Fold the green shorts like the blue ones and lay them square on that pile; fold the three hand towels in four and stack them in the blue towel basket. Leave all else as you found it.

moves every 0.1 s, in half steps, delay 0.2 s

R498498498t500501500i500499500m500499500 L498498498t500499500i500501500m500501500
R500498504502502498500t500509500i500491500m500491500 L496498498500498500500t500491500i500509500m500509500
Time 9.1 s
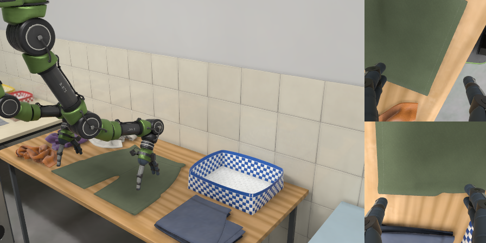C521 R459718633500600500545500589126t500425646i512574647m488574647e407634593 L356718691500600500455500411126t500575645i512426647m488426647e309633647

R504496514503506494500t500512500i500488500m500488500 L494498499502494500500t500488500i500512500m500512500
R509496525505512489500t500511500i500489500m500489500 L492500499504488500500t500489500i500511500m500511500
R512494537506518485500t500510499i500490499m500490499 L488500499506484499500t500489500i500511500m500511500
R515492547510524481500t500511500i500489500m500489500 L484500498508478499500t500489500i500511500m500511500
R518490556512528479500t500511500i500489500m500489500 L482498498510474499500t500489500i500511500m500511500
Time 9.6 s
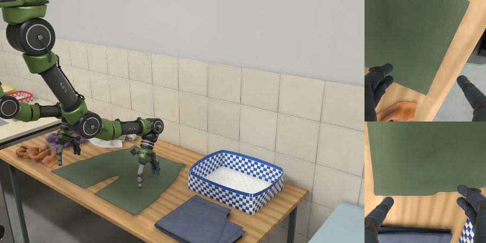C521 R460718636504600502548497587106t500438646i512561647m488561647e407634593 L355718691500600501459501409107t500563646i512439647m488439647e308633646

R519488560514530478500t500512500i500488500m500488500 L479498496510472499500t500489500i500511500m500511500
R519486562514532478500t500511500i500489500m500489500 L479498496510470499500t500489500i500511500m500511500
R515484563516534480500t500511500i500489500m500489500 L479496494510470499500t500489500i500511500m500511500
R513484561516536480500t500511500i500489500m500489500 L479494492508470499500t500489500i500511500m500511500
R509482559514536482500t500505500i500496500m500496500 L479492490508470497500t500496500i500503500m500503500
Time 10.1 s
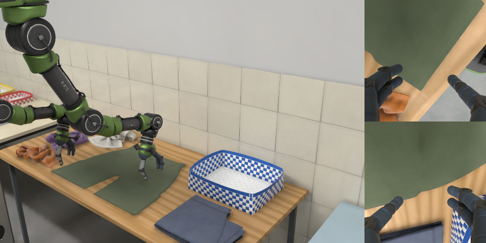C521 R465716648520598507564482575072t500455646i512544647m488544647e408633596 L352718691499600508477507403073t500546646i512456647m488456647e303636641

R506480558514538484500t500516497i500487498m500487498 L477490491506470497500t500485497i500512498m500512498
R504480556515538488500t500504499i500497499m500497499 L477490489506470497500t500497499i500502499m500502499
R500480554515538488500t500515497i500488498m500488498 L477488489506470499500t500486497i500512498m500512498
R498480553515538490500t500495501i500503501m500503501 L478488486506470499500t500503501i500499501m500499501
R496478553515538492500i500503501m500503501 L478486484504472498500
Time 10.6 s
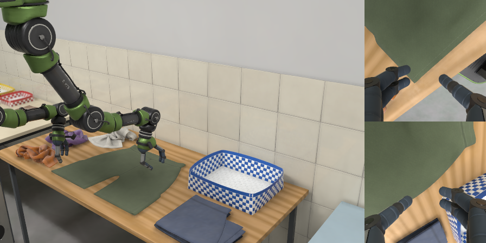C521 R467713661533594510578467552045t500469644i512532646m488532646e409631600 L348717690498599513499513401048t500532644i512467646m488467646e296639635

R492478551515540494500 L478486482504472498500
R489478549514540496500 L478484482502470498500
R485480548514540498500 L478482482502470498500
R483478548514540498500 L477482478502470498500
R481478546514540500500 L479480478502472498500
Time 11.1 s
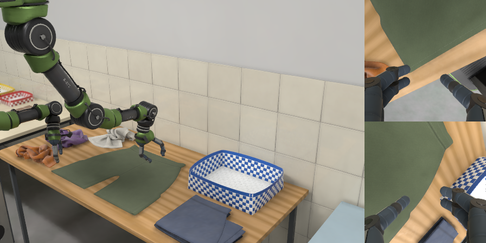C521 R466709672541591508588459524051t500465645i512533647m488533647e408630604 L343714686496599515521515403051t500534645i512467647m488467647e290641628

R479478547514540502500 L479480476500472498500
R475480545513540505500 L479478476500472496500
R473480543513540507500 L479478476500472496500
R471480544513538507500 L479478476500472496500
R468478542511538509500 L481476474498472496500
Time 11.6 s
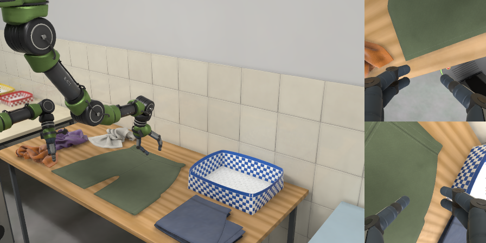C521 R462705682541591504591459493051t500465645i512533647m488533647e408628608 L339709682495599514541515410051t500535645i512466647m488466647e285642621

R464478542511538511500 L481476472498472496500
R460480543511540513500 L481474472496472496500
R458480543512538515500 L483474472496474496500
R458478541510538517500 L483472472496474496500
R454478541510538517500 L485472470496474496500
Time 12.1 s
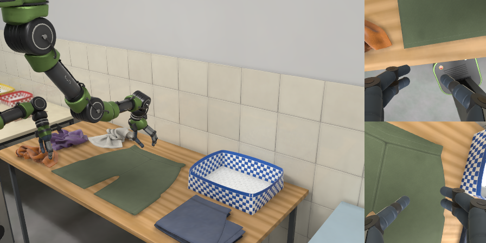C521 R455701691535594500587467464051t500465645i512533647m488533647e407626611 L335704677495599511559512420051t500535645i512466647m488466647e280642614

R452478542508538519500 L485472470496474496500
R450478540508536519500 L486470467495474494500
R450476542508536521500 L486468467495476494500
R446476542508534521500 L486468467493476495500
R446474542507534523500 L489468469493476495500
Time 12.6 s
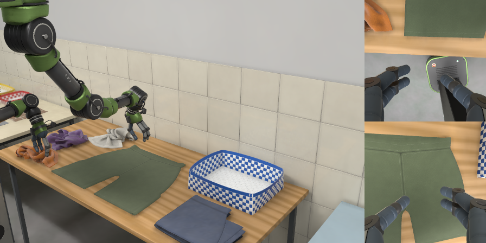C521 R445696700522597498577481440051t500465645i512533647m488533647e406625615 L332699670496600507573508432051t500535645i512466647m488466647e275642606

R448474538507532523500 L489470469493476495500
R450474536506530521500 L489470471493480495500
R457478529506524519500 L491474475494484497500
R464482524504520516500 L494480479496486498500
R475488515 L496486484498490498500
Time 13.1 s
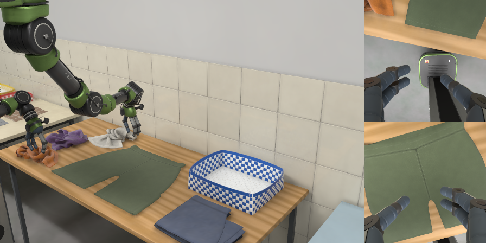C521 R434692709506600499563495422051t500465645i512533647m488533647e405623618 L330692664499600502584502445051t500535645i512466647m488466647e271640599

hold
R494496501502502502500
hold
hold
hold
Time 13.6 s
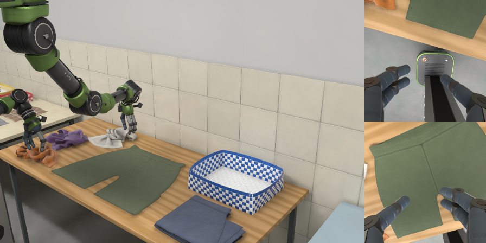C521 R430690712500600500557500418051t500465645i512533647m488533647e404622619 L330690662500600500586500450051t500535645i512466647m488466647e269639597

hold
hold
hold
R500498496 L498498496
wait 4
B503500502
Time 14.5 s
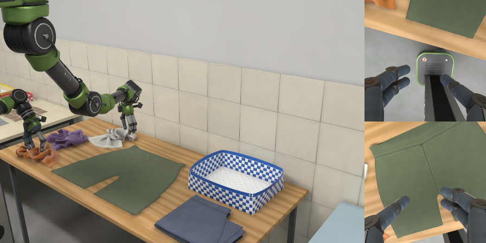C521 R430690712500600500557500418051t500465645i512533647m488533647e404623619 L329690662500600500586500450051t500535645i512466647m488466647e269639596

B512500506
B523501511
L503502506 B534502516
B542502520
R501504508 B548502523
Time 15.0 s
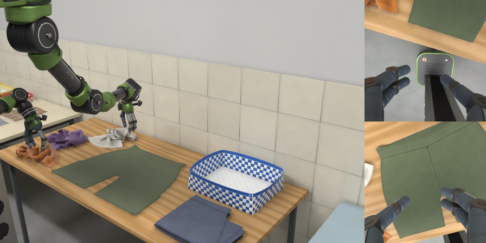C521 R429689719500600501559501419051t500465645i512533647m488533647e405623625 L330689666500600501588500452051t500535645i512466647m488466647e271639600

B550503524
B550503524
B546502523
B539502520
B531502515
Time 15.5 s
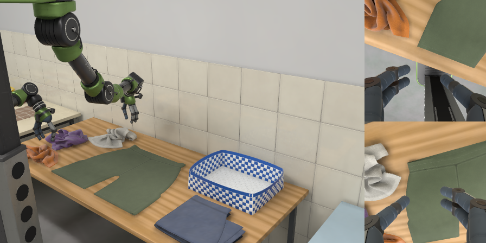C521 R427690753500600500566500425051t500465645i512533647m488533647e410623655 L332690693500600500591500459051t500535645i512466647m488466647e279639619

B521501510
hold
L499498494500500500500
hold
hold
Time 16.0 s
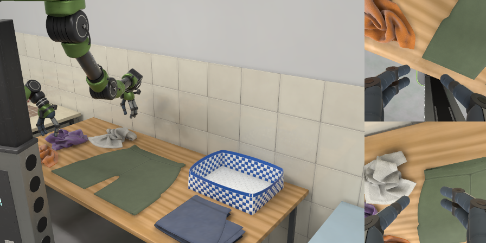C521 R424690768500600500569500427051t500465645i512533647m488533647e412623671 L332690704500600500593500463051t500535645i512466647m488466647e282639629

hold
hold
hold
hold
hold
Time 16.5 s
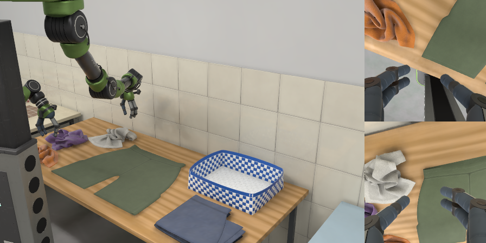C521 R424690767500600500569500427051t500465645i512533647m488533647e412623672 L332690703500600500593500463051t500535645i512466647m488466647e282639630

hold
R500500496 L500502496
R500510498e501508506 L500512500e502514504
R500526500e500524504 L500526502e502528504
R500544500e500540504 L500542500e502544502
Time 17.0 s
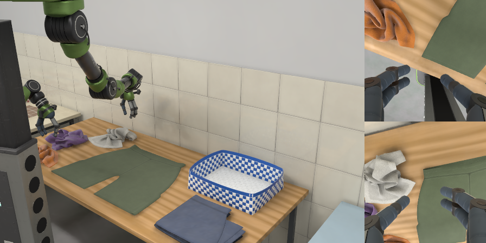C521 R424690767500600501569500427051t500465645i512533647m488533647e412623671 L332690703500600500593500463051t500535645i512466647m488466647e282639630

R500558500e500548504 L500556498e500552502
R500562498e500552504 L500564496e500554500
R498558496e500552504 L500560496e500554502
R498552496e500552502 L500554498e500554502
R498550498e500552502 L500550498e502554502
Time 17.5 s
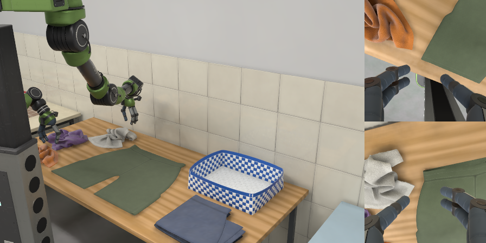C521 R424700767500600500569500427051t500465645i512533647m488533647e412631672 L332701703500600500593500463051t500535645i512466647m488466647e282648630

R500552498e500552504 L498552500e502554502
R500550498e500552504 L498552498e502554502
R500552498e500550502 L500554498e502554502
R500552498e500550502 L500552498e500554502
R500552498e500550502 L500552498e500554502
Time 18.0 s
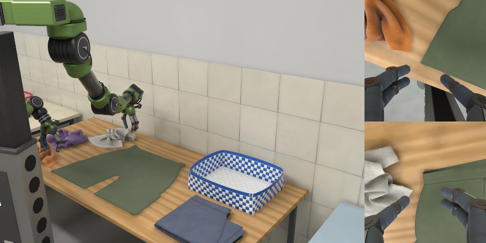C521 R424712767500600500569500427051t500465645i512533647m488533647e412642672 L332712703500600500593500463051t500535645i512466647m488466647e282659630

R500542498e500552502 L500544498e502554502
R500530498e500546500 L500532498e502546504
hold
hold
hold
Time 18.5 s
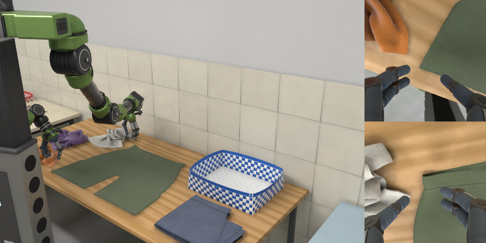C521 R424721767500600501569500427051t500465645i512533647m488533647e412653672 L332721703500600500593500463051t500535645i512466647m488466647e282670630

hold
R500504498t500501500i500499500m500499500 L500504498t500499500i500501500m500501500
R502508498t500508499i500494499m500494499 L502510498t500493499i500506499m500506499
R504516498t500503500i500497500m500497500 L502518498t500497500i500504500m500504500
R504522496t500508499i500493499m500493499 L504524498t500493499i500506499m500506499
R506530495t500516495i500487497m500487497 L506528497t500501500i500500501m500500501
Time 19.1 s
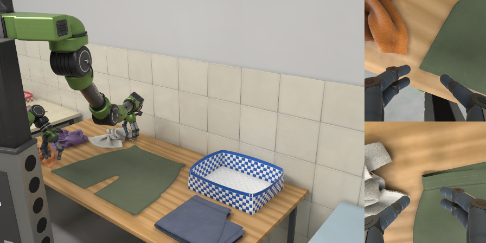C521 R424722767500600501569500427048t500467645i512532646m488532646e412655672 L332722703500600500593500463048t500533645i512468647m488468647e282671630

R506534495t500499500i500501500m500501500 L506532495i500499500m500499500
R508536495t500494502 L506534495
R508536495i500507502m500507502 L506536495t500501501
R508536495 L508536497
R506536495 L508536497
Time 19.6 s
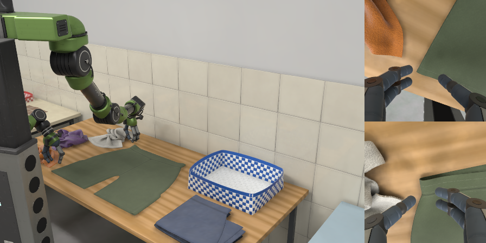C521 R425728767500600500569500427037t500473644i512527646m488527646e413654673 L333728703500600500593500463043t500531645i512470647m488470647e282671630

R506532495 L506534497
R506530495 L506530495
R506524495 L504524496
R504518496 L504518498
hold
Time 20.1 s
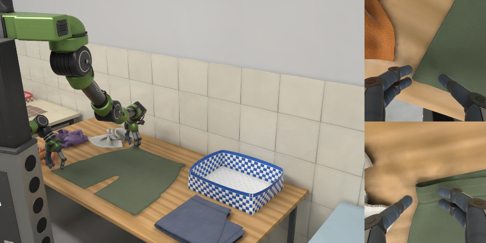C521 R426736766500600500569500427043t500469646i512530647m488530647e414651675 L334736702500600500593500463044t500531646i512470646m488470646e281671631

hold
hold
L500500498
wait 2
R500502498 L500502498
R500506498 L500506498
R500508498 L500508498
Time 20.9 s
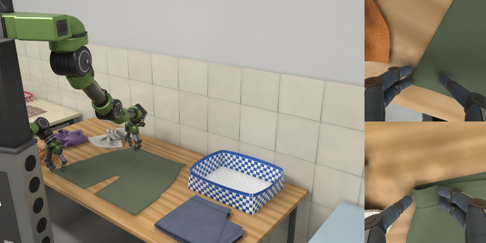C521 R427738766500600501569500427043t500469646i512530647m488530647e415650676 L335738702500600500593500463044t500531646i512470646m488470646e281671631

R500508498 L500510500
hold
Ri500501500m500501500
hold
hold
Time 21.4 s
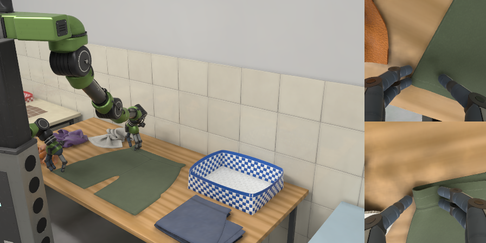C521 R427739766500600500569500427043t500469646i512529646m488529646e415649677 L335739702500600500593500463044t500531646i512470646m488470646e282671632

Rt500505500i500496501m500496501 L500504498t500495500i500505500m500505500
R502506496m500496501 L502504498
R503506494500500502500t500506500 L504504498t500495500
Rt500506500i500495500m500495500 L504504498t500495500i500504500m500504500
R503506494t500506500i500495500 L502504498t500495500i500504500m500504500
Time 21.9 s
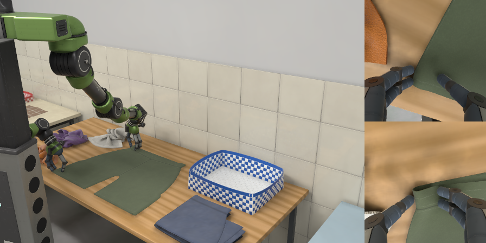C521 R427739766501600500568500427037t500473646i512528646m488528646e415649678 L336739702501600500593499463038t500528646i512474646m488474646e282672632

R501506494t500506499i500495500m500496500 L502504498t500495500i500504500m500504500
R501506494t500506499m500496500 L504504496t500495500i500504500m500504500
R501506494t500505500i500496501m500496501 Lt500501500i500504500m500504500
R501506494t500504500i500496500 L504504496t500501500i500504500m500504500
R503506494t500504500i500496500m500496500 Li500504500m500505500
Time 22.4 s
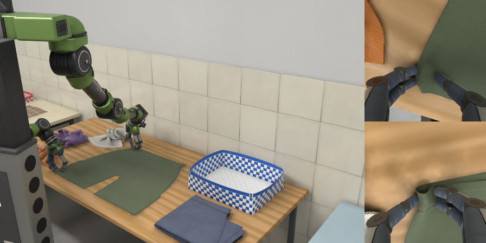C521 R428739765500600500568500427024t500481645i512523646m488523646e415649677 L337739701501600500593499463028t500524646i512479646m488478646e281672632

R503506492t500505500i500495500m500495500 L504504496i500504500
Rt500505500m500495500 L506504495i500504500m500505500
R503506492t500505500i500496500 L506504495i500504500m500505500
Rt500505500i500496500m500496500 L506504495i500505500
Rt500505500i500496500m500496500 Lm500505500
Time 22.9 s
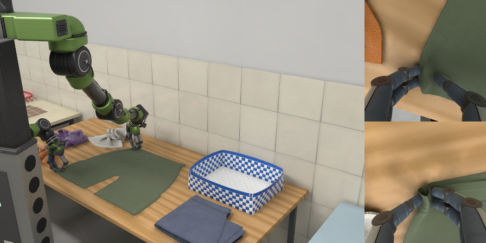C521 R429739764500600500568500427014t500487646i512519646m488519646e416650676 L337740701500600500593500463022t500523645i512485646m488484646e281672632

Rt500506500i500496501m500496501 Li500505500m500505500
Rt500506500 Li500505500
Rt500506499i500495500m500495500 Li500505500m500505500
Rt500506499i500494500m500494500 Li500505500m500505500
Rt500503499i500498500m500498500 Li500505500m500505500
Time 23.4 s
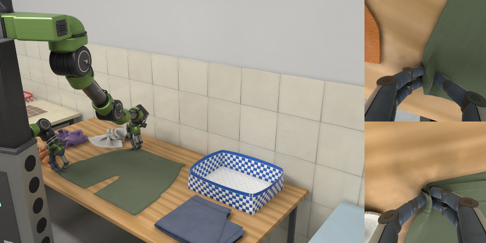C521 R429739764500600500568500427005t500493646i512516647m488515647e416651675 L338740701500600500593500463016t500523645i512491647m488490646e281672632

Rt500514493i500489496m500489496 Li500505500m500505500
Rt500526484i500480491m500480491 Li500505500m500505500
Rt500532477i500473487m500474487 Li500504500m500505500
Lt500495499i500505498m500504498
Lt500481493i500513492m500512493
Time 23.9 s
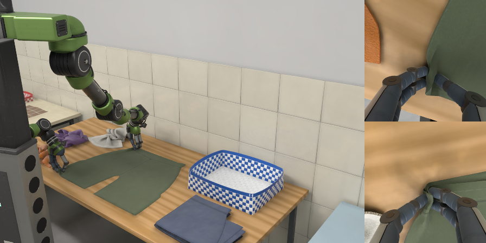C521 R429739764500600500568500427001t500496646i512514647m488513646e416651675 L338740701500600500593500463010t500524645i512497647m488497647e281672632

Lt500471487i500521487m500519488
Lt500471485i500522486m500519488
R500506496500500500500 Lt500475487
hold
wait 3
R500504496 L500500498
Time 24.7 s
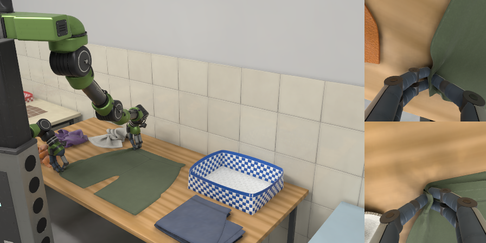C521 R429739764500600500568500427000t500496645i512514646m488513646e416651675 L338740701500600500593500463000t500517643i512500645m488502644e281672632

R500502496i500475488 L500498498
R500500498
hold
R500498498 L500498498
L500496498
R500498496
R500498496 L500496498
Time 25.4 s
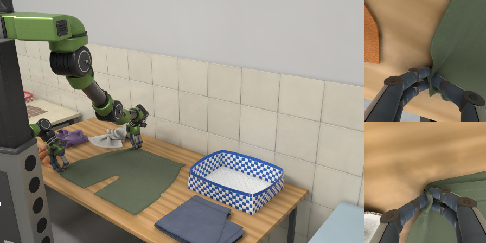C521 R429739764500600500568500427000t500496645i512513646m488512646e415651675 L338740701500600500593500463000t500517643i512500645m488502644e281672632

R500494496 L500492498
R500492498 L500486498
R500486498 L502478496
R500480498 L501470494
R502476496 L503460492
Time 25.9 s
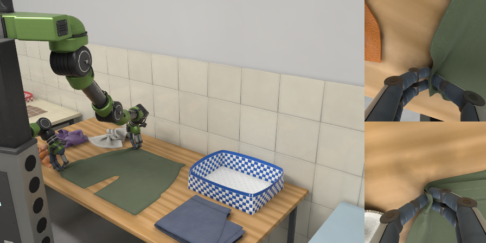C521 R429738764500600500568500427000t500496645i512513646m488512646e415652674 L338738701500600500593500463000t500517643i512500645m488502644e280672632

R502470496 L503452490
R504468496 L503448490
R503466494 L505450489
R502476496 L503464492
hold
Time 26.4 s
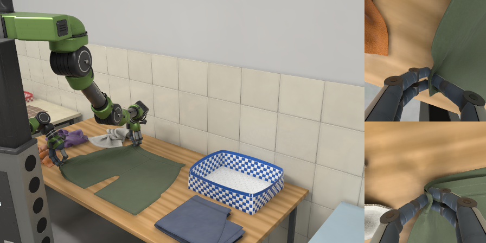C521 R430733763500600500568500427000t500496645i512513646m488512646e415654671 L339729699500600500593500463000t500517643i512500645m488502644e279671631

hold
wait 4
R500496500
hold
hold
hold
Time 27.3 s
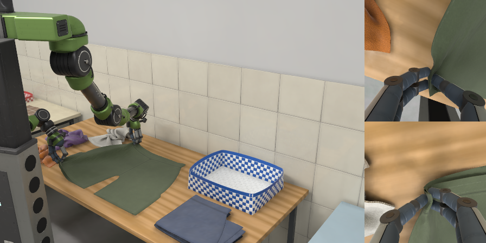C521 R430730763500600500568500427000t500496645i512513646m488512646e414655670 L340726699500600500593500463000t500517643i512500645m488502644e279671631

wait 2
R500496500 L502490496500502500500
R500492498 L503480494
R502486498 L505468491500504500500
R502482496500498500500 L509458489500504500500
R503478494 L513448487500504500500
R503476494500496500500 L516442482500506500500
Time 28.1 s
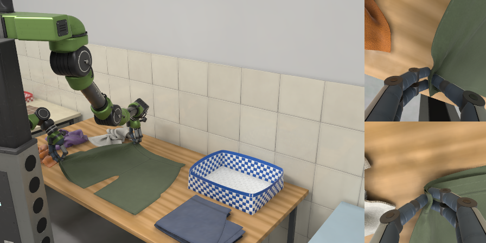C521 R430730763500600500568500427000t500496645i512513646m488512646e414655670 L340723698500600500593500462000t500517643i512500645m488502644e279671631

R505476493 L518440480500506500500
R505478493500496500500 L522440477500506500500
R505478491 L524442477500506500500
R505480491 L526446477
R505480491500498500500 L525448475498506500500
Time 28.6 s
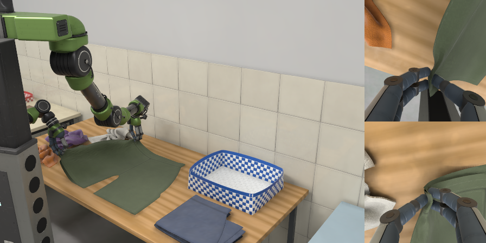C521 R431725762500600500570500428000t500496645i512513646m488512646e415656669 L344712695500600500591500459000t500517643i512500645m488502644e278671633

R505480493500496500500 L527450475498506500500
R507480493 L529452471500508498500
R507482493500496500500 L533454470500508498500
R507482491500496500500 L535454468500508498500
R509482491 L536456466500506500500
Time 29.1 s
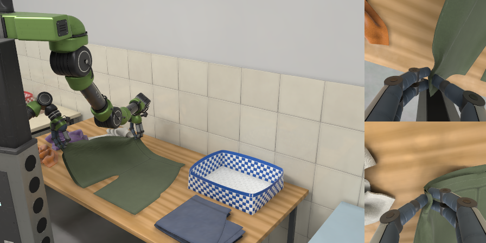C521 R432721761500600500571500430000t500496645i512513646m488512646e415657668 L350701690500600500589500455000t500517643i512500645m488502644e279672637

R509484491500496500500 L540458463500506500500
R509486491 L542460461500506500500
R507486491500496500500 L540464463498506500500
R507488491 L536468466498506500500
R505492493 L529476471498506498500
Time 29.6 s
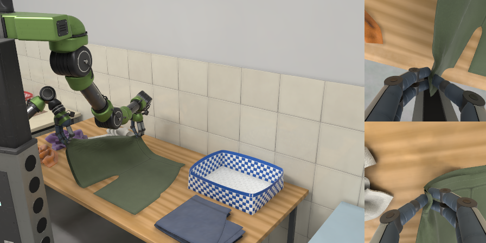C521 R434718759500600500573500432000t500496645i512513646m488512646e416657667 L358692683500600501587501450000t500517643i512500645m488502644e281673643

R503494494500498500500 L522482477
L512490485
hold
hold
hold
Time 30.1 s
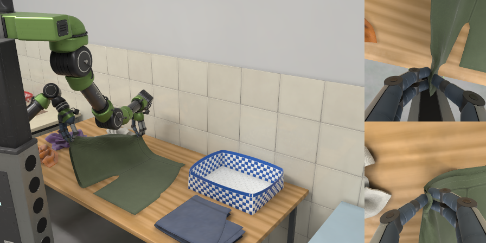C521 R436717758500600500574500433000t500496645i512513646m488512646e416657666 L364687678500600500585500448000t500517643i512500645m488502644e285674647

hold
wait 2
B498494500
B494483500
B489470500
B484460499
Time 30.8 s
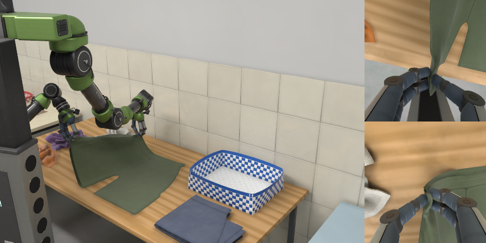C521 R437717758500600499574500433000t500496645i512513646m488512646e417657666 L365687677501600499585499448000t500517643i512500645m488502644e286674647

B481451499
B479444499
B477441499
B477440499
B478442499
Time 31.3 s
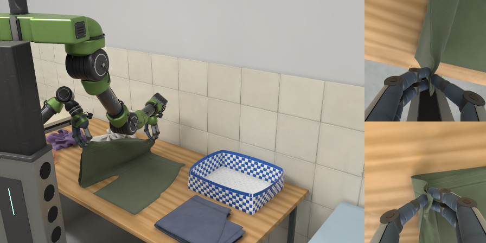C521 R458716740500600500574500433000t500496645i512513646m488512646e436657650 L387687660500600500585500447000t500517643i512500645m488502644e305674632

B480446500
R498498500 B482453500
B485462499
B489473499
B494484500
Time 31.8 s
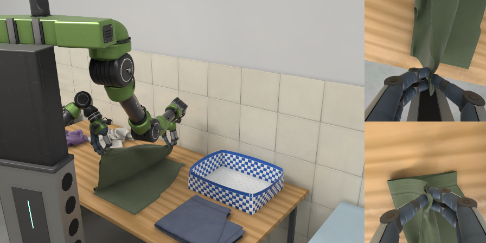C521 R483717720499600500574500433000t500496645i512513646m488512646e460657631 L411687640500600500585500447000t500517643i512500645m488502644e329674612

hold
hold
hold
hold
hold
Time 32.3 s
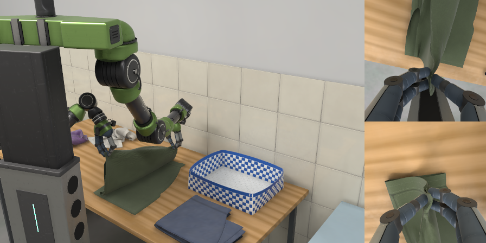C521 R487717717500600500574500433000t500496645i512513646m488512646e467657625 L415687637500600500585499447000t500517643i512500645m488502644e336674607

hold
hold
hold
hold
hold
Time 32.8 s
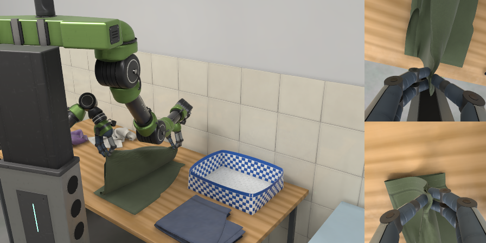C521 R487717717500600500574500433000t500496645i512513646m488512646e467657625 L415687636500600500585500447000t500517643i512500645m488502644e336674607

hold
hold
L505502493
R500500496 L511508489
R500504496502498502500 L518514480500502500500
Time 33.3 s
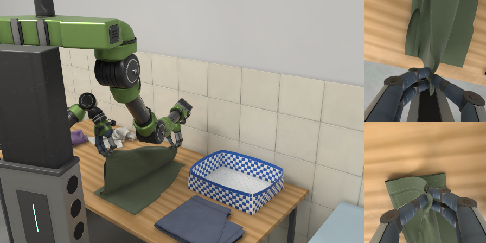C521 R487717717500600500574500433000t500496645i512513646m488512646e467657625 L415687637500600500585500447000t500517643i512500645m488502644e336674607

R501506494 L523520473500504500500
R503508494504496504500 L529524469500504500500
R503508492504496504500 L532530464500504500500
R503510492504496504500 L534532464500504500500
R503512492502496504500 L534534464500506500500
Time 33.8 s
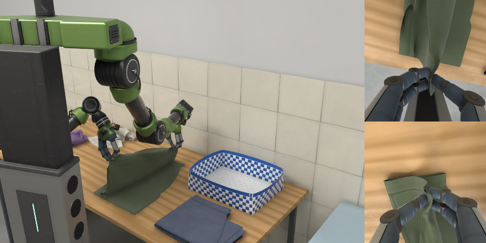C521 R487718716498600501575502434000t500496645i512513646m488512646e467658624 L420691632500600500584500446000t500517643i512500645m488502644e336674608

R503512492502496502500 L534536466
R503512494504496504500 L532538466500504498500
R503512494504496504500 L531538468500504498500
R503512494504496504500 L531538468500506498500
R503512494504494502500 L529540471
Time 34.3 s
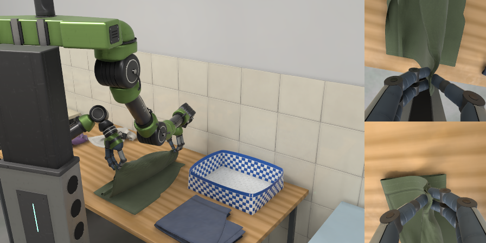C521 R488721715496600504577506436000t500496645i512513646m488512646e468658623 L427699625499600500582500443000t500517643i512500645m488502644e337674609

R503512494504496504500 L529542473500506500500
R503514494504496504500 L527542475502506500500
R505514493 L527542475502506502500
R505514493504496504500 L525544475504506504500
R503514494 L523546475
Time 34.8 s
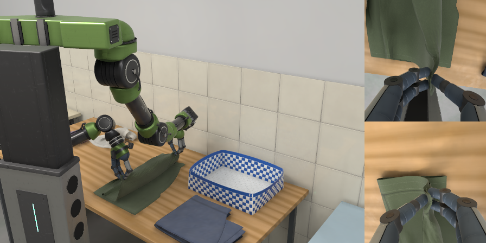C521 R489724714493600506579509439000t500496645i512513646m488512646e469658622 L434708620499600500580501440000t500517643i512500645m488502644e339674610

R503514494504498504500 L524548477504506504500
R503516494504498504500 L522550477502506504500
R505518493505498506500 L522552479502506504500
R505518493505498506500 L520552480502506504500
R506516495 L518550482504506504500
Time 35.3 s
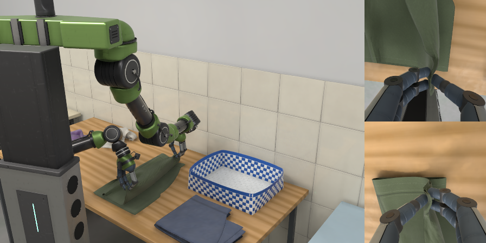C521 R490728713490599509580513441000t500496645i512513646m488512646e470658622 L439718615496600503577505437000t500516643i512500645m488502644e343674611

R504514496502498504500 L514546484
R502510496502498502500 L511536487502504502500
R500508496502498502500 L507526489
L503516494
L500508496500502500500
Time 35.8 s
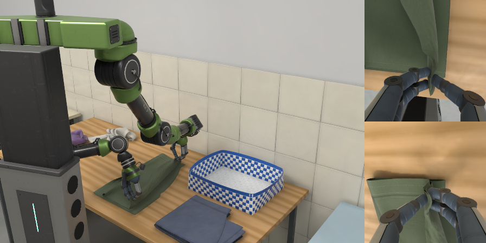C521 R491731712487599511580517442000t500496645i512513646m488512646e472657622 L443728612493600506575509434000t500516642i512500645m488502644e348674611

hold
hold
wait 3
R496492502 L492490503
R492486505502500502500 L487480508500498498500
R487476510504502504500 L479466514
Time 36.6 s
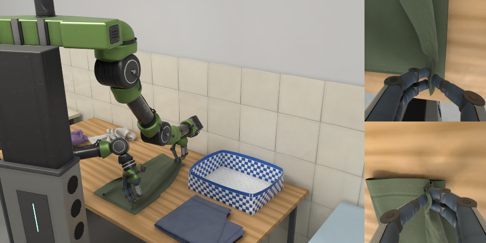C521 R491732712487598511580517443000t500496645i512513646m488512646e472657622 L444729612493600506574509434000t500516642i512500645m488502644e349674611

R483470510505502506500 L474456519500496496500
R479464514505502508500 L468444524500496496500
R478462517505502508500 L463438526499494494500
R474460519507502507500 L459436531499494494500
R474460519507502507500 L457438533497494494500
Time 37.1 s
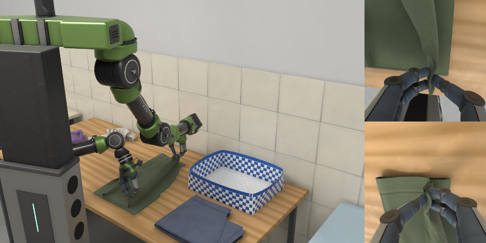C521 R489727714484598513579521442000t500496645i512513646m488512646e471658622 L440722615495600505576507435000t500516642i512500645m488502644e344674611

R472462521507502509500 L455440533498494496500
R472464521507502509500 L456442535500494496500
R472466521507502509500 L454446535500494496500
R470468521507502507500 L454448535500494496500
R470472521507502507500 L452452536500494496500
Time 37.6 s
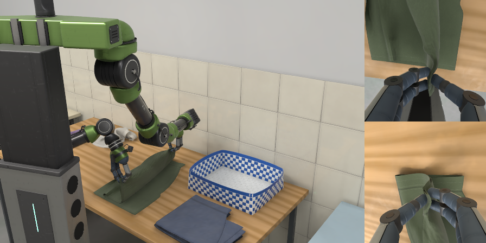C521 R484719718478596518577528442000t500496645i512513646m488512646e470658622 L431709622499600503579503439000t500516642i512500645m488502644e337674609

R470474523505502508500 L452454538502494496500
R470476523505502508500 L450456538502494496500
R469476526505502508500 L448458540504494496500
R466478524507502509500 L448460540
R467478526507502509500 L446460542504496498500
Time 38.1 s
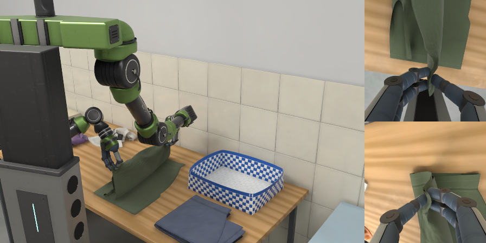C521 R478714723473594522574535443000t500496645i512513646m488512646e469658623 L422699630503600503582500442000t500516642i512500645m488502644e331673606

R467480526507502507500 L446462542506494497500
R467482526505502508500 L444462542506494497500
R465484526505502508500t500530479 L445466544506494497500
R465484526507502507500 L443466547504494498500
R463484528507500507500 L441470547504494498500
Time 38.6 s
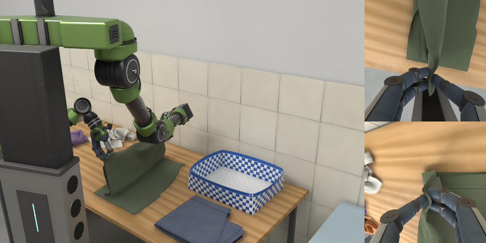C521 R471710729468591526571541443000t500497645i512512646m488511645e467657625 L411691639505600506584499445000t500516642i512500645m488502644e328673601

R463486528507500507500 L441470547506494497500
R465488528505502508500 L445474544506496497500
R468490524505502506500 L450478540504496498500
R474492519505502506500 L457484533
R479494512 L468488524502498498500
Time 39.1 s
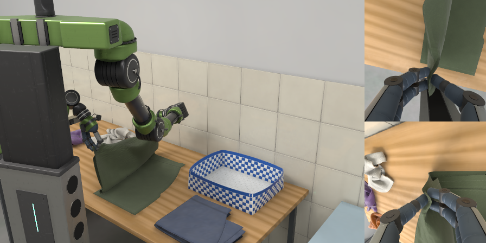C521 R463707735464588530568547444000t500497645i512512646m488511645e466656628 L399685649508599509586498449000t500516642i512500645m488502644e329672597

R489496507 L481492514502498500500
L491496505
hold
hold
hold
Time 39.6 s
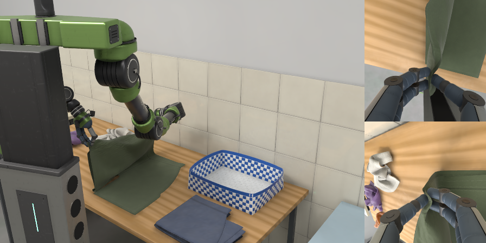C521 R459706738462587532567550445000t500497645i512512646m488511645e465655629 L393682655509599510587497450000t500516642i512501645m488502644e332672596

hold
hold
hold
R500498496
hold
hold
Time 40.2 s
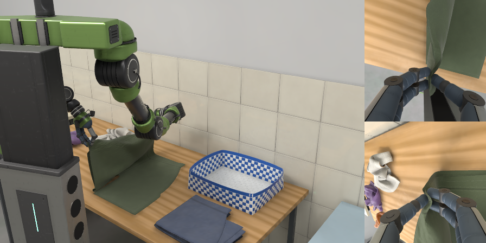C521 R459706738462587532567550445000t500497645i512512646m488511645e465655629 L392683655509599511587498450000t500516642i512501645m488502644e332672596

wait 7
R502500496 L504502496
R505504493 L509508491500502500500
R511508489 L518516482500502502500
R516512484 L524522477500504502500
R520514480500498500500 L529528473498504504500
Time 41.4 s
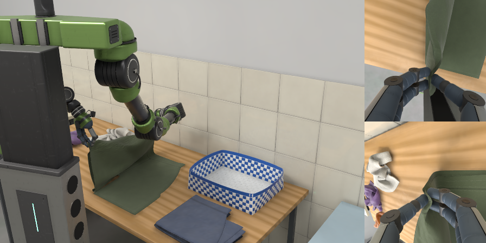C521 R460707738462587532567550445000t500497645i512512646m488511645e465655629 L393683654508599511587498450000t500516642i512501645m488502644e331672596

R522516479 L533532470498504504500
R522518477 L535534468498504504500
R522520477 L536536466498504504500
R524520477 L534536466498504502500
R524518479502498498500 L536536466498504502500
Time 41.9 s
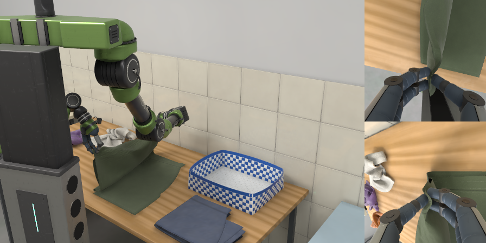C521 R464710734461587532567550445000t500497645i512512646m488511645e466656627 L400690649505599510585501448000t500516642i512500645m488502644e328672596

R522518479 L535536468498504502500
R522518479 L535536468498506504500
R522520479 L535538468
R522520479500498500500 L535538468498504504500
R522520479 L535538468498504502500
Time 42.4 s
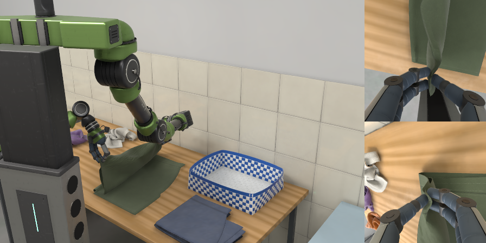C521 R469715730462587532568550446000t500497645i512512646m488511645e468657625 L408698642502600508583503445000t500516642i512500645m488502644e326672599

R522518479 L535538468498504504500
R520520480 L535538468500506504500
R520520480 L533538468500506504500
R520520480502498498500 L533538468501504506500
R520520482 L533538468501504506500
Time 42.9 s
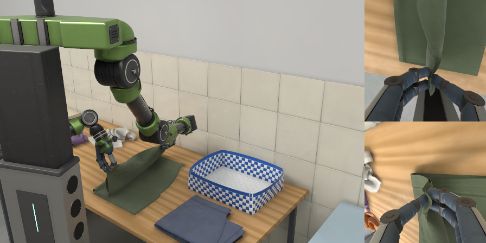C521 R474719726461587532568550447000t500497645i512512646m488511645e470657624 L415706636499600508581505442000t500516642i512500645m488502644e327673603

R520520482 L535538468503504508500
R518520482 L533540468503504508500
R518520482500498500500 L533540470505504508500
R518520482 L533540470503504508500
R518522482 L533540470503506508500
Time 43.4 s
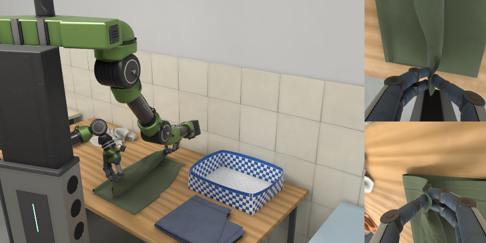C521 R478724722462587532569550448000t500497645i512512646m488511645e472657623 L423715630494599509579511440000t500516642i512500645m488502644e331673607

R518522482 L533540470503506508500
R518522482502498498500 L531540470503506508500
R518522482 L531542468503504508500
R518522482 L531542470503504508500
R518520482 L531542470503504508500
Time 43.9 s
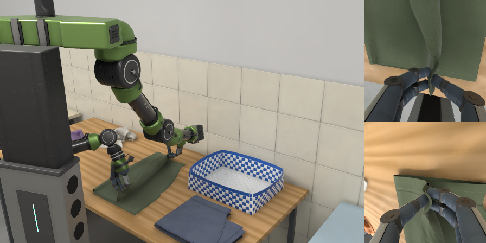C521 R483729719462587532570550449000t500497645i512512646m488511645e475655624 L430724624488598512576517437000t500516642i512500645m488502644e338674609

R516518484 L529538473503504506500
R514518484500498500500 L525534475503504506500
R511514489 L520528480502504504500
R507510491 L514520484502502504500
L507512489
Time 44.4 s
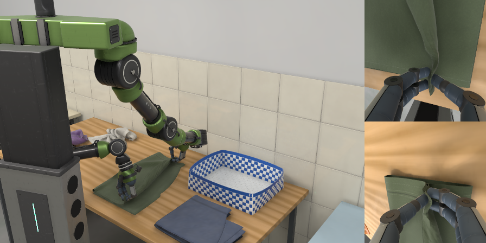C521 R486734716461586532571550450000t500497645i512512646m488511645e478653625 L436732618482597515573523436000t500516642i512500645m488502644e346674611

R500502496
hold
hold
hold
hold
hold
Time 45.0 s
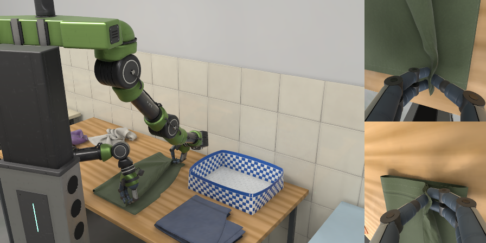C521 R487735715461586532571550450000t500497645i512512646m488511645e480651627 L438734617481597516573525436000t500516642i512500645m488502644e349674611

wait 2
R500496496500500498500 L502502496
R503498494498500496500 L505506493498500498500
R507498491497500494500 L509508491498500496500
R509500489495500494500 L509508489
R509500489 L509508489498502496500
R509500489496500496500 L509506489
R505498493498500496500 L505504493498500496500
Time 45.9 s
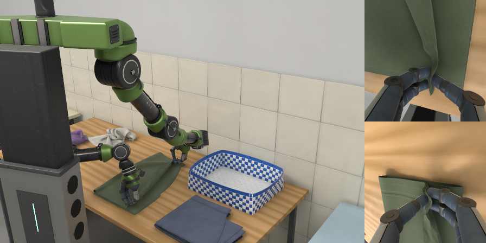C521 R489735714463588531572548450000t500497645i512512646m488511645e479653625 L439736616482597515573523436000t500516642i512500645m488502644e350674611

hold
hold
R498498498 L498500498
hold
hold
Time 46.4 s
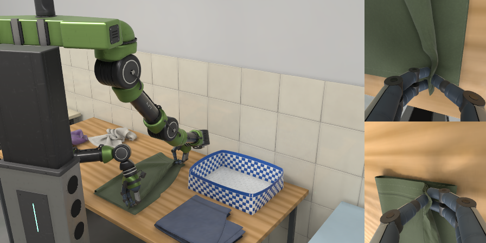C521 R490736713465589529573545449000t500497645i512512646m488511645e479653624 L440737615484598514573521435000t500516642i512500645m488502644e350674611

Rt500525483i500480491m500480491 Lt500478490i500517490m500514491
R498496498t500507493i500493496m500493496 L498498498t500490497i500500497m500498498
R500494498t500484500i500509500m500509500 L500496498t500505502i500481501m500479502
Rt500476501i500514501m500515501 Lt500511503i500476502m500475503
R500494496t500475502i500517502m500517502 L500496496t500515504i500475502m500474503
R500494496t500486501i500510501m500510501 L500498496t500509502i500486501m500486501
R500494496t500496500i500503500m500503500 L502498496t500503500i500495500m500495500
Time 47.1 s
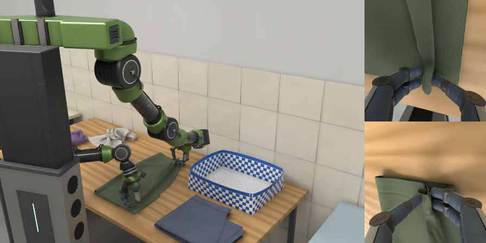C521 R490735713465589529573545449023t500480645i512520646m488520646e479653624 L441736614484598514573521435023t500522645i512482646m488482646e351674611

R500496496t500501500
R501496494m500499500 L502498496t500499500m500501500
L502500496
L502500496
hold
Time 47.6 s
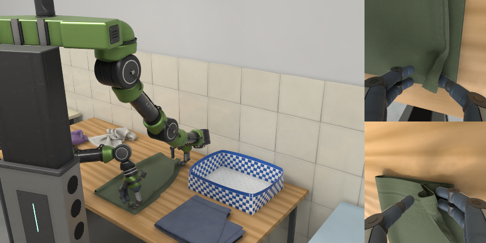C521 R491735712465589529573545449036t500473646i512526646m488526646e479654623 L441736614484598514573521435037t500527645i512473647m488473647e351673611

R498498498
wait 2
R502496496498502498500 L502498496498500498500
R505496493496502496500 L505498491496500496500
R509498489493502493500 L513498487493500493500
R513498487491502489500 L516498484493500491500
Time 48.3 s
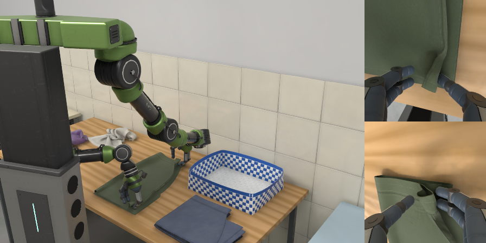C521 R491735712466589529573545448036t500473646i512526646m488526646e479654623 L442736613485598513573520435036t500527646i512473647m488474647e351673611

R516496482488502485500 L520498482491500489500
R518496480484504484500 L524498477488500485500
R520498478484504484500 L524498477488500485500
R522496479484504482500 L524496477488500485500
R525496475484504484500 L526494477488498485500
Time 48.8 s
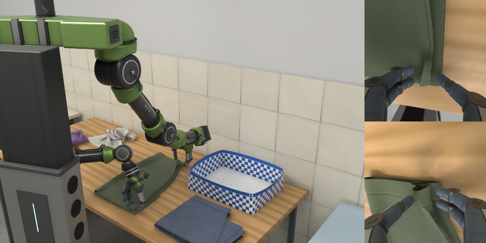C521 R495735709474594522575534444036t500473646i512526646m488526646e477657620 L446736610492599507574510434036t500527646i512473647m488474647e352673611

R527492475486504483500 L525492475488496485500
R527488475486506485500 L524490477489496487500
R524484477489506487500 L520486480490496487500
R516480482489504489500 L515482486493496491500
R508478485491502491500 L509480491493498493500
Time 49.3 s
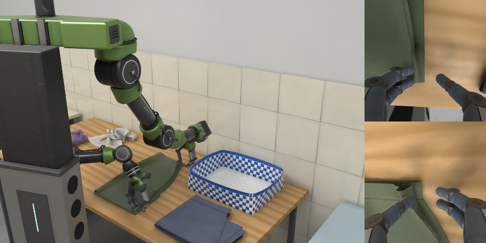C521 R501734704486598512576519438036t500473646i512526646m488526646e475659617 L452735605502600498576498435036t500527646i512473647m488474647e352673611

R503472490493500491500 L508476495495498494500
R499468490495500492500 L506472499
R497464490495500494500 L506470501498500496500
R495464489495500494500 L504470502
R495466491 L504474502
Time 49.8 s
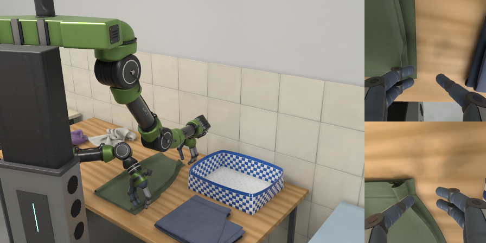C521 R503729701492599507577510436036t500473646i512526646m488526646e473661615 L455730603506600495577492437036t500527646i512473647m488474647e352673611

R495474494 L502480502498500498500
R498484496498500498500 L500486502
R498492496
hold
hold
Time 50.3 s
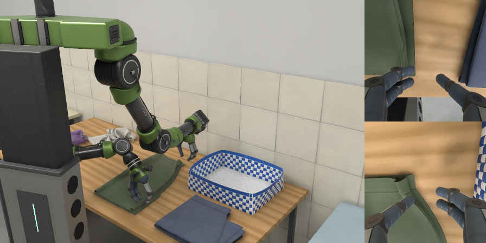C521 R503723699495600505577507436036t500473646i512526646m488526646e472662614 L456726604508599493577490437036t500527646i512473647m488474647e352673611

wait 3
R498490500e500492502 L498492500e502492500
R498478500e500480502 L498480500e502480500
R498462500e500464502 L498464498e502464500
R498448498e500452502 L498448498e502454500
R498434498e500448500 L498436498e502448500
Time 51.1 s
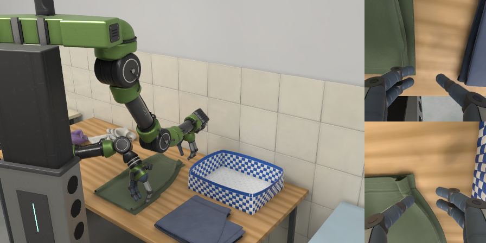C521 R503721699495600505577507436036t500473646i512526646m488526646e472661614 L456724604508599493577490437036t500527646i512473647m488474647e352672611

R498436498e500446500 L498436498e502448500
R498440498e500446502 L498442498e502448500
R498446498e500446502 L498446498e502448500
R498446498e500446502 L498446500e500448500
R498446498e500446502 L498446500e500448500
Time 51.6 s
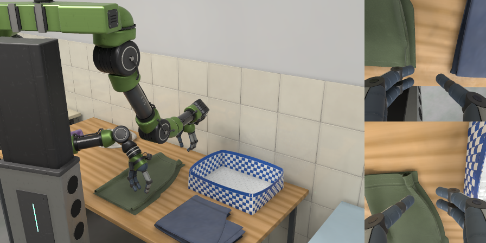C521 R503709699495600505577507436036t500473646i512526646m488526646e471651614 L456712604508599493577490437036t500527646i512473647m488474647e352662611

R496446498e500446502 L498448498e500448500
R496444498e500446502 L498446498e500446500
R496444500e500446502 L498446498e500446500
R498444500e502446502 L498446498e500446500
R498448500e502446502 L498448498e500448500
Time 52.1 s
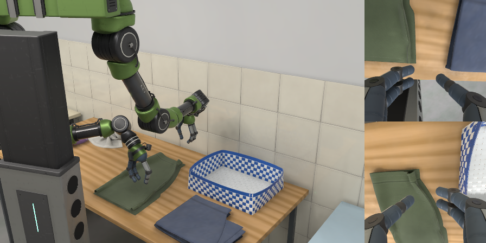C521 R503698699495600504577507436036t500473646i512526646m488526646e471640614 L456700604508599493577490437036t500527646i512473647m488474647e352651611

R498452498e502446502 L498452498e500448500
R498462498e502448502 L498462498e500448500
R498476498e502464502 L498476500e500464500
hold
hold
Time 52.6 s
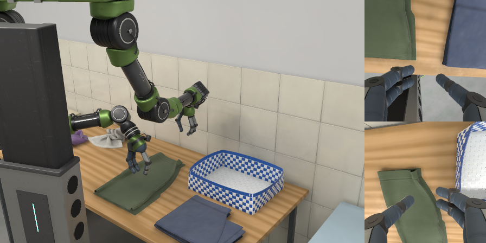C521 R503688699495600505577507436036t500473646i512526646m488526646e471629614 L456691604508599493577490437036t500527646i512473647m488474647e352640611

L498498498
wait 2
B500501497
B502503487
B504506471
L496498500 B506510455
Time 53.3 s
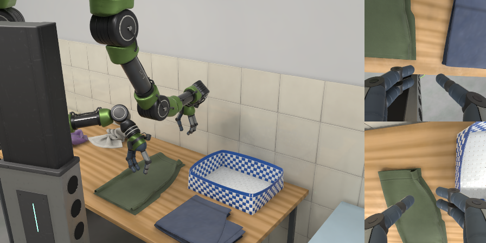C521 R503688699495600504577507436036t500473646i512526646m488526646e472626614 L456690604508599493576490436036t500527646i512473647m488474647e352638611

B507513442
B508515434
R496496498 B509516432
B509515435
B507513441
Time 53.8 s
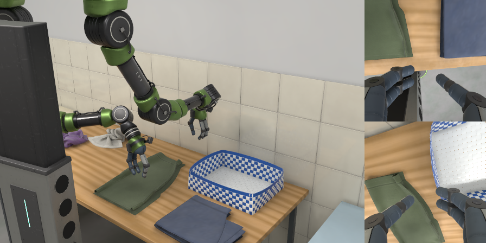C521 R519688682496600505564507424036t500473646i512526646m488526646e473626603 L456690597507599492564490424036t500527646i512473647m488474647e355638622

B506510453
B504507468
B502503485
hold
hold
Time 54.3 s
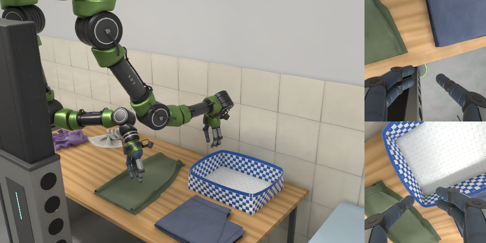C521 R533687661497600506548507413036t500473646i512526646m488526646e473626592 L454690589505599491548490413036t500527646i512473647m488474647e360638633

hold
hold
hold
R492498501500494498500t500497500i500503500m500504500 L502502516504502500500t500503500i500497500m500497500
R486498502498490496500t500490500i500510500m500510500 L508506531508506499500t500510500i500491500m500490500
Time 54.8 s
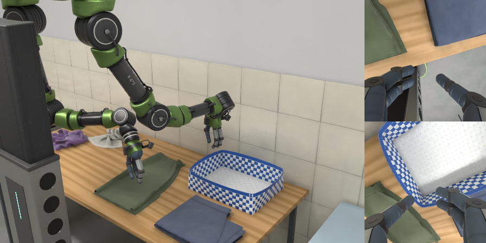C521 R533687659497600506548507412036t500473646i512526646m488526646e473626591 L454690588505599491548490413036t500527646i512473647m488474647e360638633

R478498502495482494500 L514510553514510498500i500491500
R470498503495474492500 L518514572520514498500
R464498506493468489500 L520518590524516497500
R458498507493464489500 L519520602526518497500
R456500507493460489500 L516520607526520497500
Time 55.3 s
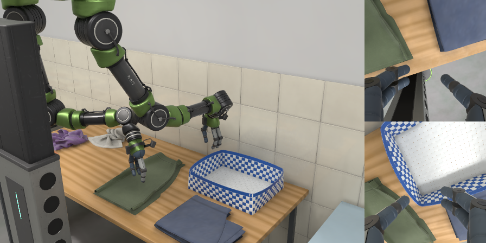C521 R531687660499600504556504417054t500464646i512535646m488535646e471627592 L457692596505600497544495410054t500536646i512465647m488465647e362638633

R454502505493458489500 L514518609526522499500
R454502503495458491500 L510518608524524501500
R454504501495458491500 L506520606525524503500
R454506501495458492500 L501520602521526504500
R452510501493458493500 L497522601519526506500
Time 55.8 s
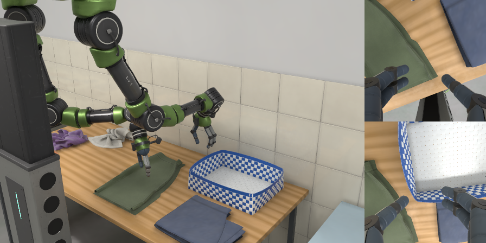C521 R522688661507600500577495436055t500463646i512536646m488535646e467629593 L461696619507599514530511405055t500537646i512464647m488464647e365637635

R450514502493458495500 L493522597517526506500
R450516502495458494500 L488522594515526506500
R450520500496458496500 L484524592513526507500
R449524498496458496500 L480526589511526509500
R449528496496458498500 L477528585507526509500
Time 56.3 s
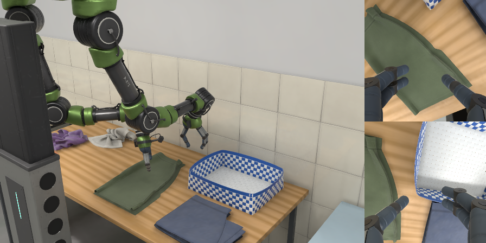C521 R513690661512599499592488463055t500463646i512536646m488535646e462630593 L460701640507596526511525404055t500537646i512464647m488464647e368637637

R447532494496458498500 L475530581505526509500
R447534494496458500500 L470532576503526510500
R447538492496458500500 L468534574503528510500
R447542492496458500500 L464536570499528510500
R447546490496458502500 L461538565497526510500
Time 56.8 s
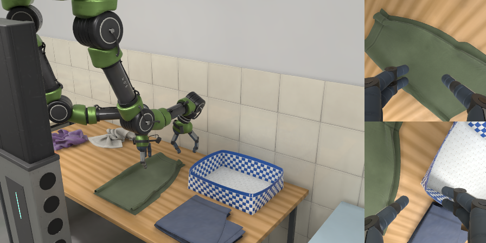C521 R503697660514599501599486493055t500463646i512536646m488535646e457632592 L456707658507596529490529405055t500537646i512464647m488464647e370636640

R446550488496458502500 L458540561495526511500
R446554486496458504500 L456540557493526511500
R444558484496458504500 L452540554491526511500
R444558482497458506500 L449542548489524509500
R445560480497458506500 L446542542487524510500
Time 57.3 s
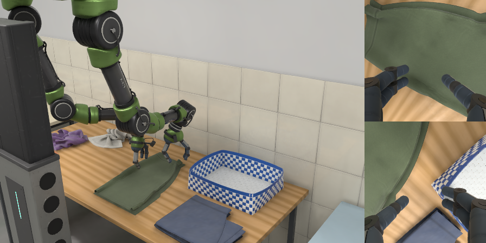C521 R492707658512599502596488524055t500463646i512536646m488535646e453633592 L448716672505597525469525408055t500537646i512464647m488464647e372635644

R445562478497458506500 L446544540485524508500
R445564476495458509500 L446542538483524508500
R445564476495458509500 L445540534481522506500
R449560475495462509500 L447536526481520506500
R455554475497466508500 L450532520482518504500
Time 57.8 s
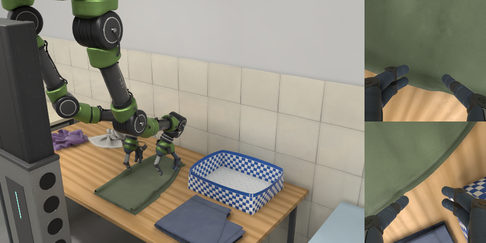C521 R480720654507600502585493553055t500463646i512536646m488535646e450633592 L437725682503599514452514413055t500537646i512464647m488464647e374634650

R463542478497472506500 L457526513484514504500
R472532483497478506500 L467518508488510503500
R483518490 L480510504
R491508495
hold
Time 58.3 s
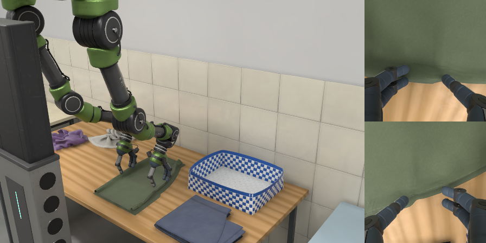C521 R471731650501600500570499572055t500463646i512536646m488535646e450632595 L427732686501600501441501419055t500537646i512464647m488464647e376633655

hold
R498500498 L500500498
R496502500 L502502496
R494506503 L506506495
R494508503 L507508493
R494510503 L507510493
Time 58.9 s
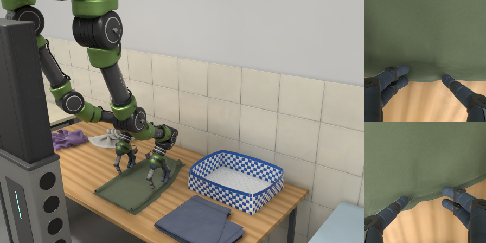C521 R470733649500600500568500573055t500463646i512536646m488535646e450632596 L426733686500600500441500420055t500537646i512464647m488464647e377632656

R496514500 L505512493
R496516500 L501516494
R498516500 L500516496
R498514500 L500516498
R498514498 L500516498
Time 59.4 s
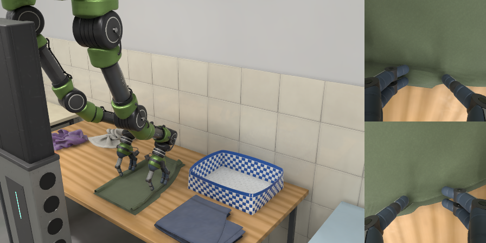C521 R469736650500600499568501573055t500463646i512536646m488535646e451631599 L428735685500600500441500420055t500537646i512464647m488464647e380631657

R498512498 L500514498
R500510500 L498510498
L498506498
Li500499500
hold
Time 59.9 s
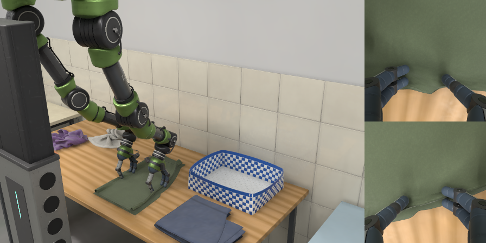C521 R469739650500600500568500573055t500463646i512535646m488535646e452629602 L428738685500600500441500420055t500537646i512465647m488464646e382630659

Li500498500
Ri500502501
hold
Lm500499501
Rt500505500i500496501m500495501 Lt500495500i500504500m500505501
Rm500495500 L498502498i500505500
Rt500505500i500495500m500495500 Lt500495500
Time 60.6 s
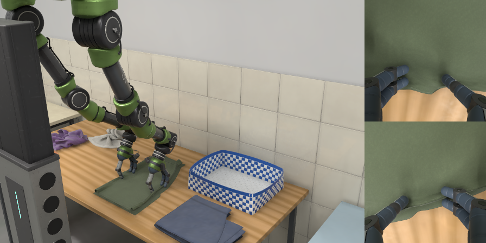C521 R469739650500600500568500573055t500462646i512535646m488535646e452629602 L428739685500600501441501420055t500537646i512464646m488464646e383629659

R498502496500500500500t500505500i500495500m500495500 Lt500495500i500505500m500505500
Rt500505500i500495500m500495500 Lt500495500i500505500m500505500
Rt500505500i500495500m500495500 Lt500494500i500505500m500505500
Rt500505500i500495500m500495500 Lt500494500i500505500m500505500
Rt500506500i500495500m500495500 Lt500494500i500505500m500505500
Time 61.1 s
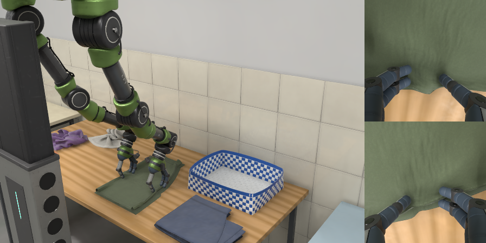C521 R469739651500600500568500573045t500468646i512531647m488528647e452629602 L428739685500600501441501420045t500531646i512469647m488468646e383629659

Ri500495500m500495500 Lt500494500i500505500
Rt500506500i500495500m500495500 Lt500494499i500505500m500505500
Rt500506500i500495500m500495500 Lt500494499i500505500
Rt500506500i500494500m500495500 Lt500494500i500505500m500505500
Rt500506500m500495500 Lt500495500i500506500
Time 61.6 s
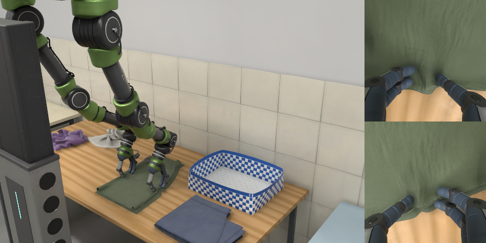C521 R469739650500600500568500573035t500473646i512528647m488521647e452629602 L428738685500600501440500420035t500525646i512475647m488472646e383629659

Rt500506500i500494500m500495500 Lt500495500i500506500m500505500
Rt500507500i500494500m500495500 Lt500494500i500506500m500505500
Rt500507500i500494500m500495500 Lt500494500i500506500m500505500
Rt500507499i500493499m500495500 Lt500498499i500507499m500505500
Rt500507499i500493499m500494500 Li500507499m500505500
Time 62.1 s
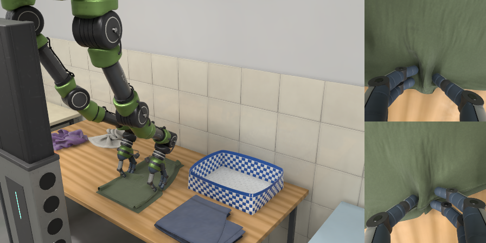C521 R469738651500600500568500573022t500480646i512523647m488515647e452629602 L428738685500600500441500420025t500520646i512480647m488475647e383629659

Rt500502499i500493499m500494499 Li500507499m500505500
Rm500493499 Li500506500m500506500
Ri500495500m500493499 Li500506500m500506500
Ri500495500m500493499 Lt500500501i500506499m500506499
Ri500495500m500492499 Li500507499m500507499
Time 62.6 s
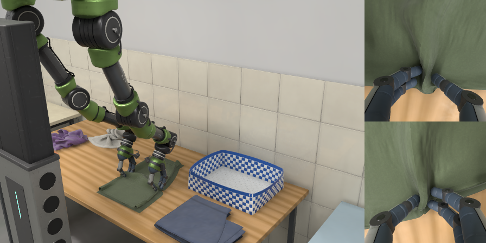C521 R469738651500600500568500573013t500483646i512517647m488510647e452629602 L428739685500600500441501420018t500519645i512487647m488480647e383629659

Rt500501500i500494500m500492499 Li500507499
Ri500494500m500497499 Lm500506500
Ri500494499m500498498 Li500506500m500505500
Ri500493499 Li500506500m500505500
Ri500493499 Lt500500499m500506499
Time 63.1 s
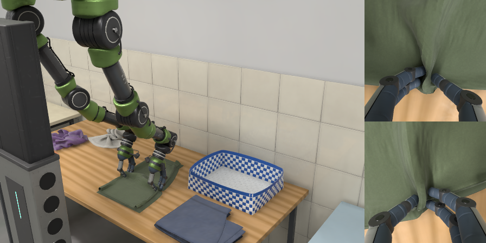C521 R469738651500600500568500573011t500481646i512513647m488506649e452629602 L428738685500600500441500420012t500518646i512493647m488485647e383629659

Rt500503499i500498499m500497499 Li500505499m500507499
Rt500515494i500490495m500488495
Rt500526487i500481490m500479489 Lm500506500
Rt500532481i500475486m500473484 Lm500506500
Rm500475485
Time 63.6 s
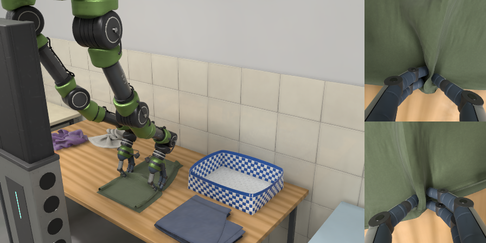C521 R469738651500600500568500573008t500483646i512510647m488506647e452629602 L428738685500600500441501420008t500519645i512498647m488491647e383629659

Rt500528484i500478488 Lt500501500m500507499
Rm500475486 Lt500494498i500506497m500506497
Lt500482492i500515492m500515492
Lt500471486i500522487m500521487
Lt500471484i500523485m500522487
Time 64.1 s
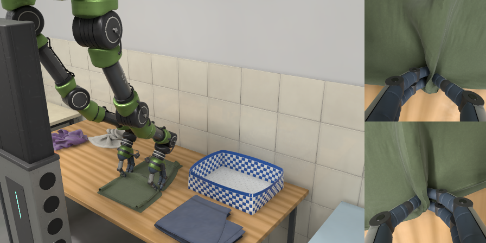C521 R469739651500600500568500573002t500487644i512507645m488505646e452629602 L428739685500600500441501420004t500519645i512500647m488496647e383629659

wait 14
L496500498
R498500496
hold
hold
hold
hold
hold
hold
R498492496502500498500 L498492498502502498500
R498482496506500495500 L498480498506502495500
R497466494511500491500 L496464496509500493500
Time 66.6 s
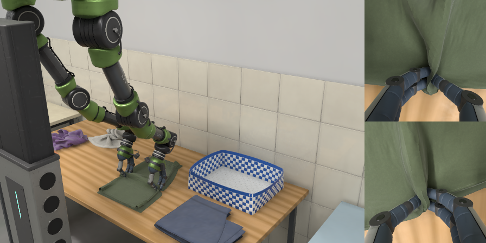C521 R469738651500600500568500573002t500487644i512507645m488505646e452629602 L428739685500600500441500420000t500516644i512501646m488498645e383629659

R497452494515500488500 L495450494515500488500
R497438494519500486500 L495438494519500486500
R497430494520500484500 L495430494520500484500
R497426494520500482500 L498426496520500482500
R498426496522500481500 L498426496522500481500
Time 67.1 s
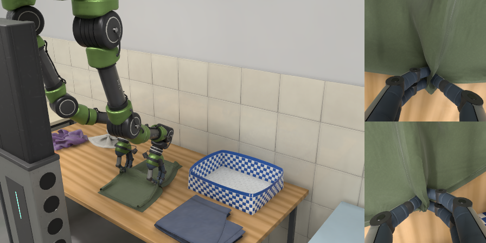C521 R469730650507599509568488573000t500488643i512506645m488504646e445635589 L428730685507599509441511420000t500516644i512501646m488498645e371635651

R500426496522500481500 L500426496522500481500
R501426494522500481500 L502426496524500481500
R503426494522500481500 L504426496524500479500
R505426493524500479500 L505426493524500479500
R507426493524500479500 L505426493522500481500
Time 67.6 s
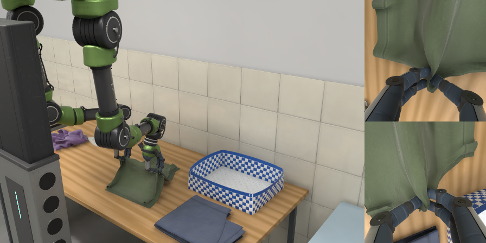C521 R469714650520595524565468569000t500488643i512506645m488504646e438638572 L428714684520595525444532424000t500516644i512501646m488498646e356638640

R507426493522500479500 L507428493522500481500
R508428495520500482500 L508428495520500482500
R510428497518500484500 L509430495520500484500
R511430495517500486500 L511428495517500486500
R515430494517500488500 L515430494515500488500
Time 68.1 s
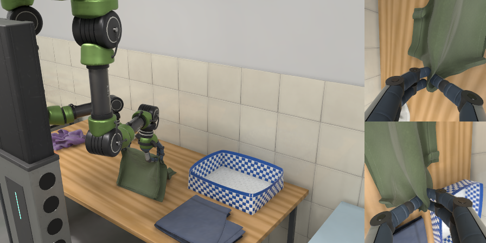C521 R471699649533586539559449563000t500489643i512506645m488505647e433638559 L430699684533586539449551430000t500516643i512501646m488497646e346638634

R519430494515500488500 L518430496515500488500
R523430493515500488500 L522430496515500488500
R526430495513500489500 L524430495515500488500
R526432495513500489500 L526432495513500489500
R526436495513500489500 L528436495513500489500
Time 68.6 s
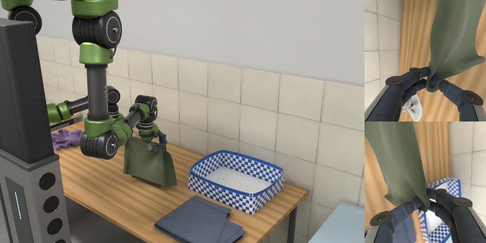C521 R476684649540578548554437556000t500489642i512506645m488505647e430637553 L434684683540578548454563437000t500515643i512501646m488498646e342638632

R524444495511500489500 L526444495511500491500
R520454496509500491500t500525486 L522454496509500493500
R516464496507500493500 L516464496507500493500
R510478497 L508478497
hold
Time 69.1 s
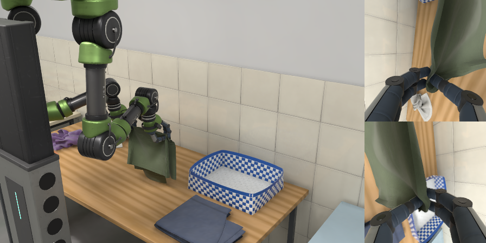C521 R481672648545571554549430551000t500489642i512506645m488505647e428637551 L440672683545571554459570442000t500515643i512500646m488498646e343638633

hold
hold
hold
hold
hold
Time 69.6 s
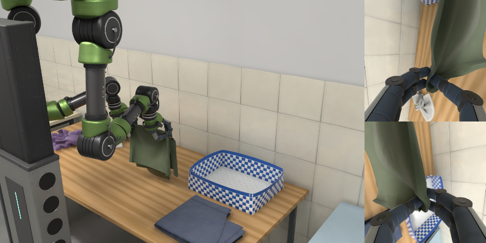C521 R482670648546570555548428550000t500489642i512507645m488505647e428637551 L441670683546570555460572443000t500515643i512500646m488498646e343638634

R498498496
hold
hold
hold
hold
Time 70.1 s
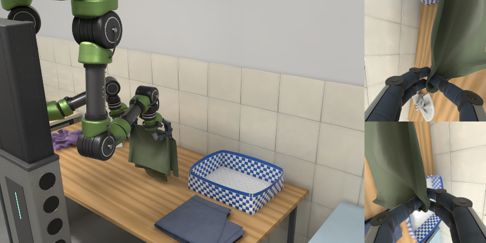C521 R482670648546570555548428550000t500489642i512507645m488505647e428637551 L441670683546570555460572443000t500515643i512500646m488498646e343638634

hold
hold
hold
hold
hold
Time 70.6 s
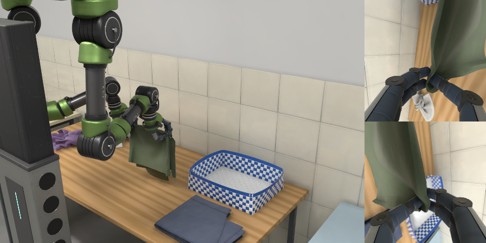C521 R482670648546570555548428550000t500489642i512507645m488505647e428637551 L441670683546570555460572443000t500515643i512500646m488498646e343638634

hold
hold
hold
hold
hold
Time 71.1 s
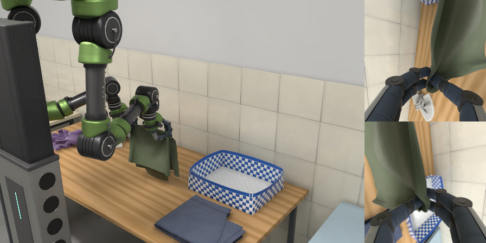C521 R482670648546570555548428550000t500489642i512507645m488505647e428637551 L441670683546570555460572443000t500515643i512500646m488498646e343638634

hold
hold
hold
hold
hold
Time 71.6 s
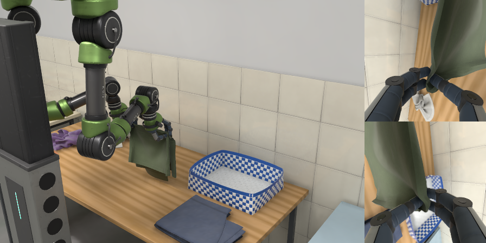C521 R482670648546570555548428550000t500489642i512507645m488505647e428637551 L441670683546570555460572443000t500515643i512500646m488498646e343638634

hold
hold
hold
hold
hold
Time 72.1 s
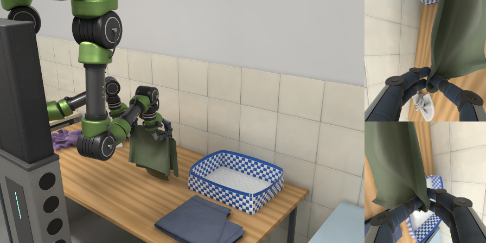C521 R482670648546570555548428550000t500489642i512507645m488505647e428637551 L441670683546570555460572443000t500515643i512500646m488498646e343638634

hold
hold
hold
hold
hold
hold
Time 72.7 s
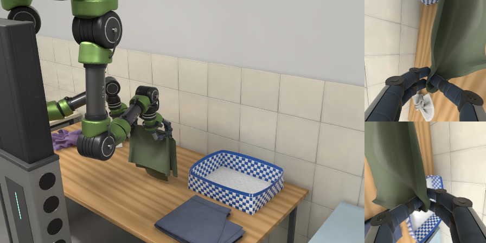C521 R482670648546570555548428550000t500489642i512507645m488505647e428637551 L441670683546570555460572443000t500515643i512500646m488498646e343638634

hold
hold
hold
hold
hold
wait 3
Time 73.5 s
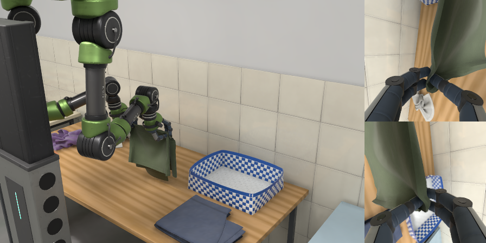C521 R482670648546570555548428550000t500489642i512507645m488505647e428637551 L441670683546570555460572443000t500515643i512500646m488498646e343638634

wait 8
B499499500
B496492500
B491482500
B485470500
B480460499
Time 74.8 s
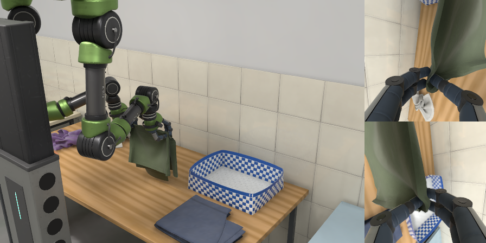C521 R482670648546570555548428550000t500489642i512507645m488505647e428637549 L441670682546570555460572443000t500515643i512500646m488498646e344638632

B475452499
B472447499
B471443500
B471442500
B472444500
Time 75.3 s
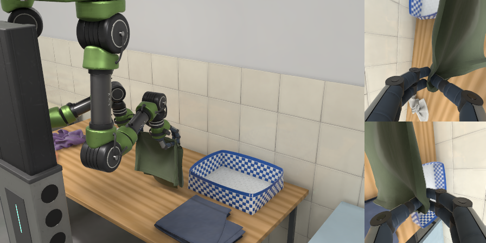C521 R492670624546570555548428550000t500489642i512507645m488505647e437637526 L451670658546569555460572443000t500515643i512500646m488498646e353638610

B474449499
B477455499
B481463500
B486473500
B492484500
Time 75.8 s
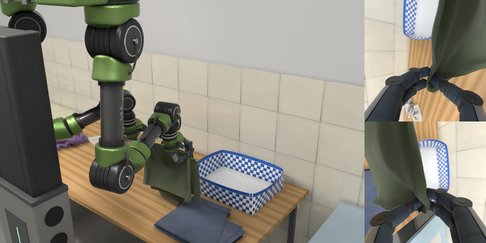C521 R505670594546570555549428550000t500489642i512507645m488505647e450637497 L464670629546569555460572443000t500515643i512500646m488498646e366638581

hold
R497500508
hold
R500500500
hold
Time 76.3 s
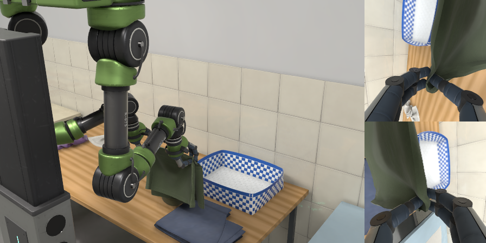C521 R508670586546569555548428550000t500489642i512507645m488505647e454637489 L467670621546569555460572443000t500515643i512500646m488498646e369638572

hold
hold
hold
hold
hold
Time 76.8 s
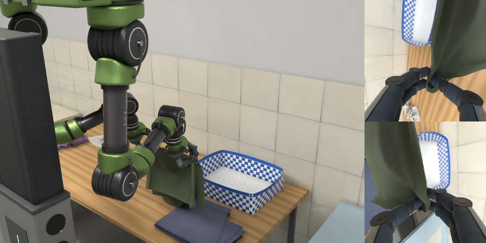C521 R509670586546570555548428550000t500489642i512507645m488505647e453637489 L467670621546569555460572443000t500515643i512500646m488498646e369638573

hold
hold
hold
hold
hold
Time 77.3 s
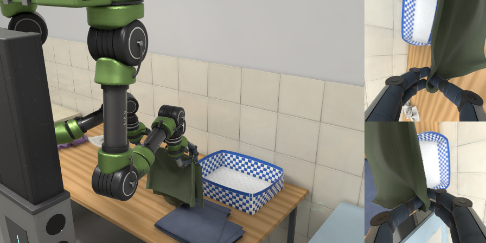C521 R508670587546570555548428550000t500489642i512507645m488505647e454637489 L467670621546570555460572443000t500515643i512500646m488498646e369638573

hold
hold
hold
hold
hold
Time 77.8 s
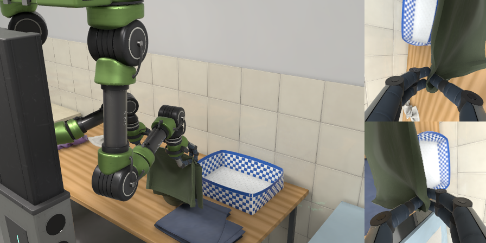C521 R508670587546570555548428550000t500489642i512507645m488505647e454637489 L467670621546570555460572443000t500515643i512500646m488498646e369638573

hold
hold
hold
R506498497 L506498497
R515498494 L515498494
R529498491 L529498491
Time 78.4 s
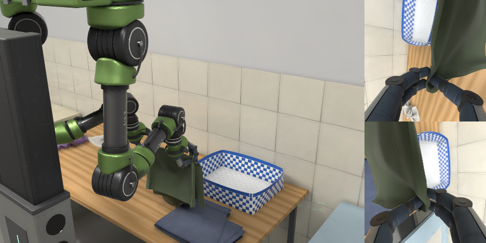C521 R508670587546570555548428550000t500489642i512507645m488505647e454637489 L467670621546570555460572443000t500515643i512500646m488498646e369638573

R541498489 L541498489502500500500
R553498488502500498500 L551498488
R559498487 L557498486502500498500
R561498485502500498500 L559498485502500498500
R559498485502500498500 L559498485
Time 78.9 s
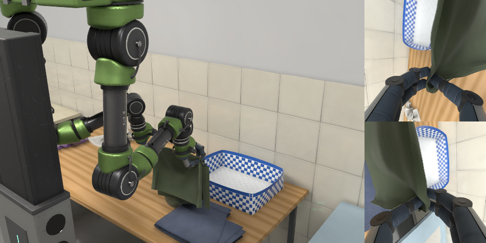C521 R516670585546569556548428550000t500489642i512507645m488505647e453637492 L475670620546569556460572444000t500515643i512500646m488498646e375638575

R559496487 L559498487502500498500
R559498487502500498500 L557498488
R559498487 L557498488502500498500
R557498488502502498500 L557498488
R555498488502502498500 L555498488
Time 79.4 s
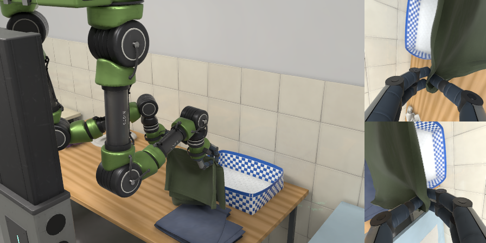C521 R530670583546568557547427549000t500489642i512507645m488505647e455638497 L488670617547568557461573444000t500515643i512500646m488498646e386638577

R555498488 L555498488
R557500490 L555500488502502498500
R559504489 L557504490
R555514490 L555516490
R549524490 L549526490
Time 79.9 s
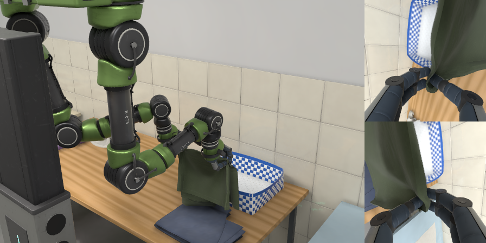C521 R542671581547567557547426548000t500489642i512507645m488505647e459638502 L501670615547567557461574445000t500515643i512500646m488498646e396636578

R531534490 L531534492500500500500
R511538491 L511538493
R493542489 L493542489
R482544482 L482546482
R477546476 L475546477
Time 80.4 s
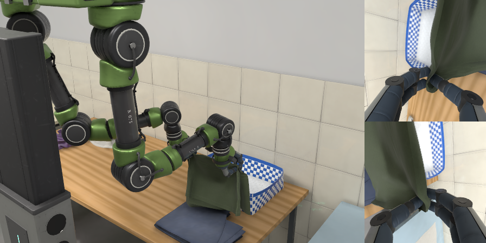C521 R550677579547567557547426548000t500489642i512507645m488505647e463638505 L509677613547567557461574445000t500515643i512500646m488498646e404634579

R475544473 L473546473
R475538475 L475538475
R477530476 L477530478
R484518486 L484518486
L491508493
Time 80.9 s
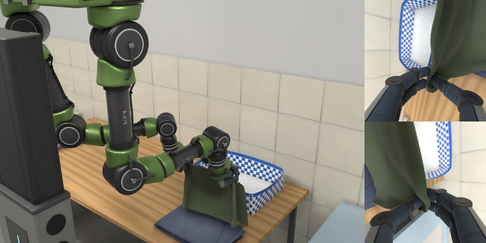C521 R546686574548567557547426548000t500489642i512507645m488505647e458638502 L505686609547567557461574446000t500515643i512500646m488498646e399635577

hold
hold
hold
hold
hold
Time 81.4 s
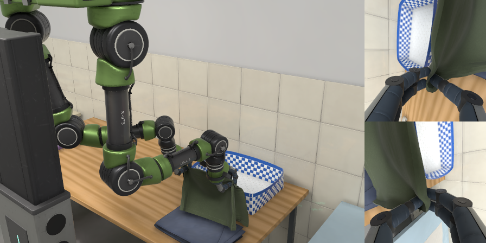C521 R545688573548567557547426548000t500489642i512507645m488505647e456638500 L504688607547567557461574445000t500515643i512500646m488498646e398636577

hold
R498496500
L496498500
hold
R496498500502498500500
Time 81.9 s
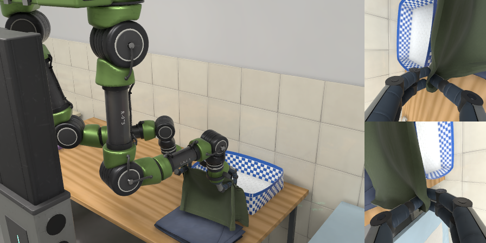C521 R545688573548567557547426548000t500489642i512507645m488505647e456638500 L504688607547567557461574445000t500515643i512500646m488498646e398636577

hold
hold
R498498498
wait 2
R498488500 L498488500
R498478500 L498478500
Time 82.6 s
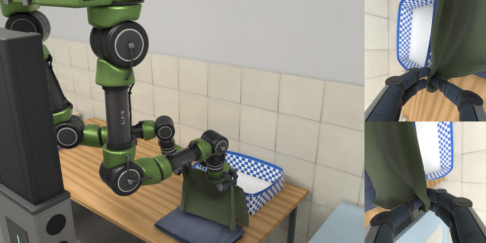C521 R545688573547567558547426548000t500489642i512507645m488505647e456638500 L503688607547567557461574445000t500515643i512500646m488498646e398636577

R500462502500500498500 L498462502502500498500
R502450504502500498500 L500450504
R505438508 L503438508
R507430511504500498500 L507430511504500498500
R510428515 L510430515
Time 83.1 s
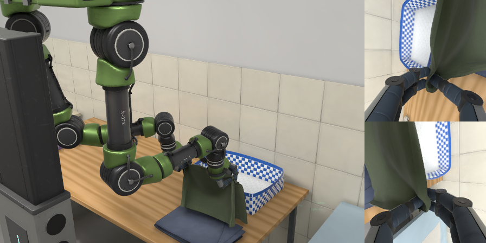C521 R545683574547567558546425548000t500489642i512507645m488505647e456638501 L504683608548566558462575446000t500515643i512500646m488498646e398636577

R512430517504500498500 L512432517504500498500
R514434521504500496500 L516434520504498498500
R519438522504500496500 L519436524504498498500
R523438530504500496500 L521438530506500497500
R528438535504500498500 L528438537506500495500
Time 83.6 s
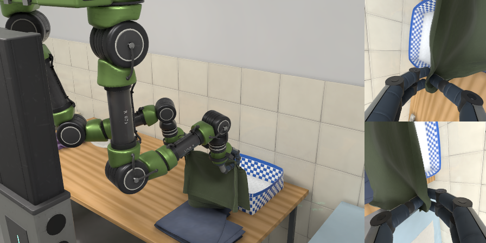C521 R548669577548564559545424546000t500489642i512507645m488505647e460638503 L506669611549564559463576447000t500515643i512500646m488498646e401635578

R533440543504500498500 L533442543
R537444546506500495500 L538444548504500496500
R540452550 L538452550504500496500
R540460552506500495500 L540458552506500495500
R542470554 L540470554
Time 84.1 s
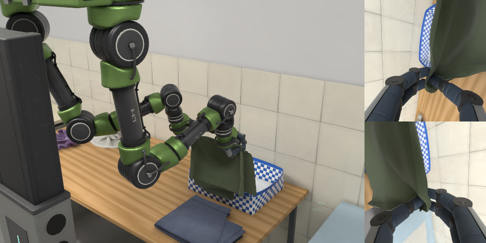C521 R554657585550562561543421544000t500489642i512507645m488505647e469638510 L513657619550562561465579449000t500515643i512500646m488498646e409632580

R542480554504500498500 L542480554504500498500
R547490559 L545492559
R551496565 L551496565
R556500568 L554500568
R554502566 L554502568
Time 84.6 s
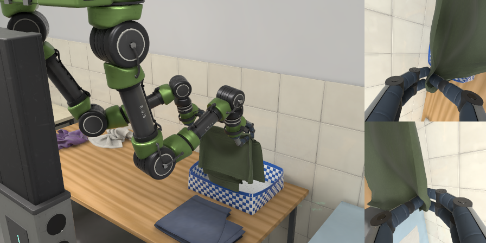C521 R564652596551559562542420542000t500489642i512507645m488505647e479635519 L523651630551559562466581451000t500515643i512500646m488498646e419628585

R545504557 L545506557
R533506545 L533508545
R519514524 L517516526500500500500
R505528509498500500500 L505526509498500502500
R496548498496500502500 L494548497496500502500
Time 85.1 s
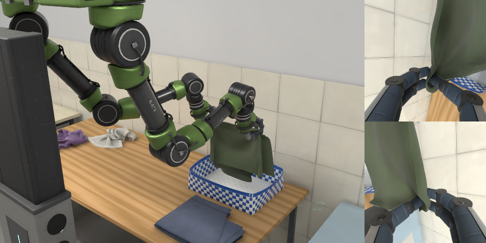C521 R575653610551559562542420542000t500489642i512507645m488505647e490630529 L534653644551559562466581451000t500515643i512500646m488498646e429620592

R491566493494500505500 L491566493494500505500
R489578489494500505500 L487580491494500505500
R487582487492500505500 L487582489494500505500
R484574484 L484576484494500503500
R480564480496500502500 L480566480496500502500
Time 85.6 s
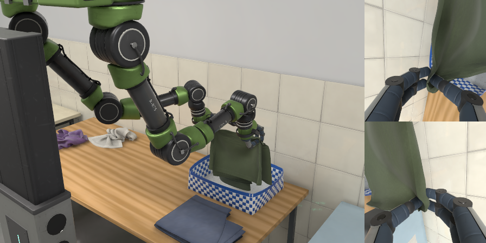C521 R576664610550562561544422544000t500489642i512507645m488505647e490630529 L534664644550562561464579449000t500515643i512500646m488498646e430619593

R473554471498500502500 L473556473496500502500
R468548463498500502500 L466550466
R461546456 L461544458
R458544452498500502500 L456544453498500502500
R454542449 L454542449
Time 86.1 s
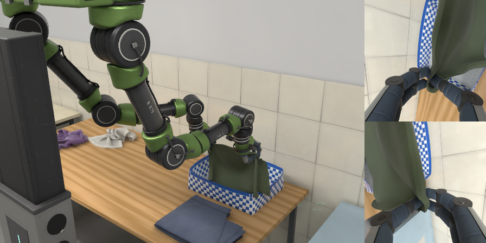C521 R572678606548565559546424546000t500489642i512507645m488505647e486632525 L530678640548565559463576447000t500515643i512500646m488498646e427622591

R452542447498500502500 L452542447498502502500
R452540447498500500500 L452542447
R454540449498500500500 L454540449498500500500
R456540451498500500500 L454540451498500500500
R456540451 L454540453
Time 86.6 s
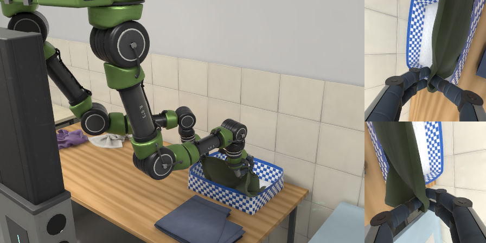C521 R563688595548566558547425547000t500489642i512507645m488505647e477636517 L522688629548566558462575446000t500515643i512500646m488498646e418628585

R456538451 L456538451
R456536451 L456538451
R458534452 L458534452
R461530456 L461530458
R468524463 L468524465
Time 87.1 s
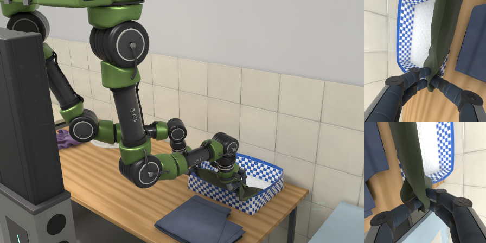C521 R554696585547567557547426548000t500489642i512507645m488505647e467638509 L513696619547567558461575446000t500515643i512500646m488498646e409632581

R475518473 L473518473
R484510484 L482510484
hold
L496502496
hold
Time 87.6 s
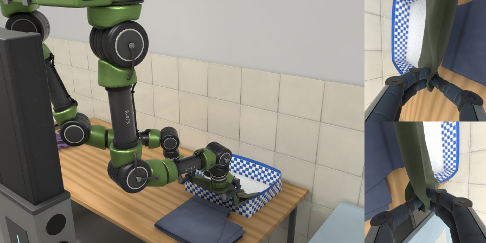C521 R548702577547567557547426548000t500489642i512507645m488505647e461638504 L507701612548566558462575446000t500515643i512500646m488498646e403634578

hold
hold
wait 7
R493496495 L494496497
R491494491 L491494491
R486492485 L484492486
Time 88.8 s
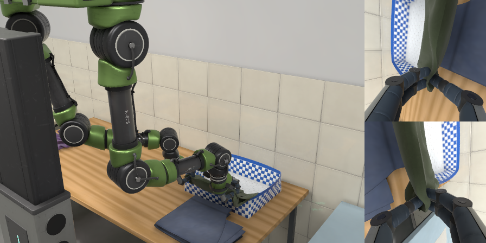C521 R548702577547567557547426548000t500489642i512507645m488505647e460638504 L507702611548567558461575446000t500515643i512500646m488498646e403635578

R482490480502500498500 L482490480502500498500
R477488476 L477488476
R475488473504500498500 L475490473502500498500
R475490471 L473492473502500498500
R473494471504500498500 L473494471504500498500
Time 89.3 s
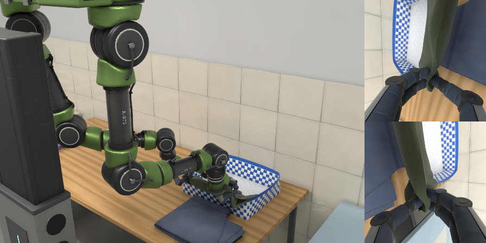C521 R545700574548566558546425547000t500489642i512507645m488505647e457638501 L504700608548566558462575446000t500515643i512500646m488498646e399635577

R473496471 L473496471
R473498471502500496500 L475498471504500498500
R472500469502500496500 L473502471
R472504469504500498500 L473504471504500498500
R472506469504500498500 L472506469
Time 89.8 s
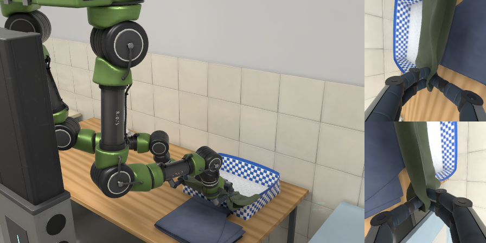C521 R540699568549564559545423546000t500489642i512507645m488505647e450637497 L499700602549564559463577448000t500515643i512500646m488498646e393637576

R475508471504500498500 L473510471504500496500
R475510473 L475510473
R477512474502500498500 L475514475
R479516476502500498500 L479516476502500498500
R479520478504500498500 L479520478
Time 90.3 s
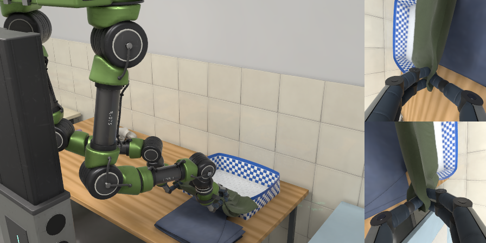C521 R535702561550562561544422544000t500489642i512507645m488505647e441636493 L493702595550562561465579449000t500515643i512500646m488498646e387638575

R480524480 L480524480502500498500
R482528480502500498500 L482528480
R482530480502500498500 L482530482502500498500
R484532482502500498500 L484532482
R484532482502500498500 L484532482504502498500
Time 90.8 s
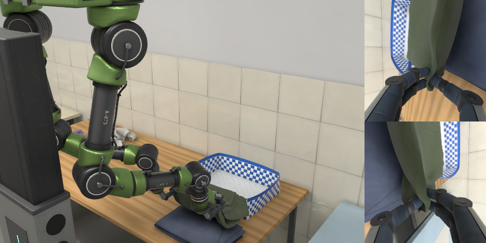C521 R532706557551560562543420543000t500489642i512507645m488505647e438635492 L490706592551560562466580450000t500515643i512500646m488498646e385638574

R484532482502500498500 L484534482
R484532482 L484532482
R484530482502500498500 L484532484
R484530484 L482530484
R484530484 L484530484502500498500
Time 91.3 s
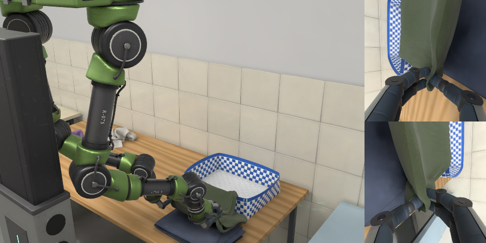C521 R529713554551559562542419542000t500489642i512507645m488505647e435634492 L487713588552558562466581452000t500515643i512500646m488498646e384638574

R484530484 L484530482
R484530484 L484530484
R484530484502500500500 L486528485
R488526485 L487526487
R491520489 L489522489
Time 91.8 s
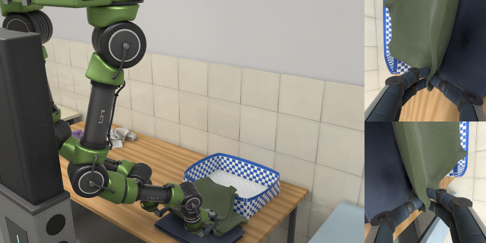C521 R526720551552558563541419541000t500490642i512507645m488505647e434634492 L484720585552557563467582453000t500515643i512500646m488498646e384638574

R493514493 L491516491
R493508495
hold
hold
hold
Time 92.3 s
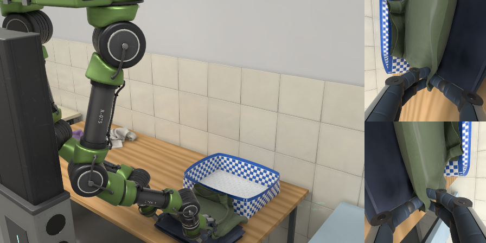C521 R524724549552558563541418541000t500490642i512507645m488505647e434634493 L483724583552557563467582453000t500515643i512500646m488498646e385638573

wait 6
R498500498 L496502496
R495504494 L493504495
R493508491498500500500 L491508493498500500500
R489510489496500502500 L489510489498500502500
R487512487 L489514487496500502500
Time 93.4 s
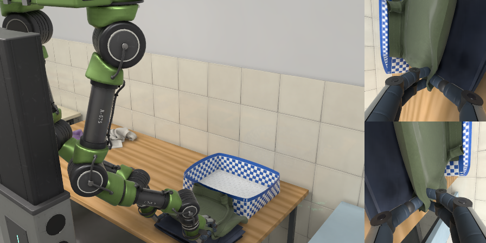C521 R524725548552558563541418541000t500490642i512507645m488505647e433634493 L482725582552558563467582453000t500515643i512500646m488498646e385638573

R486514485496500502500 L486514485496500504500
R486514485496500502500 L486514485
R488512485496500502500 L487514487496500502500
R489510489496500502500 L489512489496500502500
R491508491 L491508491
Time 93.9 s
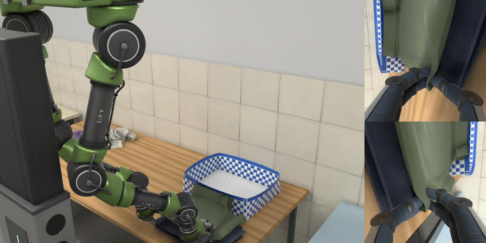C521 R522728546551560562542420543000t500489642i512507645m488505647e433633493 L480728580551560562466580451000t500515643i512500646m488498646e385638573

hold
hold
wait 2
R500498500t500521489i500482491m500479488 L500498500t500477488i500519488m500517489
R500496500t500505497i500498497m500497495 L500496502t500492496i500500497m500500497
R502494502t500486503i500517501m500518500 L502494504t500510502i500478501m500479501
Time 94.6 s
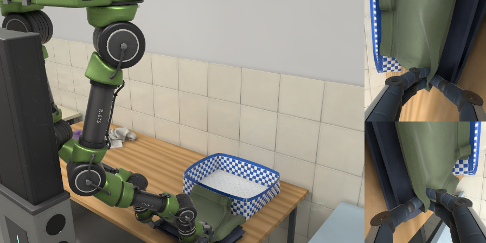C521 R521729544550561561543421544000t500490642i512507645m488505647e432633494 L479729579550561561465579450000t500515643i512500646m488498646e385638573

R502492504t500479503i500523501m500524500 L502492504t500517503i500476501m500475502
R502492504t500477503i500524501m500526500 L502492504t500520503i500471500m500473501
R503490506t500487501i500514500m500515500 L502492504t500511501i500483500m500485500
R502492504i500505500m500505500 L500494504t500509501i500491500m500494500
R502494504t500494501 L500494504t500508501
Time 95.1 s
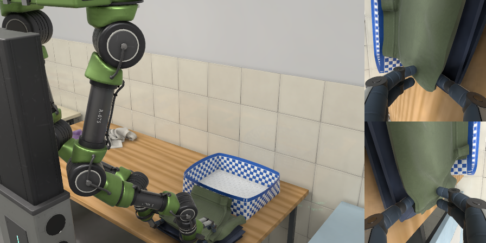C521 R521728545550561561543421544040t500472645i512530646m488529646e432633493 L480728579551561561465579450037t500527645i512474646m488472647e385638573

R502494504i500499500 L502494504
R503492506m500499500 L502494504t500506501
R503492506 L502492504
R503492506 L502492504
R502492504t500501500 L503492506
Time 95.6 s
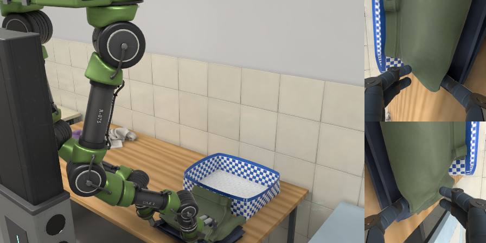C521 R522726546550562561543421544048t500466646i512532646m488531647e433633493 L480726580550561561465579449048t500534646i512469647m488469647e384638573

R502492504t500502500 L503494506t500501500
Rt500503500 Lt500499500
R500496502 L500496500t500497500
Lt500496499
hold
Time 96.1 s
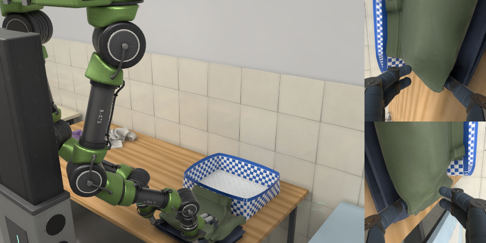C521 R523725547550562561543421544047t500467646i512532646m488531647e433633493 L481725581550562561465579450050t500536646i512469647m488469647e384638573

hold
hold
hold
L500500500
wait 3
R496500496498500502500 L498500498498500502500
R493498495494500505500 L495500494494500505500
R491498491491500509500 L491500491491500507500
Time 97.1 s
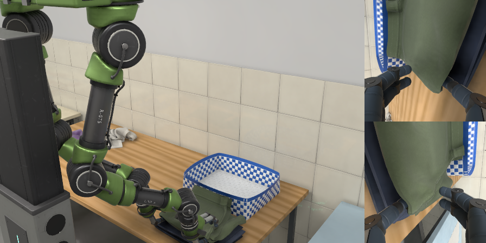C521 R523725547550562561543421544046t500468646i512532646m488531647e433633493 L481725581550561561465579450046t500532645i512469647m488469647e384638573

R489498489487500511500 L489498487487500510500
R486498485483500514500 L486498485483500514500
R486498483481500514500 L484498484482500516500
R486498483481500514500 L484498484482500516500
R486498483482500516500 L484498484482500516500
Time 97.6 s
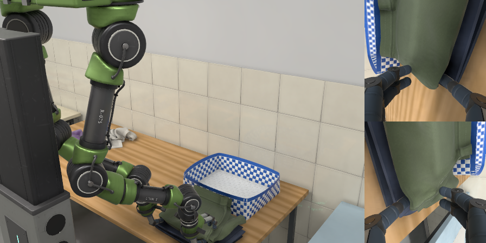C521 R521725544546570555549428550046t500468646i512532646m488531647e433633492 L479725578546570555460572443046t500532645i512469647m488469647e384638573

R484494484480500516500 L484494484480500516500
R484490482480500516500 L486490483480500516500
R484486484480500516500 L486486485480500516500
R489480487482500516500 L489480487482500516500
R493476493487500511500 L493476493487500511500
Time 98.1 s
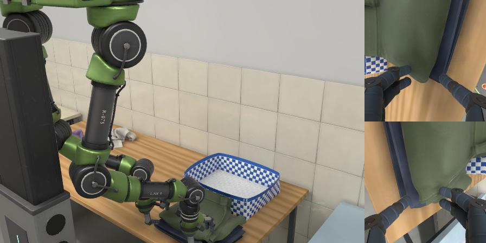C521 R517724540537582544556442560046t500468646i512532646m488531647e435634492 L476725575537582544452558434046t500532645i512469647m488469647e384638574

R498472498491500507500 L498472498493500507500
R502468504 L500468502496500504500
R503464506496500502500 L503464506496500502500
R505460508498500502500 L505462508
R507462509498500502500 L507462511498498502500
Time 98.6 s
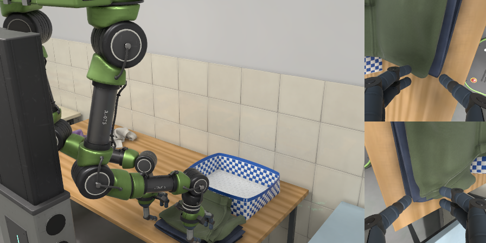C521 R517719539531587537560451564046t500468646i512532646m488531647e437634492 L475719574531587538448549430046t500532645i512469647m488469647e385638574

R507466511 L507468509
R507474509 L507474509
R503484506 L503484506
L500490504500500500500
hold
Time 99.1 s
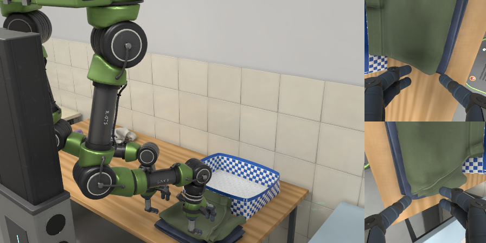C521 R518712541530588536560453564046t500468646i512532646m488531647e438635492 L477713576530588537448547429046t500532645i512469647m488469647e385638574

hold
hold
R503500508t500505500i500496500m500496500 L501500508t500496500i500504500m500505500
R510500515t500506500m500495500 L504500520502502498500i500505500
R519498528502498498500t500506500i500496500m500495500 L510500535504502498500t500496500i500505500m500505500
R524498538504496496500t500506500i500496500m500495500 L513500547506502497500t500496500i500505500m500505500
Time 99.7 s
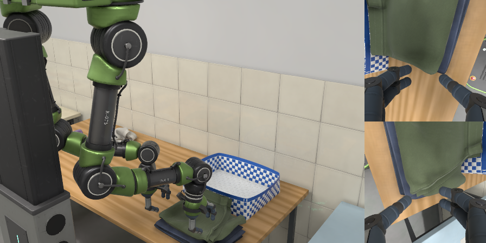C521 R519712542530588537560453564045t500469646i512531646m488531647e439635492 L477712576530588537448547429045t500532645i512469647m488470647e385638574

R529500547505496493500t500506500i500496500m500495500 L518500556506502497500t500496500i500505500m500505500
R534500553505498493500t500506500i500496500m500495500 L521500564508504497500t500496500i500505500m500505500
R538498556505498493500t500506500i500496500m500495500 L522498568508504495500t500496500i500505500m500505500
R538498556505496493500t500506500i500496500m500495500 L522498570509504495500t500496500i500505500m500505500
R536498556505496493500t500506499i500496500m500495500 L524498568508502495500t500496500i500505500m500505500
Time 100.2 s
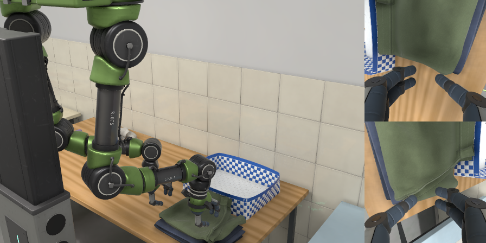C521 R524712550532586539558449564028t500479646i512525646m488523647e445636494 L481712586532586539447550431031t500525645i512477646m488478647e387638575

R536498556505496491500t500506499i500496500m500495500 L524500568509502495500t500496500i500505500m500505500
R538498556505498493500t500505500i500496500m500495500 L522500568508502495500t500496500i500505500m500505500
R538500554505498493500i500496500m500495500 L523500566508502495500t500496500i500505500m500505500
R538504554507498493500i500496500m500495500 L523504566508502495500t500496500i500505500m500505500
R536508554i500496500m500496500 L525508566t500496501i500504500
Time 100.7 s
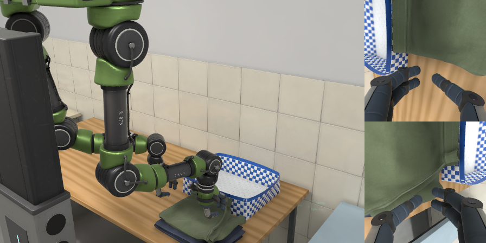C521 R532712562536583543554444564013t500487645i512519646m488516647e454638499 L486712601536583543448556436017t500519645i512484647m488485647e392637577

R536514554506500495500i500496500 L525514566506500495500t500496501i500503500
R536520554506500495500i500496500 L525520564506500495500t500496500
R536526554506500495500i500496500 L525526564508500495500t500496498i500504499m500504499
R536530552506500495500t500503499i500499500m500498499 L525530562506500495500t500498500i500501500m500501500
R534530549506500495500t500500499i500498500m500499500 L522530556506500495500
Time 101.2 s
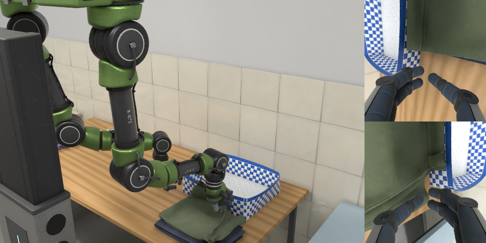C521 R541714574538580546551440562006t500489646i512513646m488511647e463638506 L492714615539580546449560438006t500513646i512490647m488490647e398636580

R529528543t500499500 L520528550m500499500
R522522534504500498500 L515522541504500498500i500499500m500499500
R515516525 L511516531504500498500
R508510515502500498500 L506508517
L501504506
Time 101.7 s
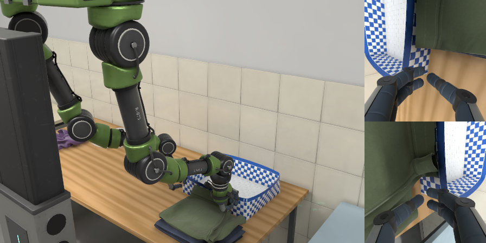C521 R548721584540577549549437560004t500489645i512511646m488510647e473637514 L497721627541577549450563441003t500511646i512491646m488491647e407633585

hold
R498498498
hold
hold
hold
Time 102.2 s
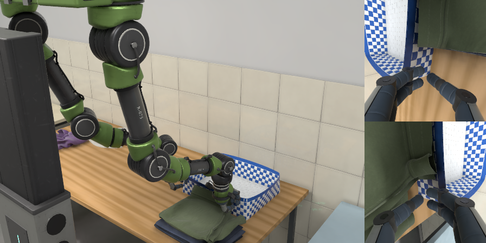C521 R549722586541577549549436559004t500489645i512510646m488510647e474637516 L498722629541576550451565441004t500511646i512490646m488490647e409632586

R500498502 L500498502
R502498504 L503500506
R505498509 L505500509
R507500511 L507500511
R512500515 L510500513
R514498517 L512498515
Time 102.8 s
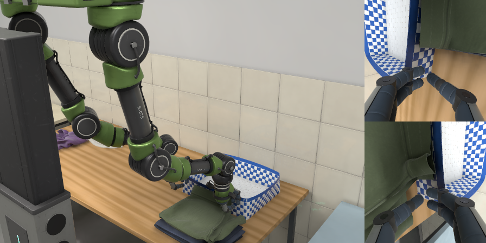C521 R550722587541577549549436559004t500489645i512510646m488510647e475636516 L499722630541576550451565441004t500511646i512490646m488490647e410631587

R514498519 L512500517
R514500519 L512500517
R514500519 L512500517
R514500519 L514498517
R514498519 L514498519
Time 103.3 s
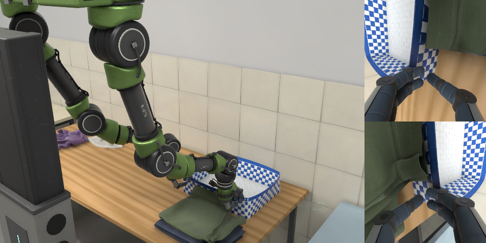C521 R553723591541577549549436559004t500489645i512510646m488510647e479635520 L502723634541576550451565441004t500511646i512490646m488490647e414629589

R514498519 L514498519
R512500519 L512500517
R512500519 L512500517
R512500519 L512500517
R514498519 L512498517
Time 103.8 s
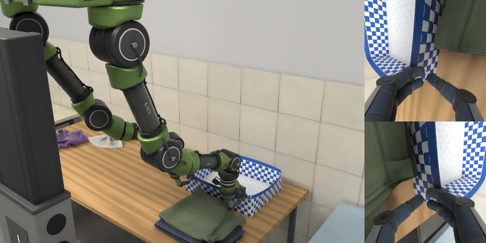C521 R557723595541577549549436559004t500489645i512510646m488510647e483633524 L505723638541576550451565441004t500511646i512490646m488490647e420626592

R512498517 L512498515
R512498515 L510498515
R507498511 L507498511
R507498509 L505498509
hold
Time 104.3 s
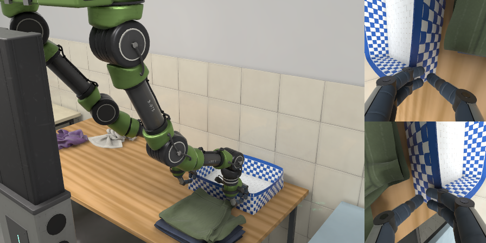C521 R560723599541577549549436559004t500489645i512510646m488510647e488631528 L508723641541576550451565441004t500511646i512490646m488490647e426622596

hold
hold
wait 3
L496496498
hold
hold
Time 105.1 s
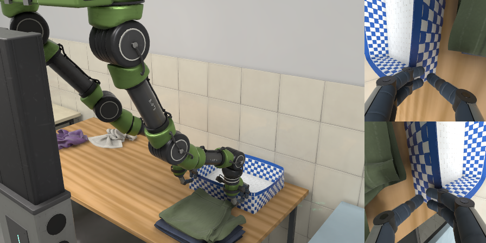C521 R561723600541577549549436559004t500489645i512510646m488510647e489630530 L509723642541576550451565441004t500511646i512490646m488490647e429619597

hold
R493486495t500496500i500505500m500505500 L491486495t500504500i500496500m500496500
R489472489t500487500i500513500m500513500 L487472491t500512500i500487500m500487500
R482454484t500480500i500520500m500521500 L478454484t500520500i500480500m500480500
R475438479m500517500 L470438481i500483500m500483500
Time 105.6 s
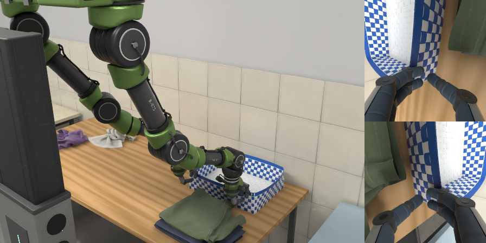C521 R561722599541577549549436559008t500486645i512512646m488512647e489630530 L508722642541577550451564441008t500513646i512488646m488488647e427620596

R467428475 L461428478
R461422474500500500500 L455422479
R455420477 L450420481498500500500
R450422481 L446420486
R442424486498500502500 L441422491
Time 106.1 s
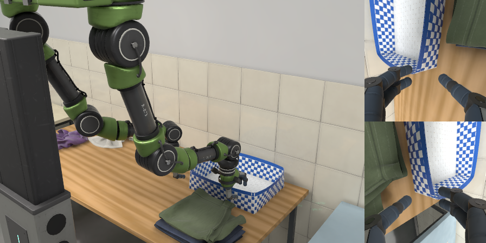C521 R555709595541577549549436559045t500468646i512530646m488531647e480635521 L502709638541577549451564441045t500532646i512470646m488470647e412630590

R437424491 L435424493500498502500
R431426496 L429426496
R426428500 L426428500
R418430505 L420432505498500502500
R413432510498500502500 L417434509
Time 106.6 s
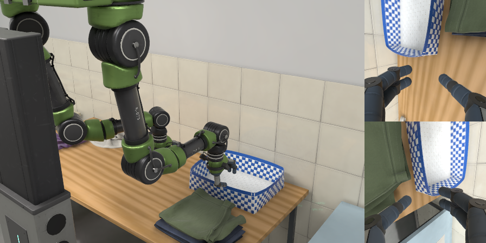C521 R542693592540578549550437560046t500468646i512531646m488531647e470637513 L489693636540577549451563440045t500532646i512469646m488469647e397636584

R407436514 L411436514
R405440519 L409440516
R406446521 L411446518
R412452520 L417454517
R425464516 L431464516
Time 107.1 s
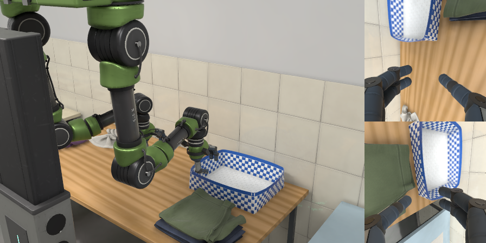C521 R524680595540578548550438560046t500468646i512531646m488531647e464638508 L471679638540578548450562440045t500532646i512469646m488469647e385638580

R443474512 L447474514498500502500
R467484510 L469484508
R484492504
hold
hold
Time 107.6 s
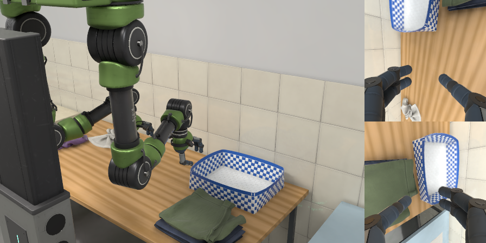C521 R511673598540578548550438560046t500468646i512531646m488531647e462638506 L459673641540579547449561439045t500532646i512469646m488469647e378638576

hold
hold
R498498498498500500500
hold
L500500498
hold
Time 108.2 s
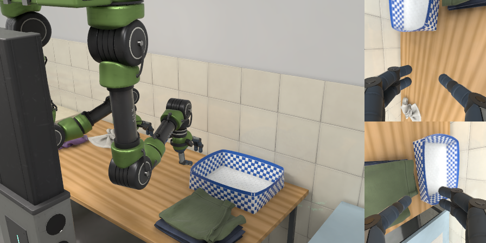C521 R511673598539579547550438560046t500468646i512531646m488531647e462638506 L459673641539579547449561439045t500532646i512469646m488469647e378638576

hold
hold
B500502500
B501508500
B503516500
B505525500
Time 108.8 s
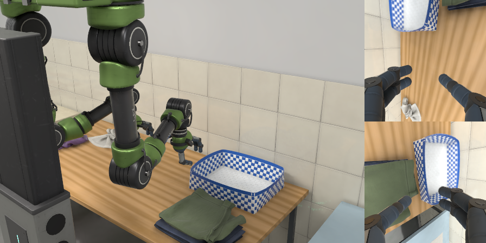C521 R510673598539579547550439561046t500468646i512531646m488531647e462638507 L459673641539579547449561439045t500532646i512469646m488469647e378638576

L493502507 B506533500
B507541500
B508548500
B509554500
B510558500
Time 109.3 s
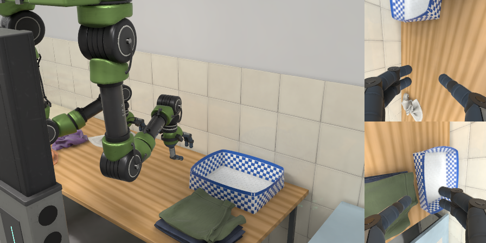C521 R500673612539579547550439561046t500468646i512531646m488531647e453638518 L448673654539579547449561439045t500532646i512469646m488469647e368638588

B511562500
B511565500
B511567500
B511567500
B512566500
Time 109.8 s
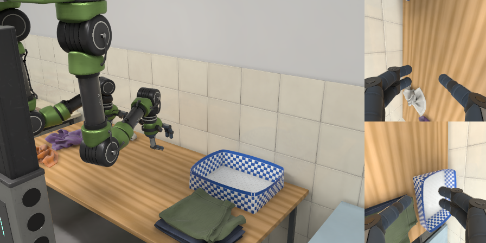C521 R478673637539579547550439561046t500468646i512531646m488531647e432638542 L426673680539579547449561439045t500532646i512469646m488469647e348638612

B511564500
B510561500
B510557500
B509552500
B508546500
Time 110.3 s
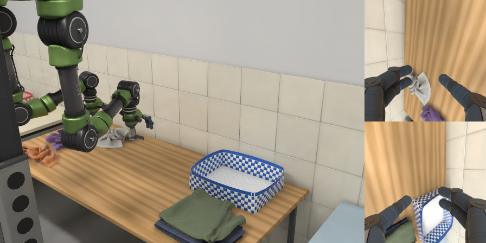C521 R455673664540579547550439561046t500468646i512531646m488531647e409638569 L403673707539579547449561439045t500532646i512469646m488469647e325638639

B506539500
B505531500
B504523500
B503514500
R504500496
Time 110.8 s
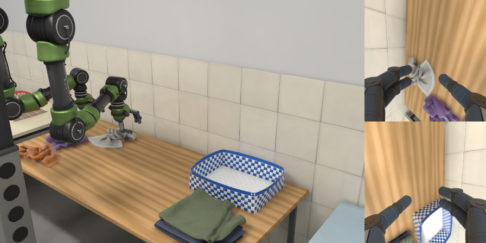C521 R441673681540579547550439561046t500468646i512531646m488531647e393638587 L389673724540579547449561439045t500532646i512469646m488469647e309638657

hold
hold
hold
hold
hold
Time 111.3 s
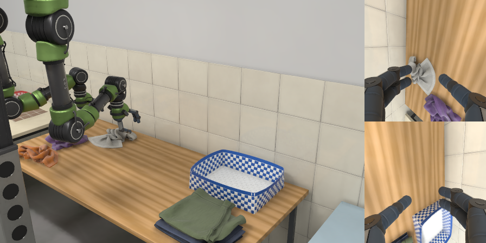C521 R440673682539579547551439561046t500468646i512531646m488531647e391638590 L389673724539579547449561440045t500532646i512469646m488469647e307638660

hold
B505504502
B513512506
B522521511
B529529516
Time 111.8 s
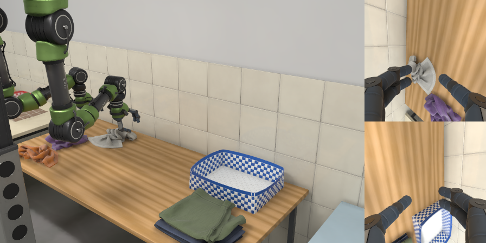C521 R440673683539579547550438561046t500468646i512531646m488531647e391638591 L388673726539579547450562439045t500532646i512469646m488469647e307638661

B536536519
B541542522
B545545524
B546546524
B545545524
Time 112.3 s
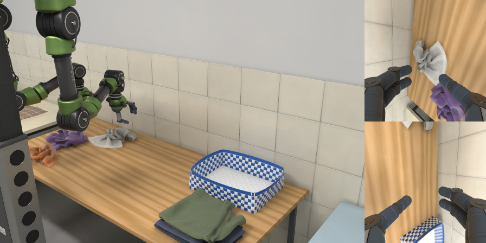C521 R432673717536579550546439564046t500468646i512531646m488531647e390638618 L377673756536579550454561436045t500532646i512469646m488469647e302638682

B542543523
B538538521
B533533517
B526526514
B518517509
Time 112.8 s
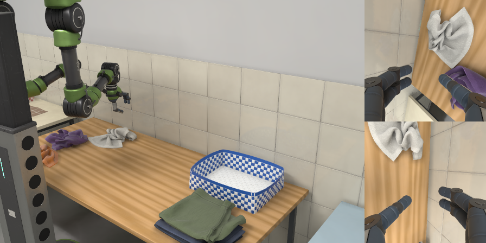C521 R419673756532579552540439568046t500468646i512531646m488531647e385638655 L361673791532579552459561432045t500532646i512469646m488469647e292638711

B509508505
hold
hold
hold
hold
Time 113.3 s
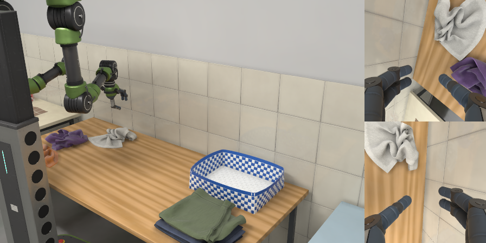C521 R414673767530579553539439569046t500468646i512531646m488531647e383638668 L356673800530579553461561431045t500532646i512469646m488469647e288638721

hold
hold
hold
hold
hold
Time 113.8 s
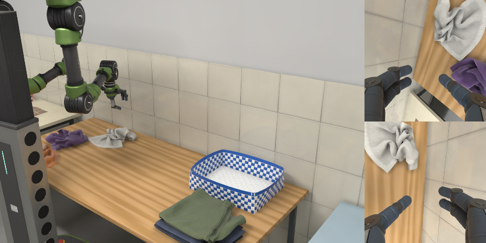C521 R415673767530579553539439569046t500468646i512531646m488531647e383638668 L356673800530579553461561431045t500532646i512469646m488469647e288638722

R500500496 L500500496
R500512498e500514502 L500512498e502514502
R500530500e500530502 L500530500e502532502
R500548500e500546502 L498548500e500546502
R498554500e500552500 L498554500e500552500
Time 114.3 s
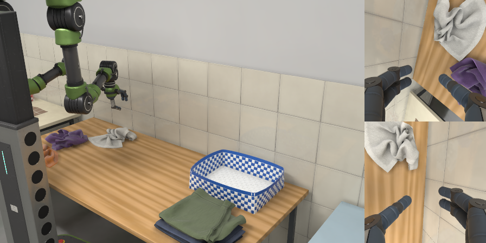C521 R415674767530579553539439569046t500468646i512531646m488531647e383639668 L356674800530579553461561431045t500532646i512469646m488469647e288639721

R498552498e500554502 L498552498e500554500
R498538498e500546502 L500538498e502546502
R500520498
R500506498 L500506498
hold
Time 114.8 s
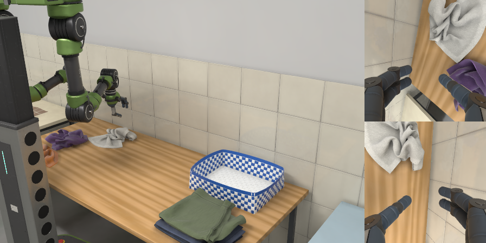C521 R415684767530579553539439569046t500468646i512531646m488531647e383649668 L356685800530579553461561431045t500532646i512469646m488469647e288649721

hold
R496510498496496500500t500505500i500496500m500495500 L498506496498502502500t500494500i500505500m500505500
R494518501492492501500 L495512494498504502500
R491532505486486502500t500505500i500496500m500495500 L495520491496506504500m500505500
R487544508480482502500t500504500i500496500m500496500 L493528489495508507500t500497499i500501500m500502500
R483556508476478503500t500506498i500496499m500495499 L492534487491510509500t500491498i500506499m500506499
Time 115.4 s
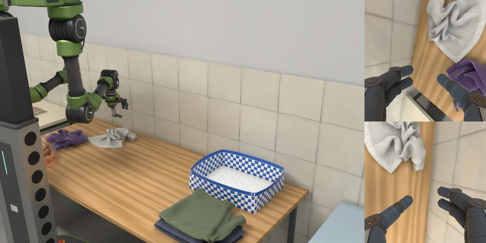C521 R414686767529580552538440571040t500471646i512528646m488528647e383650669 L356686800530580553460561431038t500528646i512473646m488473647e288650722

R481564510474474503500t500501500i500498500m500499500 L490540485491510509500t500497499i500501500m500501500
R479570510472472503500t500505499i500497500m500496499 L490542485491512511500t500494498i500505499m500505499
R479574510470472503500t500499501i500500501m500501501 L490542483491512511500t500504501i500499501m500499501
R477574511470472501500 L492542483489512511500m500499500
R477572509470470503500 L492542483489512511500
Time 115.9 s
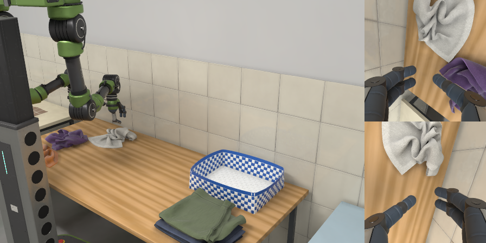C521 R411698769520588542526453585030t500476645i512524646m488523646e385650676 L354693797529584546452554431027t500521644i512477646m488477646e288650722

R475570511470470505500m500501500 L492544485491514511500m500499500
R475566511469472508500t500499500 L494544485491514511500
R473566511469474508500 L494544483491514513500
R473566511469474508500 L496544482491514513500
R477570509471472509500 L496542482493514513500
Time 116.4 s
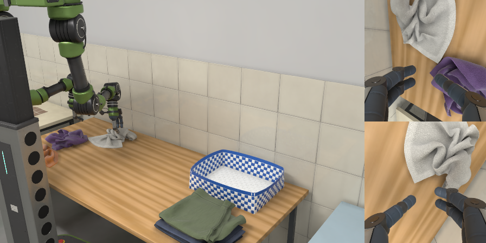C521 R406714771510596525507474596031t500475645i512524647m488524647e387647689 L353703794526589537441545433032t500525645i512476647m488476646e289650723

R483570508471474509500 L496540484493514513500
R488566503477480507500 L496532486495512511500
R494560501485488506500 L499526490497510508500
R498550498490492503500 L499518492498508504500
R500538496 L499512492498506504500
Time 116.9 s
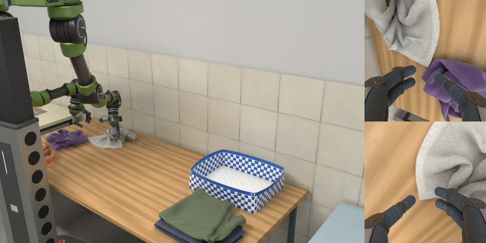C521 R401729773502600505490496599032t500475645i512524647m488524647e388639709 L352712791521593530431536437032t500525645i512476647m488476646e291650724

R500522496
hold
L500500498500500500500
hold
hold
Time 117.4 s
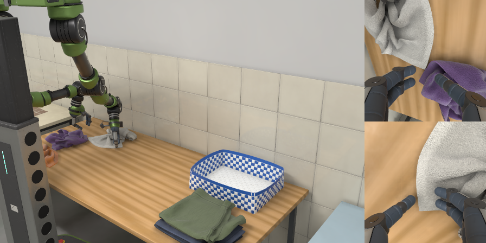C521 R401737773500600500486500599032t500475645i512524647m488524647e389633719 L352715789519594528427533440032t500525645i512476647m488476646e292650725

hold
hold
hold
R502498498
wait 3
R508502497
R516504498
R516510498
R510512499
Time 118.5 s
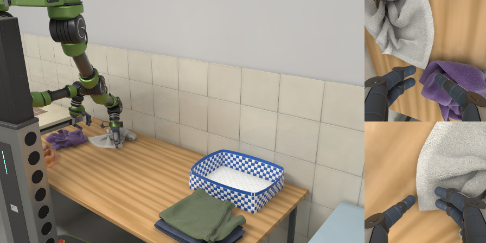C521 R402738773500600500486500599032t500475645i512524647m488524647e389633719 L352715790519594528427533440032t500525645i512476647m488476646e292650725

R504512498
hold
hold
R499502494498500500500
hold
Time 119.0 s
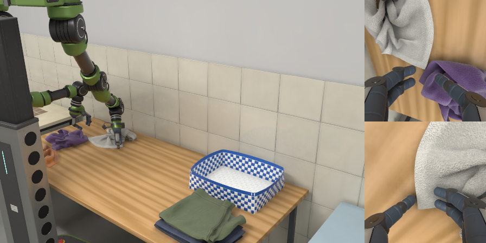C521 R404739774500600501486499599031t500475645i512523646m488523646e391629724 L352715789519594528428533440032t500525645i512476647m488476646e292650725

Ri500502501m500502501
hold
Ri500503501m500503501
Rt500505500i500497501m500497501
R501502492
Rt500505500i500496501m500497501
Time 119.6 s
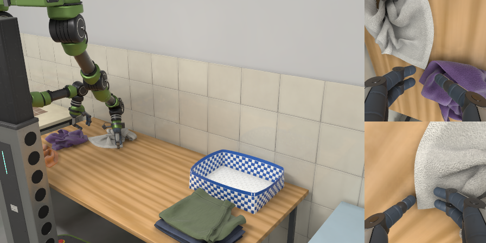C521 R404739774500600500486500599030t500475645i512522646m488522646e391629725 L352715789519594528427533440032t500525645i512476647m488476646e292650725

Rt500505500i500496500m500496500
Rt500505500i500495500m500496500
Rt500505500i500495500m500496500
Rt500505500m500496500
Rt500505500i500496501
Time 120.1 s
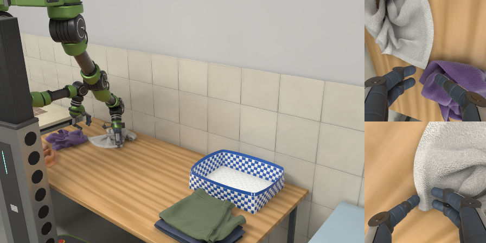C521 R404739774500600501486499599017t500483645i512517646m488517646e391629725 L352715790519594528427533440032t500525645i512476647m488476646e292650725

Rt500505500i500496501m500497501
Rt500505500i500496500m500497501
Rt500505500i500495500m500496501
Rt500505500i500495500m500496500
Rt500506500m500495500
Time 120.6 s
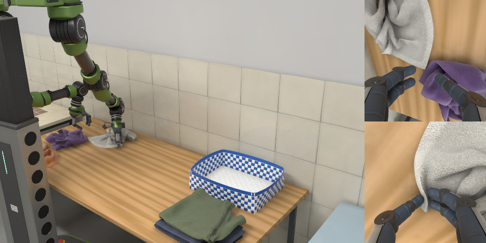C521 R404739774500600500486500599004t500491646i512512646m488513646e391629725 L352715790519594528427533440032t500525645i512476647m488476646e292650725

Rt500507499i500498500m500495500
Rt500503499i500499500m500499500
Rt500515493i500489496m500490496
Rt500526485i500479491m500480491
Rt500533477i500473486m500474487
R497504490
hold
hold
R499504488
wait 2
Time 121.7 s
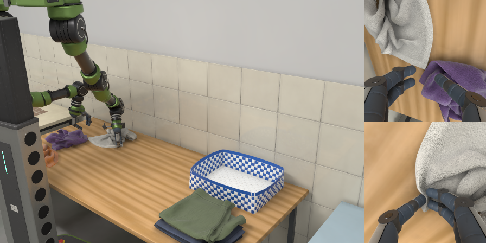C521 R404739774500600500486500599000t500494646i512510646m488510646e391629725 L352715789519594528427533440032t500525645i512476647m488476646e292650725

R499502488
hold
R499502488
R499502488
hold
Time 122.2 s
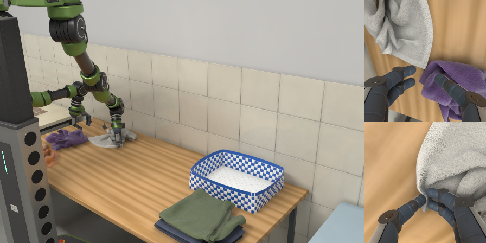C521 R404739773500600500486500599000t500494646i512510646m488510646e391630723 L352715790519594528427533440032t500525645i512476647m488476646e292650725

hold
hold
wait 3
R501500490500504500500
R504496485502510500500
R508490479504518500500
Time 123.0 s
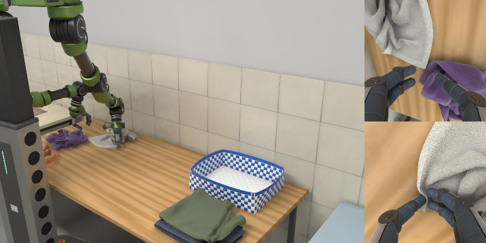C521 R404739773500600500486500599000t500494646i512510646m488510646e391631722 L352715790519594528427533440032t500525645i512476647m488476646e292650725

R513486474504524498500
R517486472504530498500
R521490468504532498500
R522494465504534500500
R524496463504536500500
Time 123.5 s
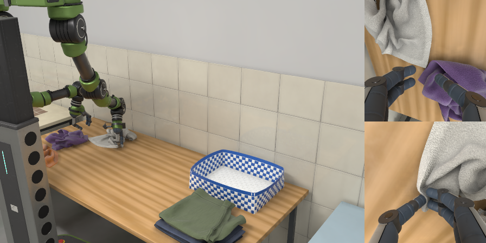C521 R406737769501600502499498600000t500494646i512510646m488510646e391637712 L352715789519594528427533440032t500525645i512476647m488476646e292650725

R524496459504536500500
R525496457504534500500
R523498457504532500500
R520498460504530502500
R516500466502524500500
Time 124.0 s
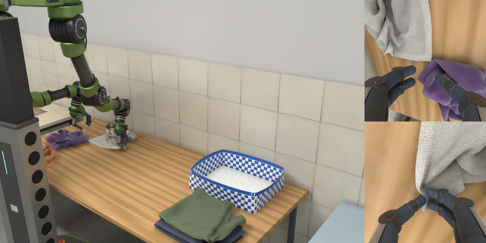C521 R411736762503600505524495597000t500495645i512510646m488510646e393643701 L352715790519594528427533440032t500525645i512476647m488476646e292650725

R513498472502518500500
hold
R503498492500506500500
hold
hold
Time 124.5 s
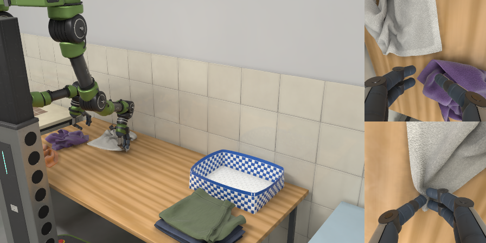C521 R415736755503600506540493591000t500495645i512510646m488510646e393645693 L352715789519594528427533440032t500525645i512476647m488476646e292650725

hold
L504502496498498500500
L509508491494494503500
L517516486491490505500
L522524483487486506500
L526530481483484508500
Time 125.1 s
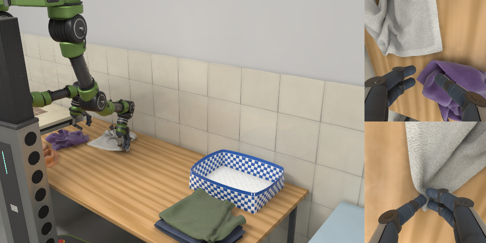C521 R415736755503600506541493591000t500495645i512510646m488510646e393645693 L353715789518594527428532438032t500525645i512476647m488476646e292650725

L528536479479480508500
L526540481479480508500
L524542483479478508500
L521544486479480508500
L517544488479480508500
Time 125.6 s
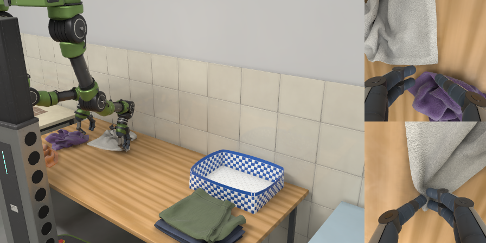C521 R415736755503600506541493591000t500495645i512510646m488510646e393645693 L358722785510598517435520427032t500525645i512476647m488476646e300649732

L513546490481482508500
L509548493485484508500
L505546493489488507500
L504542496491492505500
L500534496
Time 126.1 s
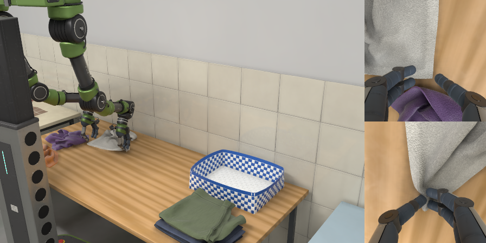C521 R415736755503600506541493591000t500495645i512510646m488510646e393645693 L362733783502600503446503416032t500525645i512476647m488476646e311644743

L500524498
L500514498
hold
hold
hold
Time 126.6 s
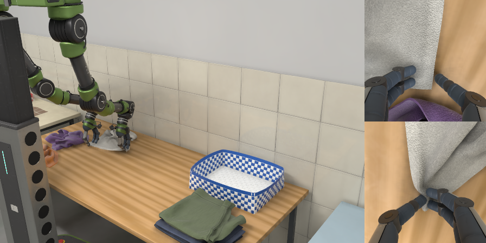C521 R415736755503600506541493591000t500495645i512510646m488510646e393645693 L362739782500600500448500414031t500525645i512476647m488477646e315642746

hold
Lm500499501
Lt500495500i500505500m500504501
L498502496
Lt500495500m500505500
L495504494t500495500i500505500m500505500
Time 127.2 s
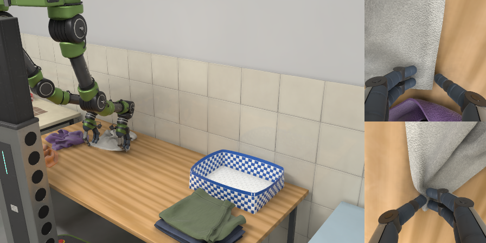C521 R415736755503600506541493591000t500495645i512510646m488510646e393645693 L362739783500600500448500414027t500523646i512478646m488478647e315642746

Lt500495500i500505500m500505500
Lt500495500m500505500
Lt500495500i500505500m500505500
Lt500495500m500504500
Lt500495500i500504500m500504500
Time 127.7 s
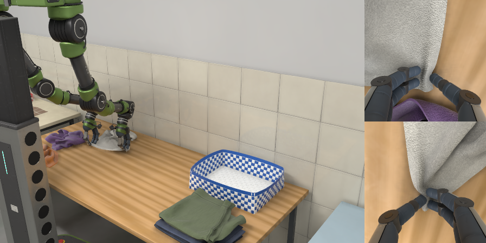C521 R415736755503600506541493591000t500495645i512510646m488510646e393645693 L362739783500600500448500414014t500515646i512484646m488484646e315642746

Lt500495500i500504500m500504500
Lt500495500i500504501m500504501
Lt500495500i500504501m500504501
Lt500494499i500505500m500504500
Lt500493499i500506500m500506500
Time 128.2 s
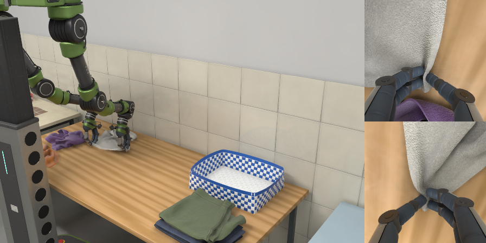C521 R415736755503600506541493591000t500495645i512510646m488510646e393645693 L362739783500600500448500414003t500509646i512489647m488489647e315642746

Lt500498499i500507500m500501500
Lt500491496i500507497m500506498
Lt500478488i500516492m500516493
Lt500468480i500524487m500524488
Lt500466477i500527485m500526486
hold
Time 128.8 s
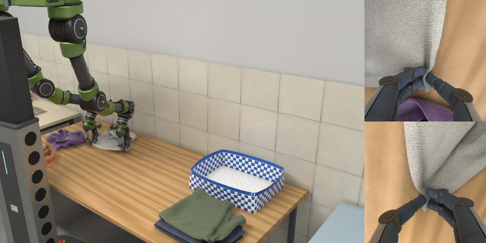C521 R415736755503600506541493591000t500495645i512510646m488510646e393645693 L362739782500600500448500414000t500507646i512492647m488492647e315642746

L495502494i500526486
Lt500468478
hold
L495502494
hold
L495502492
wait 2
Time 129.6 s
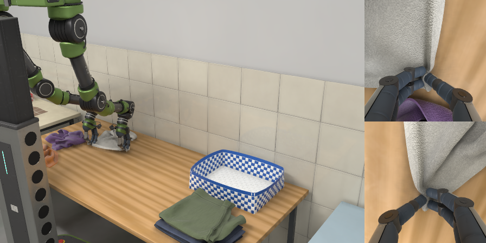C521 R415736755503600506541493591000t500495645i512510646m488510646e393645693 L362739782500600500448500414000t500506646i512492647m488493646e315642746

L495502494
hold
hold
hold
hold
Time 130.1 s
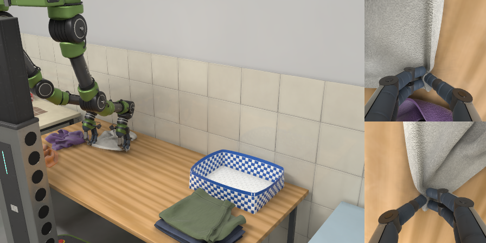C521 R415736755503600506541493591000t500495645i512510646m488510646e393645693 L362739782500600500448500414000t500506646i512492647m488493646e314643745

hold
R500494500506500497500 L498494498506500497500
R500488500509502495500 L498486498511498495500
R500476498515502492500 L498470500519496490500
R500464500521504490500 L498456502525496487500
R500452500527504489500 L499442506530494483500
R500444504531506487500 L501432508534494480500
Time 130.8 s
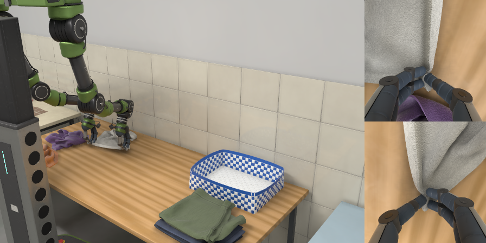C521 R416734756506599511541487590000t500495645i512510646m488510646e391647690 L362736782504600507450508414000t500506645i512493647m488493646e310645741

R503436506532506484500 L501424510536492478500
R503430508532506484500 L501420512536494478500
R503422510532506484500 L502414516536496480500
R501414512532504482500t500530479 L502408520536500480500
R502406514532504482500 L505402524534502482500
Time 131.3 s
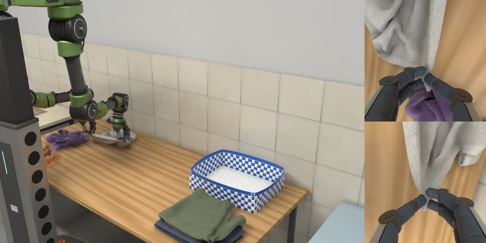C521 R416721757517593532542464583000t500495645i512510646m488509646e386650675 L362721785517593531457536417000t500506645i512492647m488493646e296649728

R500400516534504480500 L505398526534504482500
R500394520534504482500 L505394528534504482500
R500390520534504482500 L503392528534504482500
R500386522534502482500 L503390528534504482500
R498388522532502480500 L503390528532502482500
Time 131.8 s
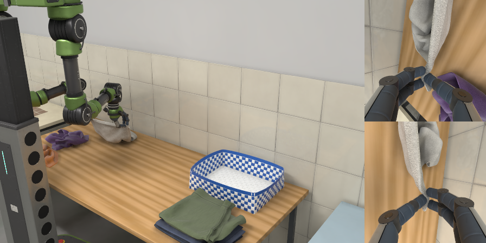C521 R417701762529580553539440570000t500495645i512510646m488509646e382650663 L364700791529580553462560430000t500506645i512492647m488493646e287650721

R500390522530502483500 L503392526530502483500t500469479
R500392522528502483500 L503392524528502483500
R500392520526502485500 L503394524526500485500
R500394520525500485500 L500394522525500485500
R500394520525500487500 L500394522525500487500
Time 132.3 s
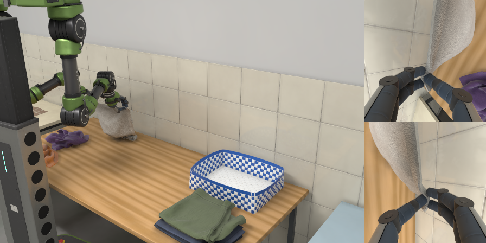C521 R417677767539562568531422554000t500495645i512510647m488510646e380650658 L365677797539562568469578446000t500505645i512492647m488493646e283650717

R502394520525500487500 L500394522525500487500
R502394520525500485500 L500394522525500487500
R500392520523500485500 L500394520525500485500
R500392520523500485500 L500392520525500485500
R500394520523500487500 L500394520523500485500
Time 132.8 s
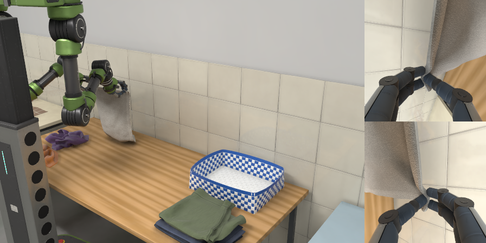C521 R418654772544546577523411539000t500495645i512510647m488510646e381650659 L365654802545546577477589460000t500505645i512492647m488493646e284650718

R502402518523500487500 L500400518521498488500
R500410518521500488500 L500412514519498490500
R500428514517500490500 L499428510517500490500
R499444510513500492500 L499444506513500492500
R500468504 L498466504
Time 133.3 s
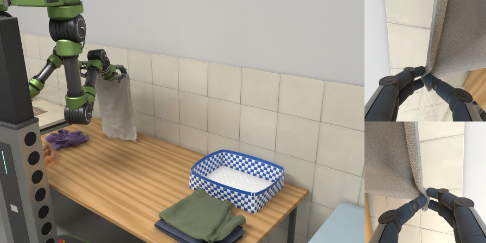C521 R418633776548529583514404525000t500495645i512510647m488510646e382650665 L366633807548529583485596474000t500505645i512492647m488493646e287650720

R500482500
hold
L500498498502500500500
hold
hold
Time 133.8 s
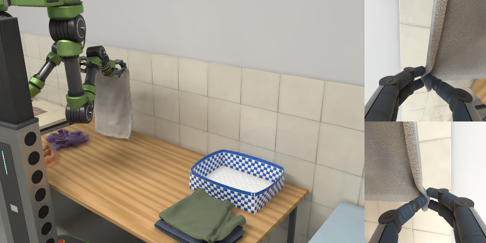C521 R418627777548524584512403521000t500495645i512510647m488510646e383650667 L366628808548525584488597479000t500505645i512492647m488493646e289650722

hold
hold
R498498498 L498496498
R498488498e500488500 L498486498e500488500
R498470498e500472500 L498468498e500472500
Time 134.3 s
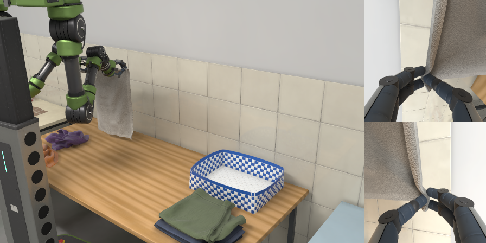C521 R418627777548524584512403521000t500495645i512510647m488510646e383650667 L366628808548524584488597479000t500505645i512492647m488493646e288650722

R500452496e500456502 L498452498e502456502
R500442496e500450504 L498444496e504450504
R500444496e500448502 L498444496e502448502
R498456498e500452496 L500456496e498452498
L500474498
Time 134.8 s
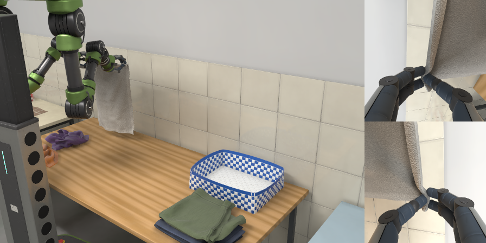C521 R418620777548524584512403521000t500495645i512510647m488510646e383644668 L366620808548524584488597479000t500505645i512492647m488493646e289644722

hold
hold
hold
R500496498
hold
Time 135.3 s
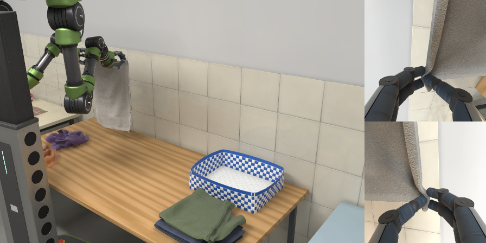C521 R418616777548524584512403521000t500495645i512510647m488510646e383638667 L366616807548524584488597479000t500505645i512492647m488493646e288638722

hold
hold
hold
hold
hold
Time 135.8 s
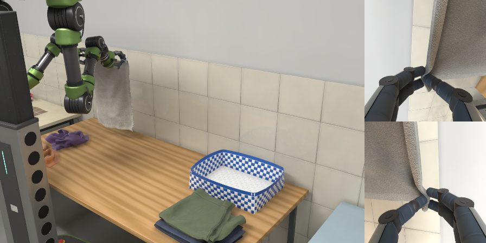C521 R418616777548524584512403521000t500495645i512510647m488510646e383638667 L366616808548524584488597479000t500505645i512492647m488493646e289638722

hold
hold
hold
hold
hold
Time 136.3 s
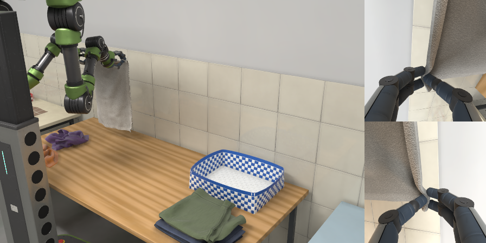C521 R418616777548524584512403521000t500495645i512510647m488510646e383638667 L366616808548524584488597479000t500505645i512492647m488493646e289638722

hold
B497497499
B491491497
B483484495
B476478494
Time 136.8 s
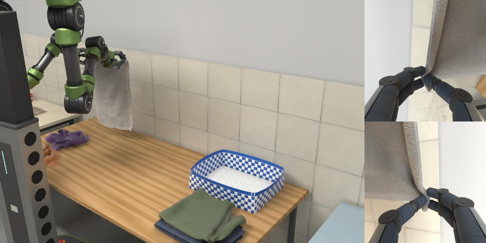C521 R419616777548525584512403521000t500495645i512510647m488510646e383638667 L366616807549524584488597479000t500505645i512492647m488493646e289638721

B470472492
B465467490
B460462488
L500500500 B456458487
B452456486
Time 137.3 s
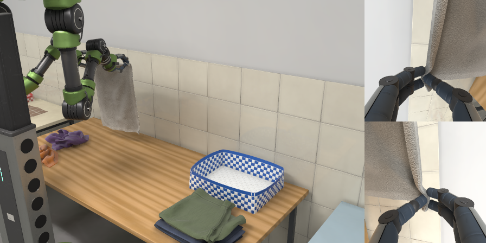C521 R426615753551524583513403521000t500495645i512510647m488510646e387638647 L375615785551524583487597480000t500505645i512492647m488493646e294638704

B450454486
B449453485
B449452485
B449453485
B451455486
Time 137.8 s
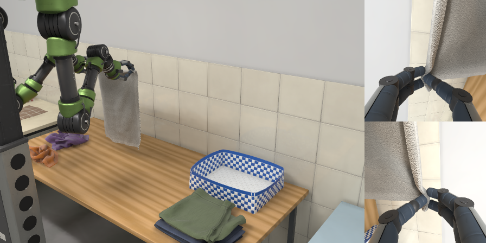C521 R438615713555524580514403520000t500495645i512510647m488510646e393638610 L388616747555524580486597480000t500505645i512492647m488493646e303638671

B454457487
B458460488
B462465489
B467470491
B473475492
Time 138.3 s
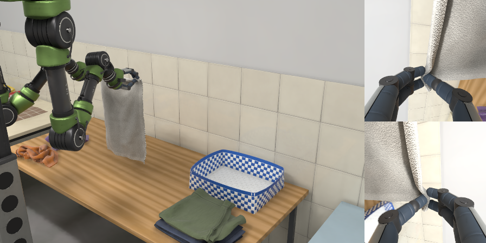C521 R447615673559524577515403519000t500495645i512510647m488510646e397638573 L399615710559524577485597481000t500505645i512492647m488493646e311638639

B480481494
B487487496
B494493498
hold
hold
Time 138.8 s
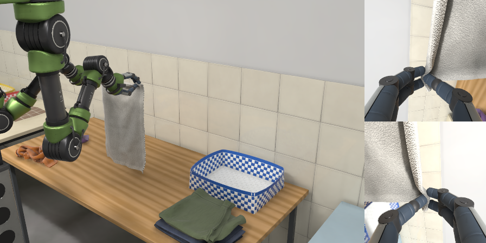C521 R451615655561524576515403519000t500495645i512510647m488510646e398638553 L403615693561524576485597482000t500505645i512492647m488493646e314638621

hold
hold
hold
hold
hold
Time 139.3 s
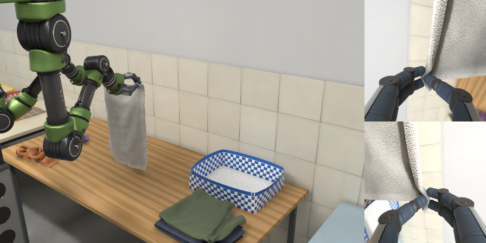C521 R451616656561524576515403519000t500495645i512510647m488510646e398638553 L404616694561524575485597481000t500505645i512492647m488493646e314638621

hold
hold
hold
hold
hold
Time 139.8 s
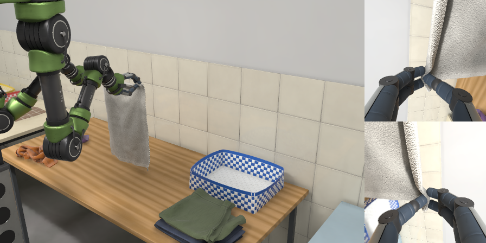C521 R451616656561524576515403519000t500495645i512510647m488510646e398638553 L404616694561524575485597481000t500505645i512492647m488493646e314638621

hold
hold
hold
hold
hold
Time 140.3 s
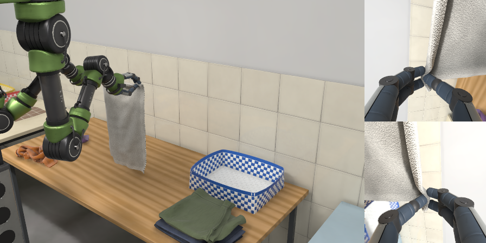C521 R451616655561524576515403519000t500495645i512510647m488510646e398638553 L404616693561524576485597481000t500505645i512492647m488493646e314638621

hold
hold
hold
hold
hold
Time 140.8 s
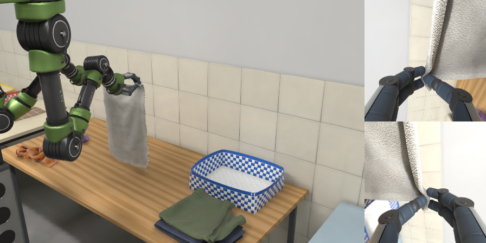C521 R451616656561524576515403519000t500495645i512510647m488510646e398638553 L404616694561524576485597481000t500505645i512492647m488493646e314638621

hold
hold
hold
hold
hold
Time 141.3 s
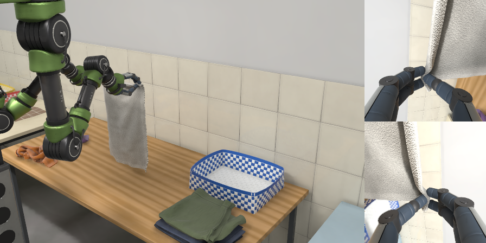C521 R451616656561524576515403519000t500495645i512510647m488510646e398638553 L404616694561524575485597481000t500505645i512492647m488493646e314638621

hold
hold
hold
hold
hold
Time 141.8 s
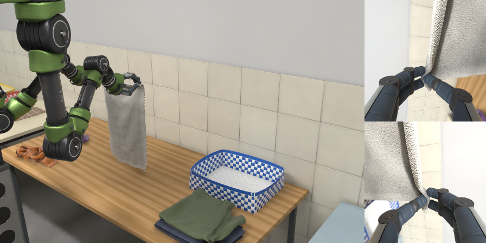C521 R451616656561524576515403519000t500495645i512510647m488510646e398638553 L404616694561524576485597481000t500505645i512492647m488493646e314638621

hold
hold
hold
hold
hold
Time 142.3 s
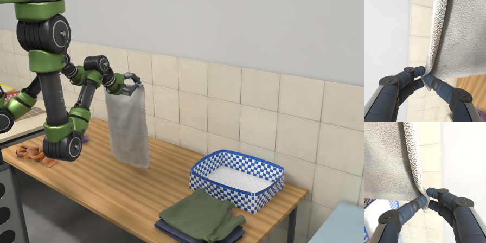C521 R451616656561524576515403519000t500495645i512510647m488510646e398638553 L404616694561524576485597481000t500505645i512492647m488493646e314638621

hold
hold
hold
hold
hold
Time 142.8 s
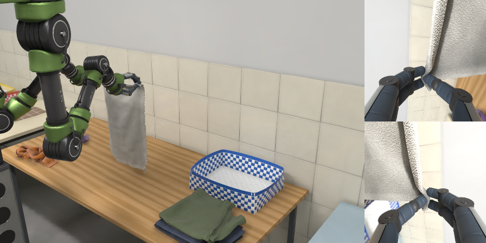C521 R451616656561524576515403519000t500495645i512510647m488510646e398638553 L404616694561524576485597481000t500505645i512492647m488493646e314638621

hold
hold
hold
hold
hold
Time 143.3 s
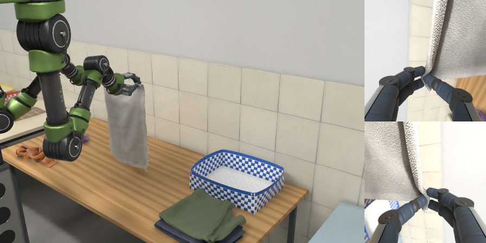C521 R451616656561524576515403519000t500495645i512510647m488510646e398638553 L404616694561524576485597481000t500505645i512492647m488493646e314638621

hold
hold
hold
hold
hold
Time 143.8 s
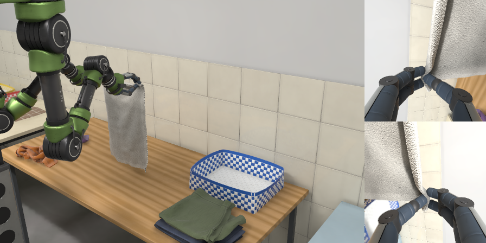C521 R451616656561524576515403519000t500495645i512510647m488510646e398638553 L404616694561524576485597481000t500505645i512492647m488493646e314638621

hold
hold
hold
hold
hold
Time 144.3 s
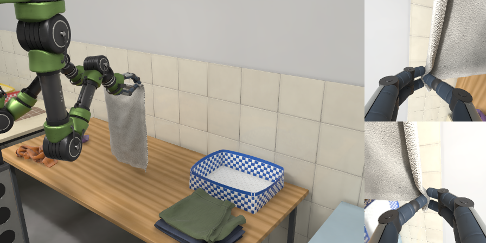C521 R451616656561524576515403519000t500495645i512510647m488510646e398638553 L404616694561524576485597481000t500505645i512492647m488493646e314638621

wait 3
R491500489 L491500491
R484500480498500502500 L484500480498500502500
R472504469494500505500 L474504467494500505500
R465510460492500505500 L467510459492500505500
R461520454491500507500 L461520454491500507500
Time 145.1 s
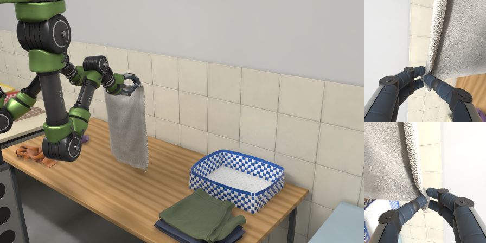C521 R450616654561525575516403519000t500495645i512510647m488510646e398638551 L403616693561525575484597481000t500505645i512492647m488493646e313638620

R460530452491500509500 L461530454489500509500
R463544458489500509500 L465542458489500509500
R472554467489500509500 L474554469489500509500
R488558485491502507500 L488558485491500507500
R504558504493500507500 L504558504493500507500
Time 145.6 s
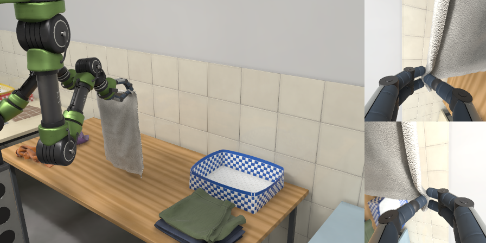C521 R443621646559533574521406526000t500495645i512510647m488510646e396638543 L396621684559533573479594474000t500505645i512492647m488493646e305638616

R519556522494500505500 L519556522494500505500
R530554535494500505500 L528556535494500505500
R537554546 L535554544
R542552552496500502500 L540552550496500502500
R544552553496500502500 L542550554496500502500
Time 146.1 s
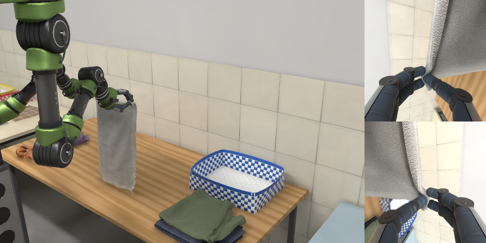C521 R443633647558539571525408531000t500495645i512510647m488510646e395638541 L397633685558539572475592469000t500505645i512492647m488493646e303638615

R542550552496500504500 L544550553496500502500
R542550550496500504500 L542550552496500504500
R539548546496500502500 L540550548496500504500
R537548546496500502500 L537550546
R535550544496500502500 L535550544496500502500
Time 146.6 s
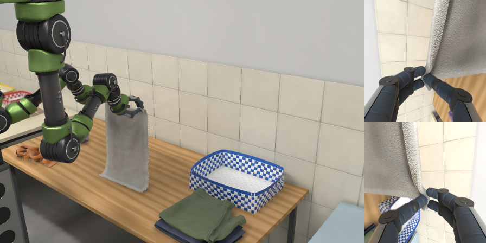C521 R453645658557543570527410533000t500495645i512510647m488510646e398638551 L406645696557543570473590467000t500505645i512492647m488493646e312638620

R535550542496500504500 L535550542496502502500
R537550542 L535548542496502502500
R537548544496500502500 L537548544496500502500
R537548544496500502500 L537548544496500502500
R537546544496500502500 L537546546496500502500
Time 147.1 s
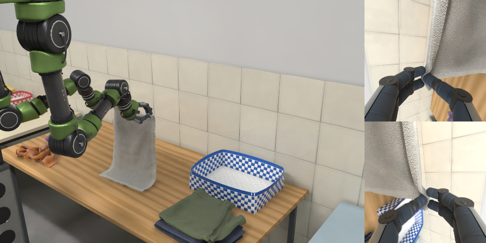C521 R461656668556546569529411536000t500495645i512510647m488510646e402638560 L414656706556546569471589464000t500505645i512492647m488493646e320638626

R537546544496500504500 L537546546496500502500
R535544546 L537544546496500504500
R537544546496500502500 L537544544
R537542546 L537542546498500502500
R539542546496500502500 L537542546498500502500
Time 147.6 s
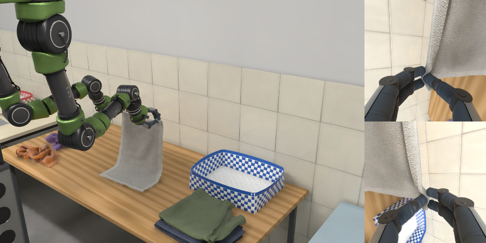C521 R469666678555549568531413538000t500495645i512510647m488510646e407636570 L422666716555549568469587462000t500505645i512492647m488493646e329636633

R539540546 L538540548496500502500
R540540548 L540540548
R540538548498500502500 L540538550
R540538548 L540538548
R537534546498500502500 L537534546498500502500
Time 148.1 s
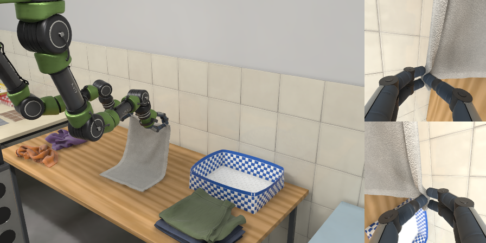C521 R477676689554551567532414540000t500495645i512510647m488510646e413632581 L431676727554551567468586460000t500505645i512492647m488493646e339632642

R535530540 L533530541
R528522533 L526522533
R519516522 L519516522498500500500
R510508513 L510508513
hold
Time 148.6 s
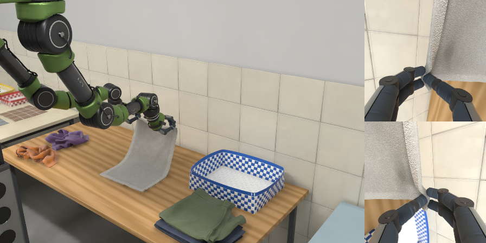C521 R486683699554552566533415541000t500495645i512510647m488510646e421625593 L439683737553552566467585459000t500505645i512492647m488493646e349625651

hold
hold
hold
hold
hold
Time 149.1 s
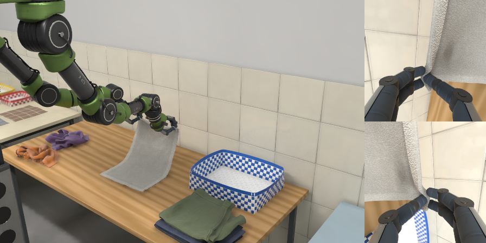C521 R487684701554552566533415541000t500495645i512510647m488510646e422623596 L440684739553553566467585459000t500505645i512492647m488493646e351623654

hold
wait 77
R493502491498500500500 L493502491
R488506485 L488506483498500502500
R479514474498500502500 L479514472
R472520467496498502500 L472518465498500502500
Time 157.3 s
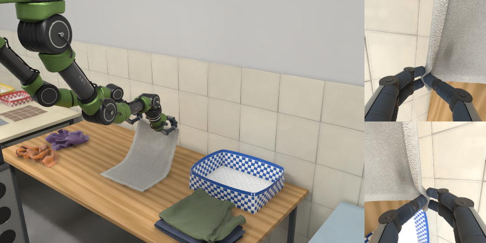C521 R487685701554553566533415541000t500495645i512510647m488510646e422623596 L440685738553553566467585459000t500505645i512492647m488493646e351623653

R467526459496498504500 L465526458496498502500
R463530454496498502500 L461530454496498502500
R462534452496500502500 L460534452496498502500
R462538452496500502500 L460538450
R462540452 L460540450498500502500
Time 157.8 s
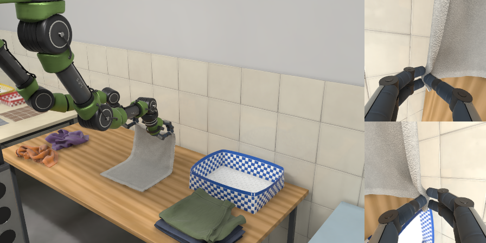C521 R481689694552555565534417543000t500495645i512510647m488510646e418627590 L435689731552555565466583457000t500505645i512492647m488493646e346627648

R462540452498498502500 L460542450496500502500
R462542452498498502500 L462542452
R465542454496500502500 L462542452496500502500
R465544454496500502500 L463544454
R465544454496500502500 L463544454496498504500
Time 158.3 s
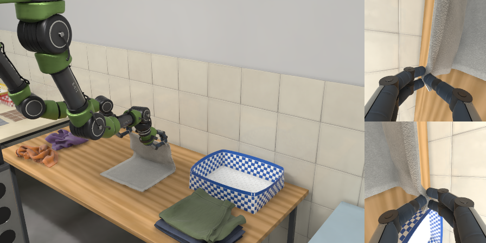C521 R474698684550557564535418545000t500495645i512510647m488510646e413632581 L426698721551558564465582455000t500505645i512492647m488493646e338632641

R463544454 L463544454
R463546454496498502500 L463544454
R463544456 L463546454496500502500
R465544456496498502500 L463544454496500502500
R465546456496500504500 L463546454496500502500
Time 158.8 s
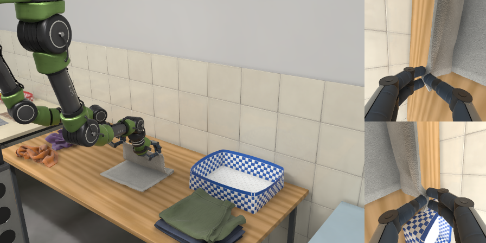C521 R466708674549560563537420547000t500495645i512510647m488510646e409635573 L419708712549560563463580453000t500505645i512492647m488493646e332635635

R465546456 L463546454496498502500
R465546456496500502500 L465546456496498502500
R465546456496498502500 L465546456
R465546458496498502500 L465548454496500502500
R467546457 L465546456496500502500
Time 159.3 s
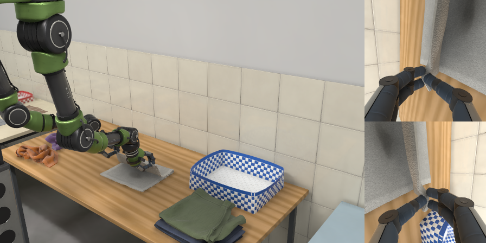C521 R459718665548562562538422549000t500495645i512510647m488510646e405637567 L411717702547562562462578450000t500505645i512492647m488493646e326637630

R470544461496500502500 L465544460
R472540463 L470538463498500502500
R477532472498498502500 L474532469498500502500
R481524478498498502500 L481524478498500502500
R488514485 L489514487
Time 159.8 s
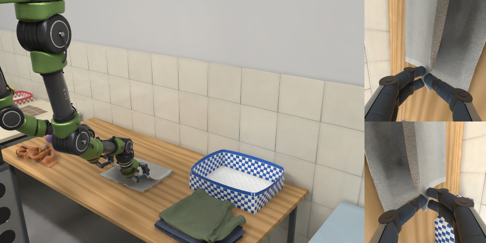C521 R453727657546565561539424552000t500495645i512510647m488510646e403638562 L404727693546565561461576448000t500505645i512492647m488493646e322638626

hold
hold
hold
hold
hold
hold
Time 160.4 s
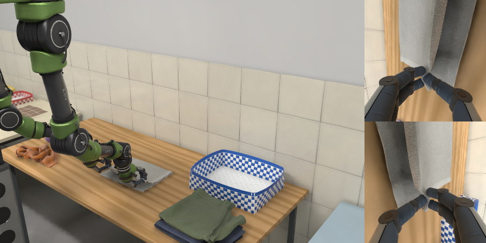C521 R450731654545566560539425553000t500495645i512510647m488510646e402638561 L402731690546566560460576448000t500505645i512492647m488493646e321638625

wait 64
R498502498 L498500496
R498504496 L498504496
R495508494 L495508492498498502500
R493510493498500502500 L493510493
R491512489 L491512491498500502500
R491514489496500502500 L491514489498500502500
R490514487 L491514489496500502500
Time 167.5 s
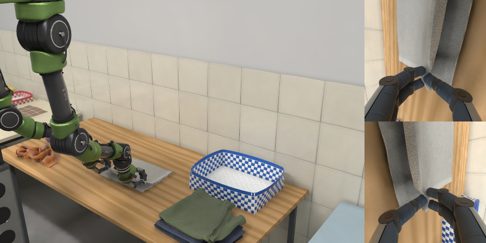C521 R450732654545566560540425553000t500495645i512510647m488510646e402638561 L402732690545566560460575447000t500505645i512492647m488493646e321638625

R491512489 L491512489
R493510491498500502500 L493510493
R493508495 L495508494
R496504496 L496504496
hold
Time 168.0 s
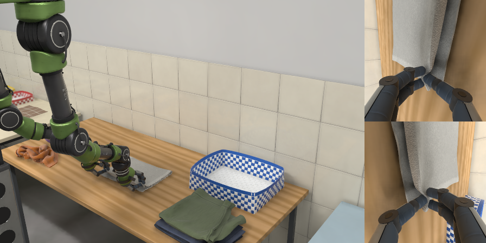C521 R448735651544568559541426554000t500495645i512510647m488510646e402638561 L400735688544568559459573446000t500505645i512492647m488493646e321638625

hold
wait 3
L500498498
R500496500t500525484i500478489m500480490 L500496500t500474483i500522488m500520489
R502494502t500507494i500492496m500493496 L502494502t500492494i500506495m500505496
R502492504t500487500i500508500m500508500 L502494502t500512500i500490499m500489500
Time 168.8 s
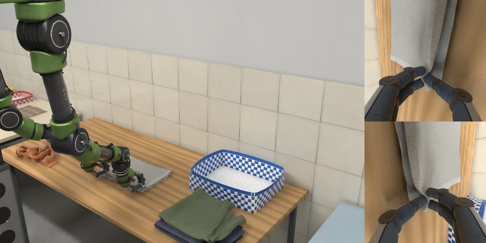C521 R448736651544568559541427555000t500495645i512510647m488510646e402638561 L400736687544568559459573446000t500505645i512492647m488493646e321638625

R502492504t500481501i500512500m500513500 L502492504t500519501i500485500m500485501
R502492504t500480502i500514501m500515501 L502492504t500521502i500484501m500484501
R502492504t500489501i500508500m500509501 L502492504t500512501i500491501m500491501
R502492504t500497500i500503500m500503500 L504492504t500503500i500497500m500497500
R502492504 L504492504
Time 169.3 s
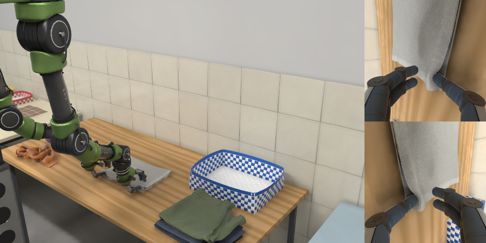C521 R448734652544568559541427555028t500476646i512522647m488522647e402638561 L400734688544568559459573446029t500524646i512478647m488478647e321638626

R502492504 L502492504
R502492504 L502492504t500499500
R502494502
hold
hold
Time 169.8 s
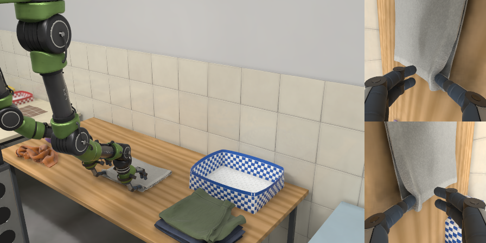C521 R449733653544568559541427554031t500475645i512523647m488523646e403638562 L401733689544568559459573446031t500525646i512477647m488477647e321638626

hold
R493500493498500500500t500492500i500509500m500509500 L493498493498500502500t500508500i500492500m500492500
R488498485496500502500t500488500i500513500m500513500 L488498485494500503500t500513500i500487500m500487500
R481498474492500505500t500489500 L481496476492500505500m500489500
R476494468491500507500 L476494468491500507500
R472488465487500510500 L472488465489500509500
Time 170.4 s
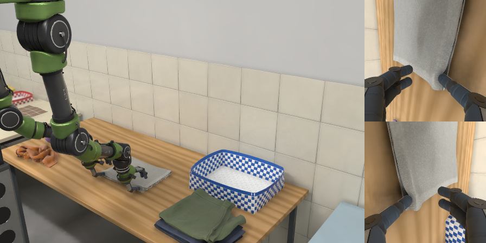C521 R448733652543569558542428556048t500467646i512532647m488532647e402638561 L400733688543570558458572444048t500533646i512468647m488468647e321638626

R472480465487500511500 L472480465485500510500
R477468472485500512500 L479468470485500512500
R486456481487500510500 L484456480485500512500
R493448489487500510500 L493448489487500510500
R497444494487500510500 L496446496489500509500
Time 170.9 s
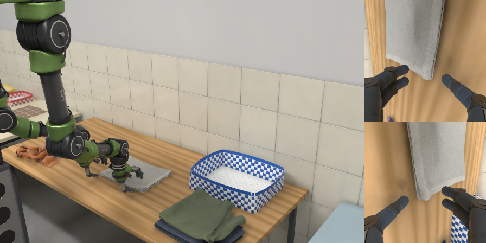C521 R443729645538577551547437562055t500463646i512536647m488536646e400638556 L395729681538577551454563438056t500537646i512464647m488465647e316638622

R500446498489500507500 L498448498489500507500
R500450500491500507500 L500450500491500507500
R500458500492500505500 L500458500492500505500
R500466500494500505500 L500466500494500505500
hold
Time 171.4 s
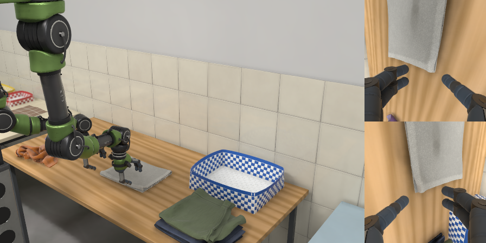C521 R443719644533583544550445567055t500463646i512536647m488536646e400638555 L394719680533583544450555433056t500537646i512464647m488465647e315638622

R498490500
L498496498
hold
hold
hold
B502498501
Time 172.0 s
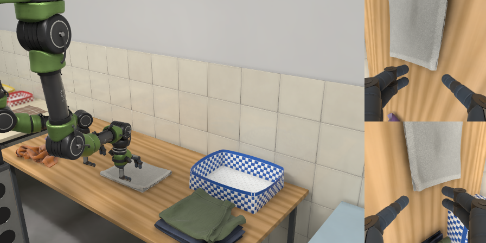C521 R442715644532585543551447568055t500463646i512536647m488536646e400638556 L394715680532585542449553432056t500537646i512464647m488465647e316638622

B508494504
B518487509
B527480514
B535474518
B543470521
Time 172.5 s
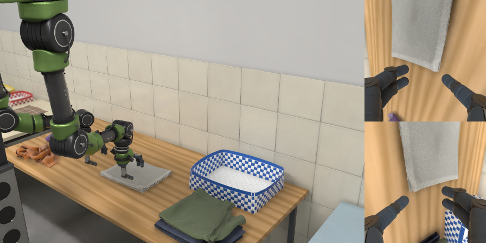C521 R446715647531584543549447569055t500463646i512536647m488536646e404638558 L397715683532585543451553431056t500537646i512464647m488465647e319638623

B549466524
B552463526
L500500500 B554461527
B554461527
B553463526
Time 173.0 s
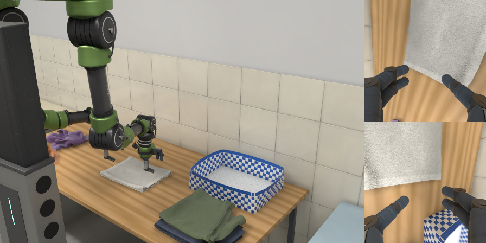C521 R469715665527585546544447573055t500463646i512536647m488536646e433638571 L418715696527585545456553427056t500537646i512464647m488465647e342638629

B550465525
B546468523
B539472520
B531477516
B523483512
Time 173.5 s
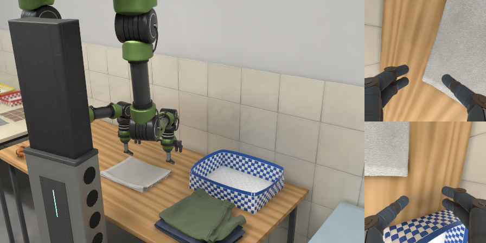C521 R491716686522585548537447577055t500463646i512536647m488536646e464638589 L437715712523585548463553423056t500537646i512464647m488465647e369638639

B514490507
hold
hold
R490494501498494500500 L489496489498494500500 B500500500
R491494507496488500500 L486494481496488500500
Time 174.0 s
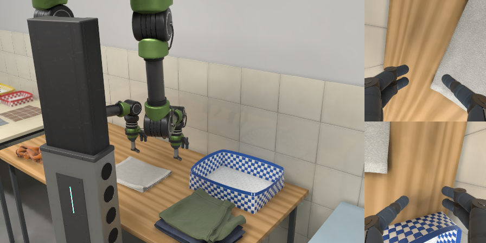C521 R498716694521585549534447578055t500463646i512536647m488536646e476638597 L443715718521585548466553422056t500537646i512464647m488465647e379638643

R488492515494480501500 L483492470494480501500
R484490518492474501500 L477488460492474501500
R474484519490468501500 L470484447488468501500
R466480518488464501500 L463482440488464501500
R462480518486460500500 L463484436486460502500
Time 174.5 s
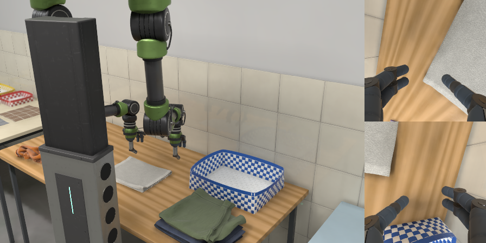C521 R495714696515587548525450583055t500463646i512536647m488536646e476638600 L439714713515587548475550417056t500537646i512464647m488465647e376638641

R460482521486460500500 L463486438486460502500
R460486523486460502500 L467486441486458500500
R460488523486460502500 L471490443486460500500
R460492521484458502500 L474492447486458502500
R460492521486458500500 L476494448486460502500
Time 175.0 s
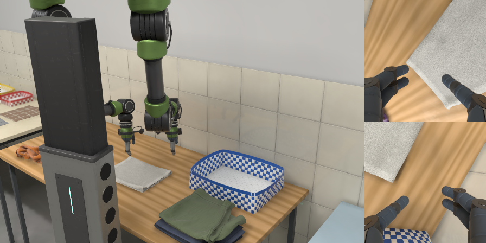C521 R487711700502591541500459591055t500463646i512536647m488536646e477637608 L432711700502591541501541409056t500537646i512464647m488465647e370638634

R458496519486460498500 L478496450484460498500
R456498517483462494500 L481498452483460494500
R452498517483462492500 L483498454483460490500
R451498515483462490500 L483498456483462490500
R449498514483462490500 L485500457483462490500
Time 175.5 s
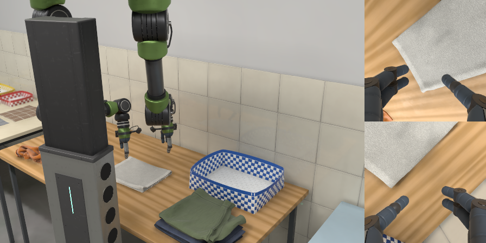C521 R478710704493595530472469591055t500463646i512536647m488536646e476635618 L427710689492595530528531409056t500537646i512464647m488465647e365637630

R447498512483462490500 L487500457483462490500
R445498510483460490500 L489502457483462490500
R445500508485460490500 L489502457485462488500
R442502506485462490500 L494502460485462488500
R442502504485462490500 L494502460485462490500
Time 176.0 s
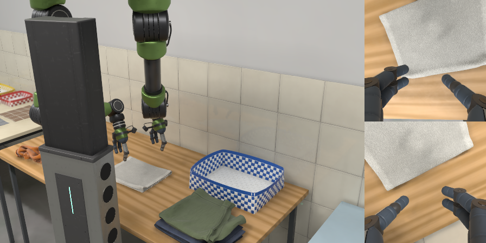C521 R467710707494599515445484582055t500463646i512536647m488536646e471631629 L424710680493599515555516418056t500537646i512464647m488465647e361636624

R444502504485464490500 L498502466485464490500
R450502504485468492500 L499504470485468492500
R460502502489474493500 L502504478489474491500
R470502499491480495500 L500504482491480495500
R482502498
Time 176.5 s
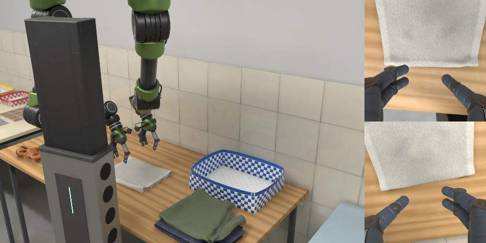C521 R455711708499600503425497566055t500463646i512536647m488536646e464625638 L423711673498600503575503434056t500537646i512464647m488465647e357634619

L501500492
hold
hold
L502498498
hold
hold
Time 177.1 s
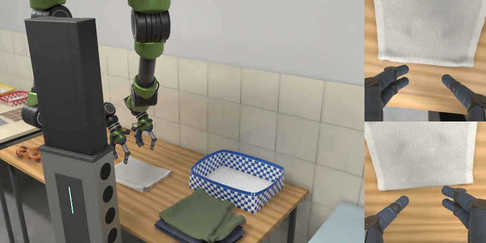C521 R452711708500600500421500561055t500463646i512536647m488536646e460623642 L423711671500600500579500439056t500537646i512464647m488465647e356634617

hold
L502500498
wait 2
R502502498 L502502498
R500514498e500516502 L502516498e502516500
R500532498e500532502 L502534498e502534500
R500552498e498544504 L500552498e502548500
R500560498e499546508 L500560498e502552502
R502558498e499546506 L500558498e502552502
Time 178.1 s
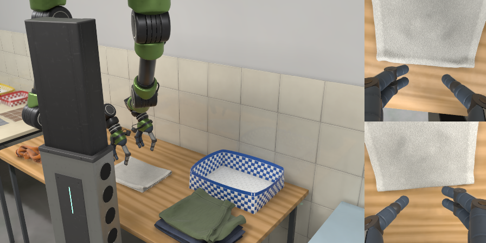C521 R452714708500600500421500561055t500463646i512536647m488536646e460625642 L424714671500600500579500439056t500537646i512464647m488465647e357636617

R502552498e500548504 L502552498e502552500
R502548498e500552500 L502548498e500552500
R500542498e502556498 L502542498e500552498
R500530496e501550494 L500530498e500544496
Re502532496
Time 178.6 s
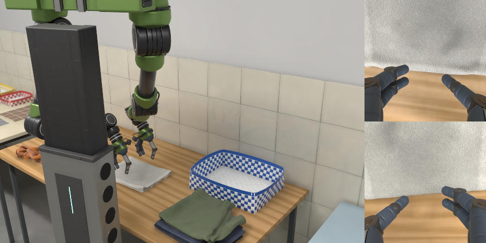C521 R452726708500600500421500561055t500463646i512536647m488536646e460635643 L424726671500600500579500439056t500537646i512464647m488465647e357647617

hold
hold
R502500498
hold
hold
R500502498 L502504498
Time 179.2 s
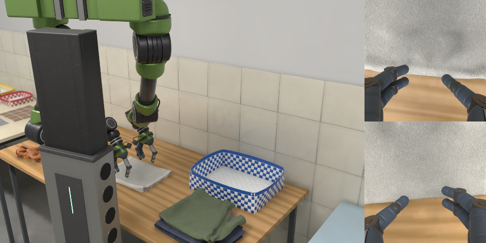C521 R452730708500600500421500561055t500463646i512536647m488536646e460641642 L424730671500600500579500439056t500537646i512464647m488465647e357652617

R500506498 L502506498
R502510498 L502512498
R502514498 L502514498
R502518498 L502518498
R502522498 L502522498
R502524498 L502524498
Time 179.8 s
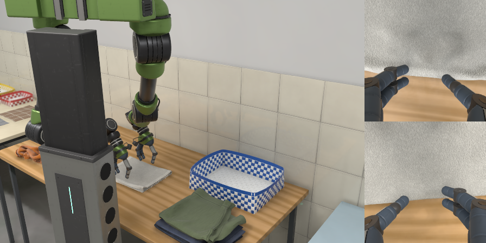C521 R452731708500600500421500561055t500463646i512536647m488536646e460641643 L424732671500600500579500439056t500537646i512464647m488465647e357652618

R504522498 L502524496500500498500
R504520498 L502522496
R502520496 L500520498
R502516498 L500514498
R500510498 L500510498
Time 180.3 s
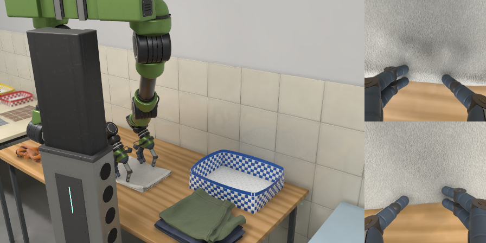C521 R453736708500600500421500561055t500463646i512536647m488536646e459638646 L424736671500600500579500439056t500537646i512464647m488465647e358653619

R502506498 L502506498
L502506498m500499500
hold
hold
Rt500504500i500496500m500496500 L500504498t500496500i500504500m500504500
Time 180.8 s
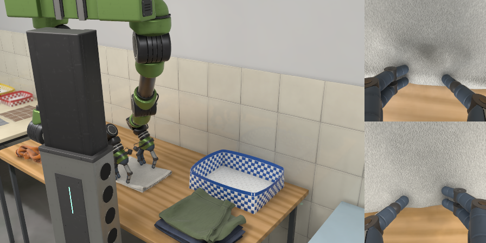C521 R453738708500600500421500561055t500463645i512536646m488536646e459636649 L424738671501600500579500439056t500537645i512464646m488464646e358653619

Rt500505500i500495500m500495500 Lt500495500i500505500m500505500
hold
Rt500505500i500495500m500495500 Lt500495500i500505500m500505500
Rt500505500m500495500 Lt500495500i500505500m500505500
Rt500505500i500495500 Lt500495500
Rt500505500m500495500 Lt500495500i500505500m500505500
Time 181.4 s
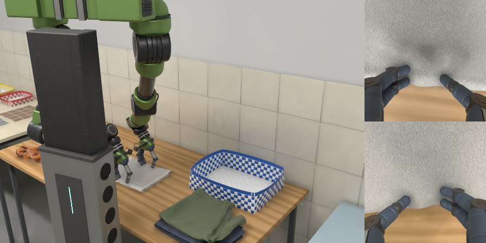C521 R453738708500600501421500561048t500467646i512533646m488532646e459636649 L424738671501600500579500439049t500533645i512467646m488467646e358653619

Rt500505500i500496500m500495500 Lt500495500i500505500
Rt500505500i500496500 Lt500495500i500505500m500504500
Rt500505500i500496500m500496500 Lt500495500i500505500m500504500
Rt500505500i500496500m500495500 Lt500495500i500505500m500504500
Rt500505500i500496500 Lt500495500i500505500m500504500
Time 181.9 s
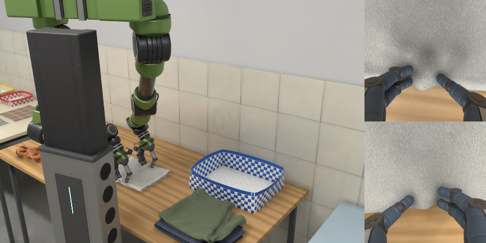C521 R453738708500600501421500561038t500472646i512529646m488526646e459636649 L424738671501600500579500439038t500527646i512472646m488472646e358653619

Rt500505500i500496500m500495500 Lt500495500i500505500m500504500
Rt500505500i500496500m500495500 Lt500495500i500505500m500504500
Rt500505500i500496500 Lt500495500i500505500m500504501
Rt500506500i500496501m500495500 Lt500495500i500505500m500504501
Rt500506500i500496501m500495500 Lt500495500i500505500m500504500
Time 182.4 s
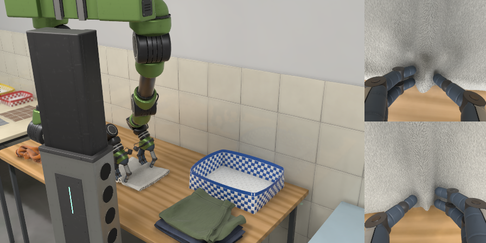C521 R453738708500600500421500561027t500478646i512524646m488521646e459636649 L424738671501600500579499439028t500521646i512477646m488477646e358653619

Rt500506500i500496500m500495500 Lt500495500i500505500m500505500
Rt500506500i500495500m500495500 Lt500494500i500505500m500505500
Rt500506500i500494500m500494500 Lt500494500i500505500m500505500
Rt500507499m500494500 Lt500494500i500505500m500505500
Rt500501499i500494500m500494500 Lt500494500i500506500m500505500
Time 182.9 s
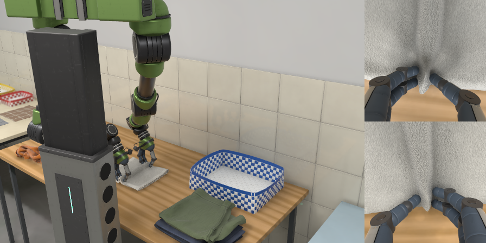C521 R453738708500600500421500561017t500484646i512520647m488517647e459636649 L424738671501600500579499439016t500515646i512482647m488482647e358653619

Ri500494500m500493499 Lt500499499i500506500m500505500
Ri500494500m500492499 Li500507500m500506500
R502504496498500500500i500494499 Li500503499m500507499
Ri500493499m500498499 Lm500507499
Li500503499m500502499
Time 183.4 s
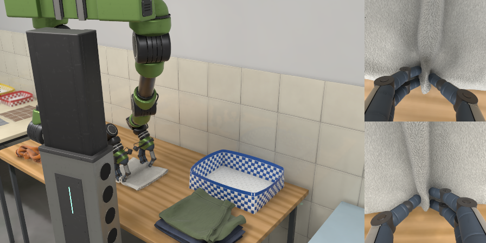C521 R452738709500600501421500561011t500485646i512514647m488512648e459636649 L424738671501600500579499439010t500514646i512486648m488486647e358653619

Ri500494499 Lt500487495i500512496m500510496
Rt500507497i500495498m500494498 Lt500476487i500521491m500519491
Rt500519492i500486494m500485494 Lt500468480i500527486m500525487
Rt500529484i500478489m500476489 Lt500470481i500525487
Rt500531481i500476487m500475487 Lt500471482
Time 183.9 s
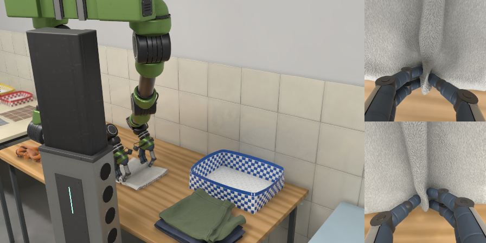C521 R452738709500600500421500561009t500485646i512510647m488511647e458635650 L424738671501600500579500439005t500511645i512489646m488489646e358653619

R504504496
Rt500529482i500478488
hold
hold
hold
hold
hold
hold
R504502496
L500502496
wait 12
R504488496502500504500 L500488496502500504500
R504472496507500507500 L500472496505500508500
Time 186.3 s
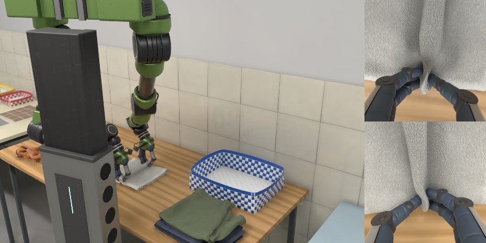C521 R452738708500600500421500561004t500487644i512508645m488509646e458635650 L424738671501600500579499439004t500511644i512490646m488490646e358653619

R504448496510500513500 L502450496510500513500
R504428496514500517500 L503430494512500517500
R508412495518504520500 L506414495517504522500
R513404494523510524500 L506404499521510524500
R525398493525516525500 L509400505525516525500
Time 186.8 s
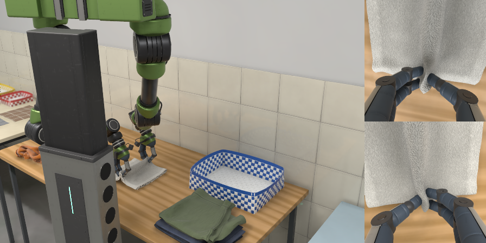C521 R453730708492600506421490561004t500488644i512508645m488509646e463644638 L424730671493600506579509439004t500511644i512490646m488490646e355652619

R535398490525520527500t500528483 L513398509525520527500
R547400487525522527500 L517402512525522527500
R553408484525524525500 L520410516525522527500
R555420484525526523500 L520422518525524523500
R556430482522528520500 L522432520525528521500t500473484
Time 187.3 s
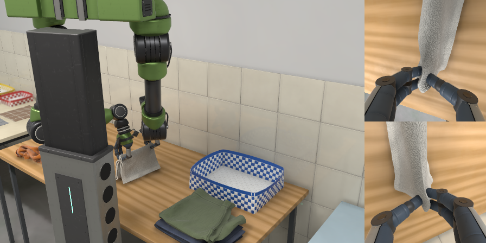C521 R459709707476594525433465566003t500489644i512508646m488510647e471652621 L426709673477594525567534434003t500509643i512489646m488489646e353653626

R558440479522532516500t500527484 L525442521522532516500
R562448477519536510500 L529448523519536512500
R566454475519540508500 L535454526517538510500
R569458472517540506500 L540458530517540508500
R573462472517540508500 L544462533517540508500
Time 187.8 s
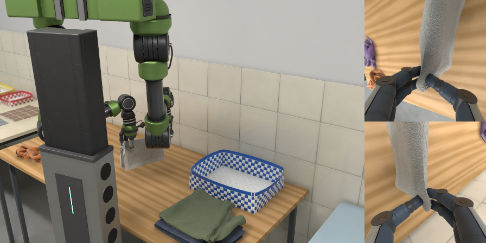C521 R471695704473585545454447571003t500489643i512508646m488510647e475656608 L432695679474585545547552429002t500508643i512489647m488489646e359655633

R575464471517540506500 L548466535517540508500t500475485
R576468473517540506500 L550468537517540508500
R574470476517540506500 L553470538517540506500
R570474478517540506500 L553474542517540506500
R566476483517540504500 L555476544517540504500
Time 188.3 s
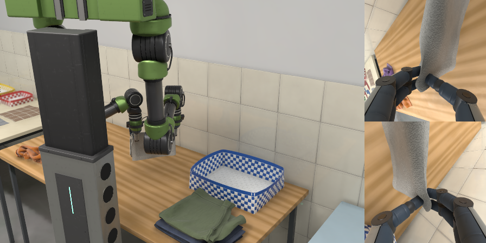C521 R487688699484577561478437574002t500490643i512508645m488510647e476657597 L442688687484578561522563426001t500507643i512489647m488489646e368657637

R563480489514540502500 L556480550516540502500
R564482493512542501500 L558480554514542500500
R562482497512542499500 L561482560512542499500
R560482499512544497500 L566482565512542499500
R561484503512544497500 L570484571512542499500
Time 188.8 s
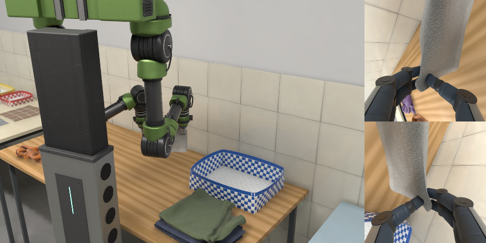C521 R501683697502570571501428570001t500490643i512508645m488510647e475657591 L455683698502570571499571430001t500507642i512489647m488489646e376657640

R559486506510542497500 L573486574512542499500
R555488508510540499500 L570488573512540497500
R549492507510536499500 L564492567510536497500
R539494508508528499500 L553494557508530497500
R527496505506522497500 L539496544506522499500
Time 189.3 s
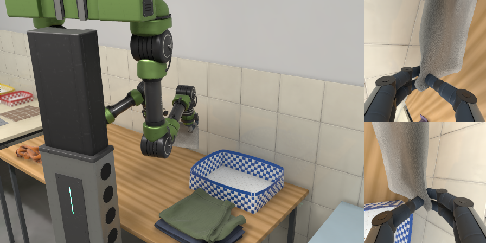C521 R515680698525564573520423561001t500491642i512508645m488510647e475657591 L470680713525564572480576439001t500507642i512489647m488489646e385656645

R516496502 L523496526504514500500
hold
L500498504
hold
hold
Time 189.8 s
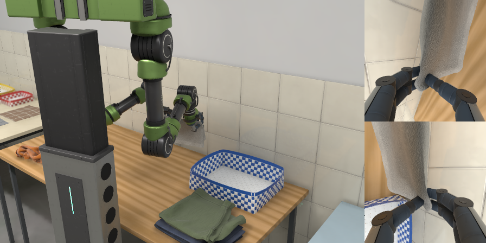C521 R520680700534562571527421556001t500491642i512508645m488510647e475657593 L477679720534562570473578444001t500507642i512489647m488489646e391655649

hold
hold
hold
hold
hold
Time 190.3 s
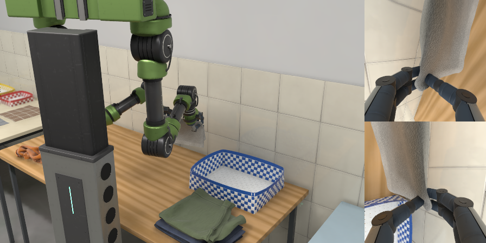C521 R520680700534561571527421555001t500491642i512508645m488510647e475657593 L478679720534562570473578444001t500507642i512489647m488489646e391655649

hold
hold
hold
hold
hold
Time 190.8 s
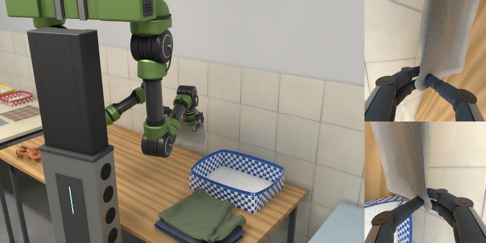C521 R520680700534561571527421555001t500491642i512508645m488510647e475657593 L478679720534562570473578444001t500507642i512489647m488489646e391655649

hold
hold
hold
hold
hold
hold
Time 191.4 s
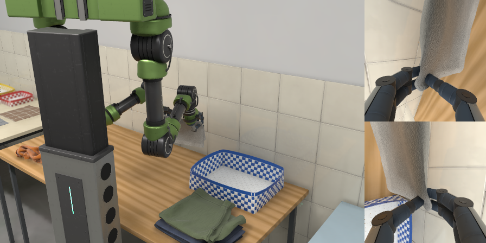C521 R520680700534561571527421555001t500491642i512508645m488510647e475657593 L478679720534562570473578444001t500507642i512489647m488489646e391655649

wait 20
B500499499
B498492494
B496480486
B493467477
B490456469
B487448463
L503498494502500500500 B486444461
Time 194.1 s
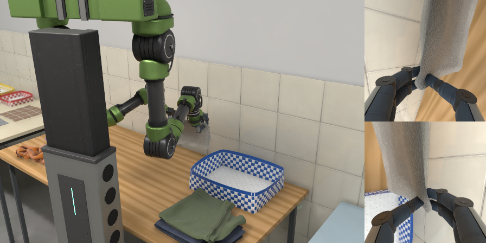C521 R528679692537562569528421555001t500491642i512508645m488510647e481657586 L487680714538562569471578445001t500507642i512489647m488489646e399655645

B486443460
R494498501500500500500 B487447462
B489454467
L491500505 B492463474
B494475482
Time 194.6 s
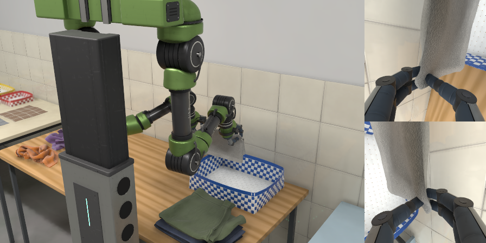C521 R565680653546561564536421550001t500491642i512508645m488510647e501657557 L527679681547562563464579450001t500507642i512489647m488489646e428655627

B497488491
hold
hold
hold
hold
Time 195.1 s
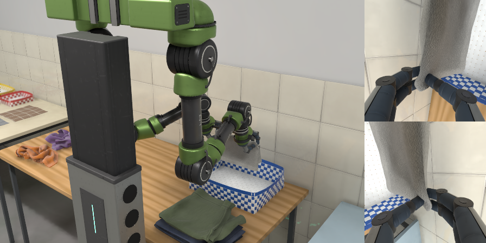C521 R576680638550561561539421547001t500491642i512507645m488510647e508657545 L540680667550562561461579452001t500507642i512489647m488489646e439655619

hold
hold
hold
hold
hold
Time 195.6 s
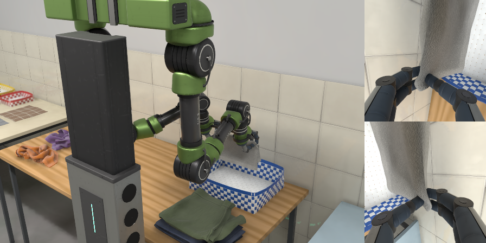C521 R576680638550562561539421548001t500491642i512507645m488510647e508657545 L540680668550562561461579452001t500507642i512489647m488489646e439655619

R496498500 L496498500
hold
hold
hold
hold
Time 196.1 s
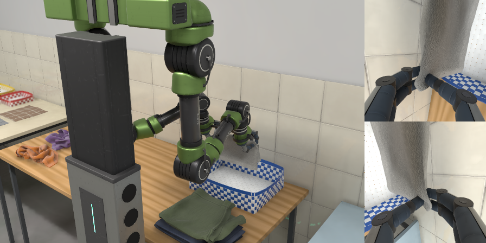C521 R576680638550562561539421548001t500491642i512507645m488510647e508657545 L540680668550562561461579452001t500507642i512489647m488489646e439655619

hold
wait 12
R500498500 L500500500
R505500506 L505500506
R511500511 L511500513
R520502520502500498500 L519502522502500498500
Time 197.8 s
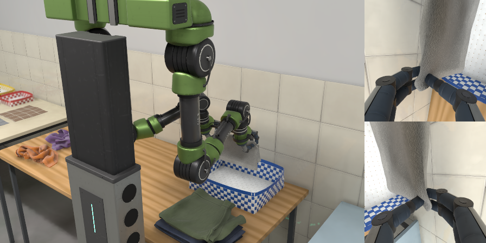C521 R576680638550562561539421548001t500491642i512507645m488510647e508657545 L540680668550562561461579452001t500507642i512489647m488489646e439655619

R529504527504500498500 L527506529504500498500
R536510534504500496500 L534510534
R538514536504500496500 L537514540506500497500
R538518538504502496500 L537518540506502497500
R536520536506502497500 L534520538506502495500
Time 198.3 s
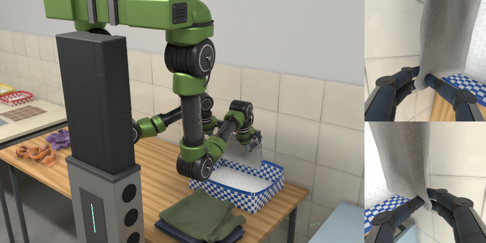C521 R581681643550560562538420547001t500491642i512507645m488510647e511657549 L544681672551560562462580453001t500507642i512489647m488489646e443654621

R534522534506502497500 L532522537
R530524533506500495500 L530524535506500495500
R528528531504500496500 L526528533
R525530529504500496500 L526532531506500495500
R525536529506500495500 L524538532506500495500
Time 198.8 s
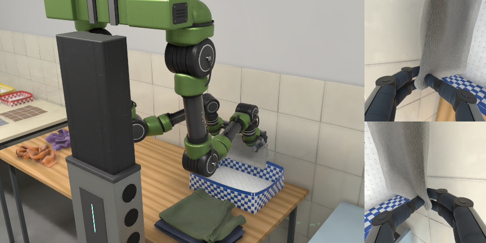C521 R588685651552557564536418544001t500491642i512508645m488510647e515656555 L552685681552557563464582456001t500507642i512489647m488489646e449652624

R523544530 L523544530
R523550528506500495500 L521550528506502497500
R521554524 L519554526506502497500
R516556518506502495500 L515556523506502495500
R512556515 L510556515506500495500
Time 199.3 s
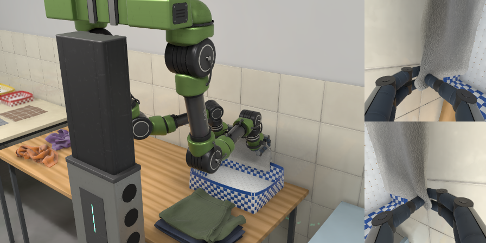C521 R594694658554553565533415542001t500491642i512508645m488510647e519655559 L558694688554554565466584458001t500507642i512489647m488489646e454651627

R503558506 L503558506502500498500
R498556498500500500500 L496556498
R491554489498500502500 L489556491498500502500
R486552483496500504500 L484554486496500504500
R479548476494500505500 L479548478494500505500
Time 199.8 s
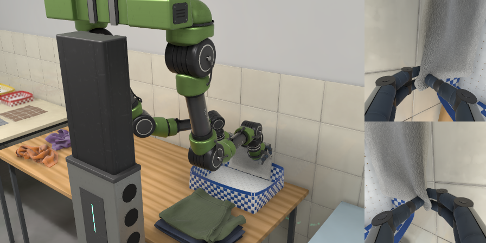C521 R597706661555551566532414540001t500491642i512508645m488510647e520654562 L561706691555551566468586460001t500507642i512489647m488489647e456649628

R477542470494500505500 L475542473493502507500
R470538465493500507500 L470536465493502507500
R467532459493500507500 L466532462493500507500
R463530456493500507500 L461530458493500507500
R463530454493502507500 L461530456493500507500
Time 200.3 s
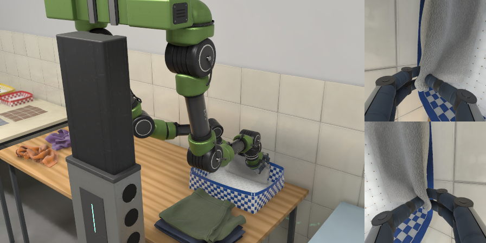C521 R593716657553555565535417543001t500491642i512508645m488510647e519655560 L557716686553556564465583457001t500507642i512489647m488489647e455650627

R463528456491502507500 L461530456493500507500
R463528458491500507500 L463530458491500507500
R465530460489500509500i500479489 L463530460489500507500
R465532460489500509500 L464530462489502509500
R467530459489500509500 L466530462489502509500
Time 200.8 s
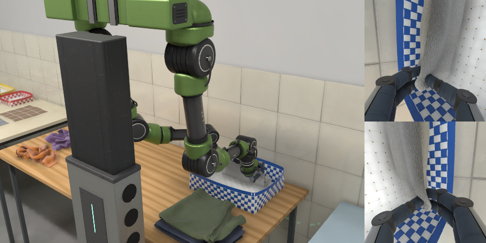C521 R586722648550562561539421548001t500491642i512507645m488510647e515656554 L550723677550561561461579452001t500507642i512489647m488489646e450652624

R468530461489500509500 L466530462489500511500
R468528463489500509500 L468530463489500509500
R470524467491502509500 L470526467491500509500
R477520472493502507500 L475522473493500507500
R481514478494500505500 L479516478495500507500
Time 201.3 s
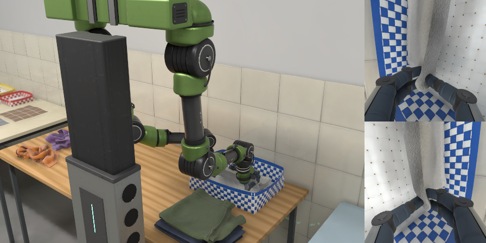C521 R579729640546569556544428554001t500490643i512507645m488510647e512657550 L543729669546569556456572446001t500507642i512489647m488489646e446653622

hold
hold
R498500498
hold
hold
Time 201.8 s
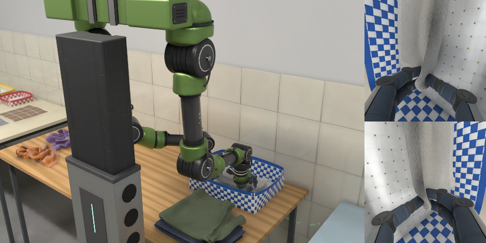C521 R576733635543573553546431556001t500490643i512507645m488510647e510657548 L540733665543573553454569444001t500507643i512489646m488489646e445654621

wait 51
R498500498498502500500 L496500498498500500500
R498502496498502502500 L496502498
R498504496496500502500 L496506498496500502500
R497508494496500504500 L496508496496502502500
R495508494494500505500 L496508496494502505500
R495510494 L496510496
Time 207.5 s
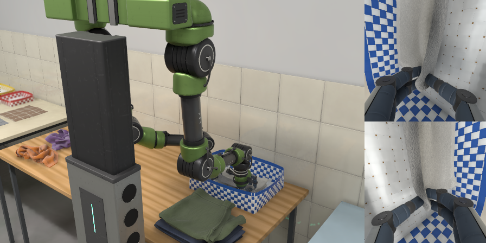C521 R576733635543574552547432557001t500490643i512507645m488509647e511657549 L539733665543574552454568443001t500507643i512489646m488489646e445654621

R496508496496500502500 L496508498496500504500
R498506496496500502500 L496506498
hold
hold
hold
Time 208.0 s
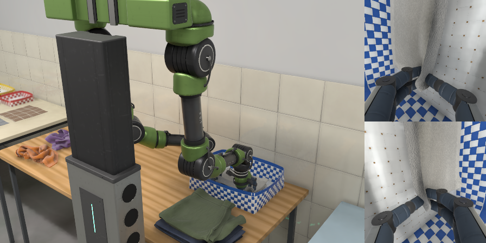C521 R575735635541576550548435559001t500490643i512507645m488509647e512657550 L539735664541576550452565441001t500507643i512489646m488489646e446653622

hold
R500498500t500525485m500476487 L500498500t500476485
R502496502t500517491i500488494m500485492 L500496502t500485491i500516492m500516492
R502494504t500499500i500504500m500501498 L502494504t500503499i500499498m500500498
R505492506t500486503i500515502m500513500 L503492506t500516502i500488500m500488500
R505492506t500484503i500516502m500514500 L503492508t500517503i500486500m500487500
R505492506t500485502i500515501m500514500 L505492506t500516503i500487501m500487501
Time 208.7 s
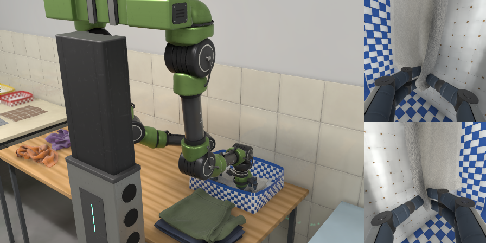C521 R575735635541577550548436559006t500489643i512511645m488512646e512657551 L539735665541576550451565441006t500511643i512488646m488487646e447653622

R503492506t500494500i500506500m500506500 L505492506t500507501i500494500m500494500
R502492504t500499500i500501500m500501500 L502492504t500501500i500499500m500499500
R502492504 L502492504
R502492504 L502492504
R500494504t500501500 Lt500499500
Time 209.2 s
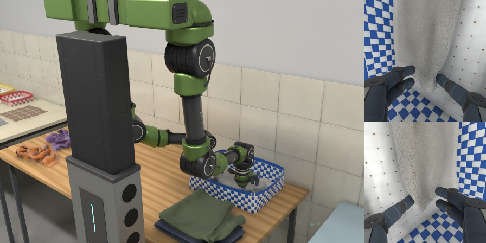C521 R577734636541577550548436559034t500474645i512525647m488525646e513656552 L540734666541576550451565441034t500527645i512475646m488475646e448653623

hold
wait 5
L496498500
hold
hold
hold
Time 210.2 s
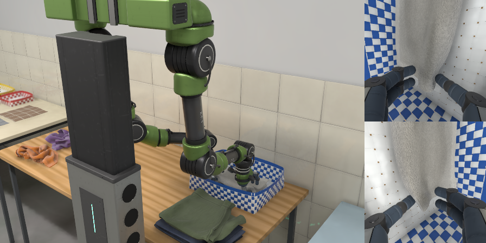C521 R577733637541577550548436559032t500475645i512524647m488524646e513656552 L541733667541576550451565441033t500525645i512476646m488476646e448653623

R493498493496500502500 L493500493494500503500
R489496487491500507500 L489498487491500507500
R482494480485500514500 L482496480483500514500
R477492474480500516500 L477492474480500518500
R475480471478500519500 L475478471478500519500
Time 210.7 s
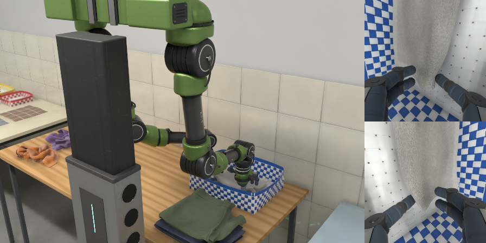C521 R576733635539579547550439561032t500475645i512524647m488524646e513656552 L539733665539579547450561439033t500525645i512476646m488476646e448653623

R475464471478500519500 L475462471478500519500
R481446478 L481446478
R490436487 L487436489
R499430492500500500500 L494430499500500500500
R504426496504500496500 L494426503504500496500
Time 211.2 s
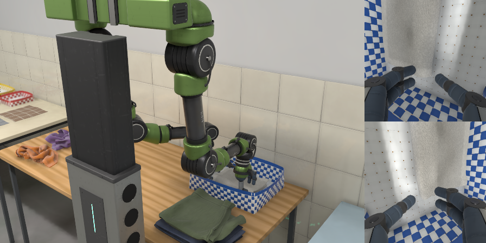C521 R571727630529588536556453568032t500475645i512524647m488524646e514656553 L535727660529589535444546432032t500525645i512476646m488476646e448653624

R504426498506500495500 L494426505508500495500
R504426498507500493500 L493428507509500493500
R500430498509500491500 L491430507511500491500
R494432499511500489500 L485432508513500490500
R488434499515500488500 L477434509515500488500
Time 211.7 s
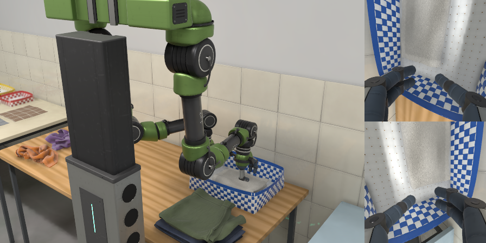C521 R572711629532587539555450567032t500475645i512524647m488524646e512657551 L534711661532587538445550433032t500525645i512476646m488476646e445654622

R482436500515500488500 L469436511515498488500
R478436500517500488500 L463438514515498486500
R474440501515500488500 L457440515515500488500
R474444503515500488500 L455446515515500488500
R474452503513500489500 L457450515513500490500
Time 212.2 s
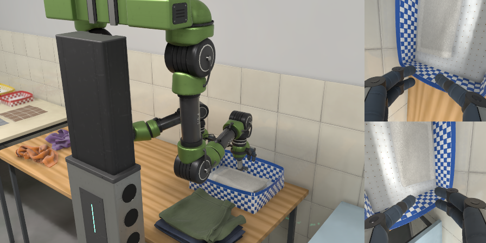C521 R570697630539579547550439561032t500475645i512524647m488524646e508657545 L529698663539579547450561439032t500525645i512476646m488476646e437656619

R478462502511500491500 L463462512511500491500
R482472500507500493500 L471470509509500493500
R488482499 L483482506
hold
hold
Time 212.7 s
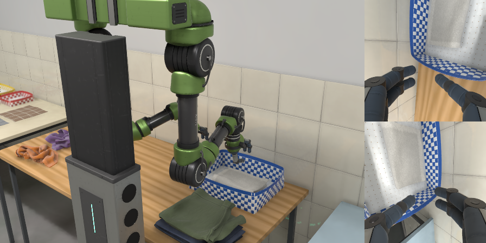C521 R565689630544572553546431556032t500475645i512524647m488524646e505657540 L521689666544572553454569444032t500525645i512476646m488476646e427657616

hold
hold
hold
R494502497 L488502497498500500500t500509500i500491500m500491500
R485504494498500502500 L475506495498500502500t500517500i500483500m500483500
R477510489496500502500 L457510493496500504500t500524500i500476500m500476500
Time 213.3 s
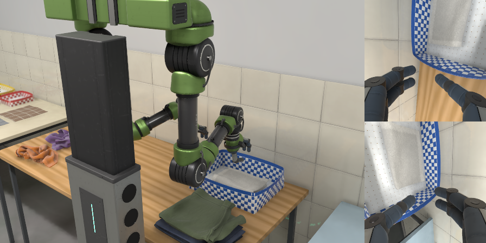C521 R565688630544572553546431556032t500475645i512524647m488524646e504657539 L521688667544572554454570445032t500525645i512476646m488476646e426657616

R468512483494500505500 L443514490494500505500t500527500i500473500m500473500
R459518478492500505500 L430518490492500505500t500524500i500476500m500476500
R453520477493500507500 L422522489492500505500
R451522475493500507500 L416522489493500507500
R453520477493500507500 L416522487493500507500
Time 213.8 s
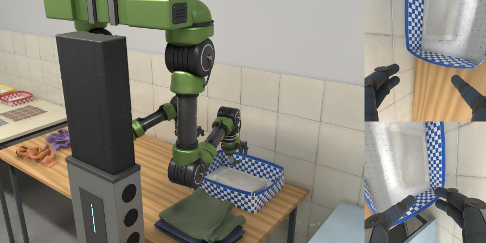C521 R560691628543575551547433558032t500475645i512524647m488524646e503657536 L512691665543575551453567442095t500557646i512445647m488445647e420657613

R455520477493500507500 L422520489493500507500
R460518480493500507500 L430520490493500507500
R466516484 L443514492
R474512487494500505500 L455512493496498504500
R485506490 L473506495
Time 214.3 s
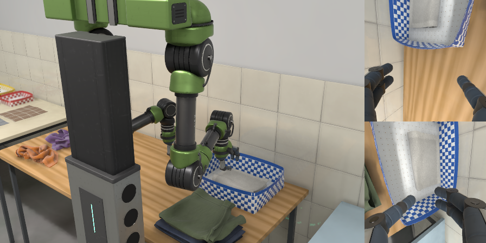C521 R551695623539579547550439561032t500475645i512524647m488524646e501656531 L496695663539579547450561439110t500564646i512438647m488438647e408656607

R493502495 L488502497498500502500
R498500498500500500500
hold
hold
hold
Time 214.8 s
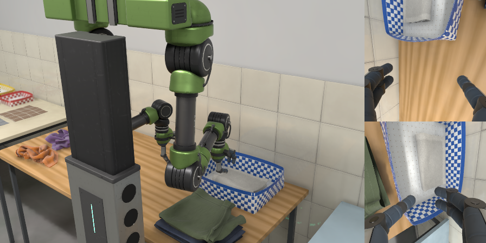C521 R547697621537581545551441563032t500475645i512524647m488524646e501656530 L490697662538581545449559438110t500564646i512438647m488438647e405655604

R500494498 L498494498
R500482498e500484500 L498482498e498484500
R500464498e500466500 L498464498e500466500
R498446498e500452500 L500446498e500452500
R498438498e500448500 L500438498e500448500
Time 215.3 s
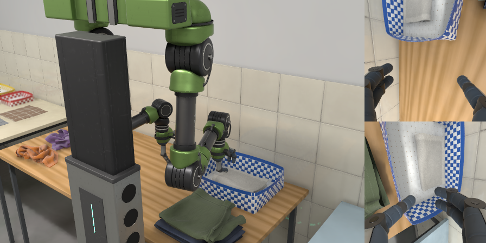C521 R548695621538581545551441563032t500475645i512524647m488524646e501655530 L490695662538581545448559438110t500564646i512438647m488438647e405654604

R498440498e500448500 L500440498e500448500
R500444498e500448500 L498444498e500448500
R500446498e500448500 L498446498e500448500
R500454500e500448500 L498454500e498448498
R498468500e500456498 L500468500e498456498
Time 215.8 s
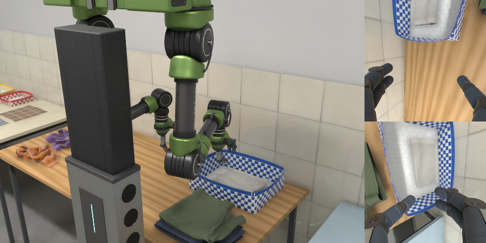C521 R548683621538581545551441563032t500475645i512524647m488524646e501645530 L490683662538581545448559438110t500564646i512438647m488438647e405644604

hold
L500496498
hold
hold
R500498498
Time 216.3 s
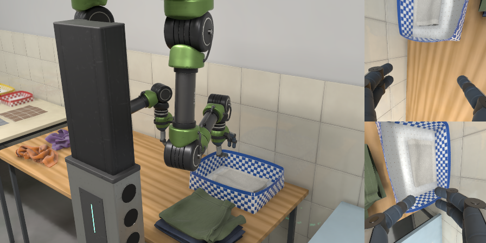C521 R547678621538581545551441563032t500475645i512524647m488524646e501637530 L490679662538581545448559438110t500564646i512438647m488438647e405636604

L498498498 B499502500
B497506500
B495512500
B493519500
B490525500
B487531500
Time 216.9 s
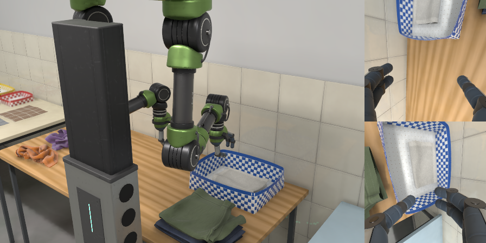C521 R545678622537581545551441562032t500475645i512524647m488524646e498637530 L487678663537581545448559438110t500564646i512438647m488438647e402636605

B485536501
B484541501
B482546500
B480551500
B478554501
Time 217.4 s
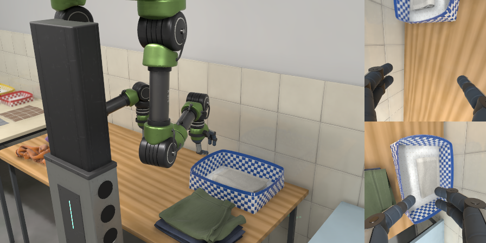C521 R525678628537581545551441563032t500475645i512524647m488524646e480637536 L467678669537581545448559438110t500564646i512438647m488438647e384636610

B476557501
B475561500
B474564500
B473566501
B473567501
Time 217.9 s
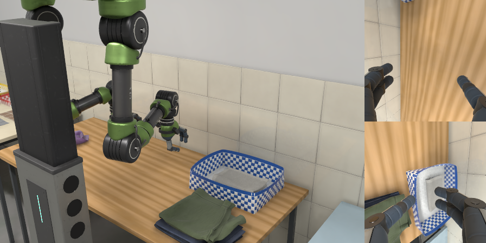C521 R493678638537581545551441563032t500475645i512524647m488524646e450637545 L435678679537581545448559438110t500564646i512438647m488438647e354636620

B473568501
B472569500
B472569500
B473568501
B473566501
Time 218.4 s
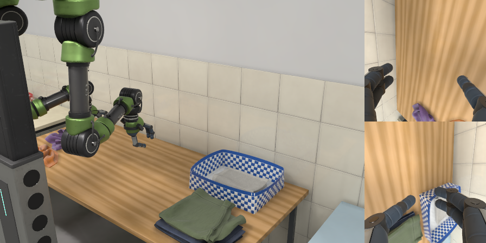C521 R455678650537581545551441563032t500475645i512524647m488524646e413637557 L397679691537581545449559437110t500564646i512438647m488438647e317636631

B473565501
B474563500
B476560500
B477556501
B479553501
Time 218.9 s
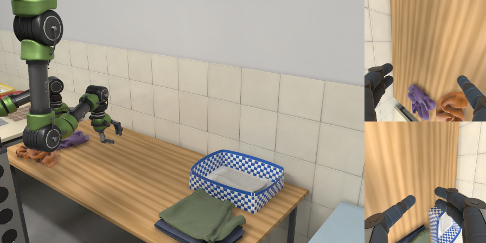C521 R419678662537581545551441563032t500475645i512524647m488524646e376637568 L361678702537581545449559437110t500564646i512438647m488438647e280636642

B480549500
B482544500
B484539501
B487534501
B489528500
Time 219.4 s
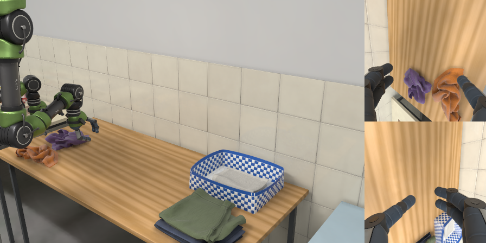C521 R391678670537581545551441563032t500475645i512524647m488524646e348637577 L333678710537581545449559437110t500564646i512438647m488438647e251636651

B491522500
B493517500
B495511500
hold
hold
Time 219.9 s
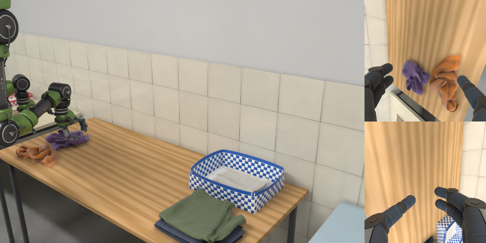C521 R378678674537581546551441563032t500475645i512524647m488524646e333637582 L320678714537581545449559437110t500564646i512438647m488438647e237636655

hold
hold
hold
hold
hold
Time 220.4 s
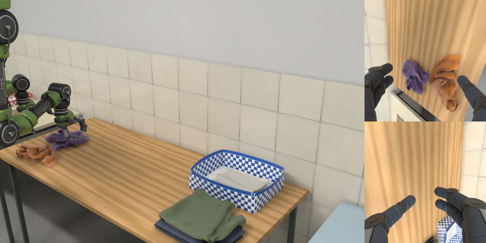C521 R378678674537581546551441563032t500475645i512524647m488524646e332637582 L320678714537581546449559437110t500564646i512438647m488438647e235636655

hold
hold
hold
B500502500
B500511500
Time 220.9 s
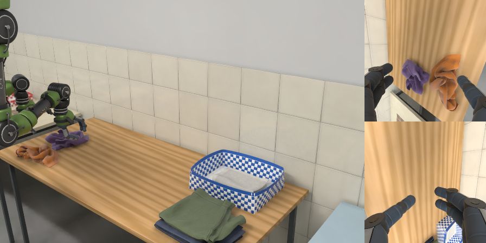C521 R378678674537581546551441563032t500475645i512524647m488524646e332637582 L320678714537581545449559437110t500564646i512438647m488438647e235636655

B499523500
B499536499
B499546499
B499554499
B499559500
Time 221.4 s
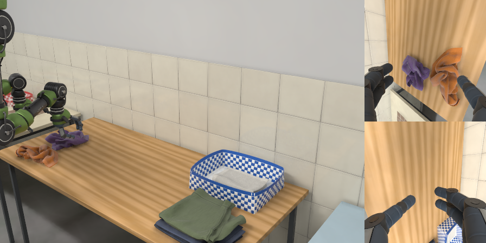C521 R370678680537581546551441563032t500475645i512524647m488524646e325637587 L312678720537581546449559437110t500564646i512438647m488438647e228636661

B499559499
B498556499
B498550499
B499543500
B500532500
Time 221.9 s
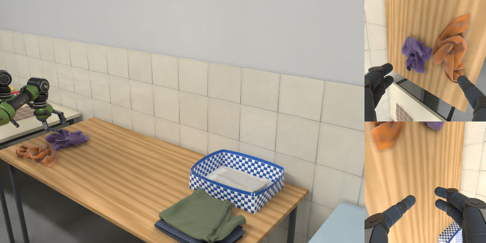C521 R344678700537581545551441563032t500475645i512524647m488524646e301637606 L286679740537581545449559437110t500564646i512438647m488438647e205636679

B500519500
hold
hold
hold
hold
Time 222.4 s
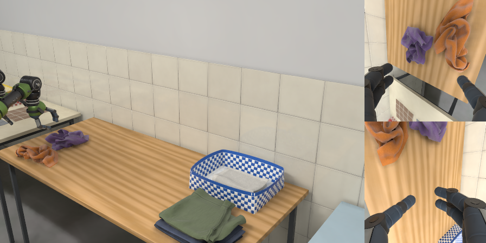C521 R335678707538581545551441563032t500475645i512524647m488524646e289637615 L277679748538581545449559437110t500564646i512438647m488438647e193636689

hold
hold
hold
hold
hold
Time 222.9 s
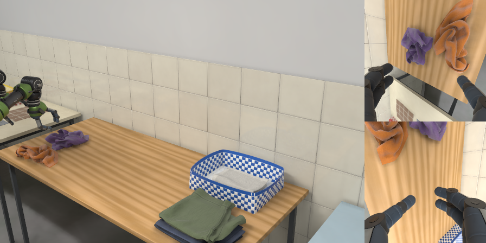C521 R336678706537581545551441563032t500475645i512524647m488524646e290637614 L278678747537581545449559437110t500564646i512438647m488438647e194636688

hold
R496510500498498502500
R491522505494496505500
R483538512491494507500
R478552517487492510500
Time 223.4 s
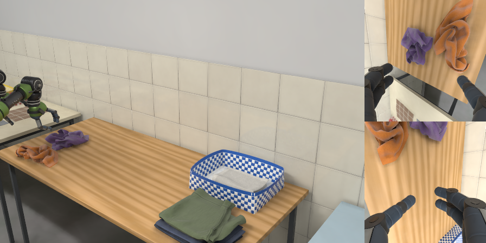C521 R336679707537581545551442563032t500475645i512524647m488524646e290637615 L278678747537581545449559437110t500564646i512438647m488438647e193636688

R474566519485490512500
R470574521483488514500
R470580521482488516500
R468582522480486516500
R470582519478486517500
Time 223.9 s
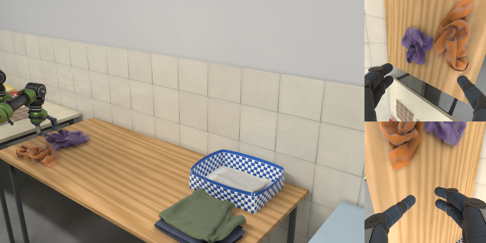C521 R331692710527588539551453572032t500475645i512524647m488524646e293638620 L278678747537581545449559437110t500564646i512438647m488438647e193636688

R468582520478486517500
R468582520474484517500
R468584520470484517500
R470584519468482516500
R474584517468484516500
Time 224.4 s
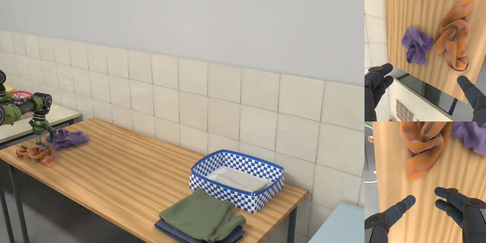C521 R324710715513596525547472584032t500475645i512524647m488524646e297638633 L278678747537581545449559437110t500564646i512438647m488438647e193636688

R479578514471488513500
R485570510477494511500
R489558505483498508500
R492542503489500507500
R496524500492500505500
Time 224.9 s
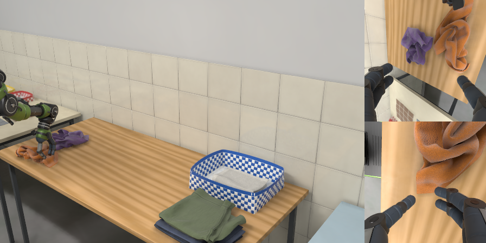C521 R319727718502600505541495591032t500475645i512524647m488524646e303635654 L278678747537581545449559437110t500564646i512438647m488438647e193636688

hold
hold
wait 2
R498502498
R498506498
R498512498
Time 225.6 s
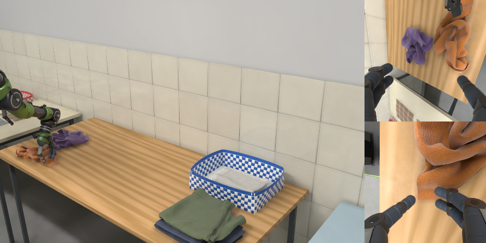C521 R318732718500600500541500591032t500475645i512524647m488524646e306631663 L278678747537581545449559437110t500564646i512438647m488438647e193636688

R498516498
R498520496
R496522496
R496522496
R496522498
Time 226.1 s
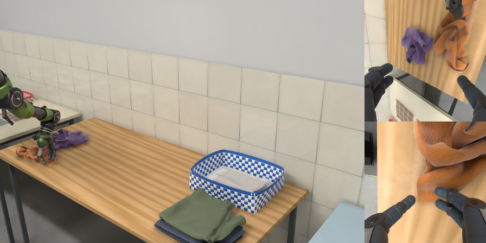C521 R318735718500600500541500591032t500475645i512524647m488524646e306631665 L278678747537581545449559437110t500564646i512438647m488438647e193636688

R498516498
R498512498
hold
R497508494
hold
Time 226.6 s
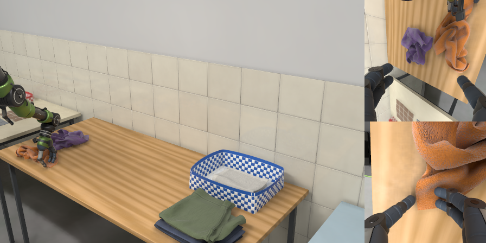C521 R318738718500600500541500591032t500475645i512523646m488524646e307629669 L278678747537581545449559437110t500564646i512438647m488438647e193636688

hold
Ri500502502
hold
Rt500505500i500498501m500496500
Ri500497501
Rt500505500m500496500
Rt500505500i500502501m500496500
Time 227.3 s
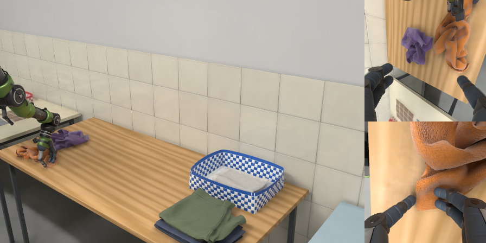C521 R318739719500600501541499591028t500477646i512522645m488522646e307629669 L278678747537581545449559437110t500564646i512438647m488438647e193636688

Rt500505500m500496500
Rt500505500m500496500
Rt500505500i500503501m500496500
Rt500505500i500503502m500496500
Rt500505500m500495500
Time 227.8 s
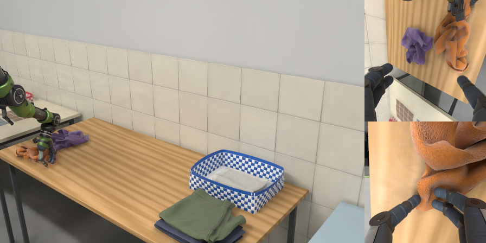C521 R318739719500600501541499591018t500484646i512522645m488517646e307629669 L278678747537581545449559437110t500564646i512438647m488438647e193636688

Rt500505500i500503502m500495500
Rt500505500m500495500
Rt500505500m500495500
Rt500505500m500494500
Rt500506500m500494500
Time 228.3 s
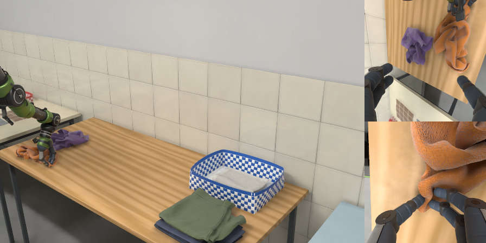C521 R318739718500600501541499591009t500492646i512523645m488512647e307629669 L278678747537581545449559437110t500564646i512438647m488438647e193636688

Rt500506499m500493499
Rt500508496i500498501m500492497
Rt500520488i500487497m500482492
Rt500529480i500479493m500474486
Rt500531478i500476492m500472485
Ri500480493
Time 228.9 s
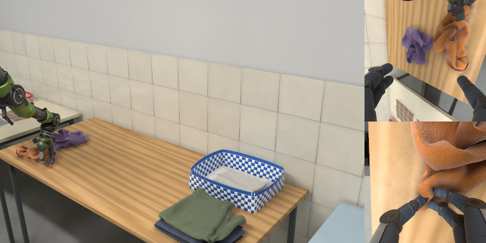C521 R318739718500600501541499591003t500496645i512522645m488510647e307629669 L278678747537581545449559437110t500564646i512438647m488438647e193636688

R497502492t500527481i500486495
hold
hold
R499502492
hold
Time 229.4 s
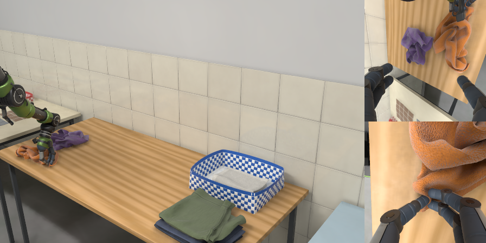C521 R317739718500600501541499591000t500498644i512513643m488510647e307629669 L278678747537581545449559437110t500564646i512438647m488438647e193636688

R499502492
R497502492
hold
R497502492
hold
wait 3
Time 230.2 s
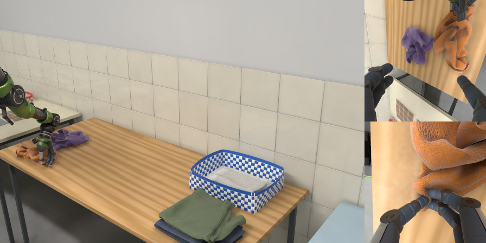C521 R317739718500600500541500591000t500498644i512513643m488510647e307629668 L278678747537581545449559437110t500564646i512438647m488438647e193636688

hold
R500488496504500498500
R502472496509502493500
R504448500519504490500
R506426501525504485500
R510406503532506482500
R513394505536506480500
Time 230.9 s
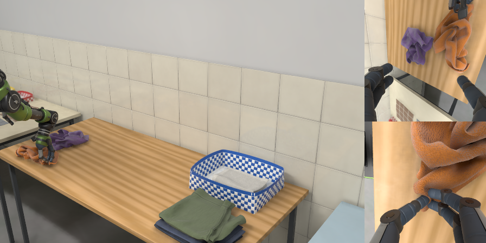C521 R318734718504600507542492591000t500498644i512513643m488510647e304633660 L278678747537581545449559437110t500564646i512438647m488438647e193636688

R517386506536506478500
R519382508536508478500
R525380509534508476500
R529380511534508476500
R535378510532510476500
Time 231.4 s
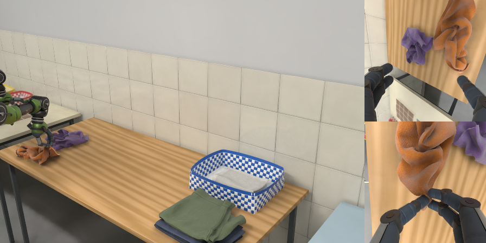C521 R321711720518593530542464583000t500499644i512513643m488510647e298638637 L278678747537581545449559437110t500564646i512438647m488438647e193636688

R537378510532510476500
R541378509532510476500
R544378511532510476500
R544380511532510476500
R544378511532510476500
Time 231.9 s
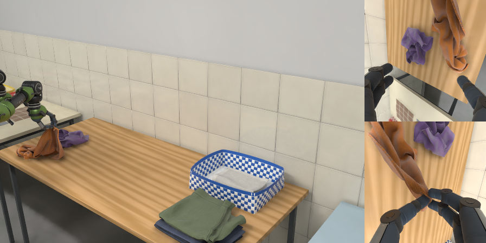C521 R330686723536580549539440570000t500499644i512513643m488510647e295638626 L278678747537581545449559437110t500564646i512438647m488438647e193636688

R542380511532508478500
R540380512530506479500
R538380514528504481500
R538380514526502483500
R538380514526502483500
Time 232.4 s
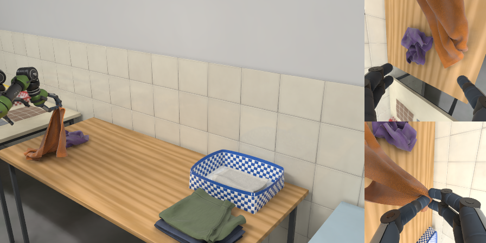C521 R339660727550561562532421552000t500499644i512513643m488510647e294638622 L278678747537581545449559437110t500564646i512438647m488438647e193636688

R540380514526502483500
R538382514526502483500
R538380516526502485500
R538380516526504485500
R538382516526502485500
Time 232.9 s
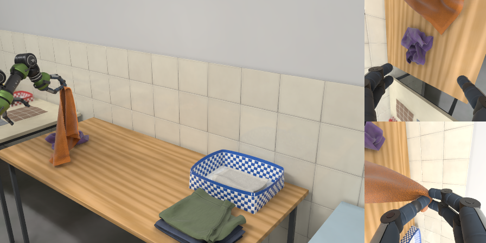C521 R348635730556542571523409535000t500499643i512513643m488511647e295638626 L278678747537581545449559437110t500564646i512438647m488438647e193636688

R536390514525502485500
R532400513523502485500
R523420509519502488500
R517438506515502490500
R508462501
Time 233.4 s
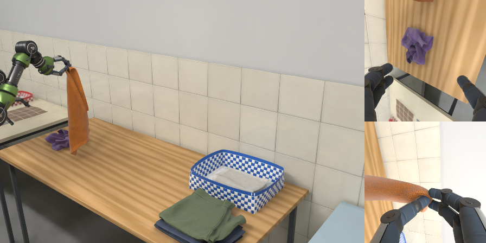C521 R355611734561523576514403519000t500500643i512514644m488511647e298638635 L278678747537581545449559437110t500564646i512438647m488438647e193636688

R504482500
hold
hold
hold
hold
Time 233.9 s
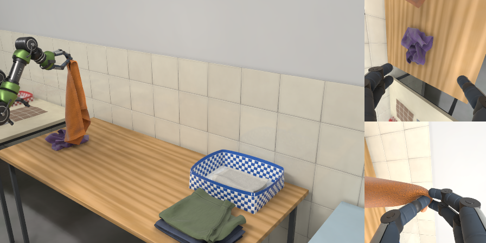C521 R357605735562518577511402514000t500500643i512514644m488511647e300638638 L278678747537581545449559437110t500564646i512438647m488438647e193636688

hold
B500499500
B500493500
B500484500
B500474500
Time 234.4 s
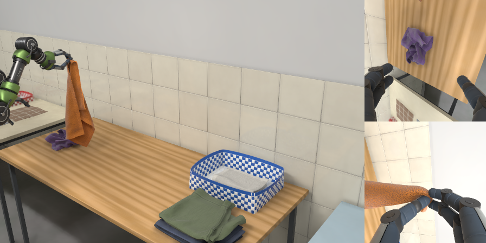C521 R357605735562518577511402514000t500500643i512514644m488511647e300638638 L278678747537581545449559437110t500564646i512438647m488438647e193636688

B500464500
B500456500
B500449501
B500444501
B500439501
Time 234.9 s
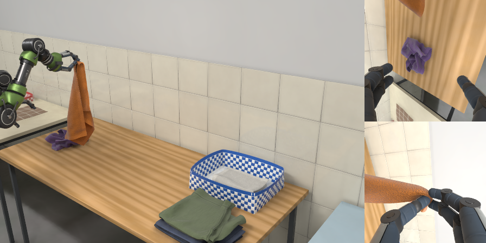C521 R371605724562518577511402514000t500500643i512514644m488511647e312638628 L292678736537581545449559437110t500564646i512438647m488438647e205636679

B500436500
B500434500
B500435500
B500436501
B500439501
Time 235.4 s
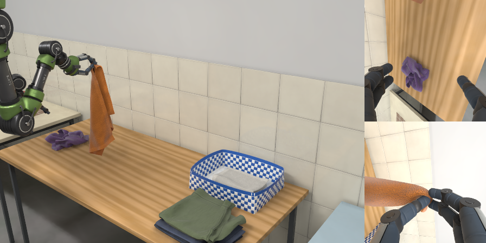C521 R397605703562518577511402514000t500500643i512514644m488511647e337638608 L318678715537581545449559437110t500564646i512438647m488438647e231636658

B501443500
B501450500
B500457500
B500464500
B500473500
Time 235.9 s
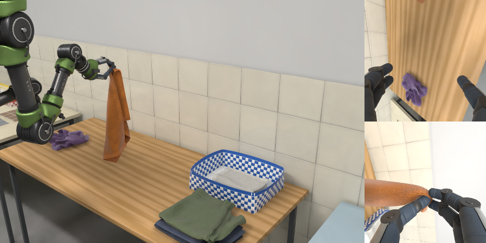C521 R422605684561518577511402514000t500500643i512514644m488511647e362638588 L342678695537581546449559437110t500564646i512438647m488438647e255636638

B500483500
B500493500
hold
hold
hold
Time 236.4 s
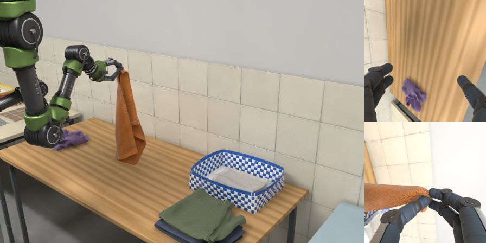C521 R430605677561518577511402514000t500500643i512514644m488511647e372638581 L350678689537581546449559437110t500564646i512438647m488438647e265636630

hold
hold
hold
hold
hold
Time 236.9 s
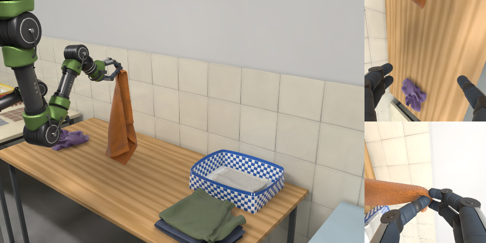C521 R429605678561518577511402514000t500500643i512514644m488511647e372638581 L349678689537581545449559437110t500564646i512438647m488438647e265636630

hold
hold
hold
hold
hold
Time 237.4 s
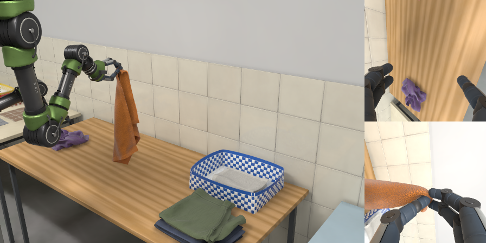C521 R429605678561518577511402514000t500500643i512514644m488511647e372638581 L349678689537581545449559437110t500564646i512438647m488438647e265636630

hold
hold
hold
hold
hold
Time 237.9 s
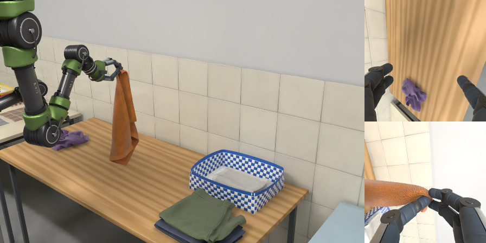C521 R429605678561518577511402514000t500500643i512514644m488511647e372638581 L349678689537581545449559437110t500564646i512438647m488438647e265636630

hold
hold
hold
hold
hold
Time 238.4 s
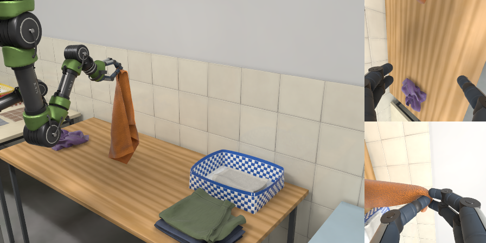C521 R429605678561518577511402514000t500500643i512514644m488511647e372638581 L349678689537581545449559437110t500564646i512438647m488438647e265636630

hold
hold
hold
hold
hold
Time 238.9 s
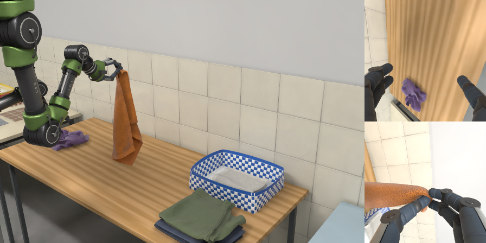C521 R429605678561518577511402514000t500500643i512514644m488511647e372638581 L349678689537581545449559437110t500564646i512438647m488438647e265636630

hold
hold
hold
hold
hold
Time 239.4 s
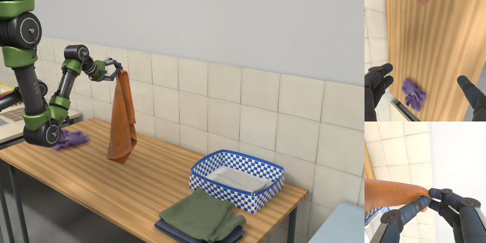C521 R429605678561518577511402514000t500500643i512514644m488511647e372638581 L349678689537581545449559437110t500564646i512438647m488438647e265636630

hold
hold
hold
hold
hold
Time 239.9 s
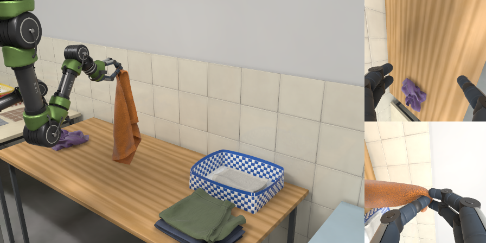C521 R429605678561518577511402514000t500500643i512514644m488511647e372638581 L349678689537581545449559437110t500564646i512438647m488438647e265636630

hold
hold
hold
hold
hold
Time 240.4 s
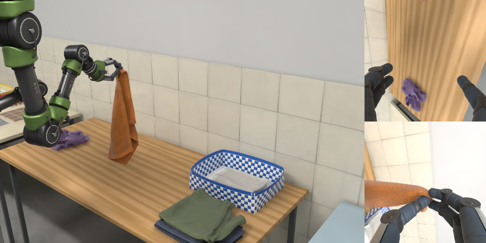C521 R429605678561518577511402514000t500500643i512514644m488511647e372638581 L349678689537581545449559437110t500564646i512438647m488438647e265636630

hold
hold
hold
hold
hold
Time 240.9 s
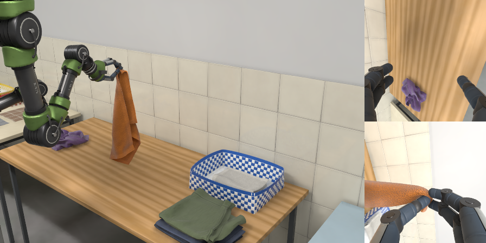C521 R429605678561518577511402514000t500500643i512514644m488511647e372638581 L349678689537581545449559437110t500564646i512438647m488438647e265636630

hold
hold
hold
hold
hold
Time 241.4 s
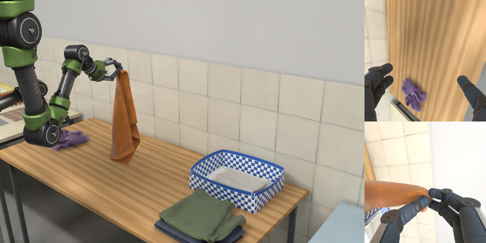C521 R429605678561518577511402514000t500500643i512514644m488511647e372638581 L349678689537581545449559437110t500564646i512438647m488438647e265636630

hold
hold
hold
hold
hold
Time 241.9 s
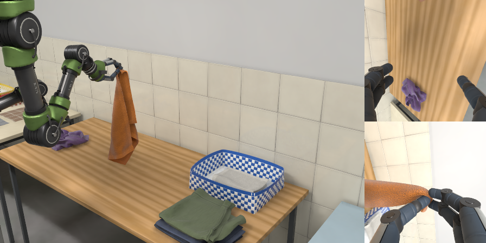C521 R429605678561518577511402514000t500500643i512514644m488511647e372638581 L349678689537581545449559437110t500564646i512438647m488438647e265636630

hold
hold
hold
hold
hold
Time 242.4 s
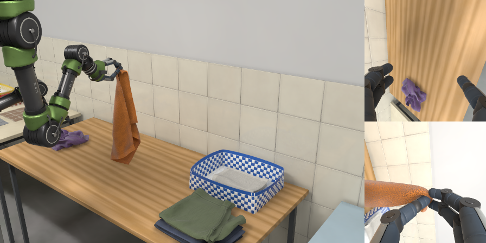C521 R429605678561518577511402514000t500500643i512514644m488511647e372638581 L349678689537581545449559437110t500564646i512438647m488438647e265636630

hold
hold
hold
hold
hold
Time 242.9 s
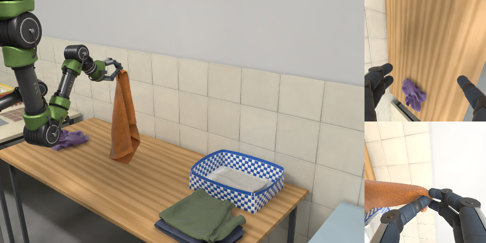C521 R429605678561518577511402514000t500500643i512514644m488511647e372638581 L349678689537581545449559437110t500564646i512438647m488438647e265636630

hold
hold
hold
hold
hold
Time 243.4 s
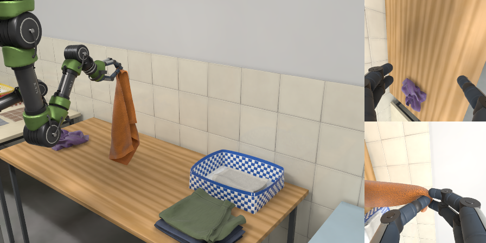C521 R429605678561518577511402514000t500500643i512514644m488511647e372638581 L349678689537581545449559437110t500564646i512438647m488438647e265636630

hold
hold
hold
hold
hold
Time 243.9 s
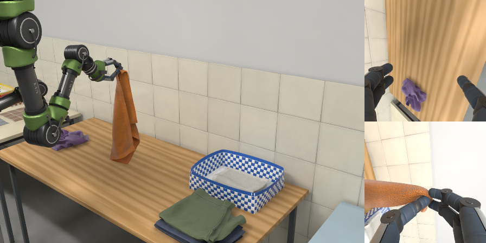C521 R429605678561518577511402514000t500500643i512514644m488511647e372638581 L349678689537581545449559437110t500564646i512438647m488438647e265636630

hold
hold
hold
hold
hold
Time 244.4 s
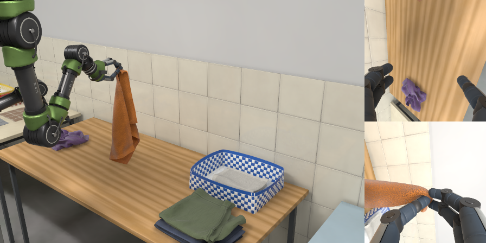C521 R429605678561518577511402514000t500500643i512514644m488511647e372638581 L349678689537581545449559437110t500564646i512438647m488438647e265636630

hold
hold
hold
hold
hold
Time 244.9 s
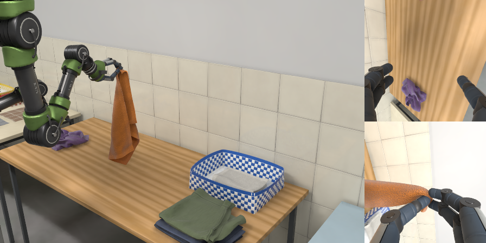C521 R429605678561518577511402514000t500500643i512514644m488511647e372638581 L349678689537581545449559437110t500564646i512438647m488438647e265636630

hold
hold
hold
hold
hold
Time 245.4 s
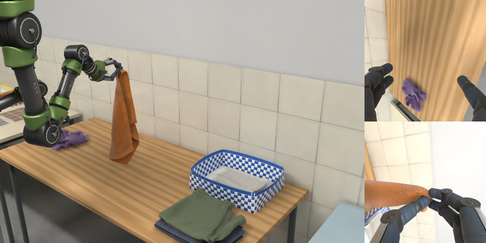C521 R429605678561518577511402514000t500500643i512514644m488511647e372638581 L349678689537581545449559437110t500564646i512438647m488438647e265636630

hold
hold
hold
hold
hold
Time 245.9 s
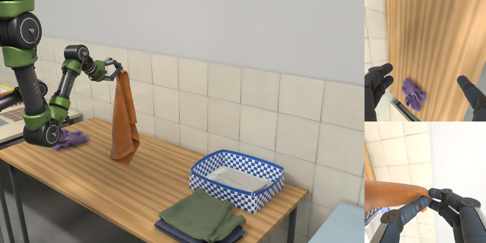C521 R429605678561518577511402514000t500500643i512514644m488511647e372638581 L349678689537581545449559437110t500564646i512438647m488438647e265636630

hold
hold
B500505500
B500516500
B501531500
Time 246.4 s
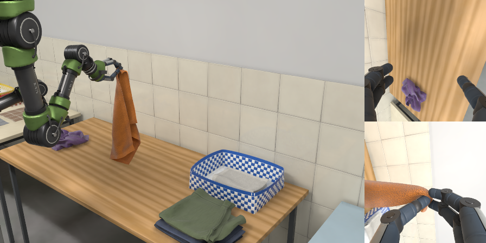C521 R429605678561518577511402514000t500500643i512514644m488511647e372638581 L349678689537581545449559437110t500564646i512438647m488438647e265636630

B501543499
B501551499
B500555500
B501554500
B501548499
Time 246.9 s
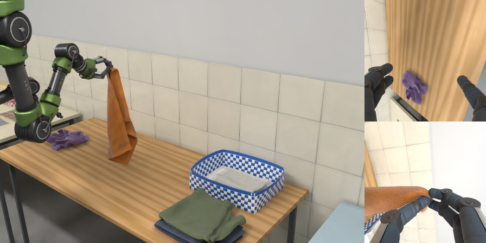C521 R413605691562518577511402514000t500500643i512514644m488511647e359638592 L334679702537581545449559437110t500564646i512438647m488438647e252636641

B501538499
B500525500
B500511500
hold
hold
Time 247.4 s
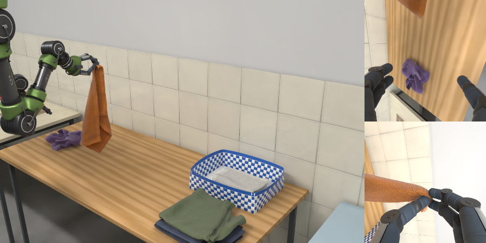C521 R397605704562518577511402514000t500500643i512514644m488511647e341638606 L317679716537581545449559437110t500564646i512438647m488438647e234636656

hold
hold
hold
hold
hold
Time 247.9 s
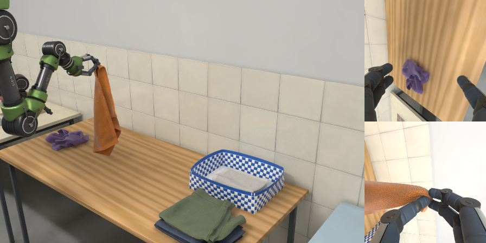C521 R398605703562518577511402514000t500500643i512514644m488511647e341638606 L319678715537581545449559437110t500564646i512438647m488438647e234636656

hold
hold
hold
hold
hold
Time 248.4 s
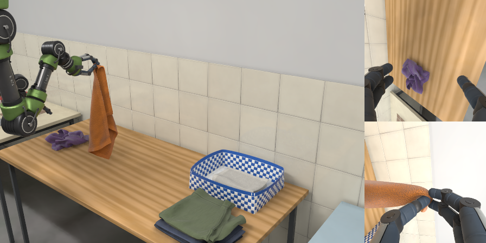C521 R398605703562518577511402514000t500500643i512514644m488511647e340638607 L318678715537581545449559437110t500564646i512438647m488438647e234636657

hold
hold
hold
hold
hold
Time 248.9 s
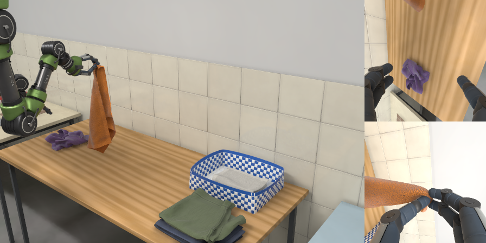C521 R398605704562518577511402514000t500500643i512514644m488511647e340638606 L318678715537581545449559437110t500564646i512438647m488438647e234636657

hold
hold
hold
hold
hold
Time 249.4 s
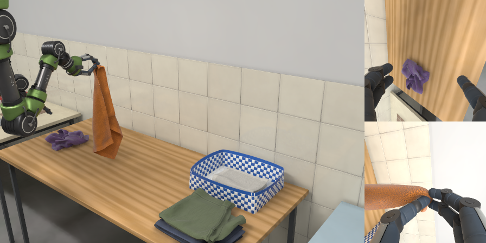C521 R398605703562518577511402514000t500500643i512514644m488511647e340638606 L318678715537581545449559437110t500564646i512438647m488438647e234636657

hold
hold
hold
R509498509502502504500
R521498522505504509500
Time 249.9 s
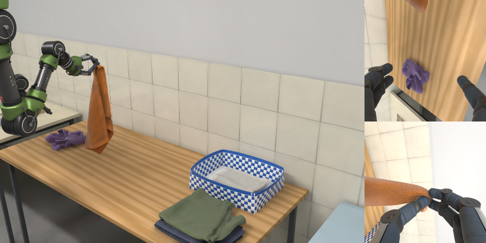C521 R398605703562518577511402514000t500500643i512514644m488511647e340638606 L318678715537581545449559437110t500564646i512438647m488438647e234636657

R536498538510506519500
R550500553513508525500
R559502564518508532500
R566502569518510536500
R566502569520510538500
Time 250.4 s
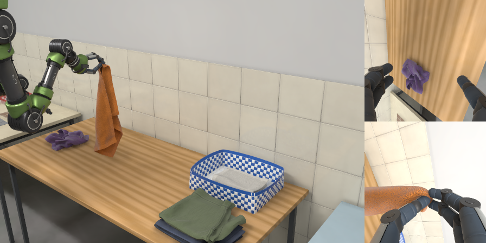C521 R404605711563520575522403508000t500500643i512514644m488511647e344637613 L318678715537581545449559437110t500564646i512438647m488438647e234636657

R566504567520512538500
R561506562520512538500
R557508558520512538500
R552508553520512538500
R550510549519512540500i500486494
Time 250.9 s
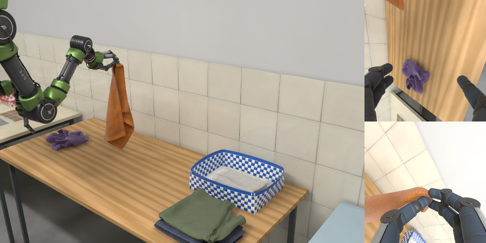C521 R418607726562527573548413492000t500500643i512513643m488511647e355632626 L318678715537581545449559437110t500564646i512438647m488438647e234636657

R547516547517514540500
R547522547515516541500
R543530545514516539500
R541534542514516539500
R534540532514516539500
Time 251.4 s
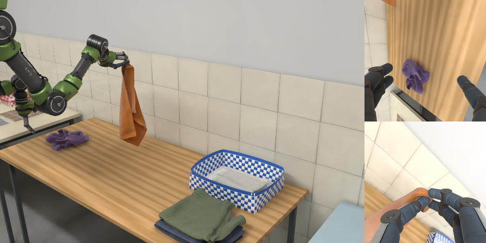C521 R429611737561536571569432476000t500500643i512513643m488511647e364626634 L318678715537581545449559437110t500564646i512438647m488438647e234636656

R527542525514516539500
R513544513510516539500
R502546500504516536500
R486548481500516534500
R470550465496518533500
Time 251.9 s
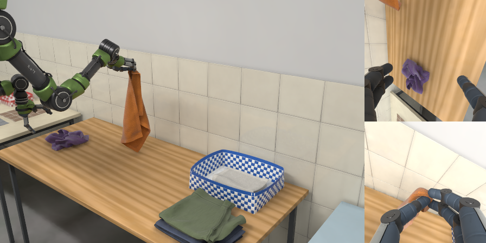C521 R435620743557547567581456462000t500500643i512513643m488511647e369623638 L318678715537581545449559437110t500564646i512438647m488438647e234636656

R454554449494518533500
R445556436492516533500
R435558425492516533500
R430560417492516533500
R428560413491516531500
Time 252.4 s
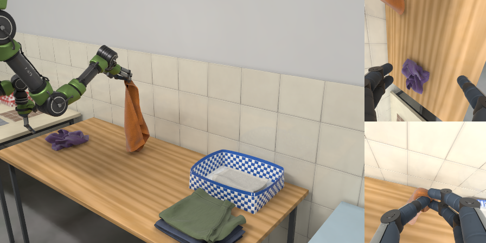C521 R428632734551563558584475453000t500500643i512513643m488511647e365627633 L318678715537581545449559437110t500564646i512438647m488438647e233636656

R426560414489516531500
R428558415489516531500
R431556421489514531500
R435554425487512528500
R439552426483508524500
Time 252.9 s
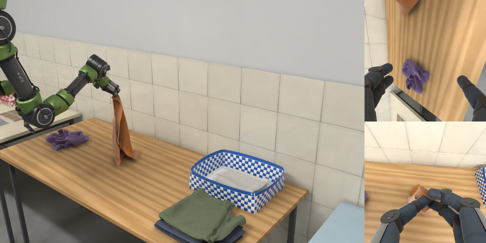C521 R413645716541578548582491444000t500500643i512513643m488511647e355634620 L318678715537581545449559437110t500564646i512438647m488438647e234636656

R440550428480506522500
R440548428478506523500
R440548430478506521500
R440546430478506521500
R440546428478506521500
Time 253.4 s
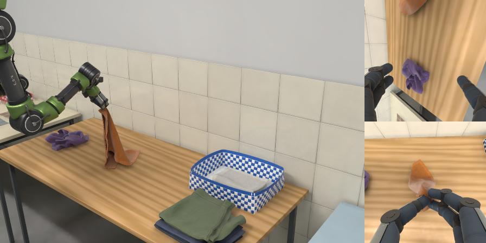C521 R400656701529589535580497440000t500500643i512513643m488511647e347637609 L318678715537581545449559437110t500564646i512438647m488438647e234636657

R440544428478506521500
R442542432480504520500
R449536439482504518500
R458528450485504514500
R468522461489502511500
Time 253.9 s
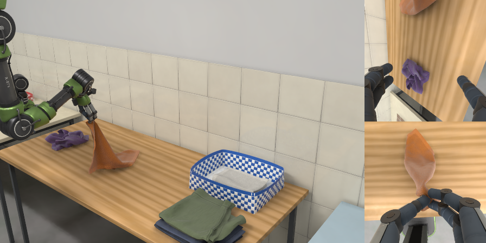C521 R387666686517597520578499437000t500500643i512513643m488510647e340638601 L318678715537581545449559437110t500564646i512438647m488438647e234636657

R479512476
hold
hold
hold
hold
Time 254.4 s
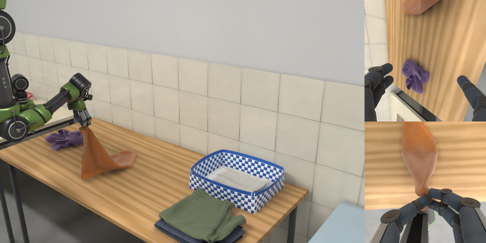C521 R382670679511598514577500436000t500500643i512513643m488510647e336638597 L318678715537581545449559437110t500564646i512438647m488438647e234636657

hold
hold
hold
hold
hold
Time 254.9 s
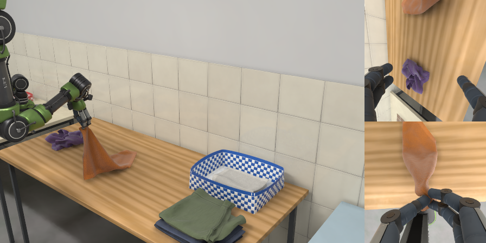C521 R382670679511598514577500436000t500500643i512513643m488510647e336638597 L318678715537581545449559437110t500564646i512438647m488438647e234636657

hold
R500500498500502500500
hold
hold
R498498498
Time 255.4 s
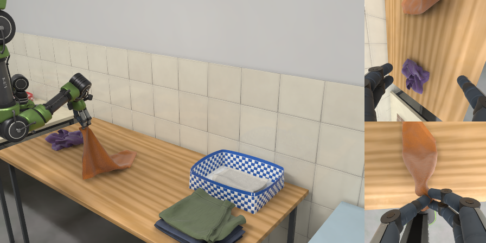C521 R382670679511598513577500436000t500500643i512513643m488510647e336638597 L318678715537581545449559437110t500564646i512438647m488438647e234636657

hold
hold
hold
hold
hold
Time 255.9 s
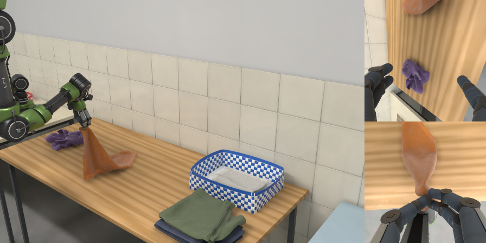C521 R382670679511598513577500436000t500500643i512513643m488510647e336638597 L318678715537581545449559437110t500564646i512438647m488438647e234636657

hold
hold
hold
hold
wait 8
R502508496500500502500
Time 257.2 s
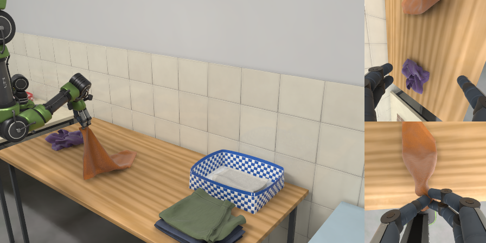C521 R382670679511598513577500436000t500500643i512513643m488510647e336638597 L318678715537581545449559437110t500564646i512438647m488438647e234636657

R507518491498500504500
R512534485499500506500
R518546480497498510500
R523558475497498512500
R529564471497500512500
R533566468497500512500
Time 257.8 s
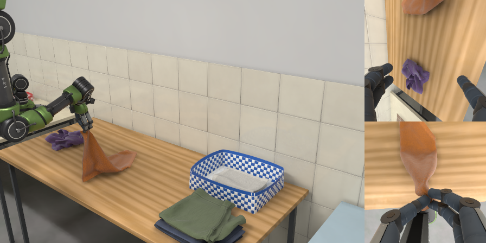C521 R384675678508599513577502436000t500500643i512513643m488510647e336638597 L318678715537581545449559437110t500564646i512438647m488438647e234636657

R534566466497500510500
R536562464497500508500
R538562462497500506500
R540560459
R542558459498500504500
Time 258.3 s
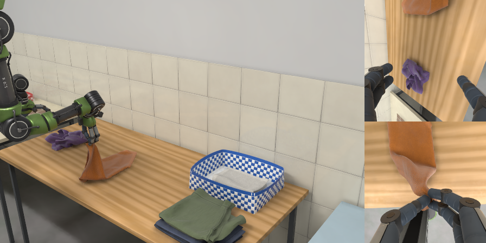C521 R391689671499599510577507436000t500500643i512513643m488510647e339638599 L318678715537581545449559437110t500564646i512438647m488438647e234636657

R544556459
R544556459498500504500
R543556457
R545556457496500502500
R545556455496500502500
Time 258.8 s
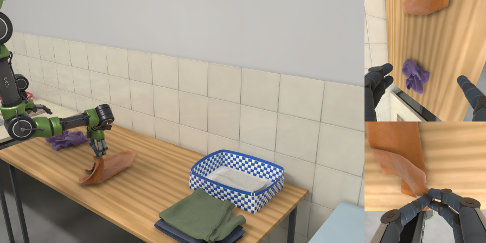C521 R400702663495599509576510436000t500500643i512513643m488510647e343638601 L318678715537581545449559437110t500564646i512438647m488438647e234636657

R543556457
R542556457
R543556457
R542556457498500500500
R542554457
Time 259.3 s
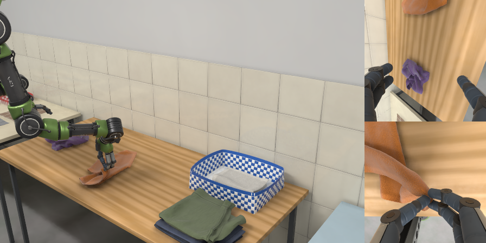C521 R410714654493599508576510436000t500500643i512513643m488510647e351637604 L318678715537581545449559437110t500564646i512438647m488438647e234636657

R543554457
R542554457
R540552459498500500500
R534546464
R529536471
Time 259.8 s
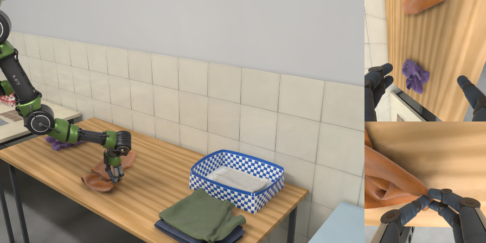C521 R420726645493599507576510436000t500500643i512513643m488510647e363634606 L318678715537581545449559437110t500564646i512438647m488438647e234636657

R520526478
R510514485500500500500
hold
hold
hold
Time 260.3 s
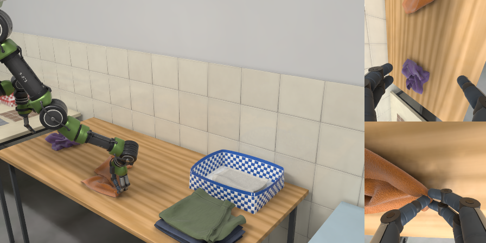C521 R425734640492599507576510436000t500500643i512513643m488510647e375629607 L319678715537581545449559437110t500564646i512438647m488438647e234636657

hold
hold
R498498500
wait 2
R496498500
R496498502 B500499500
R494498503 B500498500
R494498505 B500497500
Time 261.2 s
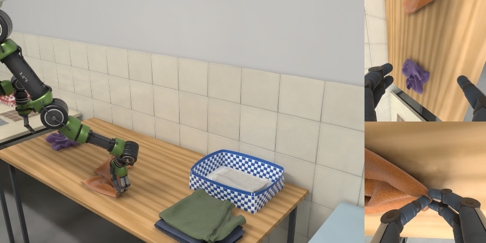C521 R426734639492599507576510436000t500500643i512513643m488510647e376629607 L318678715537581545449559437110t500564646i512438647m488438647e234636657

R491498505 B500496500
R489498507 B500495500
R487498508 B500495500
R487498510 B500494499
R485498512 B500492499
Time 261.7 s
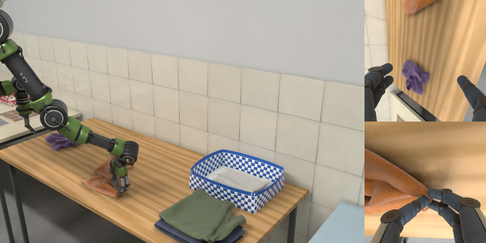C521 R426734639492599507576510436000t500500643i512513643m488510647e376630606 L320678714537581545449559437110t500564646i512438647m488438647e235636655

R481500514 B500491500
R481500514 B500491500
R479500514 B500490499
R478498517 B500489499
R476498519 B500489500
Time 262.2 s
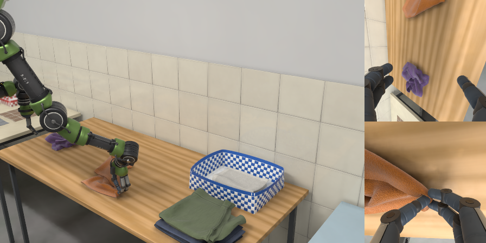C521 R426734639492599507576510436000t500500643i512513643m488510647e376631604 L324678711537581545449559437110t500564646i512438647m488438647e238636653

R474498519 B500488500
R474498521 B500487499
R472498521 B500486499
R472500523 B500486500
R471498525500498500500 B500485500
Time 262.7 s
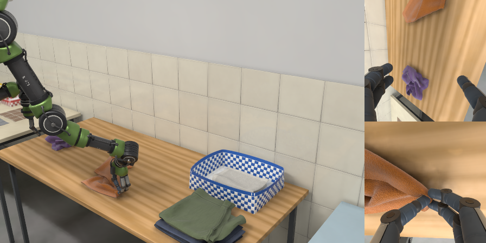C521 R426734639492599507576510436000t500500643i512513643m488510647e376633600 L329678707537581545448559438110t500564646i512438647m488438647e243636649

R469498526 B499485499
R467498526 B499485499
R467498526 B500484499
R465498526 B500483499
R465500528 B500483499
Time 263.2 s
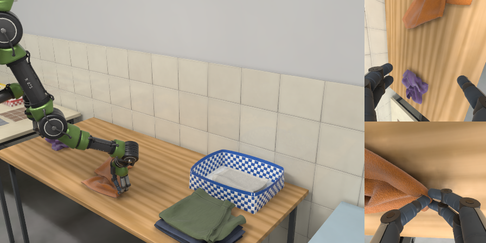C521 R426734639492600506576510436000t500500643i512513643m488510647e377634595 L335678702537581545448559438110t500564646i512438647m488438647e249636644

R467500528 B500483500
R465500528 B500483500
R463498528 B500483499
R463498528 B500483499
R465498530 B500482499
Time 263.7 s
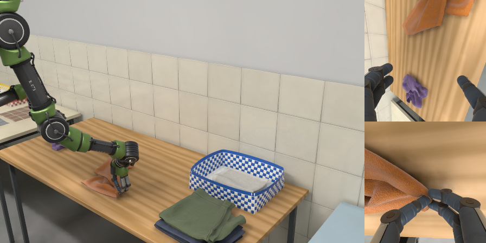C521 R426734639492600506576510436000t500500643i512513643m488510647e379636589 L342678696538581545448559438110t500564646i512438647m488438647e256636638

R465498530 B500482499
R465500528 B500482499
R465500528 B500483499
R465498528 B500483499
R465498528 B500483500
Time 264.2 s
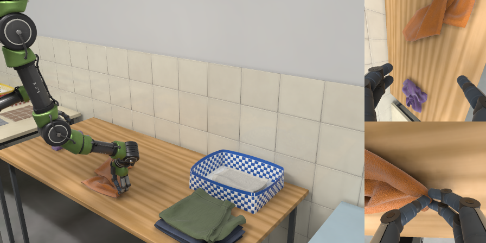C521 R426734639492600506576510436000t500500643i512513643m488510647e382636583 L350678689538581545448559438110t500564646i512438647m488438647e264636632

R463498528 B500483500
R465498528 B500484499
R467498528 B500484499
R469498526 B499484499
R469500526 B499485499
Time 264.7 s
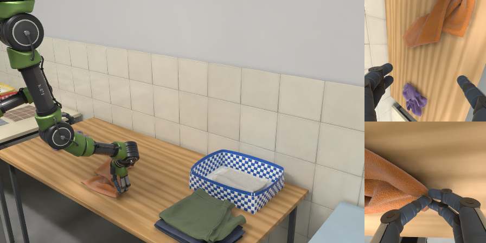C521 R426734639492600506576510436000t500500643i512513643m488510647e386637577 L357678684538581545448559438110t500564646i512438647m488438647e271636627

R470498523502498500500 B500485499
R470498523 B500486500
R472498523 B500486500
R472500521 B500487499
R472500519 B500488499
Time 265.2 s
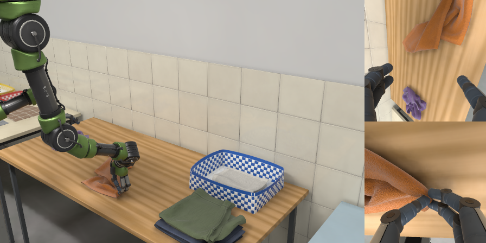C521 R426734639493599507576510436000t500500643i512513643m488510647e390637572 L363678678538581545448559438110t500564646i512438647m488438647e277636622

R476500519 B500489500
R478498517 B500489500
R478498517 B500490499
R479498514 B500491499
R481498514 B500492500
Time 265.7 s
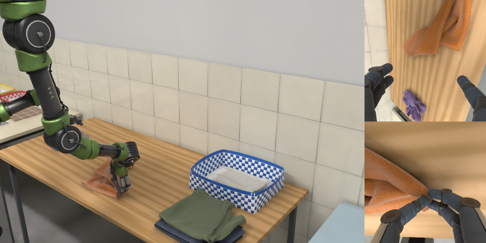C521 R426734639493599507576510436000t500500643i512513643m488510647e394637568 L368678674538581545448559438110t500564646i512438647m488438647e282636617

R483498512 B500493500
R485498512 B500493500
R487498510 B500494500
R489500507 B500495500
R491500505 B500497500
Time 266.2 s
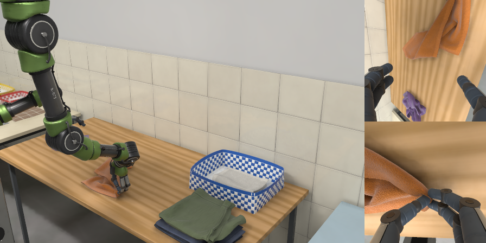C521 R426734639493599507576510436000t500500643i512513643m488510647e396637565 L371678672538581545448559438110t500564646i512438647m488438647e285636615

B500497500
R494498503
hold
hold
hold
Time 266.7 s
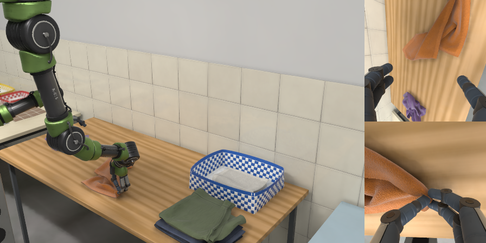C521 R426734639492599507576510436000t500500643i512513643m488510648e398637564 L373678670538581545447559438110t500564646i512438647m488438647e287636614

L500510498498500502500t500498500i500502500m500502500
L502524498495502507500t500490500i500511500m500510500
L506542499491504509500t500489500i500512500m500511500
L508556499489504513500t500489500i500512500m500511500
L512570499486506516500t500489500i500512500m500511500
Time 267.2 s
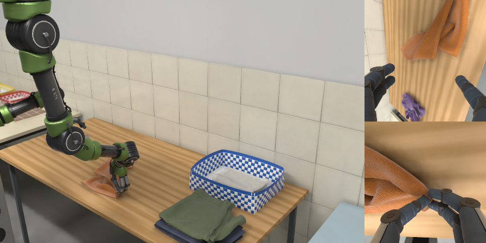C521 R425734639493599507576510436000t500500643i512513643m488510648e398637565 L373681670537583543446556438098t500559646i512444647m488443647e288636614

L512580497484506520500t500489500i500512500m500511500
L512586499482508520500t500489500i500512500m500512500
L510588497482508522500t500489500i500512500m500512500
L510588497480508522500t500488500i500512500m500512500
L510586497480508522500t500488500i500512500m500512500
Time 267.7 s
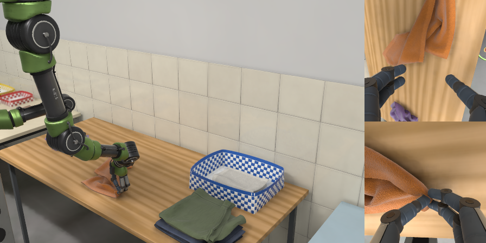C521 R425734639493599507576510436000t500500643i512513643m488510648e398637565 L375697670527591532437542435064t500542646i512461647m488460647e296638619

L510586497476510523500t500488500i500505500m500511500
L510586497475512525500t500494500i500505500m500506500
L510586497473514525500t500496499i500503499m500503499
L508584497475514525500t500490497i500510498m500508498
L506580497478510521500t500497499i500502499m500502499
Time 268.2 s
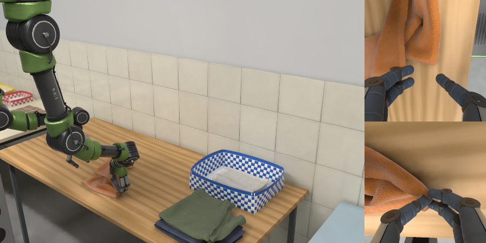C521 R425734639493599507576510436000t500500643i512513643m488510648e398637564 L377716669513598515427520435036t500527646i512473647m488474647e310638627

L504572498484506516500t500493498i500504499m500505499
L502558498489502509500t500504501i500498501m500497501
L498542498i500498501
L498524498496500502500m500497501
Lt500502501
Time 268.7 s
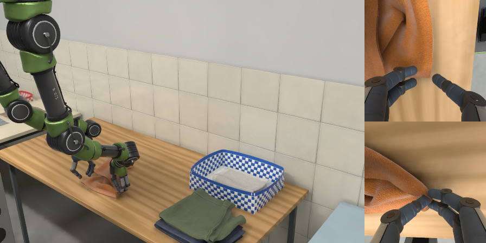C521 R425734639493599507576510436000t500500643i512513643m488510648e398637564 L378732669501600501422501438027t500522644i512478646m488478646e327634638

hold
L498500498
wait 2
L500502498
L500506498
L500510498
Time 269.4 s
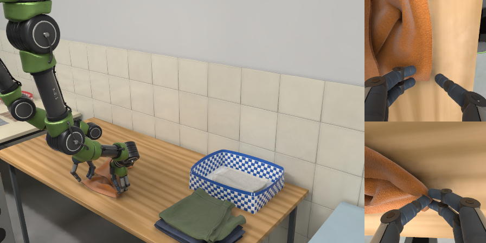C521 R425734639492599507576510436000t500500643i512513643m488510648e398637564 L378734669500600500422500438032t500525646i512476646m488476646e330633640

L500514498
L500516498
L502516500
L500514498
L500510498
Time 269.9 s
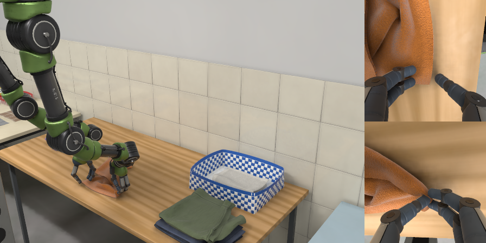C521 R425734639492599507576510436000t500500643i512513643m488510648e398637564 L378737669500600500422500438032t500525646i512476646m488476646e332632641

L500506498
hold
hold
hold
Lt500496500i500503501m500504501
Lt500495500i500504500m500504500
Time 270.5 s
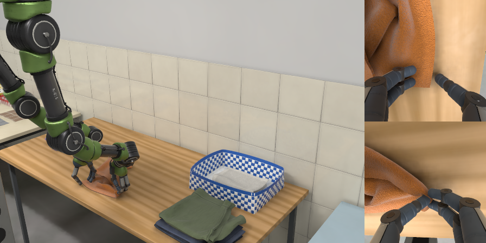C521 R425734639493599507576510436000t500500643i512513643m488510648e398637564 L379739669500600500422500438031t500525646i512477646m488477646e334631643

Lt500495500i500504500m500505500
Lt500495500i500505500m500505500
Lt500495500i500505500m500505500
Lt500495500i500505500m500505500
Lt500495500i500505500m500505500
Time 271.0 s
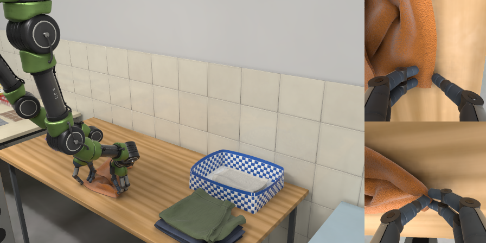C521 R425734639492599507576510436000t500500643i512513643m488510648e398637564 L379739669500600500422500438020t500519646i512481646m488481647e334631643

Lt500495500i500505500m500505500
Lt500495500i500505500m500505500
Lt500495500i500505500m500505500
Lt500495500i500505500m500505500
Lt500494500i500505500m500505500
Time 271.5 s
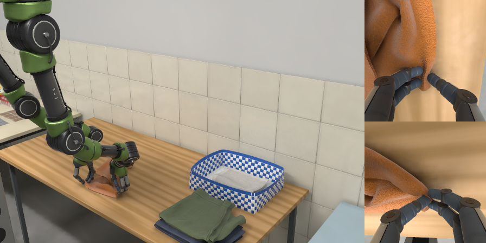C521 R425734639492599507576510436000t500500643i512513643m488510648e398637564 L379739669500600500422500438007t500511646i512488646m488487647e334631643

Lt500494500i500505500m500506500
Lt500493500i500506500m500506500
Lt500498499i500507499m500502499
Lt500495497i500504498m500504498
Lt500482491i500513494m500514494
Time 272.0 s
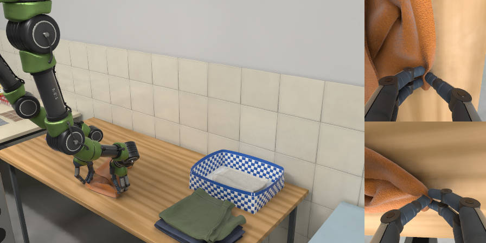C521 R425734639492599507576510436000t500500643i512513643m488510648e398637564 L379739669500600500422500438000t500508648i512491648m488490648e334631643

Lt500471483i500521489m500523489
Lt500465477i500528485m500528485
L494502497t500466477
Li500527485
hold
hold
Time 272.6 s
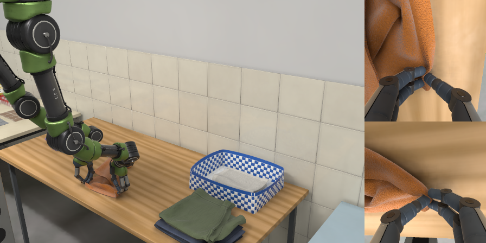C521 R425734639492599507576510436000t500500643i512513643m488510648e398637564 L379739669500600500422500438000t500506646i512492647m488493647e334631643

L494502497
hold
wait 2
L494500497
hold
hold
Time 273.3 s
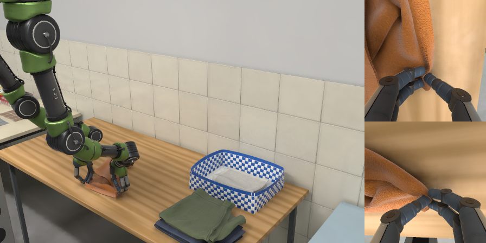C521 R425734639492599507576510436000t500500643i512513643m488510648e398637564 L379739669500600500422500438000t500506646i512492647m488493647e333632642

hold
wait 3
R500494498502506502500 L500494502504498498500
R502488498502512504500 L503484506505494493500
R506478497505520506500 L507470511511490489500
R508468497507528505500 L510456517514486484500
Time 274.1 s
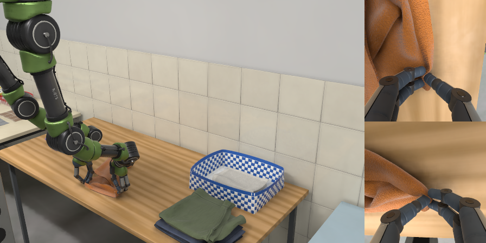C521 R426734639492599508575511435000t500500643i512513643m488510648e397637564 L379738669501600501422501437000t500506646i512492647m488493647e333632642

R510458497509534507500 L515442523518484482500
R512448499509540509500 L517432526520482480500
R514440502509542511500 L519424526522480477500
R515434504509544511500 L521420528524480477500
R515430506513542513500 L521416528523484475500
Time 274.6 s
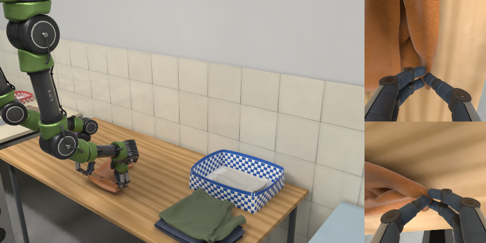C521 R428726639489598515558518421000t500500643i512513643m488510648e393638558 L382728673512598513430517430000t500505646i512492647m488493647e322636635

R517422510517540512500 L519412528525490475500
R520414514519536512500 L519406528527494475500
R520404518519536512500 L519400526528498477500
R525396521521536512500 L519396526528500477500
R525390525522536514500 L517392526530500477500
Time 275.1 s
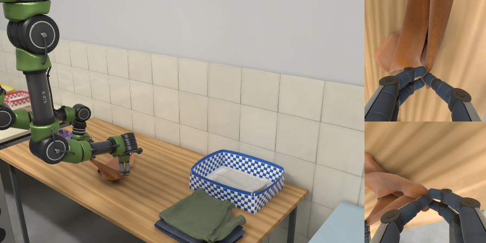C521 R432710642487595529531531410000t500500643i512513643m488511648e387638551 L387709680527591532442541430000t500505646i512492647m488493647e312638628

R527386527522534514500 L517390526530500477500
R525382527522534514500 L517388526530500477500
R525382525521534512500 L517386524528500477500
R523384524521534512500 L517388522528500477500
R520386520519526510500 L514388521526500477500
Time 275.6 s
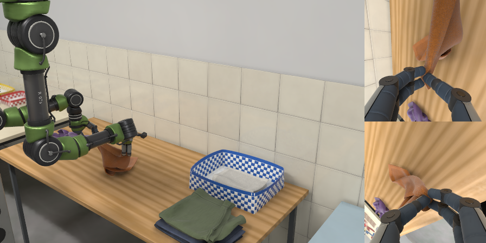C521 R437686648487588546504547412000t500500643i512512643m488511648e383638547 L391686686541577549451564441000t500505646i512492647m488493647e305638624

R518388518517518506500 L514390519526500479500
R516388518514510502500 L512392519524500481500
R516388518512508501500 L514392519522500481500
R516388516510506501500 L512390517522500481500
R516388514510506501500 L512390517522500481500
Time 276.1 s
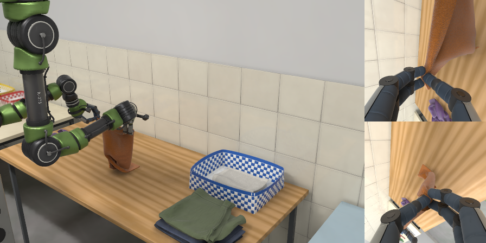C521 R442662653490581558487557419000t500500643i512512643m488511648e382638547 L395663691551560562461580454000t500505646i512492647m488493647e302638622

R514388515510504501500 L512390515522500481500
R511388513512504503500 L510390515522500481500
R511386513512504503500 L510388513522500481500
R511388511512506501500 L510390513522498481500
R509396511510506501500 L509396511520500484500
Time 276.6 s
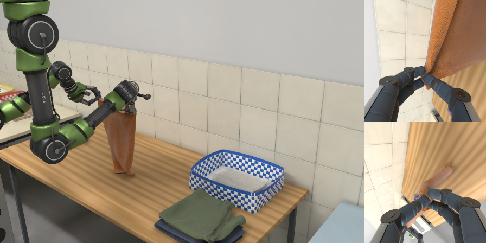C521 R445639656492576564484563424000t500500643i512512643m488511648e387638551 L398639695558543569473590467000t500505646i512492647m488493647e303638623

R507406509508504501500 L507408509519500486500
R505424506506504501500 L503424508515500488500
R504440504506502501500 L500442504511498491500
R500464500 L500464502507500493500
hold
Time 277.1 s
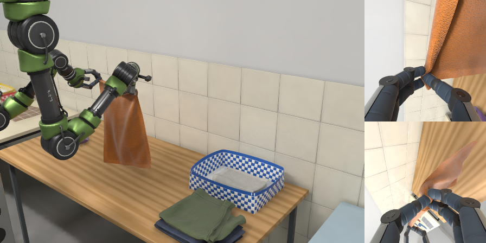C521 R447619659493572569481567428000t500500643i512513643m488510648e394638558 L400619698562527574482596479000t500505646i512492647m488493647e308638626

R498494498 L498494498502500498500
hold
hold
hold
hold
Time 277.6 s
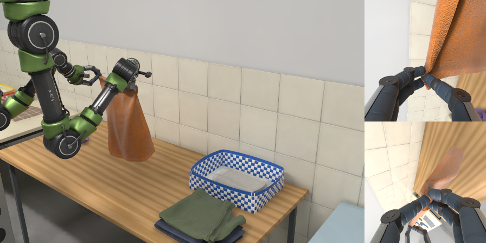C521 R447616659493571570481568429000t500500643i512513643m488510648e396638559 L400616698562524575485597482000t500505646i512492647m488493647e309638626

hold
R498498498
L498498498
hold
hold
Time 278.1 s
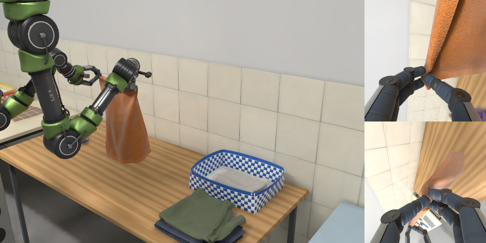C521 R447616659493571570481568429000t500500643i512513643m488510648e396638559 L400616698562524575485597482000t500505646i512492647m488493647e308638626

hold
hold
hold
hold
hold
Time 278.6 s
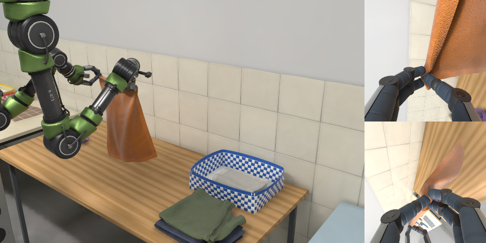C521 R447616659493571570481568429000t500500643i512513643m488510648e396638559 L400616698562524575485597482000t500505646i512492647m488493647e309638626

hold
hold
hold
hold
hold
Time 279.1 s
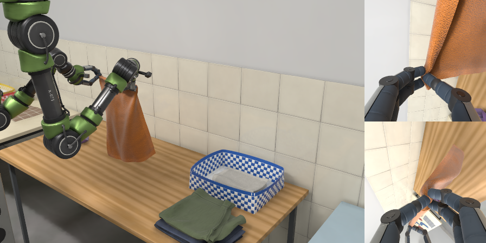C521 R447616659493571570481568429000t500500643i512513643m488510648e396638559 L400616698562524575485597482000t500505646i512492647m488493647e309638626

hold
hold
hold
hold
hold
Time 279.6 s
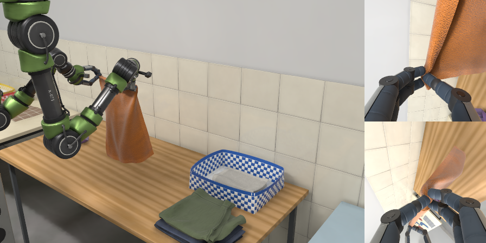C521 R447616659493571570481568429000t500500643i512513643m488510648e396638559 L400616698562524575485597482000t500505646i512492647m488493647e309638626

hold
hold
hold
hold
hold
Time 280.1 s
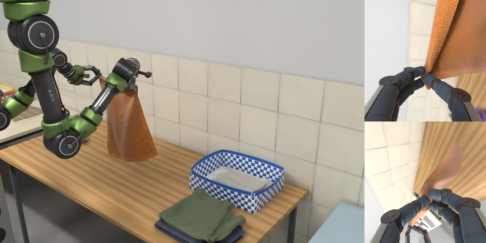C521 R447616659493571570481568429000t500500643i512513643m488510648e396638559 L400616698562524575485597482000t500505646i512492647m488493647e309638626

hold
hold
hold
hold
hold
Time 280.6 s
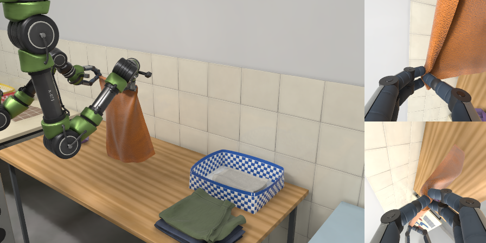C521 R447616659493571570481568429000t500500643i512513643m488510648e396638559 L400616698562524575485597482000t500505646i512492647m488493647e309638626

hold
R500498498496502498500 L500498498
R502498496492502499500 L502498498
R505498493484504498500 L504500496
R509498493480504498500 L505500493
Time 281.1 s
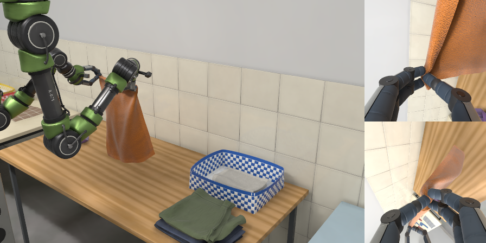C521 R447616659494572569481567429000t500500643i512513643m488510648e396638559 L400616698562524575485597482000t500505646i512492647m488493647e309638626

R511498491473506497500 L507500491
R513498490470506497500 L509500491
R513498490466506498500 L509502493
R513496490466506498500 L509502493
R513496490465506496500 L509502491
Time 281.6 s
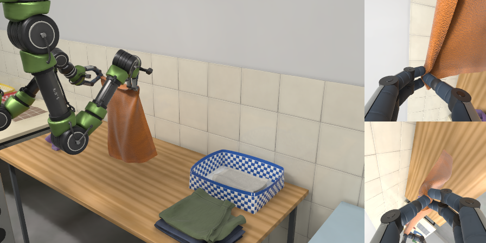C521 R450616657497582556479555419000t500500643i512513643m488511648e401637565 L402616696562524575485597482000t500505646i512492647m488493647e309638626

R513498490465506496500 L509500491
R515498488465506496500 L507500491
R515498488465506496500 L507500491
R515498488465506496500 L507500491
R515500490465506496500 L507500493
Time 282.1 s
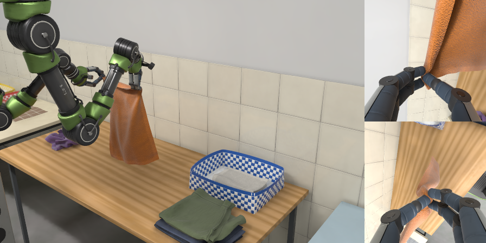C521 R453616655501594534477534409000t500500643i512513643m488510647e409633575 L405617695562524575484597482000t500505646i512492647m488493647e311638627

R513500490468504498500 L507500493
R513500490470504497500 L506500495
R511500491475504497500 L504500496
R507500493482504498500
R505498493490502497500 L498498498
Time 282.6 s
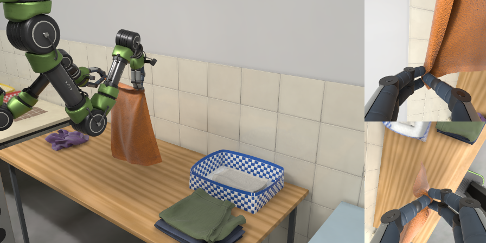C521 R456617654503599512474512404000t500500643i512513643m488510647e414629585 L407617693562524574484597482000t500505646i512492647m488493647e312638627

R503498494494500499500
hold
hold
hold
hold
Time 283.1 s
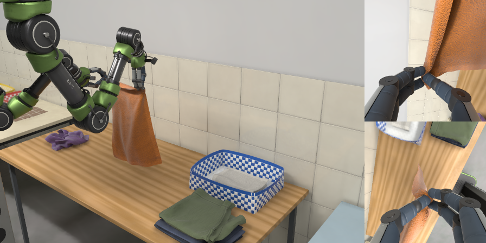C521 R457617653504600506473507404000t500500643i512513643m488510647e415627588 L408617693562524574484597482000t500505646i512492647m488493647e312638627

L494498503
hold
hold
hold
hold
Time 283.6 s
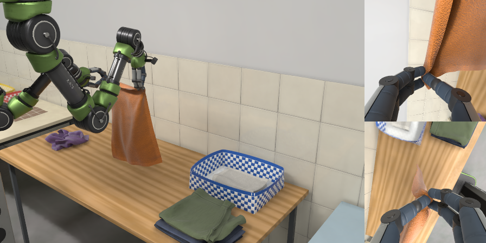C521 R457617653504600506473506404000t500500643i512513643m488510647e416627588 L408617693562524574484597482000t500505646i512492647m488493647e312638627

hold
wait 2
R493500489502500498500 L489498493500498500500
R484502482502498496500 L482498482498498502500
R471506471503498494500 L474502469496498504500
R462510462505496493500 L467506459494498505500
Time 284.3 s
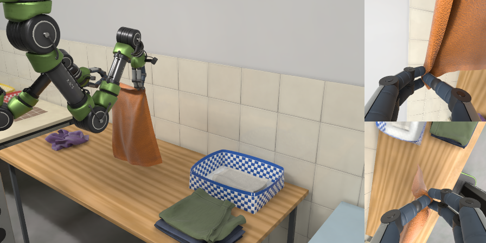C521 R457617653504600506473507404000t500500643i512513643m488510647e415627588 L408617693562524574484597481000t500505646i512492647m488493647e312638627

R457516455507496493500 L460514452491500507500
R454524451505494493500 L458522450489500507500
R458538452504496496500 L461536454489500509500
R466550462 L468548463489500511500
R482556480 L482554482489498509500
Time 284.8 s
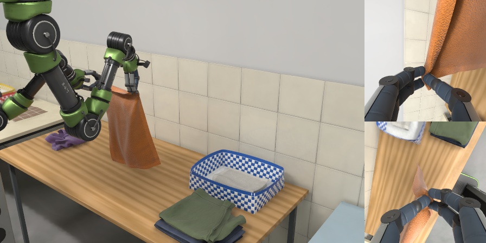C521 R450619646508599510476511404000t500500643i512513643m488510647e408632579 L402620684561530573481595477000t500505646i512492647m488493647e307638625

R500558498500502502500 L498554500
R516558516500504504500 L512556519494500505500
R528556531500504504500 L524556532494500505500
R535556540500504504500 L533554543
R540554548500504504500 L538552548496500502500
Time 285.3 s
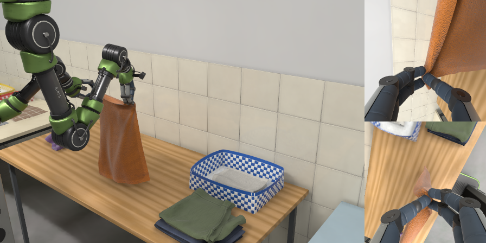C521 R447630642508599510476512404000t500500643i512513643m488510647e401636569 L399630681559538571476592471000t500505646i512492647m488493647e302638623

R544554549500504504500 L540552552496500504500
R544552551 L542550552496500504500
R542552548502502502500 L540550552496500502500
R539550546502502502500 L538550548496500502500
R537550544504502502500 L535550546496500502500
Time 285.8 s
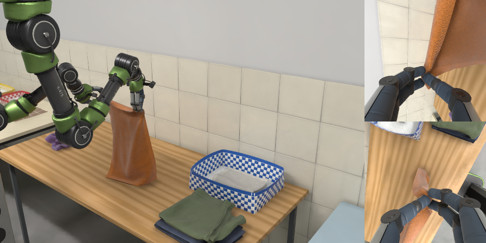C521 R455642652504599509472510404000t500500643i512513643m488510647e404635572 L408642691558542570473591468000t500505646i512492647m488493647e308638626

R537550542 L533548545496500502500
R537550542506502499500 L533548545496500502500
R537550542506502499500 L535548544496500502500
R537548542508502499500 L535548544496500504500
R539548542 L535546546496500504500
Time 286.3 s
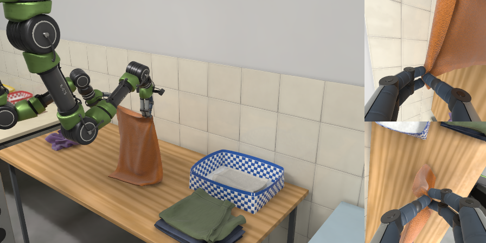C521 R463652662503599511471511405000t500500643i512513643m488510647e407633577 L416653701557545569471589465000t500505646i512492647m488493647e316637630

R539548542506502499500 L535544546496500502500
R539546544506502499500 L535546546496500502500
R537546544508502499500 L535544546496500502500
R537546544508500499500 L537544546496500502500
R539546544508500501500 L536544548
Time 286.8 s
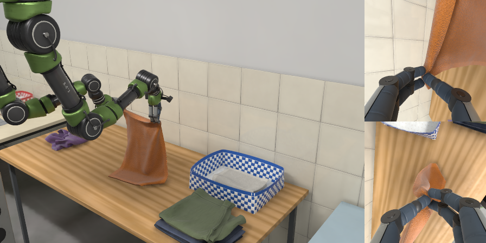C521 R471663672503599514470514406000t500500643i512513643m488510647e412631581 L424663710556548567469588463000t500505646i512492647m488493647e325635636

R539544544508500501500 L536544548498500502500
R541542546510500501500 L538542548498500502500
R539542544510500501500 L538540548
R541542546510502501500 L538540548498498502500
R541542544510502501500 L536540548
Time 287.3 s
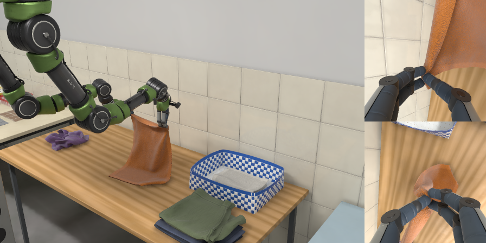C521 R479672682501598519470519406000t500500643i512513643m488510647e418626588 L432673721555550566467586462000t500505646i512492647m488493647e334631643

R539538542510502501500 L535536544496500502500
R534534538508500501500 L531532541
R528526531508500501500 L524524534
R519518522 L517518524
R511510511 L508510513
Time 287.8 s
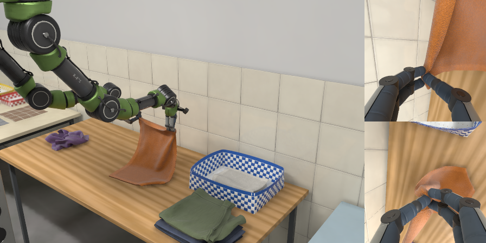C521 R488681692500597525470524408000t500500643i512513643m488510647e426618596 L440681730554552566466585460000t500505646i512492647m488493647e345624652

L503502506
hold
L498496500
hold
hold
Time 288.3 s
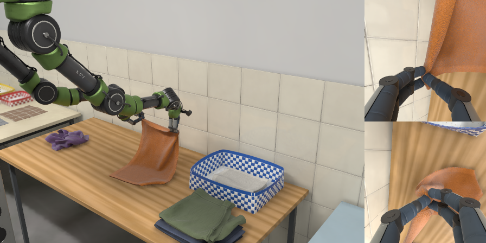C521 R491684695499596527470526408000t500500643i512513643m488510647e430614600 L443684734554553565466585460000t500505646i512492647m488493647e349621655

hold
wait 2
R491502489 L491502491
R484508482502500500500 L484510482498500500500
R474518469 L473518471498500502500
R468524461504498500500 L466524464498500502500
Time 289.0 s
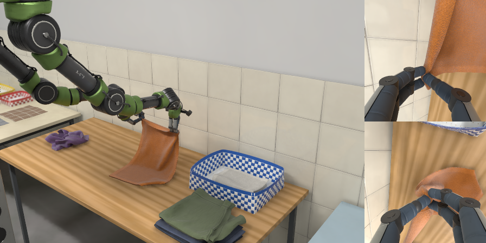C521 R491684695500596527470526408000t500500643i512513643m488510647e430615599 L443684734554553565466585460000t500505646i512492647m488493647e349621655

R460532452504498500500 L459534454496500502500
R456538447506498501500 L454538449496500502500
R451542443506498501500 L454542445496500502500
R451546443506496501500 L452544445496500502500
R451546443506496501500 L454546445496500504500
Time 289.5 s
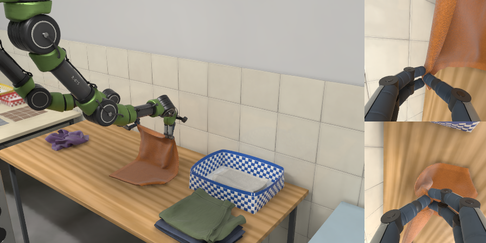C521 R484690687499595530471528409000t500500643i512513643m488510647e423623591 L436690726554555564465583458000t500504646i512492647m488493647e342626650

R454548445508498503500 L454548447
R454550445508498503500 L454548447496500504500
R456550445508498503500 L454550447496500502500
R456550445506498503500 L454550447496500502500
R454550445506496503500 L454550447496500502500
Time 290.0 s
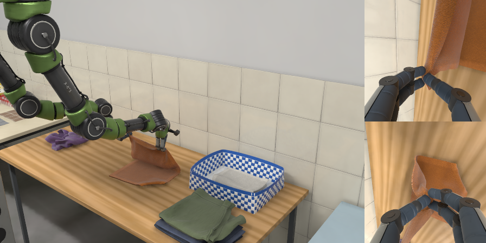C521 R475700675497594535472533410000t500500643i512513643m488510647e414631579 L427700715552558563463582456000t500504645i512492647m488493647e333632642

R454550447506496501500 L454550447496500502500
R454550445508496501500 L454550447494500505500
R456550447506496501500 L454550447
R456550445506496501500 L454548449494500505500
R454550447504494502500 L452550447494500505500
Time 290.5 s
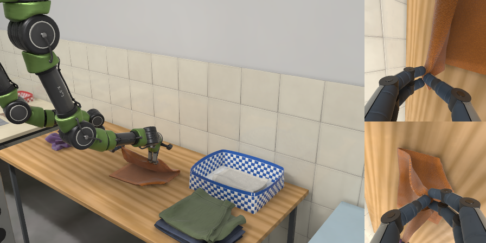C521 R465711664494592539474537411000t500500643i512513643m488510647e406635570 L418711703551561561461579453000t500504645i512492647m488493647e325635636

R454550445504494504500 L454550449494500505500
R456550447504494504500 L454550447494500505500
R456552447504494502500 L454550447
R454552447504494502500 L454550449494500505500
R456550447504496502500 L454550449
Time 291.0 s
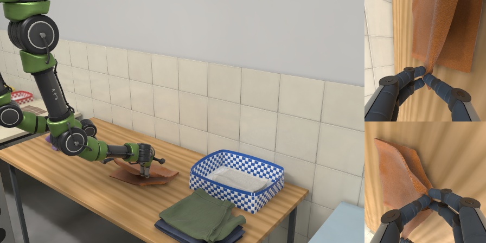C521 R456722653491590542476540411000t500500643i512513643m488510647e400637563 L408722692549565559458576450000t500504645i512492647m488493647e319637631

R458546450504496502500 L458546452494500505500
R463542456502496502500 L463542456
R470534465502496502500 L470534465496500502500
R477526472 L477526472
L484516484
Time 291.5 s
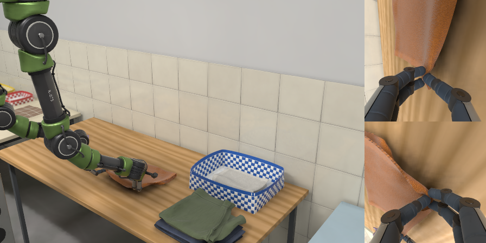C521 R447732642489589545479542412000t500500643i512513643m488510647e396638559 L400732682547568557456573448000t500504645i512492647m488493647e313638628

R491506491
hold
hold
hold
R500498502
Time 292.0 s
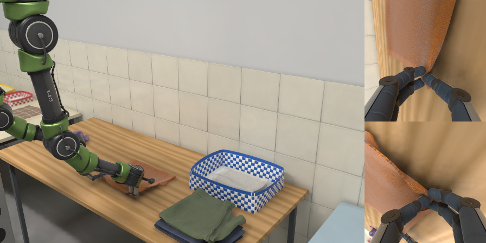C521 R444736639488588545480542412000t500500643i512513643m488510647e395638558 L397736678546569556456573447000t500504645i512492647m488493647e312638627

R500496504t500514490i500492497m500482490 L500498500498500500500
R501494506t500493499i500502501m500500497
R501494506t500478502i500510503m500512499
R501494506t500474503i500511503m500515499
R501496506t500478503m500514501
R501496508t500491501i500504501m500506501 L498498498
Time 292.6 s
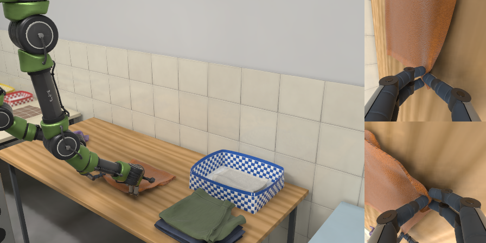C521 R445735640488588545480542412004t500493643i512516645m488512646e396638558 L397736678546569555456572446000t500504645i512492647m488493647e312638627

R501496508t500499500
R499494508
R499494506
hold
hold
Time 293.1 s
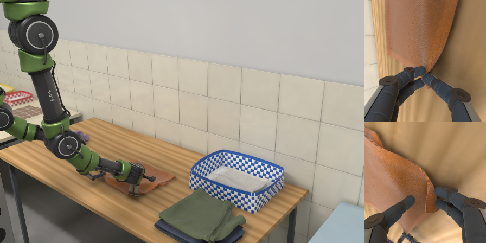C521 R445734641487588545480542412033t500474645i512524647m488525647e396638559 L397736678546569555456572446000t500504645i512492647m488493647e312638627

R500498500
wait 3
R499498490
R498498480
R498496464
R497494456500498498500
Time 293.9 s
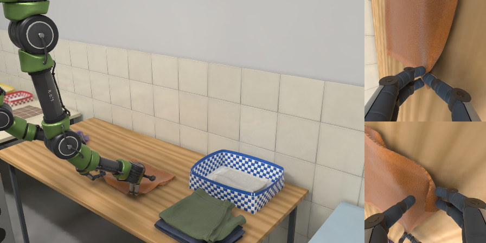C521 R445734642488588545480542412032t500475645i512524647m488524647e396638559 L397736678546569555456572446000t500504645i512492647m488493647e312638627

R495492454500494496500
R494490460499490492500
R490488467496482486500
R491482475496476482500
R490478479496470478500
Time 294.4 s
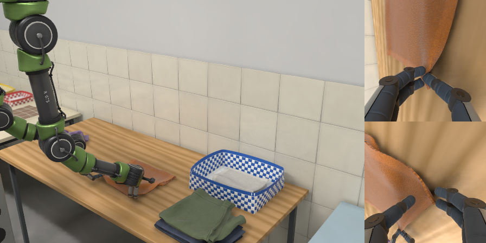C521 R445733634488589545483542411032t500475645i512524647m488524647e392638555 L397736678546569555456572446000t500504645i512492647m488493647e312638627

R492474483496468478500
R490472483495468476500
R492468485493468477500
R492464485493470477500
R492460487493468477500
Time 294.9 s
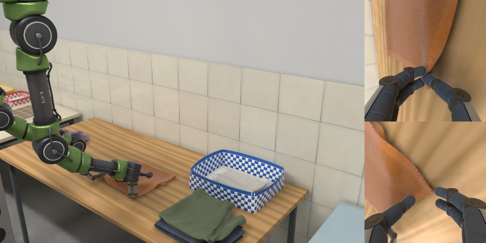C521 R443729629493591540508540409032t500475645i512524647m488524647e387638552 L397736678546569555456572446000t500504645i512492647m488493647e312638627

R493456489495468476500
R493454493496468478500
R493454495496472480500
R496456496496474482500
R496464498496480484500
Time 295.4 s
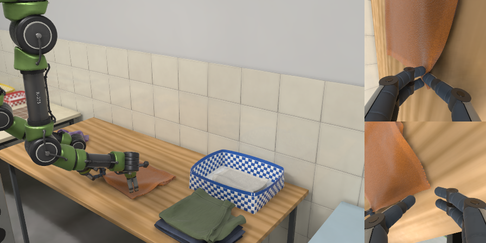C521 R442720627501594535535533412032t500475645i512524647m488524647e382638548 L397736678546569555456572446000t500504645i512492647m488493647e312638627

R498472498497484488500
R498482498
hold
hold
hold
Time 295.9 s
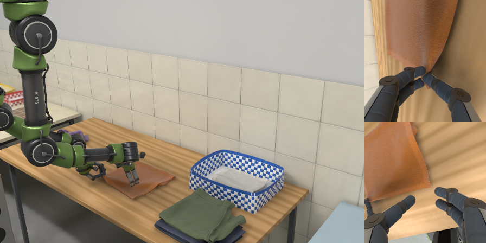C521 R442713626506594533550526418032t500475645i512524647m488524647e380638547 L397736678546569555456572446000t500504645i512492647m488493647e312638627

R498498500500494498500
R498498502498488496500
R496500502495480492500
R496500504495474492500
R494502505493468491500
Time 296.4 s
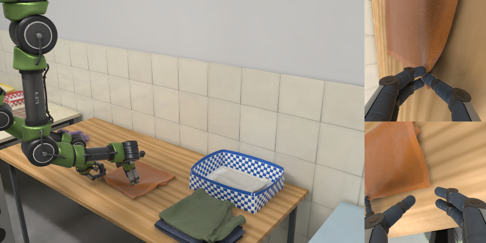C521 R442713626506594533555525420032t500475645i512524647m488524647e381638547 L397736678546569555456572446000t500504645i512492647m488493647e312638627

R495502507491464489500
R495502507490460487500
R495504507491460489500
R495506507491460489500
R495506509491460489500
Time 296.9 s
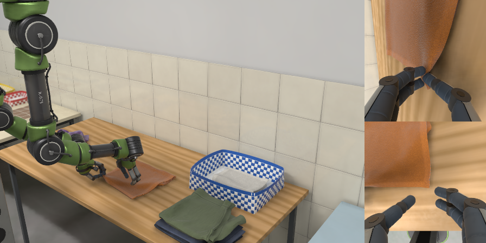C521 R441714628506596529574515435032t500475645i512524647m488524647e385638550 L397736678546569555456572446000t500504645i512492647m488493647e312638627

R495506509490460487500
R495506509490458487500
R495508507490458487500
R497508508491460489500
R497510508491460489500
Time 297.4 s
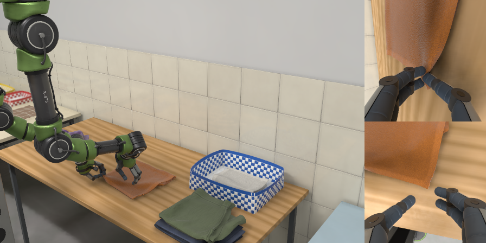C521 R440716629506597524591504459032t500475645i512524647m488524647e390638553 L397736678546569555456572446000t500504645i512492647m488493647e312638627

R495510509489460489500
R495510509489460489500
R495510509489460491500
R497510510489458495500
R497510512490458497500
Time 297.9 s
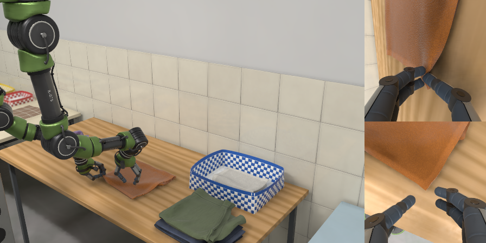C521 R440718631508598519599494491032t500475645i512524647m488524647e395638559 L397736678546569555456572446000t500504645i512492647m488493647e312638627

R498512514490458499500
R498514514488458499500
R497516512488458499500
R499518512488458499500
R499520512488458499500
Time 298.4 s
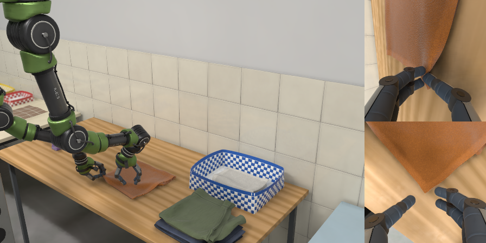C521 R440721634505599514598492519032t500475645i512524647m488524647e400637566 L397736678546569555456572446000t500504645i512492647m488493647e312638627

R499524512488458499500
R497528512488460499500
R499532512488460499500
R499536510490462499500
R499538506490468501500
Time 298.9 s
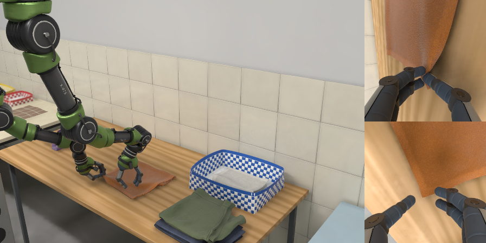C521 R440726636502600506588495548032t500475645i512524647m488524647e407633577 L397736678546569555456572446000t500504645i512492647m488493647e312638627

R498538504492474503500
R498532502494482503500
R498520498
hold
R498502496500498500500
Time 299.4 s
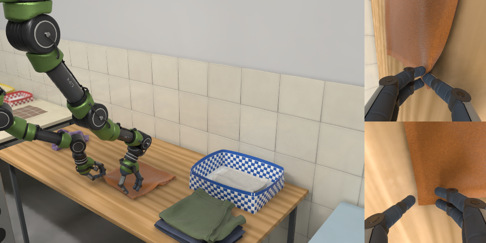C521 R440734638500600500576499565032t500475645i512524647m488524647e414626591 L397736678546569555456572446000t500504645i512492647m488493647e312638627

hold
hold
hold
R500500500
R498506500e505504506 Le498508498
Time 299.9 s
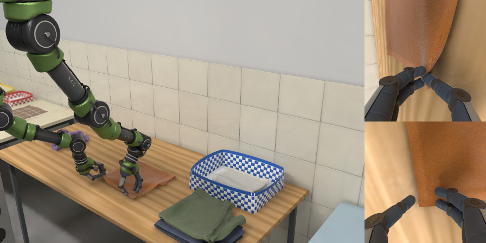C521 R439735638500600500575500566032t500475645i512524647m488524647e416624593 L397736678546569555456572446000t500504645i512492647m488493647e312638627

R498512498e505512506 Le494516497
R498516498e502518502 Le492520497
Re502512502
hold
hold
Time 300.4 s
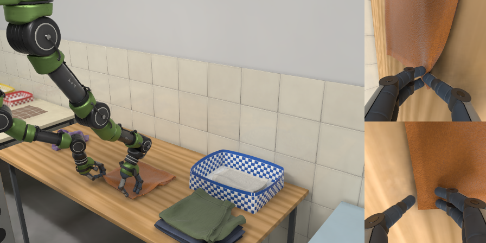C521 R440738638500600500575500566032t500475645i512524647m488524647e416626594 L397736678546569555456572446000t500504645i512492647m488493647e311640627

hold
R500500496
hold
R499502494
R499502494
R501504494
R501504494
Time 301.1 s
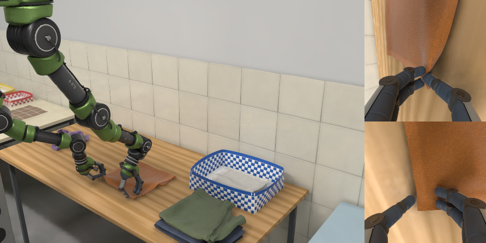C521 R440738638500600500575500566032t500475645i512524647m488524647e416627594 L397736678546569555456572446000t500504645i512492647m488493647e310641626

hold
hold
hold
Rt500504500i500496500m500496500
Ri500495500m500495500
Rt500504500m500495500
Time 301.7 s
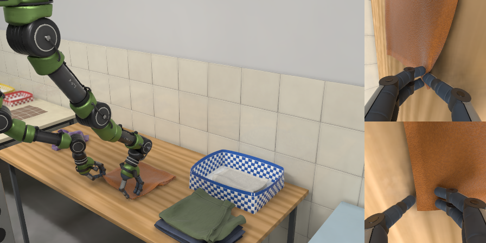C521 R440739637501600500575499566031t500475645i512523646m488524647e417626594 L397736678546569555456572446000t500504645i512492647m488493647e310641626

Rt500504500i500495500m500495500
R495500494t500504500i500495500m500495500
R495500494498500502500t500504500m500495500
Rt500504500i500495500m500495500
Rt500504500i500495500m500495500
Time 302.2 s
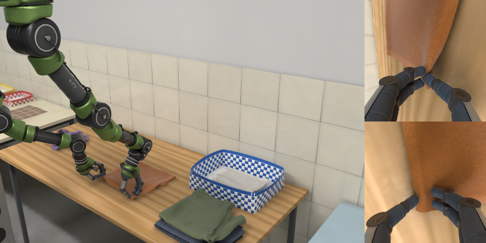C521 R440739637501600500575499566019t500481645i512517646m488517647e417626594 L397736678546569555456572446000t500504645i512492647m488493647e310641626

Rt500504500m500495500
Rt500504500i500495500m500495500
Rt500505500i500495500m500495500
Rm500495500
Rt500505500i500495500m500495500
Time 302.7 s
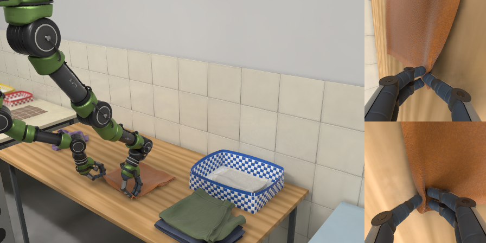C521 R440739637500600500575500566007t500487645i512511646m488511647e417625595 L397736678546569555456572446000t500504645i512492647m488493647e310641626

Rt500505500i500495500m500495500
Rt500506500i500495500m500494500
Rt500501499i500494499m500494499
R495502494t500504498i500497499m500497499
Rt500516492i500488494m500488494
Rt500528485i500480490m500480489
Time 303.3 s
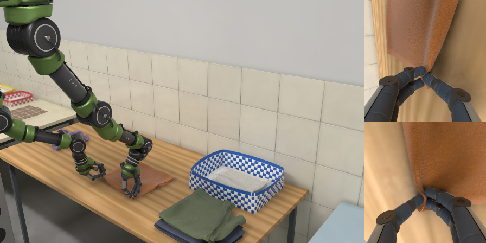C521 R440739637500600500575500566001t500489647i512508648m488507648e417625595 L397736678546569555456572446000t500504645i512492647m488493647e310641626

Rt500534478i500474485m500474485
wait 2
Ri500475486
R497500494
hold
R495500494
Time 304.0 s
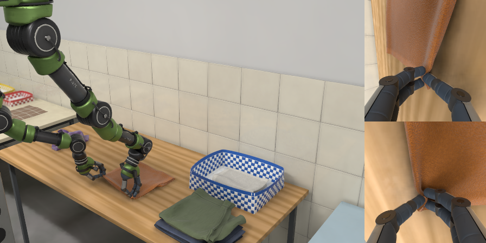C521 R440739637500600500575500566000t500491645i512506646m488505647e417625595 L397736678546569555456572446000t500504645i512492647m488493647e310641626

R495500494
hold
hold
R495500494
R495500492
hold
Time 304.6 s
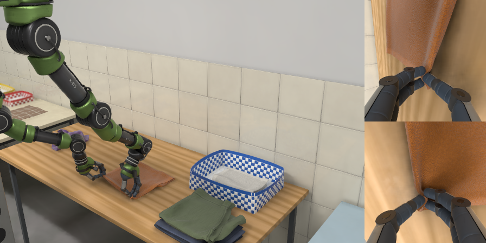C521 R440739637500600500575500566000t500492645i512506646m488505647e417626595 L397736678546569555456572446000t500504645i512492647m488493647e310641626

hold
hold
hold
hold
R500494498504500496500 L498494500
R500486500509498491500 L500488502
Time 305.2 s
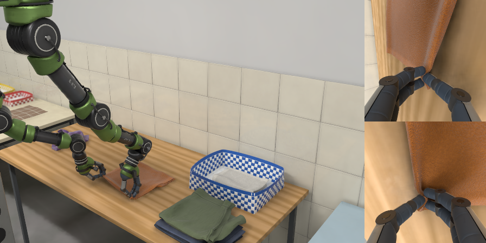C521 R440739637500600500575500566000t500492645i512506646m488505647e416627594 L397736678546569555456572446000t500504645i512492647m488493647e310641626

R502474504515496486500 L500476504
R503462506520494482500 L500466504
R505450509525494475500 L501456506
R507440509527494473500 L503446508
R510430513531492470500 L505438511
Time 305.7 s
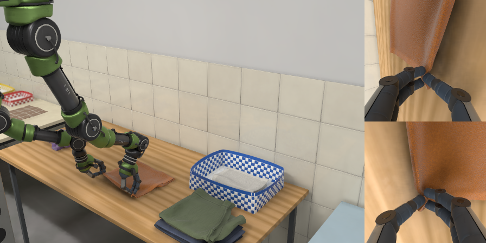C521 R440734638508599509573488567000t500492645i512506646m488505647e409633584 L397732679546569555456572446000t500504645i512492647m488493647e309641626

R511424513531492468500 L505432511502500502500
R512418515531492468500 L507428511
R514414515531494470500t500531480 L510422513504500500500
R516408518529494471500 L512414515506498495500
R518402520529494473500 L512404517506498495500
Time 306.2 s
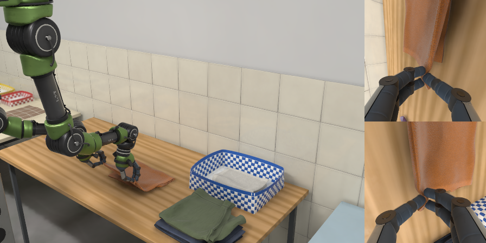C521 R443719641527591530564459565000t500492645i512506646m488505647e397640566 L398718681546569555455572447000t500504645i512492647m488493647e306641625

R518394520529494473500 L514396517508500495500
R518388520529494473500 L514390519508500495500
R516386518529496473500 L514388517507500493500
R514384517527496473500 L512386517507500493500
R511384513525496475500 L510386513509500493500
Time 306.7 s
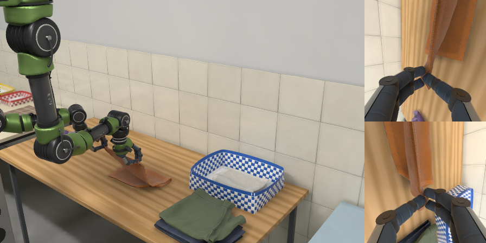C521 R447697646542576550551435557000t500493645i512506646m488506647e390641555 L402697685548565558458576450000t500504645i512492647m488493647e304641624

R509386509524496477500 L507386511511500491500
R507388507522498479500 L505388508515500488500
R505388506518500482500 L505390506517500488500
R505388506516500484500 L505390506517498486500
R505388506517500486500 L505388506517498486500
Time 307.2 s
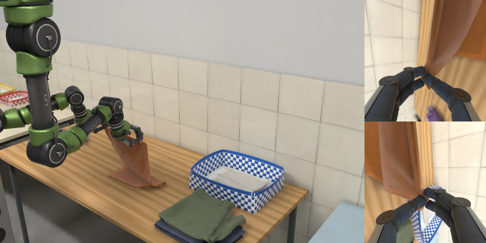C521 R450673649552558563537419545000t500493644i512506646m488506647e386641548 L404673688552558563463582456000t500504645i512492647m488493647e304641624

R504388504517500486500 L505388506517500486500
R504386504519500486500 L502388504517500486500
R502386504517500486500 L502386504517500486500
R502386502517500486500 L500386502517500486500
R502386502517500486500 L500386502519500486500
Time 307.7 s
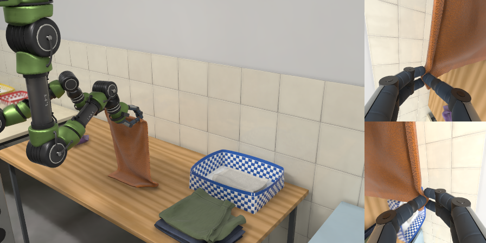C521 R451649651557545569529411534000t500493644i512506647m488506647e386641548 L405650689557545569471589466000t500504645i512492647m488493647e305641624

R502388502517500486500 L500386502519500486500
R500394502517502486500 L500392500517500486500
R500404500515502486500 L500404500515500488500
R498422498511500489500 L498422500511498491500
R498442498509500493500 L498440500509498493500
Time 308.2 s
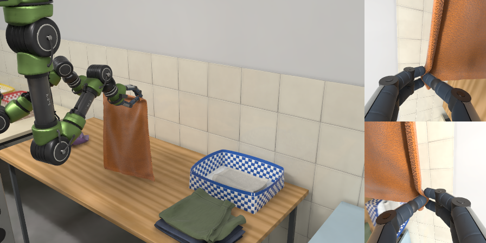C521 R452626652561531573520405524000t500493644i512506647m488506647e388641552 L406626690561530573480595477000t500504645i512492647m488493647e309641626

R498464498506500495500 L498464498
L498480498
hold
hold
hold
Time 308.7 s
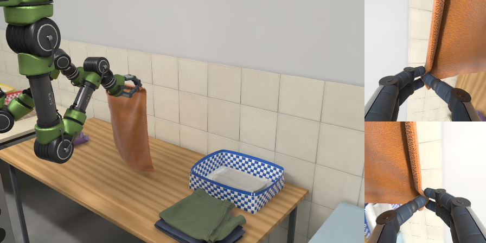C521 R452616652562525575516403519000t500494644i512506647m488506647e390641555 L406616690561525575484597481000t500504645i512492647m488493647e313641627

hold
hold
hold
hold
hold
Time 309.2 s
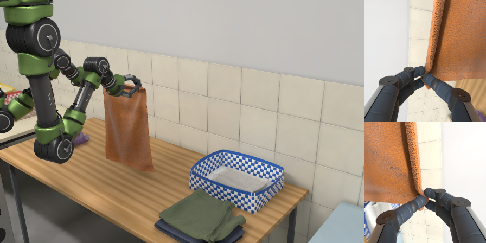C521 R452616652562524575516403519000t500494644i512506647m488506647e390641555 L406616690561525575484597481000t500504645i512492647m488493647e313641627

hold
hold
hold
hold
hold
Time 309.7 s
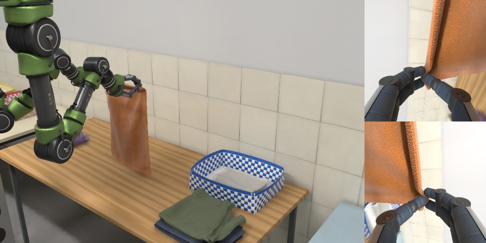C521 R452616652562524575516403519000t500494644i512506647m488506647e390641555 L406616690561525575484597481000t500504645i512492647m488493647e313641627

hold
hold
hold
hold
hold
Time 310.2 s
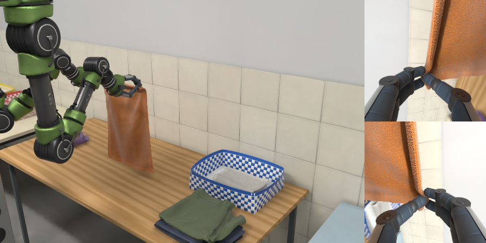C521 R452616652562524575516403519000t500494644i512506647m488506647e390641555 L406616690561525575484597481000t500504645i512492647m488493647e313641627

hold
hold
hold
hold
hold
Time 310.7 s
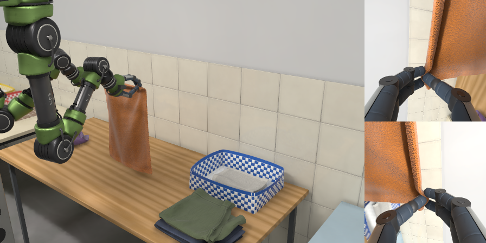C521 R452616652562524575516403519000t500494644i512506647m488506647e390641555 L406616690561525575484597481000t500504645i512492647m488493647e313641627

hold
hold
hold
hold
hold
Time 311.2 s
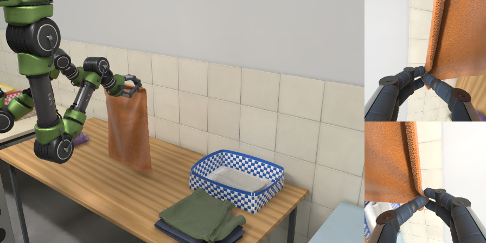C521 R452616652562524575516403519000t500494644i512506647m488506647e390641555 L406616690561525575484597481000t500504645i512492647m488493647e313641627

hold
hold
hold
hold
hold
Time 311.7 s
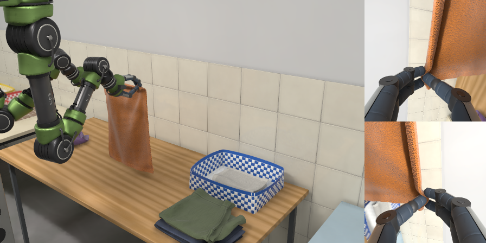C521 R452616652562524575516403519000t500494644i512506647m488506647e390641555 L406616690561525575484597481000t500504645i512492647m488493647e313641627

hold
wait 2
R493502491498500502500 L491502491498500500500
R484506482496500504500 L484506482496500502500
R474514469493500507500 L475514471492500505500
R468522461491500507500 L468522461491500507500
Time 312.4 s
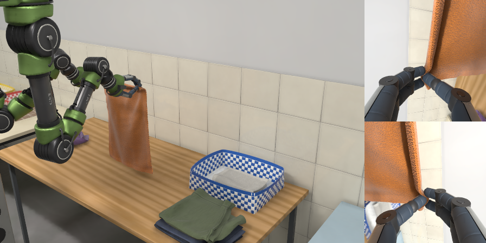C521 R452616651562525574516403519000t500494644i512506647m488506647e390641555 L405617689561525575484597481000t500504645i512492647m488493647e313641627

R463536456489500509500 L461536456489500509500
R463548456487500510500 L461550456487500511500
R472556469487500510500 L472556469489500509500
R489560487491500509500 L489560489491500509500
R509560511493500507500 L509560511493500507500
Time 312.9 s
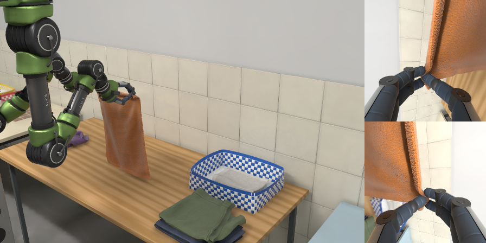C521 R445623643560534572522406526000t500494644i512506647m488506647e386641548 L399624681560534573478594474000t500504645i512492647m488493647e306641624

R525562527494500505500 L523560530494500505500
R537560542494500505500 L535560544494500505500
R542558550 L542560552
R546556553496500504500 L544556555494500503500
R546556553496500502500 L544556555494500503500
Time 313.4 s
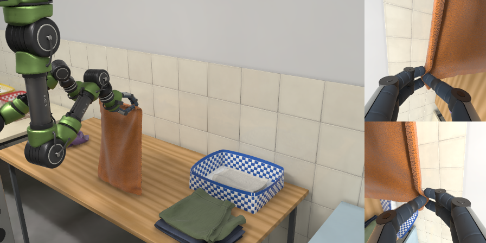C521 R448637647558541570526409531000t500493644i512506647m488506647e385641546 L402637685558541571474591469000t500504645i512492647m488493647e304641624

R544554551494500503500 L542554554
R542554550494500503500 L540554552496500504500
R540552548 L540554550496500504500
R540552548496500504500 L540552550
R540552548496500504500 L540552548496500502500
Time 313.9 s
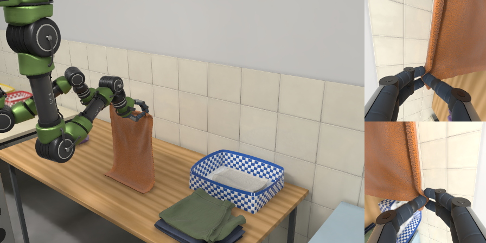C521 R458649659557545569528410534000t500493644i512506647m488506647e391641556 L412649697557544569472590466000t500504645i512492647m488493647e312641628

R542552548 L540552548496500502500
R542552548496500502500 L540550550496502502500
R542550548496500502500 L540548550496502502500
R540548548496500502500 L540548550496500504500
R540548550496500502500 L540548550496500504500
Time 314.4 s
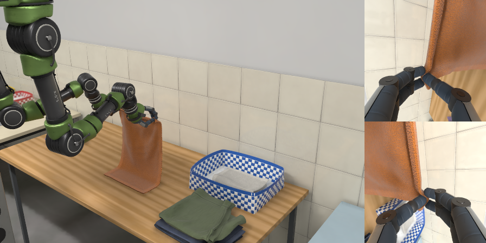C521 R467660670556547568530412536000t500493644i512506647m488506647e396640565 L421661708556547568470588464000t500504645i512492647m488493647e321639633

R542548550496500502500 L542548552496500502500
R542546550496500502500 L542546552496500502500
R544546549 L542546552
R544546549498500502500 L542544552498500502500
R544544549498500502500 L540544552498500502500
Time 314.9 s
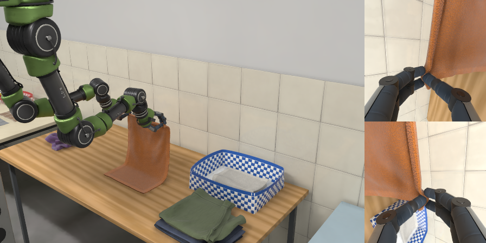C521 R476671681555550566532414539000t500493644i512506646m488506647e403637576 L430671719555551567468586461000t500504645i512492647m488493647e331635641

R542544550496500502500 L540542552
R539540546 L538540548498500502500
R535534542 L535534544
R530526533498498502500 L528526537
R521518526 L521518528498500500500
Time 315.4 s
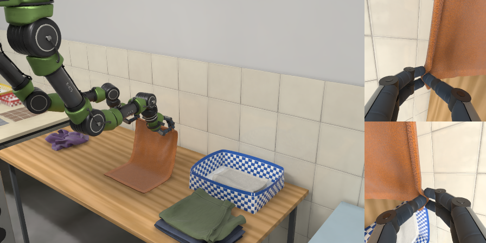C521 R485681691555552565533415540000t500493644i512506646m488506647e412631588 L439681730554552566467585460000t500504645i512492647m488493647e342629650

R512510515 L512510515
hold
hold
hold
hold
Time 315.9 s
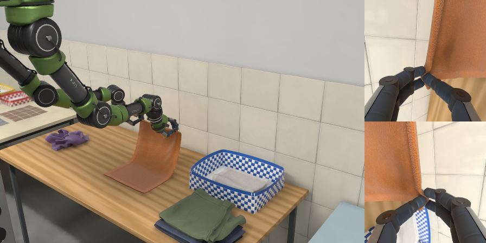C521 R489685696554553565534415541000t500493644i512506646m488506647e417626595 L442685734554553566466585459000t500504645i512492647m488493647e349623655

R500498498
hold
hold
hold
hold
hold
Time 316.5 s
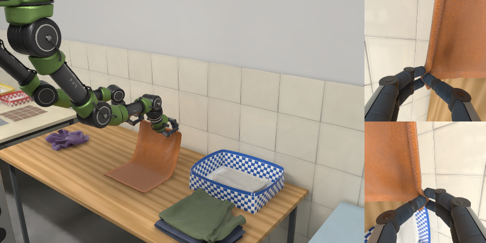C521 R489685696554553565534415541000t500493644i512506646m488506647e417625595 L443685734554553566466585459000t500504645i512492647m488493647e349623655

R493504491 L491504493
R486510483498500500500 L484512486498500502500
R477520472496500502500 L477522474
R470528463 L470528465496500504500
R463538456496502504500 L461536456496500504500
R458544450496500504500 L456540453496500504500
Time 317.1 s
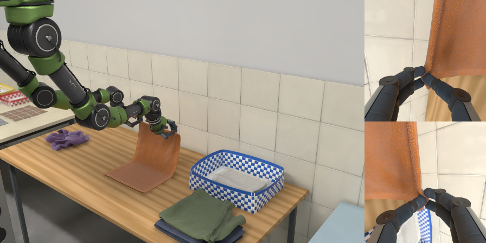C521 R487687693553554565535416542000t500493644i512506646m488506647e416627594 L440687732553554565465584458000t500504645i512492647m488493647e347625654

R456546449496500502500 L454546449496500502500
R456546447496500502500 L454548449496500502500
R456548447496500502500 L454550447496500502500
R456548447496500502500 L454550447496500502500
R456550447496500502500 L456550447496500502500
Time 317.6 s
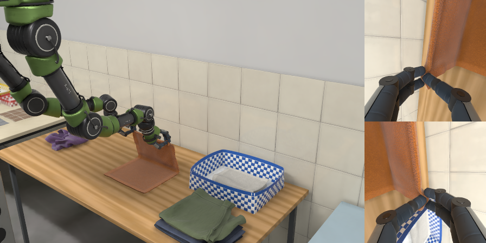C521 R478697683552557563537418544000t500493644i512506646m488506647e410632585 L432697722552557563463582456000t500504645i512492647m488493647e340631648

R456550447496500502500 L456550449496500502500
R456550447496500502500 L456550449496500502500
R456550449496500502500 L456552449496500504500
R458552448496500502500 L456552449496500504500
R458552450496500504500 L456552451496500504500
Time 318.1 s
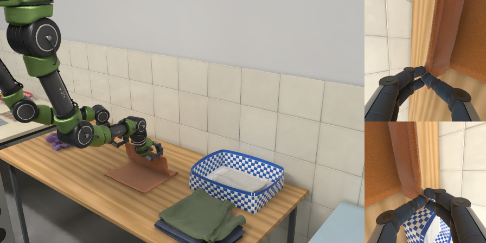C521 R469707672551560561538420546000t500493644i512506646m488506647e403637576 L423708711551560562462580454000t500504645i512492647m488493647e331635641

R458554450496500504500 L456554453496500502500
R458554450496500502500 L456554453496500502500
R458556450496500502500 L456554451496500502500
R458554452496500502500 L458554450496500502500
R461550454496500502500 L461552456496500502500
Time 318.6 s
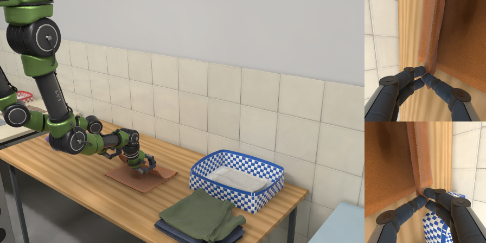C521 R460719662550563560540422548000t500493644i512506646m488506647e398639568 L414719700549563560460578452000t500504645i512492647m488493647e325638636

R465546458496500502500 L465548460496500502500
R472538465 L472538469
R481528476498500502500 L477528474498500502500
R488516485 L484518486498500502500
hold
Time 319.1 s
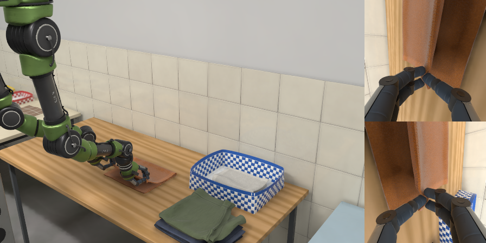C521 R453729653549565558541424550000t500493644i512506646m488506647e395640563 L407729692548565559459576450000t500504645i512492647m488493647e320639632

hold
R498500498
hold
hold
R498500496 L498500498
R495504494498500500500 L495504494
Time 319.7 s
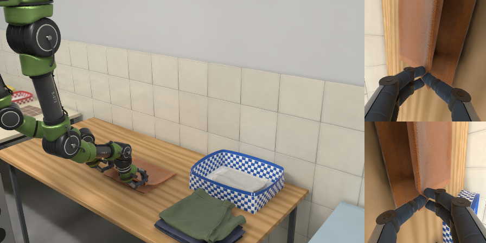C521 R452731652548566558542425550000t500493644i512506646m488506647e394640562 L406731691548566558458575449000t500504645i512492647m488493647e319639632

R493510489498500502500 L493510491498502502500
R490514487 L491514489
R490516485498500502500 L489518489496502502500
R488516485496502502500 L489518487496500502500
R490514487 L491516489
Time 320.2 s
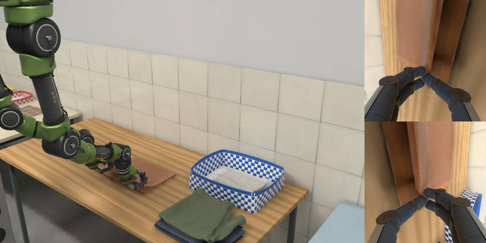C521 R451733651548567558543425551000t500493644i512506646m488506647e394640562 L405733689548567558457575449000t500504645i512492647m488493647e320639632

R491512489 L491512491498500502500
hold
hold
hold
hold
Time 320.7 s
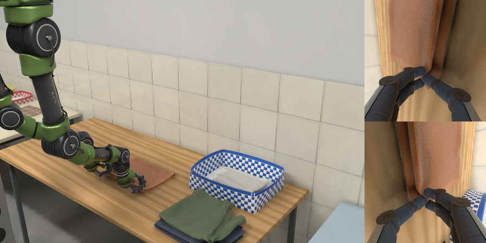C521 R449736648547568556544427552000t500493644i512506646m488506647e394640562 L403736688547568556456573448000t500504645i512492647m488493647e320639632

R502496500t500526484i500478488m500478488 L500496500t500473481i500523487m500523487
R502494502t500510494i500493495m500493495 L500494502t500490492i500509494m500508494
R504492504t500490500i500510499m500511499 L502492504t500512499i500491499m500491499
R502492504t500483501i500516500m500517500 L502492504t500519501i500485500m500484500
R502490504t500480502i500517501m500518500 L502492504t500521502i500484501m500483501
R503490506t500488502i500511501m500511501 L502492504t500513501i500490501m500489501
R503492506t500496500i500504500m500504500 L502492504t500504500i500497500m500496500
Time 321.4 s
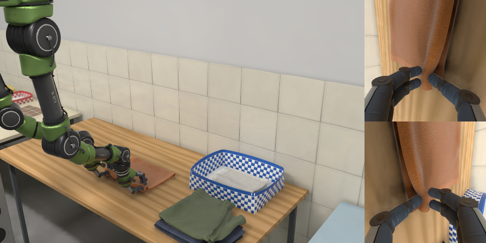C521 R450735649547568556544427552017t500482645i512517646m488517646e394640562 L404735688547568556456573448017t500517645i512483646m488483646e320639632

R503492506t500501500 L502492504m500501500
R502492504t500501500i500499500m500499500 L504492504t500499500m500501500
R502492504 L502492504t500499500
L502494502
hold
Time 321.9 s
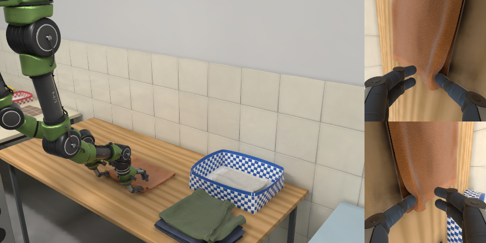C521 R451733650547568556544427552030t500476646i512523646m488523646e394640563 L405734689547568556456573448031t500525645i512477647m488477647e320639632

R500498498
hold
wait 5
R493498491498500502500t500492500i500509500m500509500 L493498493498500500500t500508500i500492500m500491500
R488498483494500505500t500487500i500513500m500513500 L486498485496500502500t500513500i500487500m500487500
R481498476493500507500 L479496476492500505500
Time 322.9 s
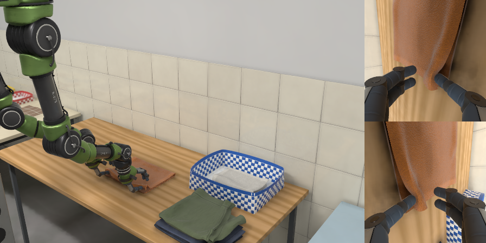C521 R451733650547568556544427552030t500475646i512523647m488523646e394640563 L405733689547568556456573448031t500524645i512477647m488477647e321639632

R477494472491500507500 L475494471491500507500
R472488467489500509500 L472488467489500509500
R470480465487500511500 L472480465487500511500
R475466473485500512500 L477466472485500512500
R484456482487500511500 L484456480485500512500
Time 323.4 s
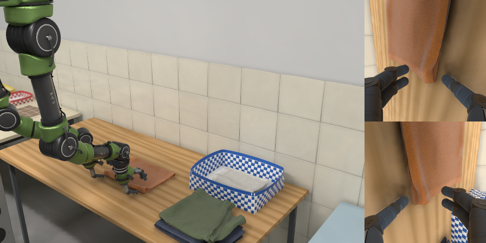C521 R447732645543574551548433556055t500463646i512535647m488535647e393641559 L401732684543574552453568444056t500537645i512464646m488464647e317640630

R491448491487500511500 L491448491487500511500
R496446496489500509500 L498446496489500511500
R500446500489500509500 L500446500491500509500
R500450500491500507500 L500450500491500507500
R500456500492500505500 L500458500492500505500
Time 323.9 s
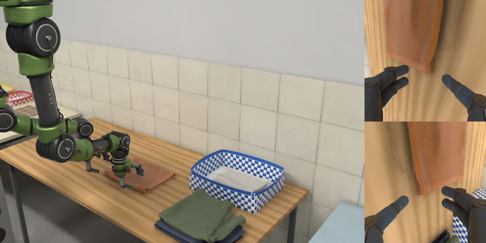C521 R444723642537582544553442562056t500463646i512536647m488536646e391641557 L398723681537582544447558438056t500537645i512464646m488464647e314640629

R500466498494500505500 L498466500494500505500
R498478498
L500488498
L500496498
hold
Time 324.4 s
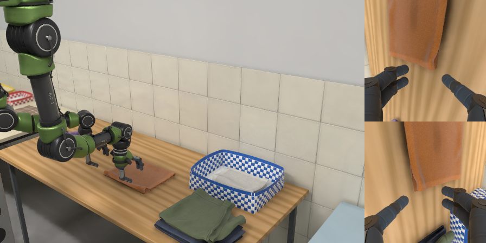C521 R444715642534585540555447565056t500463646i512536647m488536646e392641558 L398716681534585541445553435056t500537645i512464646m488464647e314640629

hold
R494502505498494498500 L493502495498494498500
R489504513496488498500 L487502491496488498500
R482506522492478499500 L478504486494480497500
R477508529490472499500 L472504481491474495500
R470510536486466500500 L465506476489466493500
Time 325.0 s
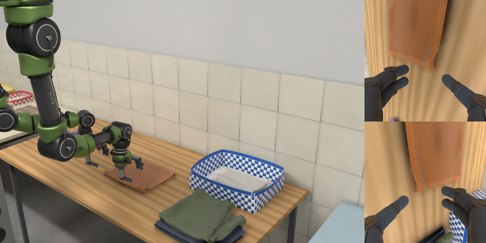C521 R443716642533585540553448567056t500463646i512536647m488536646e392641559 L397716680533585541447552433056t500537645i512464646m488464647e314640629

R462510540484460500500 L458506470485462494500
R458508543482458500500 L456506469485460494500
R456508541482456500500 L454506467483458494500
R454506539482456500500 L454504465483458496500
R454504537482456500500 L453504461481458496500
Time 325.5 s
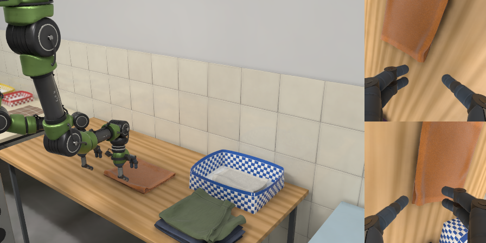C521 R437718650524589539534455583056t500463646i512536647m488536646e395640567 L390717675527587541467548419056t500537645i512464646m488464647e308641626

R452502536482458500500 L455502459480458498500
R449500534480458500500 L455502457480458498500
R449498532480458500500 L457500455480458498500
R447496530480458500500 L456500453478458498500
R447494526480458502500 L456496451478460500500
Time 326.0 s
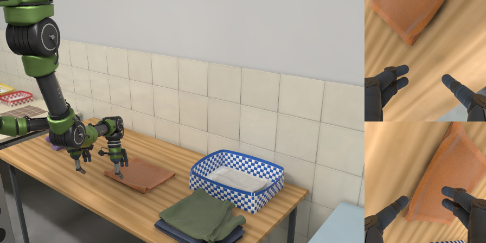C521 R427719658513594532505467594056t500463646i512536647m488536646e396637577 L381718667517592535496536407056t500537645i512464646m488464647e300641621

R446492524480460502500 L456496451476460501500
R446488522478460500500 L458494448476460503500
R446486520478460500500 L460492446476460503500
R446486518478460500500 L462488444474460503500
R445484516480462500500 L464486444474462503500
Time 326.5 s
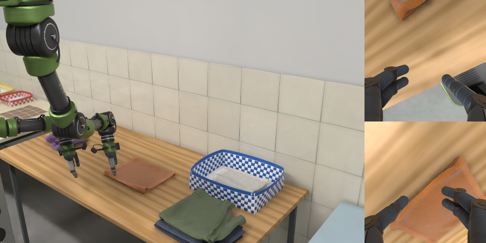C521 R416718663504598520476482595056t500463646i512536647m488536646e395634588 L372718657508597523524521405056t500537645i512464646m488464647e292640616

R447482514480464502500 L466486447476464503500
R453482511482468502500 L470488451478468504500
R462486506484474502500 L477488458482476504500
R472488503488482499500 L482490468484482504500
R482492500 L492492479
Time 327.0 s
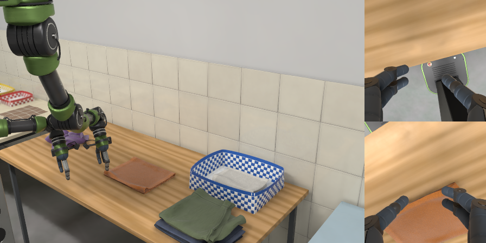C521 R404715667500600505451496587056t500463646i512536647m488536646e391629598 L364715645501600507549506413056t500537645i512464646m488464647e284638611

R492494499498496500500 L495496489496494500500
hold
hold
hold
hold
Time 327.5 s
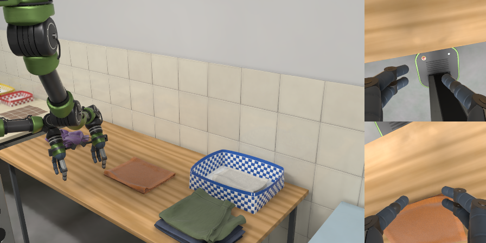C521 R401714667500600500444500583056t500463646i512536647m488536646e389627601 L362714641500600500556501417056t500537645i512464646m488464647e282637609

hold
hold
L502500498
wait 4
B504496502
B512490506
B520483512
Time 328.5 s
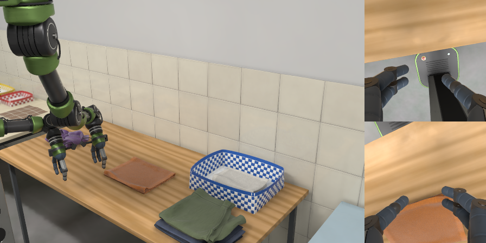C521 R401714667500600500444500583056t500463646i512536647m488536646e389627601 L362714641500600500556501417056t500537645i512464646m488464647e282637609

B528476516
B535470519
B542465523
B546462526
B549459528
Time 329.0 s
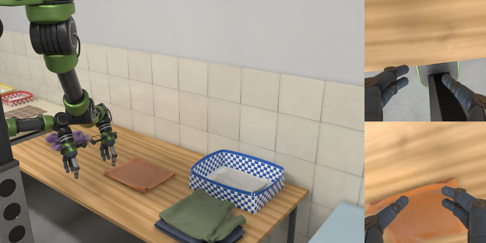C521 R413714674500600500440500580056t500463646i512536647m488536646e403627606 L376714645500600501561501421056t500537645i512464646m488464647e296637610

B551457528
B553457529
B552458529
B549459528
B546462525
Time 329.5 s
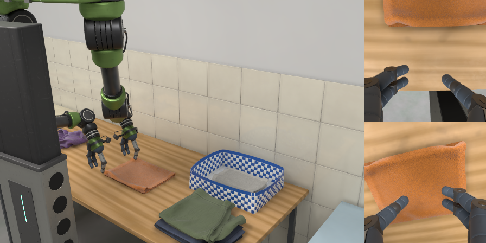C521 R439714691500600500431500572056t500463646i512536647m488536646e439627624 L405714658500600500570501428056t500537645i512464646m488464647e332637614

R498498496 B541466522
B534471519
B527476516
B520483511
B511490506
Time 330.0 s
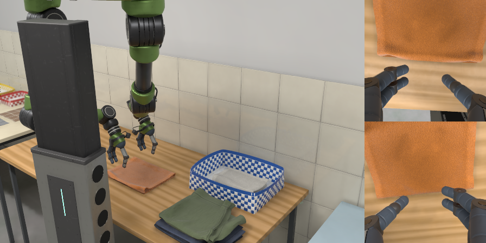C521 R455714703499600500426500567056t500463646i512536647m488536646e458627635 L424714668499600500575501434056t500537645i512464646m488464647e352637617

hold
hold
hold
hold
hold
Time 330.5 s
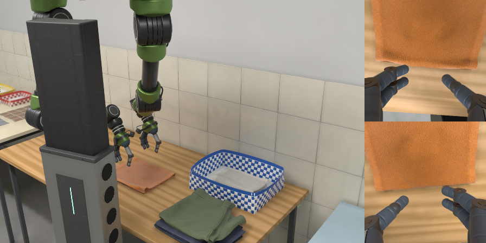C521 R458714705500600500425500566056t500463646i512536647m488536646e464628638 L427714670500600500576501435056t500537645i512464646m488464647e358637619

hold
hold
hold
hold
hold
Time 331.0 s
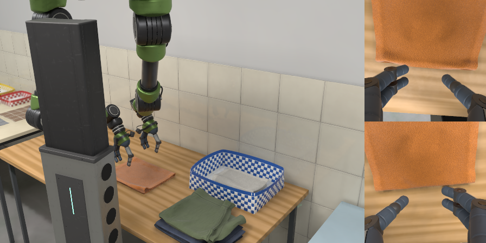C521 R458714706500600500425500566056t500463646i512536647m488536646e464627639 L428714671499600500576501435056t500537645i512464646m488464647e359637619

hold
hold
hold
R502502498 L502502498
R500512498e500514500 L500514498e500514500
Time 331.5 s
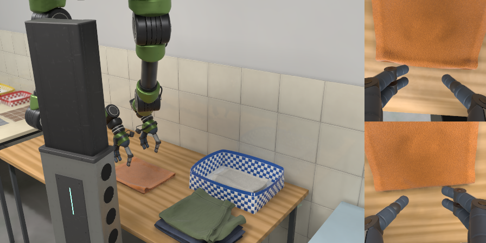C521 R458714706500600500425500566056t500463646i512536647m488536646e464627639 L427714670500600500576501435056t500537645i512464646m488464647e358637619

R500530496e500532500 L500530496e500532500
R500548496e500546502 L500548498e500548500
R500560498e499550506 L500560498e502554502
R500562500e499550506 L500562498e502556502
R500558500e498552504 L500558498e502556502
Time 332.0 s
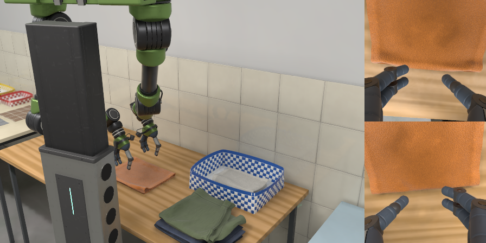C521 R458720705500600500425500566056t500463646i512536647m488536646e464631639 L427720670500600500576501435056t500537645i512464646m488464647e358641619

R500544498e502556496 L502544498e500554498
R502526496e501544494 L502528498e498540498
hold
R500502498
L500500498
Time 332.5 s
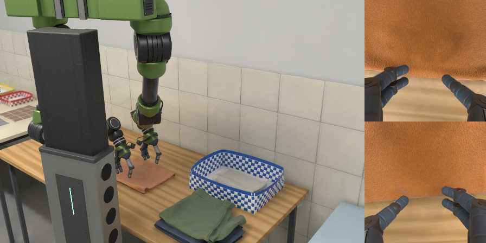C521 R458730706500600500425500566056t500463646i512536647m488536646e464642639 L427730670500600500576501435056t500537645i512464646m488464647e358653619

L500500498
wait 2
R500504498 L500504498
R500508498 L498508498
R498514500 L498514498
R496518500500498500500 L496518498
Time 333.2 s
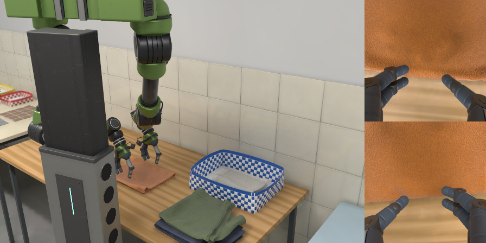C521 R458730706500600500425500566056t500463646i512536647m488536646e464643639 L427730670500600500576501435056t500537645i512464646m488464647e358653619

R494524503 L496522500500498500500
R494528503 L496526500
R494526503500498500500 L496526498
R494524501 L496524498
R496520498 L496520498
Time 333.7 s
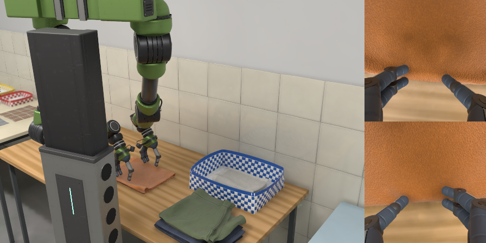C521 R457735706500600500424500565056t500463646i512536647m488536646e463641643 L426735670499600500576500435056t500537645i512464646m488464647e359653619

R498514498 L498514500
hold
R500504498
L500504498
Rt500501500
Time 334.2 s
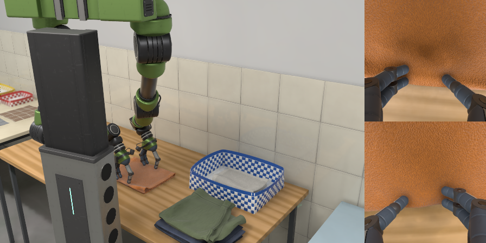C521 R456738707500600500424500565056t500462646i512535646m488535646e461637647 L426738671500600500576500435056t500537645i512464646m488464646e360654620

Ri500502501m500501501
Rm500502501
Rt500505500i500496500m500496500 Lt500495500i500505500m500505500
Ri500495500m500495500
Rt500505500m500495500
Rt500505500i500495500m500495500 Lt500495500i500505500m500505500
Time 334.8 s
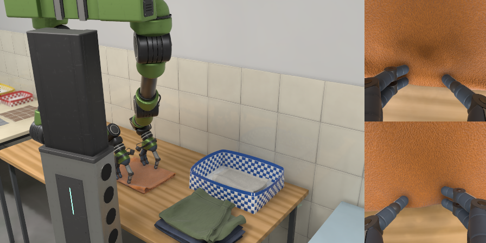C521 R456738707500600500424500565054t500463646i512534647m488535647e461637647 L426738671499600500576501435055t500537645i512465646m488465646e360654620

Rt500505500i500495500m500495500 Lt500495500m500505500
Rt500505500i500495500m500495500 Lt500495500i500505500m500505500
Rt500505500i500495500m500495500 Lt500495500i500505500m500505500
Rt500505500i500495500m500495500 Lt500495500m500505500
Rt500505500i500495500m500495500 Lt500495500i500505500m500505500
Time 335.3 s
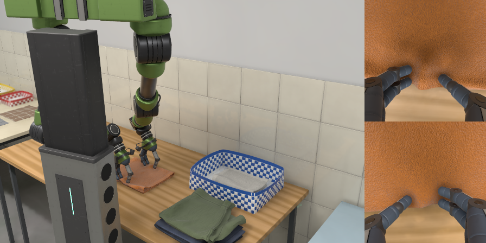C521 R456738707500600500424500565043t500469646i512529646m488529647e461637648 L426738671500600500576501435044t500531646i512470646m488470646e360654620

Rt500505500i500495500m500495500 Lt500495500m500505500
Rt500505500i500495500m500495500 Lt500495500i500504500m500505500
Rt500505500i500495500m500495500 Lt500495500i500504500m500505500
Rt500506500i500495500m500495500 Lt500495500i500504500m500505500
Rt500506500i500495500m500495500 Lt500495500i500504500m500505500
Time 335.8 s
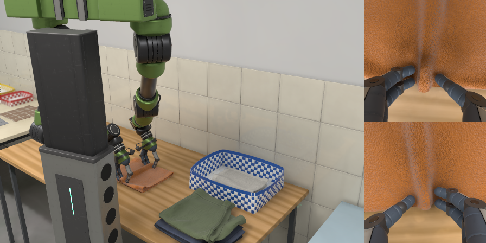C521 R456738707500600500424500565031t500475646i512523646m488523647e461637648 L426738671500600500576501435032t500525646i512475646m488476646e360654620

Rt500506500i500495500m500495500 Lt500495500i500504500m500505500
Rt500506500i500495500m500495500 Lt500495500i500504500m500505500
Rt500506500i500495500m500495500 Lt500495500i500504501m500505500
Rt500506499i500495500m500495500 Lt500494500i500504501m500505500
Rt500507499i500495500m500495500 Lt500494500i500504500m500505500
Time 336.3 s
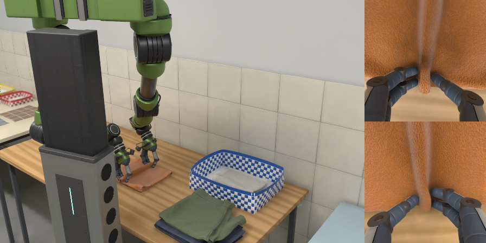C521 R456738707500600500424500565018t500481646i512517646m488517647e461637648 L426738671500600500576500435021t500519646i512480646m488481647e360654620

Rt500507499i500495500m500495500 Lt500498500i500506500m500506500
Rt500501500i500494500m500494500 Lt500500499i500506500m500506500
Rm500493499 Lm500506500
Ri500493499m500493499 Li500506499m500507499
Rt500504499i500497499m500497499 Li500507499m500507499
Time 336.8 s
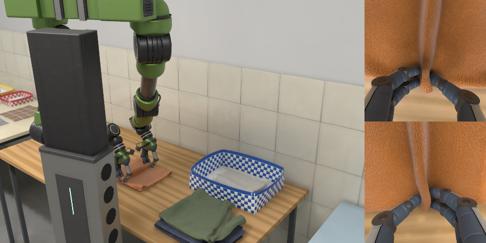C521 R456738707500600500424500565011t500485647i512514647m488513648e461637647 L426738671500600500576501435014t500516646i512484647m488485647e360654620

Rt500516493i500489495m500489495 Lm500502499
Rt500527486i500481490m500480490 Lt500499500i500506500
Rt500534480i500475487m500474486 L500504496i500506500
Rt500532481 Lt500493498i500505498m500506498
Lt500480491i500514493m500516494
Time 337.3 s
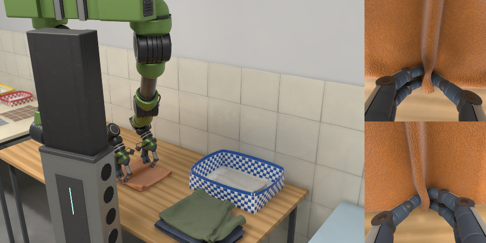C521 R456738707500600500424500564006t500486645i512510646m488510647e461637647 L426738671500600500576501435012t500518646i512489647m488489647e360654620

Lt500470484i500522488m500524489
Lt500470482i500523487m500524487
Lt500471483
hold
hold
hold
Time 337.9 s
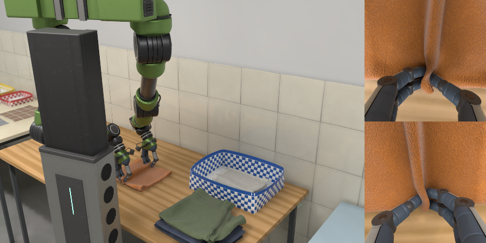C521 R456738707500600500424500565005t500487645i512509645m488510646e461637647 L426738671500600500576500436004t500514644i512493645m488493645e360654620

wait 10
L500502496
hold
hold
hold
hold
hold
hold
R501490494502500502500 L500490496502500502500
R503476494505500506500 L500476496505500506500
R503456494509500509500 L500456496509500509500
R504440496514500515500t500530482 L502438496512500515500
R506422495518502518500 L504422496516502518500t500472484
R507412493521506522500 L506412495521506522500
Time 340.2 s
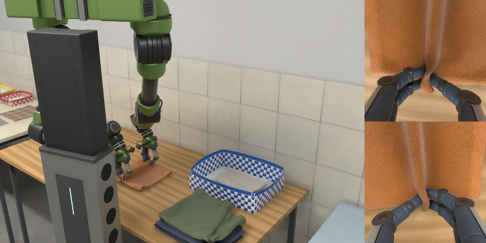C521 R456734707496600503424495564004t500488645i512509645m488510646e463642641 L426734671496600504576505436004t500514644i512493645m488493645e358653619

R517404492523510524500 L508406499523510524500
R525400491525514525500 L510402503525512525500
R535402490525514525500 L517404508525514525500
R543406489525516525500 L519408510525516525500
R547416489525518523500 L522418514525518523500
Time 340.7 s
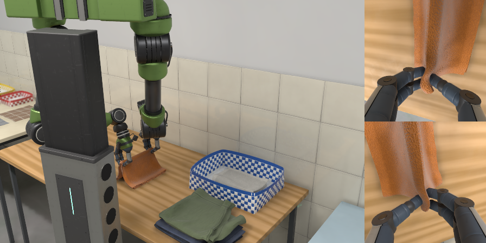C521 R458715706481596519430473566004t500489644i512509645m488510646e470651624 L427715671481596519570527434004t500513643i512493645m488492645e354653623

R549426487525520521500 L524428513525520521500
R551438486522526518500 L524440515522524518500
R552446482519530512500 L526446519520530514500
R556454480517534508500 L529454523517534510500m500523488
R560458477517536506500 L533458526515536508500
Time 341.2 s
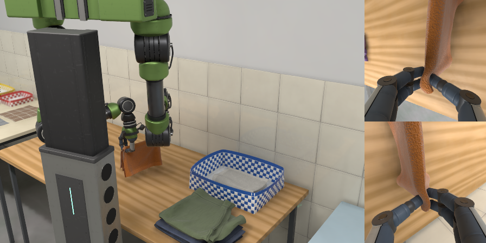C521 R468699705471587539446452569003t500489644i512509646m488510647e475655611 L431699675471587539554548431003t500513643i512492645m488492646e359655631

R566462475517538506500 L537462528515538508500
R568466474517538508500t500528483 L542464532517538508500
R570468474515538506500 L544468535517538508500
R570470474515536506500 L546470537517536506500
R568472476515536506500 L547472539517536506500
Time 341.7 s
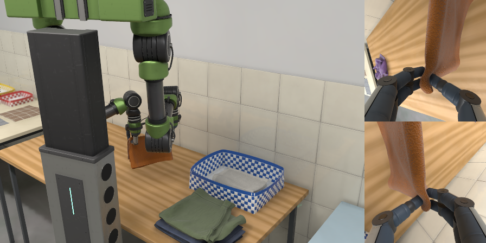C521 R482690701479580556468440574003t500489644i512509646m488510647e477656600 L439690682479580556532560426003t500512643i512492645m488492646e366656635

R566474479517536506500 L547474541515538506500
R563476485517538504500 L547476543515538506500
R559478489514540502500 L549478547515538504500
R556480494512540501500 L550480551514538500500
R554480496512540499500 L552480555512538499500t500474485
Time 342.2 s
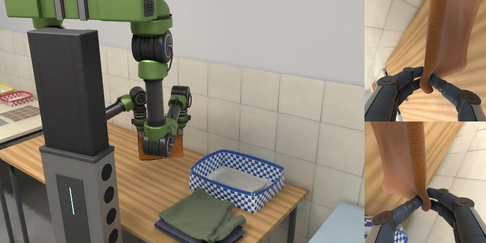C521 R496685697492573568491431572003t500490644i512509646m488510647e476657593 L450685692492573568509569428003t500512643i512492645m488492646e374657638

R552480498510540499500 L555480558510540499500
R552482500510540499500 L557482562510540499500
R553482502510538497500 L562484566510540499500
R551484504510538497500 L564484567512538497500
R547486507510536497500 L562486566510536497500
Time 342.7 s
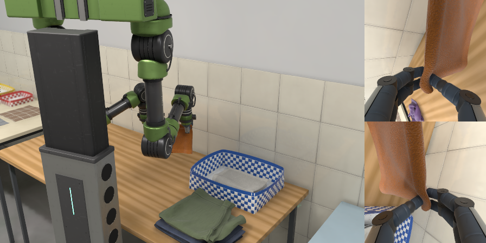C521 R508681697513567573511426566003t500490644i512509646m488510647e475657590 L462681704513567573489574434003t500512643i512492645m488492646e381657641

R541490507510532499500 L555488560510532499500
R531492507508526499500 L544492551508526499500
R523494506506520499500 L534494538506520499500
L519496522
R506498499
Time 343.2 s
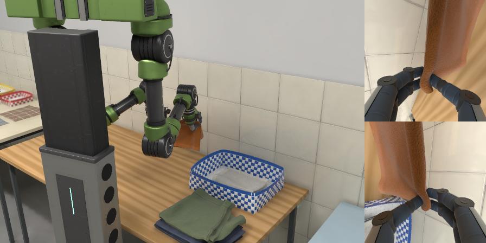C521 R518678699531562572524422557002t500490644i512509646m488509646e476657592 L475678717530562572475578443003t500512643i512492645m488492646e390656646

L500498502
R500498498500502500500
hold
hold
hold
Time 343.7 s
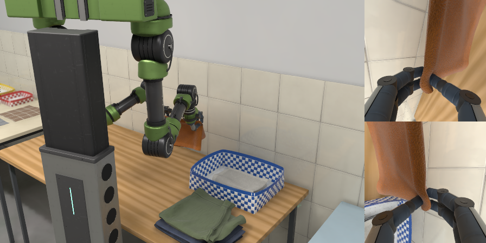C521 R519678699534562571526421556002t500490644i512509646m488509646e476657592 L477678719533562571474579444003t500512643i512492645m488492646e392655648

hold
L496500498500502500500 B499497498
B498487490
B495474480
B492462471
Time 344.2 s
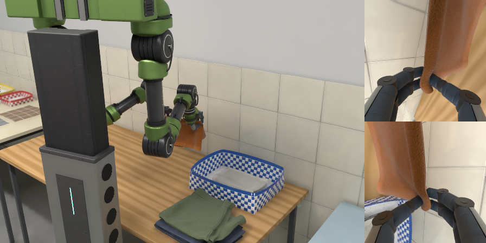C521 R520678698534562571527421556002t500490644i512509646m488509646e476657592 L478678719534562571473579444003t500512643i512492645m488492646e392655647

L513496490502500502500 B490452463
R509500489 L509496491 B489446458
B488444457
B488446458
B489451462
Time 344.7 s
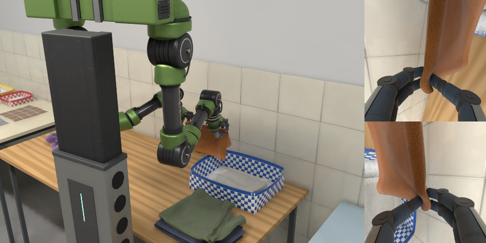C521 R552678669543562566534421552002t500490644i512509646m488509646e492657572 L512678694543562566466579448003t500512643i512492645m488492646e415655637

B491460469
B494472478
B497486488
hold
hold
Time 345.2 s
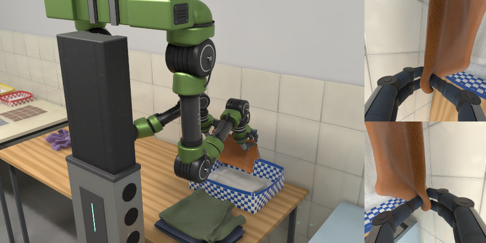C521 R576678639550561561539421547002t500490644i512509646m488509646e507657547 L540678668550561561461579453003t500512643i512492645m488492646e438655621

hold
hold
hold
hold
hold
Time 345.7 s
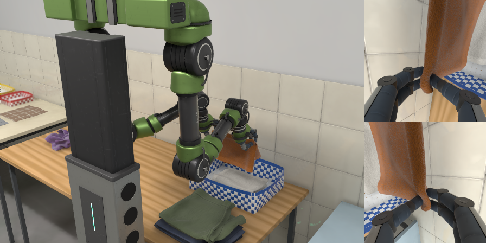C521 R575678640550562561539421548002t500490644i512509646m488509646e508657547 L539678670550562561461579453003t500512643i512492645m488492646e439655621

hold
hold
L496498500
hold
hold
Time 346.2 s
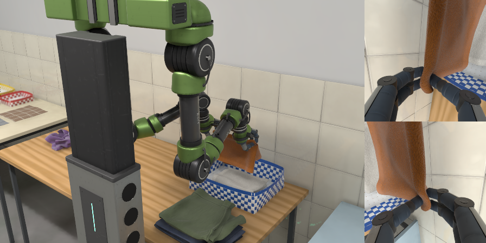C521 R576678639550562561539421547002t500490644i512509646m488509646e508657546 L539678669550562561461579453003t500512643i512492645m488492646e439655621

hold
hold
hold
hold
hold
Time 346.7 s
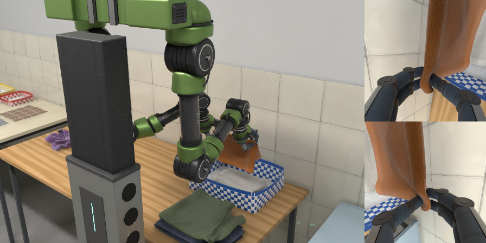C521 R576678639550562561539421547002t500490644i512509646m488509646e508657546 L540678669550562561461579453003t500512643i512492645m488492646e439655621

hold
R498498498
hold
hold
R505498506 L505500506
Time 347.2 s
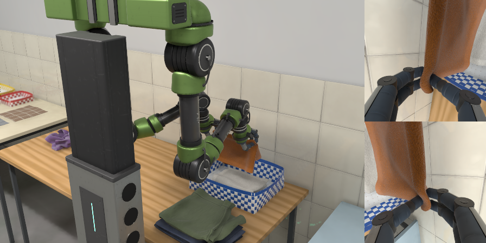C521 R576678639550562561539421547002t500490644i512509646m488509646e508657546 L540678669550562561461579453003t500512643i512492645m488492646e439655621

R513500511502500498500 L511500513502500500500
R525500521 L523502522502500498500
R533502528504500498500 L529504529504500498500
R540506534504500498500 L538506536504500496500
R542510538504500496500 L540510538504500496500
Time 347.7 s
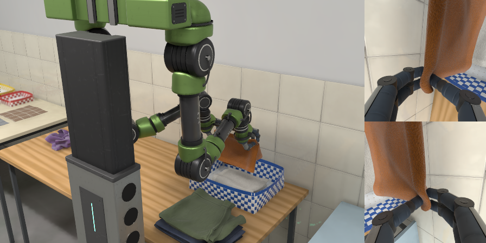C521 R578678642551561561539421547002t500490644i512509646m488509646e509657548 L542679671550561561461579453003t500512643i512492645m488492646e441655621

R542514538504500496500 L541512540504500496500
R540514538506500495500 L538516538506500497500
R536518534 L534518536506500497500
R532520535506500495500 L530522535506500495500
R530526533 L528526535
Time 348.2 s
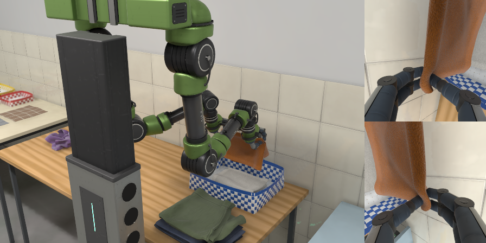C521 R587681650552558563536418545002t500490644i512509646m488509646e514656555 L551681680551558563463582455003t500512643i512492645m488492646e448653625

R528532533506500495500 L526532535504500496500
R526540531 L526540535504500498500
R525548529504500498500 L524548532506502497500
R523554526504500498500 L521554528506502497500
R519556522504502496500 L517558524
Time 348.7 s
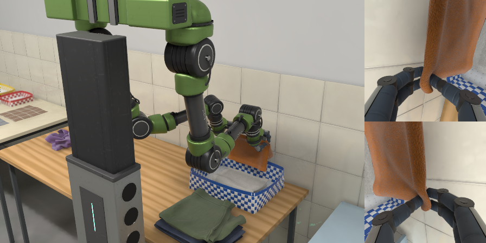C521 R594688658553554565534416542002t500490644i512509646m488509646e518655560 L558688687553555565466584457003t500512643i512492645m488492646e453651627

R510556513 L510558515504500498500
R500556504502500498500 L501556506502500498500
R491552489500500502500 L489550491500500500500
R479548476498500504500 L479546478496500502500
R472540465494500505500 L470542467494500505500
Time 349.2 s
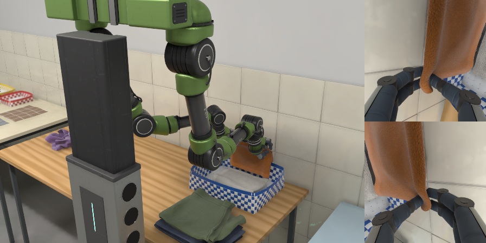C521 R597700661554552566533415541002t500490644i512509646m488509646e520654563 L561700691554552566467585459003t500512643i512492645m488492646e456649629

R465536460492500505500 L466536462492502505500
R465532458493500507500 L463534458493502507500
R465534460491500507500 L465534460491500507500
R468536461491500507500 L466536462491500507500
R468538461491500507500 L468538463491500507500
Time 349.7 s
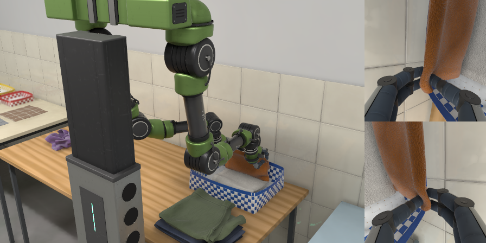C521 R591709654552557564536418544002t500490644i512509646m488509646e517656558 L555709684552557564464582456003t500512643i512492645m488492646e452651627

R470538463491500509500 L468540463491500507500
R470538463491500509500 L468540463491500509500
R470538463491502509500 L468538463491500509500
R468538463491502507500 L468536463491502509500
R468538461491500507500 L466538464491502507500
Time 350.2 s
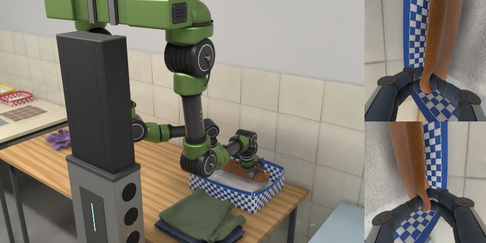C521 R585717647549564560540423550002t500490644i512509646m488509646e513656554 L549717676548564560460577450003t500512643i512492645m488492646e448653625

R468536461491500507500 L466538464491500507500
R472532465491500507500 L470534465491500507500
R474528469491500507500 L472530469491500507500
R479524474493500507500 L477524474493500507500
R484518480 L482518480
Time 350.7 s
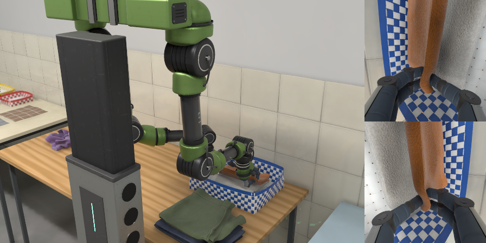C521 R579725639545570555544429554002t500489644i512509646m488509646e510657550 L542725669545570555456571445003t500512643i512492645m488493646e445654623

R489510487
hold
hold
hold
hold
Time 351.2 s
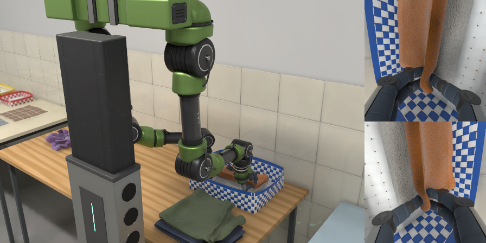C521 R576728636544573553546431556002t500489644i512509646m488509646e509657548 L540728665543573554454569443003t500512643i512492645m488493646e443654622

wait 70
R498500498498500500500 L496500498498502500500
R498502496496500502500 L496504496498502502500
R495506494 L494506497496500502500
R495508494496500504500 L493508495496500504500
R495510494496500504500 L493510495494500505500
R495508494494500505500 L493510493
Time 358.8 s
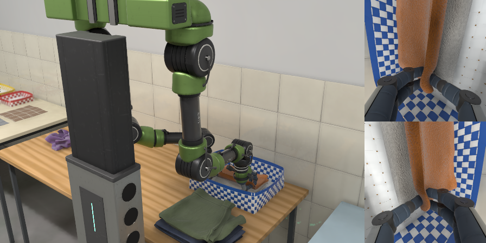C521 R576729635543574552546432557002t500489644i512509646m488509646e509657549 L540729665543574553453568443003t500513643i512492645m488493646e444654622

R495508494 L493508495496500502500
R495506494 L493506495496500502500
L496504496
hold
hold
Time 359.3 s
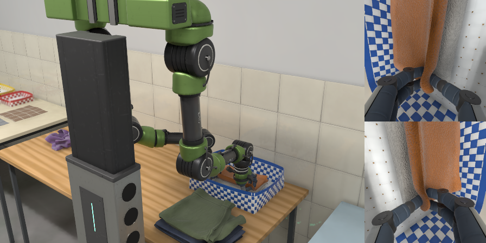C521 R575731634541576550548435559002t500489644i512509646m488509646e510657549 L539731664541576550452565441003t500513643i512492645m488493646e444654622

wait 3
R500496500 L498498502
R502494502t500523487i500482491m500481490 L500496504t500478488i500517491m500517491
R502494504t500506496i500497497m500497497 L503494506t500493497i500502498m500502498
R503494506t500490501i500511500m500511500 L503494506t500508502i500487501m500487501
R503494506t500486502i500514501m500515501 L503492506t500512502i500484501m500484501
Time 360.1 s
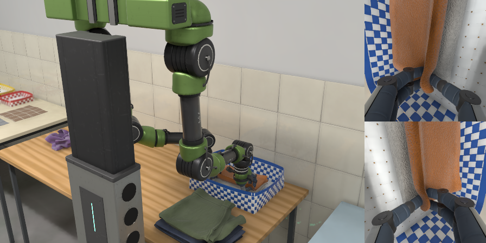C521 R575731634541576550548435559003t500489644i512510646m488509646e510657550 L539731664541577550452564440004t500513643i512492645m488492646e445654623

R505492506t500485502i500514501m500515501 L503492506t500514502i500485501m500484501
R503492506i500508501m500509501 L505492506t500511501i500492500m500491500
R502492504t500497500i500503500m500503500 L504492504t500508501i500498500m500498500
R502492504t500501500m500499500 L502492504
R502492504i500499500 L502492504t500502501
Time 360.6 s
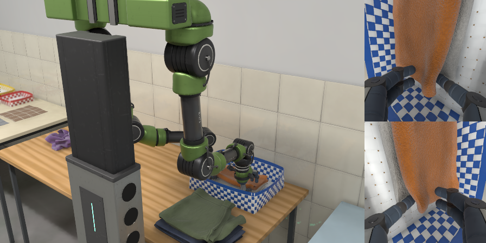C521 R576729636541576550548435559035t500473645i512525646m488525647e511657551 L540730666541577550452564440035t500527645i512475646m488475647e446654623

hold
R500496502 Lt500499500
Lt500498500
Lt500497500
Lt500496499
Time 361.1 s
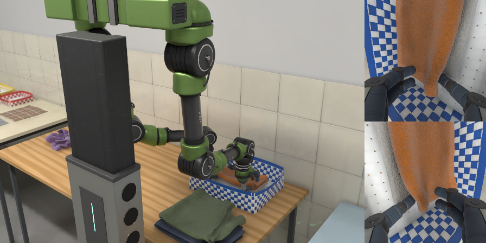C521 R577729636541576550548435559032t500475645i512524646m488524647e511657551 L540729666541577550452564440037t500529646i512476646m488476647e446653624

hold
hold
Lt500499500
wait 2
R493498495496500502500 L495498494496500502500
R489498489491500507500 L491498489493500507500
R484496482485500512500 L484496484487500510500
R481494478481500514500 L479494478483500514500
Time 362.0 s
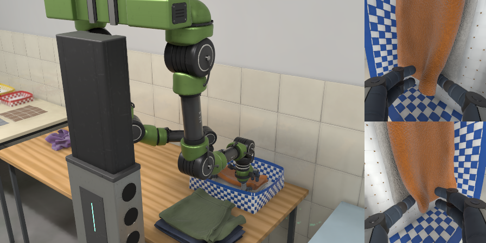C521 R577729636541577550548436559032t500475645i512524646m488524647e511657551 L540729666540577549451564440032t500525645i512476646m488476647e446653624

R477486472480500516500 L477486474480500516500
R475476473480500518500 L475476471480500518500
R479460476483500514500 L479460476483500514500
R486446483489500509500 L484446484489500509500
R493434491496500502500 L491436491
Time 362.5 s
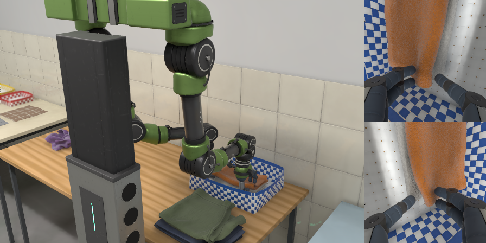C521 R573727632532586540554449567032t500475645i512524646m488524647e513656553 L536727661532586540446551433032t500525645i512476646m488476647e447653624

R496430496502500500500 L496432496502500500500
R498430500504500496500 L500430500506500495500
R500430502506500495500 L500430502507500493500
R498432502509500491500 L496432502509500493500
R494434501513500490500 L492436503511500491500
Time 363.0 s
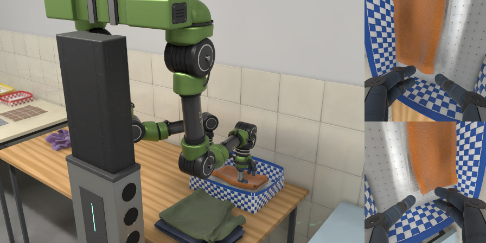C521 R571714629530588537556453568032t500475645i512524646m488524647e512657552 L535714659530588537444547432032t500525645i512476646m488476647e446654624

R488438501515500488500 L484438504515500488500
R482440502515500486500 L477438509517500488500
R476442505517500486500 L465440512517500486500
R473444507517500486500 L460444517517500486500
R471448507515500488500 L458450517515500488500
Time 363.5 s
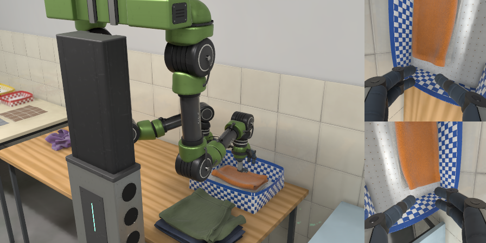C521 R570701630536582544552443564032t500475645i512524646m488524647e509657548 L533701660536582544448557436032t500525645i512476646m488476647e440655621

R473454507513500489500 L458456517515498488500
R476464505511500491500 L465464514511500491500
R480474504509500493500 L471474511509500493500
R486484502 L483484506
hold
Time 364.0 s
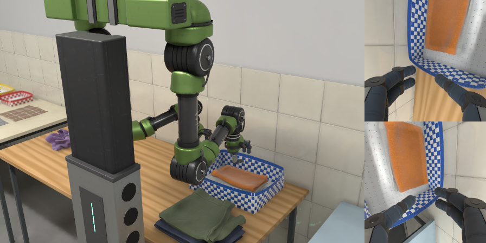C521 R565690632543574552547433557032t500475645i512524646m488524647e505657542 L525690664543574552454567443032t500525645i512476646m488476647e430657618

hold
L498498500
hold
hold
hold
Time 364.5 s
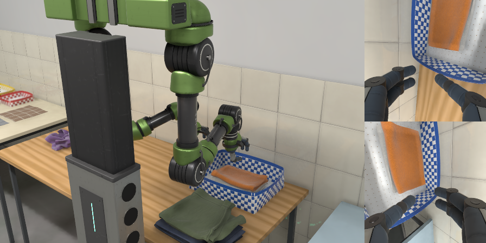C521 R563688632544572554546431556032t500475645i512524646m488524647e504657540 L523688665544572554454569444032t500525645i512476646m488476647e427657618

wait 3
R500494500 L498494498
R500482500e500482500 L498482498e500482500
R498462498e500464500 L498464498e500464500
R498444498e500450500 L498446500e500450500
R498436498e502446502 L498436498e502446500
R498436498e502446502 L498436498e502446502
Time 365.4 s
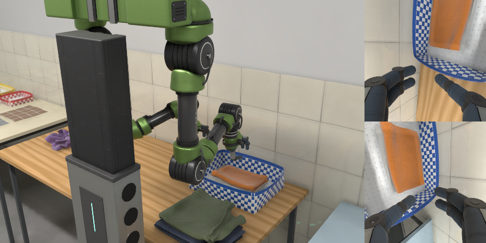C521 R564685632544572554546431556032t500475645i512524646m488524647e504655540 L523685665544572554454569444032t500525645i512476646m488476647e427654618

R498444498e500446502 L498442498e502446500
R498458498e498446498 L498458500e498446498
R498476500 L498476500
hold
hold
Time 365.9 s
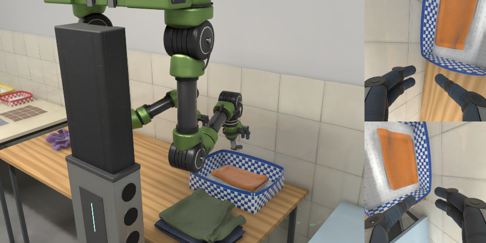C521 R563673632544572554546431556032t500475645i512524646m488524647e504643541 L523673665544572554454569444032t500525645i512476646m488476647e428643618

hold
hold
hold
hold
hold
L498498498
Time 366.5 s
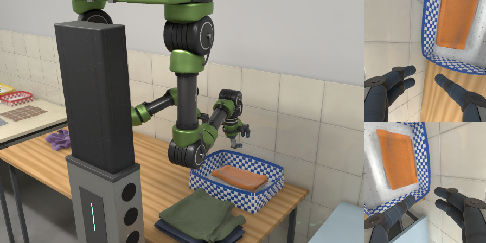C521 R563672632544572554546431556032t500475645i512524646m488524647e504641540 L523672665544572554454569444032t500525645i512476646m488476647e427641618

R498498502502502500500t500494500i500506500m500506500 L496500502
R493502513504506502500 L488510515500502504500
R487506528508512503500 L475522533501504508500
R477512545515518504500 L462536553502506514500
R468516556521524506500 L451546564502508518500
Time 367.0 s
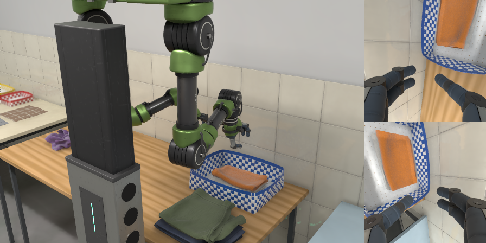C521 R563673633545572554547430554041t500470645i512529647m488529647e504641540 L522673667544572553453569445032t500525645i512476646m488476647e427641618

R457522565523530509500 L443550567500508520500
R447524566526534513500 L439552563498510518500
R439528565526536517500 L436550557496508519500
R432530560526536519500 L435548551496508519500
R428532554525536523500 L437544545496508519500
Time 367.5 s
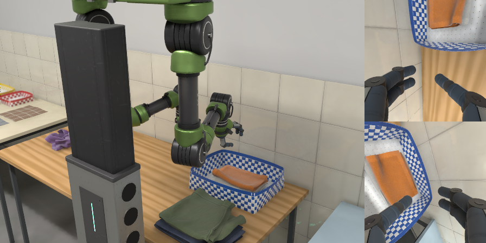C521 R556677646552567554560427532044t500469645i512530646m488530647e506641542 L511683680538578551442562448032t500525645i512476646m488476647e426641618

R425532549521534526500 L436544539494508517500
R420534543519534528500 L438542535494508515500
R418534539517532530500 L439540531494508515500
R413536532516532532500 L441538527491506513500
R411538528516532534500 L442536523491506513500
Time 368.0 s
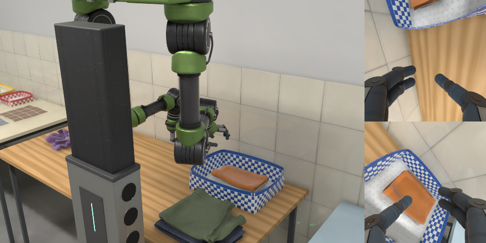C521 R540684657554567550577436503044t500469645i512530646m488530647e507641545 L498693689531584545432552449032t500525645i512476646m488476647e426641619

R408538522512532535500 L444534518491506511500
R405538519510530535500 L445532514491506511500
R403538513508530537500 L445532512491506511500
R400538509508530537500 L447530510491506511500
R400538505504530540500 L449528508491506509500
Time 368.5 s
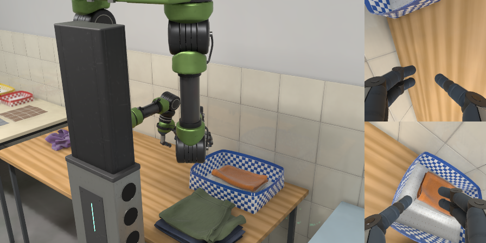C521 R521692663548576544588457478044t500469645i512530646m488530647e507641548 L486701693526589538425543450032t500525645i512476646m488476647e425641619

R398536501502528540500 L452526505491504507500
R397534497500526540500 L454524503491504507500
R395534494500526540500 L456522501491504507500
R394534492498526540500 L458520501491504507500
R392532490496526541500 L462518500491504507500
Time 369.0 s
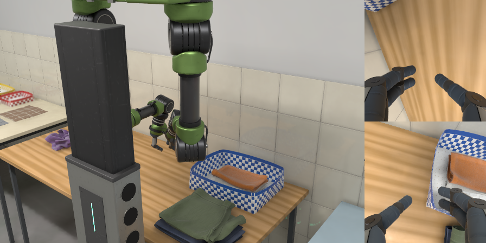C521 R499701664534587537589483458044t500469645i512530646m488530647e506641550 L476707695522593530421535450032t500525645i512476646m488476647e424641619

R392528486495526543500 L466518498492504505500
R392526484495524543500 L472514497494504505500
R393524480493524543500 L475512497494502503500
R397522477493522541500 L481508496
R403518477490520537500 L486506498496500502500
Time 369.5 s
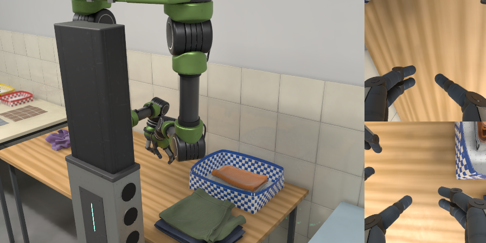C521 R476707661513595529581507442044t500469645i512530646m488530647e505641552 L468711695519595524418529451032t500525645i512476646m488476647e424641619

R415514479492518533500 L490504497
R432510481493514527500
R450508485496510521500 L496500498
R473504489497506512500 L498498498500502500500
hold
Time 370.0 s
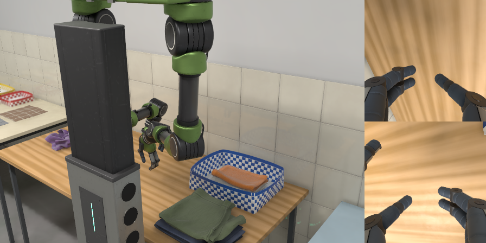C521 R457711657493597523569521430044t500469645i512530646m488530647e504641553 L465713695518596522418527450032t500525645i512476646m488476647e424641619

hold
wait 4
L502498496
hold
hold
hold
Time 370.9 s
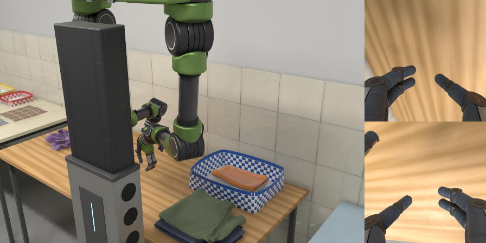C521 R455712656490597522566523429044t500469645i512530646m488530647e504641553 L465713695518596521417527451032t500525645i512476646m488476647e424641619

hold
hold
hold
hold
hold
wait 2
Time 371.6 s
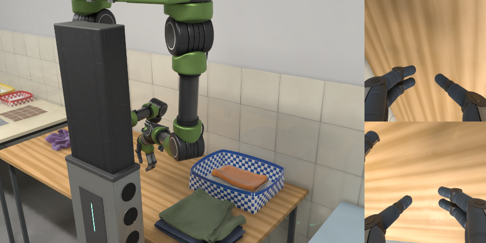C521 R455712656490597522566523429044t500469645i512530646m488530647e504641553 L465713694518596521417527451032t500525645i512476646m488476647e424641619

hold
hold
hold
hold
hold
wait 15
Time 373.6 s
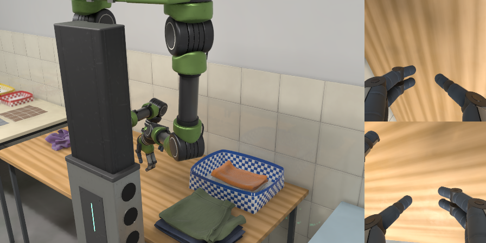C521 R455712656490597522566523429044t500469645i512530646m488530647e504641553 L465713694518596521417527451032t500525645i512476646m488476647e424641619

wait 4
B499502499
B499507498
B498512497
R498500500 B497517496
B495522495
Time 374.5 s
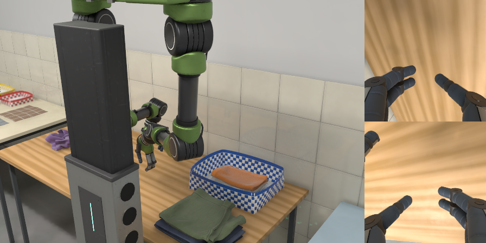C521 R454711657490597522566523429044t500469645i512530646m488530647e503641554 L465713695518596521417527451032t500525645i512476646m488476647e423641620

B495527494
B494530493
B493534492
B492539490
B492543489
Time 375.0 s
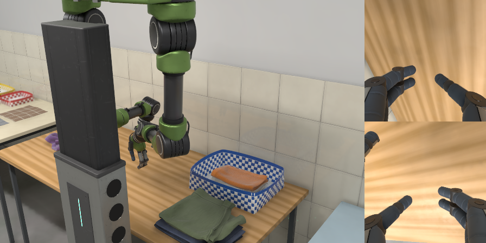C521 R444712663490597522565523427044t500469645i512530646m488530647e491641559 L455713701519596521416527453032t500525645i512476646m488476647e413641626

B492546489
B491550488
L498500500 B490554487
B489556487
B489559486
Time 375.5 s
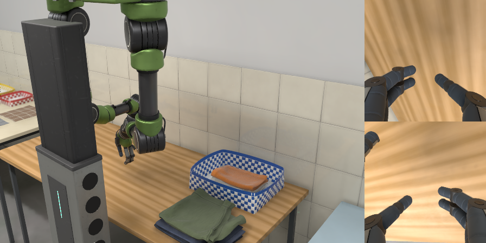C521 R427711676491597523561523425044t500469645i512530646m488530647e470641569 L439713713519596520414527457032t500525645i512476646m488476647e395641640

B489561485
B488563485
B488565485
B488567484
B487568483
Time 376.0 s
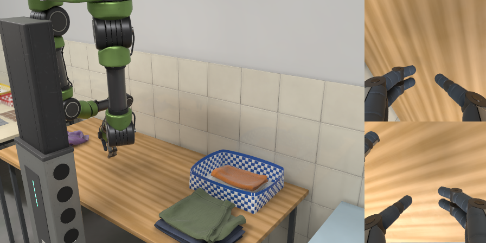C521 R404712694492597523557523421044t500469645i512530646m488530647e442641584 L418713730521596519412527461032t500525645i512476646m488476647e371641659

B487568483
B487569484
B487569484
B487569483
B488568483
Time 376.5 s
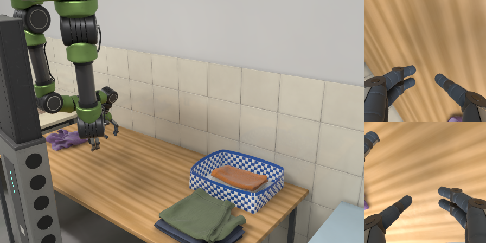C521 R379712715494597523552523418044t500469645i512530646m488530647e411641603 L396713751522596518410527467032t500525645i512476646m488476647e345641682

B488567484
B488566484
B488565485
B488563485
B489560486
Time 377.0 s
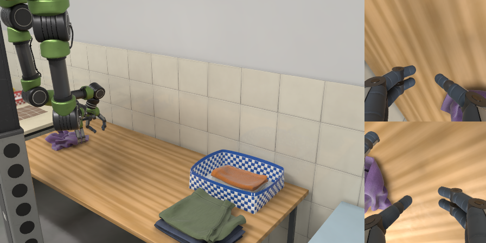C521 R357712738495597524547523415044t500469645i512530646m488530647e382641624 L376713772523596516408527472032t500525645i512476646m488476647e320641707

B489557486
B490555487
B490552487
B491548488
B491544489
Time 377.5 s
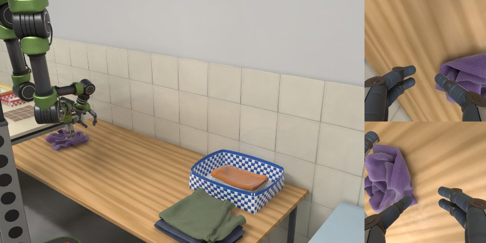C521 R338712758497597524543523413044t500469645i512530646m488530647e357641644 L359713792524596515406527477032t500525645i512476646m488476647e299641730

B492541490
B493537491
B494533492
B495529494
B495524495
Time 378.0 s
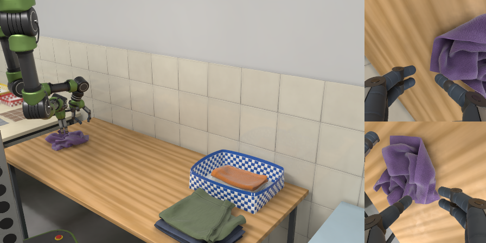C521 R326712773498597524539523411044t500469645i512530646m488530647e339641659 L348713806524596514406527481032t500525645i512476646m488476647e285641747

B496519495
B497514496
B498510498
hold
hold
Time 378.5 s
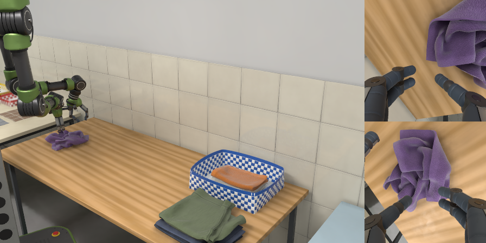C521 R320712781498597524538523410044t500469645i512530646m488530647e330641667 L342713813524596514405527482032t500525645i512476646m488476647e278641757

hold
hold
hold
hold
R498502496500502500500 L500504498498500502500t500495500i500504500m500505500
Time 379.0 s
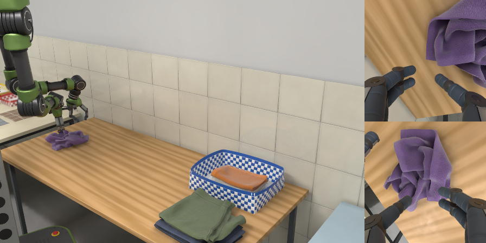C521 R320712781498597524538523410044t500469645i512530646m488530647e329641668 L342713814524596514405527482032t500525645i512476646m488476647e277641758

R499506494500504502500 L504510498498500504500
R501512490498506504500 L509518495497500506500t500495500i500505500m500505500
R501516488499508506500 L511524495495500509500t500496500i500504500m500504500
R500520484499510506500 L513530494495498511500i500501500m500502500
R500522484499512506500 L513536494493498513500t500490497i500507498m500508498
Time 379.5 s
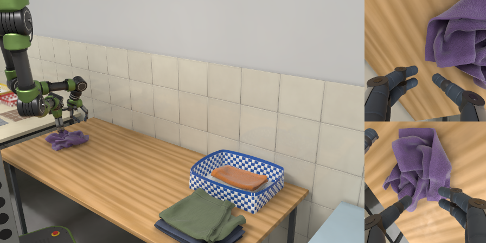C521 R319713781497597524535523409044t500469645i512530646m488530647e329641668 L343715813522597512405524482022t500520645i512480646m488481647e279641759

R500524482499514508500 L515538494493498513500t500498499i500502499m500502499
R500524482499514508500 L515540494491500513500t500493497i500506498m500506498
R500524482499514508500 L517540494491500513500t500504502i500499501m500498501
R500524482499514508500 L517538494491500513500t500504502
R500522484499512508500 L515536494493498513500
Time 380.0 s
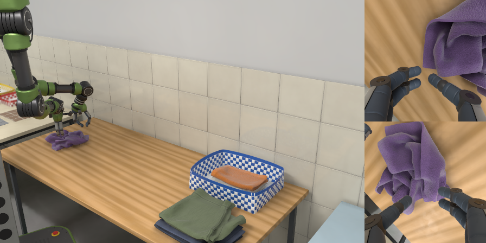C521 R320718777494597523525524406044t500469645i512530646m488530647e329641666 L346723813513599507403514480009t500513643i512486645m488487645e287640764

R500520486499512506500 L513532494493498511500i500499501
R499516488498510504500 L509526495495500509500
R499512490498506504500 L508518495497500506500
L504510496498500504500
R500502496
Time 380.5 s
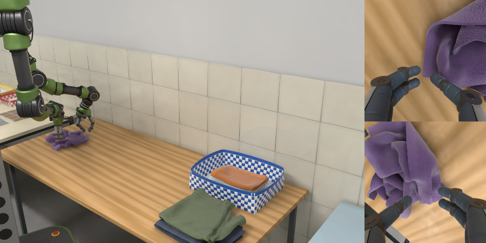C521 R320722775491597522516524404044t500469645i512530646m488530647e329641665 L349731812505600502402505479016t500517646i512483647m488484646e298637771

R498500496500502500500
R498500498
hold
hold
hold
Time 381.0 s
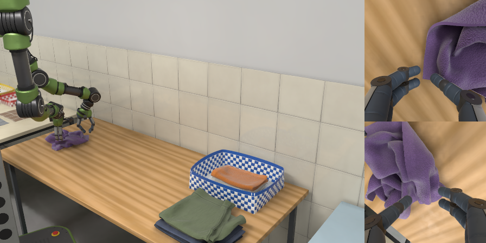C521 R320723774490597522515523404044t500469645i512530646m488530647e329641665 L349732811503600502402503479016t500517646i512483647m488484646e301636772

R498500498t500505500i500495500m500495500 L498502500
R498502498 L500506500
R496504498t500505500i500495500m500495500 L500510498500500502500
R496506498t500503499m500497499 L500514498498500502500
R494508499t500510497i500493498m500492498 L498516498
R494510499t500503500i500498500m500497500 L498518498498500502500
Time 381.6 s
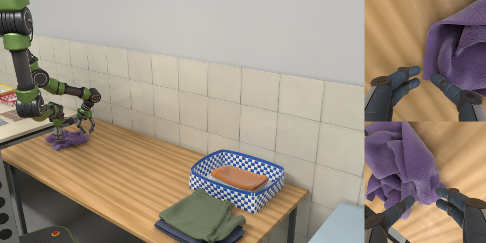C521 R319724774491597522515523404034t500474645i512525646m488525647e329641665 L350733812503600502402503479016t500517646i512483647m488484646e301635773

R494510499t500507499i500494499m500494499 L500516498498500502500
R496512498t500496502i500502501m500503501 L498514498498500504500
R496514498 L498510498
R496516498 L498508498
R496516498 L496506496
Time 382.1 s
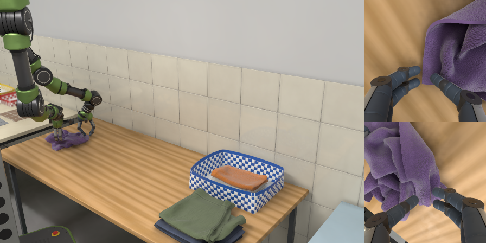C521 R319726774490597522515523404025t500479645i512521646m488521646e329641666 L349737812501600500402501479016t500517646i512483647m488484646e305633775

R498518498 L494504497
R498516498 L494504497
R498514498 L494506499
R498510498 L498506498
R498508498 L500504498
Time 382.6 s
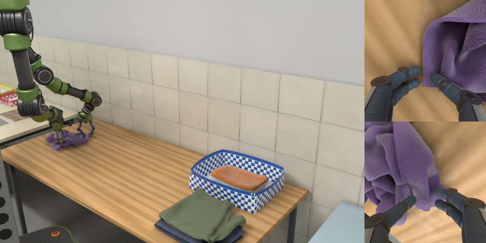C521 R318730774491597522515523404030t500476646i512523646m488523647e329641668 L349738811500600500402500479016t500517646i512483647m488484646e307633776

L500502498
R500502498
hold
hold
hold
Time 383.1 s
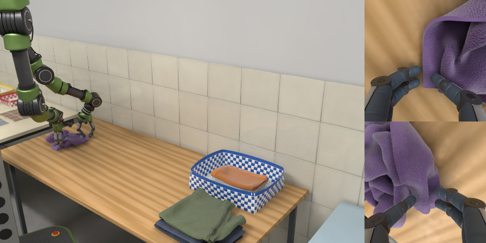C521 R318731774491597522515523404030t500476646i512523646m488523647e329641669 L349739811500600500402500479016t500517645i512483647m488484646e307632777

Rt500506500i500495500m500495500 Lt500495500i500505500m500504500
hold
Rt500506500i500495500m500495500 Lt500495500i500505500m500505500
Rt500506500i500495500m500495500 Lt500495500i500506500m500505500
Rt500506500i500495500m500495500 Lt500495500i500506500m500505500
Rt500506500i500495500m500495500 Lt500495500i500506500m500505500
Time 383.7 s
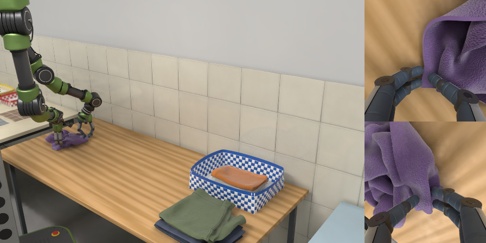C521 R318731774491597522515523404019t500482646i512518646m488519647e329641669 L349739811500600500402500479007t500513645i512488647m488488646e307632777

Rt500506500i500495500m500495500 Lt500495500i500506499m500505500
Rt500506500i500495500m500495500 Lt500500499i500507500m500506500
Rt500506500i500495500m500495500 Lt500501500m500506500
Rt500507499i500495500m500495500 Li500506499m500507499
Rt500508499i500494500m500494500 Lt500487495i500510495m500509495
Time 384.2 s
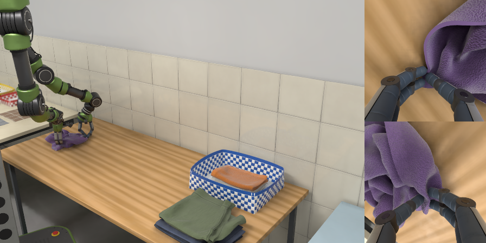C521 R318731774491597522515523404005t500490646i512512647m488512647e329641669 L349739811500600500402500479000t500510646i512495648m488494648e307632777

Rt500503498i500493499m500493499 Lt500475487i500518489m500517490
Rt500503498i500492499m500492499 Lt500468479i500525484m500523485
Rt500511495i500492497m500493497 Lm500522486
Rt500524488i500485492m500485492 Lt500475483i500522487m500520488
Rt500534480i500477487m500477487 Lt500480487i500518489m500517490
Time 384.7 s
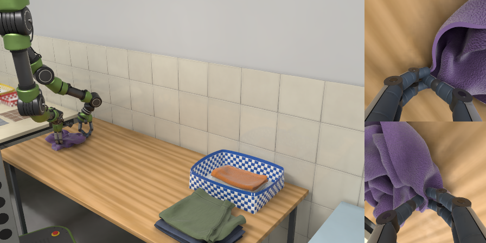C521 R318731774491597522515523404003t500488648i512509648m488509648e329641669 L349739811500600500402500479000t500501642i512500645m488501644e307632777

Rt500537476i500473485m500474485 Lt500480486
hold
R498500498 L500498498
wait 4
L500498498
hold
hold
hold
L500498500
hold
hold
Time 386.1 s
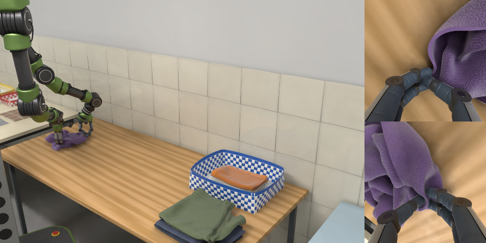C521 R318732774491597522515523404000t500491647i512509647m488508647e329641669 L349739811500600500402500479000t500499641i512503644m488503643e308632777

hold
hold
L500492496t500483489i500515491m500513492
L500486496t500498497i500500497m500499498
L498482496t500516504i500483502m500482503
L498480498t500522505i500478503m500481503
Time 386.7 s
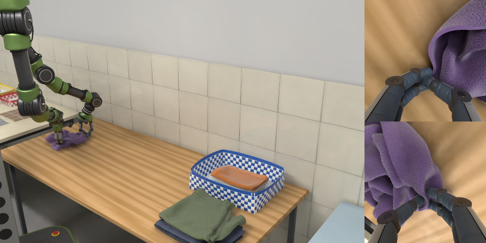C521 R318732774491597522515523404000t500491647i512509647m488508647e329641669 L349739812500600500402500479000t500500641i512503644m488503643e308632777

L498480498t500521505i500480503m500480503
L498480498
L500482498
L500484498
L500488498
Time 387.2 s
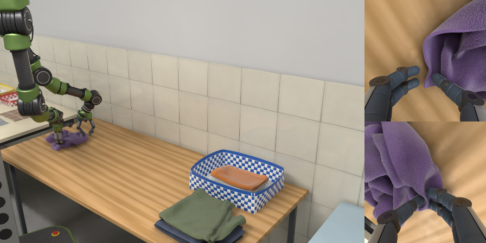C521 R318732774491597522515523404000t500491647i512509647m488508647e329641669 L349735811500600500402500479022t500521645i512481646m488482646e304634775

hold
L498494498
hold
hold
hold
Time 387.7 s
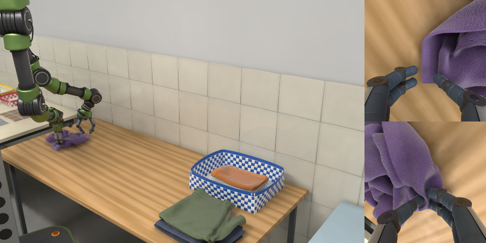C521 R318732774491597522515523404000t500491647i512509647m488508647e329641669 L349733811500600500402500479026t500522645i512479647m488479646e303634774

L500500498
L500504498500498500500
L500508498
L500510500500496500500
L498512500500496500500
L500514500500494500500
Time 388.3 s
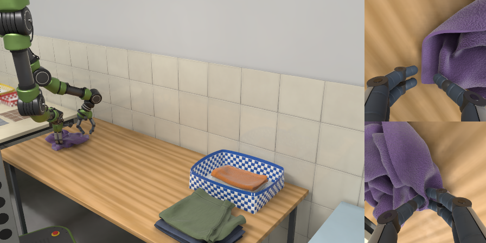C521 R318732774491597522515523404000t500491647i512509647m488508647e329641669 L349734811500600500402500478026t500522645i512479647m488479646e304634774

L500514498
L500512498500496500500
L500510498500496500500
L500508498
L500504500
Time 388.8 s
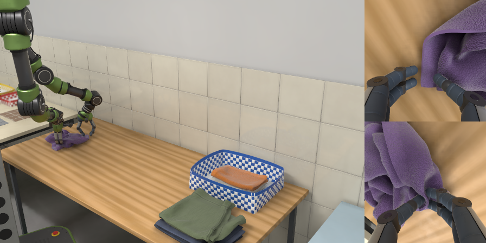C521 R318732774491597522515523404000t500491647i512509647m488508647e329641669 L349737812500600500403500475026t500522645i512479647m488479646e306633776

hold
hold
hold
L498500496t500505500i500495500m500495500
L496500496t500507500i500494500m500494500
L494500497t500508500
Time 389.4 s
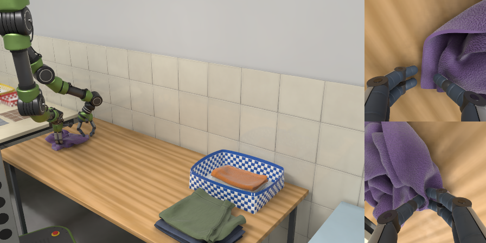C521 R318732774491597522515523404000t500491647i512509647m488508647e329641669 L349738812500600500403500474026t500522645i512479647m488479646e308632777

L492498497
L492498497t500504500
L492498497t500503501
L494500497t500502501
Lt500501501
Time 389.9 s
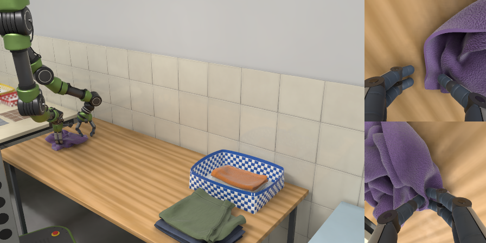C521 R318732774491597522515523404000t500491647i512509647m488508647e329641669 L348738812500600500403500474040t500530645i512473647m488473646e307633777

L498502496t500500501
L498502496t500499500
L498504496
L498506496t500499500
hold
L500506498
Lt500499500
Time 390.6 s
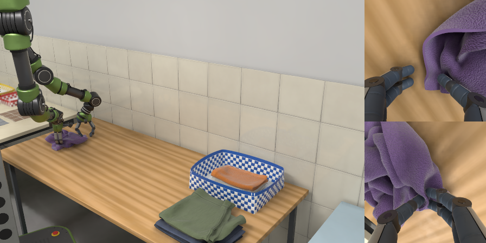C521 R318732774491597522515523404000t500491647i512509647m488508647e329641669 L347738811499600500403499474039t500529646i512473647m488473646e306633777

hold
hold
L498504498t500496500i500504500m500503500
L496504496i500505500m500504500
L494504497t500496500i500505500m500504500
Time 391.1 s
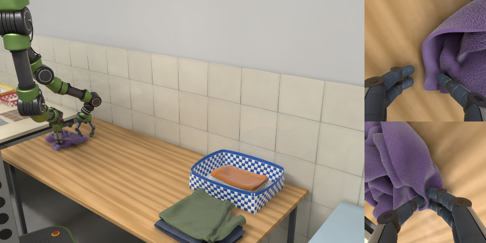C521 R318732774491597522515523404000t500491647i512509647m488508647e329641669 L347739811499600500403499474038t500529645i512473647m488473646e307632777

L494504497t500496500i500505500m500504500
L494504497t500496500i500505500m500504500
L493504495t500496500i500505500m500504500
L493504495t500496500i500505500m500504500
L493504495t500496501i500505500m500504501
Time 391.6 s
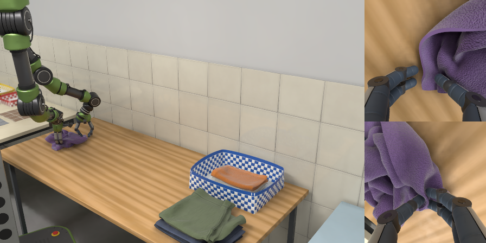C521 R318732774491597522515523404000t500491647i512509647m488508647e329641669 L346739811499600500403499474027t500524645i512481647m488479646e305633776

L493504495t500497501i500505500m500504501
L493504495t500497501i500505500m500505500
L493504495t500496501i500505500m500506500
L493504495t500496501i500505500m500506500
L493504495t500496500i500505500m500506500
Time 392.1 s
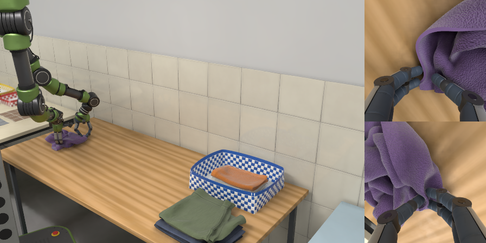C521 R318732774491597522515523404000t500491647i512509647m488508647e329641669 L345739811499600500403499474015t500519645i512488647m488485647e304634775

L493504495t500495500i500505500m500506500
Lt500495500i500506500m500506499
Lt500496500i500506499m500507499
Lt500501500i500507499m500507499
hold
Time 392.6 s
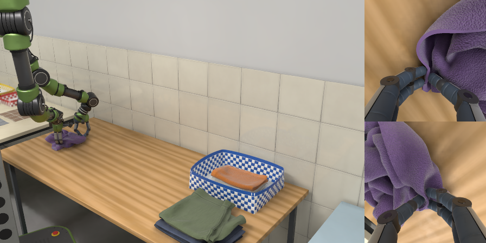C521 R318732774491597522515523404000t500491647i512509647m488508647e329641669 L343738810499600500403499474003t500513645i512494648m488492647e302635774

Lt500494498i500506498m500505498
Lt500481492i500514492m500513493
Lt500471484i500522486m500521487
L498504498t500469481i500525484m500523485
Li500525485m500523486
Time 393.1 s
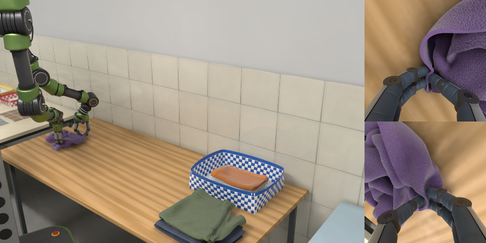C521 R318732774491597522515523404000t500491647i512509647m488508647e329641669 L344739810499600500403499474000t500513645i512496647m488496646e302635774

hold
Lm500522487
R500494498500498498500 L500498498502500498500
R502484498502496498500 L500490498502500496500
R506470495504494496500 L502476498503500492500
R509456495507490493500 L504462496505500487500
R513444492509488489500 L504448496506500485500t500471483
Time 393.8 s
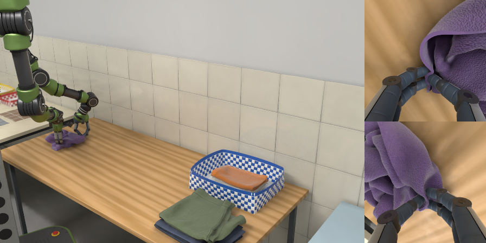C521 R318731774491597522516523404000t500491647i512509647m488508647e329641669 L343738810500600500403500474000t500512644i512496647m488497646e301635773

R517436490511486489500 L504442496506500483500
R521438490508484485500 L504442496506500481500
R525448489504480483500 L504446496506500481500
R527456491500476482500 L504452496506500483500
R529464491498474480500 L504456498506498485500
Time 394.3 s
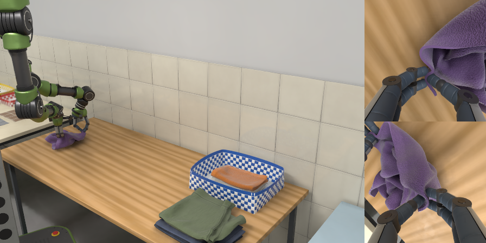C521 R321720773496596527526528407000t500491647i512509647m488508647e330641661 L345728810511599504404511474000t500511644i512496647m488497646e290639766

R531468490496474478500 L504462496507498487500
R535472488493474477500 L502464496507498487500
R537474488493474475500 L502466496505500487500
R539476488493472475500t500535477 L502468496505500487500
R541478485493472477500 L502468496505498487500
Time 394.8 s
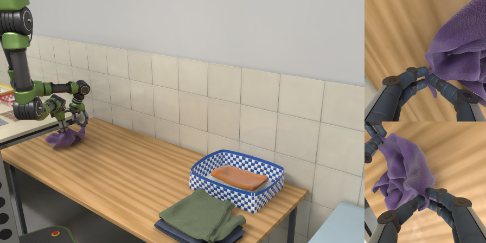C521 R328712771505596526545521413000t500492647i512509647m488508647e330641658 L346719809521597509406523474000t500511644i512496647m488497646e282641761

R543480485493472477500 L502470496505498487500
R543482485493474477500 L502472496505498487500
R545482485493474477500 L502474496507500487500
R545482485493474477500 L502474496507500487500
R547482485493474477500 L502474496506500485500
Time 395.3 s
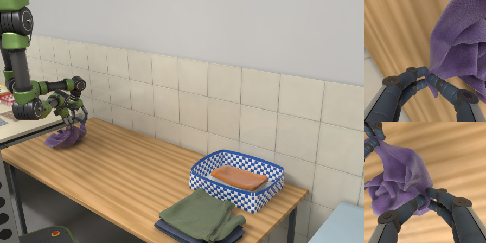C521 R337707769517596524565508424000t500492647i512509647m488508647e329641658 L347713809530595512409532474000t500511644i512496647m488497646e277641757

R546484483493472477500 L502474496505498487500
R548482483493472475500 L502474496505498487500
R548482481493472475500 L504472496505498487500
R548480481493474475500 L504472496505500487500
R548480481491474477500 L504470496505500487500
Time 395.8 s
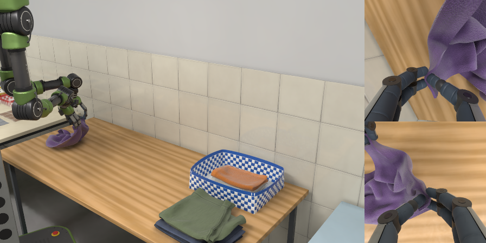C521 R348704766528593524578492438000t500492646i512509647m488508647e329641657 L347708809538591516412541475000t500511644i512496647m488497646e272641753

R548478479491474477500 L503468494505498487500
R548476479491474477500 L505466493506498485500
R548474479491476475500 L507464493506498485500
R548472479489478475500 L509464493504500483500
R548470477487480473500 L513462490504500483500
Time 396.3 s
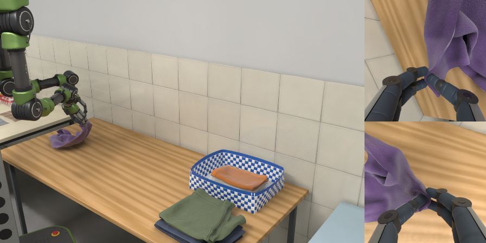C521 R358700762539588526586475456000t500493646i512509647m488508647e329641657 L349701808546586520417550476000t500510644i512496647m488497646e268641750

R548468477485482474500 L519460490504500483500
R550466476485482474500 L525460485504498483500
R549466474485482474500 L528458483504498483500
R549464472485482474500i500473485 L534458482502498482500
R549464470483482474500 L538456480504500481500
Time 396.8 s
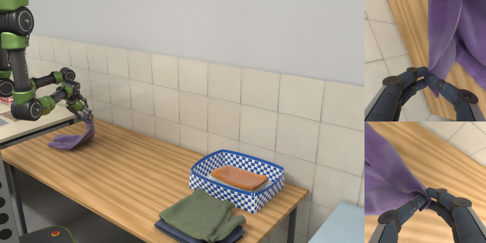C521 R369693758551582526585456472000t500493646i512509647m488508647e329641656 L352693806556580523423560477000t500510644i512497647m488497646e264640748

R551462472483482474500 L542456479504500481500
R553462470485482474500 L546454477504500483500
R553460470485482472500 L548454477502500484500
R555460468485482472500t500533478 L551452474502500482500
R555458468485482472500 L553452474504500481500
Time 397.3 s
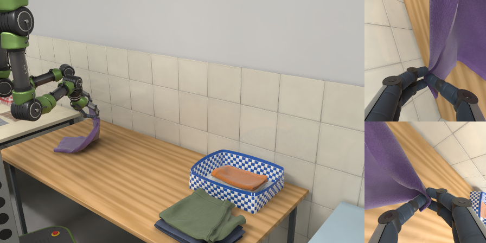C521 R381686752562574525578438489000t500493646i512509647m488508647e328641656 L361684803565571526432570478000t500510644i512497646m488497646e263640748

R555458468485482474500 L555452472504498481500
R555456466485484474500 L557450471504498483500
R553458468485484474500 L557452471502500484500
R551460468485484475500 L553454474502500484500
R543466473488486479500 L546462477502500486500
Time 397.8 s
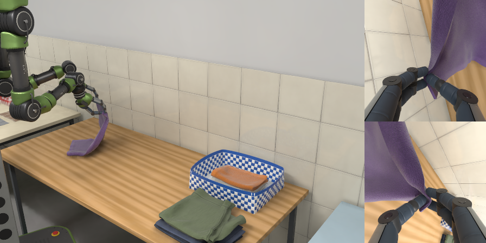C521 R393677746572564527565424506000t500494646i512509647m488508647e327641655 L373674797573562528441578480000t500510644i512497646m488497646e265641751

R534472478490490483500 L536468482503500490500
R520482484493494489500 L523478487501500492500
L511486493
R504494496
R500496498500500498500
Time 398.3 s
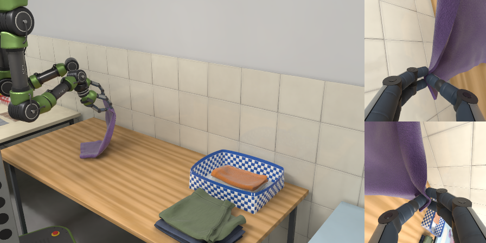C521 R402670741578555529552417518000t500494646i512509647m488508647e326641654 L383666793578555529448584481000t500510644i512497646m488497646e269641753

hold
hold
hold
hold
R498500500 L498500500
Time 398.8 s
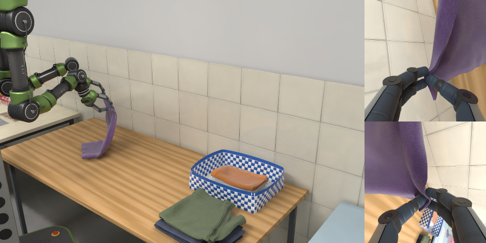C521 R403670740579555529551416519000t500494646i512509647m488508647e326641654 L383666793579554529449584481000t500510644i512497646m488497646e269641753

R496500500
hold
hold
hold
hold
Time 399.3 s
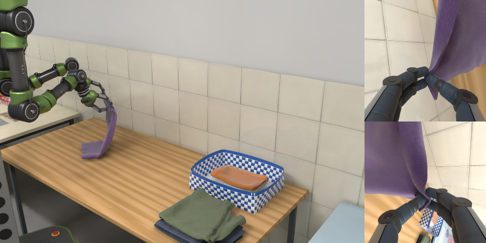C521 R402670741579555529551416519000t500494646i512509647m488508647e326641654 L383666793579554529449584481000t500510644i512497646m488497646e269641753

hold
hold
hold
hold
hold
hold
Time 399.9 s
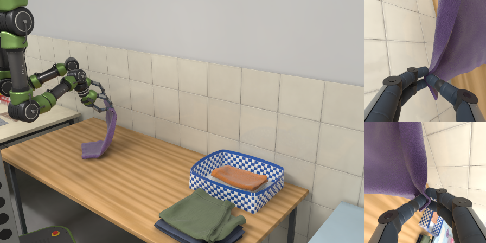C521 R402670741579555529551416519000t500494646i512509647m488508647e326641654 L383666793579554529449584481000t500510644i512497646m488497646e269641753

hold
hold
hold
hold
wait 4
R502488500502498498500 L498488498502498500500
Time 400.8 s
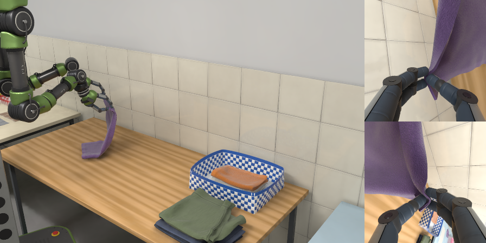C521 R402670741579555529551416519000t500494646i512509647m488508647e326641654 L383666793579554529449584481000t500510644i512497646m488497646e269641753

R506476499502498496500 L498476498502498498500
R510460499503496494500 L500460498503496494500
R514448498503494490500 L502448498505496491500
R516436498505494487500 L504434496507494487500
R520426498506492485500 L506424495507492487500
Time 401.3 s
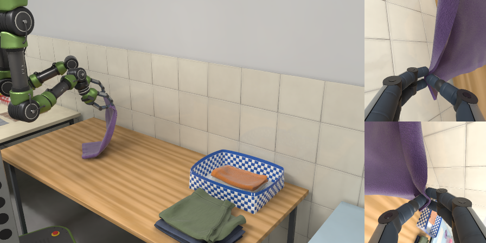C521 R404666741579552531549415519000t500494646i512509648m488508647e326641654 L383662793579552531451585481000t500510643i512497646m488497646e269641753

R522420498506492485500 L506418495506492485500
R522420498506492485500 L506416495506492485500
R522420498506492485500 L506418495506492485500
R522420498506492485500 L506418495506492485500
R522420498506494485500 L506418497506492485500
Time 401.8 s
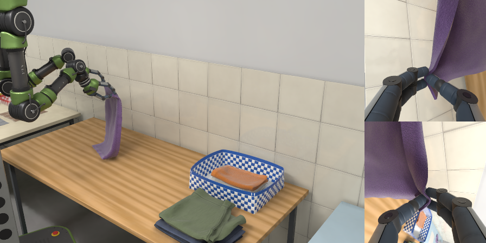C521 R408650741582543538539410517000t500494646i512509648m488508647e327641655 L385646793582543537460590483000t500509643i512497646m488497646e270641754

R522420498506494485500 L506416497506492485500
R522418498506492485500 L506418497506492485500
R522420498506492485500 L506418495506492485500
R520426498506492485500 L504424496507492487500
R518432498507494487500 L502430498507492487500
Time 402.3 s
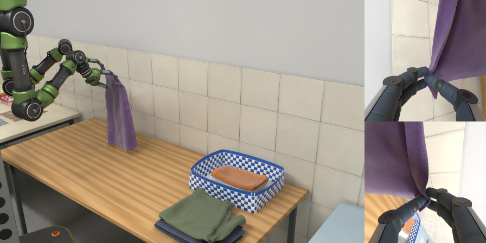C521 R413633741583533544529406515000t500494646i512509648m488508647e328641658 L387628792584533544471594485000t500509643i512497646m488497646e274641755

R514446498505496489500 L502444498505494489500
R510458499503496492500 L502458498505496493500
R506474497 L500474500504498496500
L498486500
hold
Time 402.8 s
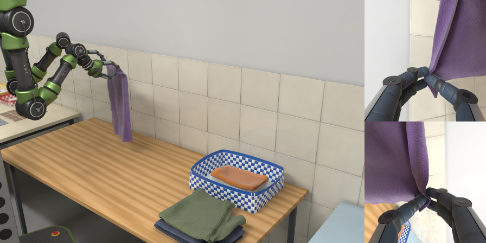C521 R417621741584525549521403513000t500494646i512509648m488508647e331641661 L388616792584525548478597488000t500509643i512497646m488498646e280641756

hold
hold
hold
hold
hold
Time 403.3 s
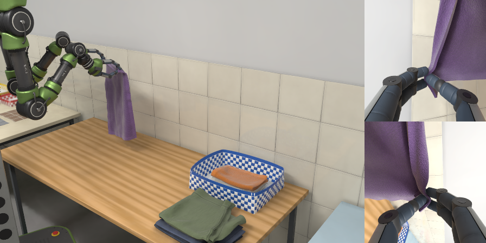C521 R417619741584524549521403512000t500494646i512509648m488508647e332641662 L388615792584524549479597488000t500509643i512497646m488498646e280641756

B499498501
B498492503
B496485505
B493478508
B491471510
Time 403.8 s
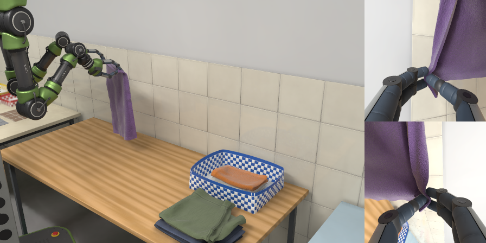C521 R417619741583524550520403513000t500494646i512509648m488508647e332641661 L387615791584524549479597488000t500509643i512497646m488498646e281641755

B489464513
B487457515
B486452517
B485447519
B483443520
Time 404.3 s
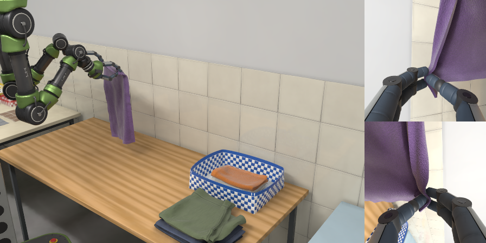C521 R420619727581524553520403513000t500494646i512509648m488508647e337641646 L388615776581524553480597487000t500509643i512497646m488498646e282641737

B482439522
B481436523
B481434524
B480432524
B480431524
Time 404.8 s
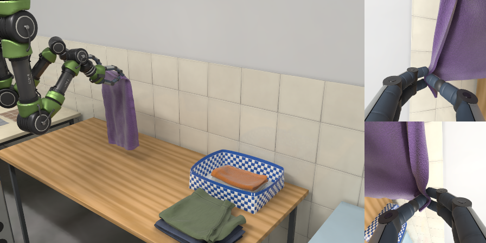C521 R426619706576524560519403515000t500494646i512509648m488508647e350641619 L390615752577524559481597485000t500509643i512497646m488498645e288641706

B480430525
B480431525
B481433524
B481436523
B482438522
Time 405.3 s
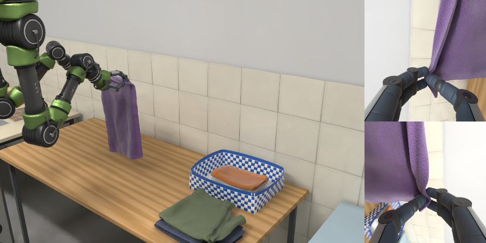C521 R435620681571524567517403517000t500494646i512509648m488508647e367641588 L395615724571524566482597484000t500510644i512497646m488498645e297641669

B483442521
B484446519
B485451517
B487457515
B489463513
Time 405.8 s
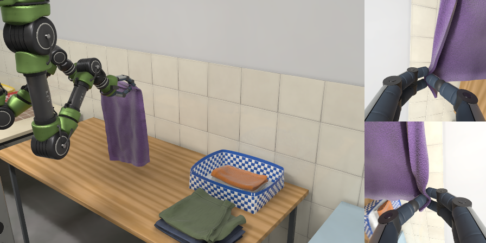C521 R445619661565524572516403518000t500494646i512509648m488508647e384641563 L401615701566524571484597483000t500510644i512497646m488498645e308641638

B491469511
B493476509
B495484506
B497491503
hold
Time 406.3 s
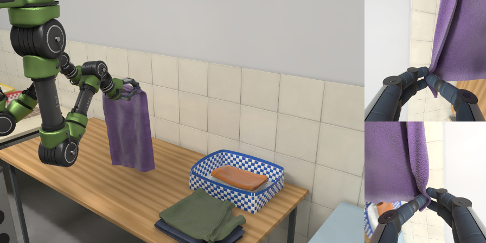C521 R451619651562524575515403518000t500494646i512509648m488508647e396641548 L406615688563524574484597482000t500510644i512497646m488498645e316641620

hold
hold
hold
hold
hold
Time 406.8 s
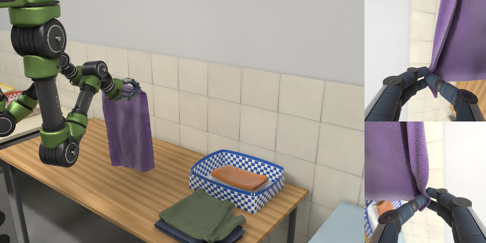C521 R450620651562524575515403519000t500494646i512509648m488508647e397641547 L405615688562524574485597482000t500510644i512497646m488498645e317641618

R500498496 L500498496
hold
hold
hold
hold
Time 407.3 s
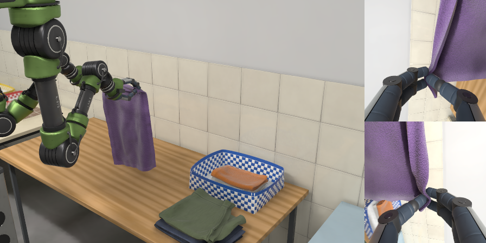C521 R451619650562524575515403519000t500494646i512509648m488508647e397641547 L406614688562524574485597482000t500510644i512497646m488498645e317641618

hold
hold
hold
hold
hold
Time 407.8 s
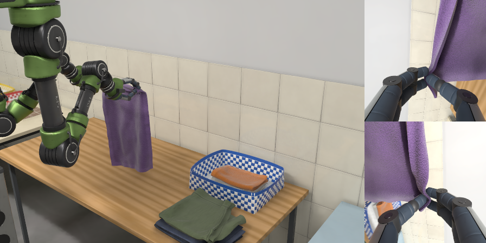C521 R451619650562524575515403519000t500494646i512509648m488508647e397641547 L406614688562524574485597482000t500510644i512497646m488498645e317641618

hold
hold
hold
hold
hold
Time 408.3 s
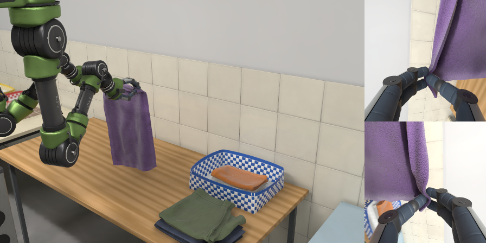C521 R451619650562524575515403519000t500494646i512509648m488508647e397641547 L406614688562524574485597482000t500510644i512497646m488498645e317641618

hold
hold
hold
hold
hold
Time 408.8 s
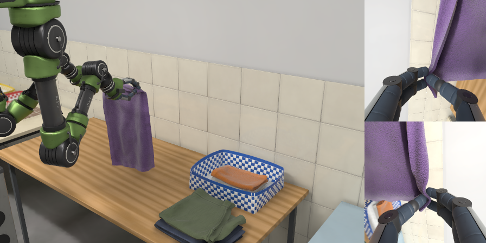C521 R451619650562524575515403519000t500494646i512509648m488508647e397641547 L406614688562524574485597482000t500510644i512497646m488498645e317641618

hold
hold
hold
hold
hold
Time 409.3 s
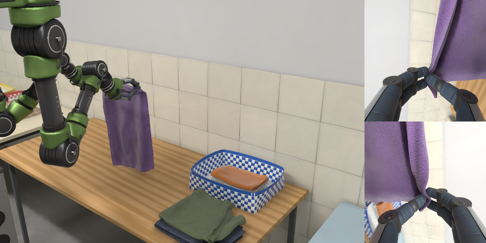C521 R451619650562524575515403519000t500494646i512509648m488508647e397641547 L406614688562524574485597482000t500510644i512497646m488498645e317641618

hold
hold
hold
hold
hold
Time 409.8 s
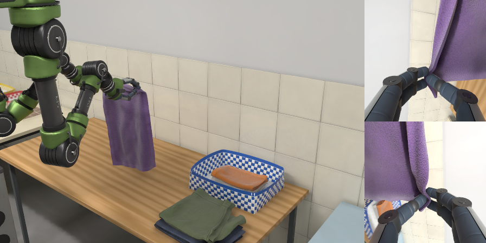C521 R451619650562524575515403519000t500494646i512509648m488508647e397641547 L406614688562524574485597482000t500510644i512497646m488498645e317641618

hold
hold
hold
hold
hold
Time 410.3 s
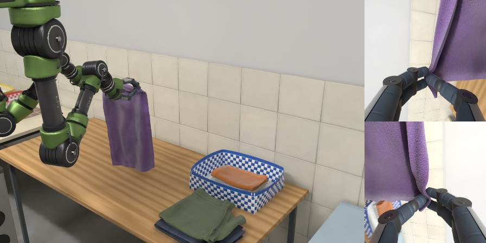C521 R451619650562524575515403519000t500494646i512509648m488508647e397641547 L406614688562524574485597482000t500510644i512497646m488498645e317641618

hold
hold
R498504496 L496502498
R497506494 L494504497
R495510492498500500500 L494506497498500502500
R495512491 L491506495
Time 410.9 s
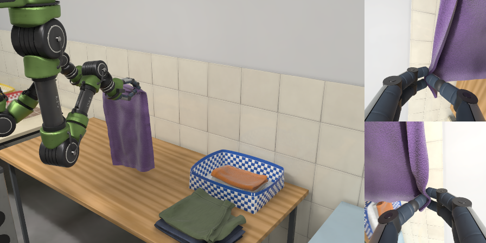C521 R451619650562524575515403519000t500494646i512509648m488508647e397641547 L406614688562524574485597482000t500510644i512497646m488498645e317641618

R495514489496502502500 L489508495496500502500
R495516489 L487510493
R494516487496502502500 L487510493496500502500i500523486
R494516487496500502500 L487510493
R494516487 L487508495498500504500
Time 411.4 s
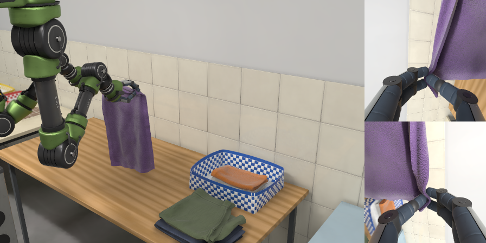C521 R450622649562526574516403520000t500494646i512509648m488508647e396641545 L404616687562526574483597480000t500510644i512497646m488498645e316641617

R494516487498502502500 L487508495498500504500
R497514488498502502500 L490506497
R497510490498502502500 L490506499498498502500
hold
hold
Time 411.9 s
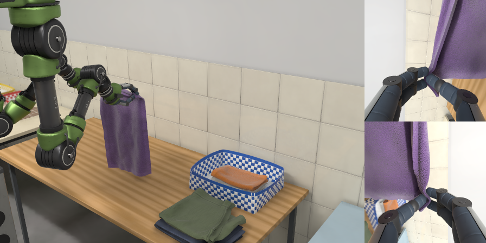C521 R449625647562528574518404521000t500494646i512509648m488508647e395641542 L403618685562528573481596479000t500510644i512498646m488498645e314641616

hold
hold
hold
hold
hold
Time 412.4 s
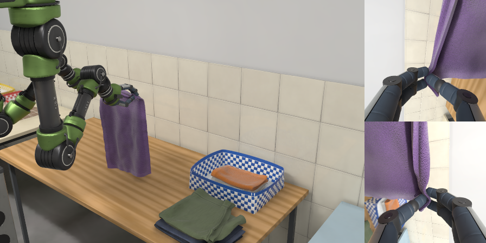C521 R448625647561529574519404522000t500494646i512509648m488508647e395641542 L403618685562529573481596478000t500510644i512498646m488498645e314641616

hold
hold
hold
hold
hold
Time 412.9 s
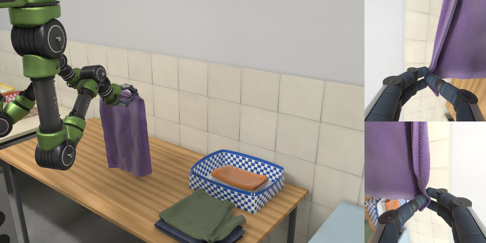C521 R448625647561529574519404522000t500494646i512509648m488508647e395641542 L403618685562529573481596478000t500510644i512498646m488498645e314641616

hold
hold
hold
R495504489 L489502493
R488506481 L482506486
R481512472 L475510477
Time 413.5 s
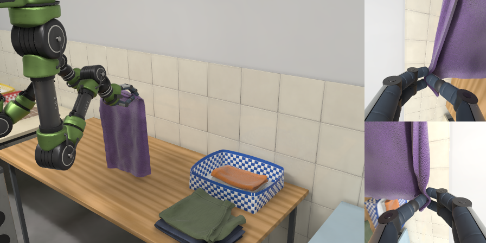C521 R448625647561529574519404522000t500494646i512509648m488508647e395641541 L402618685562529573481596478000t500510644i512498646m488498645e314641616

R474516467498502500500 L470514469
R472520465 L470518467
R472524467 L472522469498500502500
R479528472498500500500 L477526474
R484528480498500502500 L482530482
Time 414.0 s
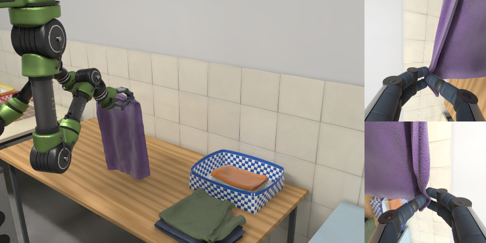C521 R444628642562529573519404522000t500494646i512509648m488508647e394641535 L398621680562529573481596478000t500510644i512498646m488498645e308641613

R492532487496500502500 L489530491498498502500
R497534494496500502500 L494534499496498502500
R507536505494500503500 L503534508496500504500
R513534513494502505500 L510534515494500505500
R520528518 L514528521
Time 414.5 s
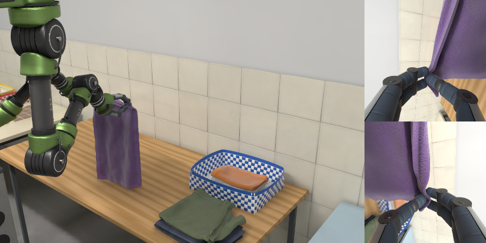C521 R441634639561531573520405524000t500494646i512509648m488508647e392640529 L396627677561532573480595476000t500510644i512498646m488498645e301640610

R520524520496500504500 L517524524496500504500
R523520522496500502500 L519520526
R523516524496500502500 L519516528496500504500
R525514525 L521514530
R525512527496500502500 L524512532
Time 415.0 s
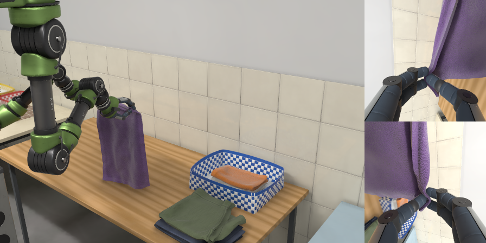C521 R445639644560535572523406527000t500494646i512509648m488508647e393640533 L400632682561535571477594473000t500510644i512498646m488498645e305641611

R527512529 L524512534498498502500
R530510531496502502500 L526508533498498502500
R530508531 L526506533496500502500
R527504529496502502500 L524504532
R523502524 L519502528498500502500
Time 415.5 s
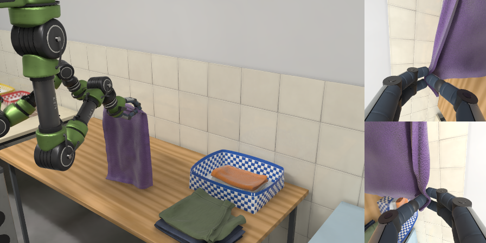C521 R451642650560537571524407528000t500494646i512509648m488508647e395641541 L406635688560537571476593472000t500510644i512498646m488498645e312641615

R518502516 L512500521
R511502509 L508500513
hold
hold
hold
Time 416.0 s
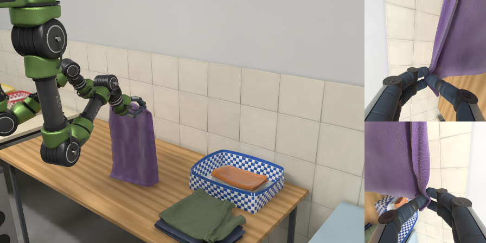C521 R455642655559539570525408530000t500494646i512509648m488508647e397641548 L410635693560539570475592471000t500510644i512498646m488498645e318641619

hold
hold
hold
hold
hold
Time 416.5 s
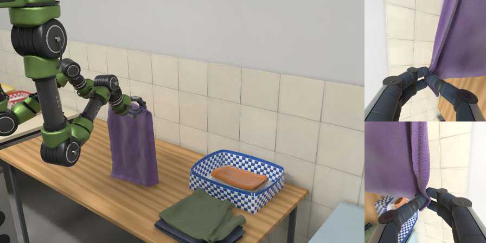C521 R455642655559539571525408529000t500494646i512509648m488508647e398641548 L410635693560539570475592471000t500510644i512498646m488498645e318641619

hold
hold
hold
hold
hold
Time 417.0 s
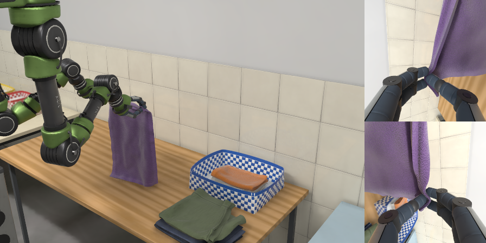C521 R455642655559539571525408529000t500494646i512509648m488508647e398641548 L410635693560539570475592471000t500510644i512498646m488498645e318641619

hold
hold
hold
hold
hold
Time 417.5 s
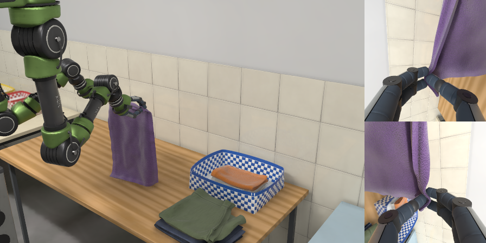C521 R455642655559539571525408529000t500494646i512509648m488508647e398641548 L410635693560539570475592471000t500510644i512498646m488498645e318641619

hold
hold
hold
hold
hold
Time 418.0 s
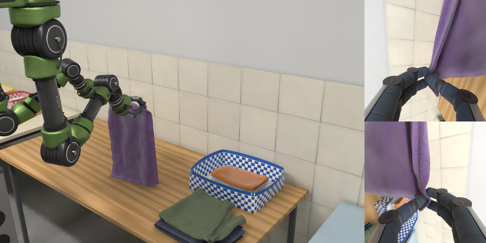C521 R455642655559539571525408529000t500494646i512509648m488508647e398641548 L410635693560539570475592471000t500510644i512498646m488498645e318641619

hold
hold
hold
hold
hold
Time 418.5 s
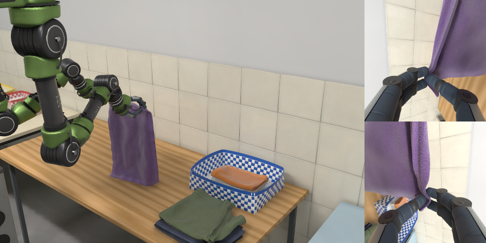C521 R455642655559539571525408529000t500494646i512509648m488508647e398641548 L410635693560539570475592471000t500510644i512498646m488498645e318641619

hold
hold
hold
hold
R497498494 L494496497
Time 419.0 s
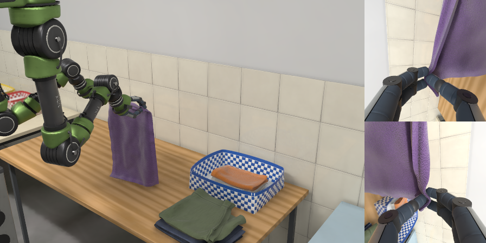C521 R455642655559539571525408529000t500494646i512509648m488508647e398641548 L410635693560539570475592471000t500510644i512498646m488498645e318641619

R493494491 L491492493
R488490485502500498500 L486484485
R484488482 L482480482502500500500
R479488476502500498500 L479476476504500498500
R477488472502500498500 L477476474
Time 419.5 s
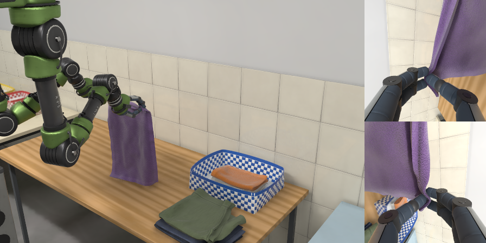C521 R454641654560538571525408529000t500494646i512509648m488508647e397641547 L409633692560538570475592471000t500510644i512498646m488498645e318641619

R475488471502500498500 L475478473504498498500
R474490469504500496500 L473482471504498498500
R474494469 L472486469504500498500
R474496467504502496500 L470490469504500498500
R472498467504502496500 L470490469504500496500
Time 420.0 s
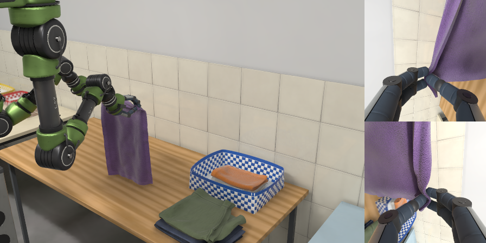C521 R449639649560536572523407527000t500494646i512509648m488508647e395641542 L405629687560536571477593473000t500510644i512498646m488498645e314641616

R472498465504500496500 L470494467504500496500
R474498465504500498500 L470494469504500496500
R474500469504500498500 L473496471504500498500
R479502472 L477498476
R484502480502500498500 L482498482
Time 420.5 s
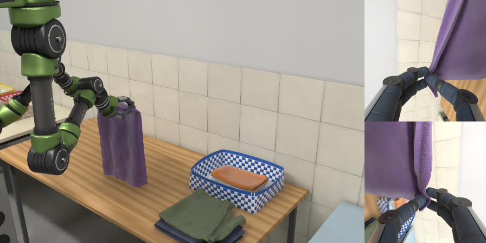C521 R444638643561532573521405525000t500494646i512509648m488508647e393640532 L399627680561532572479595475000t500510644i512498646m488498645e306641612

R490502485 L487500489502498500500
hold
hold
hold
hold
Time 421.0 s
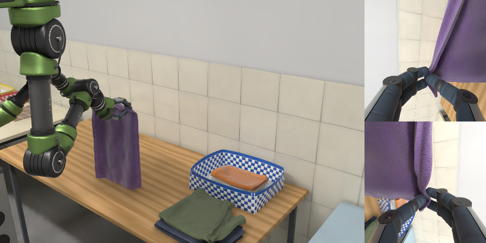C521 R441638640561531573520405523000t500494646i512509648m488508647e392639527 L397627677561531573480595476000t500510644i512498646m488498645e301640610

hold
hold
hold
hold
hold
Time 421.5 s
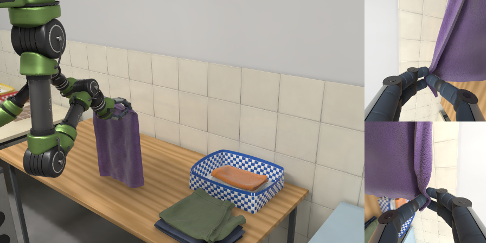C521 R441638640561531573520405523000t500494646i512509648m488508647e392639527 L397627677561531573480595476000t500510644i512498646m488498645e301640610

hold
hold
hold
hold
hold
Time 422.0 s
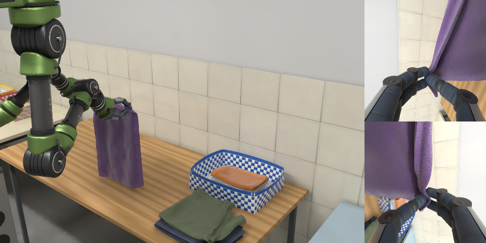C521 R441638640561531573520405523000t500494646i512509648m488508647e392639527 L397627677561531573480595476000t500510644i512498646m488498645e301640610

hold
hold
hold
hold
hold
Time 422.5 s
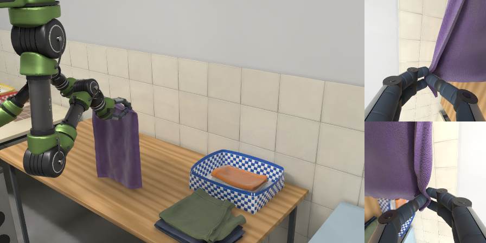C521 R441638640561531573520405523000t500494646i512509648m488508647e392639527 L397627677561531573480595476000t500510644i512498646m488498645e301640610

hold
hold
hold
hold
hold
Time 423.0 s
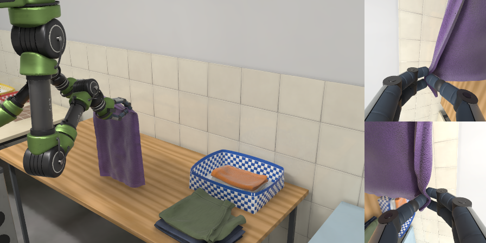C521 R441638640561531573520405523000t500494646i512509648m488508647e392639527 L397627677561531573480595476000t500510644i512498646m488498645e301640610

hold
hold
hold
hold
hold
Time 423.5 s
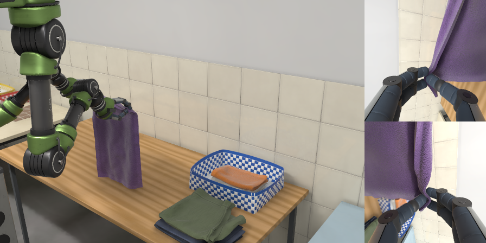C521 R441638640561531573520405523000t500494646i512509648m488508647e392639527 L397627677561531573480595476000t500510644i512498646m488498645e301640610

R500510498 L498510500
R502522500498502502500 L500520502498500502500
R507534505494502503500 L505532508496500504500
R513538511492500505500 L510538513494500505500
R523538522492500505500 L519538526494500505500
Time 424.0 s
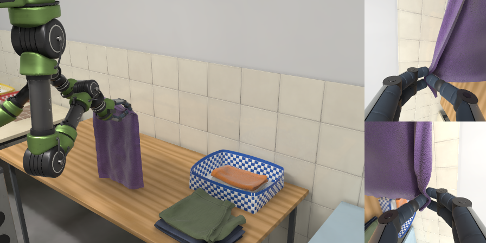C521 R442640640561531573520405524000t500494646i512509648m488508647e392639527 L397629678561532573480595476000t500510644i512498646m488498645e301640610

R530536533492500505500 L526534535494500505500
R539530544494500505500 L535530546495500507500
R546528551492500505500 L542526554493500507500
R546526553493500507500 L544526555493500507500
R546528549 L542528554492500505500
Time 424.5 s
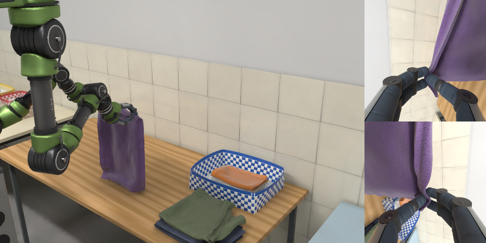C521 R447647647560537571523407528000t500494646i512509648m488508647e393640534 L402636684560537571476593472000t500510644i512498646m488498645e306641612

R541534546494502505500 L540532548494500505500
R539540540494502505500 L535536544496500504500
R534544538494500505500 L533542543496500504500
R534548536494500505500 L531548541496500504500
R534550536 L531550541494500505500
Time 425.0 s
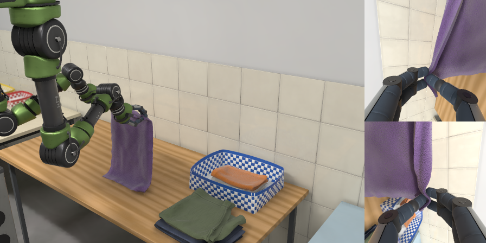C521 R456654657559542570527409532000t500494646i512509648m488508647e397641547 L412643695559542569473591468000t500510644i512498646m488498645e318641619

R534552536494500503500 L531552541
R534552536494500503500 L531550541494500505500
R534552538494500505500 L531550541
R534550536 L531548541496500504500
R534548538496502502500 L531548541496500502500
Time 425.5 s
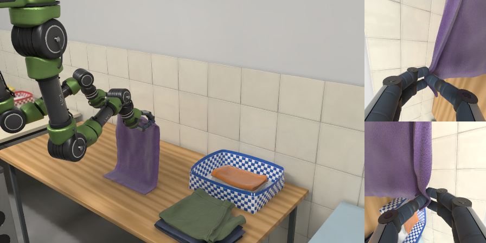C521 R463664666557545568529411535000t500494646i512509648m488508647e401640556 L419653703558546568470589465000t500510644i512498646m488498645e324640624

R534548538496502502500 L531546541496500502500
R534548538496500502500 L533546541496498502500
R534548538496500502500 L533546543496498502500
R534546538496500502500 L533546543496500504500
R536546538496500504500 L531546543
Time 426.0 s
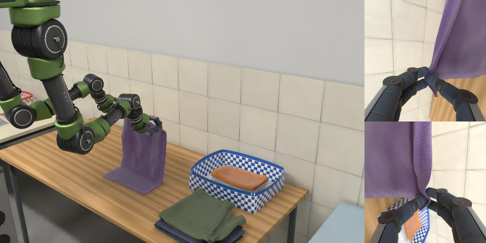C521 R471674675556548567531412537000t500494646i512509648m488508647e406638565 L426663712556549567469587463000t500510644i512498646m488498645e331638630

R536546538494500505500 L531544543496500504500
R536546538 L533544543
R537544540 L533542543496500502500
R537544540496500502500 L533542543496500502500
R537542540496500502500 L533540545496500502500
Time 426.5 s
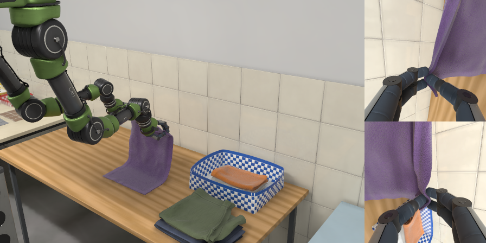C521 R478684684555551566533414539000t500494646i512509648m488508647e413634576 L434673721555551566467586461000t500510644i512498646m488498645e340634637

R534538536496500502500 L531538541
R532534533496502502500 L528534537498500502500
R525526525 L521528530498500502500
R518520518 L515518523498500502500
R509512509498500502500 L506510513
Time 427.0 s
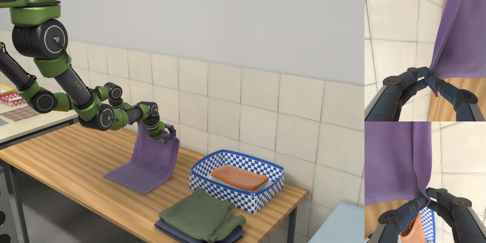C521 R486692693555553565534415541000t500494646i512509648m488508647e420626589 L441681730555553565466585459000t500510644i512498646m488498645e349627646

hold
L496502500
hold
hold
hold
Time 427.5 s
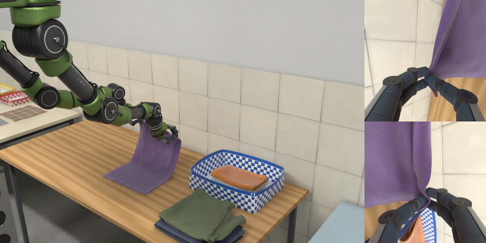C521 R488694695554554564535416541000t500494646i512509648m488508647e424621594 L443683732554554564465584459000t500510644i512498646m488498645e353624649

hold
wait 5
R497502492 L494500497 B501500500
R493502489 L491500495 B503500500
R490502487 L487500491 B505499500
R486502485 L485500490 B507499500
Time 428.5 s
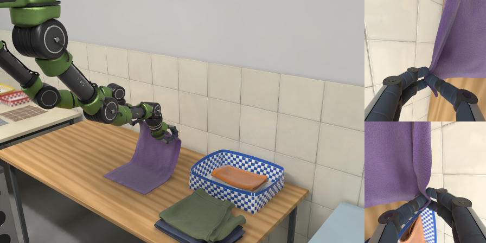C521 R488694695554554564535416541000t500494646i512509648m488508647e424621594 L443683732554554564465584459000t500510644i512498646m488498645e353624649

R486500483 L482502486 B508499500
R481502478 L480502484 B509499500
R477502476 L476500481 B511499500
R475500475 L471500477 B512499500
R473502473 L469500475 B513498500
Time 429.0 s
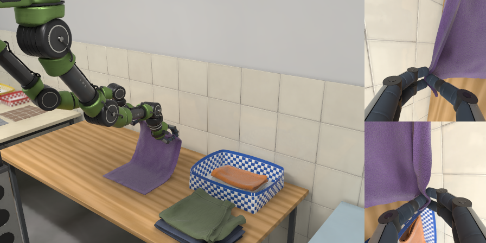C521 R488694695554554564535416541000t500494646i512509648m488508647e424624593 L444683733554554564465584459000t500510644i512498646m488498645e353626649

R473502471 L467502474 B514498500
R470502467 L469500471 B515498499
R468502467 L467500472 B516498499
R466502466 L464502470 B517498500
R466500468 L462500470 B517498500
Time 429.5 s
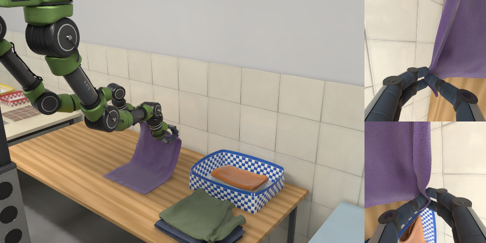C521 R488694695554554564535416541000t500494646i512509648m488508647e425629592 L444683733555554564465584459000t500510644i512498646m488498645e353631649

R466502466 L462502470 B516498500
R466502466 L462500470 B516498500
R466502466 L464500470 B516498500
R468502467 L464500470 B516498500
R470502469 L467502472 B515498500
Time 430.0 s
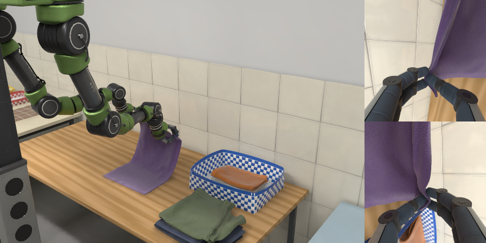C521 R488694695554554564535416541000t500494646i512509648m488508647e426634590 L444683733555554564465584459000t500510644i512498646m488498645e352635649

R471500471 L469500473 B514498499
R473502471 L469500475 B513498499
R475502471 L471500475 B512499500
R477502474 L473500477 B511499500
R477500476 L476500481 B510499500
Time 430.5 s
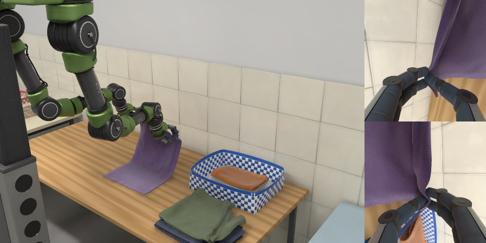C521 R488694695554554564535416541000t500494646i512509648m488508647e428637588 L444683732555554564465584459000t500510644i512498646m488498645e352637649

R482502480 L478500484 B508499500
R486502483 L483500488 B506499500
R488502485 L485502490 B505499500
R491500489 L489500491
hold
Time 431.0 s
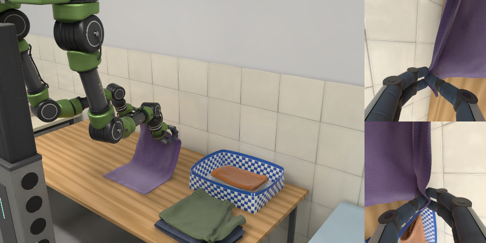C521 R488694694554554564535416541000t500494646i512509648m488508647e429638587 L443683732555554564465584459000t500510644i512498646m488498645e351639649

L494500497
hold
hold
hold
hold
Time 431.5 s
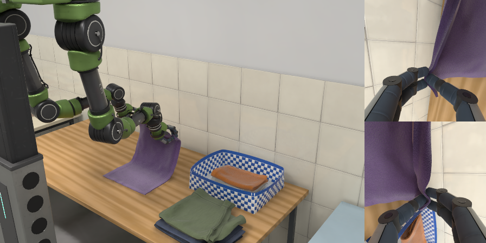C521 R487694694554554564535416541000t500494646i512509648m488508647e429639586 L443683731555554564465584459000t500510644i512498646m488498645e351639649

R500498498 L500498498
hold
R498502496 L496502496
R497512494498500500500 L491512493
R495522491494498503500 L485522488498498500500
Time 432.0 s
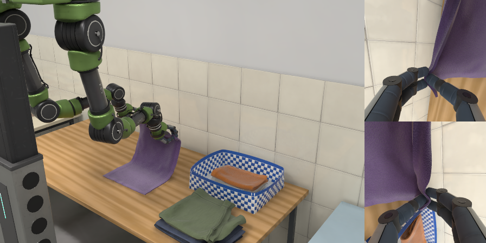C521 R487694694554554564535416541000t500494646i512509648m488508647e429638586 L443683731555554564465584459000t500510644i512498646m488498645e351639649

R492532487491496507500 L480534480498496502500
R490538483489496509500 L475542475496494502500
R487544477485496512500 L470550467
R483546474483498512500 L466550462496496502500
R478544468483498512500 L459552456496498502500
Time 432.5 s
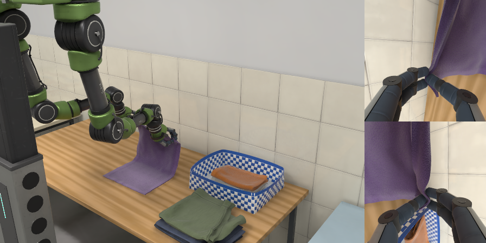C521 R486698693551558563537419545000t500494646i512509647m488508647e429638587 L441687729553555565465584458000t500510644i512498646m488498645e349640647

R472542463481500514500 L459548454
R469540459481500514500 L456548453496500504500
R467538457481500514500 L456544451
R467538455481500514500 L456544451496500504500
R467536455481500514500 L456546449
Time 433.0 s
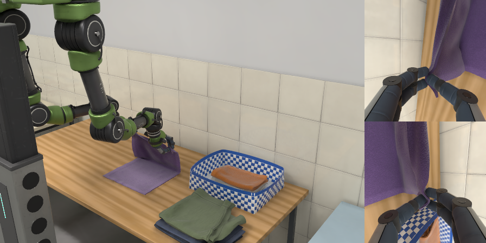C521 R482707687545569556543428554000t500494646i512509647m488508647e430638588 L434698720551557564465582455000t500510644i512498646m488498645e342641642

R467534455481500514500 L456546451496500502500
R465534458481500514500 L456546451496500502500
R465534458480500516500 L456548451496500502500
R467534459478502517500 L456548453496500504500
R469532459476502519500 L456548453496500504500
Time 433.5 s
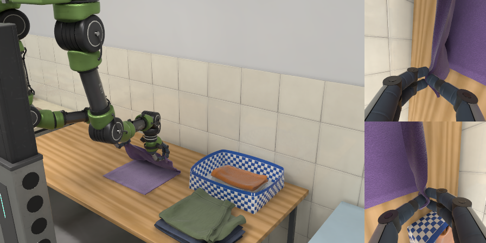C521 R475714678537580547550440563000t500494646i512509647m488508647e429639586 L426707710550560563463580453000t500510644i512498646m488498645e334641636

R469532459476500519500 L456548453496500504500
R469530459476500519500 L456550453496500502500
R467530457476500519500 L456550453496500502500
R467530457476500519500 L456550453494500503500
R467528459476500519500 L459548454494500505500
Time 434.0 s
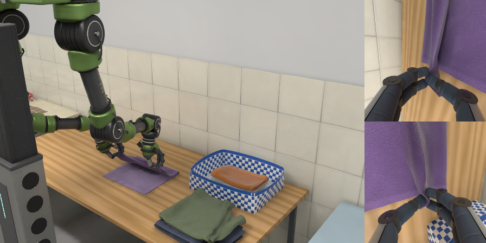C521 R469721670527590533556457571000t500494646i512508647m488508647e430638588 L418717701549562561461578452000t500509643i512498646m488498645e327641632

R470526463478500517500 L461546458
R474522467481500514500 L466540464
R479518472485500512500 L470532469498500502500
R486510479489500509500 L477522478
R490506487 L484514486498500502500
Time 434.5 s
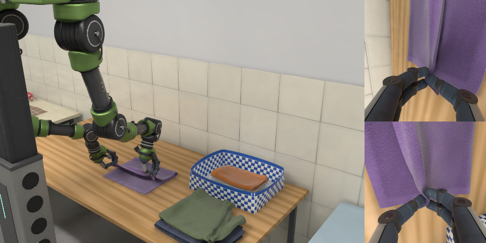C521 R462727662515597519560476576000t500493646i512508647m488508647e432637592 L411726692548564560460576449000t500509643i512498646m488498645e322640630

hold
hold
hold
hold
R495500491496500500500 L494502497
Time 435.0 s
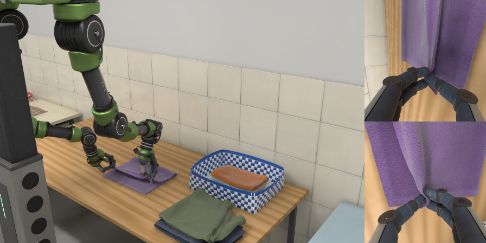C521 R460728660511598514561482577000t500493646i512508647m488508646e432636593 L408729689547565559460576449000t500509643i512498646m488498645e321640630

R492500487494500503500 L493502495
R490502483491500505500 L491502491
R488502479489500509500 L491504489
R485504477487500511500 L489506487498500502500
R485504477485500512500 L489506487
R486506479483500512500 L486508485
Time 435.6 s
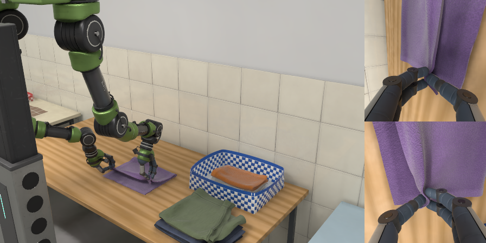C521 R458729658507599510562488578000t500493646i512508647m488508646e433636594 L408729688547565559459576449000t500509643i512498646m488498645e320639629

R488506481481500512500 L486508485
R490510485481500514500 L486510485
R493508489483502514500 L489512487498500502500
R495510491483502512500i500474486 L489512487
R497512494487500510500 L489512487
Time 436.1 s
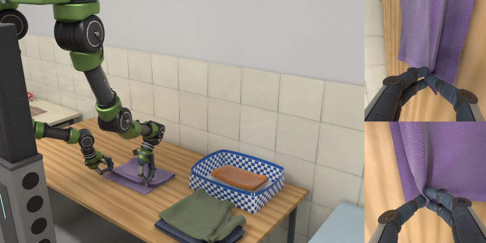C521 R456730655498600498562502578000t500493646i512508647m488507646e436634600 L406731686547566559459575448000t500509643i512498646m488498645e319639629

R500516496491500507500 L488514485498500502500
R502518498 L488518485
R504520500500500500500 L489518487496500502500
R504518502504500496500 L491514489
R504518504505500493500 L493510493
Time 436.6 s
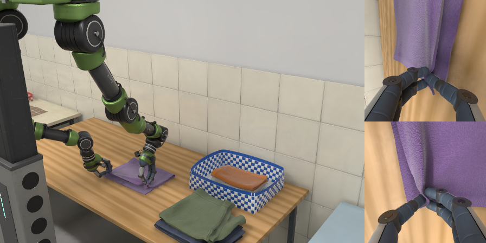C521 R456733654493599491562511578000t500493646i512508647m488507646e441628610 L405733683546567558458574447000t500509643i512498646m488498645e318639629

R504516504505500493500 L493508495
R504512502506500495500
R504508502506500495500 L494506497
hold
hold
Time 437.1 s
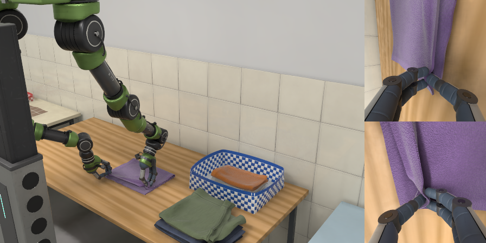C521 R457737656496600495562506578000t500493646i512508647m488507646e442625613 L404735683546568557458573447000t500509643i512498646m488498645e319639630

R499504494
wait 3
R497502492t500529481i500478488m500479489 L496498498t500476486i500519488m500517489
R495502489t500510492i500494495m500494495 L498496500t500490494i500504495m500503496
R494502487t500487498i500512499m500513499 L498494502t500508501i500486500m500485501
R492502487t500479500i500518500m500519500 L500494502t500515502i500481501m500480501
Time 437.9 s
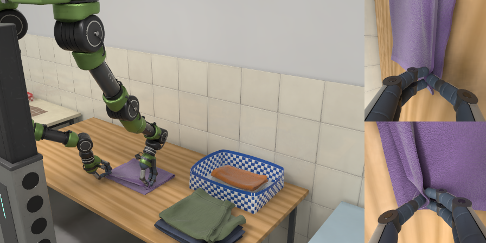C521 R457737656497600496562505578000t500493646i512508647m488508646e442626612 L404735683546568557458573447000t500509643i512497646m488498645e319639630

R495500489t500477501i500520501m500521501 L500494502t500517503i500481501m500480501
R493498491t500486501i500512501m500512501 L502494502t500510502i500488501m500488501
R493498491t500496500i500504500m500504500 L502494504t500503501i500496501m500496501
R493498493 L502492504
R493498493 L504492504i500501500m500501500
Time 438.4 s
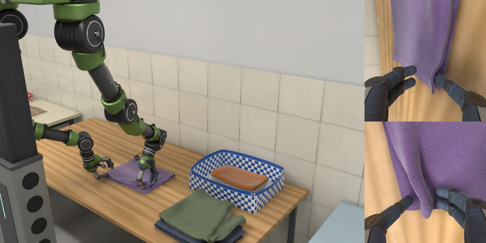C521 R456737654497600496563505578040t500470645i512527646m488527646e440628609 L404734683546568557458573446032t500525646i512476646m488476646e319639629

R493498491 L504492502
R493500491
R495500492
R495500492
R495498492
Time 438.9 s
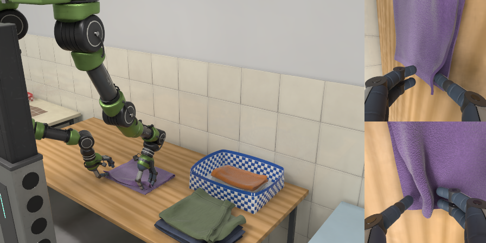C521 R455737653497600496563505578039t500471645i512527646m488527646e439630606 L405733684546568557458573446030t500524646i512477647m488477647e319639629

R495498494
hold
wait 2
R498494498t500492500i500509500m500509500 L493498495498500502500t500508500i500492500m500492500
R498490496502500500500 L489498487496500502500t500513500i500487500m500487500
R498482496504500498500 L481498478494500505500
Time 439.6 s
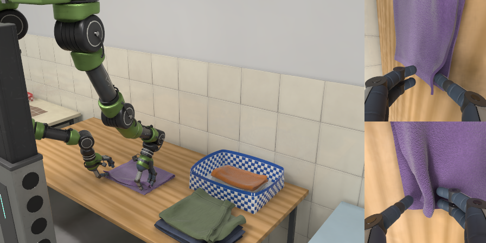C521 R455737652497600496563505578039t500471645i512527646m488527646e438631605 L405733684546568557458573446030t500524646i512477647m488477647e319639629

R498476496506500495500 L477496472493500507500
R495468494509500493500 L474492469491500509500
R493460493511500491500 L474488469489500509500m500499500
R490454487513500490500 L477480472487500510500
R488452483515500488500 L479470476487500510500
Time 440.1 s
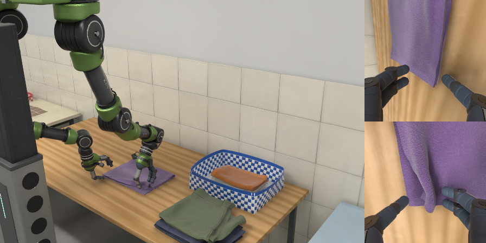C521 R454733652499600499563501578055t500464645i512536646m488536646e435634598 L402732680543572554455569443055t500537646i512465647m488464647e316639629

R483454478519500486500 L486462485489500509500
R481456476522500481500 L493458493491500509500
R477460472524500481500 L498454498491500507500
R475462471524500481500 L500452500491500507500
R474466469522500481500 L502454500491500507500
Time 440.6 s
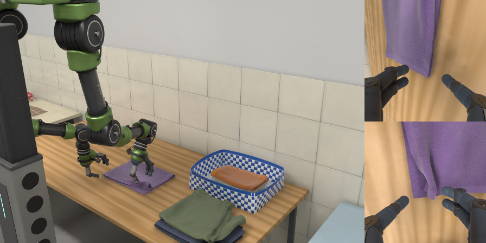C521 R452724649509599511562486577055t500463645i512536646m488536646e426640581 L398727676538580547450561438056t500537646i512464647m488464647e313638627

R477470470520500484500 L500456500493500507500
R479476476517500486500 L500464500494500505500
R484484480513500490500 L500472500496500504500
R489490487 L500482498
R495496492504500498500
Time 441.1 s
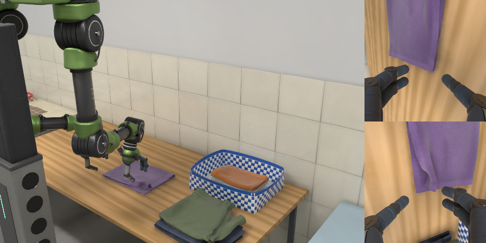C521 R447717644521594526559467574055t500463645i512536646m488536646e419641562 L398717676534584542448554434056t500537646i512464647m488464647e314638626

hold
hold
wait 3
R498502498
hold
hold
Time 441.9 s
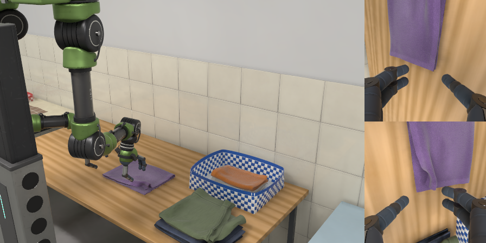C521 R446716642523593529558463572055t500463645i512536646m488536646e418641558 L398715676533585542447553434056t500537646i512464647m488464647e314638626

hold
R504500504498500500500t500504500i500496500m500496500
R509504509496500502500t500512500i500488500m500488500
R516508516492500505500
R521512522491500509500t500511500i500488500m500489500
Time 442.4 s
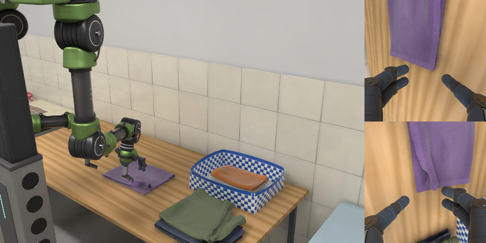C521 R446716643523593529558463573052t500465645i512534646m488534646e418641559 L398715676533585542447553434056t500537646i512464647m488464647e314638626

R523516526489502509500t500504499i500498500m500498500
R525522527487502511500t500513496i500490498m500491498
R525524527485502512500t500501500i500499500m500499500
R525526525485502514500t500510497i500491498m500492498
R523528524485502514500t500496502i500501501m500500501
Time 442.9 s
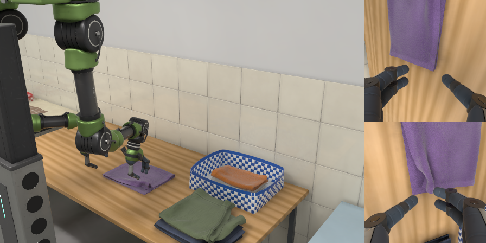C521 R451720647517596521561473575022t500482643i512520646m488521645e421641569 L398715676533585542447553434056t500537646i512464647m488464647e314638626

R520530520485502512500t500504499i500496499m500497500
R516534516485502512500t500495502i500503501m500502501
R514536515485502512500m500501501
R511540513487500511500
R511540511489500509500t500498501
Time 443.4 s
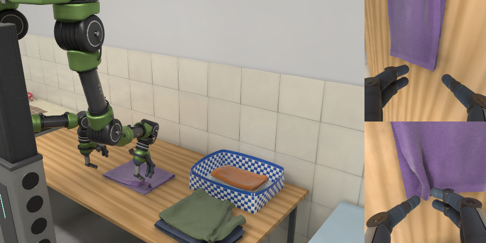C521 R455727652508599510564487576019t500482644i512518646m488519646e428639584 L398715676533585542447553434056t500537646i512464647m488464647e314638626

R509538507491500507500
R505534506
R502528502
R500520500
R500510498
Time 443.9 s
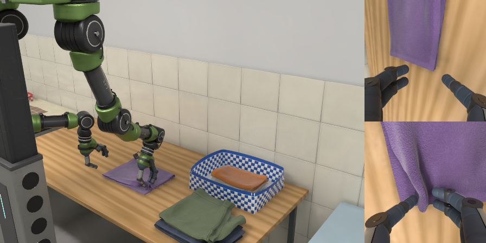C521 R457735654502600503564496576024t500479646i512520646m488520646e435634598 L398715676533585542447553434056t500537646i512464647m488464647e314638626

R500504498
hold
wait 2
R500500500
R502500502
R504500502
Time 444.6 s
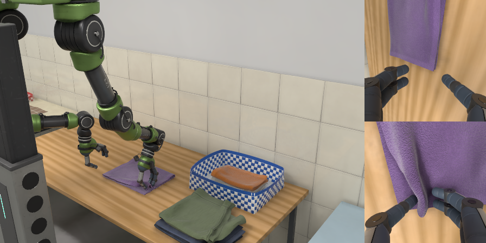C521 R457737654503600503564496576024t500479646i512520646m488520646e437633601 L398715676533585542447553434056t500537646i512464647m488464647e314638626

R504502502
R504504502
R502506502
R500506500
R500506500
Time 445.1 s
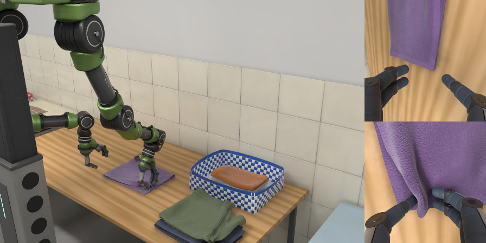C521 R458738655503600503564496576024t500479646i512520646m488520646e437632602 L398715676533585542447553434056t500537646i512464647m488464647e314638626

hold
Ri500501501m500501501
hold
Rm500502501
hold
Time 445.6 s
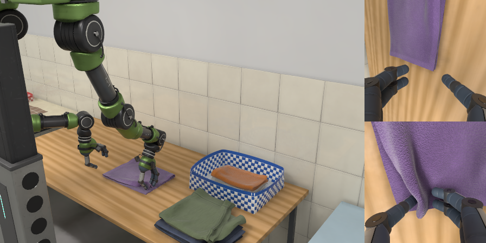C521 R458738655502600503564496576023t500479645i512519646m488519646e438631604 L398715676533585542447553434056t500537646i512464647m488464647e314638626

hold
R498504496t500491500i500511501m500512501
R495504494t500480500i500522501m500523500
R495504492t500477499i500525499m500526499
R495502492t500480499i500523499m500523499
R495502492t500486499i500517499m500517499
R493500493t500496500i500506500m500506500
R493500493t500512500i500489500m500490500
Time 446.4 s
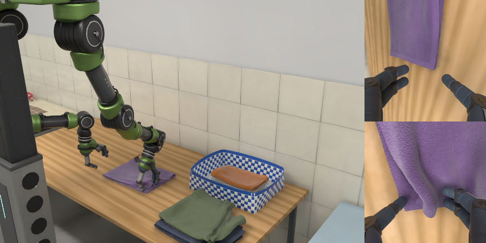C521 R458739654503600503564496576064t500458645i512540646m488540646e438632603 L398715676533585542447553434056t500537646i512464647m488464647e314638626

R493500493t500527497i500477498m500477499
R493500491t500536491i500469495m500469495
Rt500500501i500499501m500499501
R495500491t500505500i500494500m500494500
R495500492t500509499i500491499m500491499
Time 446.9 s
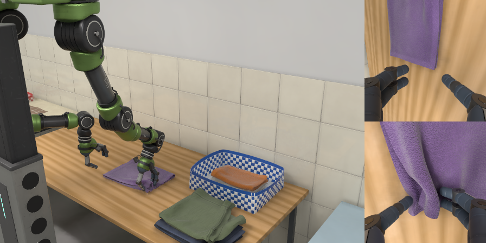C521 R457739653503600503564496576033t500477642i512527645m488528645e436633601 L398715676533585542447553434056t500537646i512464647m488464647e314638626

R495500492t500511498i500491499m500491499
R495500492t500504500i500496500m500496500
R495500494t500499502i500499501m500500501
Rt500497502i500500501m500501501
Rt500497502m500501501
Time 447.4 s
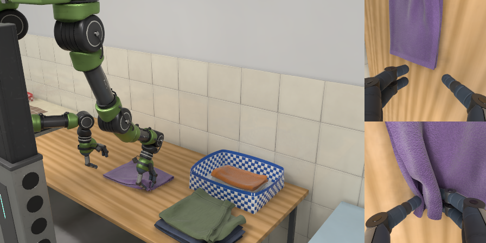C521 R456739652503600503564496576018t500485642i512520645m488520644e435634599 L398715676533585542447553434056t500537646i512464647m488464647e314638626

hold
Rt500498501i500500501m500501501
hold
R500500498t500498501i500501501m500502501
R500496498t500494501i500504500m500504501
R500490498t500490501i500508500m500508501
R500484498t500490501i500508501m500508501
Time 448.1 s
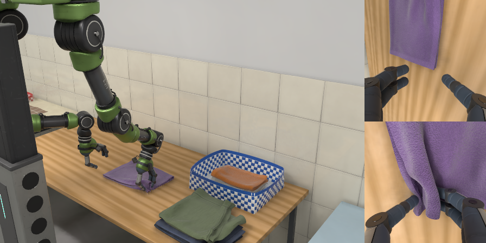C521 R456738652503600503564496576024t500480645i512521646m488521646e435634598 L398715676533585542447553434056t500537646i512464647m488464647e314638626

R500478498t500493500i500507500m500507500
R498474498502500498500i500503500m500504500
R498472498504500498500m500501500
R496472496506500495500
R498470496506500495500
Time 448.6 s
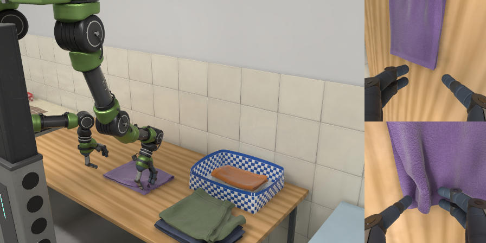C521 R456735652503600503564495576043t500469645i512530646m488530646e434635596 L398715676533585542447553434056t500537646i512464647m488464647e314638626

R495470494506500495500
R497470494506500495500
R495470492506500495500
R495472494506500495500
R493474493
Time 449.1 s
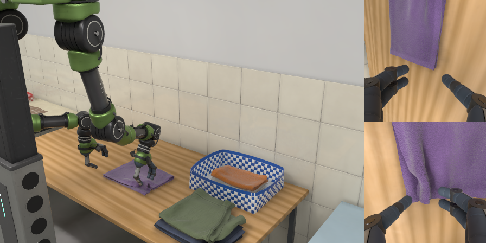C521 R455729651506600507564490576044t500469645i512530646m488530646e430638588 L398715676533585542447553434056t500537646i512464647m488464647e314638626

R495478494504500498500
R495482494504500498500
R498488496
hold
hold
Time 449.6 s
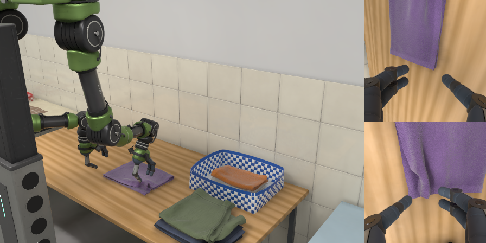C521 R454724650509599510564486576044t500469645i512530646m488530646e428639583 L398715676533585542447553434056t500537646i512464647m488464647e314638626

R498498498
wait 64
R500498498502494500500t500497500i500503500m500503500
R502496498504488500500
R504494498508480499500
R504494496512474499500
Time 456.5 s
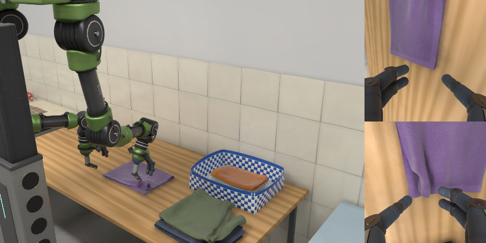C521 R454723650509599511563486576044t500469645i512530646m488530646e427639582 L398715676533585542447553434056t500537646i512464647m488464647e314638626

R506494495514468498500
R505494493516462498500
R506494495516460496500
R506494495518460496500
R505496493516460498500
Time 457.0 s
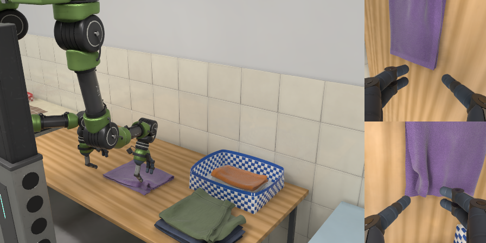C521 R455722650506598520548479586049t500466645i512533646m488533646e426640578 L398715676533585542447553434056t500537646i512464647m488464647e314638626

R508496495518460498500
R507496493516458498500
R507498493518458498500
R505498493518460498500
R505500493518460498500
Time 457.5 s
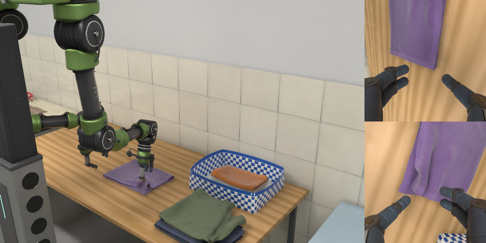C521 R457721649499594533520468592049t500466645i512533646m488533646e423641573 L398715676533585542447553434056t500537646i512464647m488464647e314638626

R507500493520462500500
R509500493520462502500
R509502491522462502500
R509504493522462502500
R509506493523462504500
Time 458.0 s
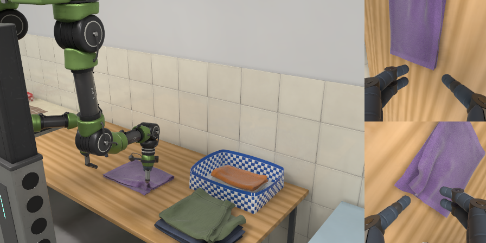C521 R458721649488589544493455589049t500466645i512533646m488533646e421641568 L398715676533585542447553434056t500537646i512464647m488464647e314638626

R509506493523462504500
R507506493523462504500
R507508493522462502500
R507510493522462502500
R506512495520464502500
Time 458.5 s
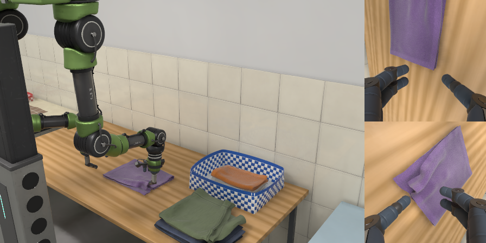C521 R460722648471580552471441575049t500466645i512533646m488533646e421641567 L398715676533585542447553434056t500537646i512464647m488464647e314638626

R504514498518468502500
R502518500514476502500
R498526502
R496532504504494500500
R492532505502498500500
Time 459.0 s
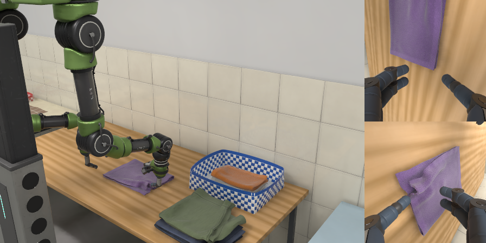C521 R461725647456572554456430557049t500466645i512533646m488533646e422641568 L398715676533585542447553434056t500537646i512464647m488464647e314638626

R494526505
hold
hold
hold
R498500498
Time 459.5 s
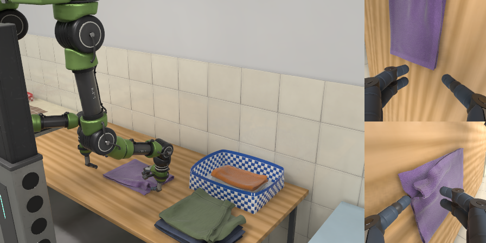C521 R460731648454570554455429554049t500466645i512533646m488533646e425641571 L398715676533585542447553434056t500537646i512464647m488464647e314638626

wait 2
R496498500
R494498503
R492498505
R489498505
R487498508
R485496510
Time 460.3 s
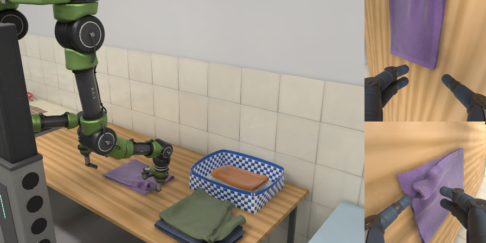C521 R459731649455571554455429554049t500466645i512533646m488533646e425641571 L398715676533585542447553434056t500537646i512464647m488464647e314638626

R485496512
R485498512
R483498512
R485500512
R485498514
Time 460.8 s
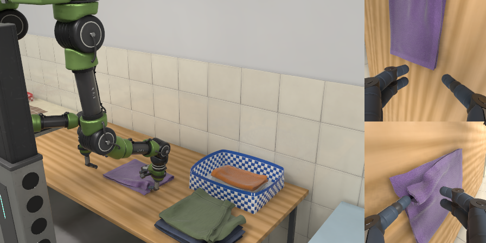C521 R457731651455571554455429554049t500466645i512533646m488533646e424641571 L398715676533585542447553434056t500537646i512464647m488464647e314638626

R485500514
R485498514
R487500510
R491500507
R492500505
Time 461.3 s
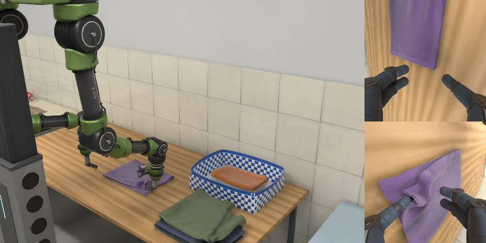C521 R454731654455571554455429554049t500466645i512533646m488533646e424641572 L398715676533585542447553434056t500537646i512464647m488464647e314638626

hold
hold
R498498500
hold
hold
hold
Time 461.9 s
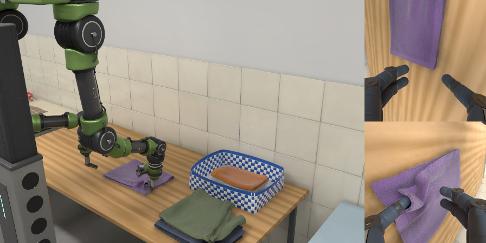C521 R452731656455571554455429554049t500466645i512533646m488533646e424641572 L398715676533585542447553434056t500537646i512464647m488464647e314638626

hold
hold
R500498498
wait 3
R496498498
R496498496
R491498493
R491498489
R489498487
R489496487
R486498485
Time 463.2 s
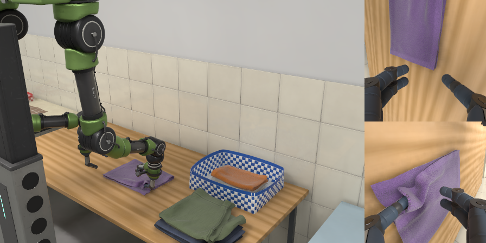C521 R451731655455571554455429554049t500466645i512533646m488533646e424641571 L398715676533585542447553434056t500537646i512464647m488464647e314638626

R486498485
R486498483
R486498485
R486500485
R488500485
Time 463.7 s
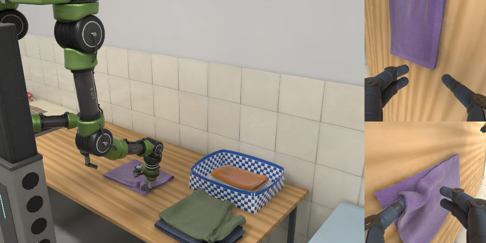C521 R449731652455571554455429554049t500466645i512533646m488533646e421641568 L398715676533585542447553434056t500537646i512464647m488464647e314638626

R488500485
R490498485
R491498489
R493498491
hold
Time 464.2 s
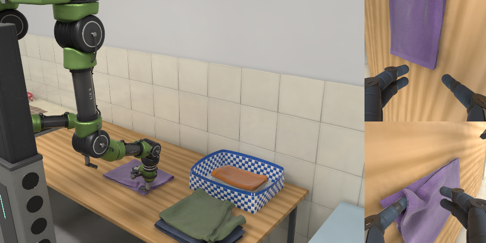C521 R447731649455571554455429554049t500466645i512533646m488533646e419641565 L398715676533585542447553434056t500537646i512464647m488464647e314638626

hold
hold
R500502500t500504500i500496500m500496500
R502502500t500505500i500495500m500495500
R502504502t500505500
R502502502t500505500i500495500m500495500
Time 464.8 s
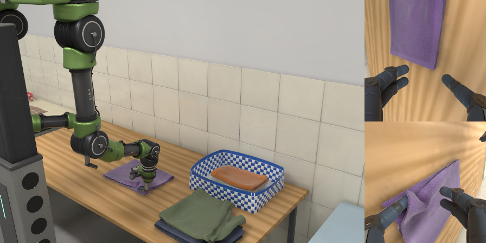C521 R446731648455571554455429554048t500467645i512532646m488532646e419641564 L398715676533585542447553434056t500537646i512464647m488464647e314638626

R502504502t500505500i500495500m500495500
Rt500505500i500495500m500495500
R502504498t500505500i500495500m500495500
R504504496t500505500i500495500m500495500
R504504496t500505500i500495500m500496500
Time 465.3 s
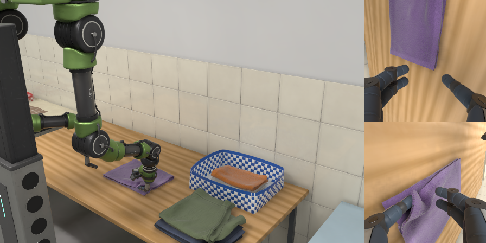C521 R447732649455571554455429554032t500475645i512524646m488524646e419641565 L398715676533585542447553434056t500537646i512464647m488464647e314638626

R504504496t500505500i500495500m500495500
R504504496t500505500i500495500m500496500
R503506494t500505500i500495500m500496500
R503506494t500505500i500495500m500495500
R501506494t500505500i500495500
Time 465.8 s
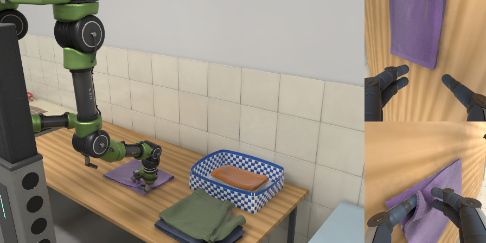C521 R448733648455571554455429554018t500482645i512517646m488518646e420641565 L398715676533585542447553434056t500537646i512464647m488464647e314638626

R502504496t500505500i500495500m500495500
R502504496t500505500i500495500m500495500
R504504496t500505500i500495500m500495500
R503504494t500505500i500495500m500495500
Rt500505500i500495500m500495500
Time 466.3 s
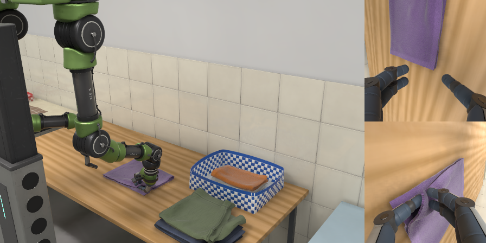C521 R448734647455571554455429554004t500490645i512510647m488511647e420641566 L398715676533585542447553434056t500537646i512464647m488464647e314638626

Rt500505500i500494500m500495500
Rt500506499i500494499m500494499
Rt500502499i500493499m500493499
Rt500504498i500496498m500496498
Rt500516492i500487494m500488494
Rt500528484i500479489m500480489
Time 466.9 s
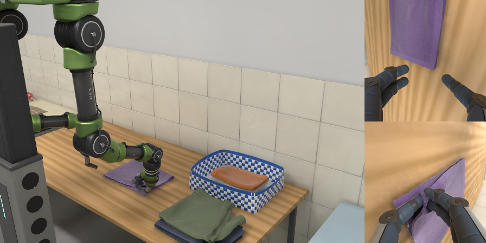C521 R449735646455571554455429554000t500492647i512505648m488507648e420641566 L398715676533585542447553434056t500537646i512464647m488464647e314638626

Rt500535476i500473483m500473484
Rt500533477i500473484
Rm500474485
Ri500475485
R500496498
R500492498
R500484498
R502478496
R501474494
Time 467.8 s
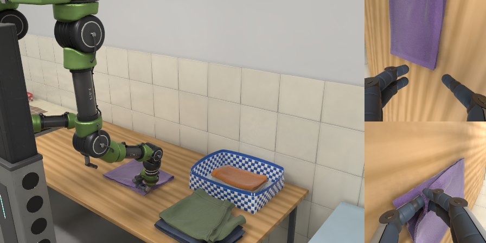C521 R449734646455571554455429554000t500495646i512503647m488506647e420641566 L398715676533585542447553434056t500537646i512464647m488464647e314638626

R501474492
R501476492
R503480492
R503486490
R503492490
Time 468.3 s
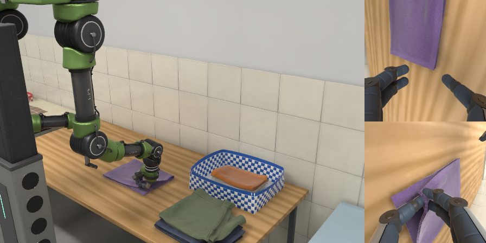C521 R449729645455571554455429554000t500495646i512503647m488506647e418641563 L398715676533585542447553434056t500537646i512464647m488464647e314638626

R502500486
R500506484
R500512480
R498516480
R498518482
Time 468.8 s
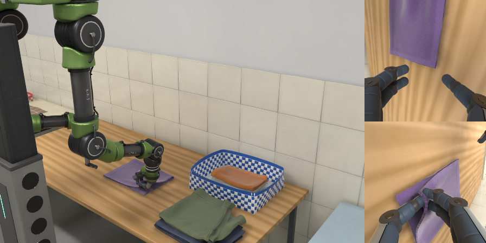C521 R450728643455571554455429554000t500495646i512503647m488506647e417641562 L398715676533585542447553434056t500537646i512464647m488464647e314638626

R496518484
R497518488
R497518492
R499516494
R499514494
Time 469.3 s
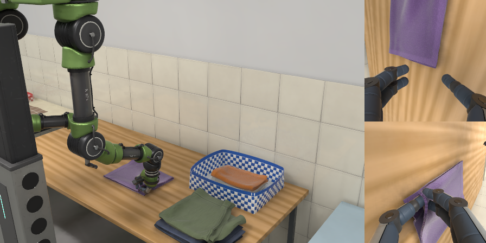C521 R450732640454570554455429554000t500495646i512503647m488506647e416641562 L398715676533585542447553434056t500537646i512464647m488464647e314638626

R500510496
hold
hold
hold
R496496500t500531479m500475486
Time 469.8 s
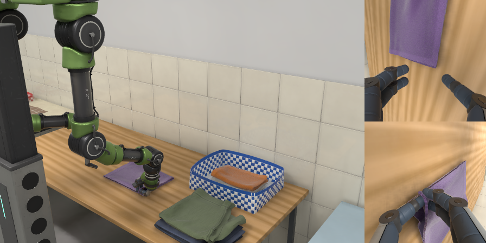C521 R450735639455571554455429554000t500495646i512503647m488506647e417641562 L398715676533585542447553434056t500537646i512464647m488464647e314638626

R494494503t500521486i500485491m500484491
R494494505t500499496i500504497m500502497
R494494505t500483500i500517500m500515500
R495494507t500480501i500520501m500518501
R495492507t500481501i500519501m500516501
R495494507t500492500i500508500m500507500
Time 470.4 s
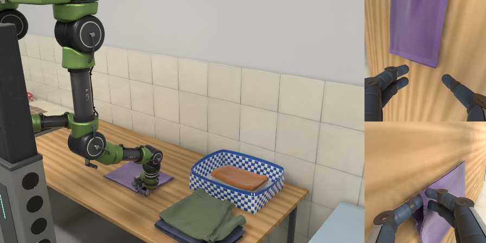C521 R449734640455571554455429554008t500487644i512512646m488513646e417641562 L398715676533585542447553434056t500537646i512464647m488464647e314638626

R494494505t500499500i500502500
R494494505
R496492504m500499500
Ri500499500
hold
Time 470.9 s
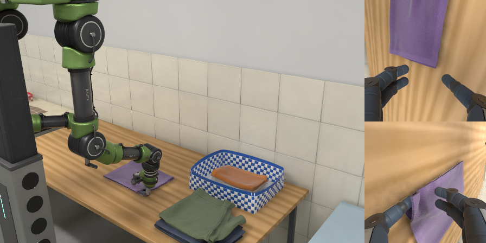C521 R448733641455571554455429554031t500475645i512524646m488524646e417641562 L398715676533585542447553434056t500537646i512464647m488464647e314638626

hold
R499500492t500495500i500505500m500505500
R500500486t500487500i500513500m500513500
R503498475
R504498467
R506494461496500496500
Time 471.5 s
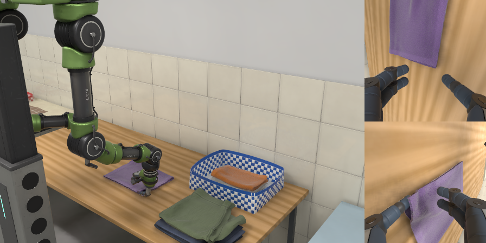C521 R448733640455571554455429554045t500468645i512531647m488530646e416641561 L398715676533585542447553434056t500537646i512464647m488464647e314638626

R506490459493500493500
R504478463487500489500
R503466470482500486500
R500458482480500484500
R499456492480502484500
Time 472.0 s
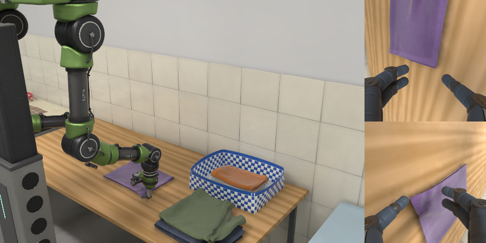C521 R450730633458575551452434558055t500463645i512536646m488536646e412640558 L398715676533585542447553434056t500537646i512464647m488464647e314638626

R496454500480504484500
R496452504482504484500
R495454509482502486500
R493456509485502488500
R493464509487502491500
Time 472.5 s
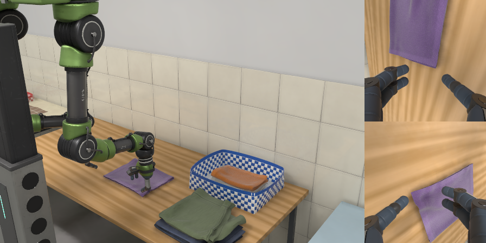C521 R450721631468586540446449567056t500463645i512536646m488536646e411640553 L398715676533585542447553434056t500537646i512464647m488464647e314638626

R493472509491502493500
R495482507
hold
hold
hold
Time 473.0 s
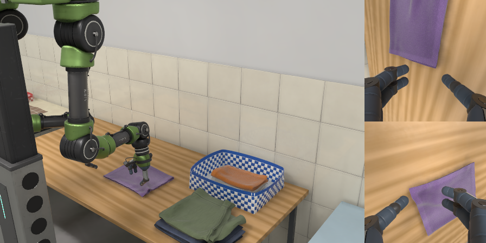C521 R449715633474591534444457571056t500463645i512536646m488536646e413640553 L398715676533585542447553434056t500537646i512464647m488464647e314638626

R501504506498500500500 L500500498498494498500
R500508514496500500500 L498500496496488498500
R499512526492502499500 L497500494492480497500
R498516534492502499500 L495500492489474495500
R499518544490502497500 L495502491487466493500
R498520551488502497500 L493502489485462494500
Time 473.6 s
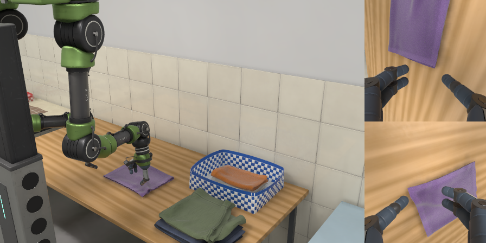C521 R449716635474591532444459572056t500463645i512536646m488536646e415640555 L398715675531585542451552430056t500537646i512464647m488464647e314638626

R494516557487504495500 L492502485483460496500
R493514559487504495500 L492502483483460496500
R490510557487504495500 L492502483481460496500
R488508558487502495500 L492502481481460496500
R484506556487502493500 L492500479481458496500
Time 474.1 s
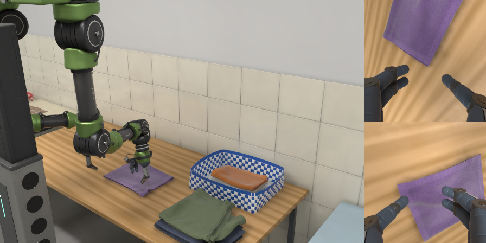C521 R448720646477594524445467577056t500463645i512536646m488536646e421641568 L396716673524589540474545415056t500537646i512464647m488464647e314638626

R482502556487502493500 L491500477480460498500
R480498557487502491500 L491498475480460498500
R480496557487502491500 L493498475478460500500
R476492555489502491500 L493498473478460500500
R474490553489502489500 L495498472478462500500
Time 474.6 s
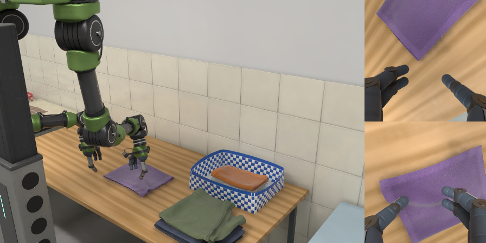C521 R445721658482597516445477580056t500463645i512536646m488536646e425639583 L395716669514593533502533406056t500537646i512464647m488464647e314638625

R472486551489502489500 L495496470476462501500
R470484552489502489500 L496496468476462503500
R467480550491502489500 L496494466474462503500
R467478548491500489500 L498494466474464503500
R469476544491500489500 L498492468476466503500
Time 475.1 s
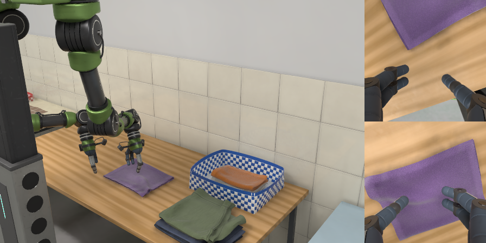C521 R440720669490599507445488583056t500463645i512536646m488536646e425635599 L394716663506598520530517406056t500537646i512464647m488464647e314638624

R470476540493500489500 L499492470478470504500
R473480529495500491500 L499492476482476504500
R478484521495500492500 L500492482486482502500
R487488511 L501494488
hold
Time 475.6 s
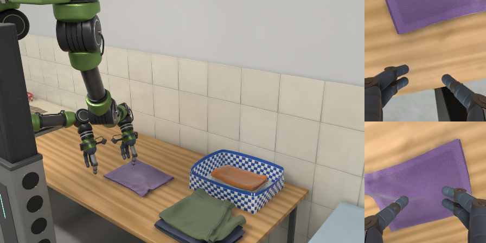C521 R434715679498600501445498583056t500463645i512536646m488536646e422630611 L393715656500600504551503414056t500537646i512464647m488464647e314637623

hold
hold
hold
hold
B502497502
B508490510
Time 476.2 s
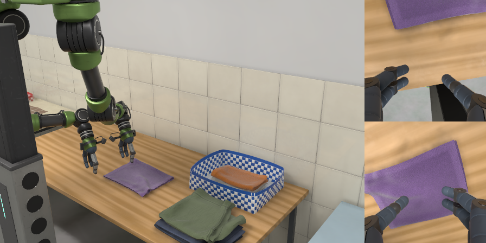C521 R432714680500600500445500583056t500463645i512536646m488536646e421628614 L393714655500600500555500416056t500537646i512464647m488464647e314637623

B518479520
B527468530
B533460537
B538456542
B540454544
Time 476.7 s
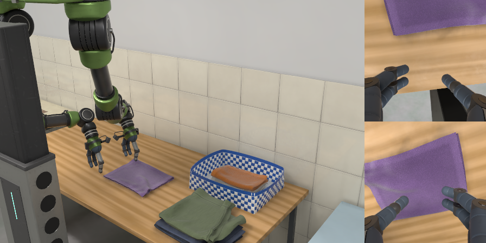C521 R438714685501600500439500579056t500463645i512536646m488536646e430628617 L401714656501600500560500420056t500537646i512464647m488464647e323637620

B539454544
B535458541
B530466534
B522475525
B513485515
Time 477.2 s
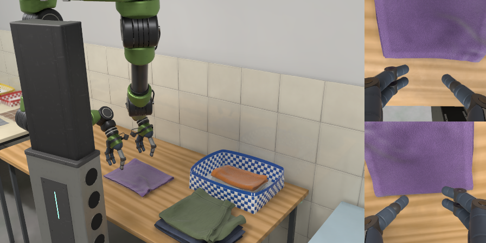C521 R454714697500600500428500569056t500463645i512536646m488536646e456628628 L422714663500600500572500431056t500537646i512464647m488464647e349637614

hold
hold
hold
hold
hold
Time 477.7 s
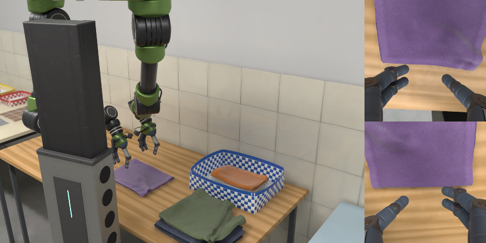C521 R456714700500600500425500566056t500463645i512536646m488536646e463628633 L425714665500600500575500433056t500537646i512464647m488464647e357637613

hold
hold
hold
hold
hold
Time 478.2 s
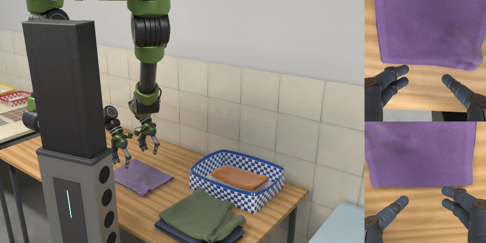C521 R457714700500600500425500566056t500463645i512536646m488536646e463628633 L426714665500600500574500433056t500537646i512464647m488464647e357637614

R500506498e500506502 L500506498e502508502
R502522500e500522502 L502522500e502524502
R502542500e500538504 L502542500e502542502
R502556498e498548504 L502556500e502552502
R500562498e499550506 L500564498e502554502
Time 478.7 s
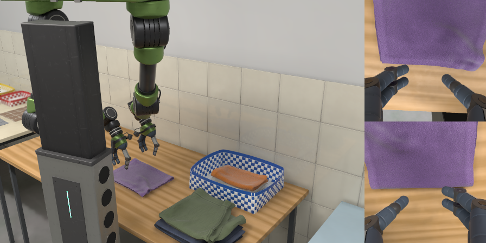C521 R456716700500600500425500566056t500463645i512536646m488536646e463629633 L425716665500600500574500433056t500537646i512464647m488464647e357639614

R500560498e498550504 L500560498e502554502
R500552498e500552500 L500552496e500554500
R500534498e501554494 L500534498e498548498
hold
hold
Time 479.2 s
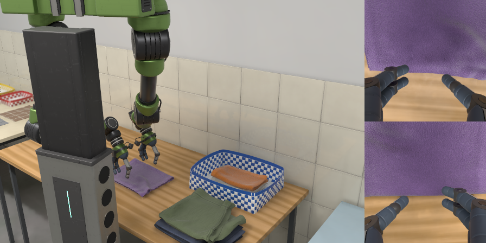C521 R456729700500600500425500566056t500463645i512536646m488536646e463639634 L426729665500600500575500433056t500537646i512464647m488464647e358650614

hold
hold
hold
R502504498 L502504498
R502508498 L504508498
R504516498 L504516496
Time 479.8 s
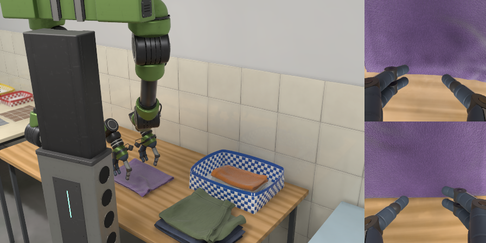C521 R456730700500600500425500566056t500463645i512536646m488536646e463644633 L425730665500600500574500433056t500537646i512464647m488464647e357653614

R504520498 L504520496
R506526495 L506526495
R506526495 L506528497
R506526497 L506528497500498500500
R506524497 L506524497
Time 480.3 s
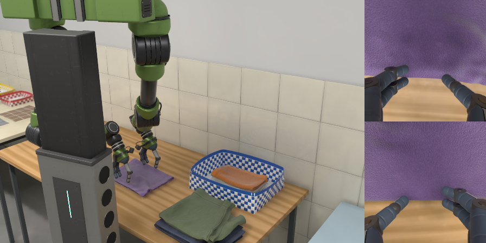C521 R457734700500600500425500566056t500463645i512536646m488536646e463643635 L426734665500600500575500433056t500537646i512464647m488464647e358654615

R504520498 L506520497
R504516496 L504516498
R502510498
hold
Rm500501501
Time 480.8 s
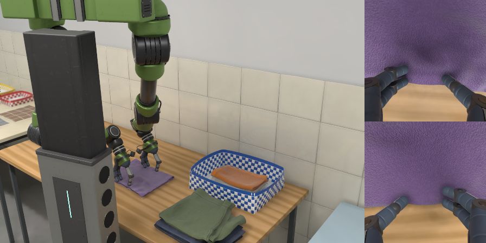C521 R458738700500600500425500566056t500463645i512536646m488535646e462641637 L427738665500600500575500434056t500537646i512464647m488464647e359654616

hold
Ri500500501 Lt500501500
Rt500500501 Lm500501500
Rt500505500i500495500m500495500 Lt500495500i500505500m500505500
Ri500495500 L502504498
Rt500505500m500495500 Lt500495500
Rt500505500i500495500m500495500 Lt500495500i500505500m500505500
Rt500505500m500495500 Lt500495500i500505500m500505500
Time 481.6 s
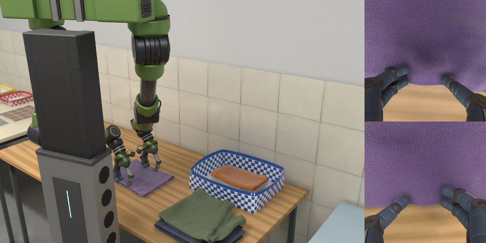C521 R458738700500600500425500566051t500465645i512534646m488533647e462641638 L427738665500600500575500434052t500534646i512466647m488466646e359654616

Rt500505500i500495500m500495500 Lt500495500i500505500m500505500
Rt500505500m500495500 Lt500495500i500505500m500505500
Rt500505500i500496500m500495500 Lt500495500i500505500m500505500
Rt500505500i500496500m500495500 Lt500495500i500505500m500505500
Rt500505500i500496500m500495500 Lt500495500i500505500m500505500
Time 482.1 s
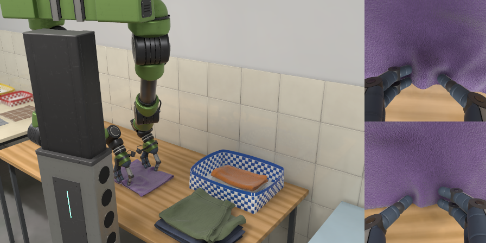C521 R458738700500600500425500566041t500470645i512530646m488527647e462641638 L428738665500600500575500434042t500529646i512470647m488470646e359654617

Rt500505500i500496500m500494500 Lt500494500i500505500m500505500
Rt500505500i500496500m500494500 Lt500494500i500505500m500505500
Rt500505500i500496501m500494500 Lt500494500i500505500m500505500
Rt500505500i500496501m500494500 Lt500494500i500505500m500505500
Rt500505500i500496500m500494499 Lt500494500i500505500m500505500
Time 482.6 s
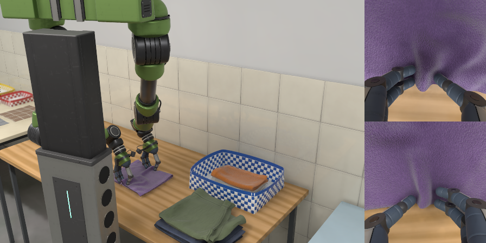C521 R458738700500600500425500566030t500476645i512526646m488521647e462641638 L428738665500600500575500434029t500522646i512476647m488476646e359654617

Rt500505500i500495500m500494499 Lt500494500i500505500m500505500
Rt500505500i500495500m500494500 Lt500494499i500505500m500505500
Rt500505500i500495500m500494500 Lt500493499i500505500m500505500
Rt500506500i500495500m500494500 Lt500494500i500505500m500505500
Rt500501500i500495500m500493499 Lt500495500i500506500m500505500
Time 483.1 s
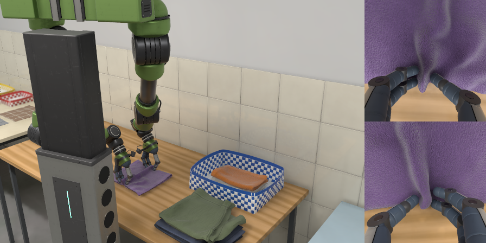C521 R458738700500600500425500566019t500481646i512521647m488515647e462641638 L428738665500600500575500434018t500516646i512481647m488481647e359654617

Ri500495500m500493499 Lt500494500i500506500m500505500
Ri500494500m500493499 Lt500499500i500506500m500506500
Ri500494500m500493499 Lt500499499i500507499m500506499
Ri500494500m500493499 Li500507499m500507499
Ri500493500m500493499 Li500507499m500507499
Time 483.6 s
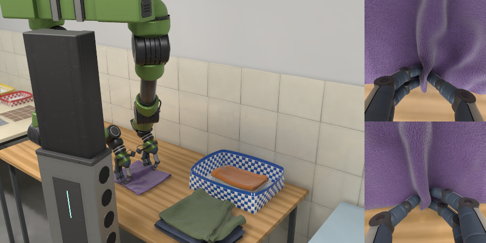C521 R458738700500600500425500566013t500483646i512516647m488509648e462641638 L428738665500600500575500434009t500512647i512486648m488486648e359654617

Rm500492499 Li500502499m500507499
Ri500493499 Lt500492497i500507497m500506497
Rt500508497i500493497m500492496 Lt500480490i500516493m500515493
Rt500521491i500484493m500483491 Lt500470482i500524488m500523488
Rt500531484i500477488m500475485 Lt500469480i500526486m500525487
Rt500532482i500476487m500474484 Lt500470481i500525487
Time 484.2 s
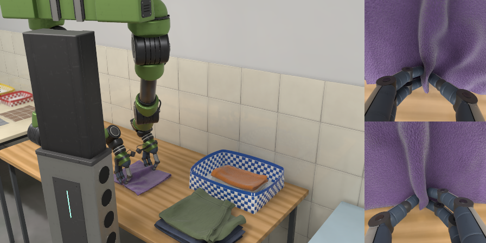C521 R458738700500600500425500566008t500482646i512510647m488505648e462641638 L428738665500600500575500434005t500511645i512490647m488490647e359654617

Ri500478488m500474484 Lt500471482
Lm500523488
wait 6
R501502494
hold
hold
hold
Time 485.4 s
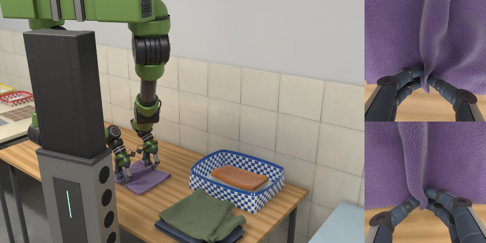C521 R458738700500600500425500566003t500485644i512506645m488504647e462641638 L428738665500600500575500434001t500509644i512491646m488491646e359654617

hold
hold
L500502496
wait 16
R502492496502500504500 L500490496502500504500
R502478496505500506500 L500476496505500506500
R502456496509500511500 L500456496509500511500
R502438496514500515500 L502438496512500515500
R503422494518502518500 L504422496516504518500
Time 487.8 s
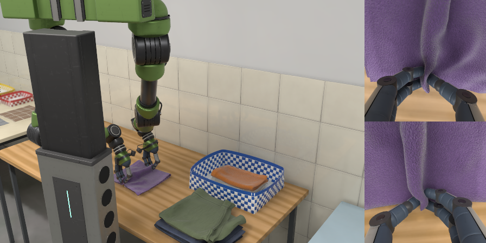C521 R458736700498600501425498566002t500486644i512506645m488504647e463643635 L427736665498600502575503434001t500509644i512491646m488491646e358654616

R507412493520506520500 L504412498520506520500
R515404492523510524500 L508406501523510524500
R521400494525512525500 L511402505525512525500i500524487
R531402492525514525500 L515402510525514525500
R538406494527514525500 L517406512527514525500
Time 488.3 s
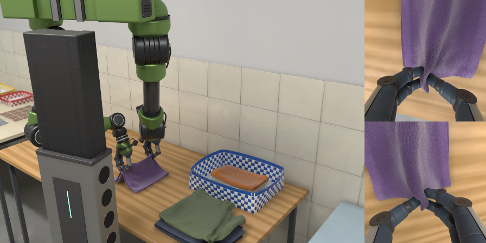C521 R459719699485598516429478567002t500486644i512506645m488504647e469651620 L428719665485598515571522433001t500509644i512491646m488491646e354654618

R541416491525516523500t500529484 L520416516527516523500
R543426491525520521500 L522428516525518521500
R545438487522526516500 L524440517522524518500
R549446485519532512500t500528484 L526448519519530512500
R554454480517534508500 L529454523517536508500
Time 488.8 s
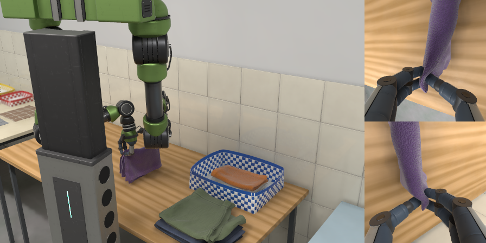C521 R467701699472589535443455569002t500487644i512507646m488505647e474655607 L431701669472589535557545432000t500508643i512491646m488490646e358655626

R558458477517536506500 L531456527515536508500
R564462475517536506500 L536462530515536508500
R566464475517538506500 L540464532517536508500
R568466474517538506500 L542468536517538506500
R568468476515538506500 L544468537517538506500
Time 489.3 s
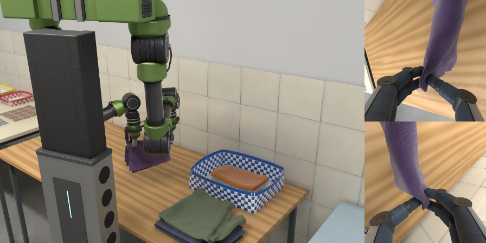C521 R479692695477582553464443574001t500487643i512507646m488505647e476657597 L438692675477582552536557426000t500508643i512491646m488490646e365657630

R566472479515536506500 L545470541517538506500
R563472483515536506500 L545472543517538506500
R557476488515538504500 L545474545515538504500
R553474492514538502500 L546476547515536504500
R552476496514538500500 L548476553514536500500
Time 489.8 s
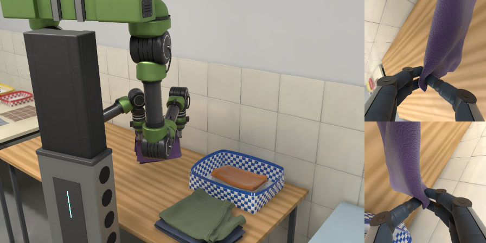C521 R494685691490574566487433573001t500488643i512506646m488505647e475657589 L448685684490574566512567427000t500507643i512491646m488490646e373657633

R550476500514538498500 L549478557512538499500
R549478503512538499500 L553478561512538499500
R547478507512538497500 L555478564512538499500
R547480509512538497500 L558478568512538499500
R546482511512538497500 L558482570512538499500t500474484
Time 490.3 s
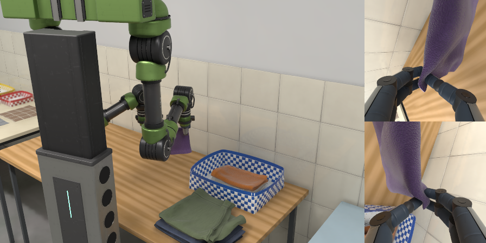C521 R505680692509568573507426567001t500488643i512506645m488505647e474657586 L459681697509568573493573432000t500507643i512491646m488490646e380657635

R544484511512536499500 L558484568512534497500
R538488512510532499500 L551488563510532497500
R529490511508526499500 L542490552508526497500
R521492508506520499500 L532490539508520499500
R511494505 L519494522
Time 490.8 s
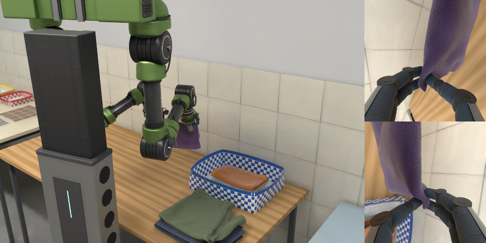C521 R515677695529562573522421558000t500488643i512506645m488505647e475657587 L472677711528562573478578442000t500507643i512491647m488490646e388656640

hold
hold
hold
hold
hold
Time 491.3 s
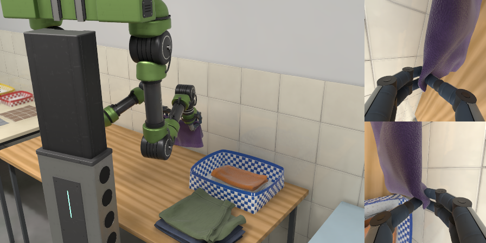C521 R517676696533560573526420554000t500488643i512506645m488505647e475657588 L476676715533560573474580445000t500507643i512490647m488490646e391655643

hold
hold
hold
hold
hold
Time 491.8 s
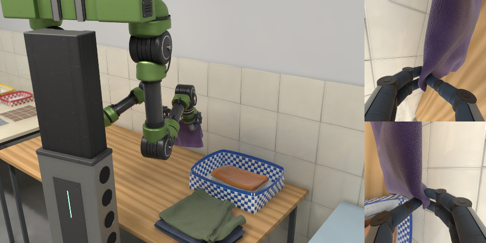C521 R517676696533560573526420554000t500488643i512506645m488505647e475657588 L476676715533560573475580445000t500507643i512490647m488490646e391655643

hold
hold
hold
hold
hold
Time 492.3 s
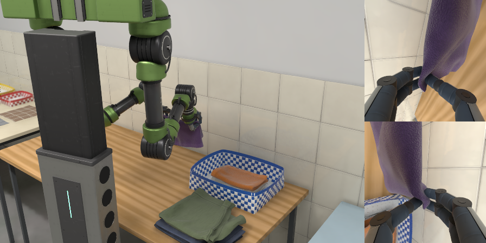C521 R517676696533560573526420554000t500488643i512506645m488505647e475657588 L476676715533560573475580445000t500507643i512490647m488490646e391655643

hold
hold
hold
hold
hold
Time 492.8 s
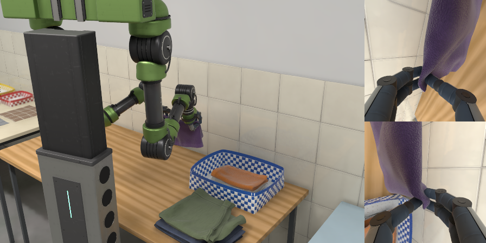C521 R517676696533560573526420554000t500488643i512506645m488505647e475657588 L476676715533560573475580445000t500507643i512490647m488490646e391655643

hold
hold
B500495496
B498484487
L502498496500502500500 B496471477
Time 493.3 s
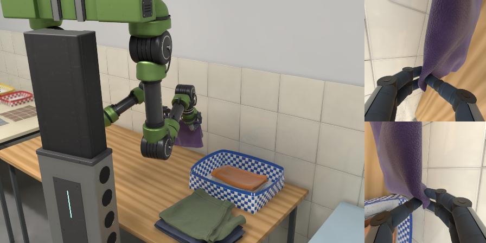C521 R518676696533560572526420554000t500488643i512506645m488505647e475657588 L476676715533560573475580445000t500507643i512490647m488490646e391655643

B495459467
B494450460
B492445455
B492444455
B492447457
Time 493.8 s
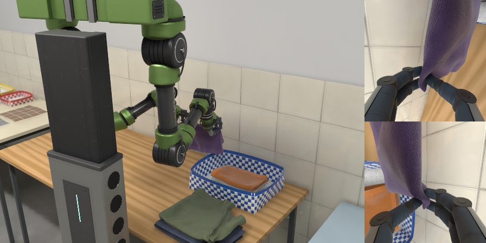C521 R545676673541560568532420551000t500488643i512506645m488505647e488657573 L506676697542560568468580449000t500507643i512491647m488490646e410655636

B494455463
B495466471
B497478482
hold
hold
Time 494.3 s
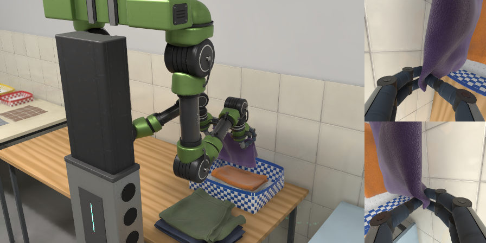C521 R575676640550560562538420546000t500488643i512506645m488505647e506657548 L539676669550560562462580454000t500507643i512491647m488490646e437655621

B500500500
hold
hold
hold
hold
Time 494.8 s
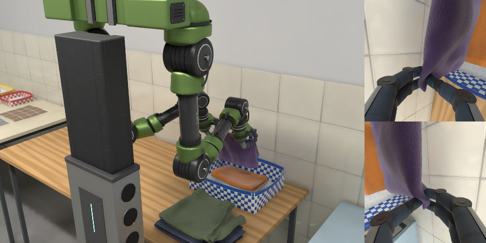C521 R575676640551560562538420547000t500488643i512506645m488505647e508657546 L540677669551560561462580453000t500507643i512491647m488490646e439655620

hold
hold
hold
hold
hold
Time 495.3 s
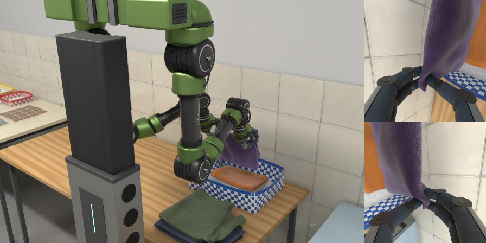C521 R576676639551560562538420546000t500488643i512506645m488505647e508657545 L540676668551560562461580454000t500507643i512491647m488490646e440655619

hold
hold
R505498506 L505498506
R511498513 L511498513
R523500524502500498500 L523500524502500498500
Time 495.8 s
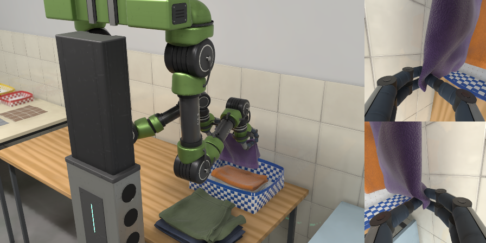C521 R576676639551560562538420546000t500488643i512506645m488505647e508657545 L540676668551560562461580454000t500507643i512491647m488490646e440655620

R531502529 L532502531
R538504536504500498500 L538504536504500498500
R540506538504502498500 L541506540504502498500
R541510540504502496500 L541508540504502496500
R536512538504502496500 L538512538504502496500
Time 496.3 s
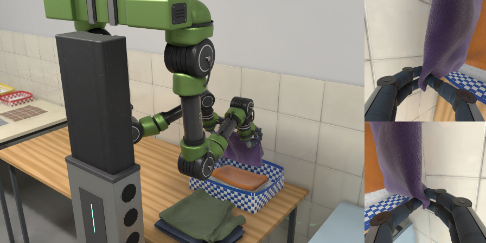C521 R582677645551559563537419545000t500488643i512506645m488505647e511657550 L546677674551559562462581455000t500507643i512491647m488490646e444654622

R532512537 L534514534504500496500
R528516533504500498500 L530518535506500495500
R528524533504500496500 L526526533
R528536531504500496500 L526534533504502496500
R526546531504500496500 L526544531504502496500
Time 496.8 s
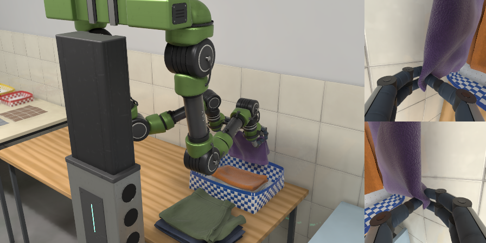C521 R590680653553556564536417543000t500488643i512506645m488505647e516656557 L554680683553556564465583457000t500507643i512490647m488490646e451652625

R523554528504500498500 L523552528504500498500
R519558524506500497500 L519558522504500498500
R512558517 L512558517504500498500
R502558504 L503558506
R493554493500502500500 L493554495
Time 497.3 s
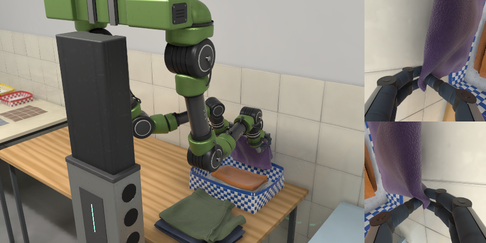C521 R595691659554553565534415541000t500488643i512506645m488505647e519655561 L560691689554553565466585459000t500507643i512490647m488490646e455650628

R482548480496502502500 L482548480496502502500
R475542471494500505500 L475542471494502505500
R468534465493500507500 L468536463493500507500
R466532462491500507500 L466532462491500507500
R465532460491500507500 L465532460491500507500
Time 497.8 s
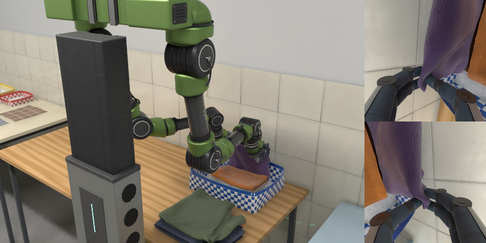C521 R593702657554555564535416542000t500488643i512506645m488505647e518655559 L558702686554555564465584458000t500507643i512490647m488490646e454651627

R468534461491500507500 L466534462491500509500
R468536461491500509500 L468536461491500509500
R468534463491500509500 L468536461489500509500
R468536461491500509500 L468536463489502509500
R468534461489500509500 L468534463491502507500
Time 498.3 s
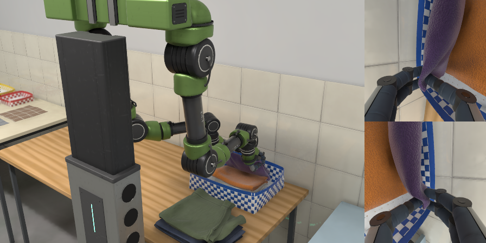C521 R586709649550562560539421548000t500488643i512506645m488505647e514656554 L551709678550562560461579452000t500507643i512490647m488490646e449652624

R466534462489502509500 L466536462491500509500
R466534464489502509500 L466534462489500509500
R468532465491500507500 L470530465489500509500
R472528467491500507500 L472528469491500507500
R477522472493500507500 L477522474492500505500
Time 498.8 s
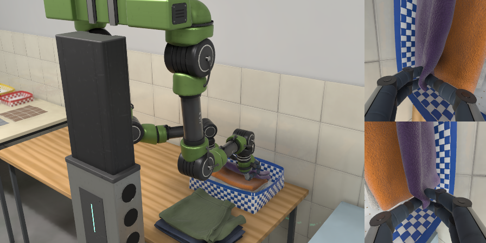C521 R580717641546569555544428553000t500488643i512506645m488504647e511657550 L544717670546569555456572447000t500507643i512491647m488490646e445654622

R482514480494500505500 L482516480494500505500
R489508487 L489508487
L493504493
hold
hold
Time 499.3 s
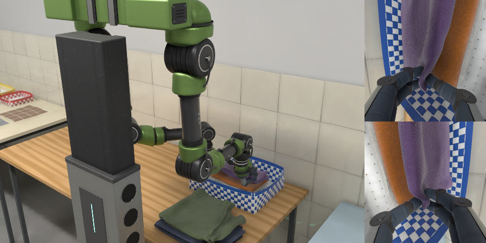C521 R576721636544573552546432556000t500488643i512506645m488504647e509657547 L541721666544573552453568443000t500507643i512491647m488490646e443654621

hold
R498500498498500502500 L498500498
R498502498 L498502498
R496506498496500502500 L496506496498500502500
R496508496496500502500 L496510496496500504500
R496510496496500504500 L496510496494502505500
R496510496496500504500 L496510496494502505500
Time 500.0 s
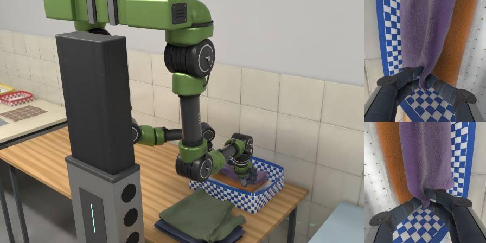C521 R576722636543574552547433557000t500488643i512506645m488504647e510657548 L540722665543574552453568443000t500507643i512491647m488490646e443654621

R496508496 L496508496
R496506496496500502500 L496506496496500502500
hold
L498502498
hold
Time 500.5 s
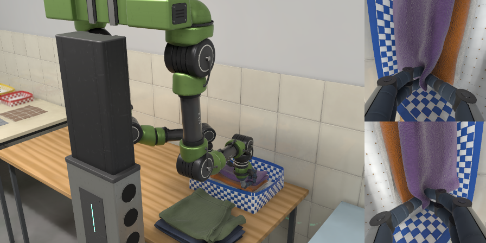C521 R575724635541576550548435559000t500488643i512506645m488504647e510657549 L540724665542576549451565441000t500507643i512491646m488490646e444654622

hold
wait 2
R500498500t500527485i500479489 L500496500i500524487
R502496502t500518491i500488493m500484490 L500494502t500483490i500516491m500515492
R502494504t500501499i500504499m500504497 L502492504t500502499i500499498m500499498
R503492506t500489502i500516501m500518499 L503494506t500516502i500487500m500487500
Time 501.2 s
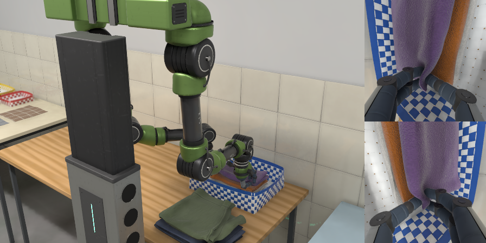C521 R575725635541577549549436559000t500488643i512506645m488504647e510657549 L540725665541577549451564441000t500507643i512491646m488490646e444654622

R503492506t500486503i500517501m500520500 L503494506t500518503i500486501m500486501
R503492506t500486503i500516501m500519501 L503494506t500518503i500486501m500486501
R503492506t500494501i500507501m500508501 L502492504t500509501i500494500m500494500
R503492506t500499500i500501500m500501500 L502492504t500505500m500499500
R503492506 L504492504i500501500
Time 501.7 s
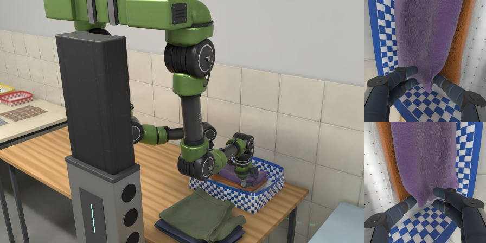C521 R576723636541577549549436559030t500476646i512523646m488523646e511657550 L540724666541577549451564441029t500524645i512477647m488477646e445654622

R502492504 L505492506t500501500
R502494502t500501500i500499500
Lt500499500
hold
Lt500498500
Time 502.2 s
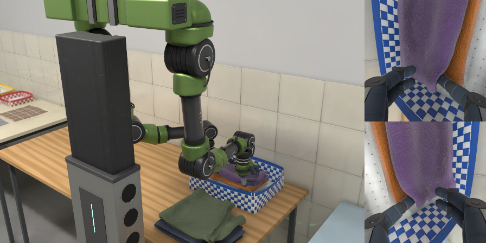C521 R577722637541577549549436559033t500474646i512525646m488525646e512657551 L542722667541577549451564441035t500528645i512476647m488476646e446653623

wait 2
Lt500499500
hold
R496498496498500500500 L496498496t500499501
R491498491494500505500 L491498491496500504500
R484496484491500509500 L484496484491500509500t500499500
R479494478485500514500 L479494476483500514500
R475486473481500514500 L475486473482500516500t500500499
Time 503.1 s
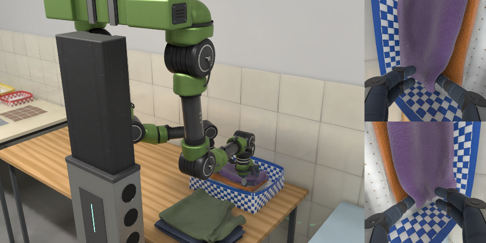C521 R576722636540578548550438561032t500475646i512524646m488524646e512657551 L541722666540578548450563440032t500525646i512476647m488476646e446653623

R472474469482500516500 L472474469480500516500t500501500
R475458471485500512500 L475460471485500512500
R481444478 L479446478
R489434487 L487436487498500502500
R493428493504500498500 L493428493504500498500
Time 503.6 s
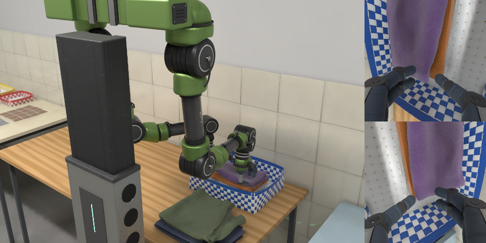C521 R571718631532587538555450567032t500475646i512524646m488524646e512657551 L536718660532587538444550433032t500525646i512476647m488476646e446653623

R494428497507500493500 L494428497507500493500
R494432497511500491500 L494430497511500491500
R490434497513500489500 L486434498513498489500
R484438498515500486500 L478436502515498488500
R478440498517500486500 L468442506517500486500
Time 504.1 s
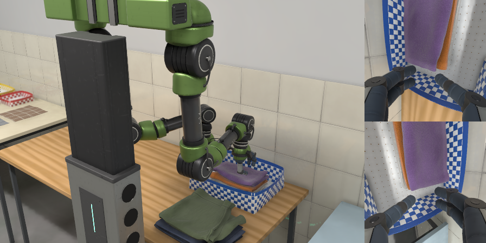C521 R570703629534584542554446565032t500475646i512524646m488524646e510657549 L535703659535584541446554435032t500525646i512476647m488476646e443654621

R472442499517500486500 L459442511519500486500
R470446501517500486500 L453448513517500486500
R468452502515500486500 L451452515517500488500
R470462501513500489500 L455462515513500489500
R474470501511500491500 L461470512511500491500
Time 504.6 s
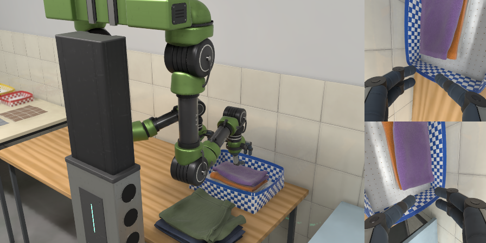C521 R566691629542575551548434558032t500475646i512524646m488524646e505657542 L528691661543575550452566442032t500525646i512476647m488476646e433656618

R482480500508500495500 L473480509
hold
hold
L496498500502498500500
hold
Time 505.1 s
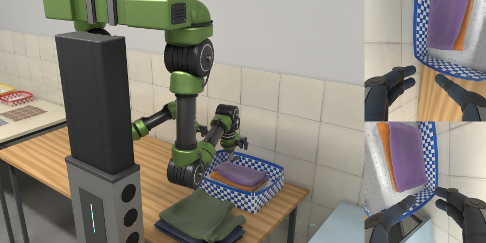C521 R562686630546570555544428554032t500475646i512524646m488524646e503657537 L522686663546570554455571446032t500525646i512476647m488476646e425657615

hold
R496496496502500498500t500496500i500504500m500504500 L496496498502500498500t500504500i500496500m500496500
R496492496504500498500t500487500i500512500m500512500 L492494499t500512500i500487500m500487500
R495488494506500495500t500480500i500520500m500520500 L488490501504500496500t500520500i500480500m500480500
R495486494506500495500t500480500i500520500m500520500 L484486504506500495500t500520500i500480500m500480500
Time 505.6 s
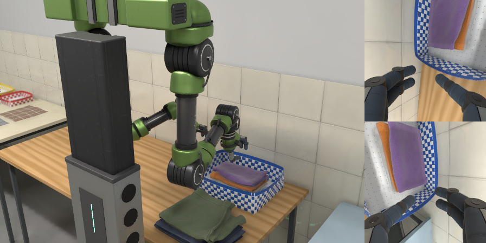C521 R562685630546569555544428554036t500473646i512526647m488526646e502657536 L521686664546569555456572447036t500527646i512474647m488474646e424657615

R493482493507500493500 L480482504507500493500
R493480493509500493500 L477480507509500493500
R491478491509500491500 L475478507511500493500
R491478493509500491500 L475476507511500491500
R491478493509500491500 L474478505509500491500
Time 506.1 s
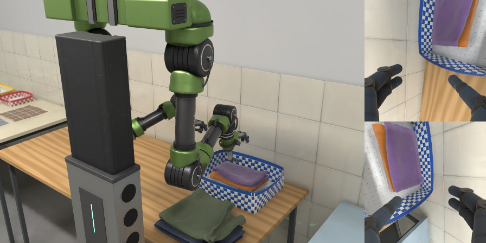C521 R561682629549565559541424550079t500451646i512547647m488547647e501656533 L518682665549565558459576450079t500549646i512453647m488453647e420657614

R493478493509500493500 L477478507509500491500
R495478492509500493500 L479480506509500493500
R495482491509500493500 L479482506509500495500
R495484492 L482484504508500495500
R495488494506500495500 L486488502506500495500
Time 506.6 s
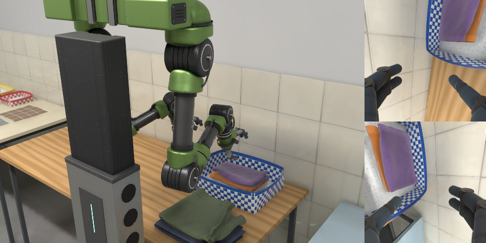C521 R560678628552558563537418545080t500451646i512548647m488548647e498655528 L513678666553558563463582456080t500549646i512452647m488452647e413657611

hold
hold
hold
hold
B498501500
B491505500
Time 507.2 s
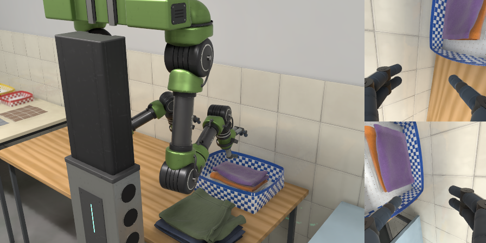C521 R559676627554555564535416542080t500451646i512548647m488548647e497655525 L511676667554554564465584458080t500549646i512452647m488452647e410656610

B481511500
L492496497 B472516501
B463521501
B455526501
B449529501
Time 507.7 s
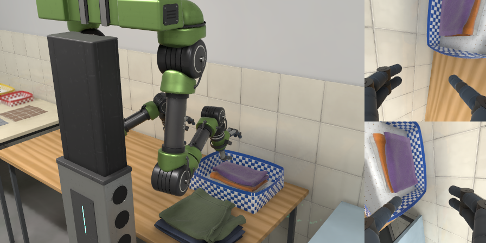C521 R550676624553555564535416542080t500451646i512548647m488548647e489654522 L502676663554555564465584458080t500549646i512452647m488452647e402656607

B445531501
B443533501
B442534501
B442533502
B445532502
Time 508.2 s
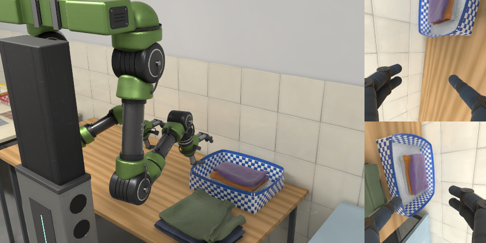C521 R519676612553555565534416542080t500451646i512548647m488548647e460655511 L470676652554554565465584458080t500549646i512452647m488452647e373656596

B449529501
B455526500
B462522501
B471517501
B480511501
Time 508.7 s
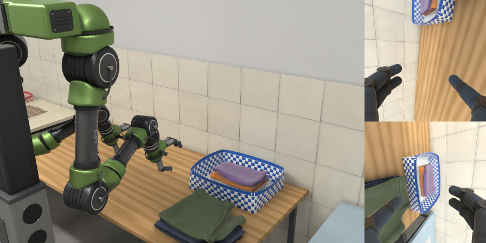C521 R488675601553554565534416542080t500451646i512548647m488548647e430655500 L440676641554554565466584458080t500549646i512452647m488452647e342656584

B489506500
hold
hold
hold
hold
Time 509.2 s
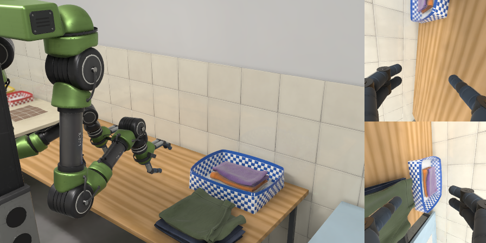C521 R480676598553554565534416543080t500451646i512548647m488548647e419655496 L432676638553554565466584458080t500549646i512452647m488452647e331656580

hold
hold
hold
hold
hold
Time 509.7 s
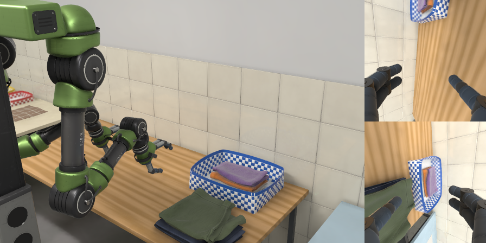C521 R481676598553555565534416543080t500451646i512548647m488548647e420655496 L432676638553554565466584458080t500549646i512452647m488452647e332656580

hold
hold
hold
hold
hold
hold
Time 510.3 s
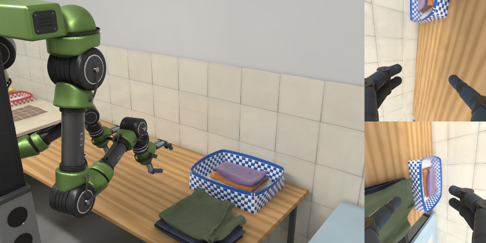C521 R481676598553555565534416543080t500451646i512548647m488548647e420655496 L432676638553554565466584458080t500549646i512452647m488452647e332656580

hold
hold
hold
hold
hold
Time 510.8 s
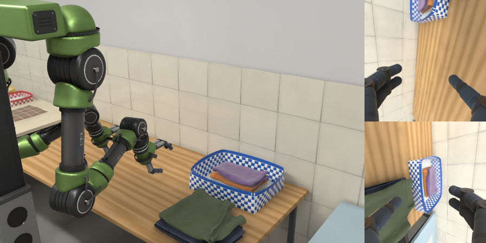C521 R481676598553555565534416543080t500451646i512548647m488548647e420655496 L432676638553554565466584458080t500549646i512452647m488452647e332656580

done
